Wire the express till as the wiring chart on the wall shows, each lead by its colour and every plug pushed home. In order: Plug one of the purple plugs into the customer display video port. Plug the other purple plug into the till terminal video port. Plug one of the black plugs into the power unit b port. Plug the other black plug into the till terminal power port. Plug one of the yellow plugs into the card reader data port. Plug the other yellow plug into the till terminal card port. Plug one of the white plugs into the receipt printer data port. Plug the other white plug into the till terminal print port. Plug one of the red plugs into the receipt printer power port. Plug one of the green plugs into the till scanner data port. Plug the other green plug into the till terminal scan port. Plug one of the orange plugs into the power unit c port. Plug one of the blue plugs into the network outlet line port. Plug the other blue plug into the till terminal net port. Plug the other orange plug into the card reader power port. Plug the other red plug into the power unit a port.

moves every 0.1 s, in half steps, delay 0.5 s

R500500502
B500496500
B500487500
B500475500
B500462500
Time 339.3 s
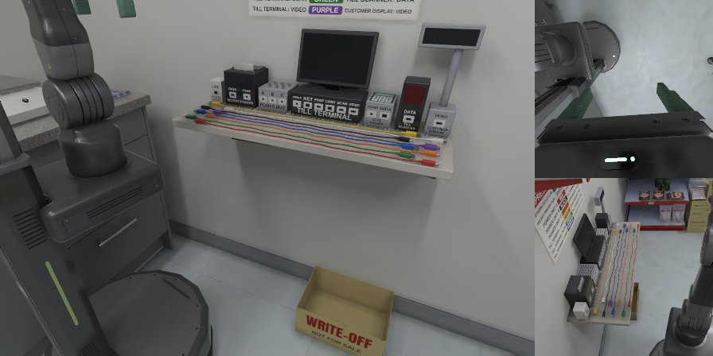C530 R439512381500600500580500440110e376454448

B500452500
B500444500
B499439500
B499436500
B500437500
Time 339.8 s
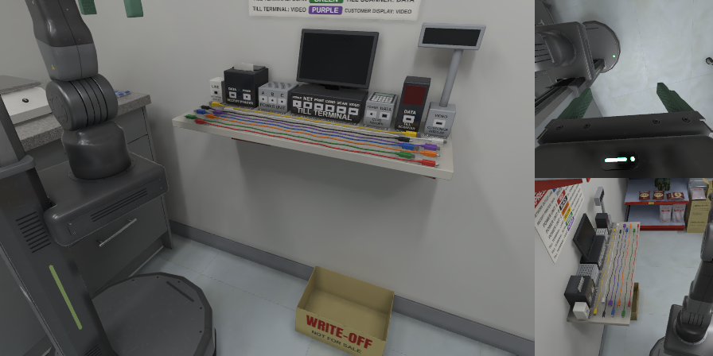C530 R447511376500600500580500440110e384454443

B500440500
B500445500
B500453500
B500463500
B500475500
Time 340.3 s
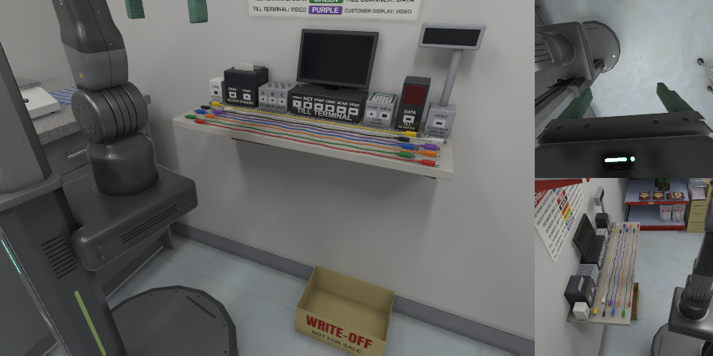C530 R473512355500600500580500440110e410454423

B500488500
hold
hold
hold
hold
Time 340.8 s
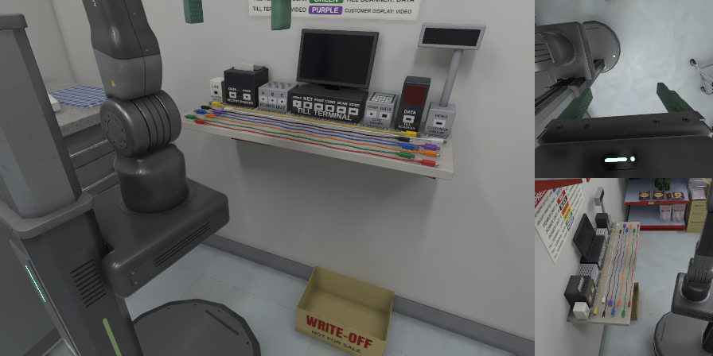C530 R492512341500600500580500440110e428454409

hold
hold
R512502519500500498460
R527506540503500497460
R547508566505502495460
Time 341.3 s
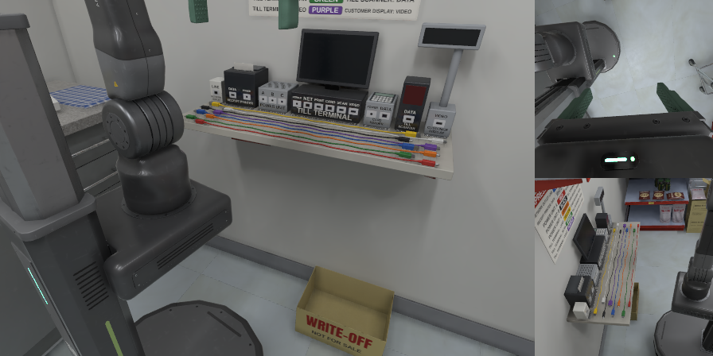C530 R492512341500600500580500440110e429454409

R565512585507502496500
R576516600510502494460
R580518607510502492460
R579520609511502490500
R579524609511502490500
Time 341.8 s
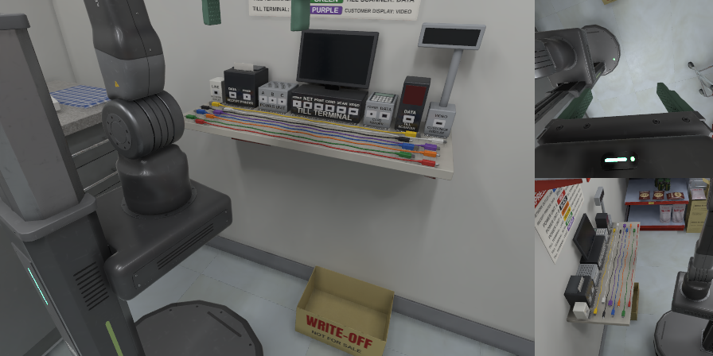C530 R498513349502600502580500440089e427454408

R580530607510502492500
R578534605510500492500
R578538605510500492500
R577542604511502490500
R577548602511502490500
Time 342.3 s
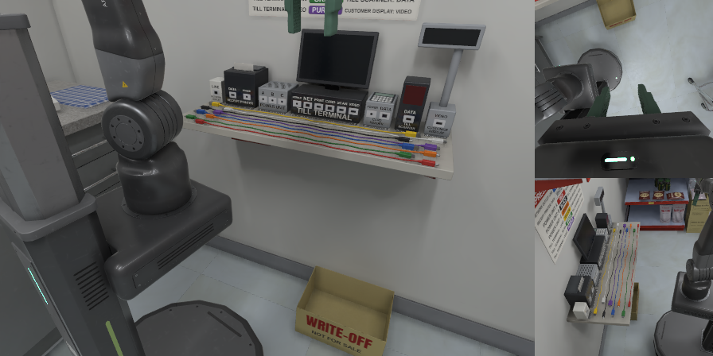C530 R519518376508599510579500438029e428453404

R575550602510502492500
R574554599510502492500
R572556597511502490500
R573560595510502492500
R571564595508502492500
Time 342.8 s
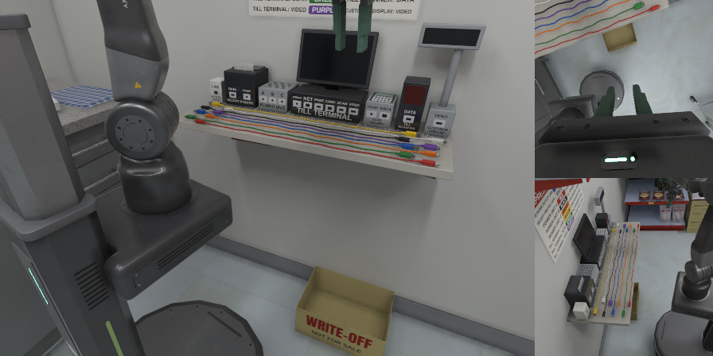C530 R540529404515597518578500437029e441453403

R571566593508502492500
R567566592508502492500
R564564587508502492500
R560560579508502492500
R546546561508500494500
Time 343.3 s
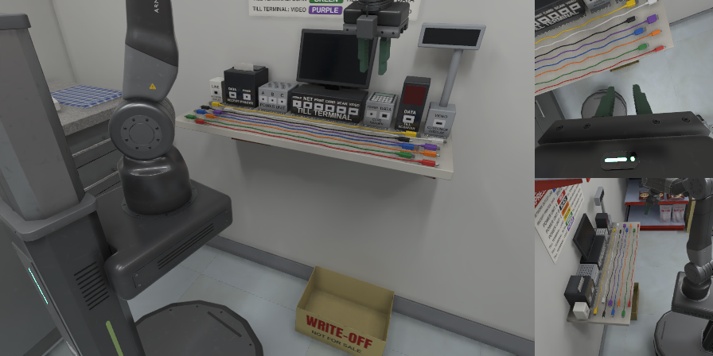C530 R560545430521595525577500436029e461456409

R531530541505500495500
R513512520
hold
hold
hold
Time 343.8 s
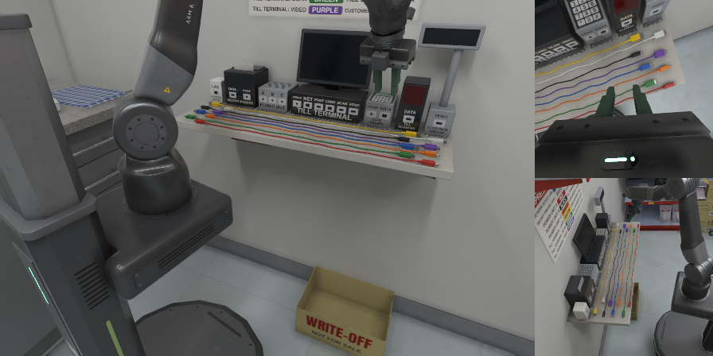C530 R576561452526592531576500435029e480463419

hold
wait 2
R496498499
hold
R496496499
hold
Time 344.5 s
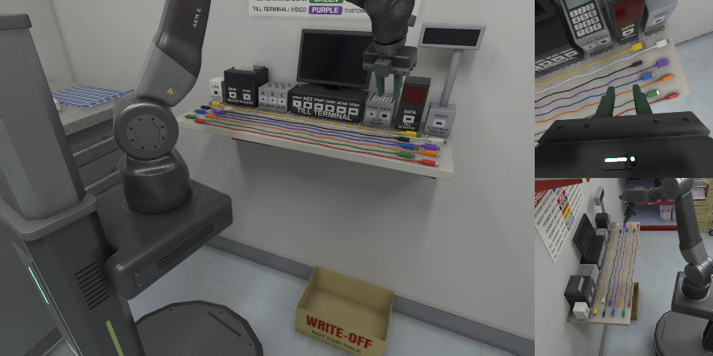C530 R578563454527591532576500435029e482464420

hold
R507504498500510500500
R517510496500524500500
R530518495500538500500
R541522492500552498500
R550526492500560498500
R552530491500564500500
R552530489500566500500
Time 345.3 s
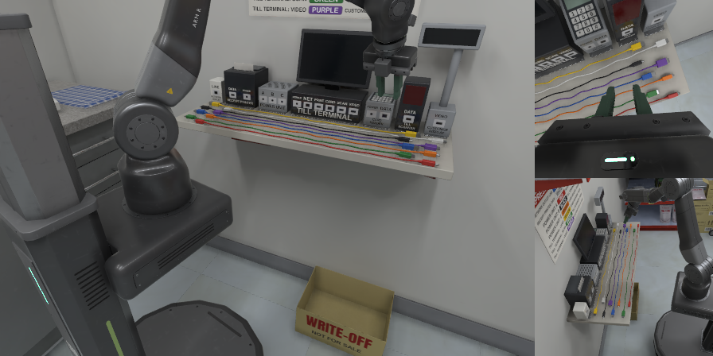C530 R580564454529591530572500431029e483465421

R552530489499568498500
R551530488499568498500
R550532490500566498500
R550538490500560498500
R546544489500552498500
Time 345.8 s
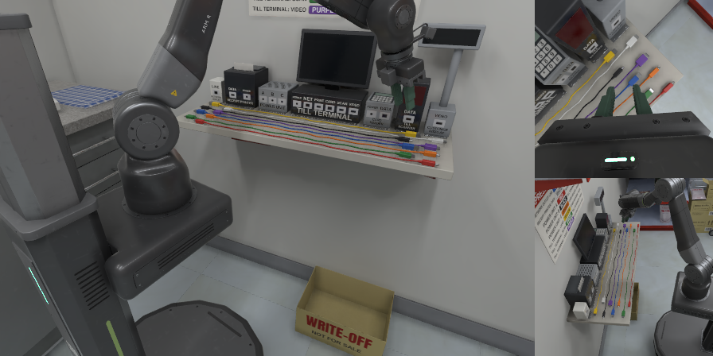C530 R592571452540591512529500404029e492472428

R535540492500538498500
R524528496500526498500
R511512497
R500502498500504500500
hold
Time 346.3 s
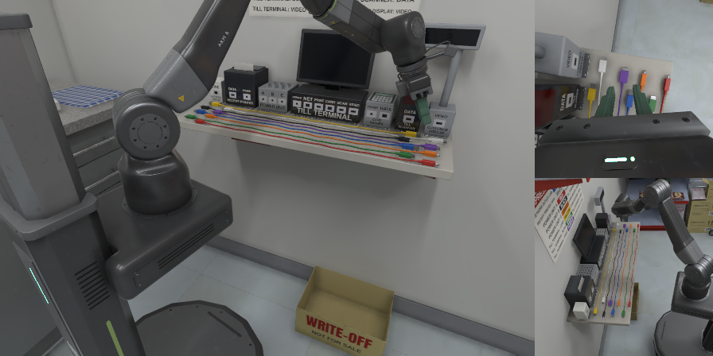C530 R607581449540591487470500405029e507485436

hold
hold
hold
R498518500500498500500
R499538498
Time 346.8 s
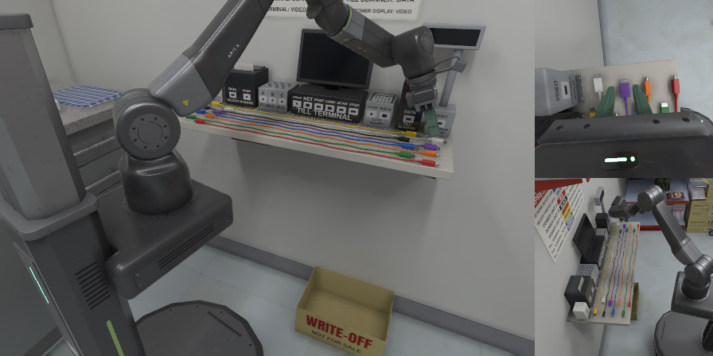C530 R612586448537591481455500411029e511490438

R499542498500498500500
R498532500
R496516499
R498504500
hold
R498498500500500498470
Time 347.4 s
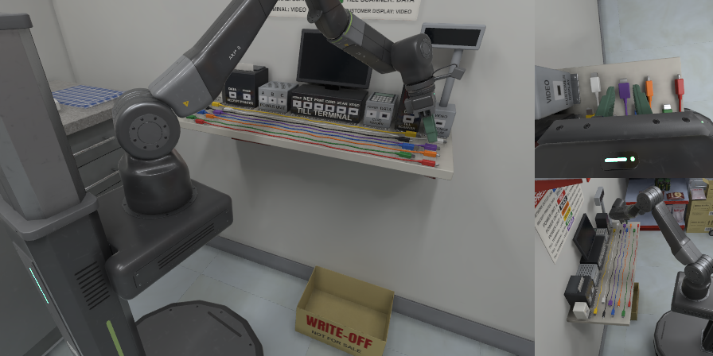C530 R612593448537591481456500410029e513493438

hold
hold
hold
hold
hold
hold
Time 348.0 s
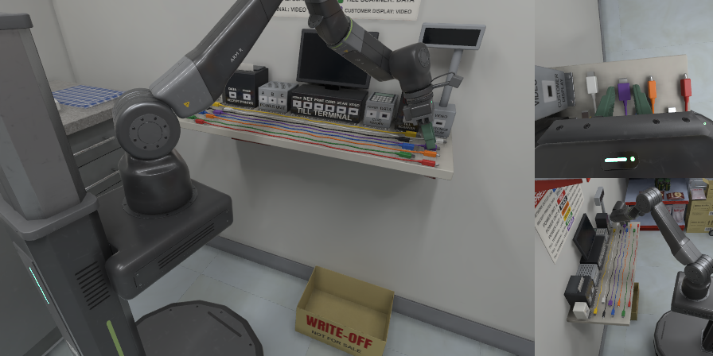C530 R612595448538591482456500410029e514494439

hold
R496478499
R498460500500498500500
R499452504498486500500
R504458507498472500500
R507462512500454500500
R509464513500442500500
R509470515500438500500
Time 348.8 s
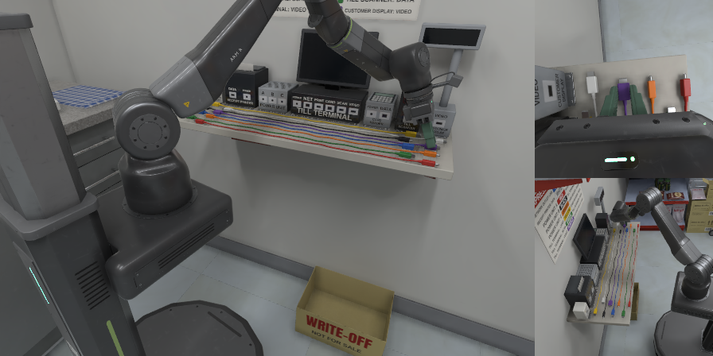C530 R612593448538591482456500410019e512492438

R509472515500436500500
R509478515502434500500
R509484515502434499500
R509490515500436498500
R507494512500436500500
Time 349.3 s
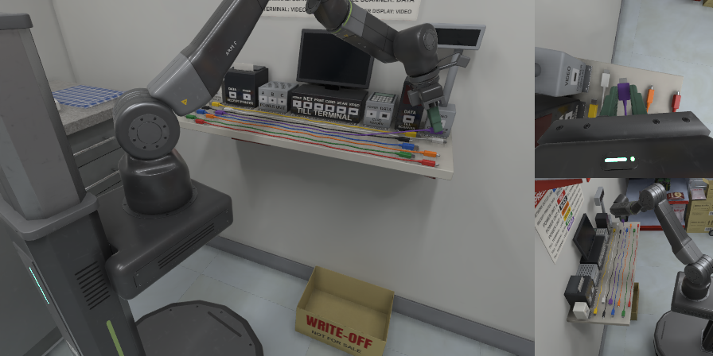C530 R614583450543590496493500400019e509486434

R505498512500434500500
R505502512500434500500
R510516519500442498500
R512532524502452500500
R512536524502466500500
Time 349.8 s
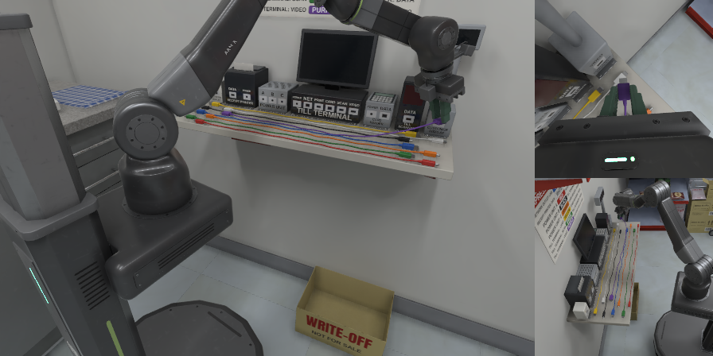C530 R617579454537590522550500414019e512487428

R508528518500478500500
R501514511
R499504504500498498500
hold
hold
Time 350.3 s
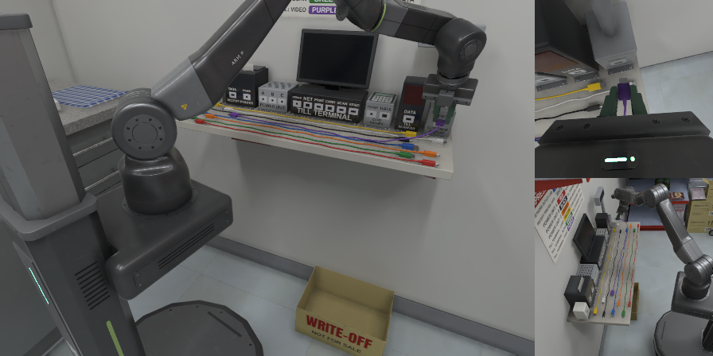C530 R620584459521590538587501450019e522498427

hold
hold
R498496500
hold
hold
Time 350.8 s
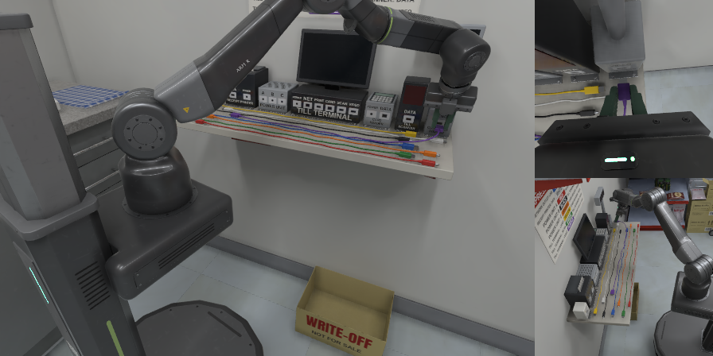C530 R621587461519590540590500456019e523501428

hold
R501498513500498498500
R506498524
R508498527500498498500
R506498518
R505498514
R506498516
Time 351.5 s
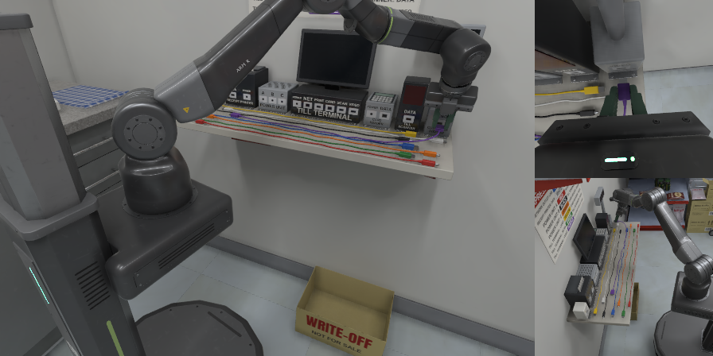C530 R622587462519590540590500456019e523501428

R507498520
R509498523
R507498520
hold
R502498509
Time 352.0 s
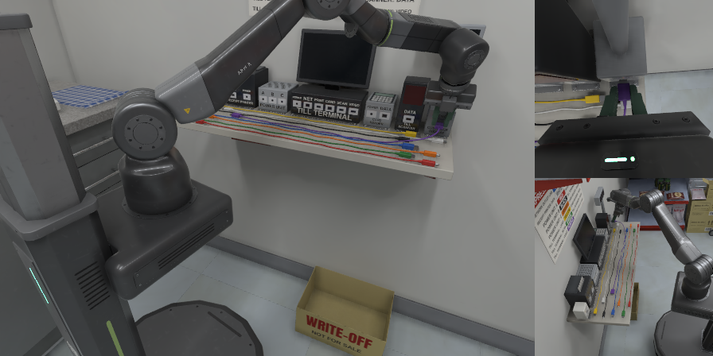C530 R624587466519590539591500458019e525505431

R499498504
R498498501503500497500
R496498499
hold
hold
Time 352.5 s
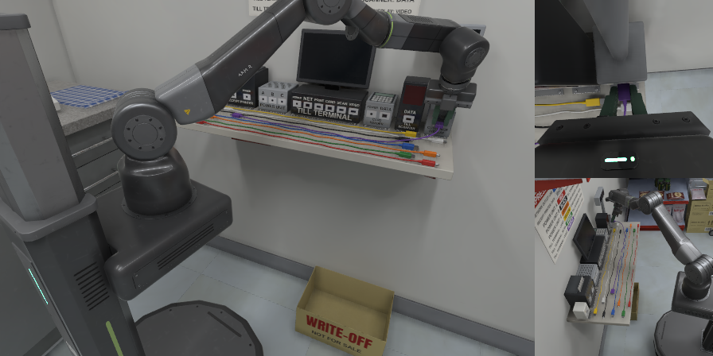C530 R624587468518590539590500457019e525506432

R496498501500500500510
R496498501500500500507
hold
hold
hold
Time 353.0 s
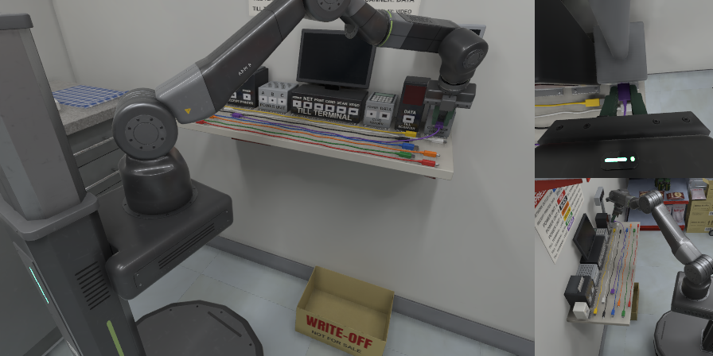C530 R624587468520590539590499457019e525504431

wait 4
R494480490
R488462482500498500500
R468450479500494500500
R447454482500490500500
R418466491500482500500
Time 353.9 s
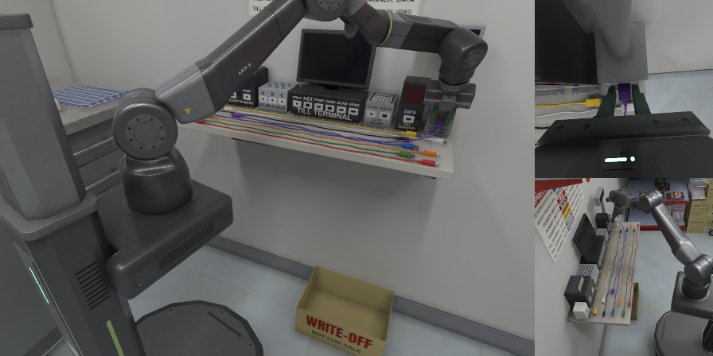C530 R624587468520590540590499457026e525504431

R391480505500474500500
R377490522500470500500
R373496536500466502500
R375500546498464501500
R376502551498464501500
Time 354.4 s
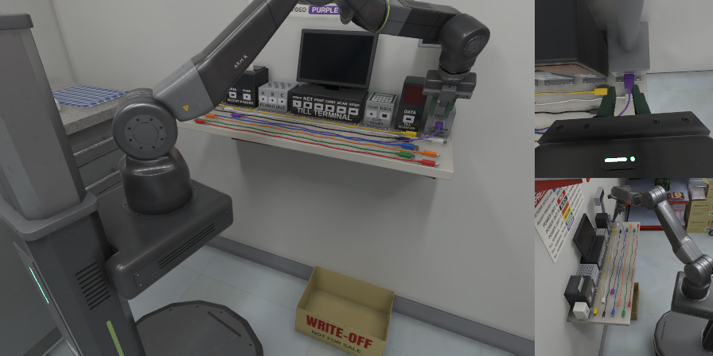C530 R616577464517590541593499462026e516491428

R376502551500464502500
R376502549500464502500
R376502549500464500500
R376500549500464500500
R376500549500464502500
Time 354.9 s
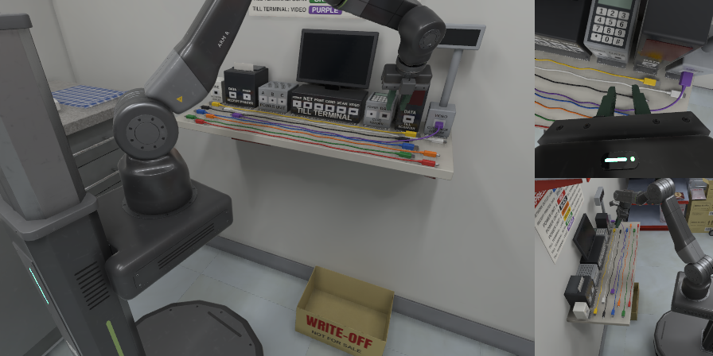C530 R584576472505590543600499491026e499476429

R377502547500464502500
R377502547500464500500
R377500547500464500500
R377500547500466502500
R378502547498466501500
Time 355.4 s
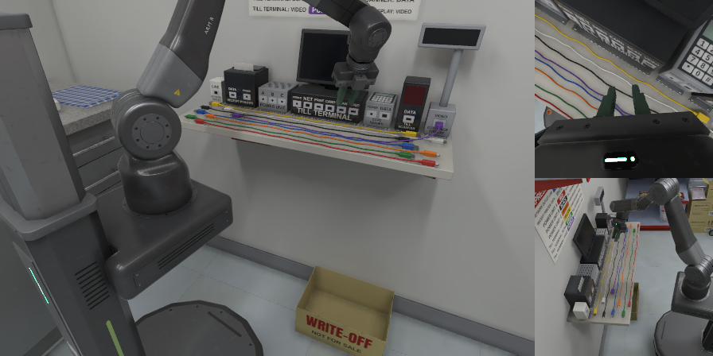C530 R551577485490590542597499524026e484469433

R379502545500464500500
R377502545500464500500
R379502545500464500500
R381504544500466500500
R391520538500472502500
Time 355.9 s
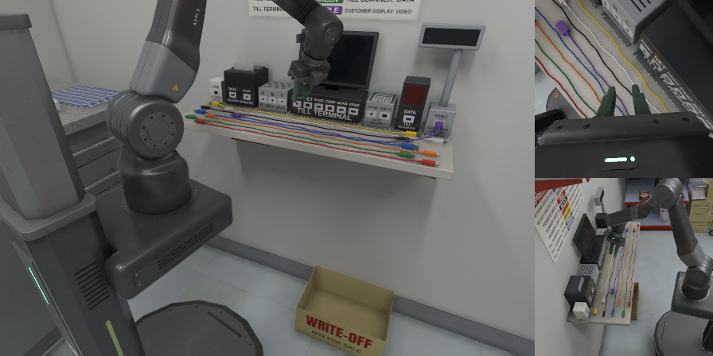C530 R518578498477590536584500554026e470464438

R405534531500476502500
R432536522500484500500
R458528512502492500500
R480514505502496500500
hold
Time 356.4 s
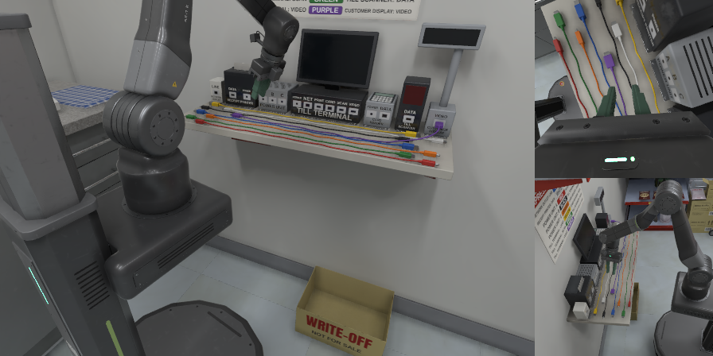C530 R485579511468591526562499579026e459463444

R500498498
hold
hold
hold
hold
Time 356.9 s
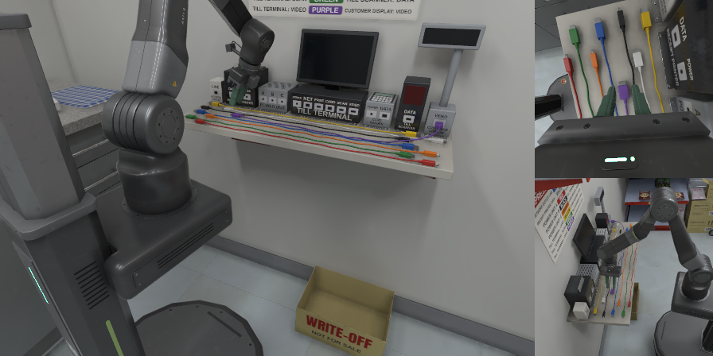C530 R472587515465591522553500585026e456465449

R501500496
hold
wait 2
R499510496500496500500
R500522494500490502500
R501528494500490502500
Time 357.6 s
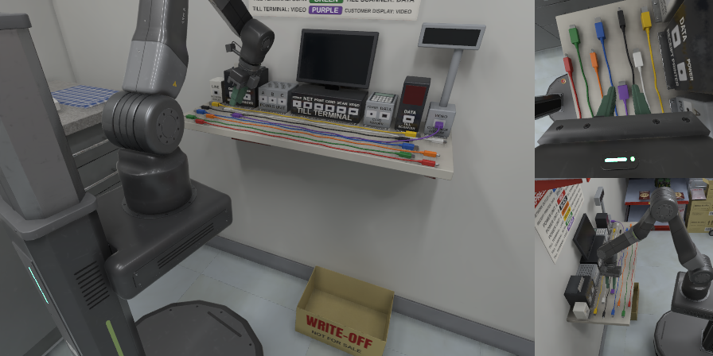C530 R473587515465591523553500585026e456465449

R501528496500492500500
R499526496502494500500
R499522498
R500512498
hold
hold
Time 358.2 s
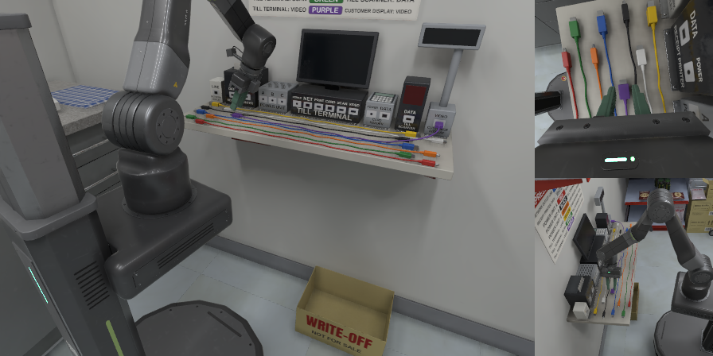C530 R473592514463590520548500588026e459468453

R499498498500500500473
hold
hold
hold
hold
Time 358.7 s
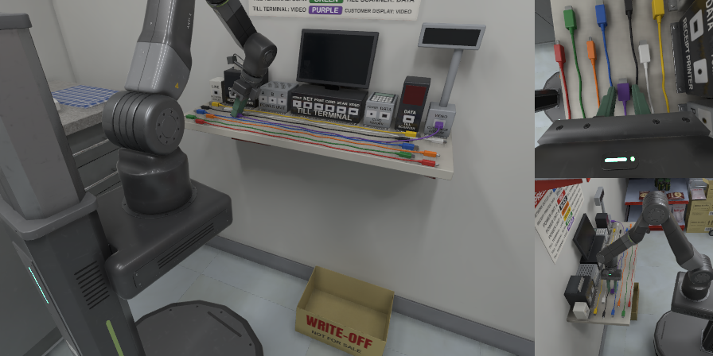C530 R473595514462590520546500589026e460470455

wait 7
R500478498
R503458497500504500500
R516446494500514498500
R534446490500526500500
R557446486500544500500
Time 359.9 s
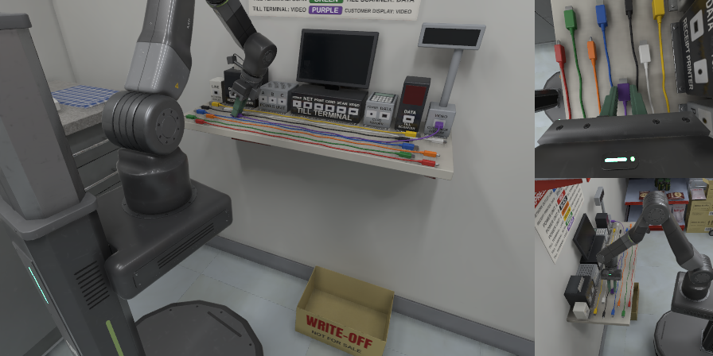C530 R473595514462590520546500589019e460470455

R577446481500558500500
R596456471500562500500
R612470465500562500500
R622486459500562500500
R627494456500558498500
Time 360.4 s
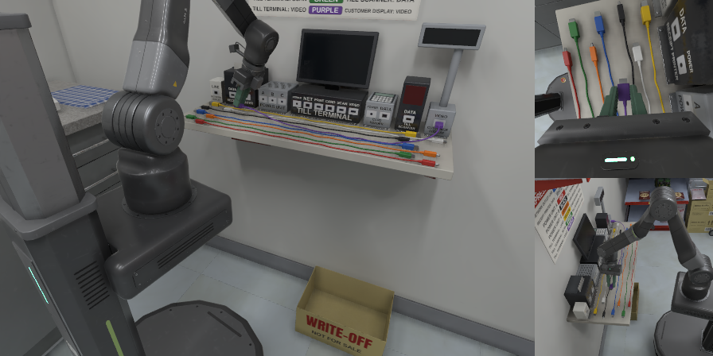C530 R478584513465590525559500581019e458464444

R627498454500556498500
R630500453500556498500
R630500453500558498500
R627502454500556500500
R622502457500554498500
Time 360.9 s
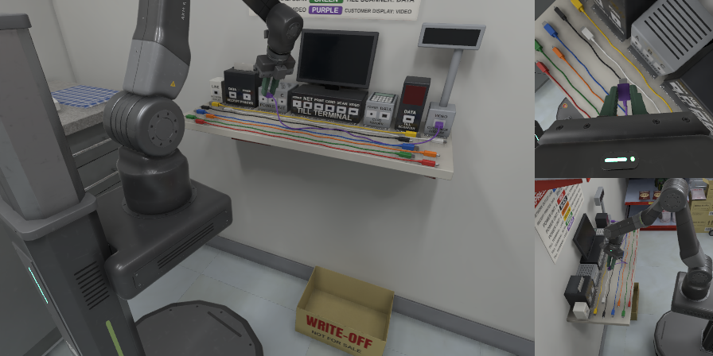C530 R507576504484590540593501536019e464461435

R615508461500550498500
R595528475500538498500
R576548493499526498500
R555550504499516498500
R536538505500508498500
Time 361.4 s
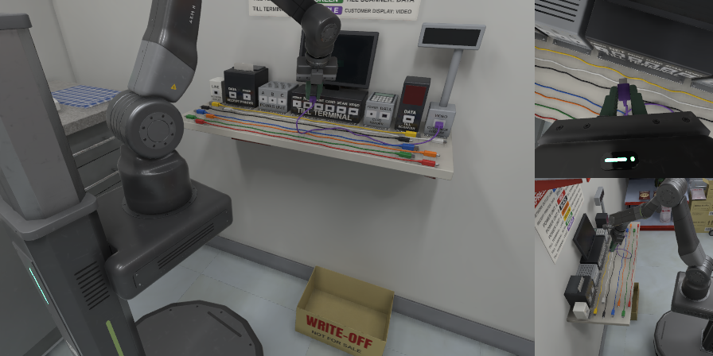C530 R542576492506590543599501484019e475464433

R516520502500504500500
hold
hold
R496498501500500498500
hold
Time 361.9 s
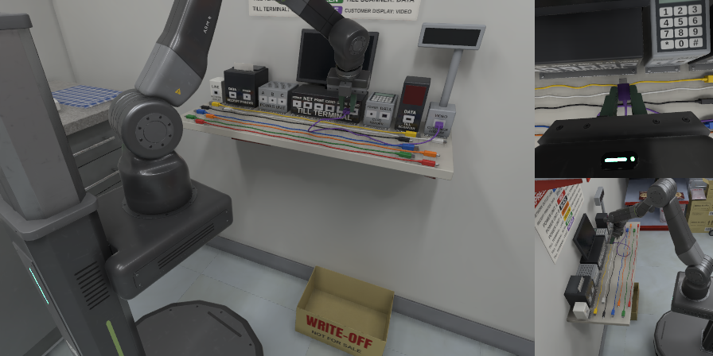C530 R564585488518590540591500458019e488472438

hold
hold
hold
hold
R496498501
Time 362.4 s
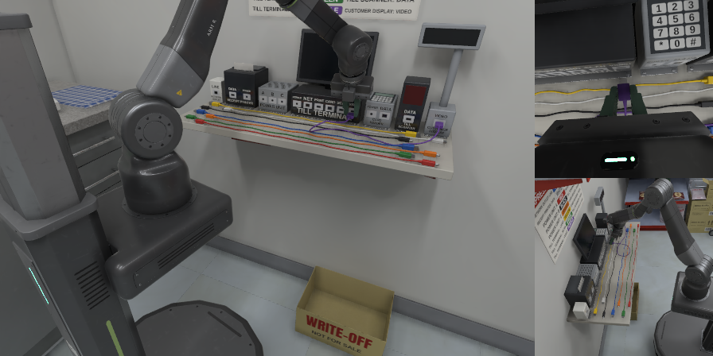C530 R565587488519590539590500457019e488473438

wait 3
R505498512
R511498523
R511500523
R506498516
R505496514
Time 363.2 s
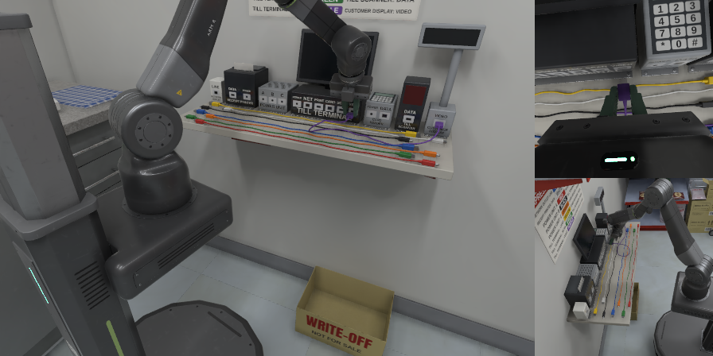C530 R565587489519590539590500457019e488473438

R506498518
R507498520
R509498523
hold
hold
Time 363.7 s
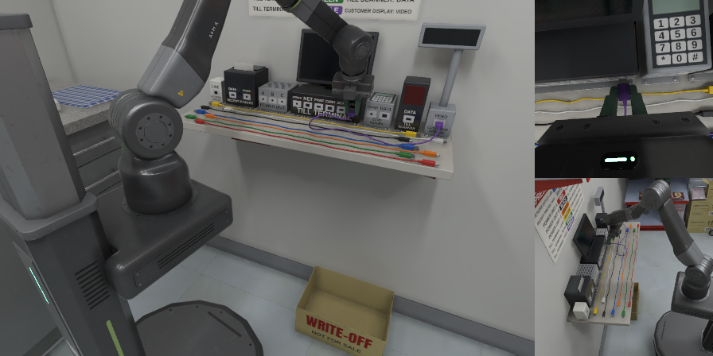C530 R567587493519590539590500457019e490475441

R504498509
R500498502
R498498500
R496498499
R496498499
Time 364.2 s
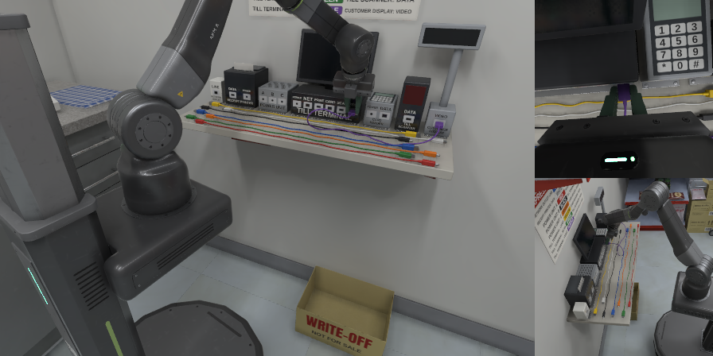C530 R568587495518591538590500456019e491476442

hold
hold
hold
hold
R497498497
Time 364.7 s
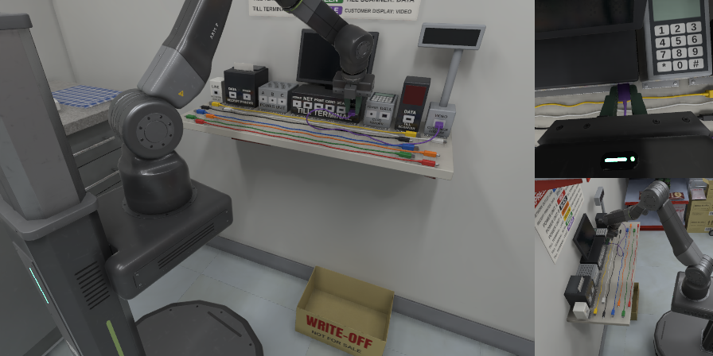C530 R568587495519590539590500456019e490475442

hold
hold
R497498497500500502510
R497498497500500502507
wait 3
R498498500
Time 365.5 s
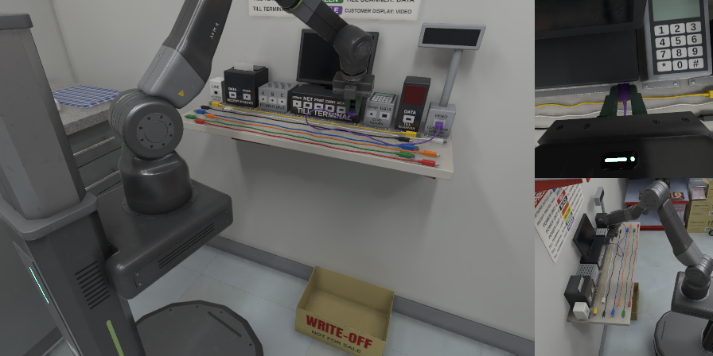C530 R568587495519590540590500456019e490475442

hold
hold
hold
hold
hold
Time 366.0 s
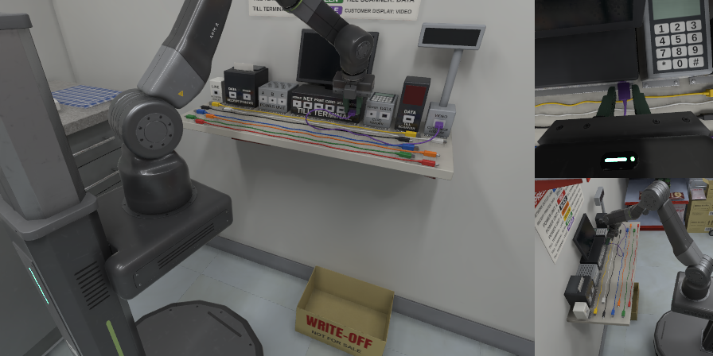C530 R567587495519590539590500456026e490475441

hold
R494480492
R487462484500500498497
R470452480500494498500
R449456483500486500500
R418468491500476502500
R392482503500468500500
R376492524498460500500
R372498540498454501500
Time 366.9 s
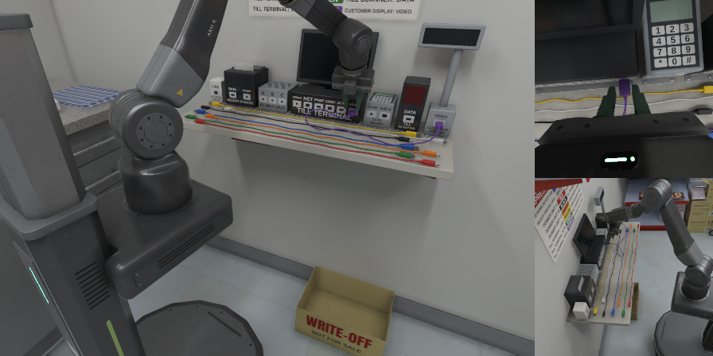C530 R565581492519590540591500458026e486471438

R374502550500452502500
R377502553500452500500
R375502553500452500500
R375502555500452502500
R375502553500452502500
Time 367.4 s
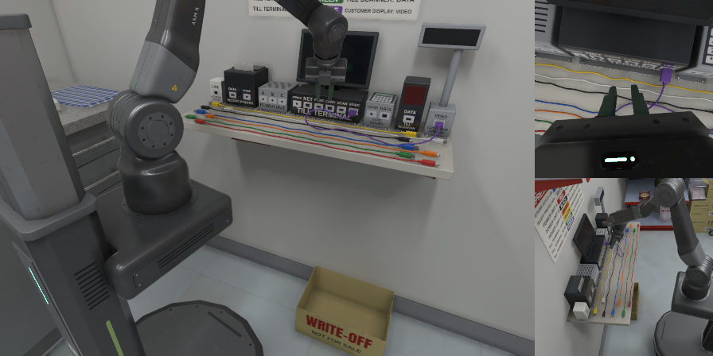C530 R537576496506590543599499488023e472464434

R375504553500452502500
R377502551500454500500
R377502551500454500500
R377502551500452502500
R377504551500452502500
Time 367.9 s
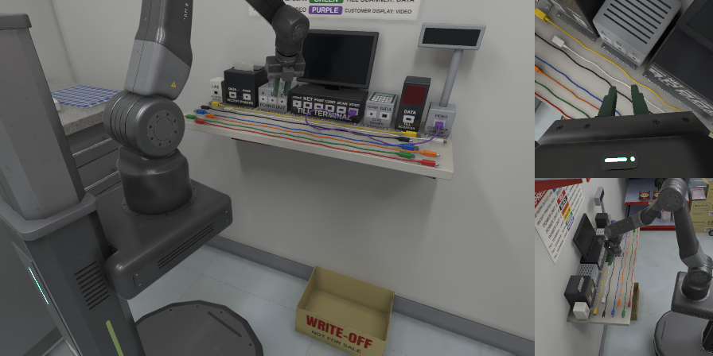C530 R504577510487590540595500532023e461462438

R377504551500452500500
R380506548500454500500
R392520543501462502500
R408534536501470502500
R434536524500478500500
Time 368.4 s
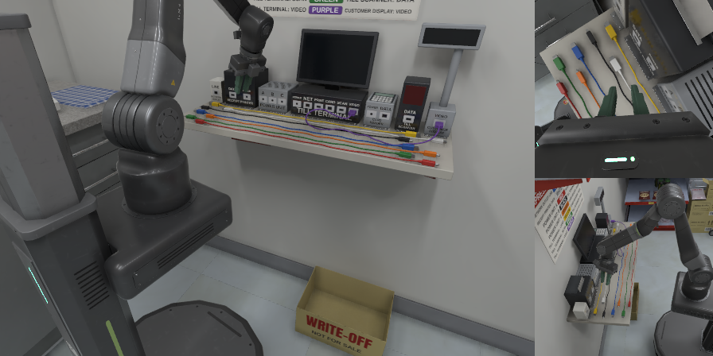C530 R471578524471591530572500569023e452463446

R457528514500488500500
R480514505502496500500
R494504500
hold
hold
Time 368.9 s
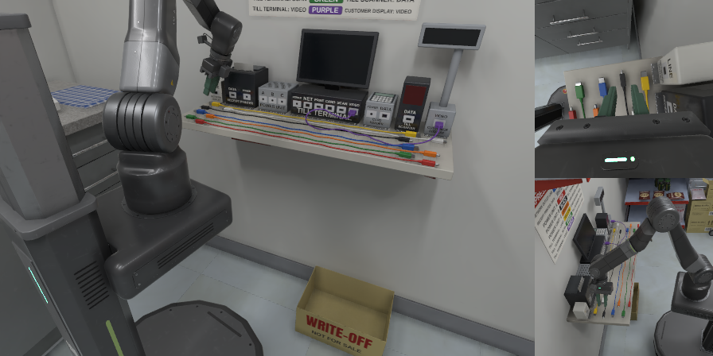C530 R444585535463591519545500589023e444468458

hold
hold
R503498497
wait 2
R501498496
hold
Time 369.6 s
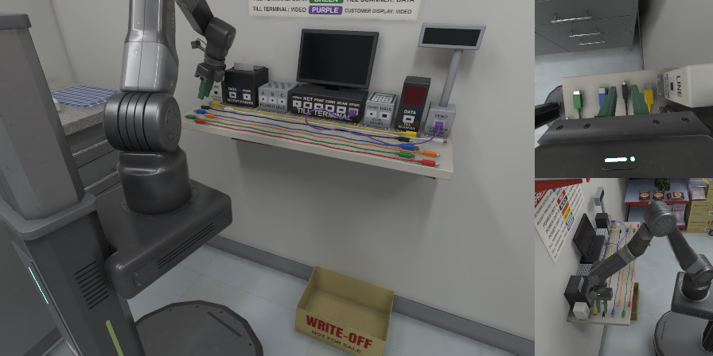C530 R441587536462591519544500590023e443470460

hold
R500516498500500500496
R500536498
R502542499
R502532499
R500518498
hold
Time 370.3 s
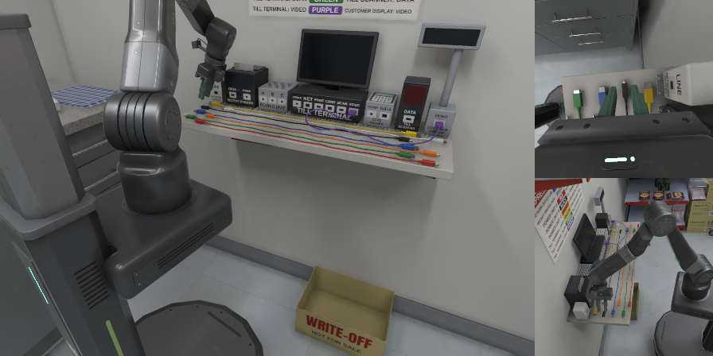C530 R442588536462591519544500590023e443470460

hold
R499498496500500500480
hold
hold
hold
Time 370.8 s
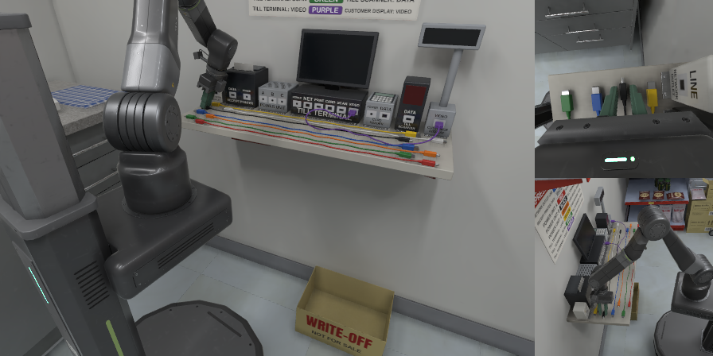C530 R442596536462591519544500590019e444473465

R500498498
hold
hold
hold
R500478498
R503458497500502500500
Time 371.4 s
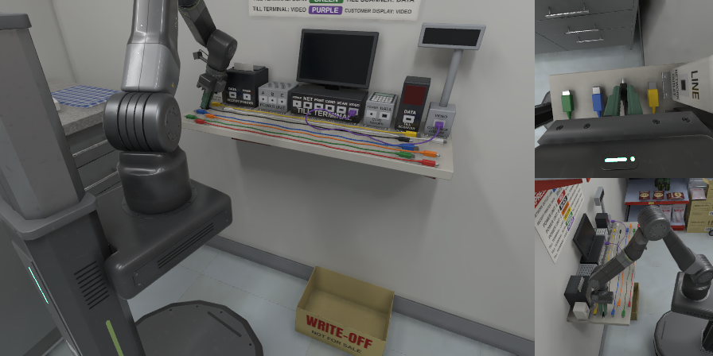C530 R442596536462591518544500590010e444473465

R510444492500512500500
R523440491500526500500
R536436487502542500500
R548432483502554500500
R557434479500562500500
R564442477500564500500
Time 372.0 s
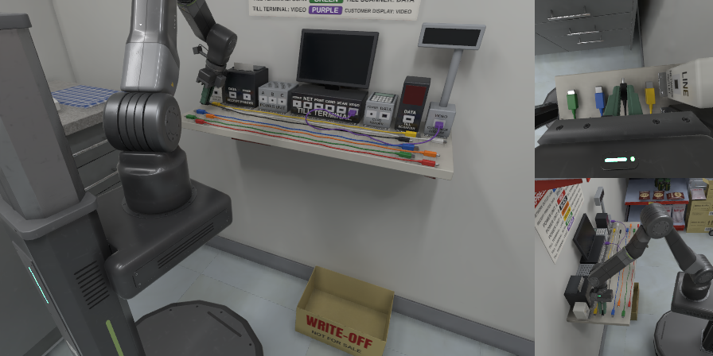C530 R443588535463591520547500588010e444470460

R570458475500564500500
R578472470500564500500
R583486467500564500500
R588496465500566498500
R590500463500566498500
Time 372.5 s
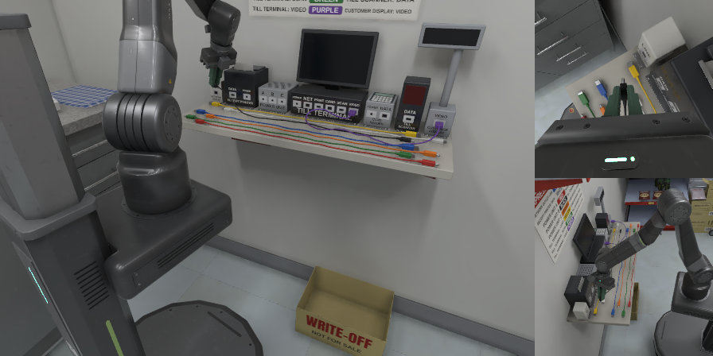C530 R456572531477591536584500555010e444461442

R590506463500562498500
R582524471500554498500
R573544482500546500500
R560564493500532500500
R545572501500520498500
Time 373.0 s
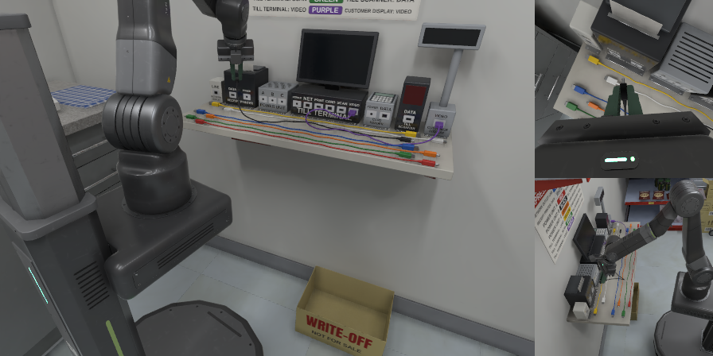C530 R479568523501590543600500497010e445458433

R532562502500514498500
R522544502500510498500
R511522499
hold
hold
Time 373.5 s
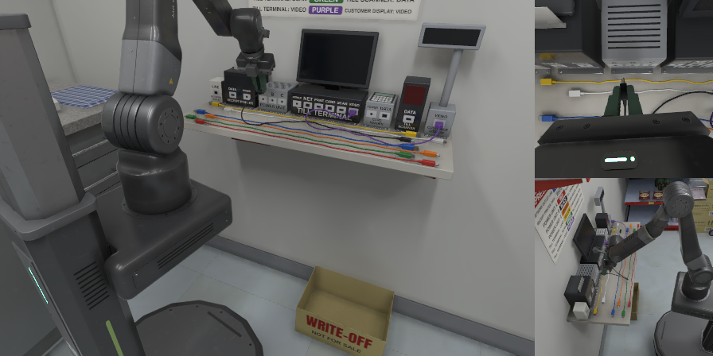C530 R497581519517590540592500461010e451462442

hold
hold
hold
hold
R505500512
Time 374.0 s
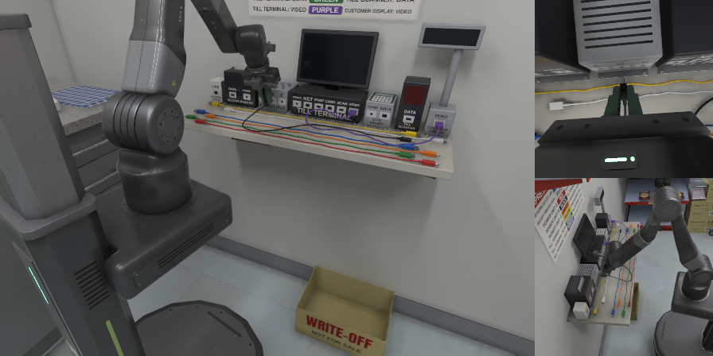C530 R500587519519590539590500457010e454464447

R511500523
R512500524500498502500
R508500517
R507498514
R508498517
R510498519502500499500
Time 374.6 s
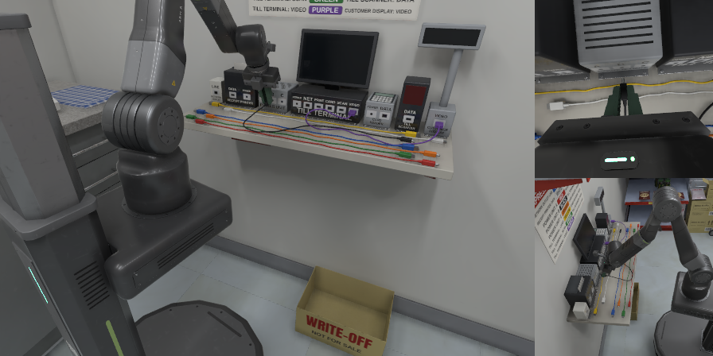C530 R501587521519590539590500457010e454465449

R511500521
hold
hold
R504498507
R501498502
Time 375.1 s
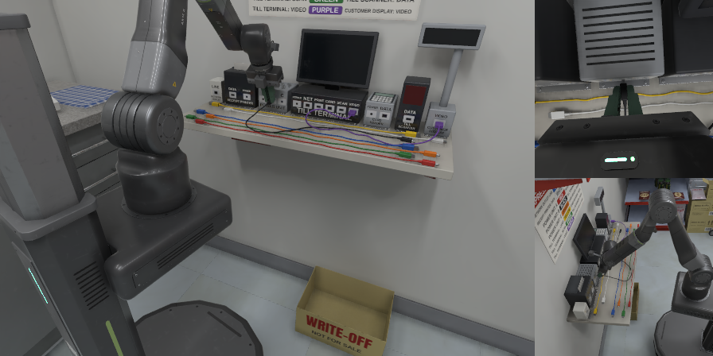C530 R502587525517591538591500458010e456467451

R500498498
R499498496
hold
hold
R499498498500500500510
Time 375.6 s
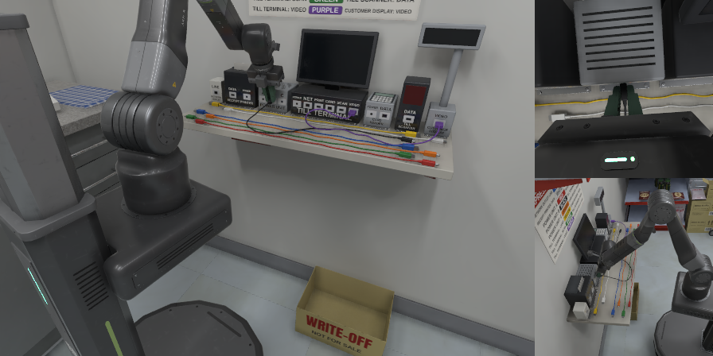C530 R503587526518591538591500457010e456467452

R499498498500500500508
hold
hold
hold
hold
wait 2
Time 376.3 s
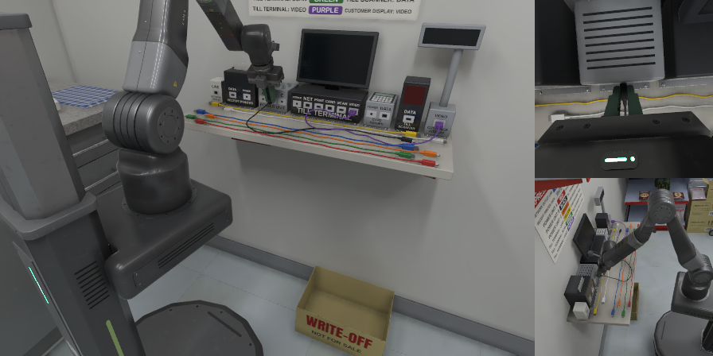C530 R503587526518590539591500458010e456467451

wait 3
R499500498
hold
R499498498
hold
R499494496
R494480490
R493464480500502500505
R501454465500508500500
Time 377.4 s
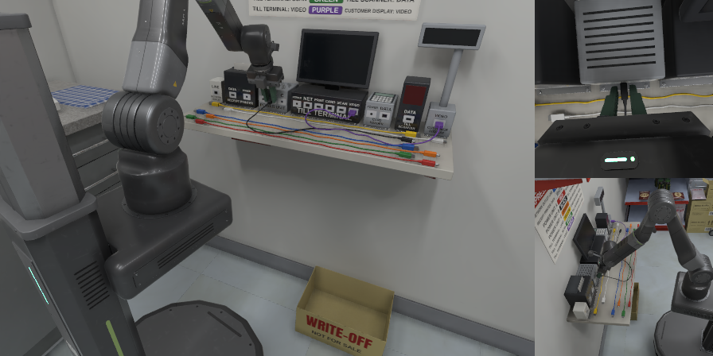C530 R503587526518590539591500458018e456466451

R517456451500514500500
R544468435500528500500
R567482422500540500500
R592492422500550500500
R608498426500556500500
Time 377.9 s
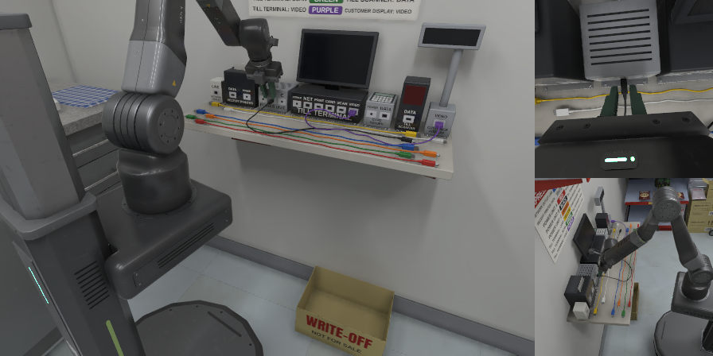C530 R502581522519590539590500455018e453463445

R617502431498560500500
R620504434498562500500
R622504436499562498500
R620504436499560498500
R620504436500560500500
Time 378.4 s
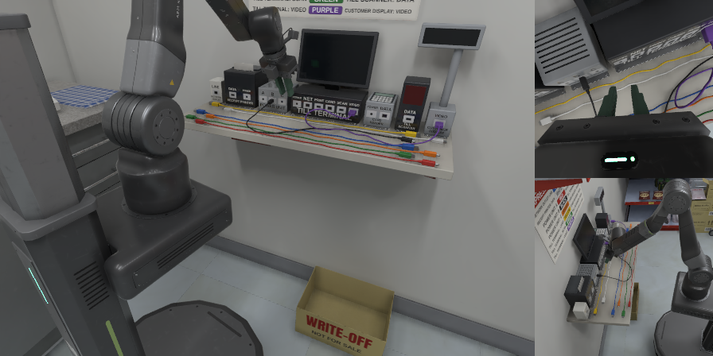C530 R522576503531590529566501425023e457461437

R618504435500562500500
R618504435499562498500
R615502437499560498500
R615504437500560500500
R611508438500558500500
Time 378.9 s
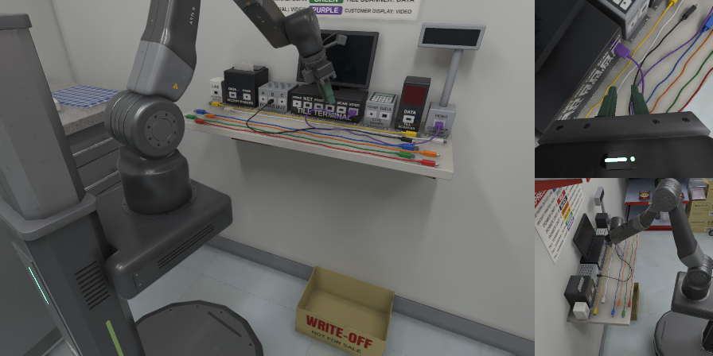C530 R554578485541591507516500401023e472466440

R597522442500548498500
R581534451499538498500
R557536463499526498500
R535528478500514498500
R515512489500506500500
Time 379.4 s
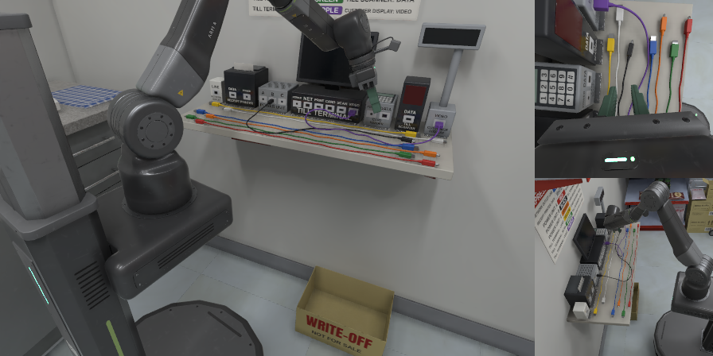C530 R585579468538591484461500408023e492478443

hold
hold
R496498501500500498500
hold
R498498500
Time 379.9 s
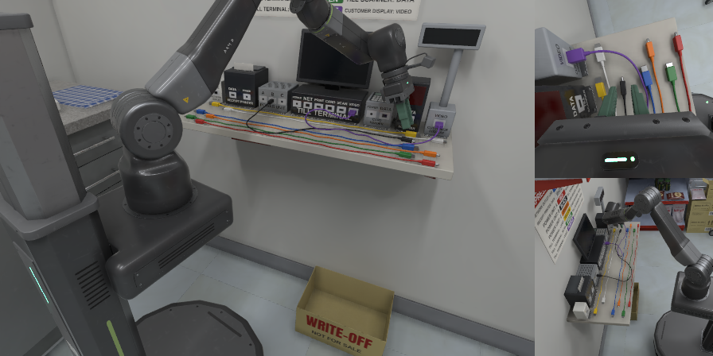C530 R599587460534591476442500418023e505488445

hold
hold
hold
R496496501
hold
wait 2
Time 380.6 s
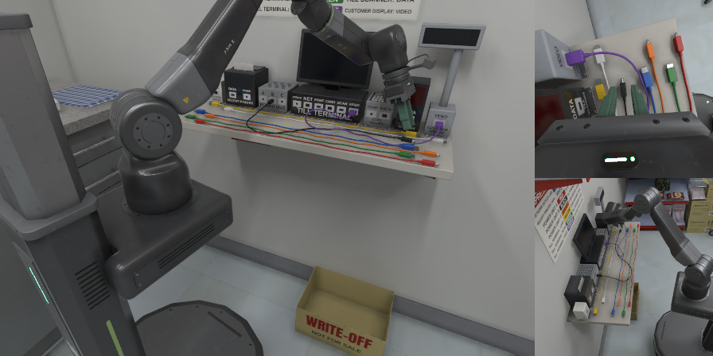C530 R599587460534591476442500418023e505488445

R500510500500498500496
R502524499500496500500
R502530499500496500500
R500528500500496500500
R498524500
R498518500
R498510500
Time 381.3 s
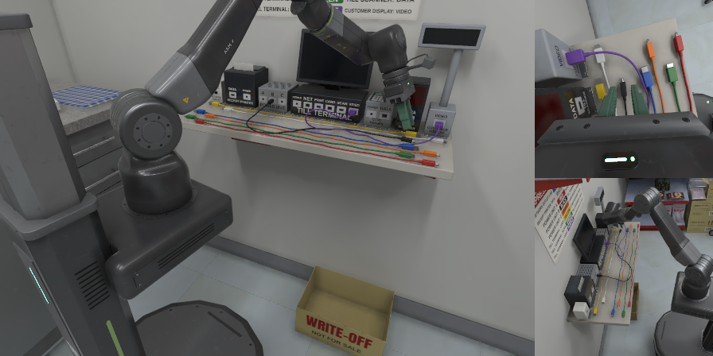C530 R599588460534591476443500418023e506489445

hold
hold
R496498499500500500480
hold
hold
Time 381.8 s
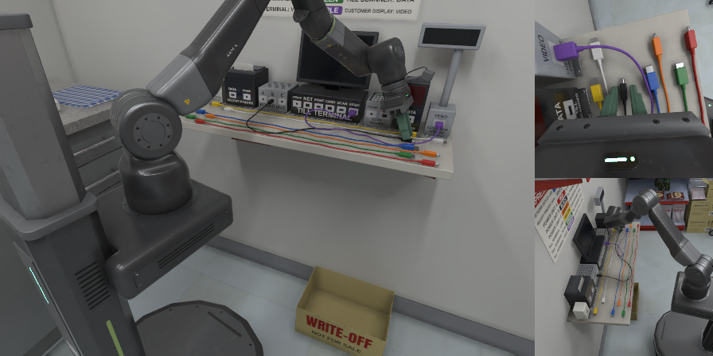C530 R600595460535591477445500417019e508492446

hold
hold
hold
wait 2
R498480501
R496460501500498500500
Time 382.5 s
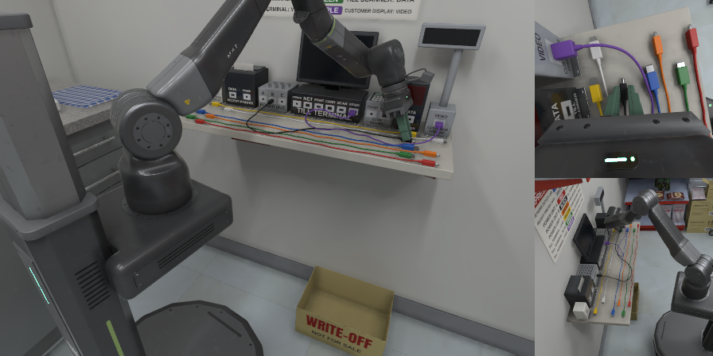C530 R600596460535591477445500417010e508492446

R488450505500490498500
R476450512500478498500
R462450521500462500500
R449450528500448500500
R435454537500442500500
R423462544500440500500
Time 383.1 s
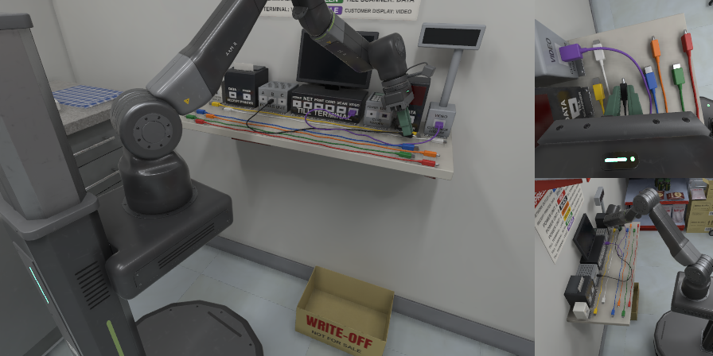C530 R599589460536591478448500415010e505488445

R409474551500440500500
R397486556500440500500
R390494559500440500500
R388498560500440500500
R388500560502440500500
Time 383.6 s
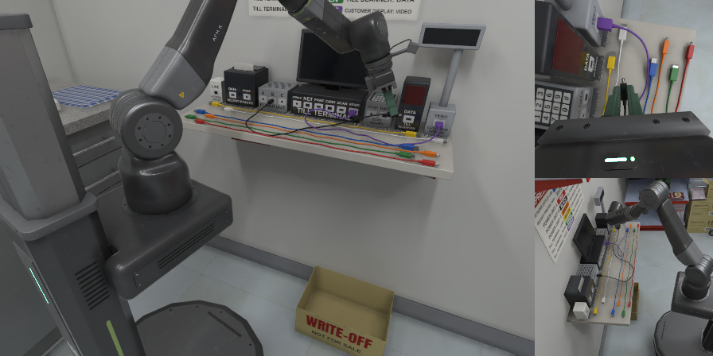C530 R585577469542590496492500400010e490474440

R386500559501442502500
R386498559500442502500
R386500558500442500500
R395506556502446500500
R410512553501454502500
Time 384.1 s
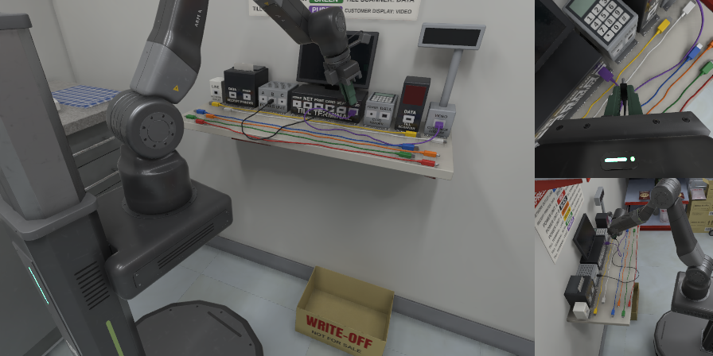C530 R556576485539590520546500411010e472465436

R433532551500466502500
R455548548500476502500
R472548538501484502500
R481534526502490500500
R491516512
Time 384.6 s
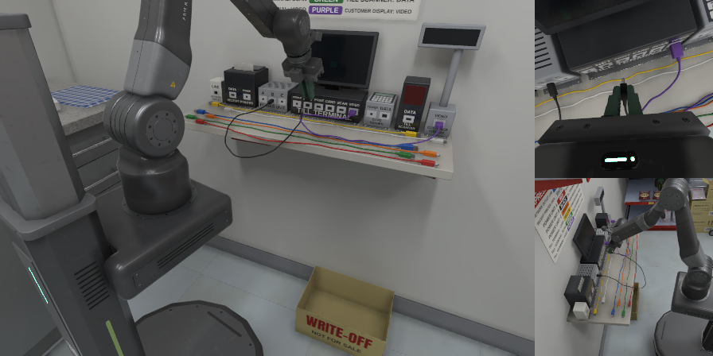C530 R528577500525590536583499445010e462461436

R496504501
hold
hold
hold
hold
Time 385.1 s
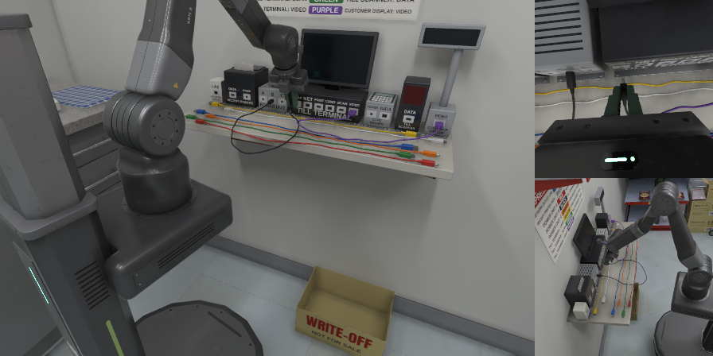C530 R521587510519590539590500457010e464465444

hold
R505500512500498500500
R511500521
R511500521
R508498517
R506498516
R508498517
R510498519
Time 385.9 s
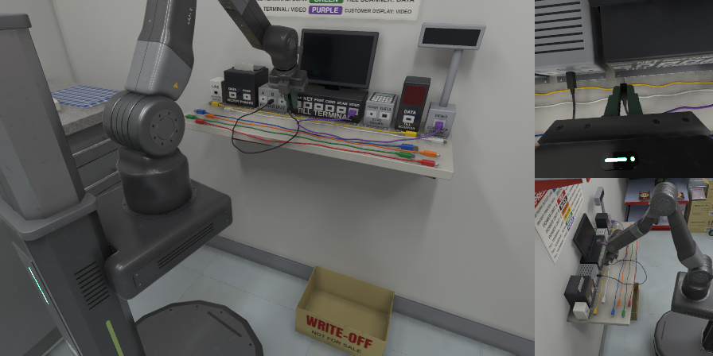C530 R521587511518590539591500458010e465466446

R511498521
R509500521
hold
R504500509
R501500502
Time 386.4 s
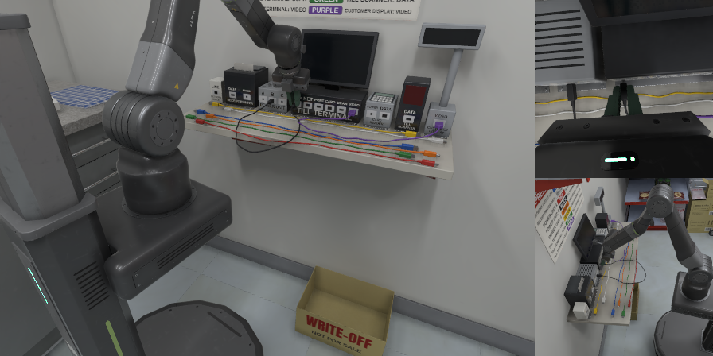C530 R523587515518591538591500458010e466468448

R498500500
R499498498
R499498498
hold
hold
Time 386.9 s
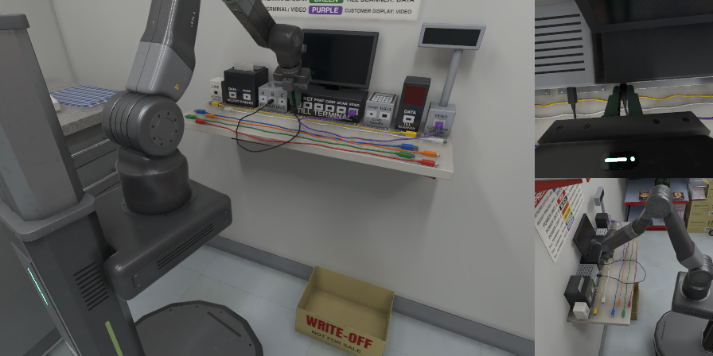C530 R524587516518591538590500457010e466468449

hold
hold
R499498496
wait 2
R499498496498500500510
R499498496498500500508
R497498495500500500500
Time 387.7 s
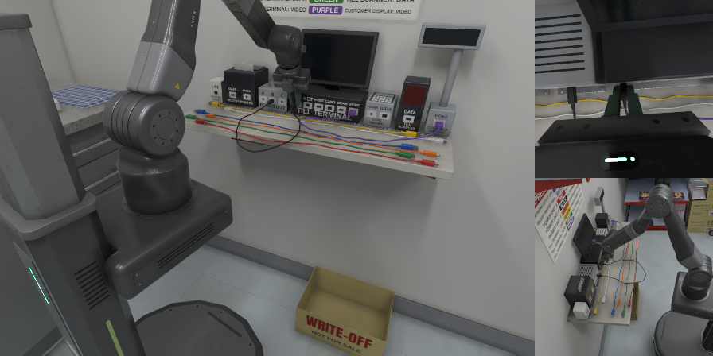C530 R524587516518590539591500458010e466467448

hold
hold
hold
R500500500
hold
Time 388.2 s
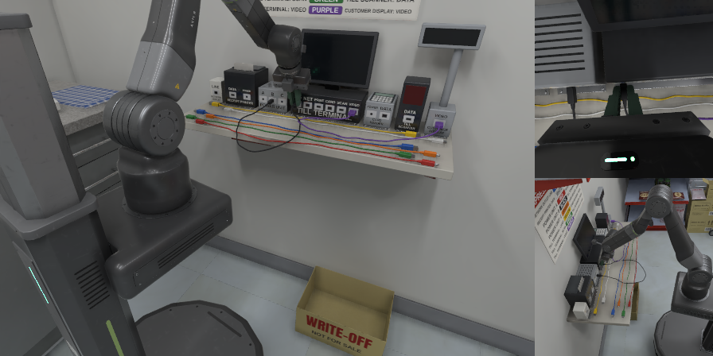C530 R524587516518590539591500458010e466467448

hold
hold
R494480490
R493464480500500500540
R500454467500506500540
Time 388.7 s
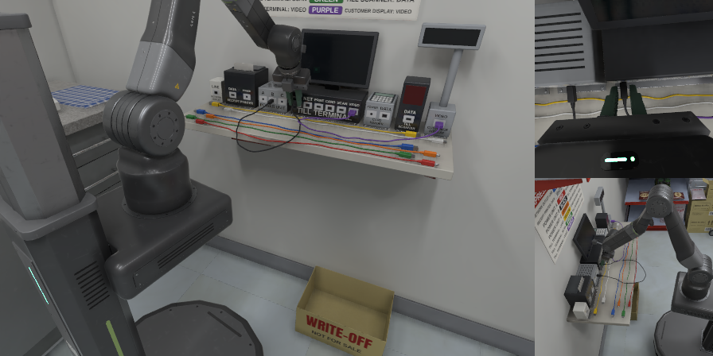C530 R524587515518590539591500458018e466468448

R513456456500514500540
R536466439500528500540
R558480428500540500523
R583492426500552500500
R604498434500560500500
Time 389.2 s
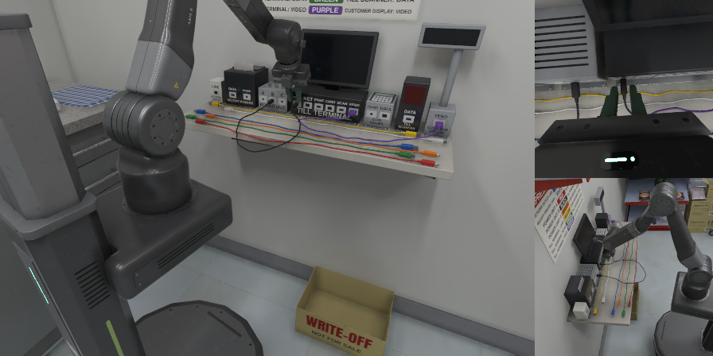C530 R523581512519590539590500456029e463464443

R614502441498564500500
R617504445498564500500
R617504447500564500500
R617504445500566500500
R614504442499566498500
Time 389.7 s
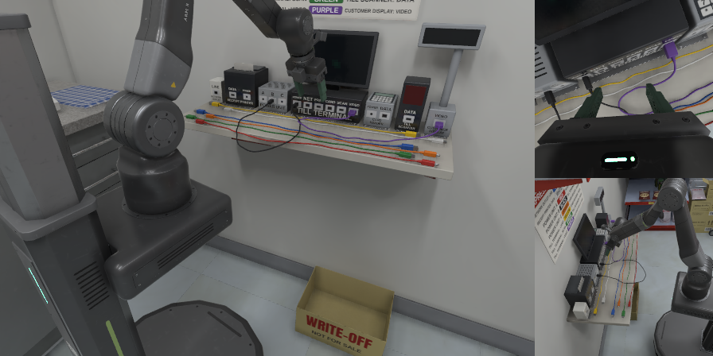C530 R541576494532590529566501425073e466463436

R610506440499566498500
R607506437500564498500
R603510436500560500500
R593522450500550500500
R581536467498538500500
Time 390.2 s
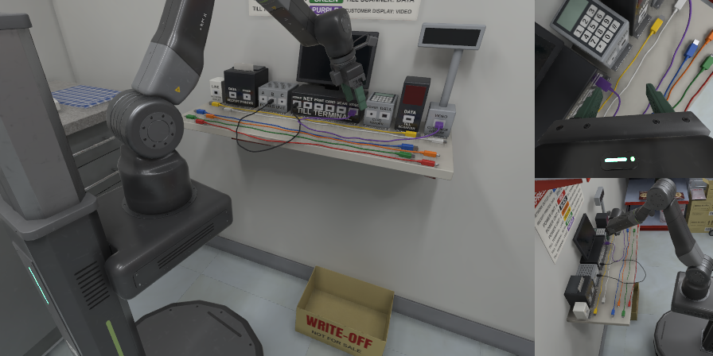C530 R573578479542591505512500401073e483471441

R558536482499526498500
R536526489500516498500
R516510494
hold
hold
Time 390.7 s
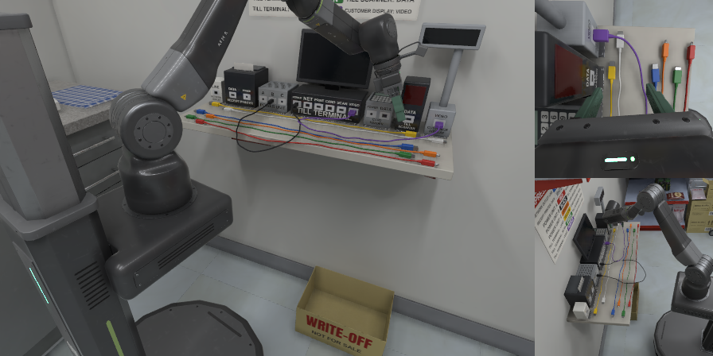C530 R599583465538591484463500407073e502485444

hold
hold
hold
R495498503
hold
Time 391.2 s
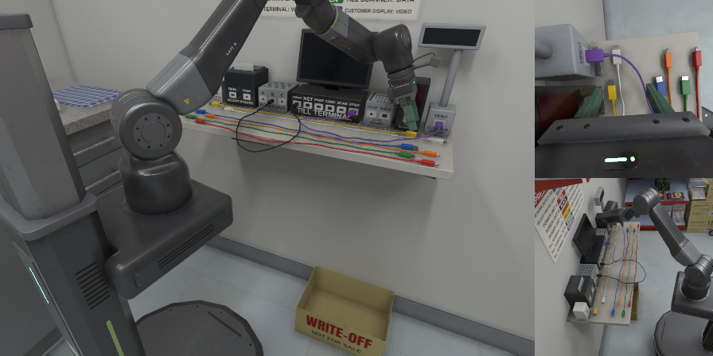C530 R604587464538591482456500410073e507490445

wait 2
R498510500
R498524500
R498530500
R498526500
R496524499
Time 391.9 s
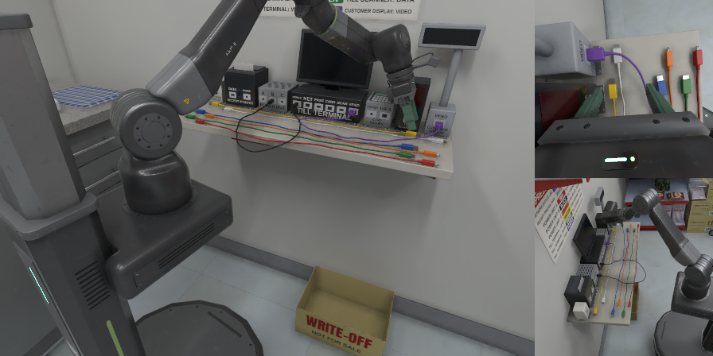C530 R604587464538591482456500410073e507490445

R498520500
R498510500
hold
hold
R496498499500500500460
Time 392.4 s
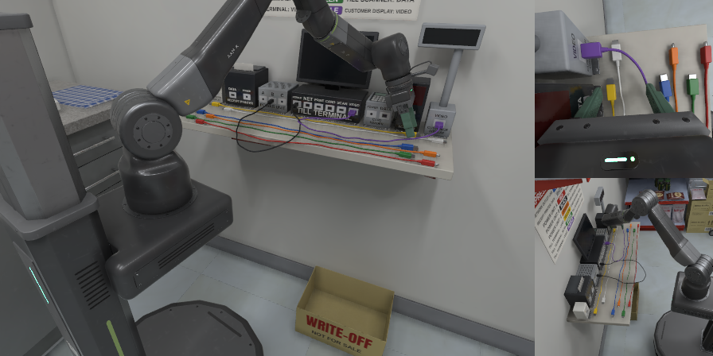C530 R604593464538591482456500410073e509493447

R498498500500500500460
R498498500500500500460
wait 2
R496498501500500500460
R498498501500500500465
hold
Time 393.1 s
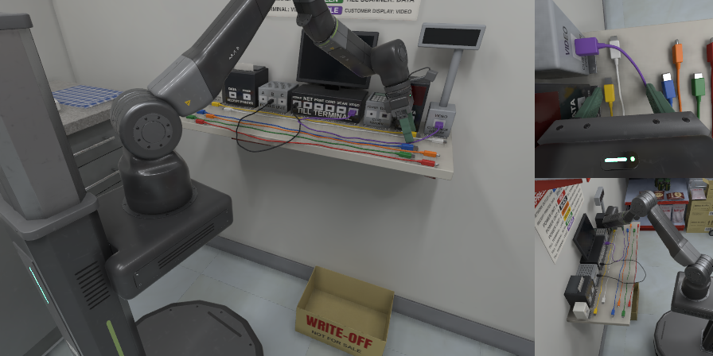C530 R604596464538591482456500410073e509494447

hold
hold
R495478495
R494458492500496500500
R491452496500486498500
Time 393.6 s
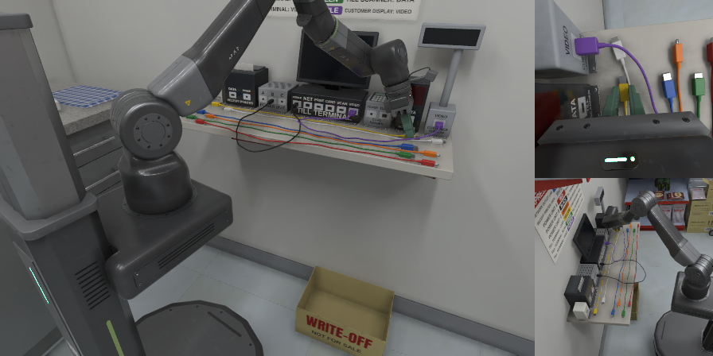C530 R604596464537591482456500410015e509494447

R488458499500472500500
R483462502500456500500
R478466505500442500500
R474468504500436498500
R472472503500436498500
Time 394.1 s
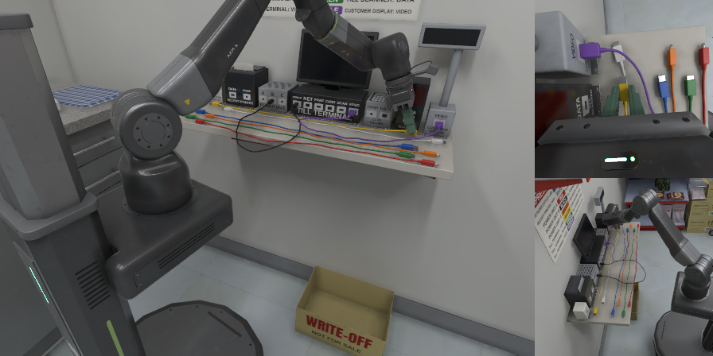C530 R604589463539591484461500408014e507490445

R471478507500436500500
R470484513500436500500
R469490517500434500500
R468496519500434500500
R469496523500434500500
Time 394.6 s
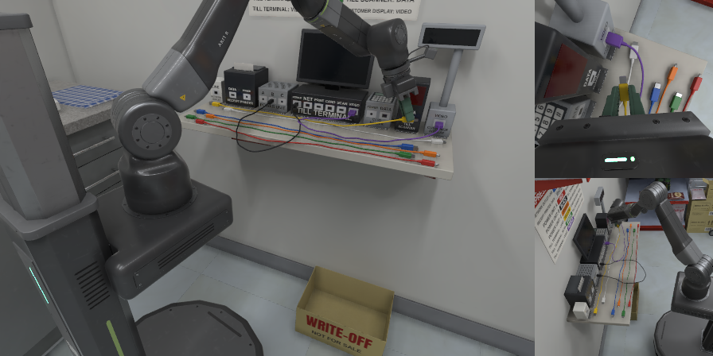C530 R598581464543590505511500401014e499479437

R469502525500436500500
R472518528500442500500
R478534531500450500500
R486538530500466500500
R492530523500480500500
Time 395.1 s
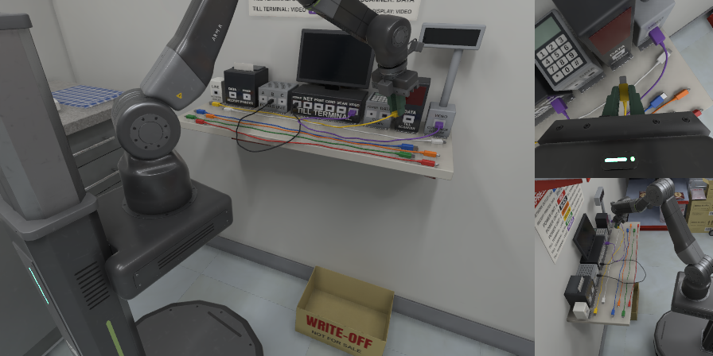C530 R591579469532590528566500425014e496475432

R493516511500490500500
hold
hold
hold
R505498514500500498500
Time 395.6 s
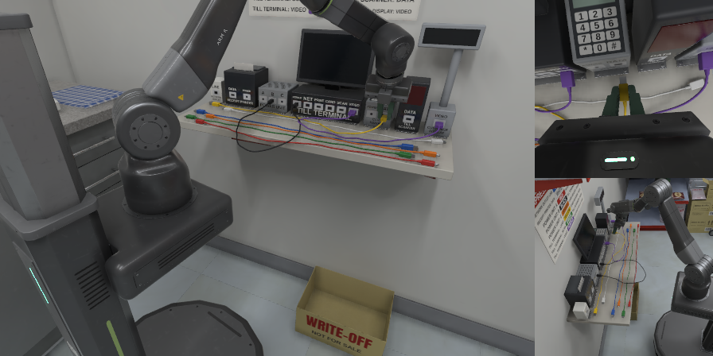C530 R586587477519590538589500455014e501480434

R510496525
R510498527
R507498520
R506498518
R506496518500500498500
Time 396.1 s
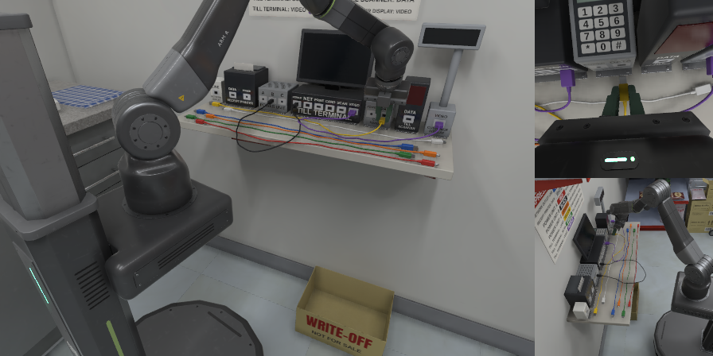C530 R587587478519590539590500457014e502481435

R509498521
R509498523
R507498520
R505498514
R502498507
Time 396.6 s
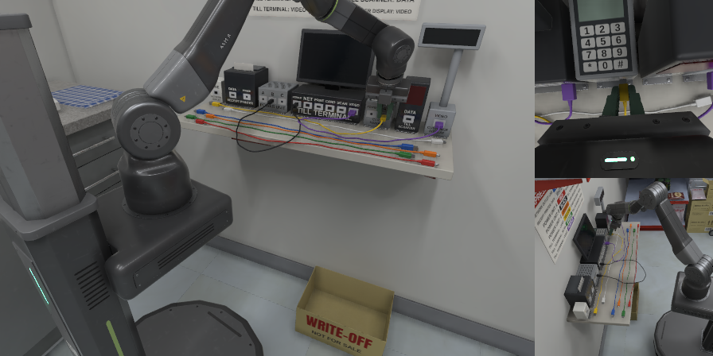C530 R589587483519591538590500457014e503483438

R500498502
R498498500
R497498497
hold
hold
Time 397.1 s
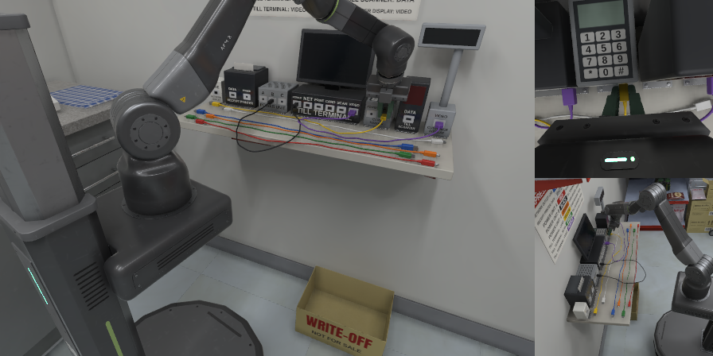C530 R590587484518591538590500457014e504484439

hold
hold
R495496497
R495496495
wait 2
R495496495500500500510
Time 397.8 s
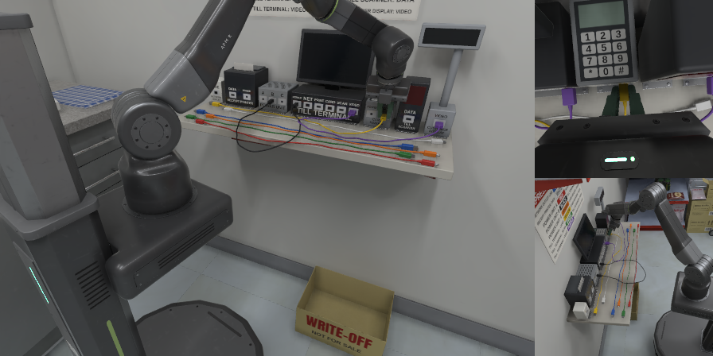C530 R590587484519590539590499457014e503483438

R495496495500500500507
hold
hold
hold
R500500502
hold
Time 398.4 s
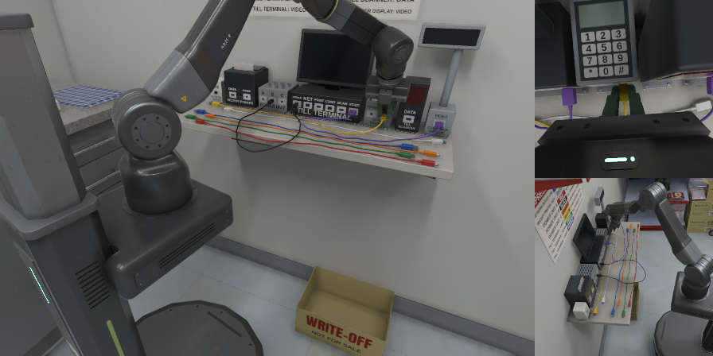C530 R589587484520590540590499457014e503483438

hold
hold
hold
hold
hold
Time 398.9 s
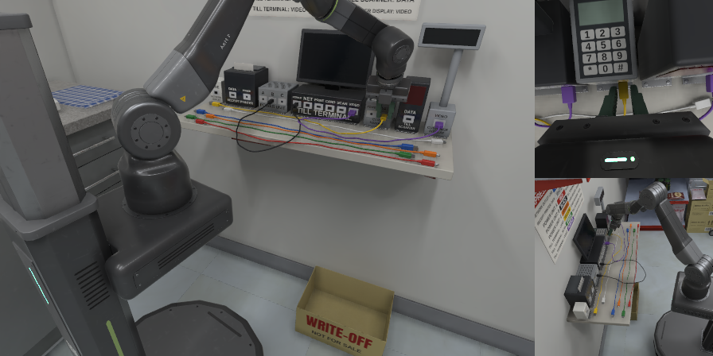C530 R589587484520590539590499457021e503483438

hold
R498498501
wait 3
R494480492
R487464486500500500540
R472452480500496500540
R451454481498490500540
R422464490498482500540
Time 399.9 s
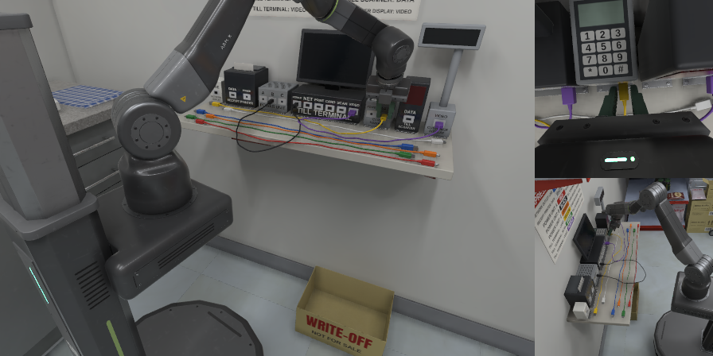C530 R589587484520590539590499457021e503483438

R398480505500472502540
R385490522500466502520
R381496538500464500500
R382500550500462500500
R382502557500460502500
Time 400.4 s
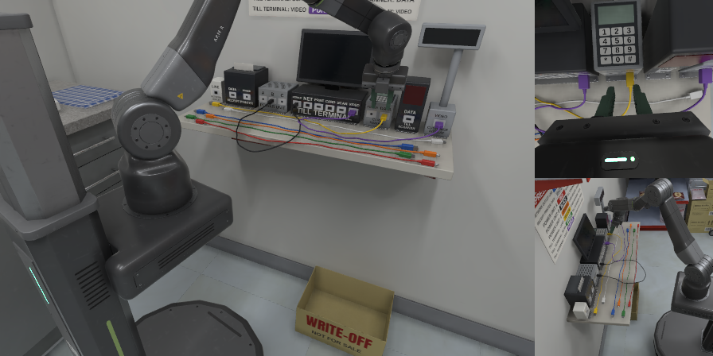C530 R579577480517590540593499463051e494474433

R384502557500460502500
R384500557500462502500
R385500555500462500500
R385502555500460500500
R385502555500460502500
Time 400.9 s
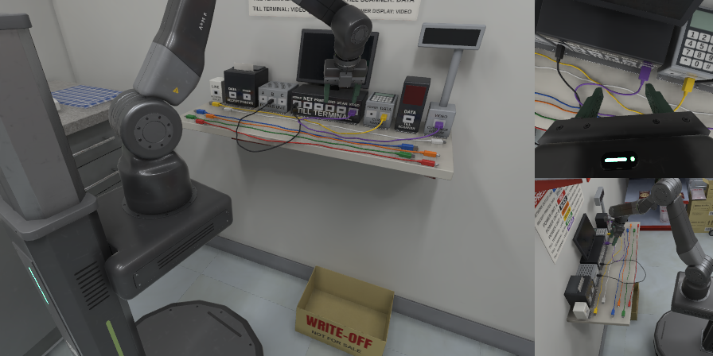C530 R549576491502590543600499496071e480467434

R385502555500462502500
R385502553500462500500
R384500551500462500500
R384500549500462502500
R384500549500462502500
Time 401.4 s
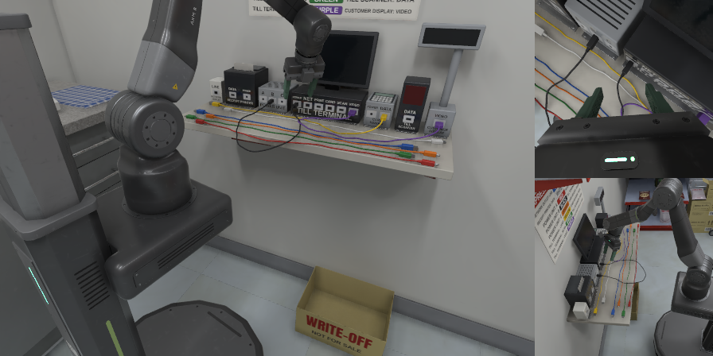C530 R518577506487591540595499532071e469464439

R385502547502462500500
R383502544502462500500
R384502542500462500500
R388506543500462502500
R404520546500468502500
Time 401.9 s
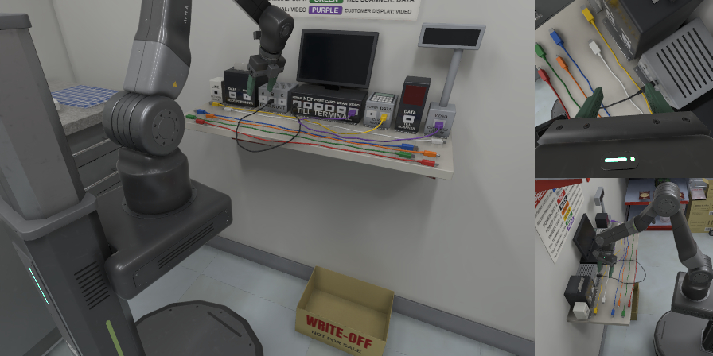C530 R487578521473591532577500563071e458464445

R422534546500476500500
R445536536502484500500
R467526525502490500500
R485512509
R496502501
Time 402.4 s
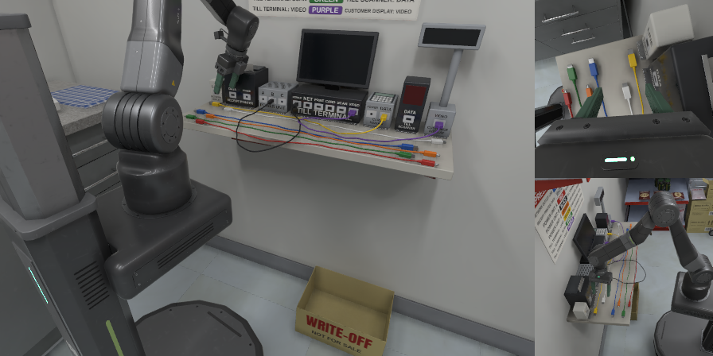C530 R457581533464591521551500586071e449467455

hold
hold
hold
hold
R503498497
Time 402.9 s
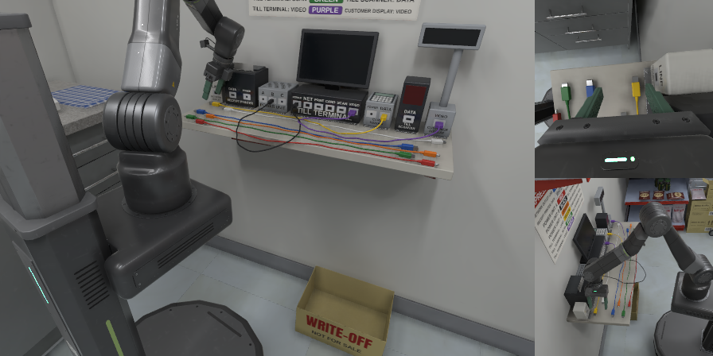C530 R448587539463591518544500590071e446471462

R503498495
hold
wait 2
R499512498
R496524499
R496530499
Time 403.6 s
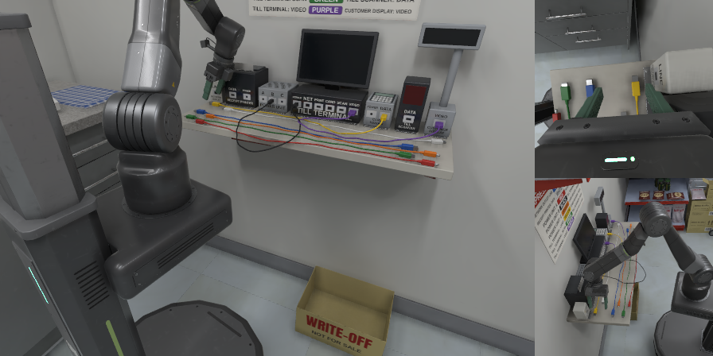C530 R449587539463591519544500590071e446471462

R499526498500498500500
R499524498
R500520498
R501510496
R501502496
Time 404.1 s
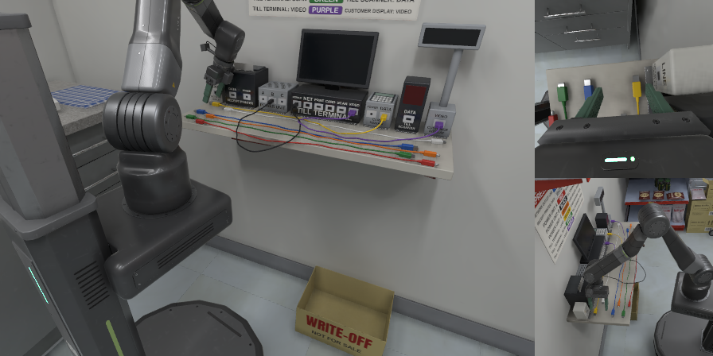C530 R448591539462591518544500590071e447473465

hold
R500498498500500500460
R500498498500500500460
R500500498500500500460
hold
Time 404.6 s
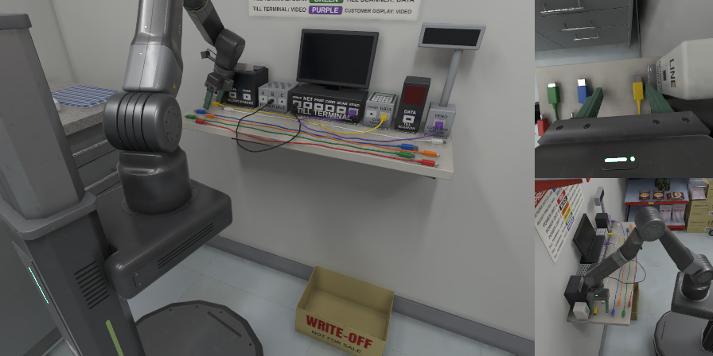C530 R448596539462591518543500590071e447475467

R499498498500500500460
R499498498500500500467
hold
hold
hold
hold
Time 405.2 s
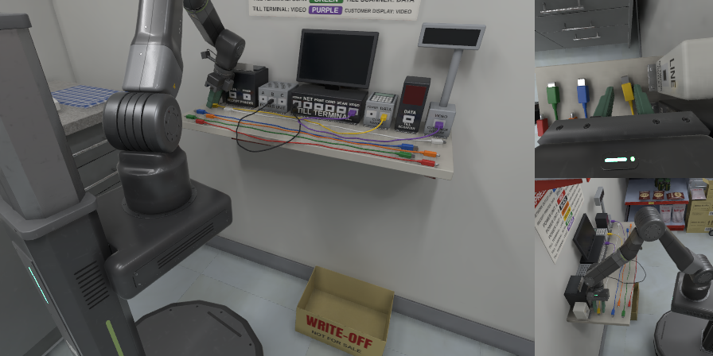C530 R448596539462591518543500590031e447475467

hold
hold
R500478494
R501456488502504500500
R511446482502514500500
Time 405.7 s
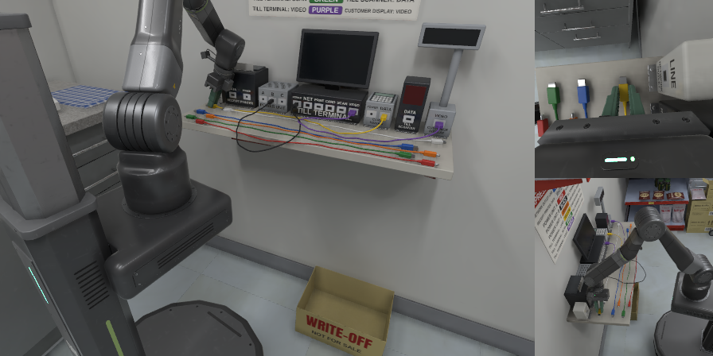C530 R448596539462591518543500590014e447475468

R527446476500526500500
R548444465500540502500
R566444453500554502500
R588454446500560500500
R606470442500558500500
R618486443500554500500
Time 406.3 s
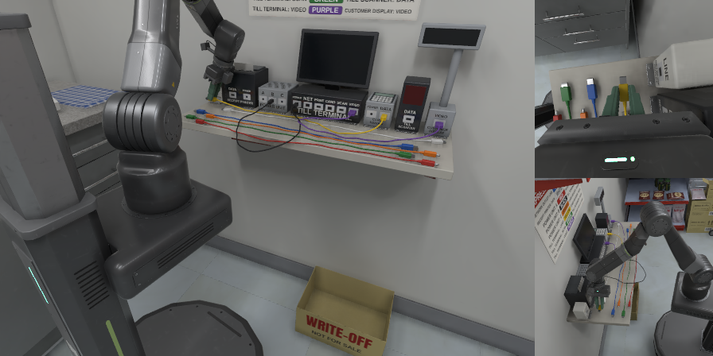C530 R451586536464591522552500585014e447469459

R621494446500552500500
R621498446499550498500
R623500447499550498500
R624502445500550498500
R624500445500548500500
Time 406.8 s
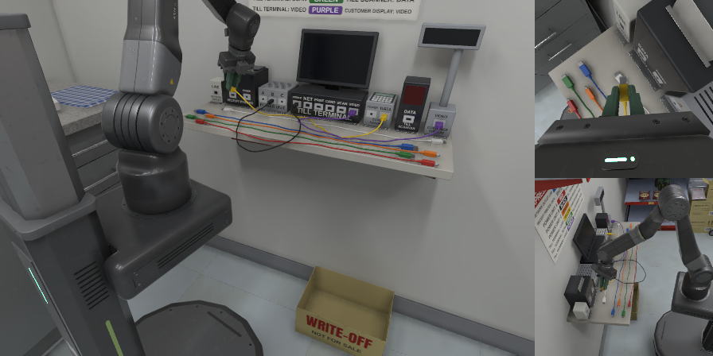C530 R475576523479590538588501548014e451461441

R624500445500548500500
R624502445499550498500
R619504448499548498500
R611508454500542498500
R594530470500532498500
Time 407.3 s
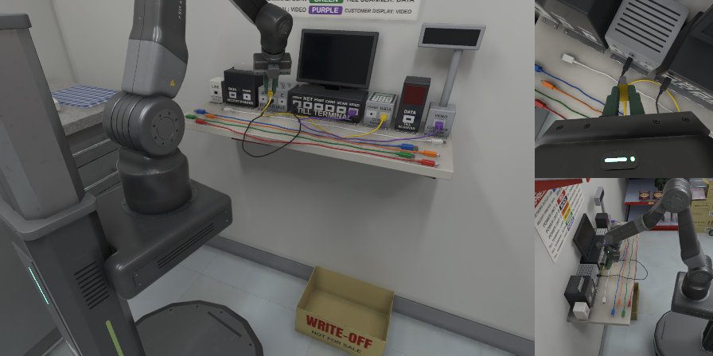C530 R508576508498590543600501503014e459460435

R573550488499524498500
R552552499499514498500
R534540503500508500500
R516520500
hold
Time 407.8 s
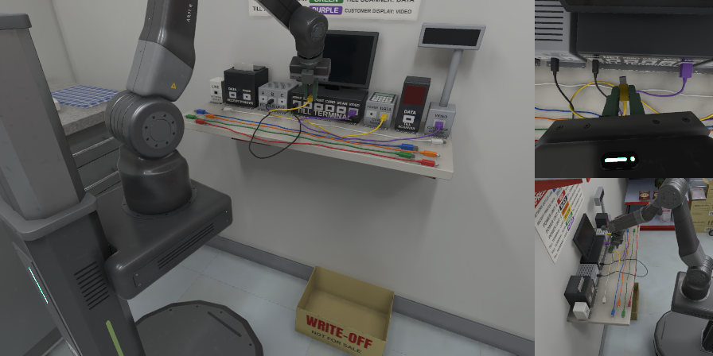C530 R538579496515590541593501464014e471464435

R498498500500500498500
hold
hold
hold
hold
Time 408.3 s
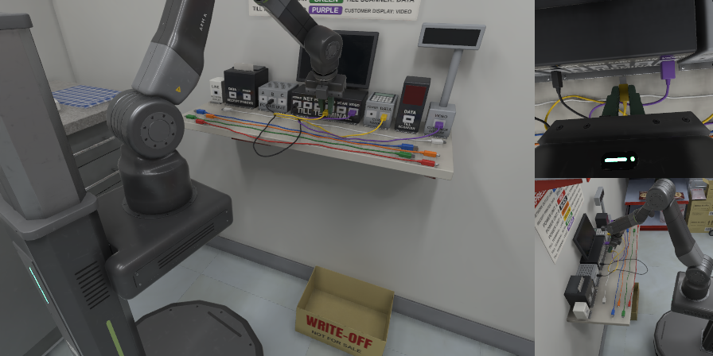C530 R547587496518590539590501457014e479469440

R496498499
hold
R496498499
hold
hold
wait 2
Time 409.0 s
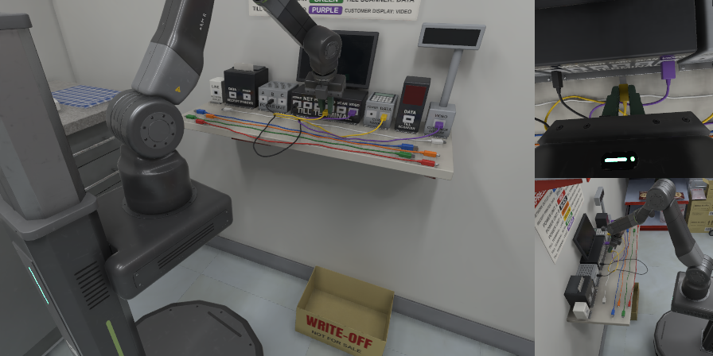C530 R547587496518590539590500457014e478469441

hold
R505498514
R510498525500500498500
R510500525
R507498520
R506498518
R508498518
R509498521
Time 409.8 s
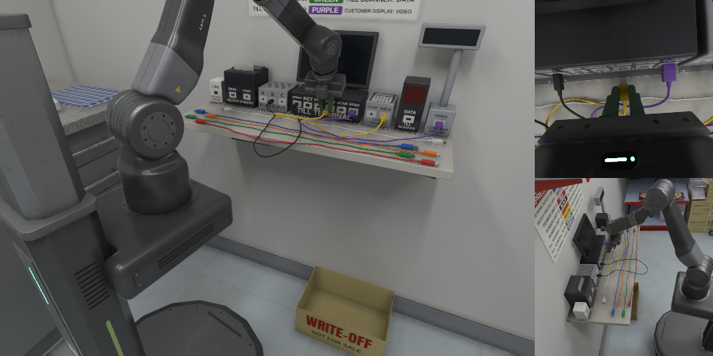C530 R548587499519590539590500457014e479470442

R509498521
R509498521
R505498514
R502498507
R500498502
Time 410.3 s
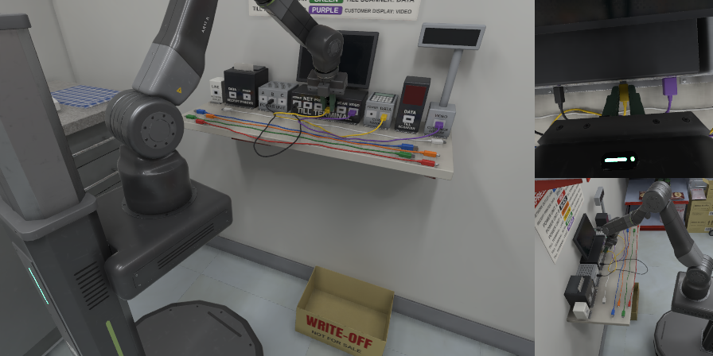C530 R550587503518591538590500457014e480472445

R498498500
R497498497
hold
hold
R497498497500498500510
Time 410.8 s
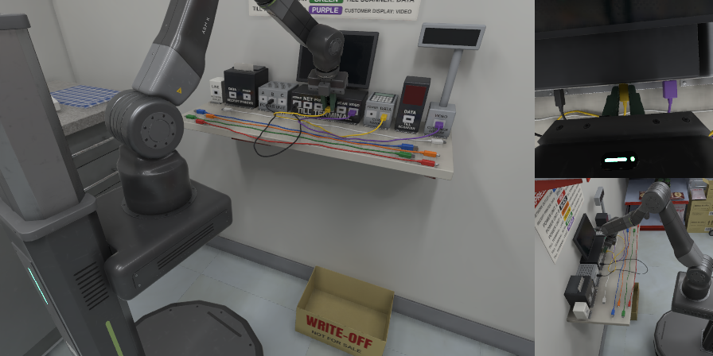C530 R550587504519590538590500457014e480472445

R497498497500498500507
R497498497500500500500
hold
hold
hold
hold
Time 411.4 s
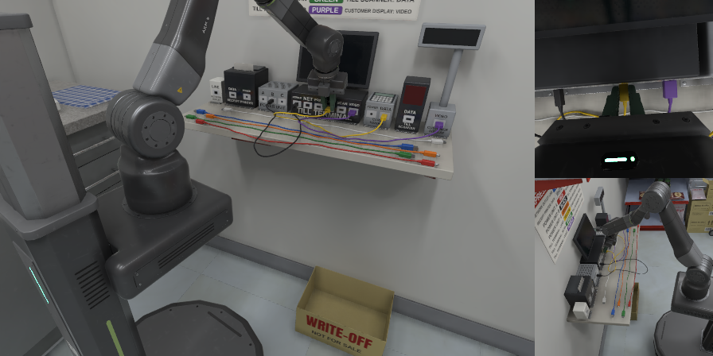C530 R550588503519590539590500457014e480471445

hold
R494482492
R489464485500498500503
R476454479500494500500
R459454481500486500500
R433466489500474500500
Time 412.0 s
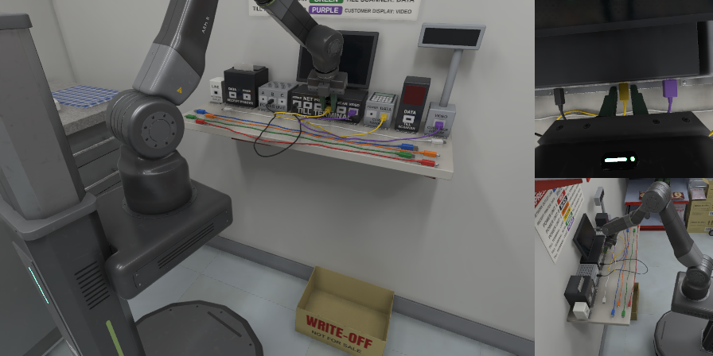C530 R550587503519590539590500457021e480471445

R409480499500462500500
R395490516500450500500
R387494531500440500500
R386500543498436501500
R388504550498436501500
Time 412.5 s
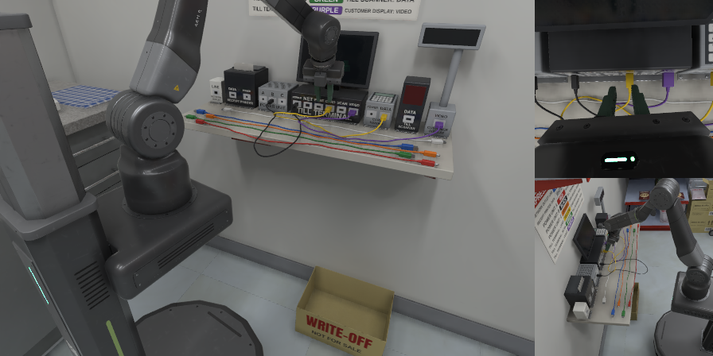C530 R541578499515590541594500467024e472465437

R390506552500436502500
R390504552500436502500
R392504551500436500500
R392506551500436500500
R390508544500436502500
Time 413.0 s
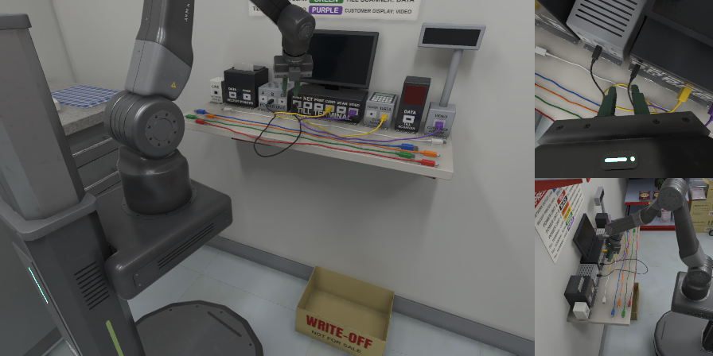C530 R512577508492591541598499520024e463462437

R391510538500440502500
R405524533502452500500
R422534530502464500500
R447534523500476502500
R468526519500484502500
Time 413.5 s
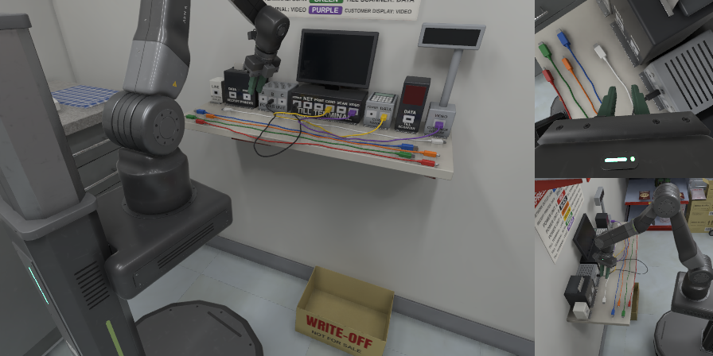C530 R483579522470591529570500571024e458465447

R485512509
hold
hold
R500498498
hold
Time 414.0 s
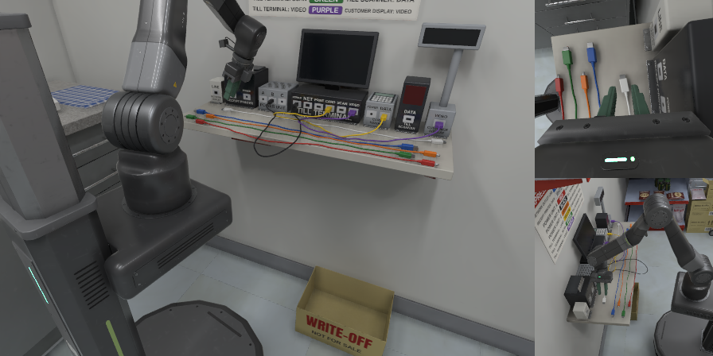C530 R465586530462591518544501590024e454470458

hold
hold
R501500496
hold
hold
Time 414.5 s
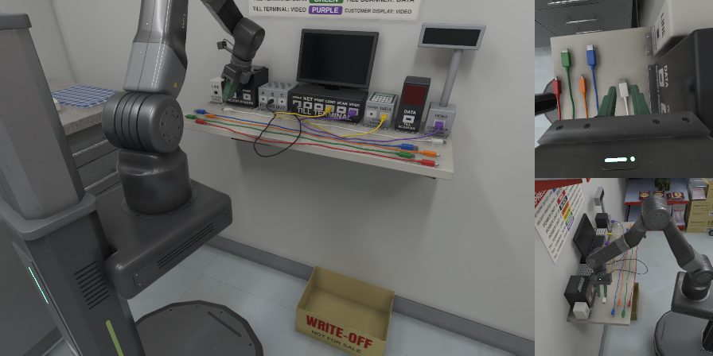C530 R464587530462591518544501590024e454470458

hold
R499508498500494498500
R497518497500490498500
R494526499500488500500
R495530497500490500500
R499528498500494500500
R499520498
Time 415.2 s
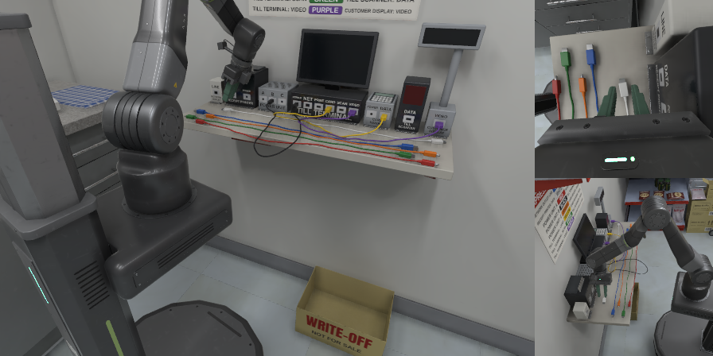C530 R464587530462591518543500590024e454470459

R500512498
hold
hold
R499498498500500500475
hold
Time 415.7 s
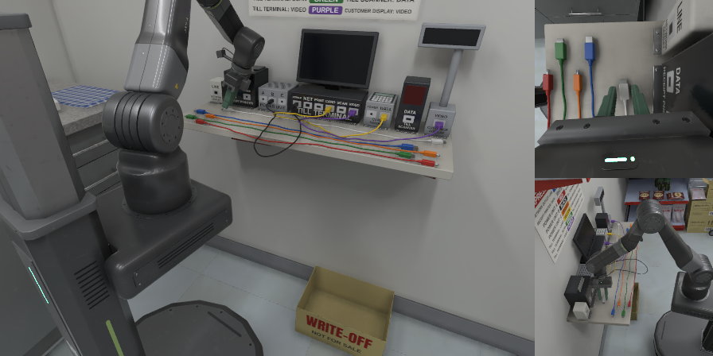C530 R463595530461591515536500593024e455474464

R500498498
hold
hold
hold
hold
hold
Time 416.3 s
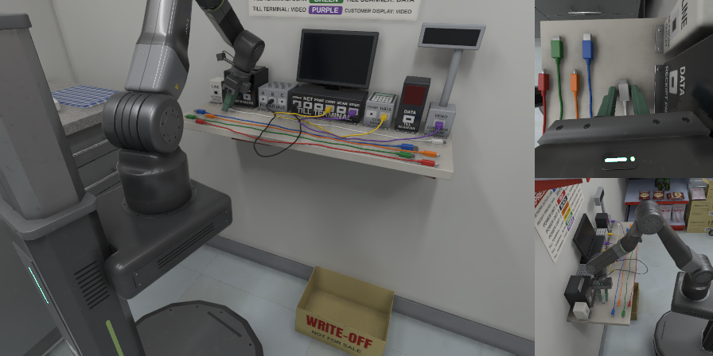C530 R463596530461591515536500593021e455474464

R498478493
R496458491502502500500
R497452495502516500500
R498458501500530500500
R497464503500546500500
R494468500500560500500
R493470496500566500500
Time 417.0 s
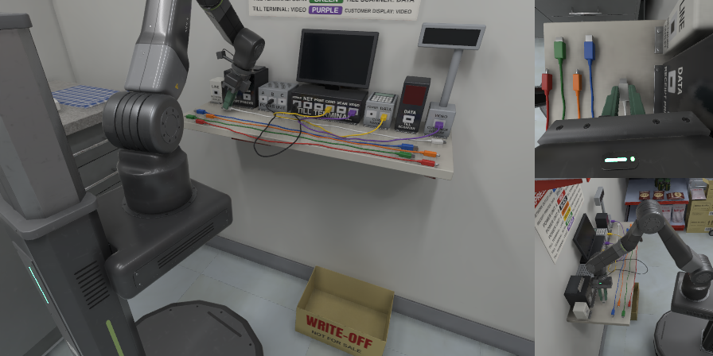C530 R463591529461591515536500593015e454472461

R495472497502566500500
R496478501502566500500
R497486503500568500500
R497492505500568500500
R499496506502568500500
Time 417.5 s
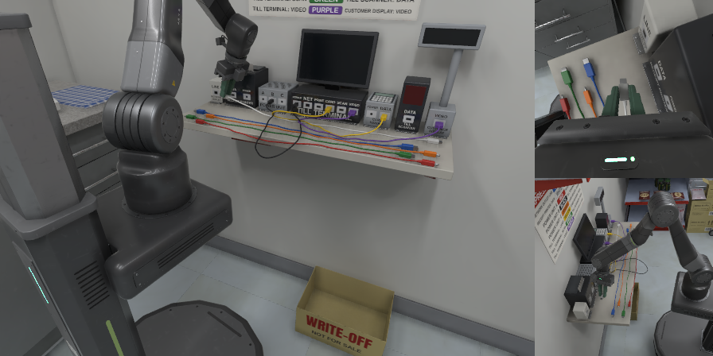C530 R462582529472591531574500568015e449465450

R500498506502566500500
R500500506502562500500
R503514513502558500500
R507530522502554500500
R508536525502542500500
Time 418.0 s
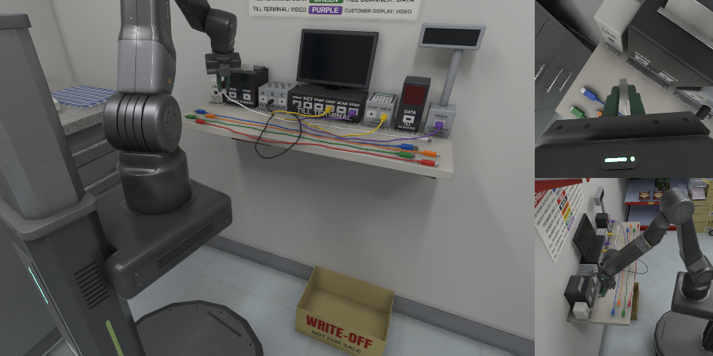C530 R461579531495591542599500511015e441461443

R509532523502526500500
R507520512502514500500
R503506503
hold
hold
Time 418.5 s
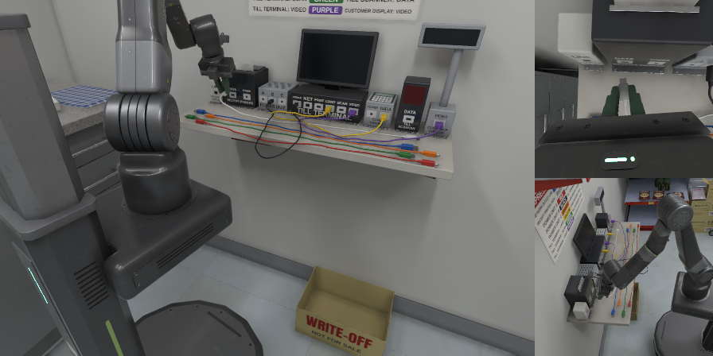C530 R462584536516590540593500462015e437464451

hold
hold
hold
R508498510
R513498522
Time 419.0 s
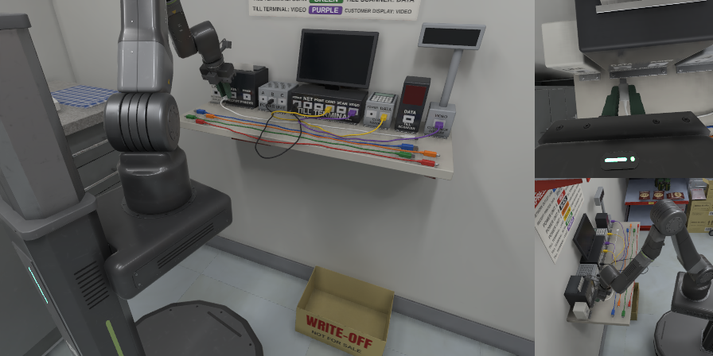C530 R463587537518590540590501457015e437466454

R513500522
R508498517500500500500
R507498512
R507498512
R510498517
R510498519
R510498519
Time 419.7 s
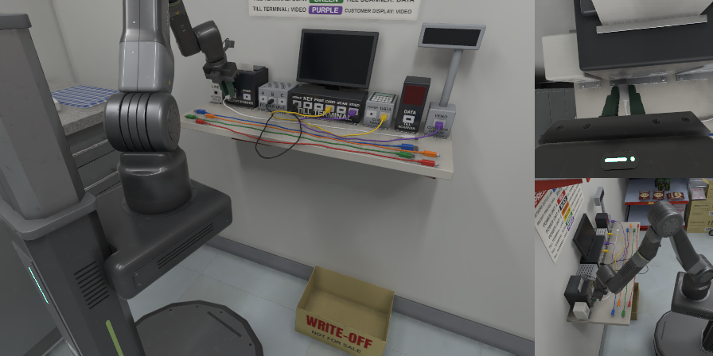C530 R465587542518590539590500457015e438468457

hold
R503498505
R500498500
R499498496
R500498494
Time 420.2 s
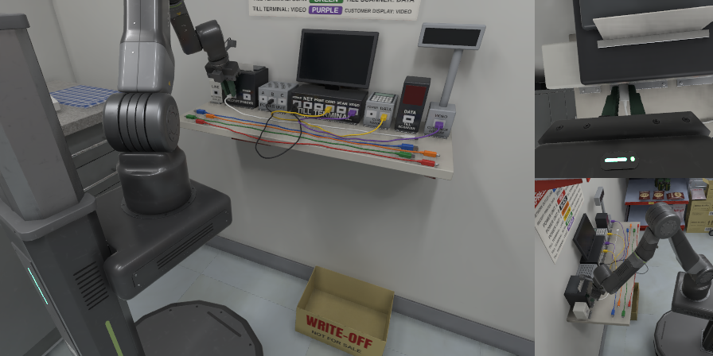C530 R466587544518591538590500457015e439469459

hold
hold
R499496496500500500510
R499496496500500500508
hold
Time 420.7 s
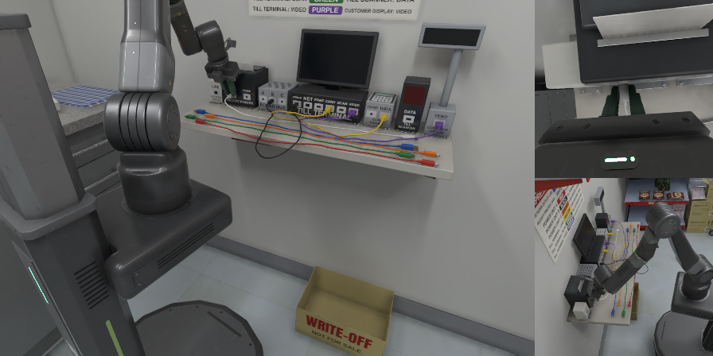C530 R466587544518590539590501457015e439469458

hold
hold
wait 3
R497482489
R495462478500502500500
R504452462500506500500
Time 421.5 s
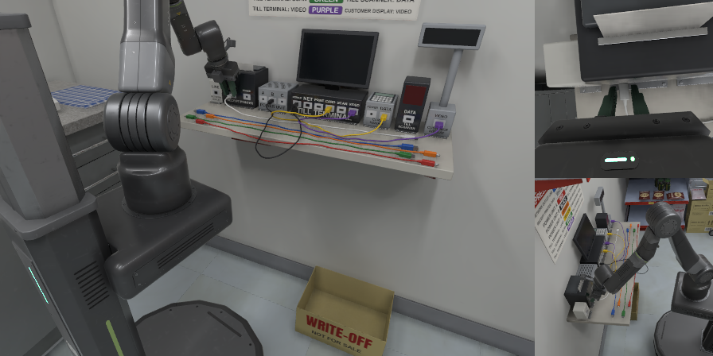C530 R466587543518590539590501457023e439468458

R518456447500510500500
R547468429500520500500
R573482417498528500500
R596492423498534500500
R612498434500536500500
R621502440500538500500
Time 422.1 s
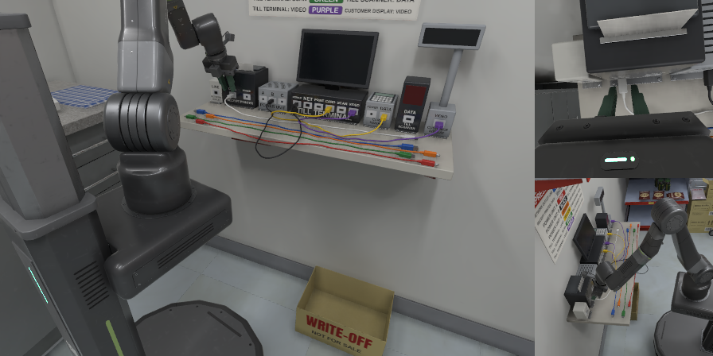C530 R466579538520590539589500454023e439463448

R622502443500538500500
R622502444500538500500
R622502444498540500500
R622504443498540500500
R622502443500538498500
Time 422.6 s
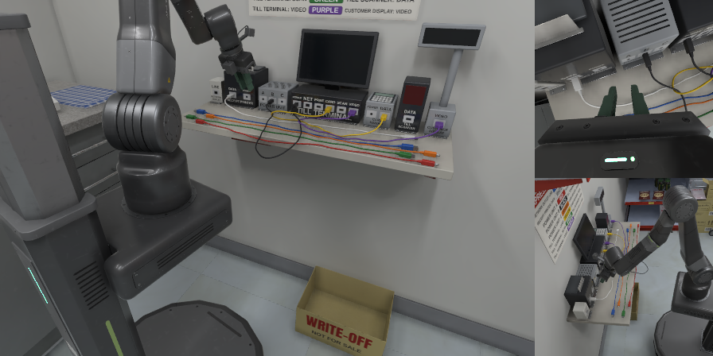C530 R489576519529590532573501431023e446460440

R622502443500538498500
R622502444499538498500
R620502444498540500500
R620502442498540500500
R619502440500538498500
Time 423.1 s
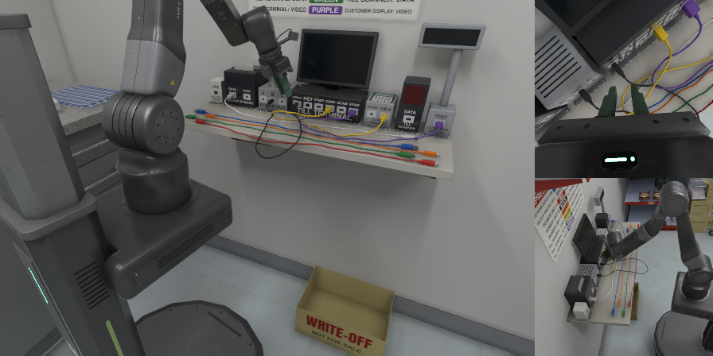C530 R522577504537591519544501410023e458462441

R617502439500538498500
R615502437499538498500
R614502434498538500500
R614502434500538500500
R613506438500538498500
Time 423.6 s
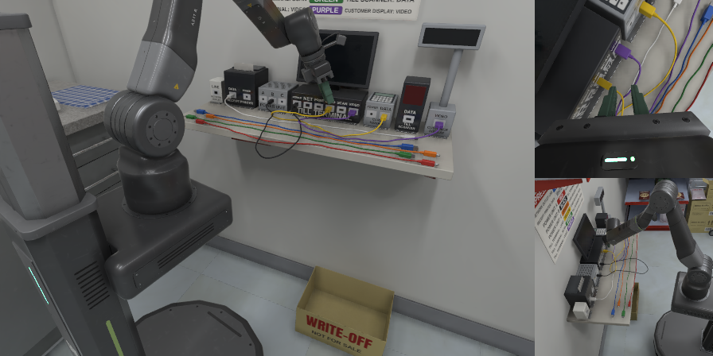C530 R554578488541591504510500400023e474468443

R606520449499532498500
R592534464499526498500
R569536479500518498500
R544528489500510500500
R520514495
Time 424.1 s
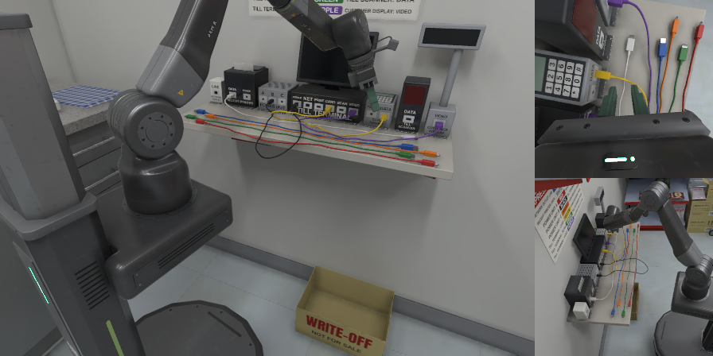C530 R585579471540591490474500403023e493478443

hold
R498498501500500498500
hold
R498500500
R494516500
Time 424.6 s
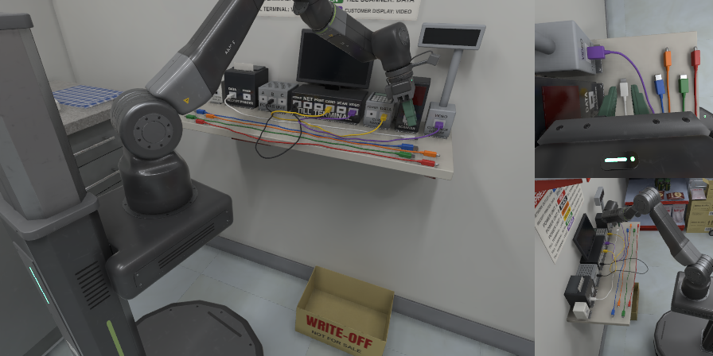C530 R605587464537591482457500410023e507490445

R489534501500502500500
R491540504
R495532503
R496516499
hold
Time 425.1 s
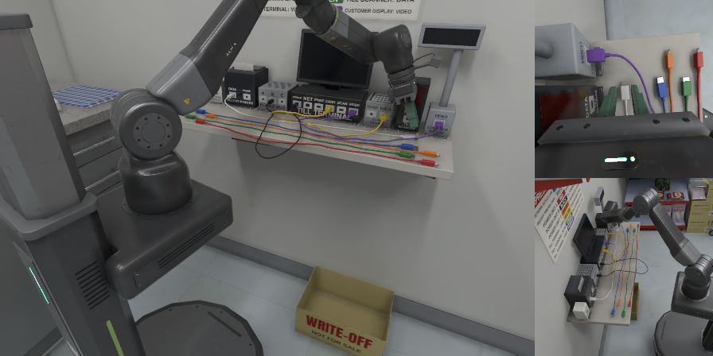C530 R605587464538591482457500410023e507491445

R498498500
R498498500500500498476
hold
hold
hold
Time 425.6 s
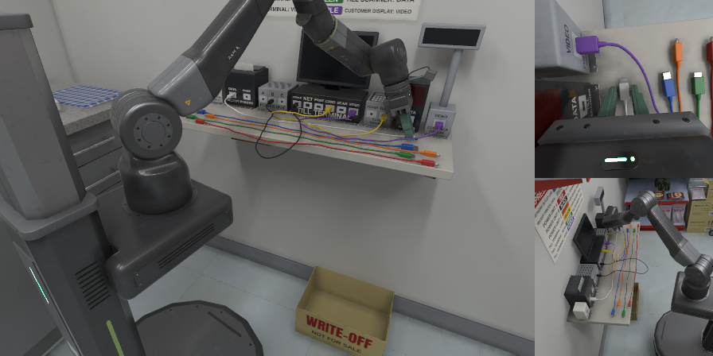C530 R604596464538591482457500410023e509493447

hold
hold
hold
hold
hold
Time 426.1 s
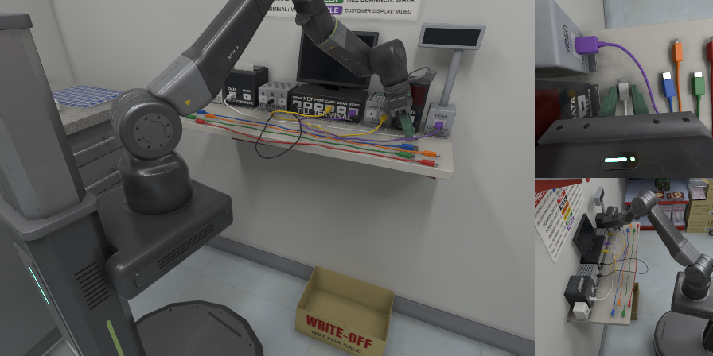C530 R604596464538591482457500410016e509493447

hold
R496498501
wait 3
R495478497
R493460494500498500500
R484450498500488500500
R472452503500478500500
R458450512500462500500
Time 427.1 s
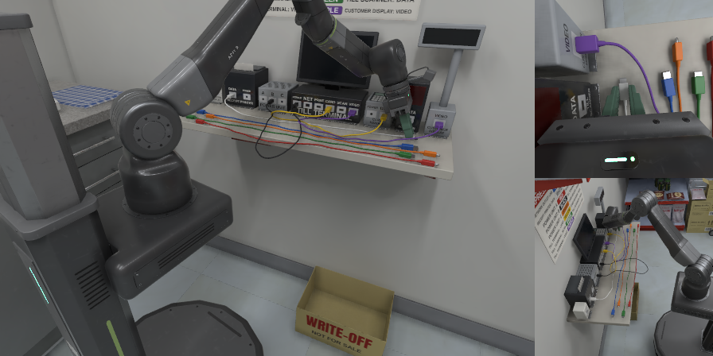C530 R604596465538591482457500410015e509493447

R446452519500448500500
R434456524500442500500
R423462528500438500500
R412474537500438500500
R406484546500438500500
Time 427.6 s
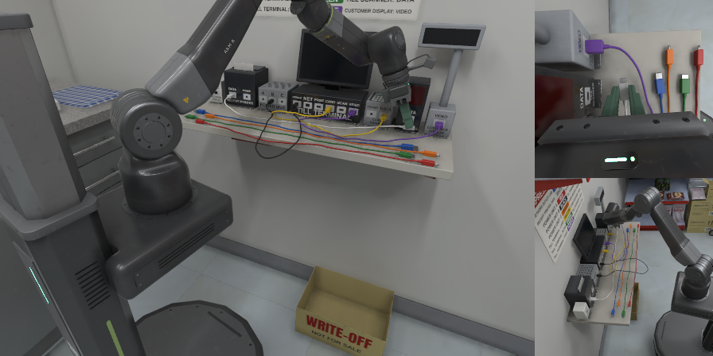C530 R600585465540591487468500405015e501483443

R400494553500438500500
R397498556500436500500
R394498558502436500500
R395498556501438502500
R400504553500442502500
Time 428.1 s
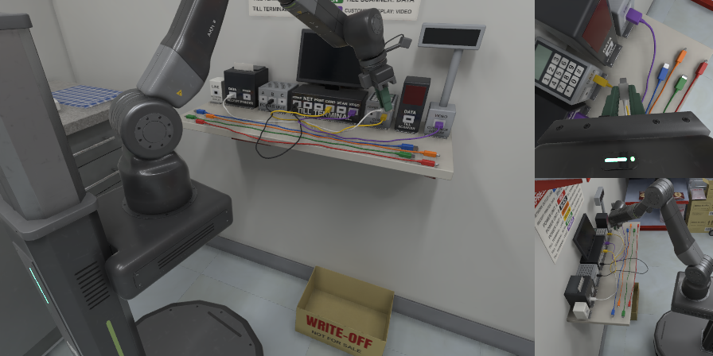C530 R580576473542590510523500403015e484470436

R410512551500448500500
R431530551502460500500
R453546548501472502500
R472546538500482502500
R481534526500488500500
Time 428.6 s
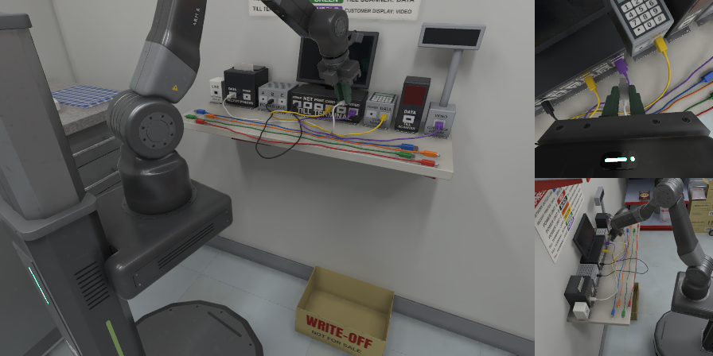C530 R553576488530590532573500432015e472464434

R489516512
R495504503
hold
hold
hold
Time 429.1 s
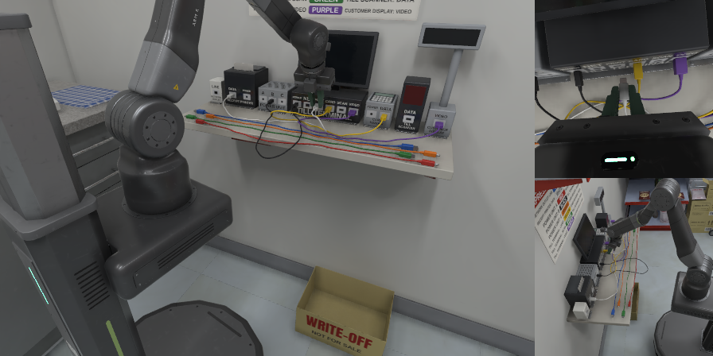C530 R539585500519590539590500455015e473467441

hold
R499500498
hold
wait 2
R508498510502498500500
R513498520
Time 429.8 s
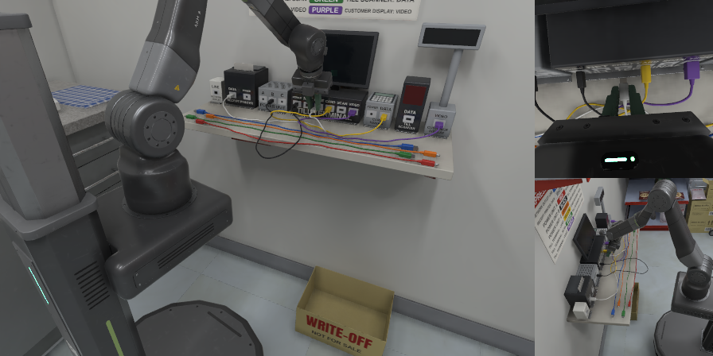C530 R538587501519590539590500457015e473467442

R513498522
R508498517500498498500
R507498514
R506498516
R508498518
R509498521
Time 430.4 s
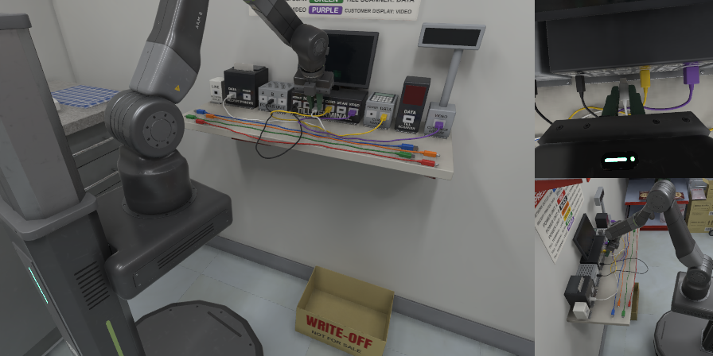C530 R540587504518590540591501458015e475469444

R510498519
hold
R504498507505500497500
R502498500
R499498498
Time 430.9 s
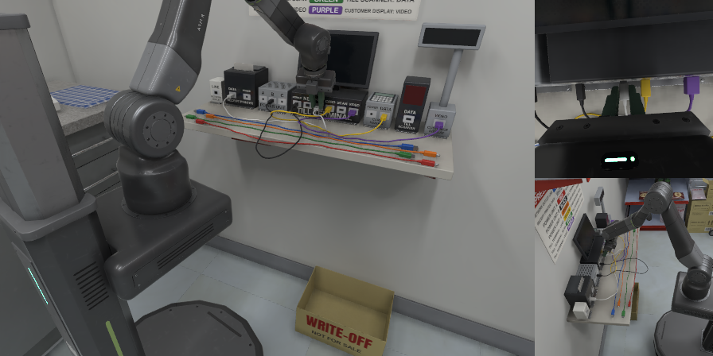C530 R541587507517590539591501458015e476470446

R497498495
hold
hold
R499496498500500500510
R499496498500500500508
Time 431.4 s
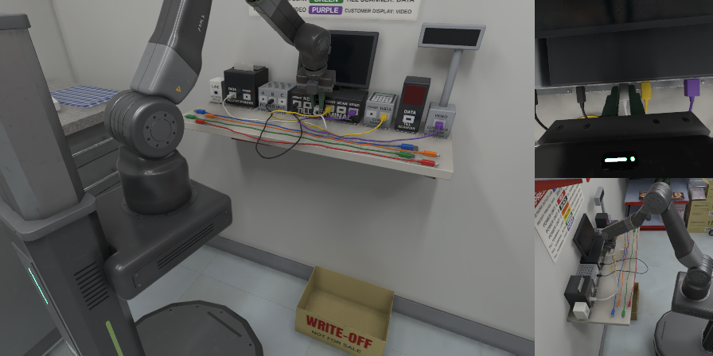C530 R541587507518590540591501458015e476470445

hold
hold
R499500498
hold
hold
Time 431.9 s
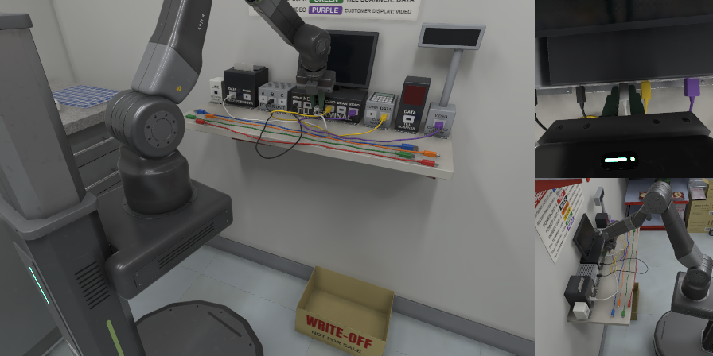C530 R541587507518590540591501458017e475469445

hold
R494482490
R488464482
R474452479500494500500
R460456479500486500500
R436468486500474500500
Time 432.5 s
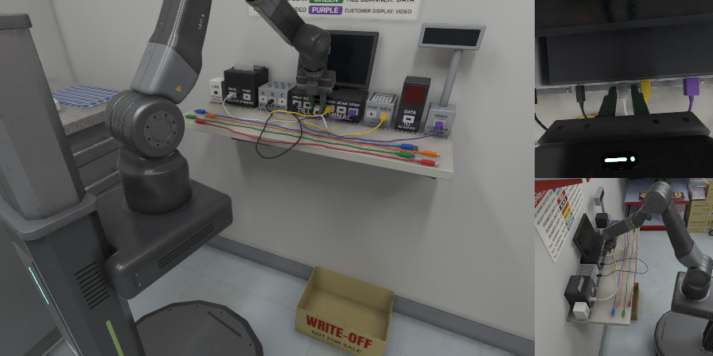C530 R541587507518590540591501458023e475469445

R411482492500462500500
R387492496498450501500
R375498497498442501500
R369502495500440500500
R367504495500438500500
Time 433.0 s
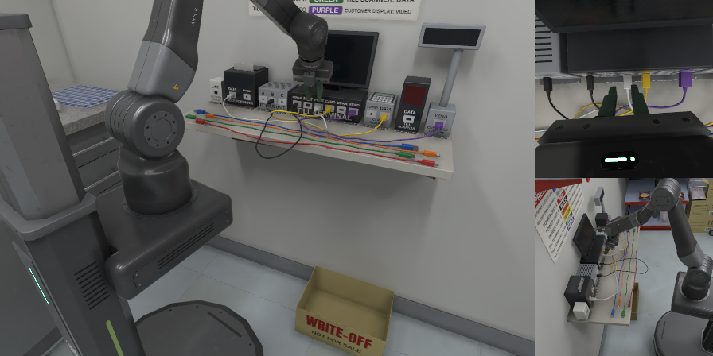C530 R535577503515590542594500465023e467463436

R367504495498438500500
R370506493498438501500
R370506493500438502500
R370504493500438502500
R372506492498440500500
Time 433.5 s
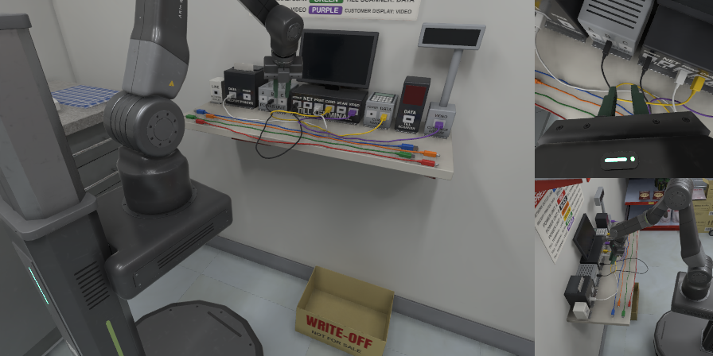C530 R504577502495590543599500513023e456458430

R376512493500442500500
R390524493500452500500
R411536494500464502500
R437536496500476502500
R462528496500486502500
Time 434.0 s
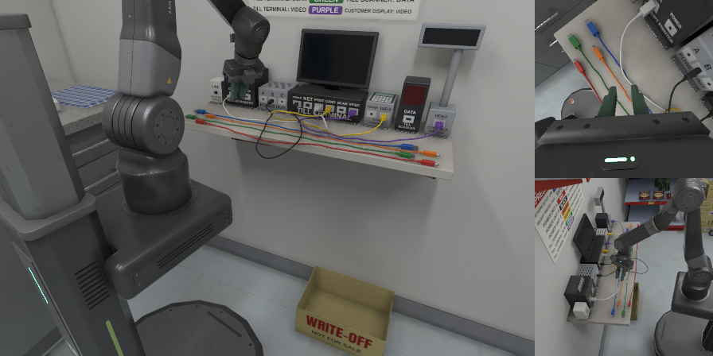C530 R469578500473591532576500565023e447457429

R480512497500494500500
hold
hold
R502500499
R500502498500500500496
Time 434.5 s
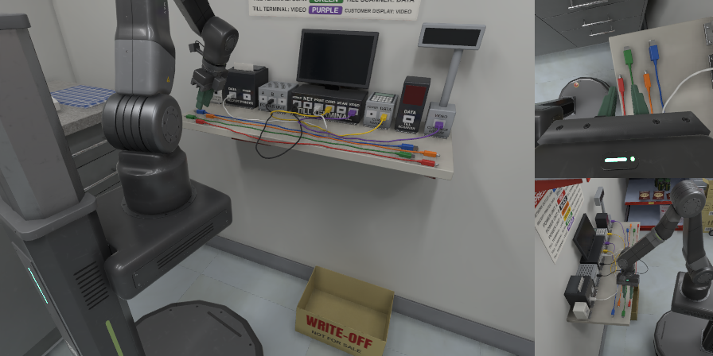C530 R445586499464591521550500587023e443458435

R500512500
R500524500
R502530500
R502530499
R500526498
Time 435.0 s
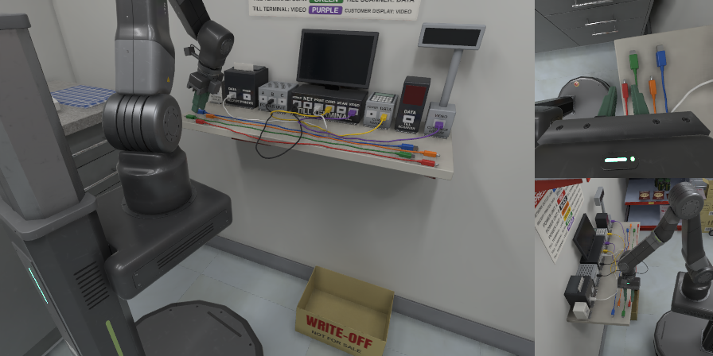C530 R444587499463591520548500588023e443458435

R499520498
R500510498
hold
R500500498
R499500498500500500480
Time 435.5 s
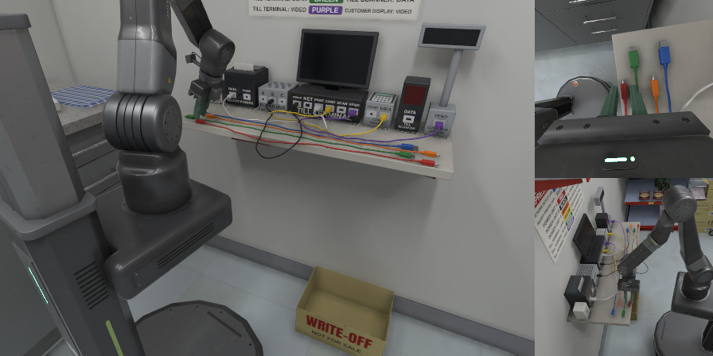C530 R444593499463591520548500588019e444461443

hold
hold
hold
hold
hold
hold
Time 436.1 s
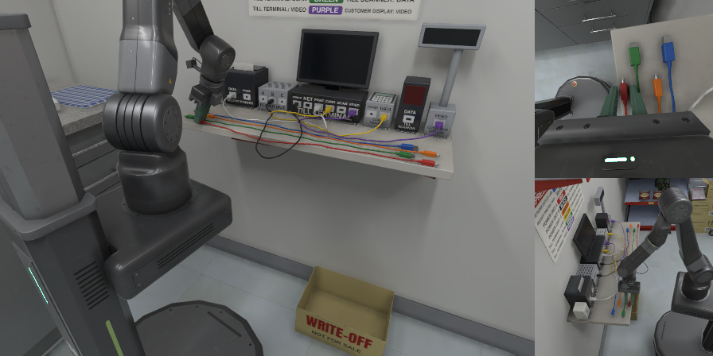C530 R444596499463591520548500588019e445462444

hold
R500480500
R502460500500502500500
R507452506502514500500
R515454514502528500500
R525456525500544500500
R531456533500556502500
R534460536500562500500
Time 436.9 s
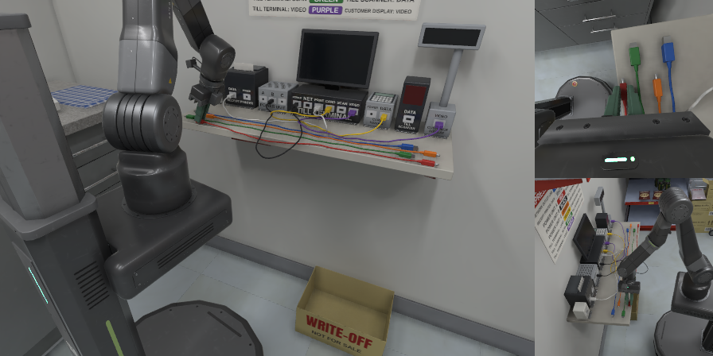C530 R444593499463591520548500588010e444460440

R540466539500564500500
R543474542502566500500
R546482545502566500500
R550490548502564499500
R554496549500564498500
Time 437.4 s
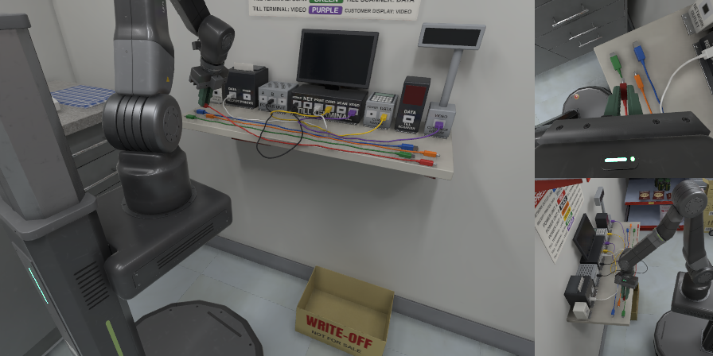C530 R450581505472591532577501564010e442457429

R555502549500566500500
R554508549502564500500
R547530543502552499500
R541550535502540499500
R530552526500528498500
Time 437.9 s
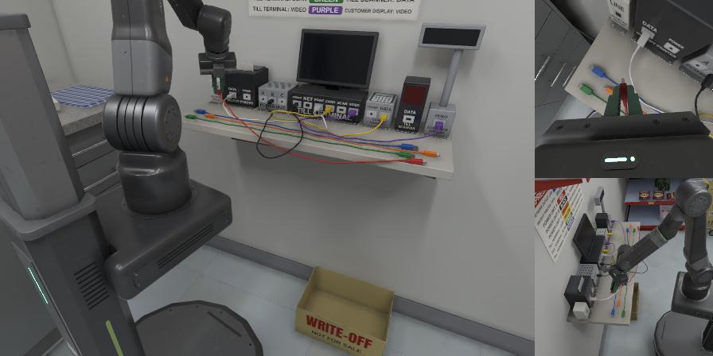C530 R462576517496590542600500509010e441457432

R519540515500518500500
R509522504
hold
hold
hold
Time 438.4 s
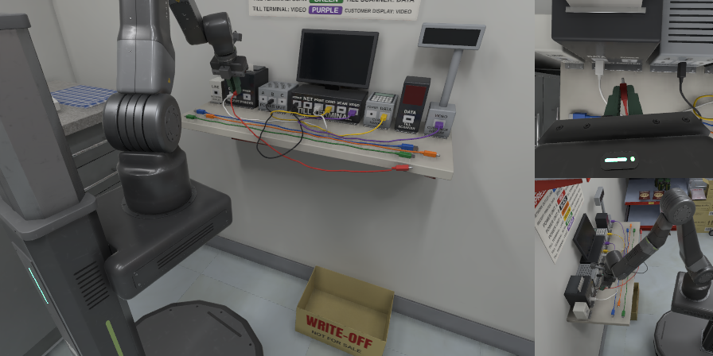C530 R475583529516590540593500462010e443464449

hold
hold
hold
hold
hold
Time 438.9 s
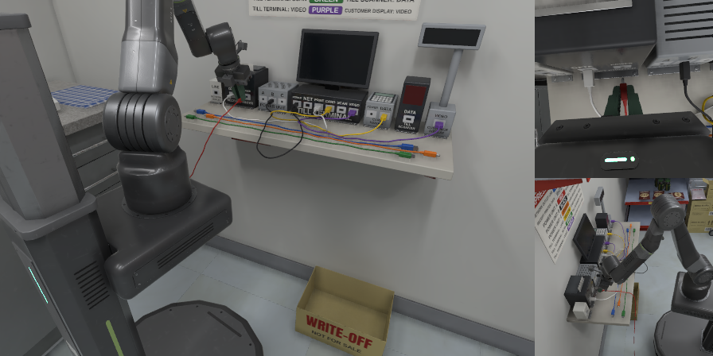C530 R476587531518590539590500457010e443465452

hold
hold
R506498510
R511498521
R513500522
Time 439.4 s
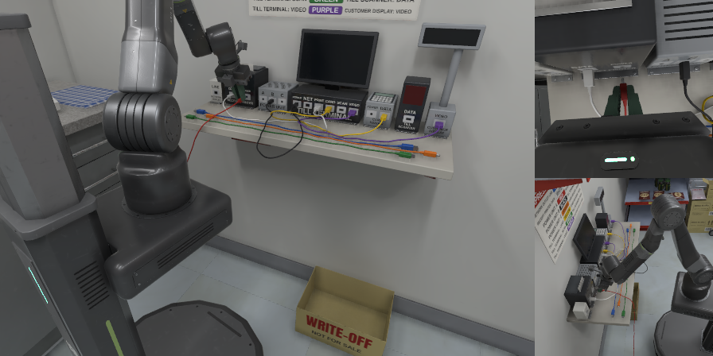C530 R476587531518590539590500457010e443465452

R510500517
R507498514500500498500
R508498517
R510498519
R509498521
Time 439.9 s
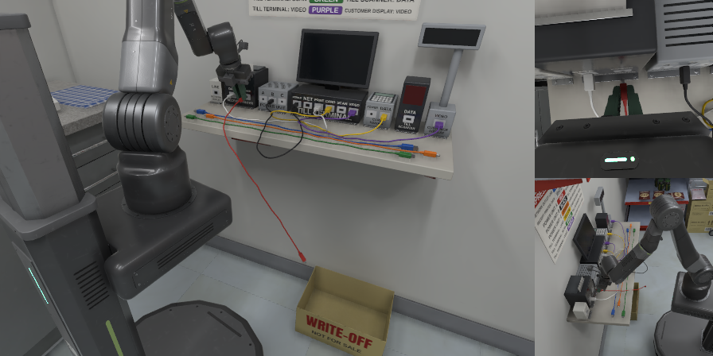C530 R478587534518590539590500457010e444466454

R509500521
hold
R504500507504500499500
R500500502
R499500498
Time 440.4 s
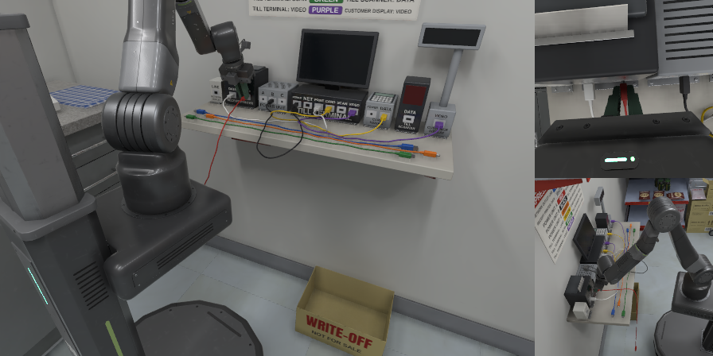C530 R479587537518591538590499457010e445468456

R499498496
R499498496
hold
hold
hold
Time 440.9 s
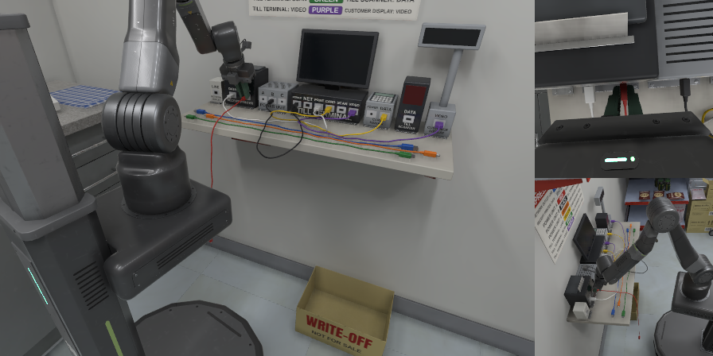C530 R480587537519591538590500457010e445467456

hold
hold
hold
hold
R499498496500500500510
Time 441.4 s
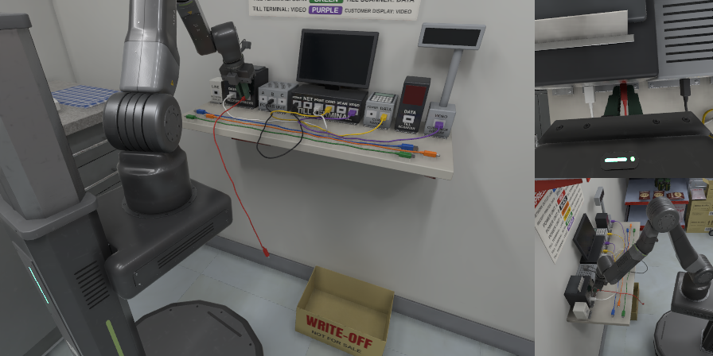C530 R480587537519590539590500457010e445467456

R499498496500500500508
hold
hold
hold
hold
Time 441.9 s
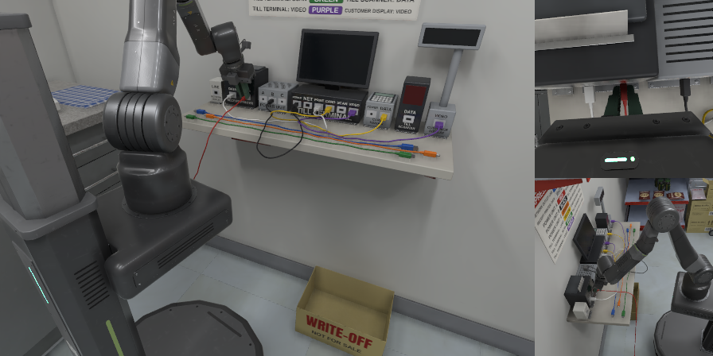C530 R480587537519590539590500457010e445467456

hold
hold
hold
hold
hold
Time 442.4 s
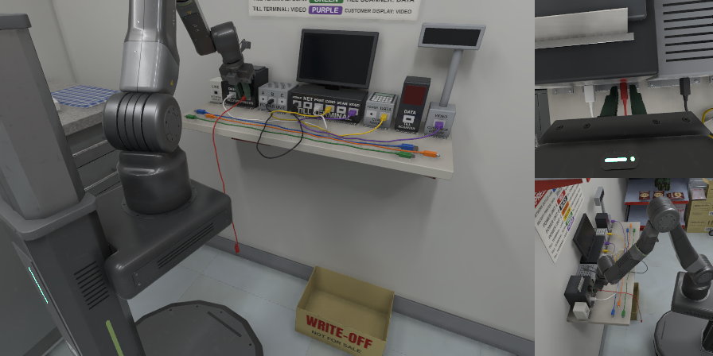C530 R479587537519590539590500457018e445467456

hold
hold
hold
hold
hold
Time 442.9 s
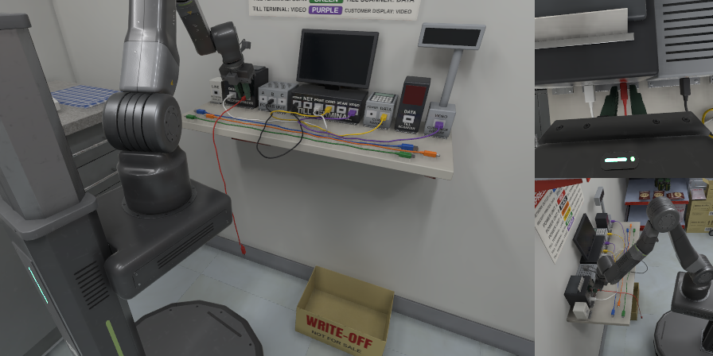C530 R479587537519590539590500457018e445467456

hold
hold
hold
hold
hold
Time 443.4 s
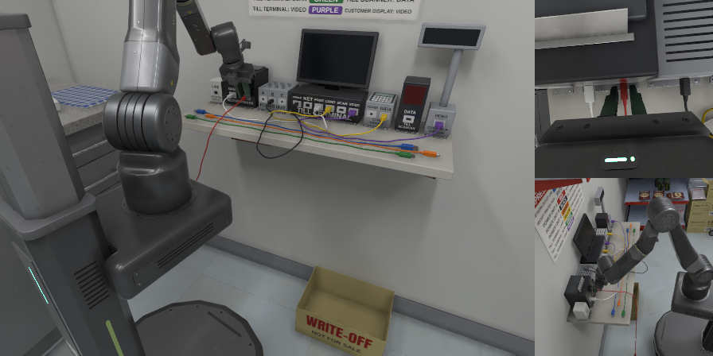C530 R479587537519590539590500457018e445467456

hold
R496482491
R493464480500500500505
R501452463500504500500
R515454448500510500500
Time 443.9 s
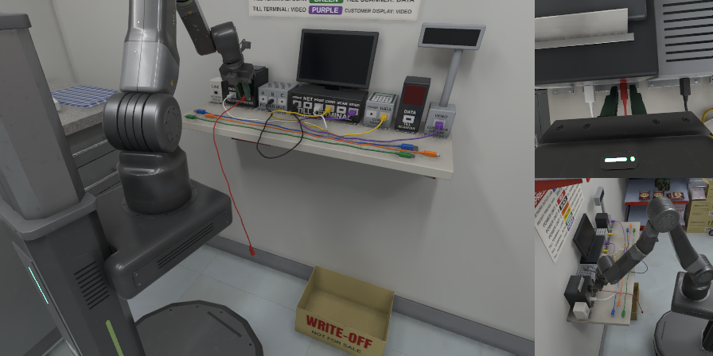C530 R479587537519590539590500457018e445467456

R540466432500520500500
R565480417500528500500
R585492410500534500500
R593498410500538500500
R598500414500540500500
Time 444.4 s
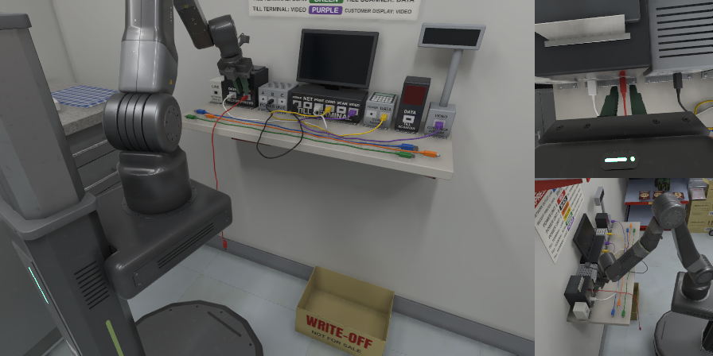C530 R479580531520590538589500455023e444462446

R600502414498540500500
R600502414498538500500
R600502414498538500500
R600502414500540500500
R600502416500540498500
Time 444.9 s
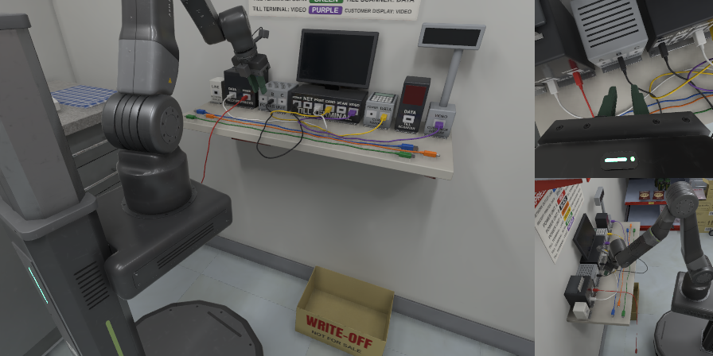C530 R499576509529590532573500431023e449459435

R600500414499540498500
R598502414498540500500
R598502414498540500500
R598502416500540500500
R598502414500540500500
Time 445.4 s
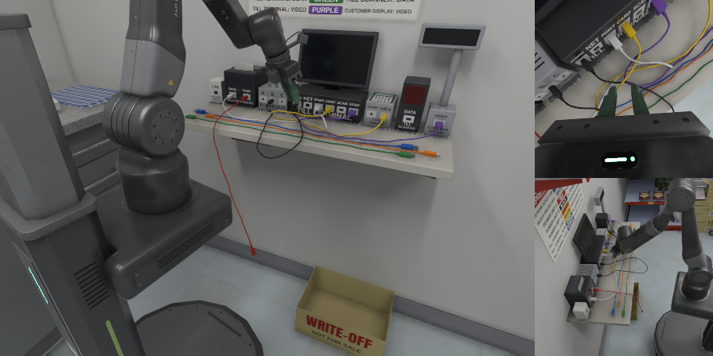C530 R526577487538591519544501410023e458459431

R598502414499540498500
R598502414499540498500
R596502415498538500500
R597502413498538500500
R594506417500538498500
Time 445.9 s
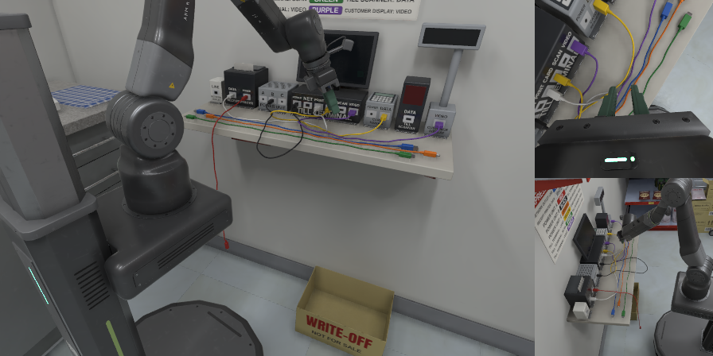C530 R552578464541591504509501400023e471462430

R585520425500532498500
R573534434498526500500
R552536451498518500500
R531528469500510498500
R514514487500504498500
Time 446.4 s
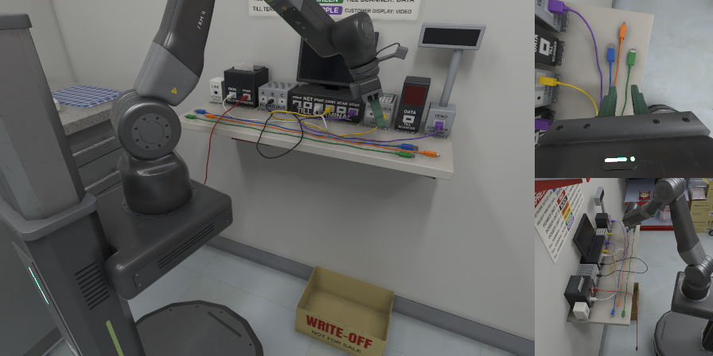C530 R579579440540591489473500404023e488469427

hold
hold
R498498500
hold
hold
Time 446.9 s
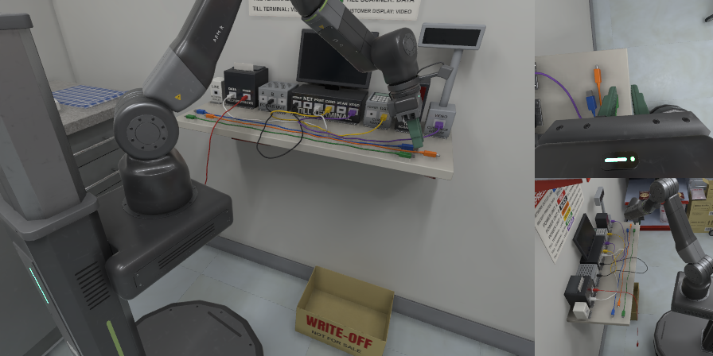C530 R593587427537591482456500410023e500477426

hold
hold
hold
hold
hold
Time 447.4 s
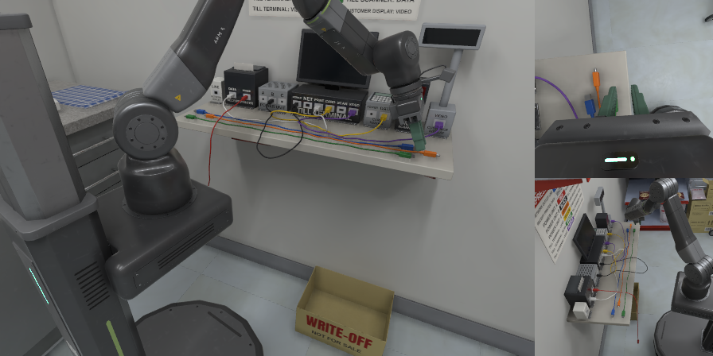C530 R594587427537591482456500410023e501477426

hold
hold
hold
hold
hold
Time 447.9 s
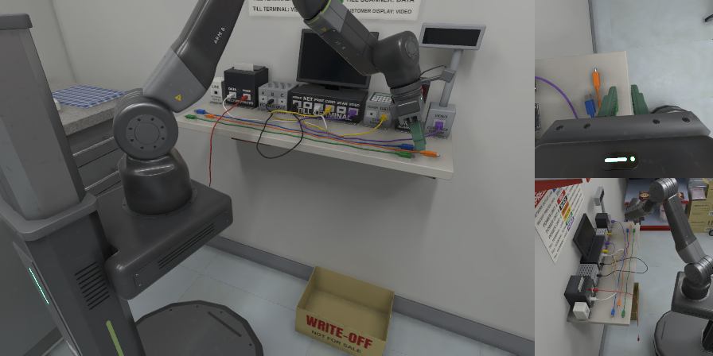C530 R594587427537591482456500410023e501477426

hold
hold
hold
hold
hold
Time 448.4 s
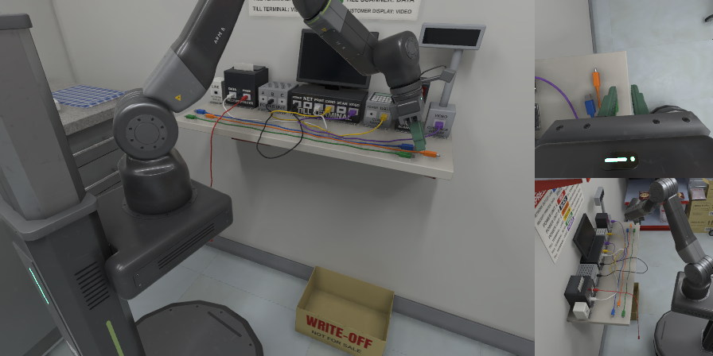C530 R594587427537591482456500410023e501477426

hold
hold
hold
hold
hold
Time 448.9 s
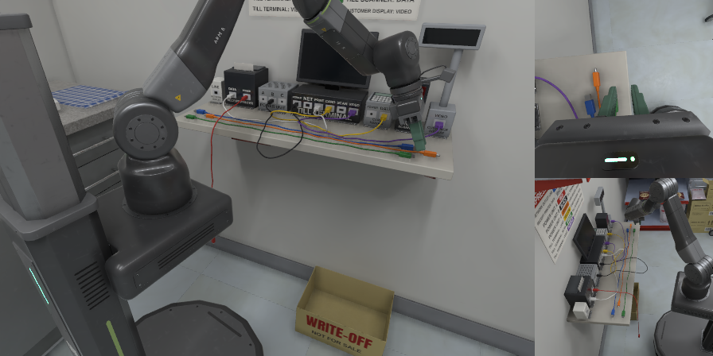C530 R594587427537591482456500410023e501477426

hold
hold
hold
hold
hold
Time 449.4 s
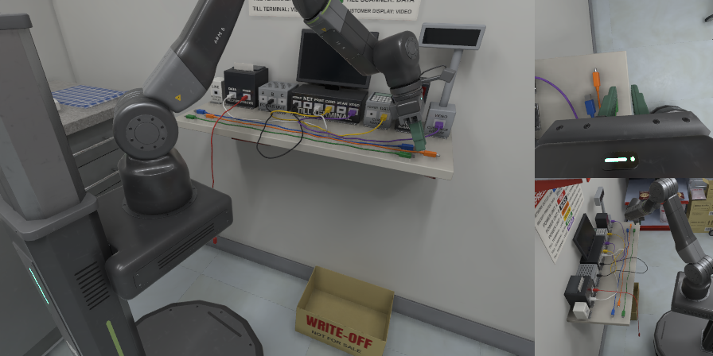C530 R594587427537591482456500410023e501477426

hold
hold
hold
hold
hold
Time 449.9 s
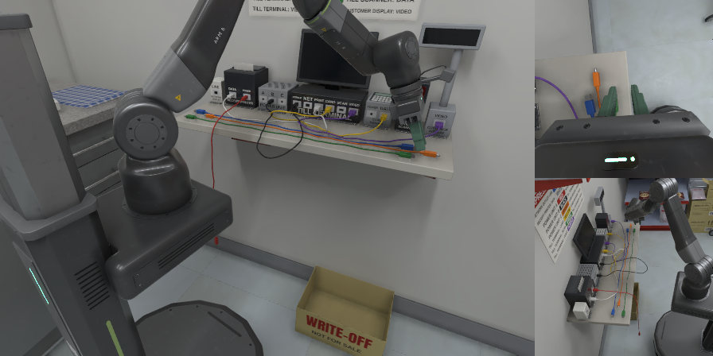C530 R594587427537591482456500410023e501477426

hold
hold
hold
hold
hold
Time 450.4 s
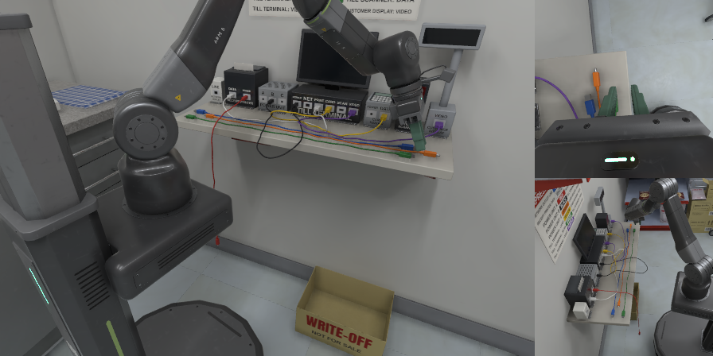C530 R594587427537591482456500410023e501477426

hold
hold
hold
hold
hold
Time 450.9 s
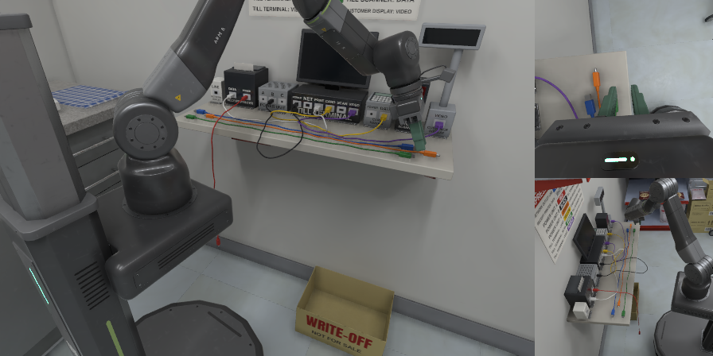C530 R594587427537591482456500410023e501477426

hold
hold
hold
hold
hold
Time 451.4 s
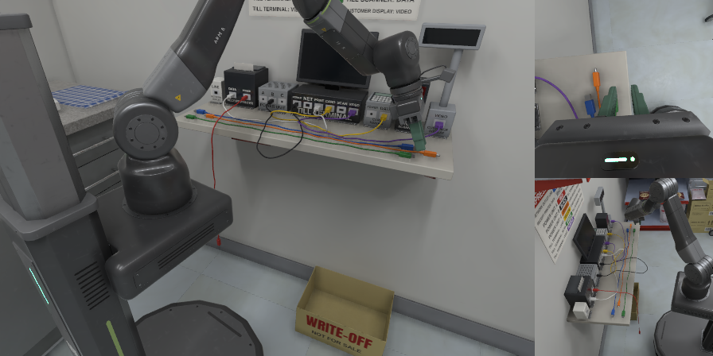C530 R594587427537591482456500410023e501477426

R495498503
R490498514
R485500527
R482506539498498500500
R481512541499496498500
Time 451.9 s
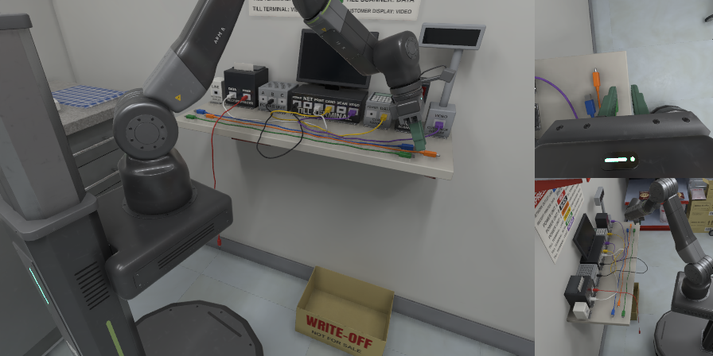C530 R594587427537591482456500410023e501477426

R485522527
R492530508
R498532501
R498526500
R496512499
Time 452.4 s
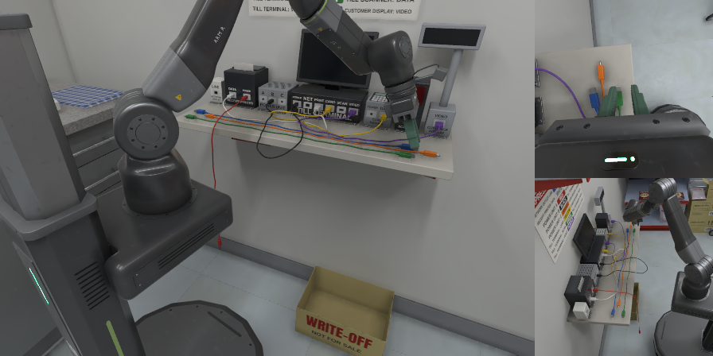C530 R591588434538591481457500410023e499477430

hold
hold
R498498500500500500476
hold
hold
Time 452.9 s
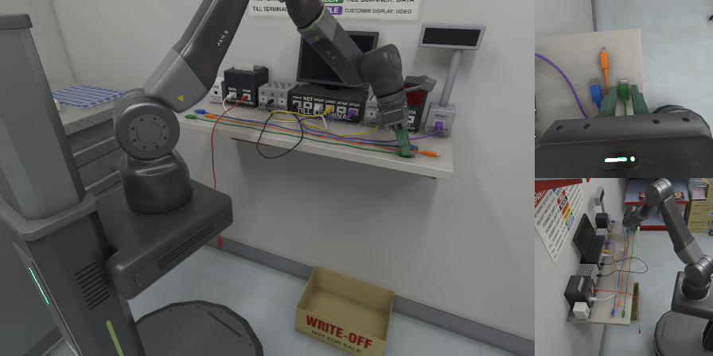C530 R590596436539590482458500409023e502480432

hold
hold
hold
hold
hold
hold
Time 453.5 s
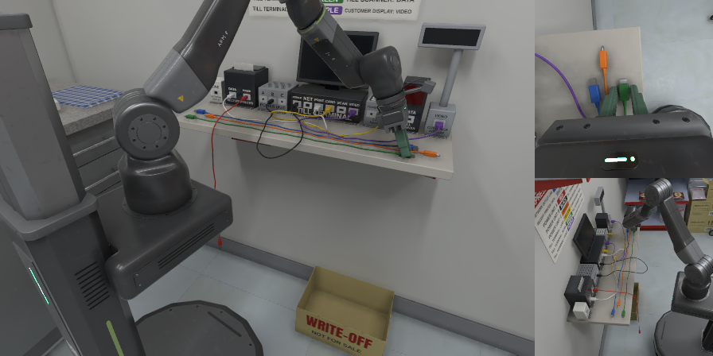C530 R590596436539590482458500409015e502480432

hold
hold
R496498501
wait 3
R498478500
R498458501500498500500
R500452508500486500500
R504458516500472500500
R510464525500456500500
R512466532500444500500
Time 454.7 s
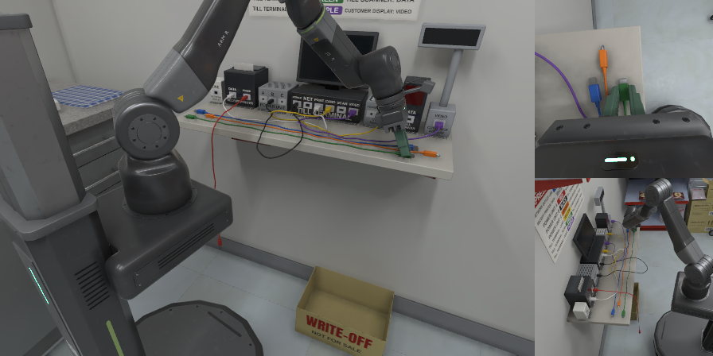C530 R590596436538590482458500409015e502479432

R511468536500438500500
R512472540500436498500
R513478545500436498500
R513484547500434500500
R514490549500434500500
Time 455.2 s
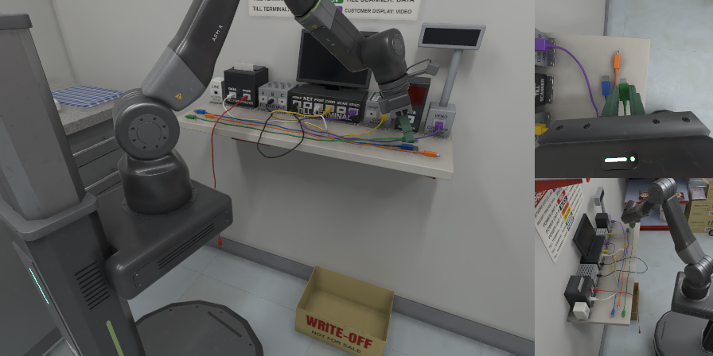C530 R592585440542591492482500402015e496475429

R516494552500434498500
R514496551500434500500
R514500551502436500500
R512516551502442499500
R511532546500452498500
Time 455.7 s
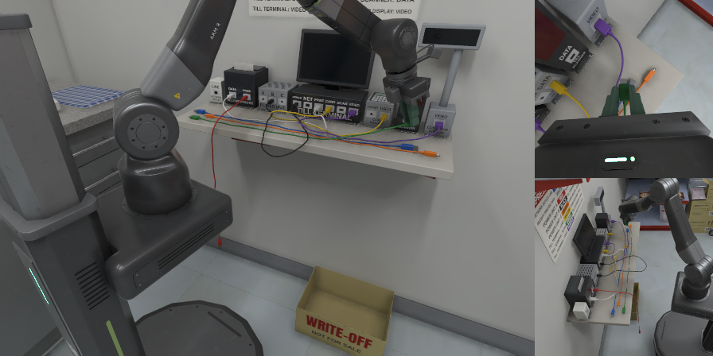C530 R596579452539590517541500409015e498475428

R509534535500466500500
R507528522500478500500
R502516509
R498504501
hold
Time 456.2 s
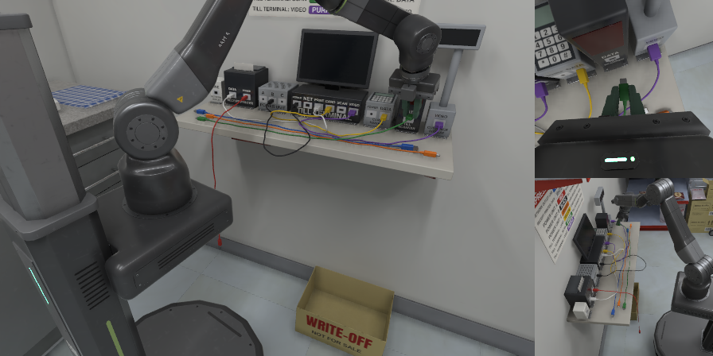C530 R601582466524590536583500445015e508484430

hold
R505498514502498500500
R510498525
R510498527
R505498520
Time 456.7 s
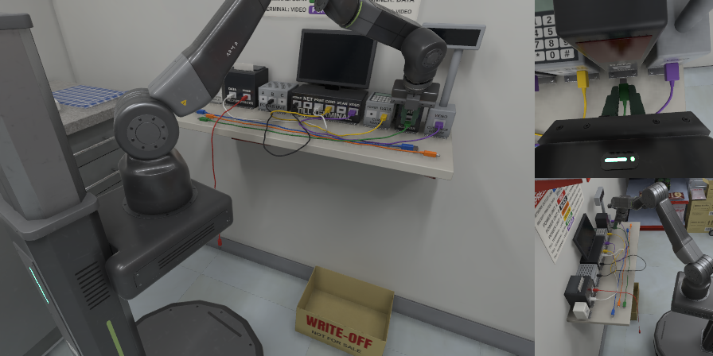C530 R602587470519590539590500457015e511488432

R504496516
R504498516
R507498520502498499500
R509498521
R508498518
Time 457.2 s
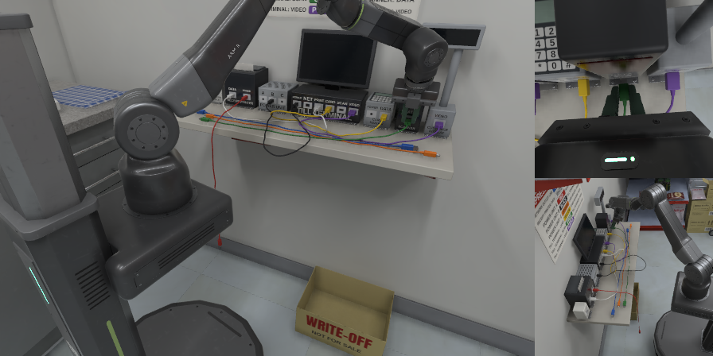C530 R604587475518590540591501458015e513490434

R505498514
R502498509
R500498502
R498498500503500497500
R496498499
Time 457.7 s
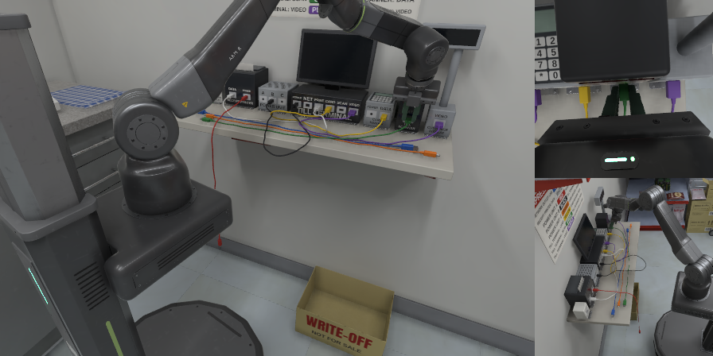C530 R605587477517590539591501458015e514493436

R496498499
hold
hold
R496498499500500500510
R496498499500500500508
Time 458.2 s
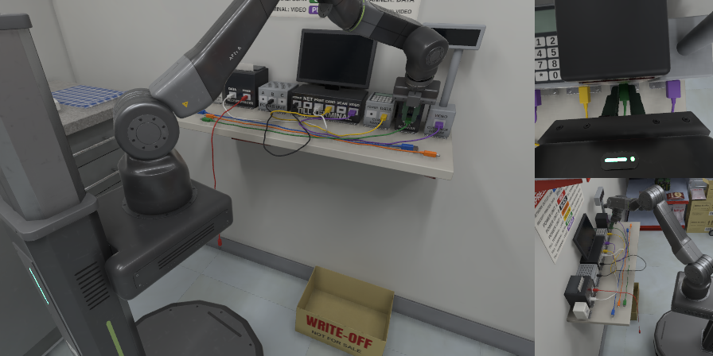C530 R605587477518590540591501458015e513491435

hold
hold
hold
hold
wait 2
R494480492
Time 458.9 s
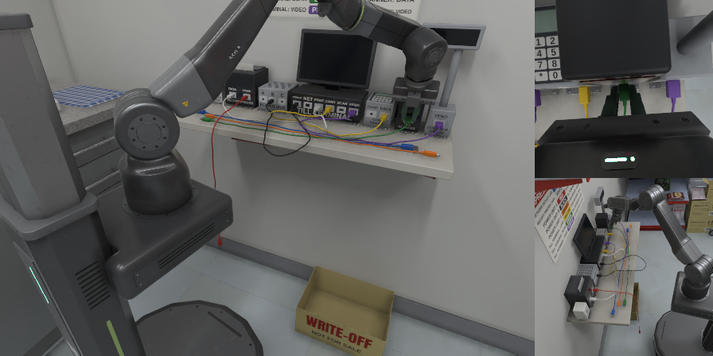C530 R605587477518590540591500458024e513491435

R487462484500498500500
R471450478500494500500
R449454481500490500500
R418466489500482500500
R392480501500472500500
R377490514500466500500
R370496523500462500500
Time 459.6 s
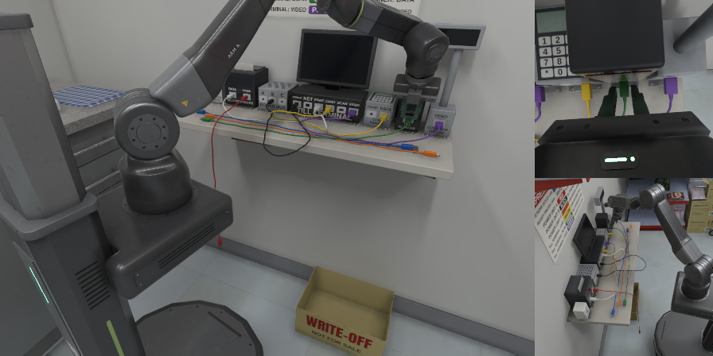C530 R604582474518590540591501459023e510487432

R369500528498462500500
R370502531498462501500
R370502533500460502500
R368502530500460502500
R368502530500462500500
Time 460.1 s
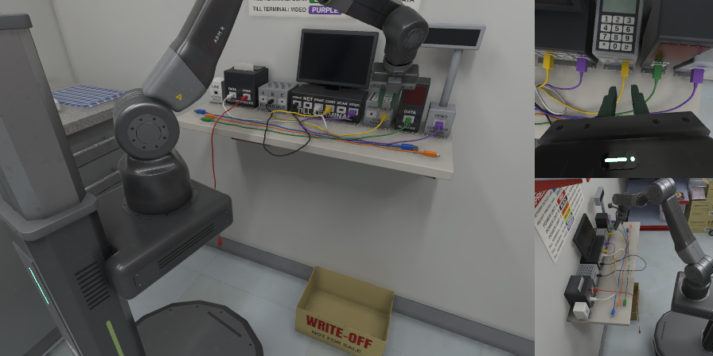C530 R578576474509590544598500480023e494473429

R370502531500462500500
R370502531498462500500
R371502529498460501500
R371502529500460502500
R371502527500462500500
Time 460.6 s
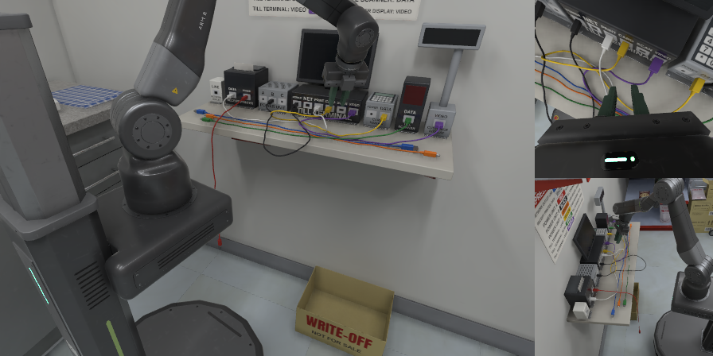C530 R544577483493590543599500516023e478465430

R371500527500462500500
R373500527500462500500
R375502530500462500500
R373502527500462502500
R373502527500462502500
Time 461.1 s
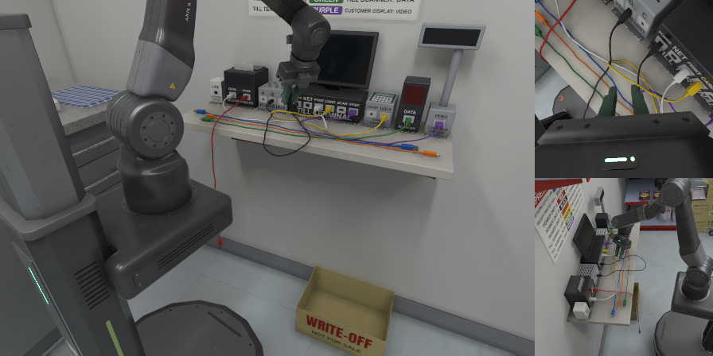C530 R509578491479590537587500550023e463460431

R378506526500462500500
R386520525500468500500
R404534521501476502500
R431536513501484502500
R456528509500490500500
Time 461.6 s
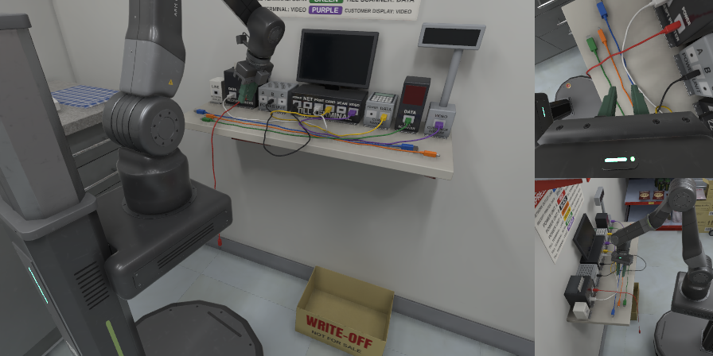C530 R475578498468591527564500577023e451458432

R479516503
hold
hold
hold
hold
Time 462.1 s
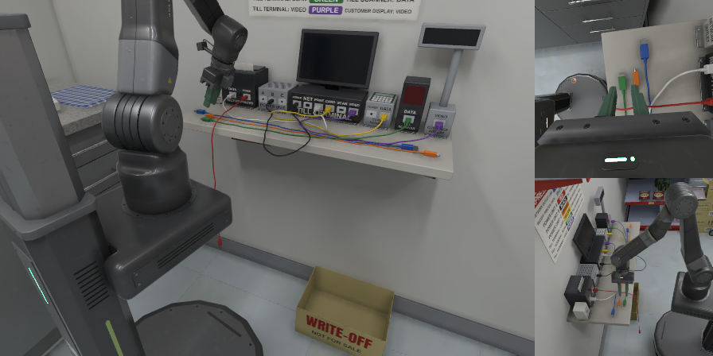C530 R450585504463591518544500590023e445460440

hold
R502500500
R502500499
hold
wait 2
R498520500502502500497
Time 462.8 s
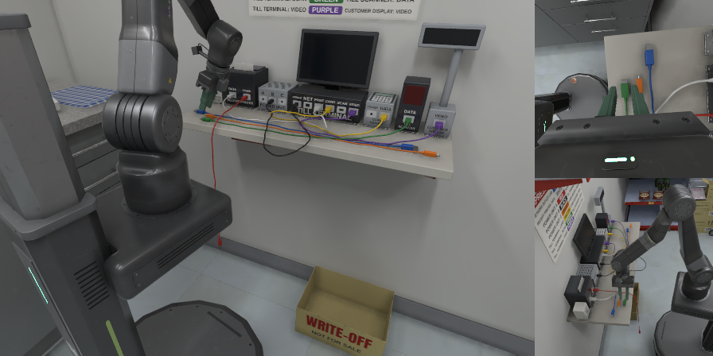C530 R448587504462591518544500590023e445460441

R498538500
R500542500500502502500
R500532500
R500518498
hold
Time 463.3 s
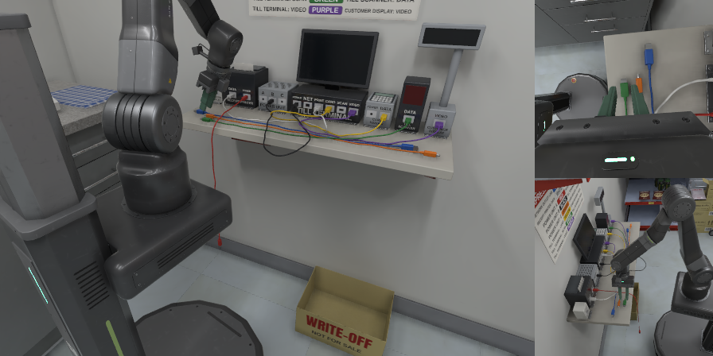C530 R448588504462591519544500590023e446461442

hold
R500498498500500500479
hold
hold
hold
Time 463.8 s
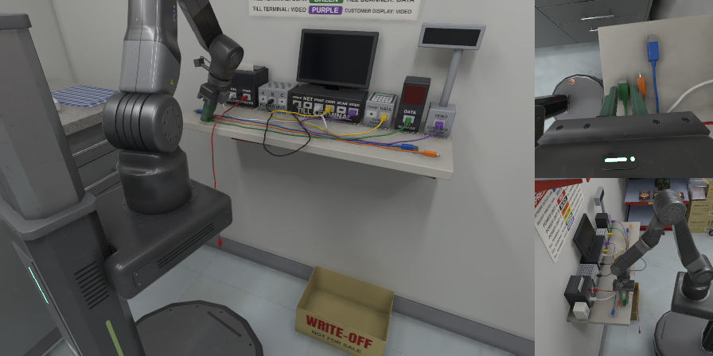C530 R448596504462590519545500589020e447464448

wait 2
R500478498
R502458499500504500500
R515448498502512500500
R532448496502524500500
R557446494500540500500
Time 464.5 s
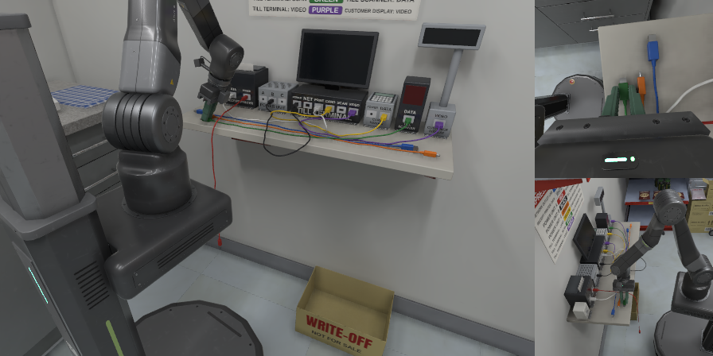C530 R448596504462591519545500589015e447464448

R578446493500554500500
R602456489500560500500
R619470485500558500500
R628484483500554500500
R631494482499552498500
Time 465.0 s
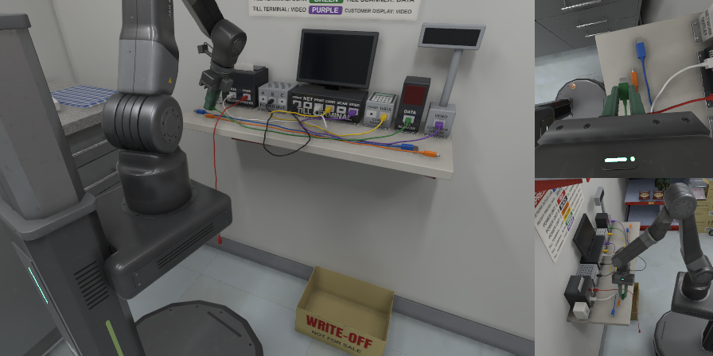C530 R456583504466590526560500580015e447459435

R631500482499550498500
R633502482500548498500
R631502480500548500500
R632500478500550500500
R632500478500550498500
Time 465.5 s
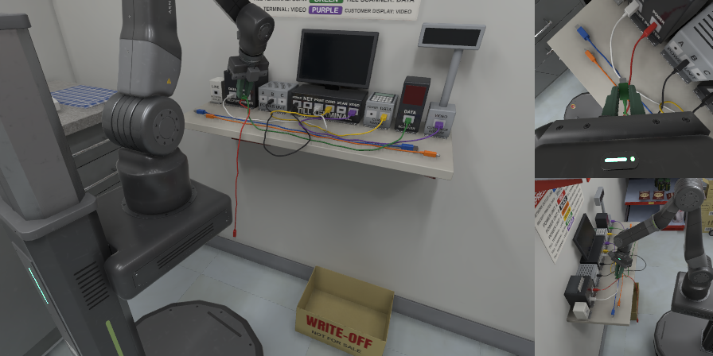C530 R487576500483590540592501539015e452457428

R631502480499548498500
R627504481499546498500
R617510485500544498500
R597530492500534498500
R574548500500522498500
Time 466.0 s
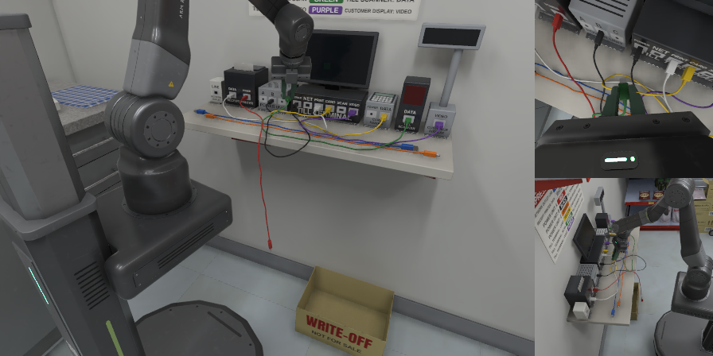C530 R523576495502590544600501494015e464460430

R552550507500514498500
R533538507500508498500
R514520502
hold
R498498500500500500500
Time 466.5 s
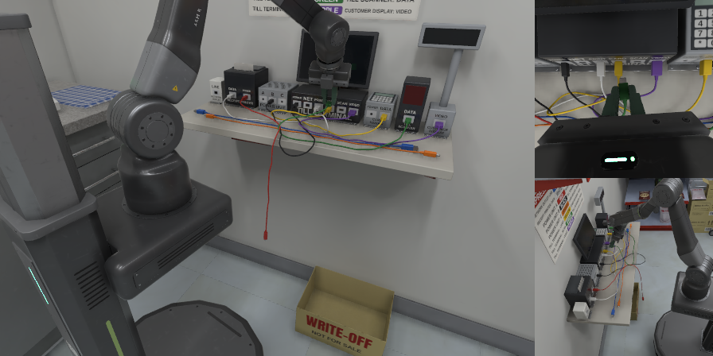C530 R551582492516590540592501460015e479467437

hold
hold
hold
hold
hold
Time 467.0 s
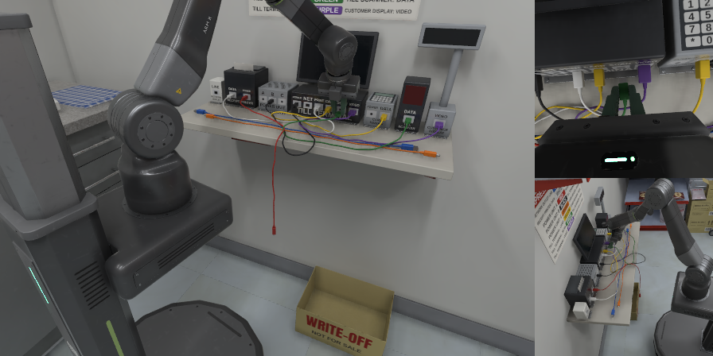C530 R556587493518590540590501457015e484471439

hold
R503498511500502500500
R508498525
R508498525498502500500
R506498516
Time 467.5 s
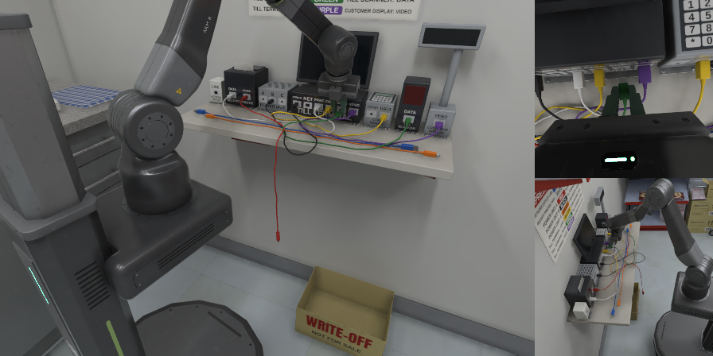C530 R556587493518590540590501457015e484471440

R505496514
R508498517502500499500
R509498521
R511498521
R510498519
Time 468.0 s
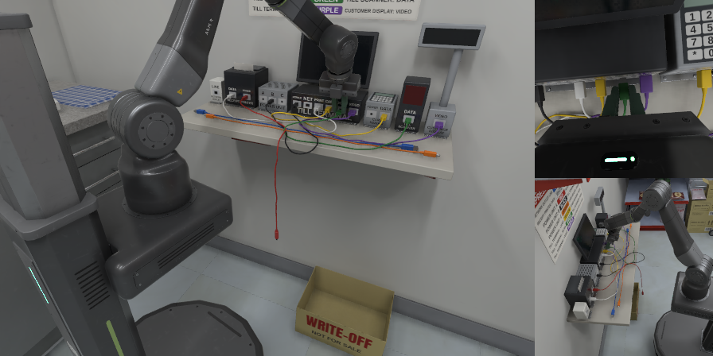C530 R558587497518591538590500456015e485473442

R507498514
R504498509
R501498502
R500498500
R499498498
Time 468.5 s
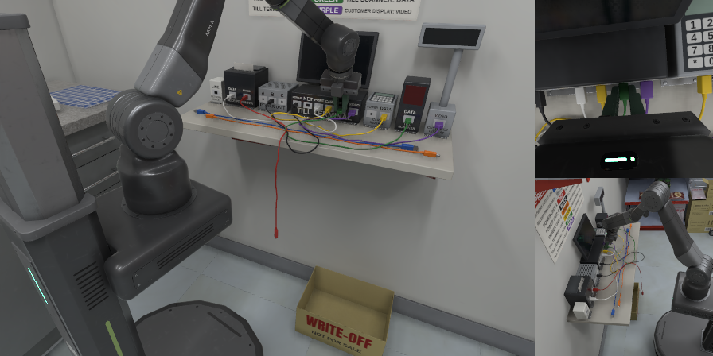C530 R559587499517591537590501456015e486474444

hold
hold
hold
R498498500500500498510
R498498500500500498508
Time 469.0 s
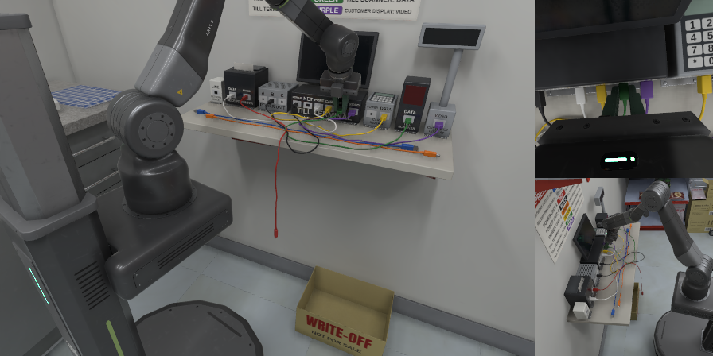C530 R559587499519590539590501456015e485473443

hold
hold
hold
hold
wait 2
R496498499
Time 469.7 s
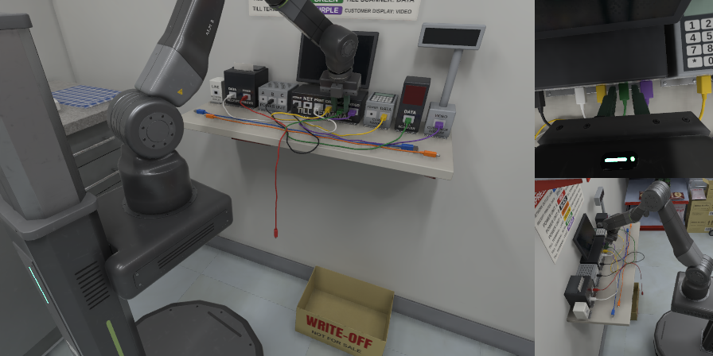C530 R559587499519590539590500456023e485473443

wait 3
R494482490
R487464484
R474452479500494500500
R459456481500488502500
R435466489500476500500
R408482497500466500500
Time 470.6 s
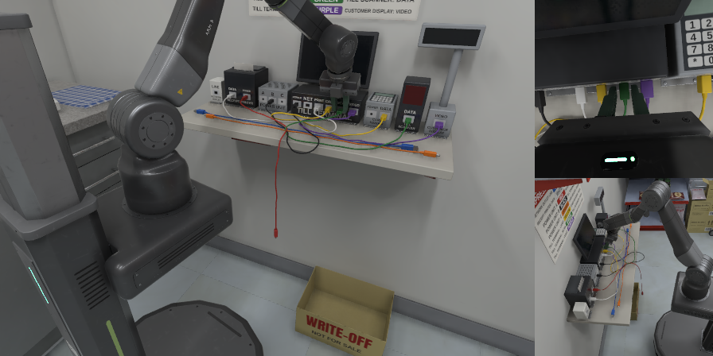C530 R558586498519590539590500456023e484472442

R389490507500456500500
R379496514500448500500
R373500521500446502500
R372504525498444501500
R374504525498444500500
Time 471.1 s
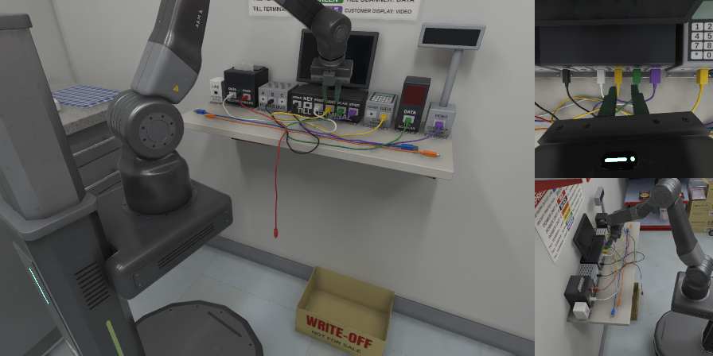C530 R544577495513590542596500471023e474465435

R374504525500444500500
R374504525500444502500
R374504524500442502500
R374502524500442502500
R376502524500444500500
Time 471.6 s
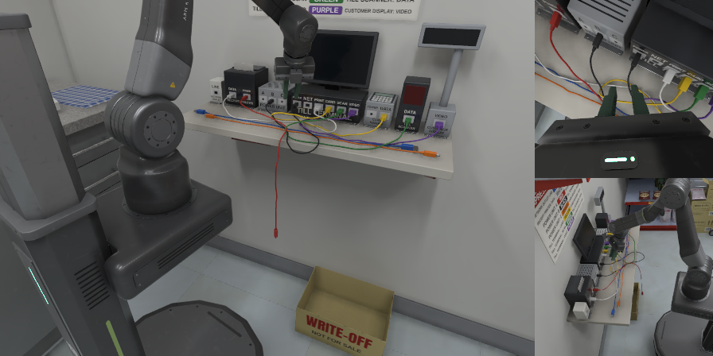C530 R511577501492591542598499520023e462460433

R377506522500444500500
R382510519500446502500
R397524517500456502500
R414536513500468500500
R438536509500480500500
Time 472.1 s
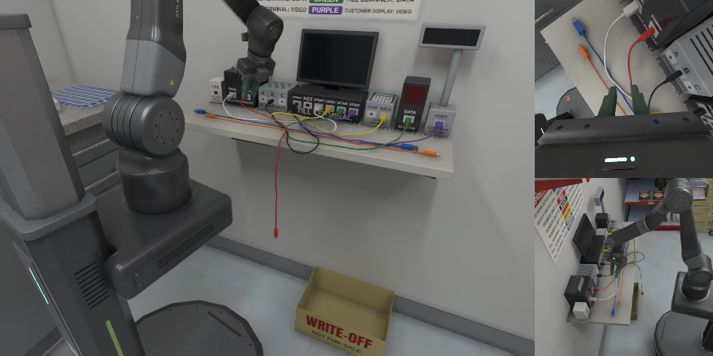C530 R478578507472591531574500567023e453459436

R459526506502488500500
R481514501501494502500
hold
R500498498
hold
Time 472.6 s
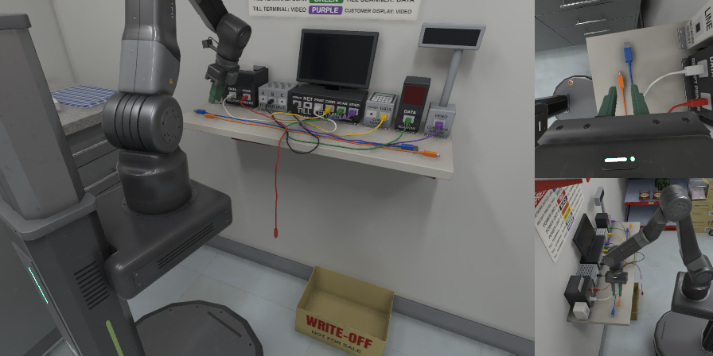C530 R452585512463591519546500589023e447462444

R500502498500500500496
R500518498
R500534500
R498540500500498500500
R499534498
R500520498
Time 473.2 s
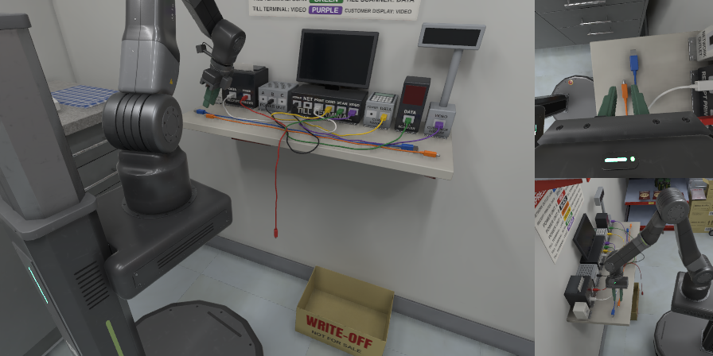C530 R450587512462591518544500590023e447463446

R500504498
hold
R499498498500500500480
hold
hold
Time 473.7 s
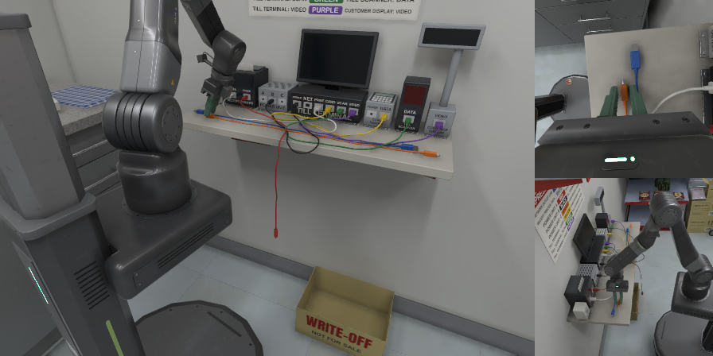C530 R450595512462591518543500590019e448466453

hold
hold
hold
hold
hold
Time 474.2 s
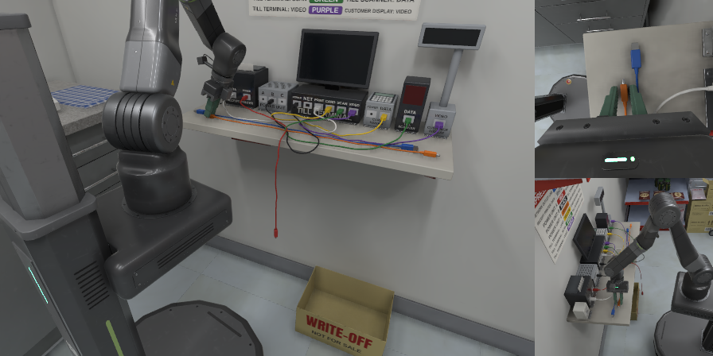C530 R450595512462591518543500590014e448466453

hold
hold
R503498497
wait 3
R500480498
R502460499500504500500
R511448499500514500500
R522444502500526500500
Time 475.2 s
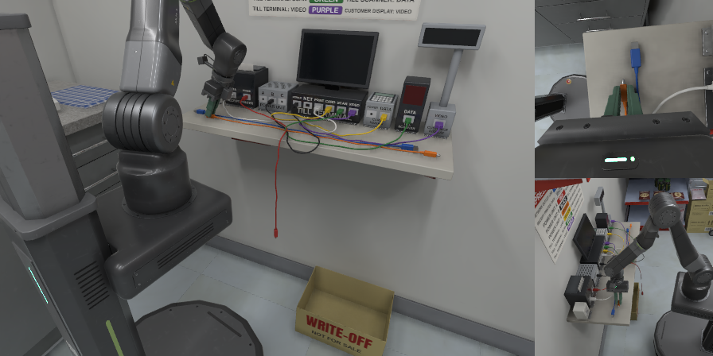C530 R450595512462591518543500590010e448466453

R538438504500542500500
R550434505502554500500
R557436504502560500500
R563442504500562500500
R569456503500564500500
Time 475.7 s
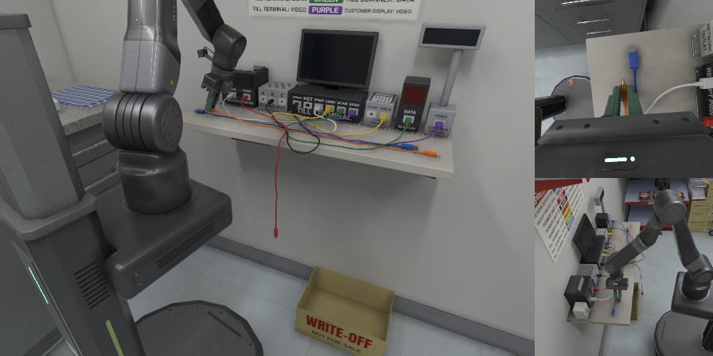C530 R452587512463591521549500587010e447462444

R578470501500566498500
R584484501500564498500
R589494500502564500500
R591502499502564500500
R590506496500564498500
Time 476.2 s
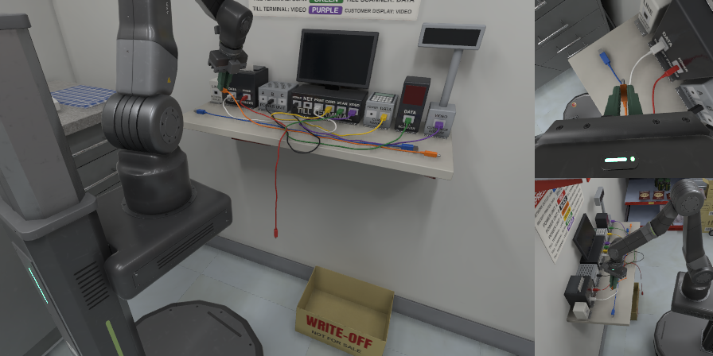C530 R466571514478590537586501551010e446457429

R581524498500556498500
R572544502500546498500
R559564505500534498500
R544572505500522498500
R530564504500514500500
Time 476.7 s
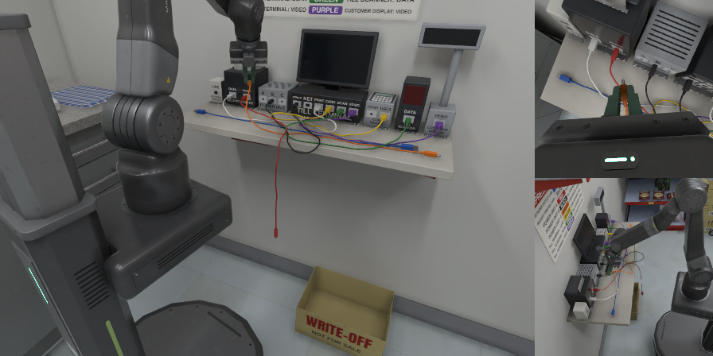C530 R490568514502590543600501493010e448457429

R518546501500510500500
R508522500
R502506499
hold
hold
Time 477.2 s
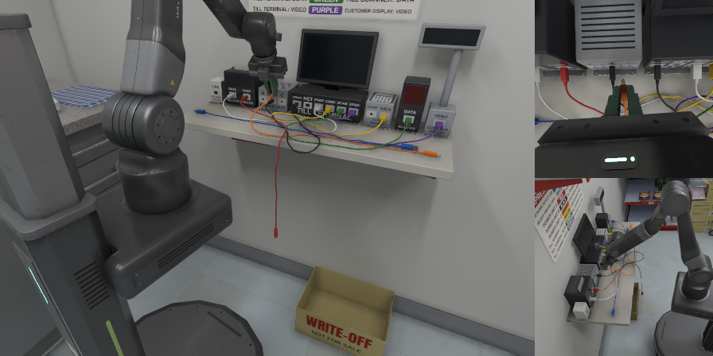C530 R506582515517590540592500460010e456463443

R503500511
R511500523
R511500523
R508498517
R507496514
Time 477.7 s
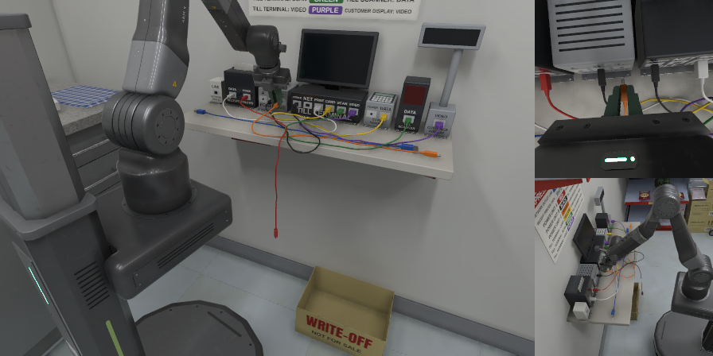C530 R508587515519590540590500457010e458464446

R507498514502500499500
R508498518
R509498521
R510498519
R505498512
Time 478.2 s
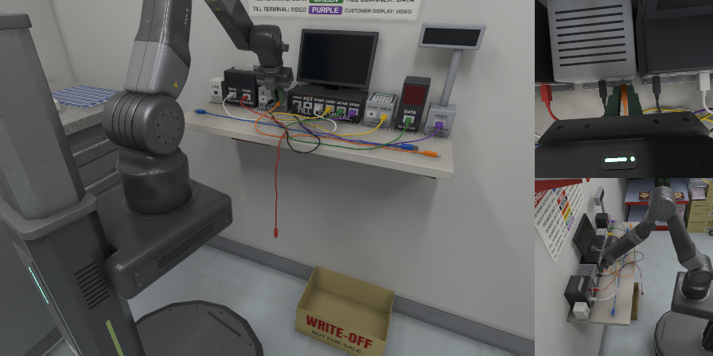C530 R511587521518590539590500457010e459466449

R503498505
R500498500
R497498495
R498498493
hold
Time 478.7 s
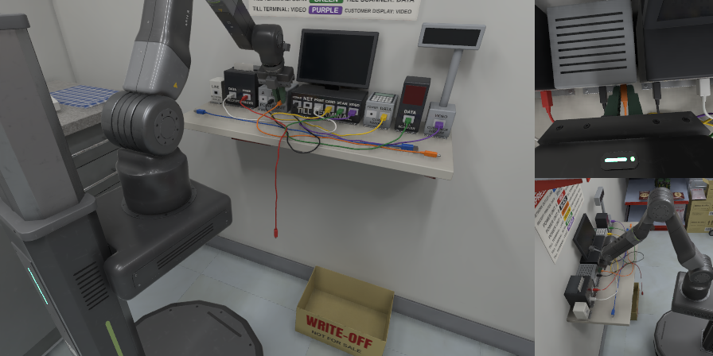C530 R511587522518590538590500457010e460467451

hold
R497496495498500500510
R497496495498500500508
hold
hold
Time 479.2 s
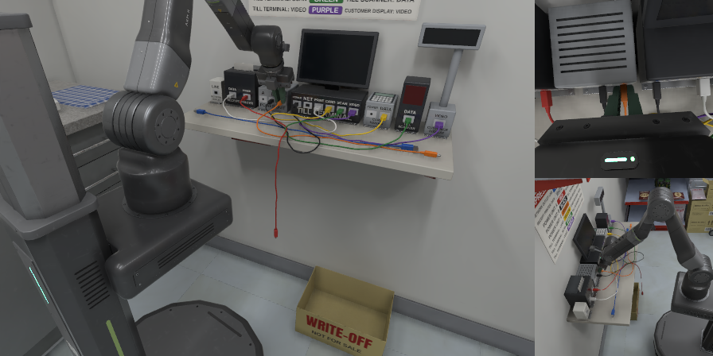C530 R511587522519589540590500457010e460467450

hold
R499500498
hold
hold
hold
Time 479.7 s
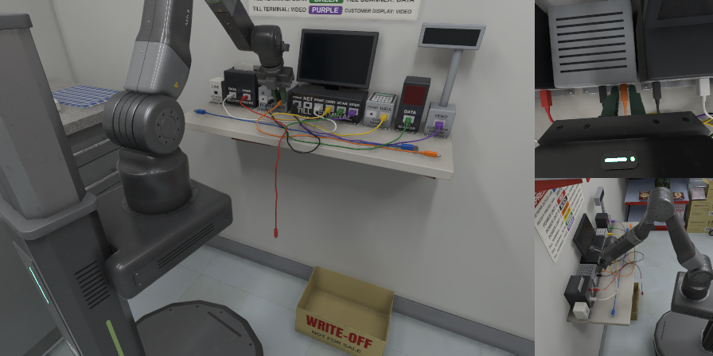C530 R511587522520590540590499457020e459466450

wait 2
R495478488
R488460481500498500505
R472452478500490500500
R455460480500480500500
R433472489500462502500
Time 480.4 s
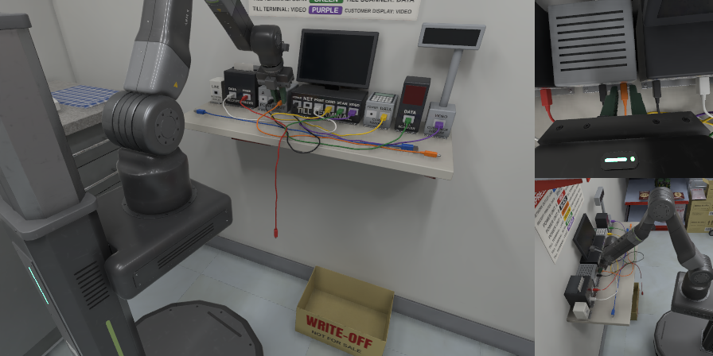C530 R511587522519590540590499457018e459467450

R412484496500446502500
R402492502500438500500
R398498505498434500500
R399502509498432501500
R402506512498430501500
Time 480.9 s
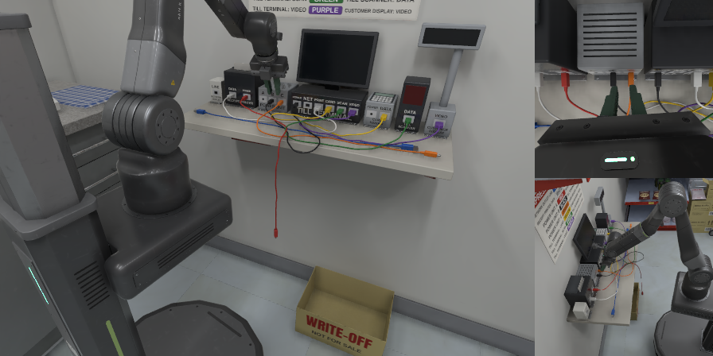C530 R502577517513590542596500472023e453461439

R404508513500430502500
R404508511500430502500
R404508511500430500500
R404510511500432500500
R409524508498440500500
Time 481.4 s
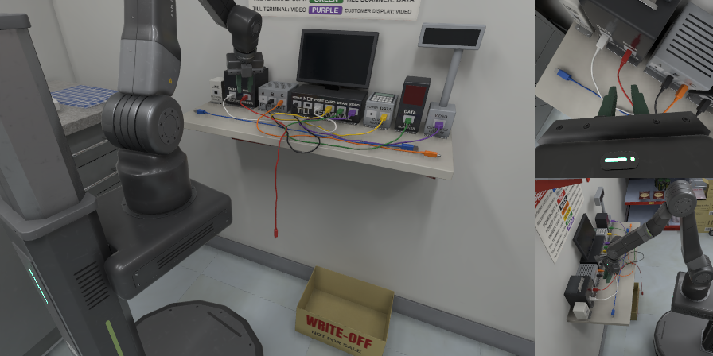C530 R475577519487590541595499532023e448459437

R416536505498450501500
R435536502500466502500
R459528500502478500500
R480514497
hold
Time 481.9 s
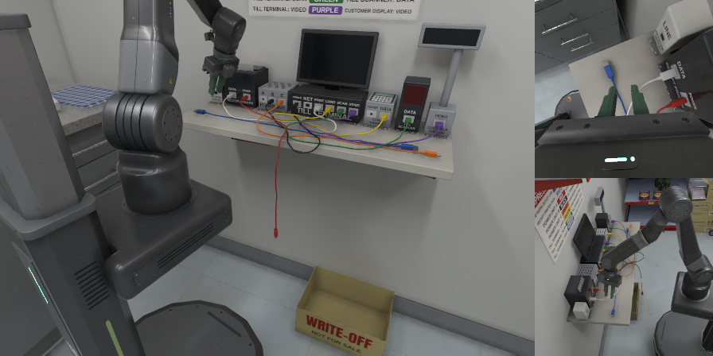C530 R450581523467591525559499581023e445462445

hold
hold
hold
R502510499
R502524500
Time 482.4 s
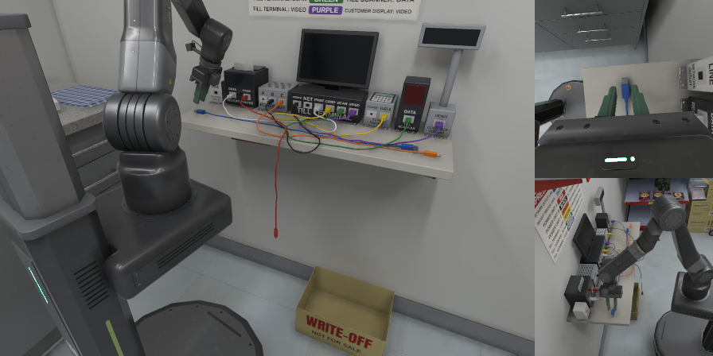C530 R440587523462591518543500590023e442465452

R502528500
R502526499
R500524498
R500520498
R500512498
hold
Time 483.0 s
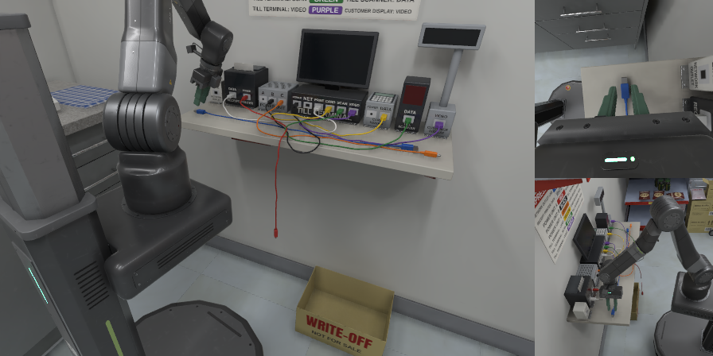C530 R440590523462591518543500590023e443467455

hold
R499498496500500500476
hold
R500498498
hold
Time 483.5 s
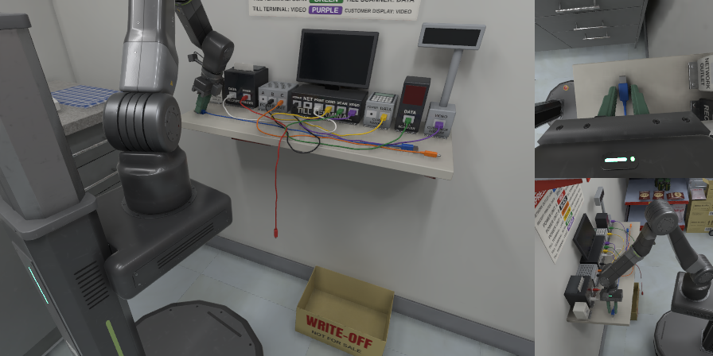C530 R440596524462591518543500590023e443469458

hold
hold
hold
hold
R500480498
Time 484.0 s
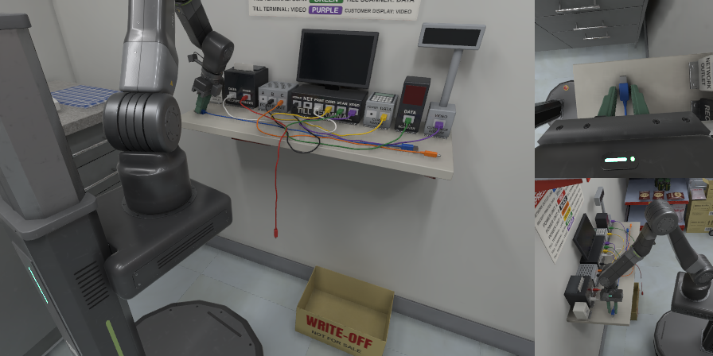C530 R440596523462591518543500590015e443469458

R500460498500502500500
R501454502500514500500
R502458509500528502500
R502464517500544502500
R505466522502558500500
R505470522502564499500
R507474522500564500500
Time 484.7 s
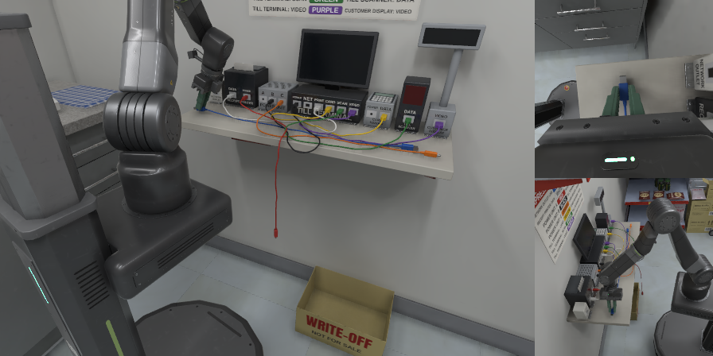C530 R440590524463591519545500589014e442466453

R506480524500564500500
R508486525500564500500
R506490526502564500500
R506494526502566500500
R506498524502566500500
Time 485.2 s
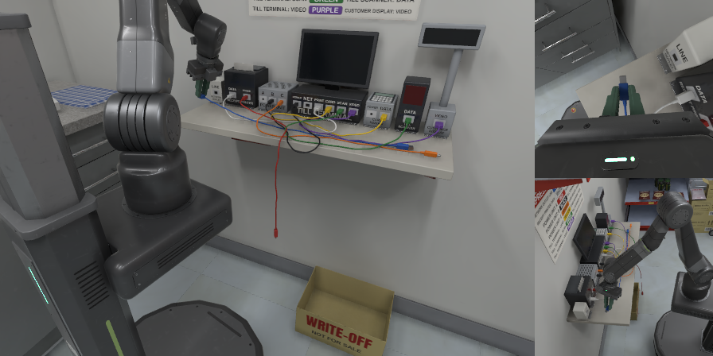C530 R441581529475591534581500559014e438462445

R508502525502564500500
R509518529502558500500
R509534529500550498500
R508538525500536500500
R506532518502522500500
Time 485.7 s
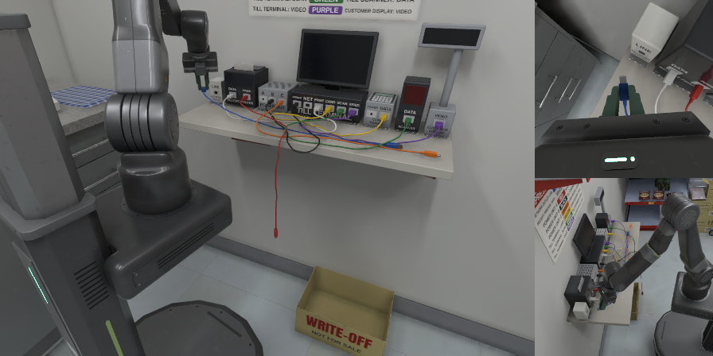C530 R443579536499591542600500503014e433462446

R506516508502512500500
R502504499
R501498496
hold
hold
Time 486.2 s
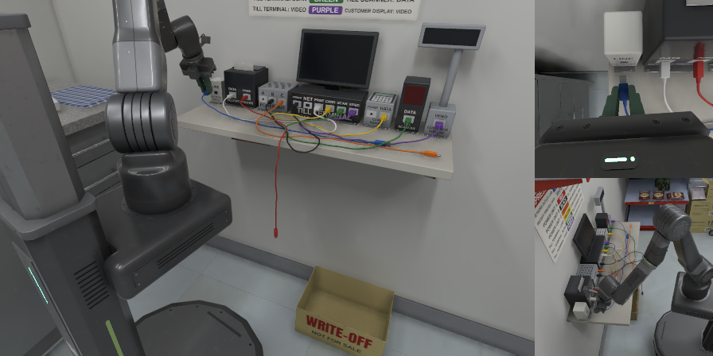C530 R445586544517590539592500460014e430468457

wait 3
R508498510500498498500
R513498522
R514498524
R512498519
R510498517
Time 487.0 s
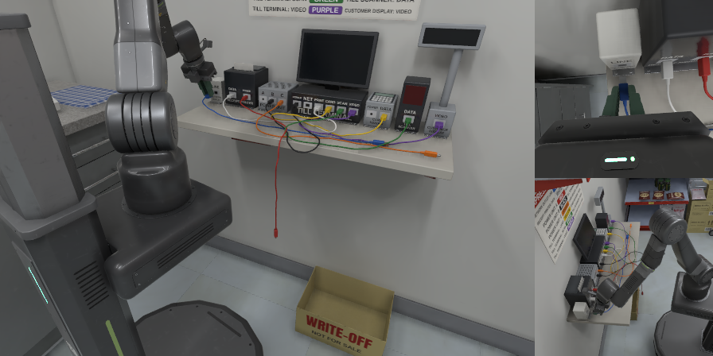C530 R446587545519590539590500457014e429469458

R510498517
R510498519
R511498521502500499500
R509500521
R507500514
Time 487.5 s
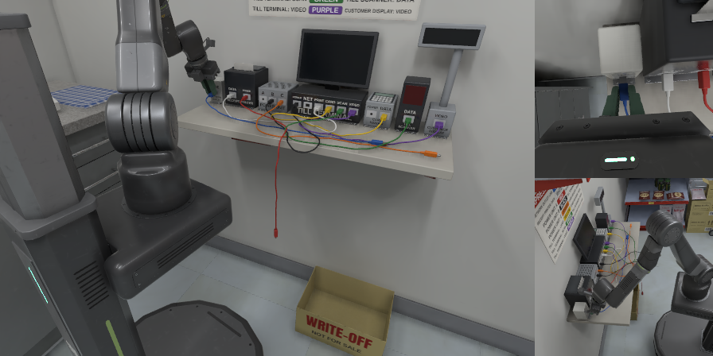C530 R448587550519590538590499457014e430471462

R504500509
R501500502
R500500500
R499498498
hold
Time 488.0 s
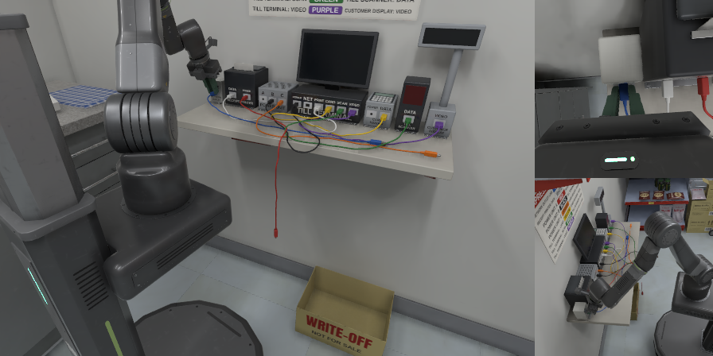C530 R449587552519591537590498457014e431472463

hold
R500498498500498500510
R500498498500498500508
R500498498502500500500
hold
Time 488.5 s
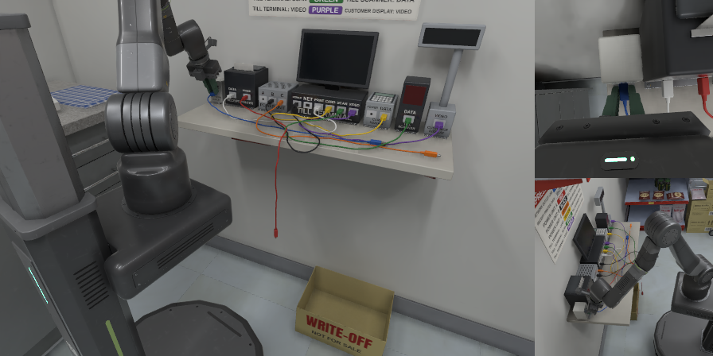C530 R449587552520590539590499457014e431472463

hold
hold
hold
hold
R497482489
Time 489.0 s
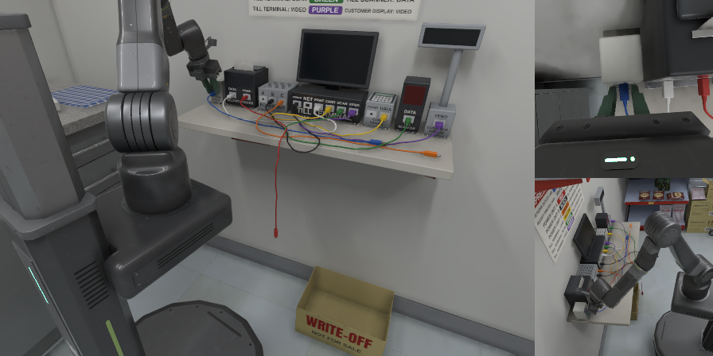C530 R449587552519590539591499457024e431471462

R495462478
R502452461500504500500
R517454449500510500500
R545466431500520500500
R571480417500528500500
R590490414500532500500
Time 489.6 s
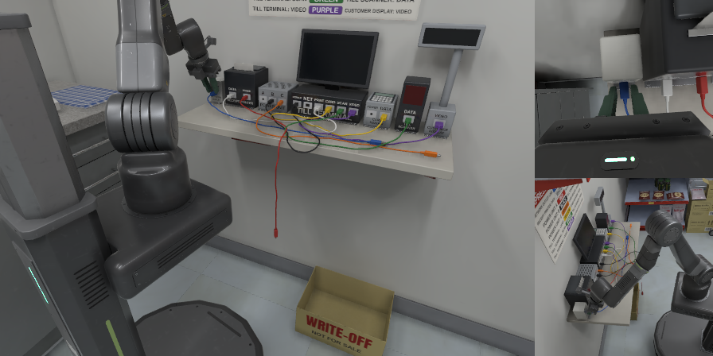C530 R448584550519590539591499458022e431469459

R603496419500536500500
R608500424498538500500
R610502427498538500500
R612504427500538500500
R612502425500538500500
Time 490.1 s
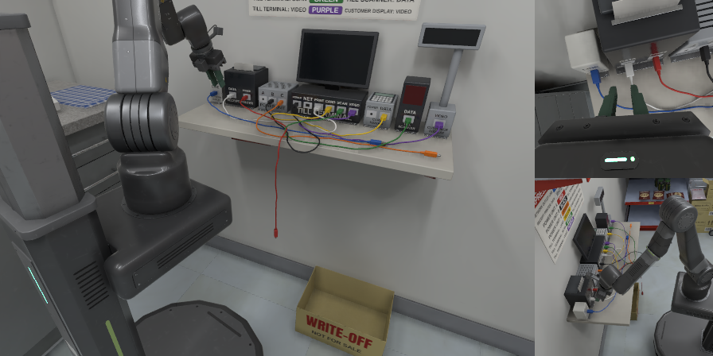C530 R462576531527590535581499441022e436462444

R612502427500536500500
R612502427500538500500
R612502427500538500500
R610502427498538500500
R610502427499538498500
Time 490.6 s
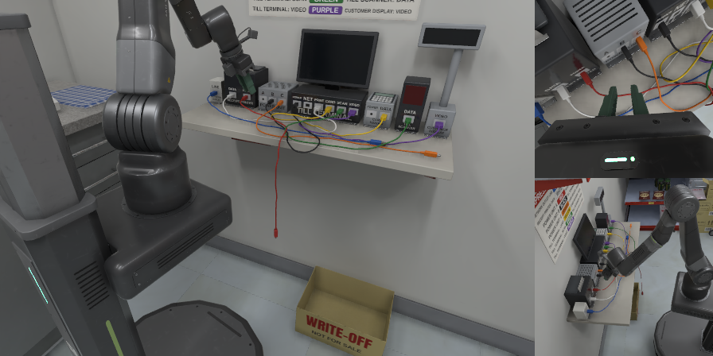C530 R492577512536590523555500417022e445459438

R610502427500538498500
R610502427500538500500
R610502425500538500500
R610502427499538498500
R610502427499538498500
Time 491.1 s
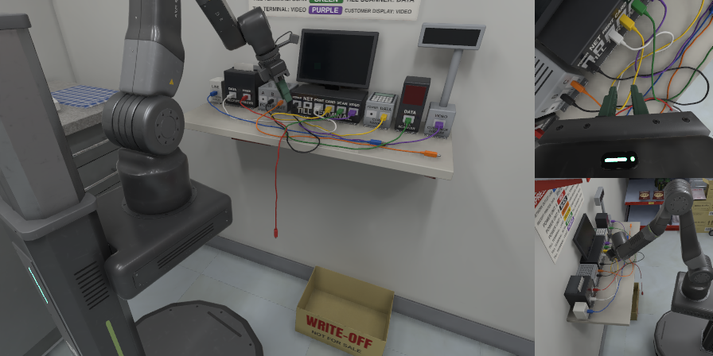C530 R521578492541591510524500403022e455460436

R610502427500536500500
R607506428500536500500
R595520434498532500500
R581534442499526498500
R560536458500516498500
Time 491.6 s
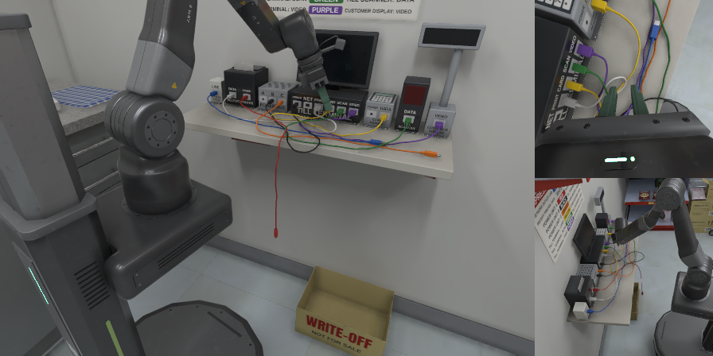C530 R550578472542591495489500401022e470464437

R538528473500510498500
R516514486
hold
hold
hold
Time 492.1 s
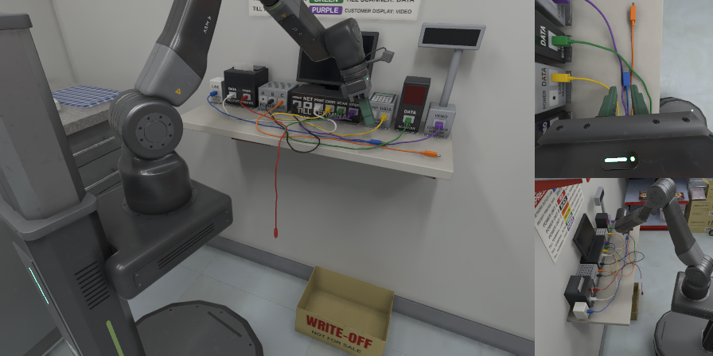C530 R574585456539591485464500407022e487472437

hold
hold
R498498501
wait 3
R496512499500498500497
R496524499
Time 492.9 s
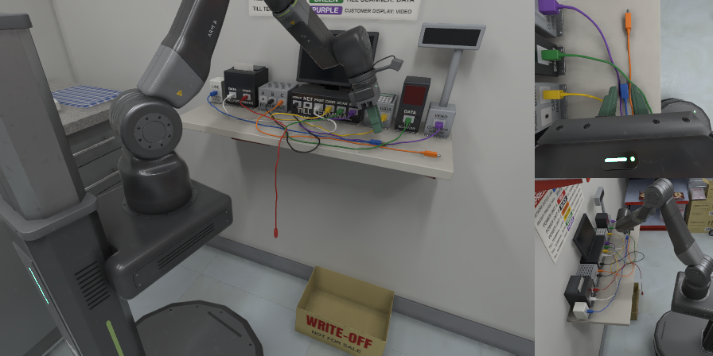C530 R576587454539591484462500408022e490473438

R498528500500498500500
R496526499500498500500
R496524499
R496520499
R498512500
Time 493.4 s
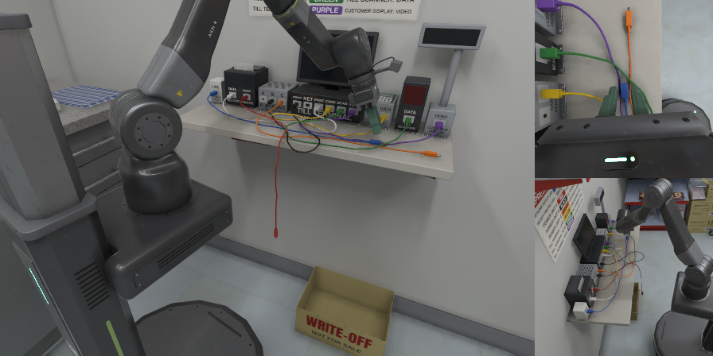C530 R576590455539591484463500407020e491474438

hold
hold
R498496500500500498480
hold
R498498500500500500500
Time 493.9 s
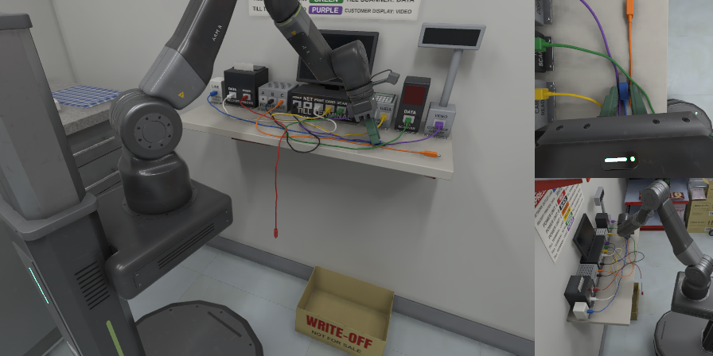C530 R576596455539591484463500407019e494477440

hold
hold
hold
hold
hold
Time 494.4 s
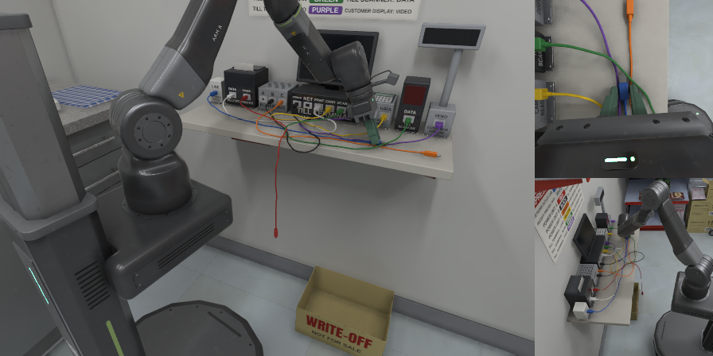C530 R576596455539591485463500407014e494477440

R498478500
R496458501500496500500
R487448511500486500500
R478450523500472500500
R468450537500454500500
R457450549500442500500
R446456556500436498500
R439466563500434498500
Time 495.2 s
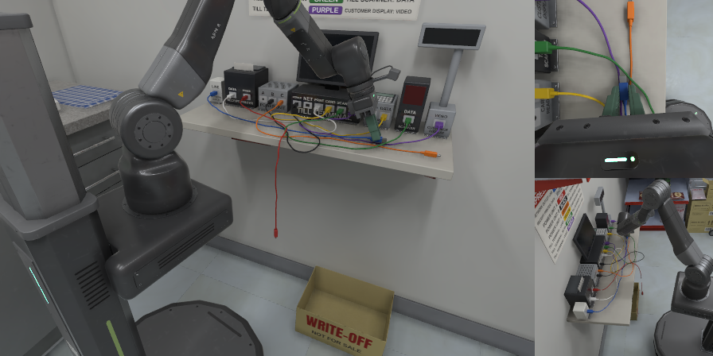C530 R576590455540591486466500406014e489473438

R428478570500434500500
R420488579500432502500
R413496581500432500500
R414500579502434500500
R414502577502436500500
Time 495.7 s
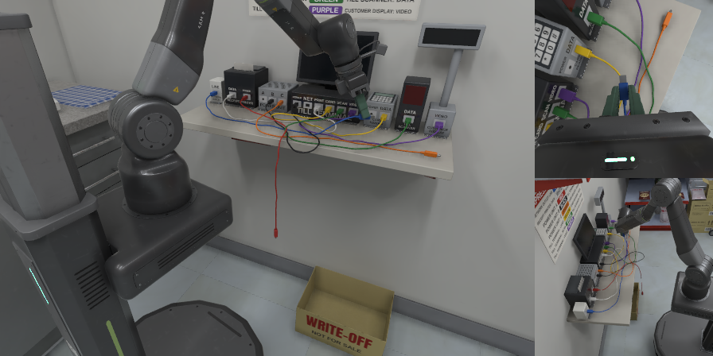C530 R565578467543590506514500401014e476465433

R419508574500440502500
R434530566500452502500
R453550556501464502500
R469550542502478500500
R478540528500488500500
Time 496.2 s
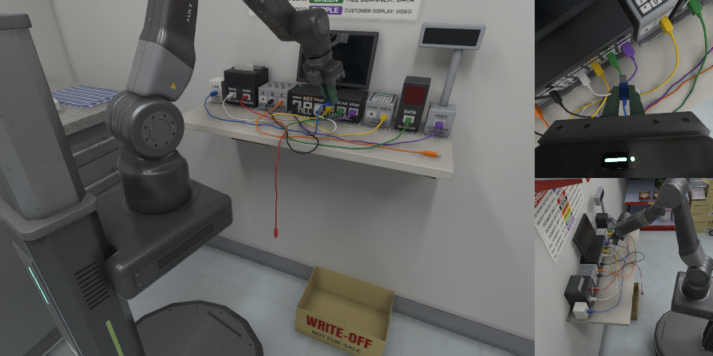C530 R544576488532590530569500427014e466462434

R489522512500494500500
hold
R499498498
hold
hold
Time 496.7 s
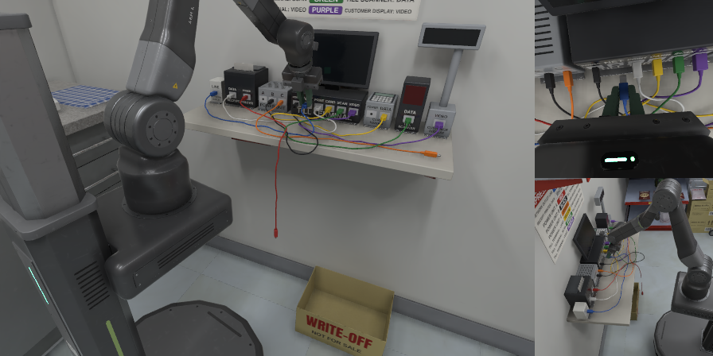C530 R530585504520590539589500455014e468465442

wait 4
R505498512500498500500
R511498521
R511500523500498500500
R508498518
R508496518
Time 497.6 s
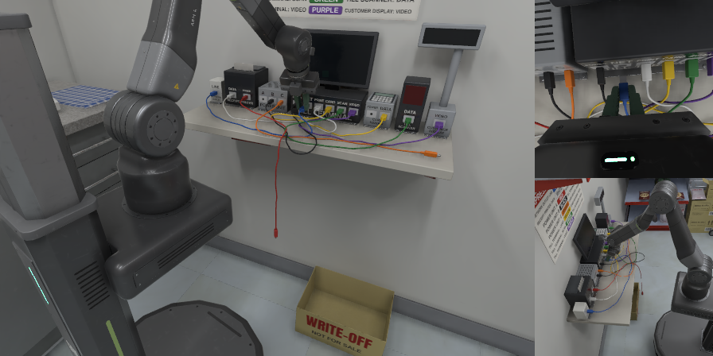C530 R529587505519590539590500457014e468466443

R509500521
R509500521502500499500
R511500523
R507500520
R506500516
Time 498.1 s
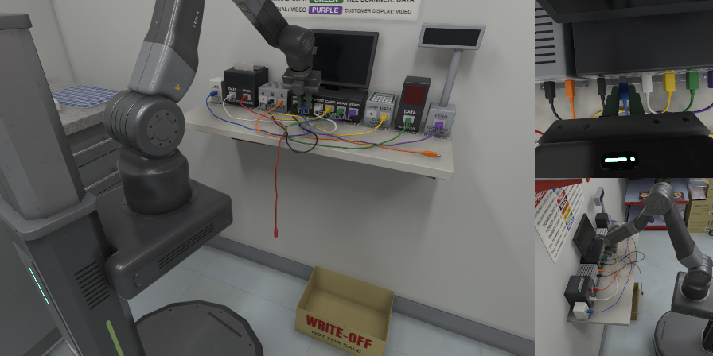C530 R532587509518590539591500458014e470468446

R504500509
R501500504
R500500502
R498500500
hold
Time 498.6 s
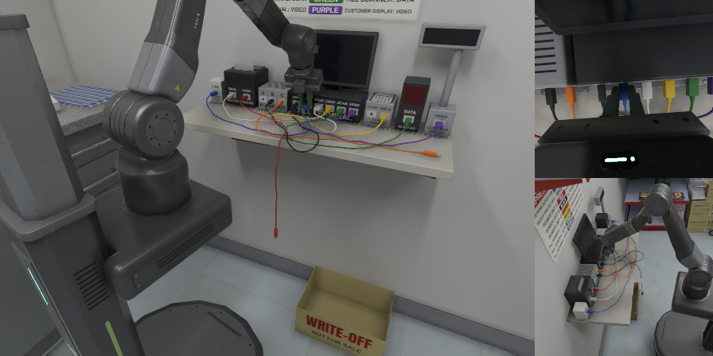C530 R533587511518591538591500458014e471469448

hold
R498498500
R497498497
hold
hold
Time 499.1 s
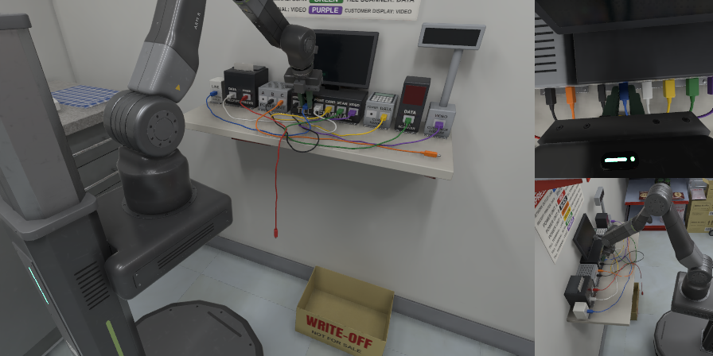C530 R533587511518590539591500458014e471468447

R497498497500500500510
R497498497500500500508
hold
hold
hold
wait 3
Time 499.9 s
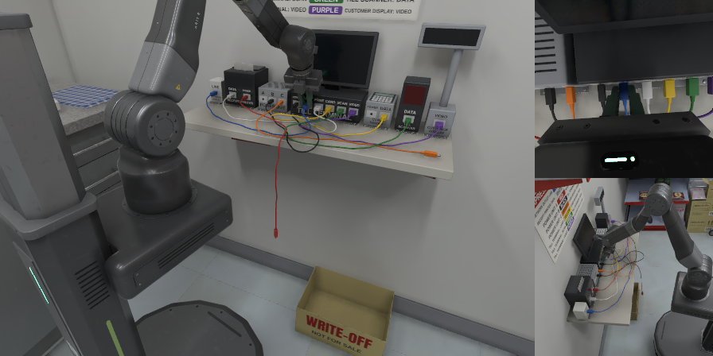C530 R533587511519590539591500458014e471468447

hold
hold
hold
R500500498
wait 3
R494480490
R493460480
R501452465500506500500
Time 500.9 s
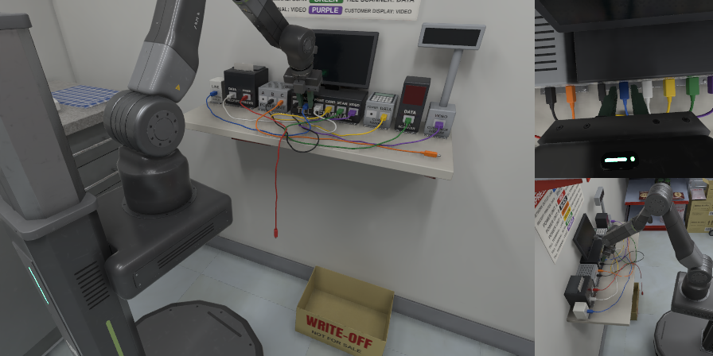C530 R532588511519590539591500458022e471468447

R515456450500516500500
R540468434500530500500
R564480419500542500500
R584492412500552502500
R596498409500560500500
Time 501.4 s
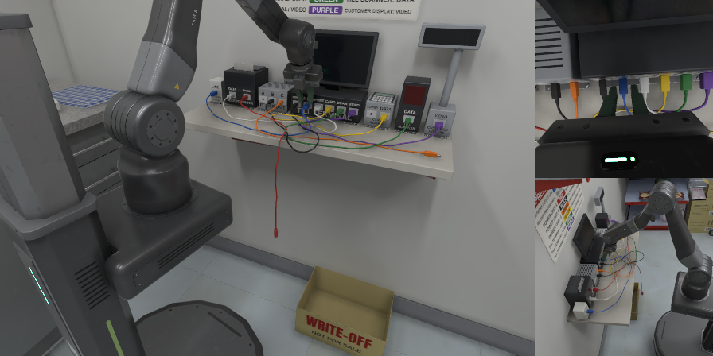C530 R532581507519590539590500456022e468465441

R601502410498562500500
R603506411498562500500
R605506411498564500500
R603504411500564500500
R601504410500564500500
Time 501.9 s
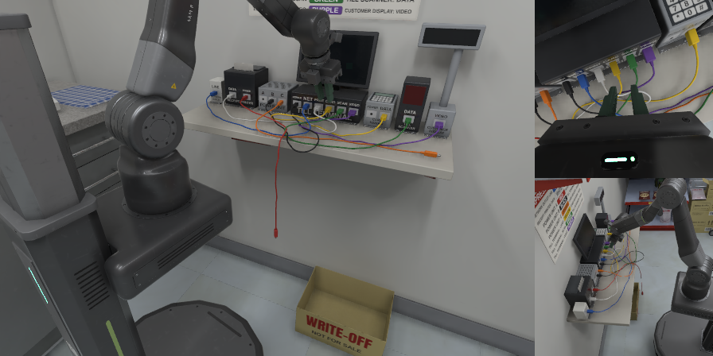C530 R550576486532590529565501424022e470463434

R601504410498564500500
R599504410498562500500
R597508413499560498500
R584522422499552498500
R568536435500540500500
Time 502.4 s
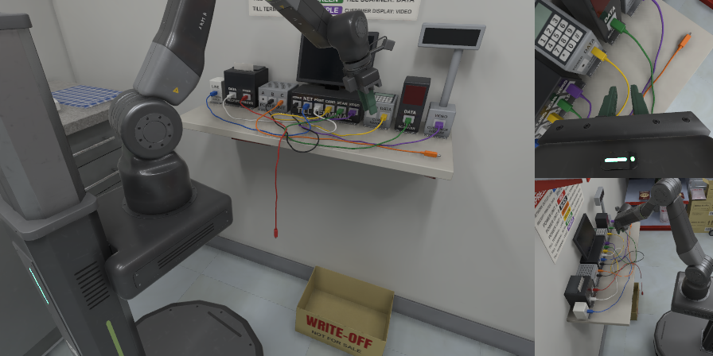C530 R578578462541591506512501401022e485469433

R549536453500526500500
R531528469499514498500
R512514485499506498500
hold
hold
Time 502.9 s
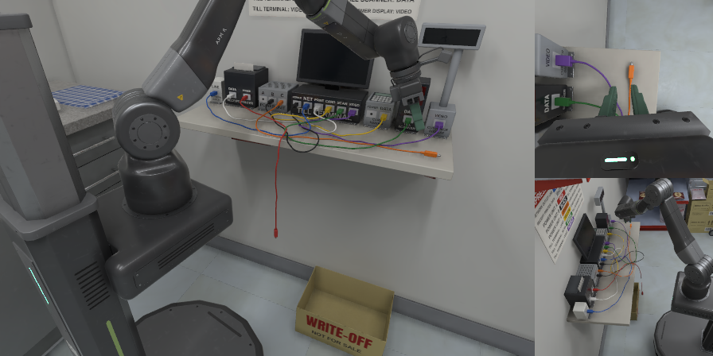C530 R602583441538591485463500407022e503481432

hold
hold
hold
R496496501
hold
hold
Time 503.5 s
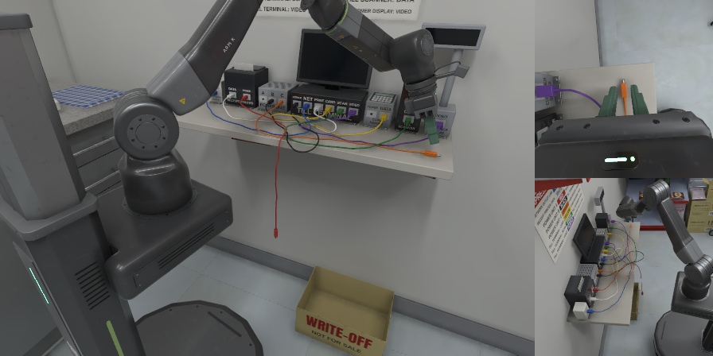C530 R607587437538591482457500410022e508485432

hold
R500518500500502500497
R500536500
R500542500
R498532500
R496518499
hold
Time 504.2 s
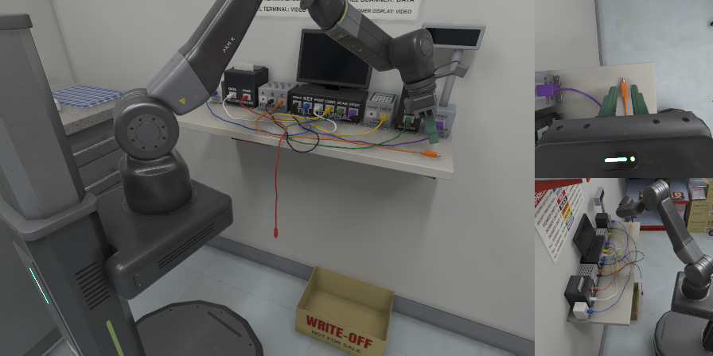C530 R607588437538591482457500410022e509485432

hold
R498498500500500500480
hold
hold
hold
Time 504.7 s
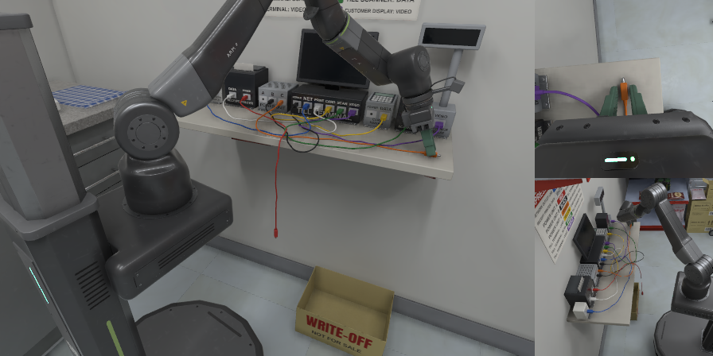C530 R607596437538591482456500410019e511489433

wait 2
R498476500
R496456501500496500500
R491448510500484500500
R486454523500470500500
R478456536500454498500
R472456544500442498500
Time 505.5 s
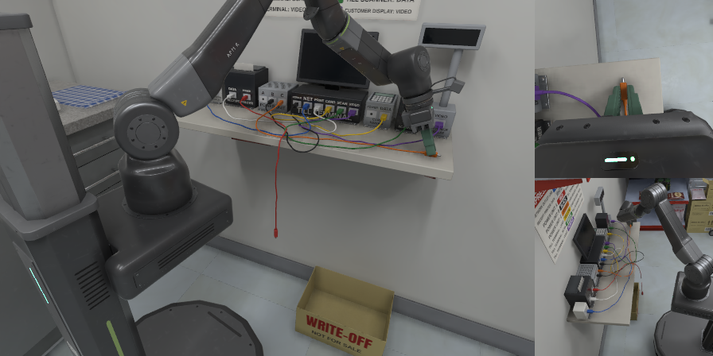C530 R607595437538591481456500410010e511488433

R467458549500434500500
R463464555500432500500
R460472560500432500500
R453480564500432500500
R448490567502432500500
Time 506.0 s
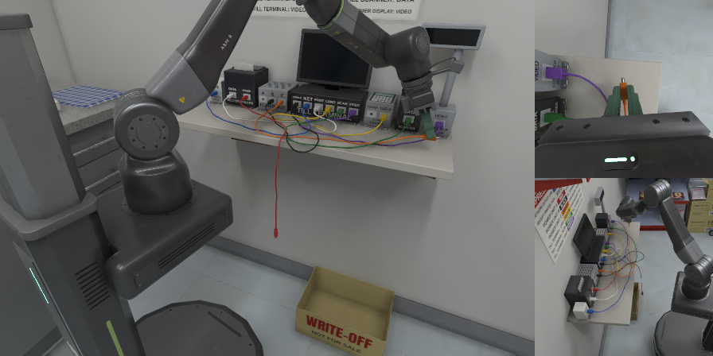C530 R604583443542590492482500402010e502479431

R445496569502432500500
R445502571500434500500
R445508569500436500500
R451528564500446500500
R461546556502458500500
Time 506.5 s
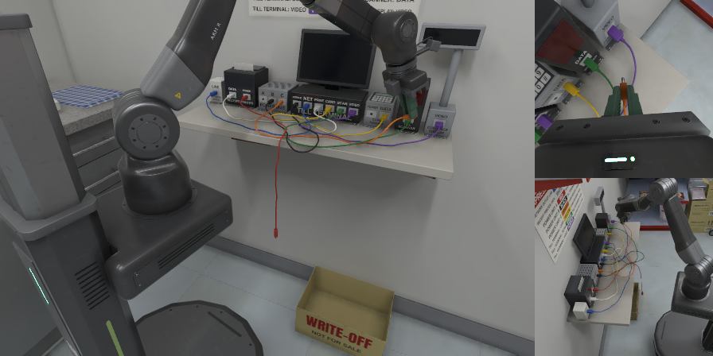C530 R593576459539590519544500410010e494473430

R473550543502472500500
R482536529500482500500
R488518514
R495504503
hold
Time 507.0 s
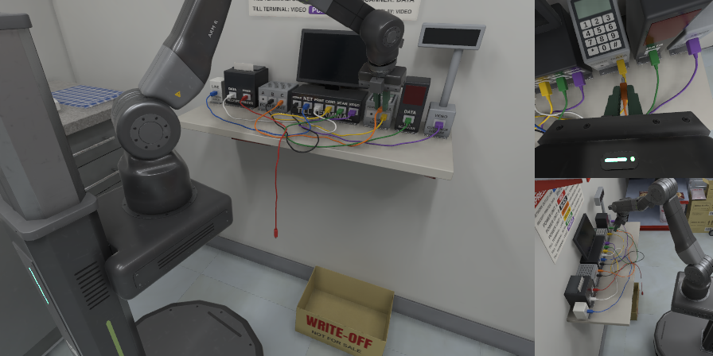C530 R580580477523590536585500447010e494475434

hold
hold
hold
R503498511
R511498523500498500500
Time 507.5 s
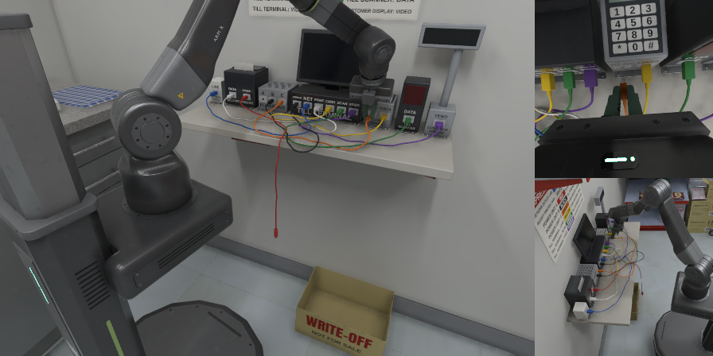C530 R577587482519590539590500457010e496477436

R510498525
R506498518
R504498516
R506498518
R507498520
R509500523503500497500
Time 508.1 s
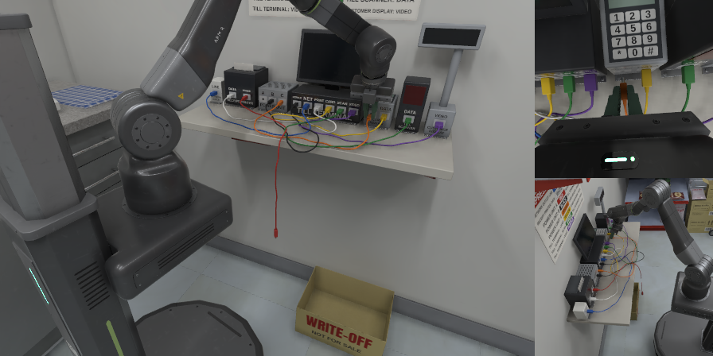C530 R579587485518590539591500457010e497479438

R509500521
hold
R504500509
R501500504
R498500500
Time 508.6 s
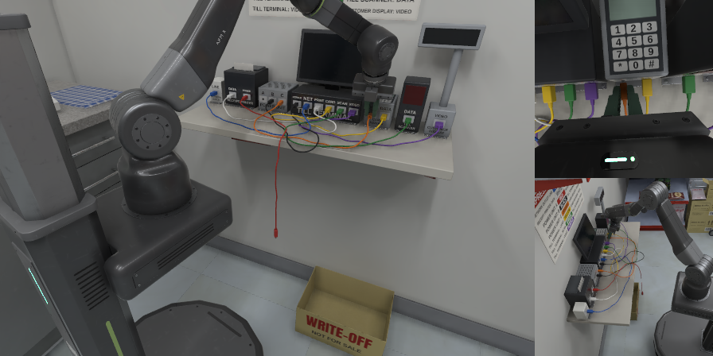C530 R580587488517591538591500458010e498480440

R496498499
hold
hold
R498498501500500500510
R498498500500500500508
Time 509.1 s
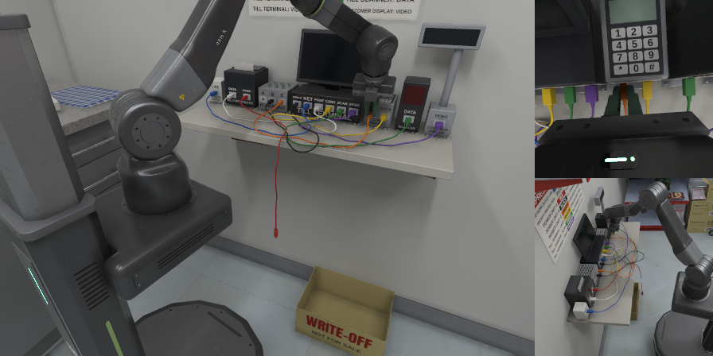C530 R580587488518590539591500457010e498480440

hold
hold
hold
R496498499
hold
hold
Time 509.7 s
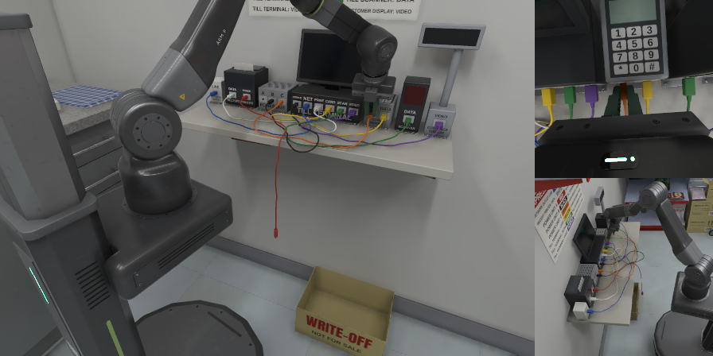C530 R580587488518590539590500457014e498480440

hold
R494480492
R488462482500498500511
R473450470498492501500
R458448462491484504500
R436454453482470506500
R417464444476456506500
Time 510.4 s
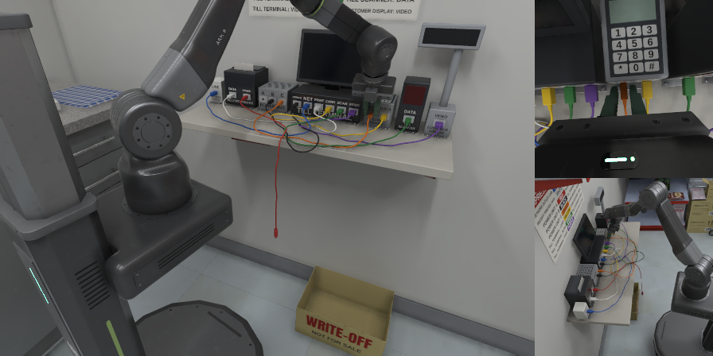C530 R580587488518590539590500457018e497479439

R402470440469448507500
R396474440464446505500
R394480446461446500500
R396488453460448496500
R398492455458448493500
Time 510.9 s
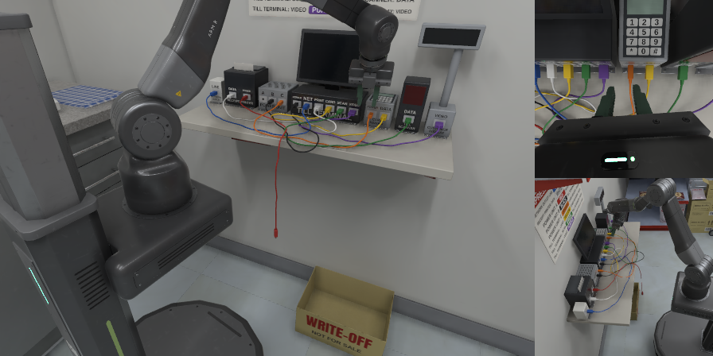C530 R569575478510594533596500473029e487470432

R401496458457448489500
R403496461459450483500
R404494463462450480500
R405496467462450478500
R406500472465450475500
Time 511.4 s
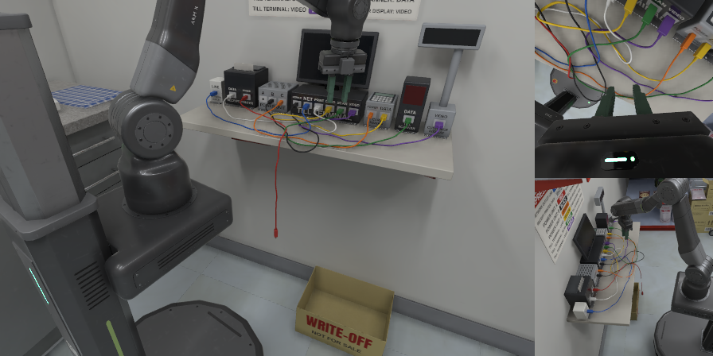C530 R542570464501600502598499522029e469461429

R408504479468450471500
R407506482473450468500
R407510491476452465500
R408514497478454465500
R417514501484458467500
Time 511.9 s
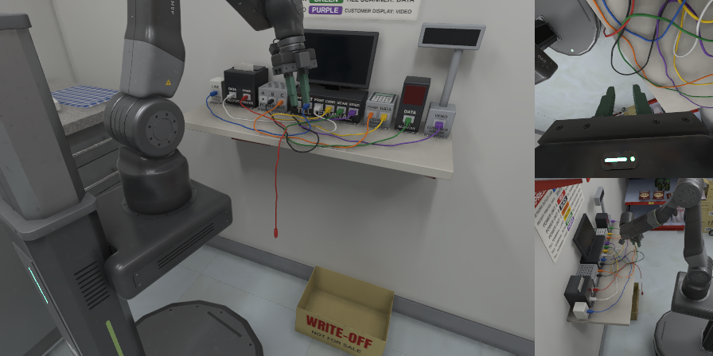C530 R517569455525592471576500565029e450456422

R429512502489464470500
R448510501493474480500
R467506502495482486500
R484504500498492493500
hold
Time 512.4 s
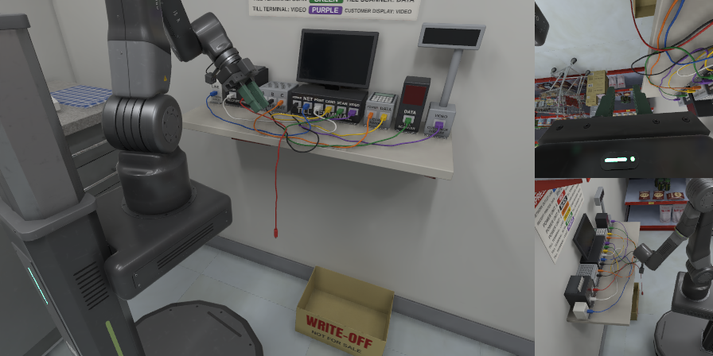C530 R492571452566570471540500592029e438455422

hold
hold
hold
hold
R502500499
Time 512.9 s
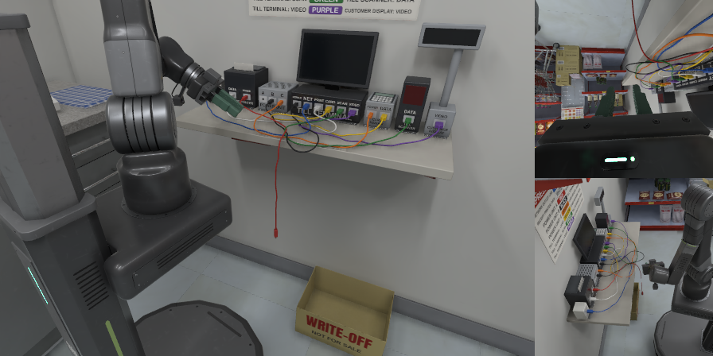C530 R481573452581557482521500598029e432456428

R502502499
hold
hold
hold
hold
R500506500e500506500
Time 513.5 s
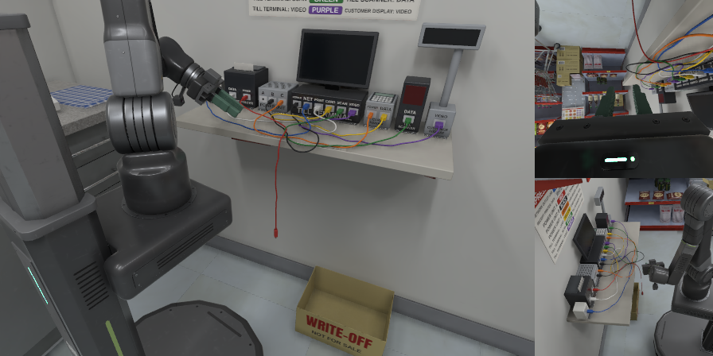C530 R482573452580557482522500598029e432456428

R500514500e500514500
R502520499e500520498
R502524499e501524496
R500530498e500532498
R500538500e500538500
R500544500e500542502
R500548500e498546508
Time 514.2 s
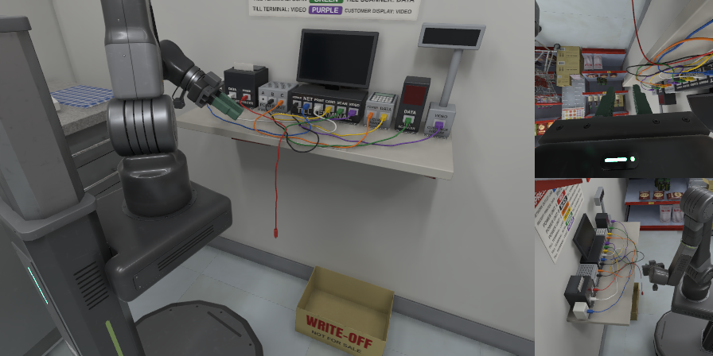C530 R482576452580557482522500598029e432459428

R500554500e498546516
R500550500e499546512
R502542499e500542500
R500538498e501540494
R500540498e501540496
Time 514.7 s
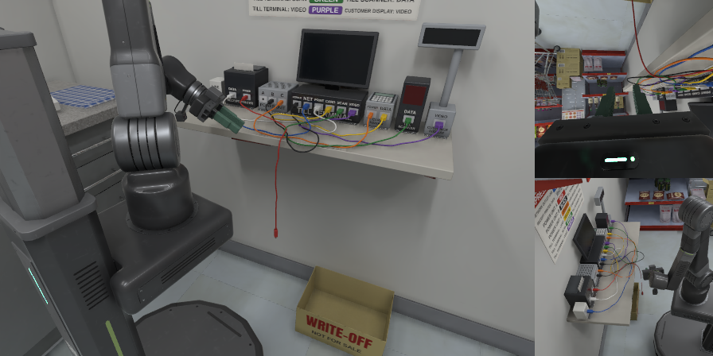C530 R481587452580557482522500598029e432469429

R500542500e500542498
R500542500e500542498
R500542498e500542500
R502540499e500540498
R502542500e500542502
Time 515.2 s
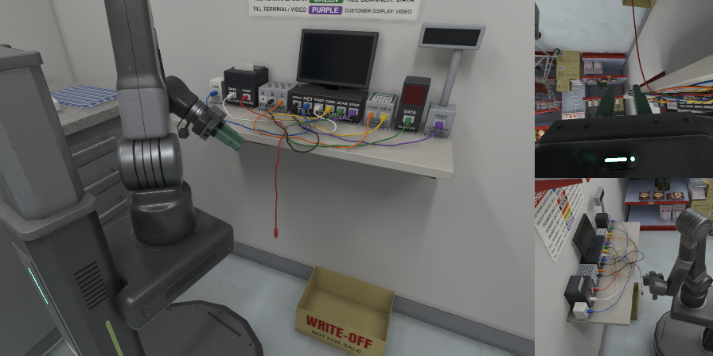C530 R481599452580557482522500598029e432481430

R500542500e500542500
R500544500e500542502
R500542498e500542498
R500540498e501542496
R500542498e500542500
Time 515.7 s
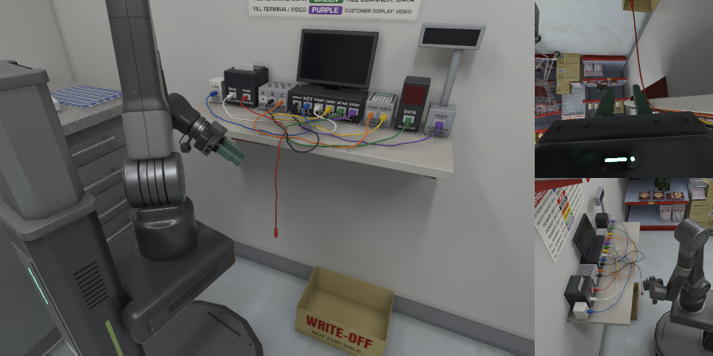C530 R482611452580557482522500598029e432493431

R500542500e500542500
R500540500e500542498
R500538500e501540496
R500542500e500542502
R500542500e500542502
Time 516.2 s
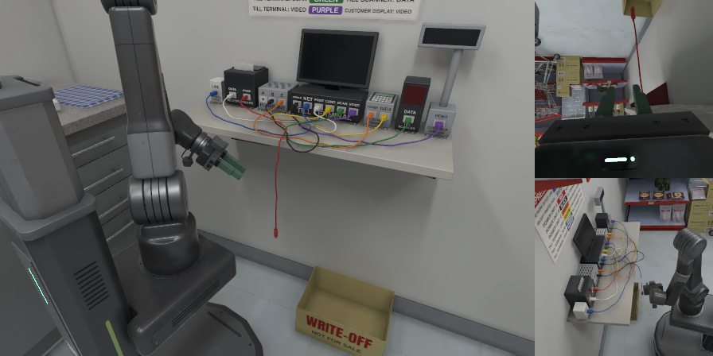C530 R482622452580557482522500598029e432504431

R502540499e500540498
R502538499e501540496
R500542500e500542500
R500544500e500542502
R500544500e500542502
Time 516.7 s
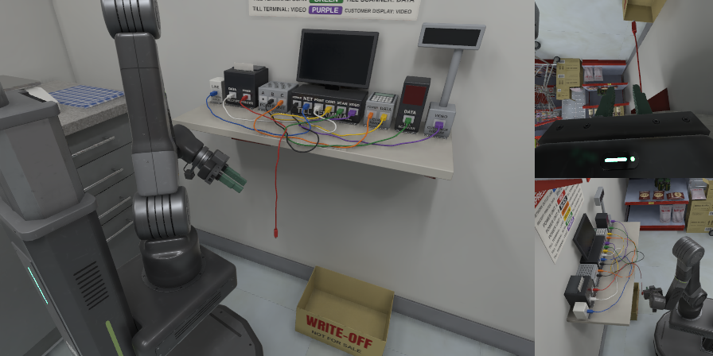C530 R481633452580557482522500598029e432515431

R500542498e500542500
R500542500e500542498
R500540500e501542494
R500540500e501542496
R500542498e500542500
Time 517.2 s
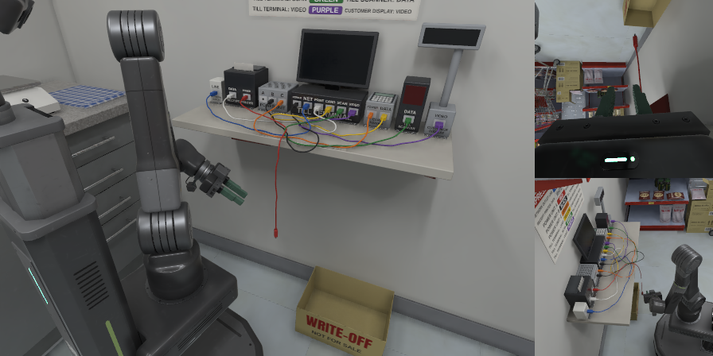C530 R482645452580557482522500598029e432527431

R500542500e500542500
R500542500e500542498
R500542500e500542498
R500544498e500542500
R500540498e501542496
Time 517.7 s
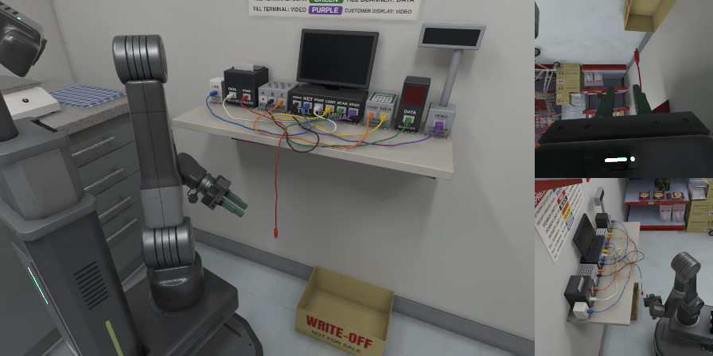C530 R482656452580557482522500598029e432538430

R502536500e502540490
R502528500e504536483
R500522500e503526488
R500516500e500516498
R500510500e499510504
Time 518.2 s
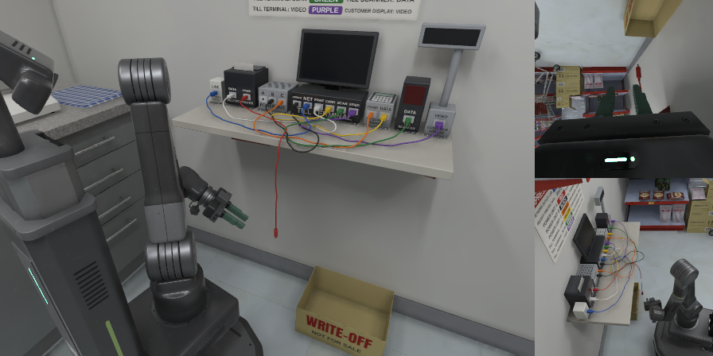C530 R482668452580557482522500598029e432550430

hold
hold
R517502504500496500500
R536504511500492500500
R550504515500490502500
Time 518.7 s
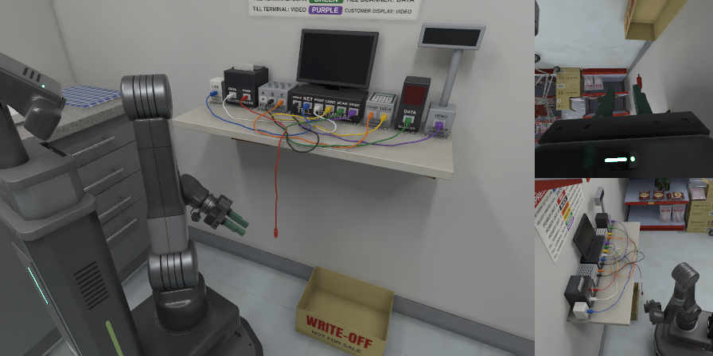C530 R482673452580557482522500598029e432556428

R557506519500488500500
R558508517500488500500
R552510513500490500500
R542510507
R532512502502496500500
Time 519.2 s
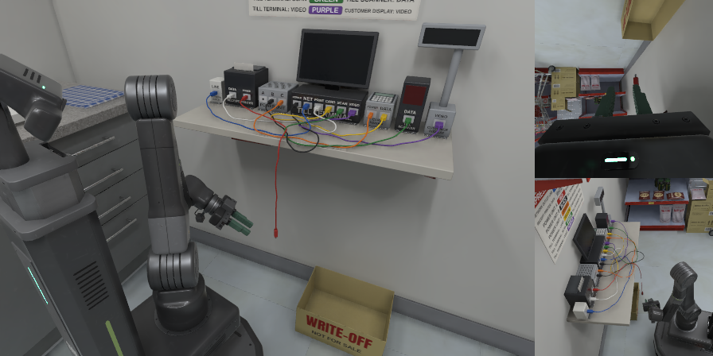C530 R488674454581557485518501598029e436556429

R527514501
R525516498500498500500
R523516498
R521516497
R513510497
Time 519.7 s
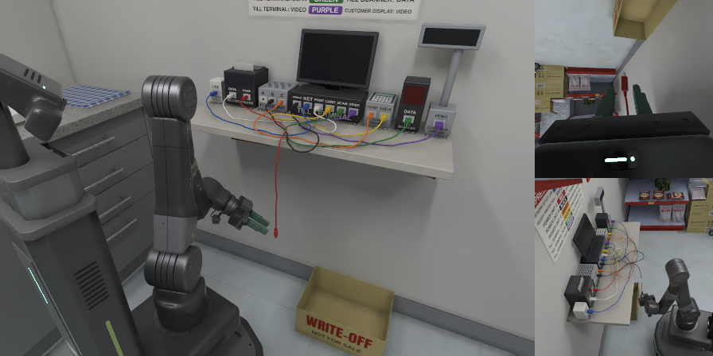C530 R501676457581558491511500599029e445558433

hold
hold
hold
R500500500500500500470
hold
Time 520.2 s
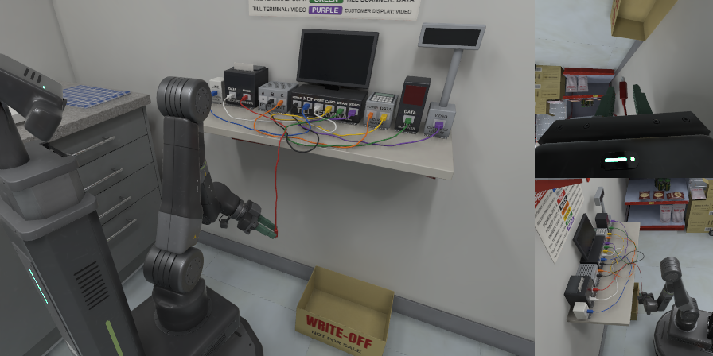C530 R507680457581558492510501600029e451560438

hold
hold
hold
hold
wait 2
R483492496500502500500
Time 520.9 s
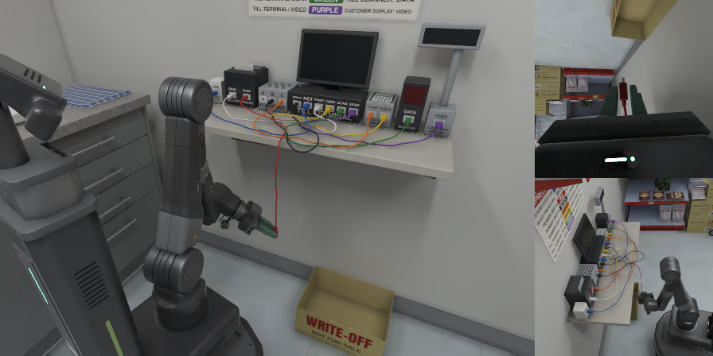C530 R507680457581558492510501600011e451560438

R463486493500506500500
R445478490500508498500
R433476489500510498500
R427474487500510500500
R427474486500512502500
R439478487500510502500
R455486491500508502500
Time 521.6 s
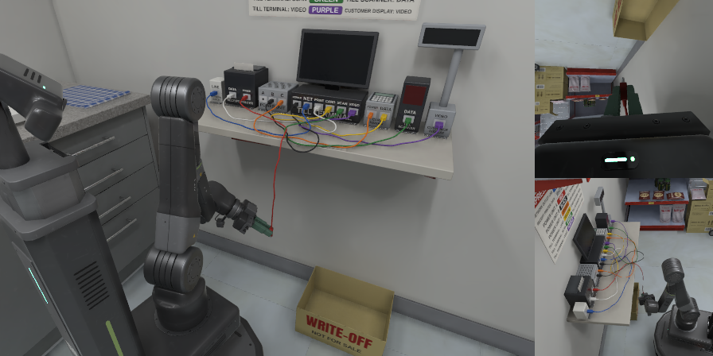C530 R500678456581557489513500599010e444558435

R477492494
hold
R500500500
hold
hold
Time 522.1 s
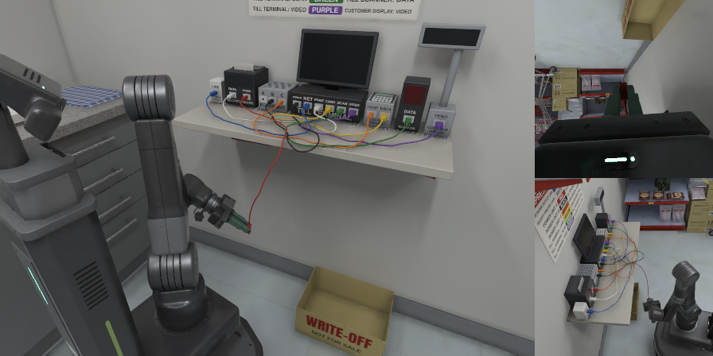C530 R483672452580558483521500598010e433555425

R500496500
R500490500e500492502
R500484500e499482506
R500478500e499476506
R500472498e500472502
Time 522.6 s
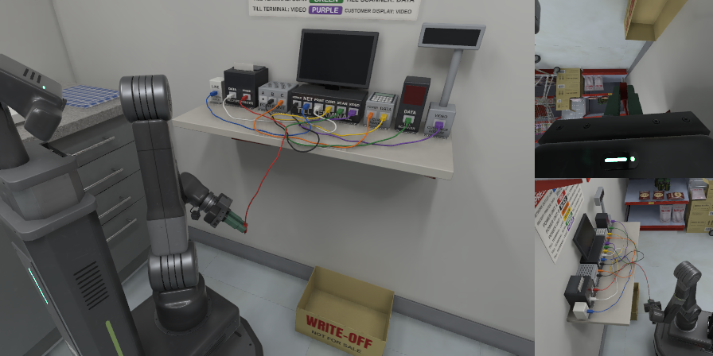C530 R482671452580558482522500598010e433555424

R500464498e500466502
R500458500e500460502
R500454500e500456498
R500448500e502456490
R500446500e502454486
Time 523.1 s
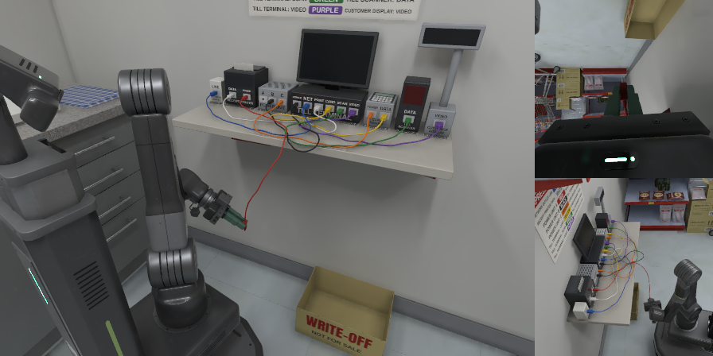C530 R481666452580558482522500598010e433550424

R500450500e502456492
R502456500e500458502
R502456500e500458502
R500456498e500458502
R500456498e500458502
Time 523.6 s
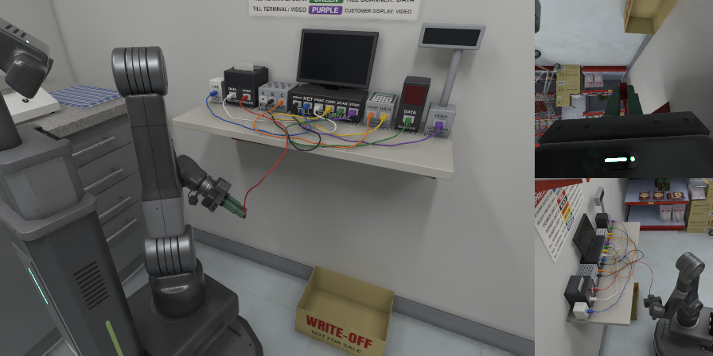C530 R481653452579558482522500598010e433538422

R500456500e500458502
R500456500e500458500
R500458500e499458504
R500458498e499458504
R502454499e500456500
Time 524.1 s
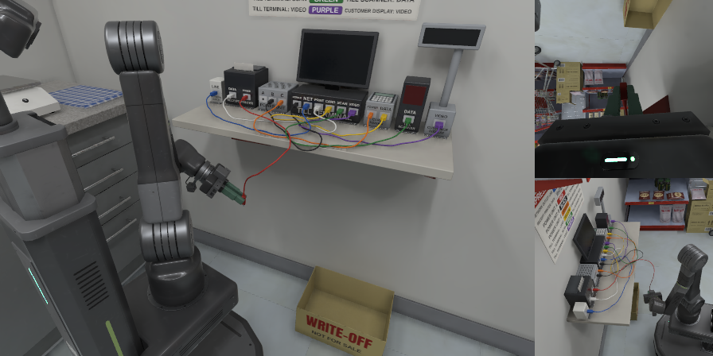C530 R481641452580558482522500598010e433526422

R502456500e500456502
R500456500e500458502
R500458500e499458504
R500456500e500458500
R500456500e500458500
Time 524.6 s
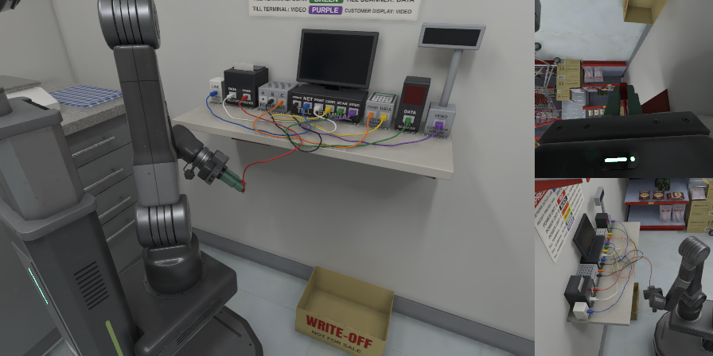C530 R481629452580558482522500598010e433514422

R500454500e500458498
R500458498e500458502
R500456498e500458500
R500458500e499458504
R500458500e499458504
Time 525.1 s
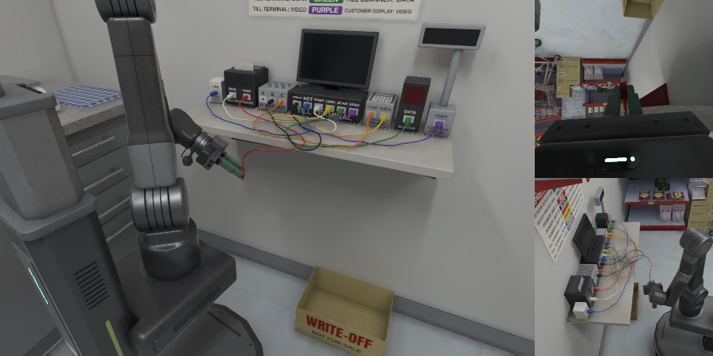C530 R481617452580558482522500598010e433503422

R502456500e500458502
R502454499e500456498
R500456498e500456502
R500454500e500456502
R500456500e499456504
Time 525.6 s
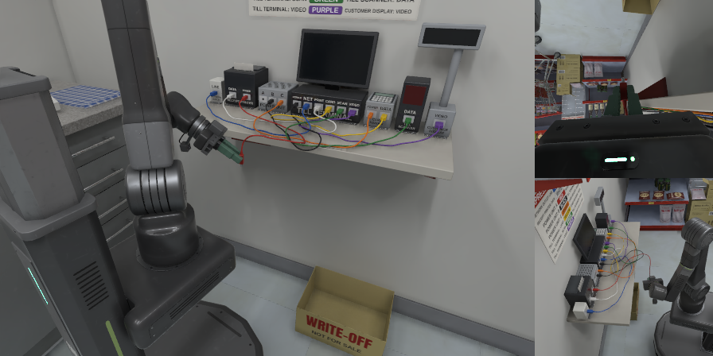C530 R481606452580558482522500598010e433491422

R500456500e499458504
R500454500e500456500
R500452500e500456498
R502456499e500456500
R502456499e500458502
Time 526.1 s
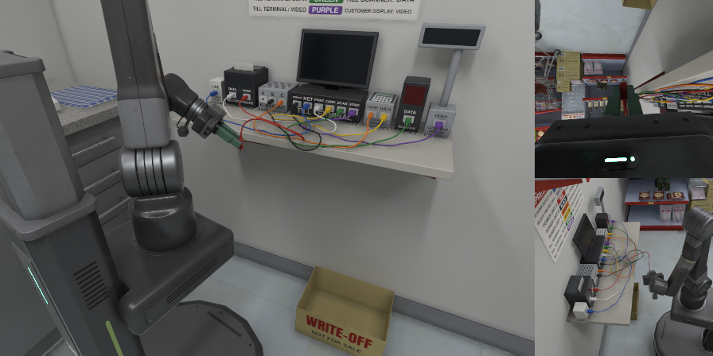C530 R481593452580558482522500598010e433479422

R500456500e500458502
R500458500e499458504
R500464500e497460512
R500470498e495464519
R500478498e497472512
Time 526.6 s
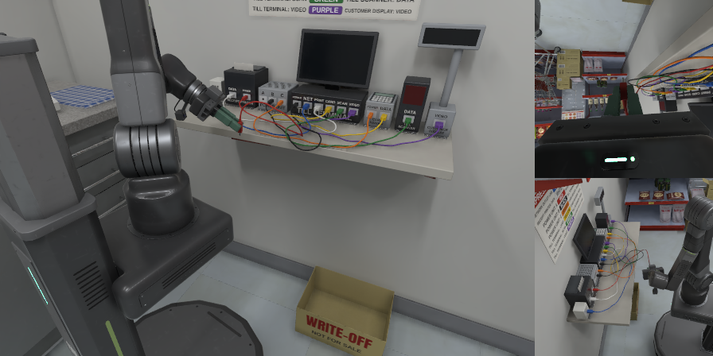C530 R482581452580558482522500598010e433467422

R500484500500500500500e500484502
R500490500e500492498
Re500498498
hold
hold
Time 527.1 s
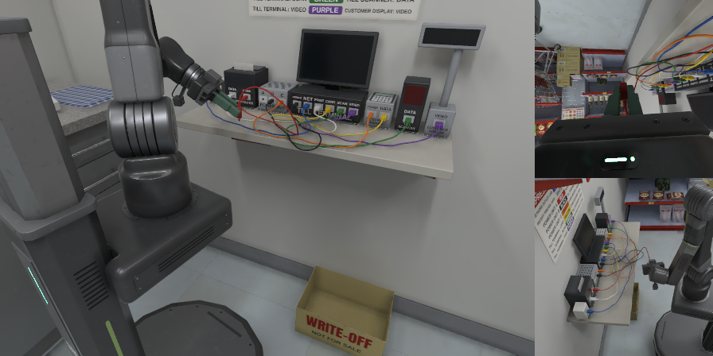C530 R481572452580558482522500598010e433456425

hold
hold
R502498507505506505500
R502500515513514516500
R502502525521524524500
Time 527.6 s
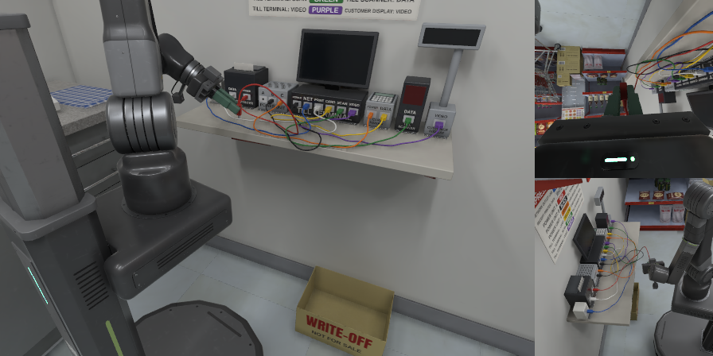C530 R481571452580558482522500598010e433455425

R501502535529532530500
R503500544535534532500
R502500548540534531500
R502500550544532528500
R503498552545532524500
R505496553546530520500
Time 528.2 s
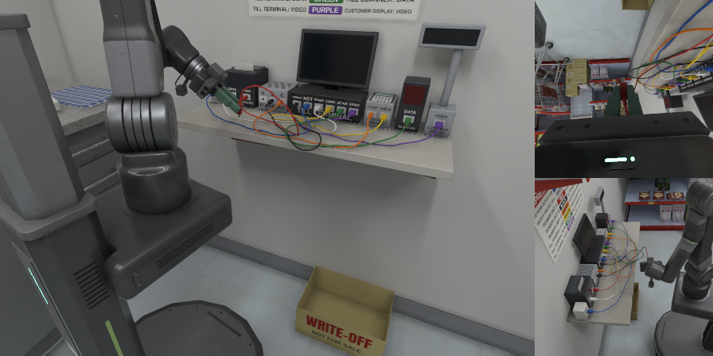C530 R482572456569570479535493593010e436454419

R506496555545530518500
R508498558546530516500
R507502562543530511500
R506504566541534508500
R507508568539536508500
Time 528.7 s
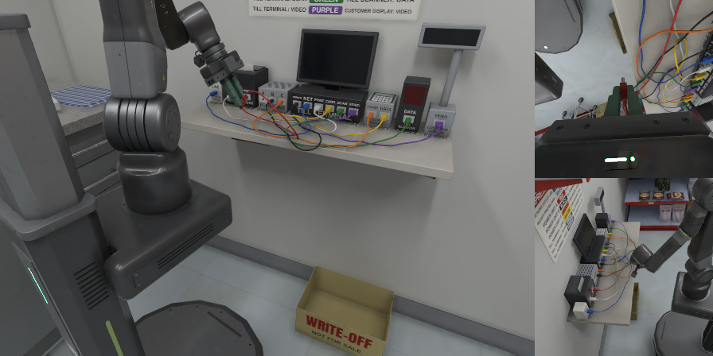C530 R482572470542590494566474570010e438453412

R509510570536538505500
R510512573532540502500
R510514575532542502500
R510516575533542500500
R512520573532538496500
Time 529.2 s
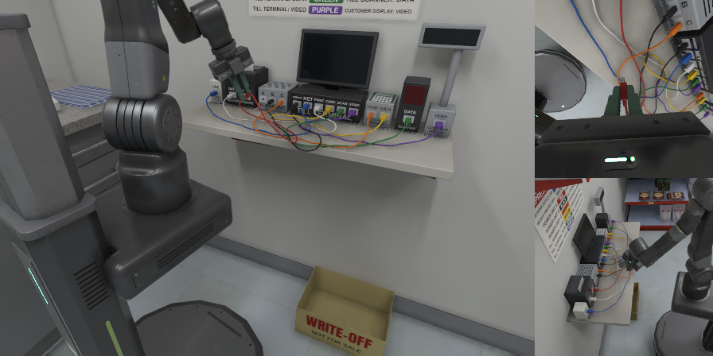C530 R484572487534592520586461533010e440454417

R513526571531534493500
R515538564524526494500
R517546554520518493500
R516542543516510494500
R511530530512506495500
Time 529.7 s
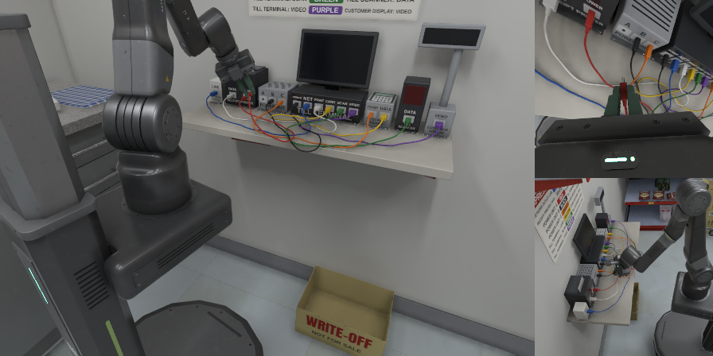C530 R487576507543584532590459486010e444458435

R505514514
R501504502
hold
hold
R500498498
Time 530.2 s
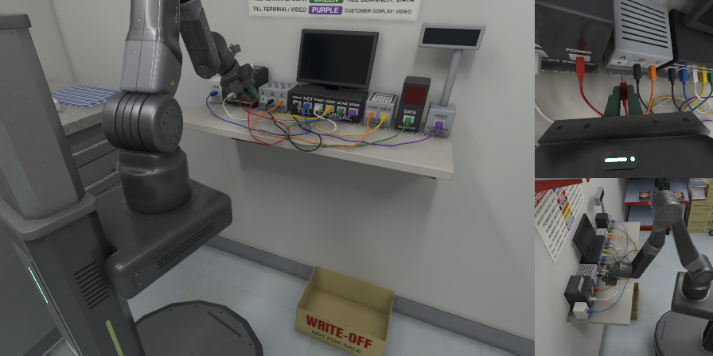C530 R491587522554575538583459462010e450467454

hold
R500496498
R501496496
hold
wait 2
R503500511
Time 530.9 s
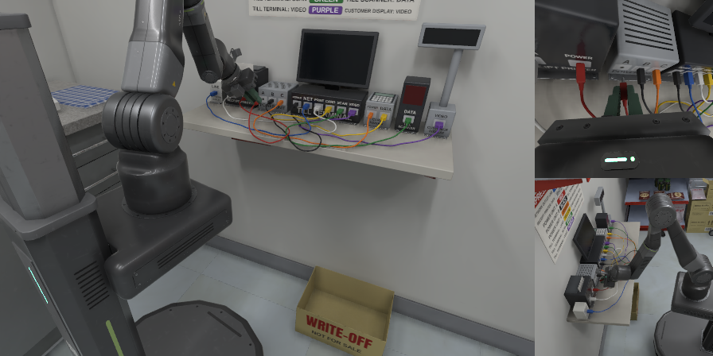C530 R492588523555574539582459461010e451467455

R509500523502502500500
R511500523
R508498517500500500500
R507498514
R508496517
R510496519
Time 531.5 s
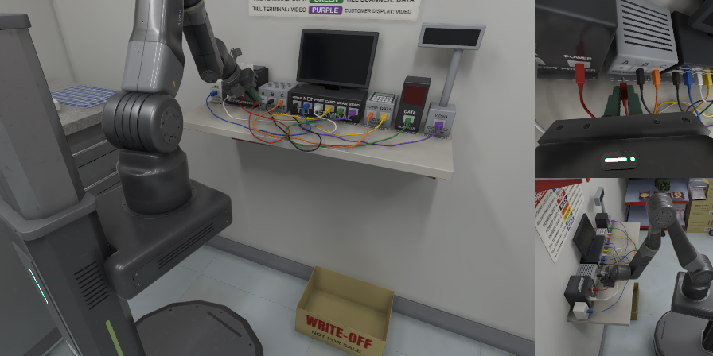C530 R492588525555574539582459460010e451468456

R509496521
R510496519
hold
R504496507
R501496502
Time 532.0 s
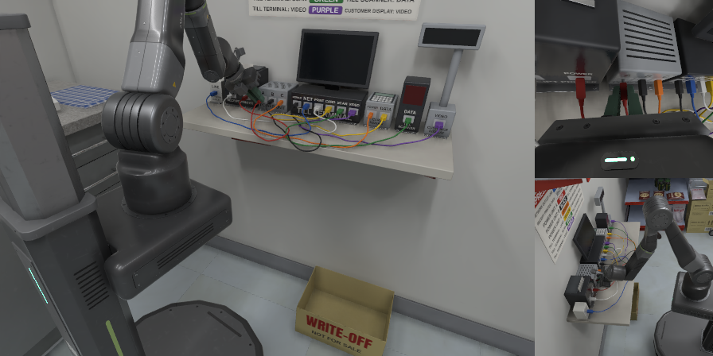C530 R494588529555574538582460460010e451470458

R500496500
hold
hold
R500496498
R499496498
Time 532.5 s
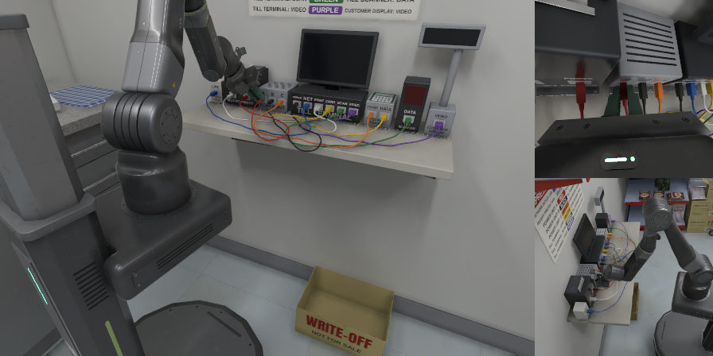C530 R495588530555575538582459460010e452470458

R499496496
hold
hold
R499496496500500500510
R499496496500500500508
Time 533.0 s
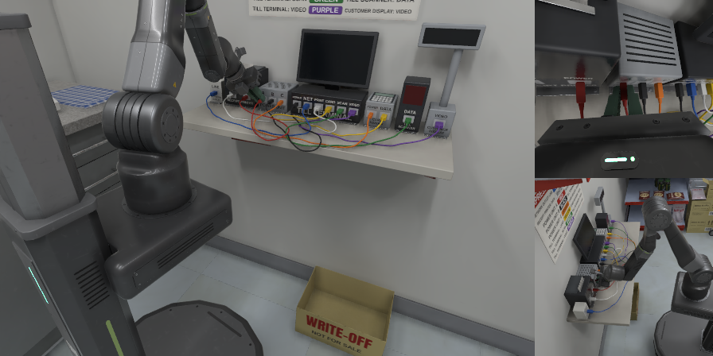C530 R495588530555574538582459460010e452470458

hold
hold
hold
R499498498
hold
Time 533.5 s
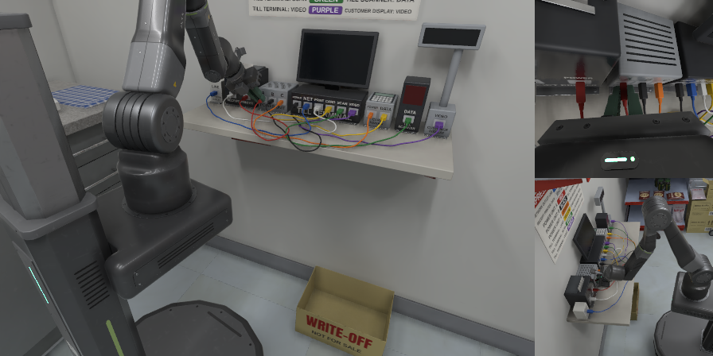C530 R495588530555574538582460460010e452469458

hold
hold
hold
hold
R499500498
hold
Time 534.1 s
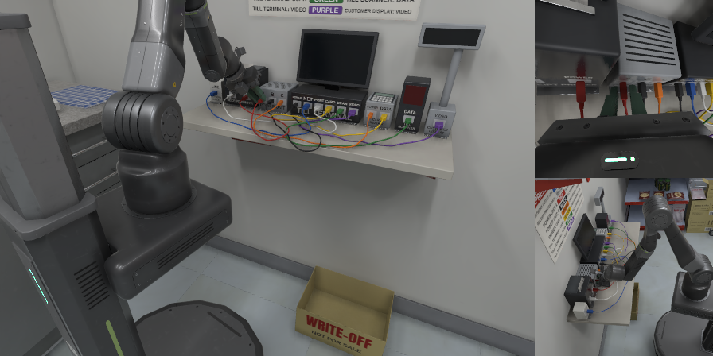C530 R495588529555574538582459460018e452469458

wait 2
R488484489
R475464477500500500540
R465440458502500499540
R462424439500500498540
R464414423500500500540
R468410413500500500522
R472414414
R473422421
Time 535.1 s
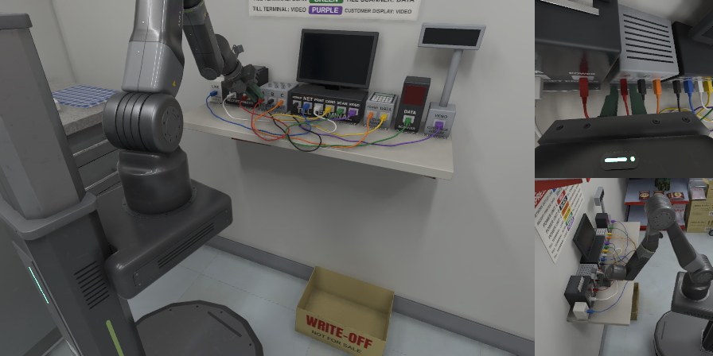C530 R491583526555574539582460460018e447465450

R480440439
R488458458
R495480480
hold
R500500500
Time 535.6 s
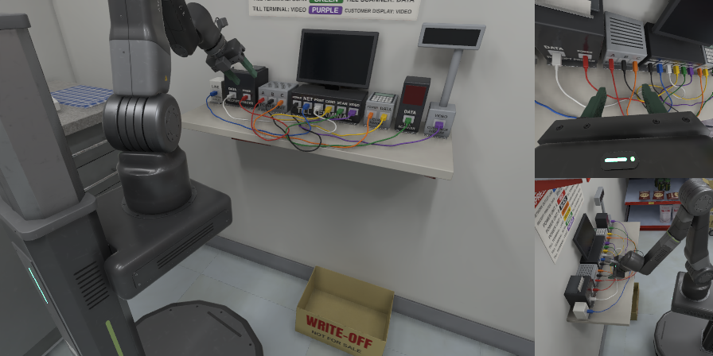C530 R482561505555573539582459460059e438454415

hold
hold
hold
R501500502
hold
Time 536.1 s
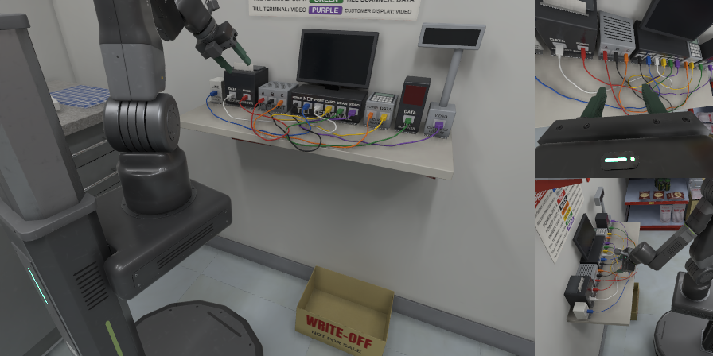C530 R479553498556573539582459460059e437453405

hold
R500498500
hold
hold
hold
hold
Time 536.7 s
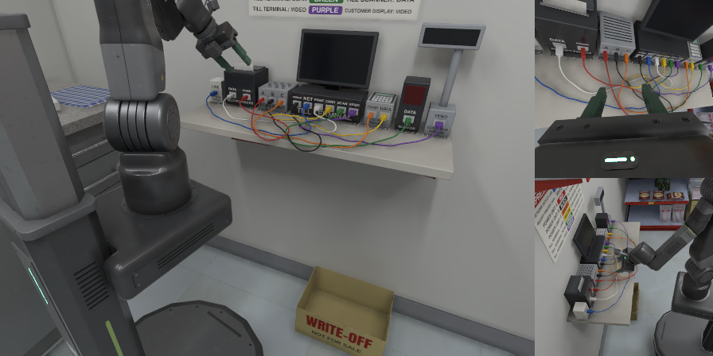C530 R479553498556573539582459460059e437453406

hold
hold
hold
hold
hold
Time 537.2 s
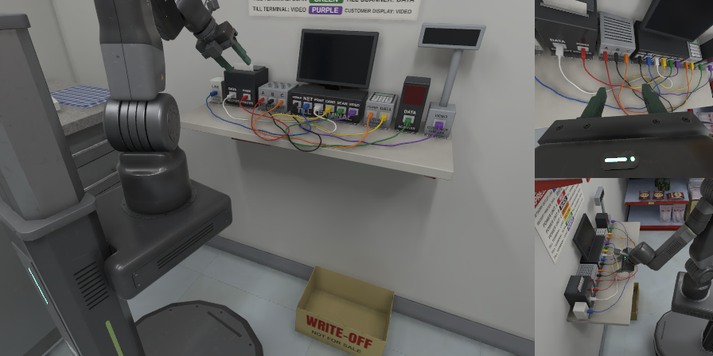C530 R479553498556573539582459460059e437453406

hold
hold
hold
hold
hold
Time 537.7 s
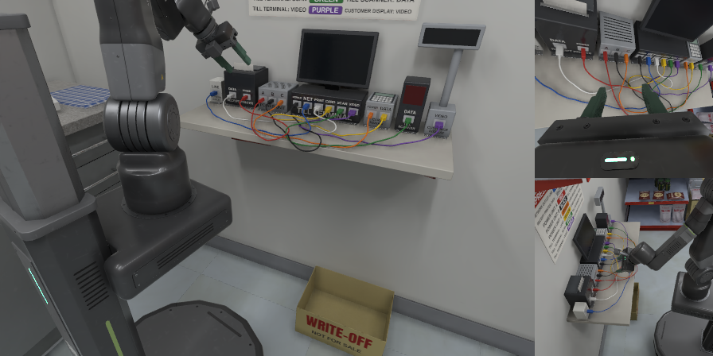C530 R479553498556573539582459460059e437453406

done
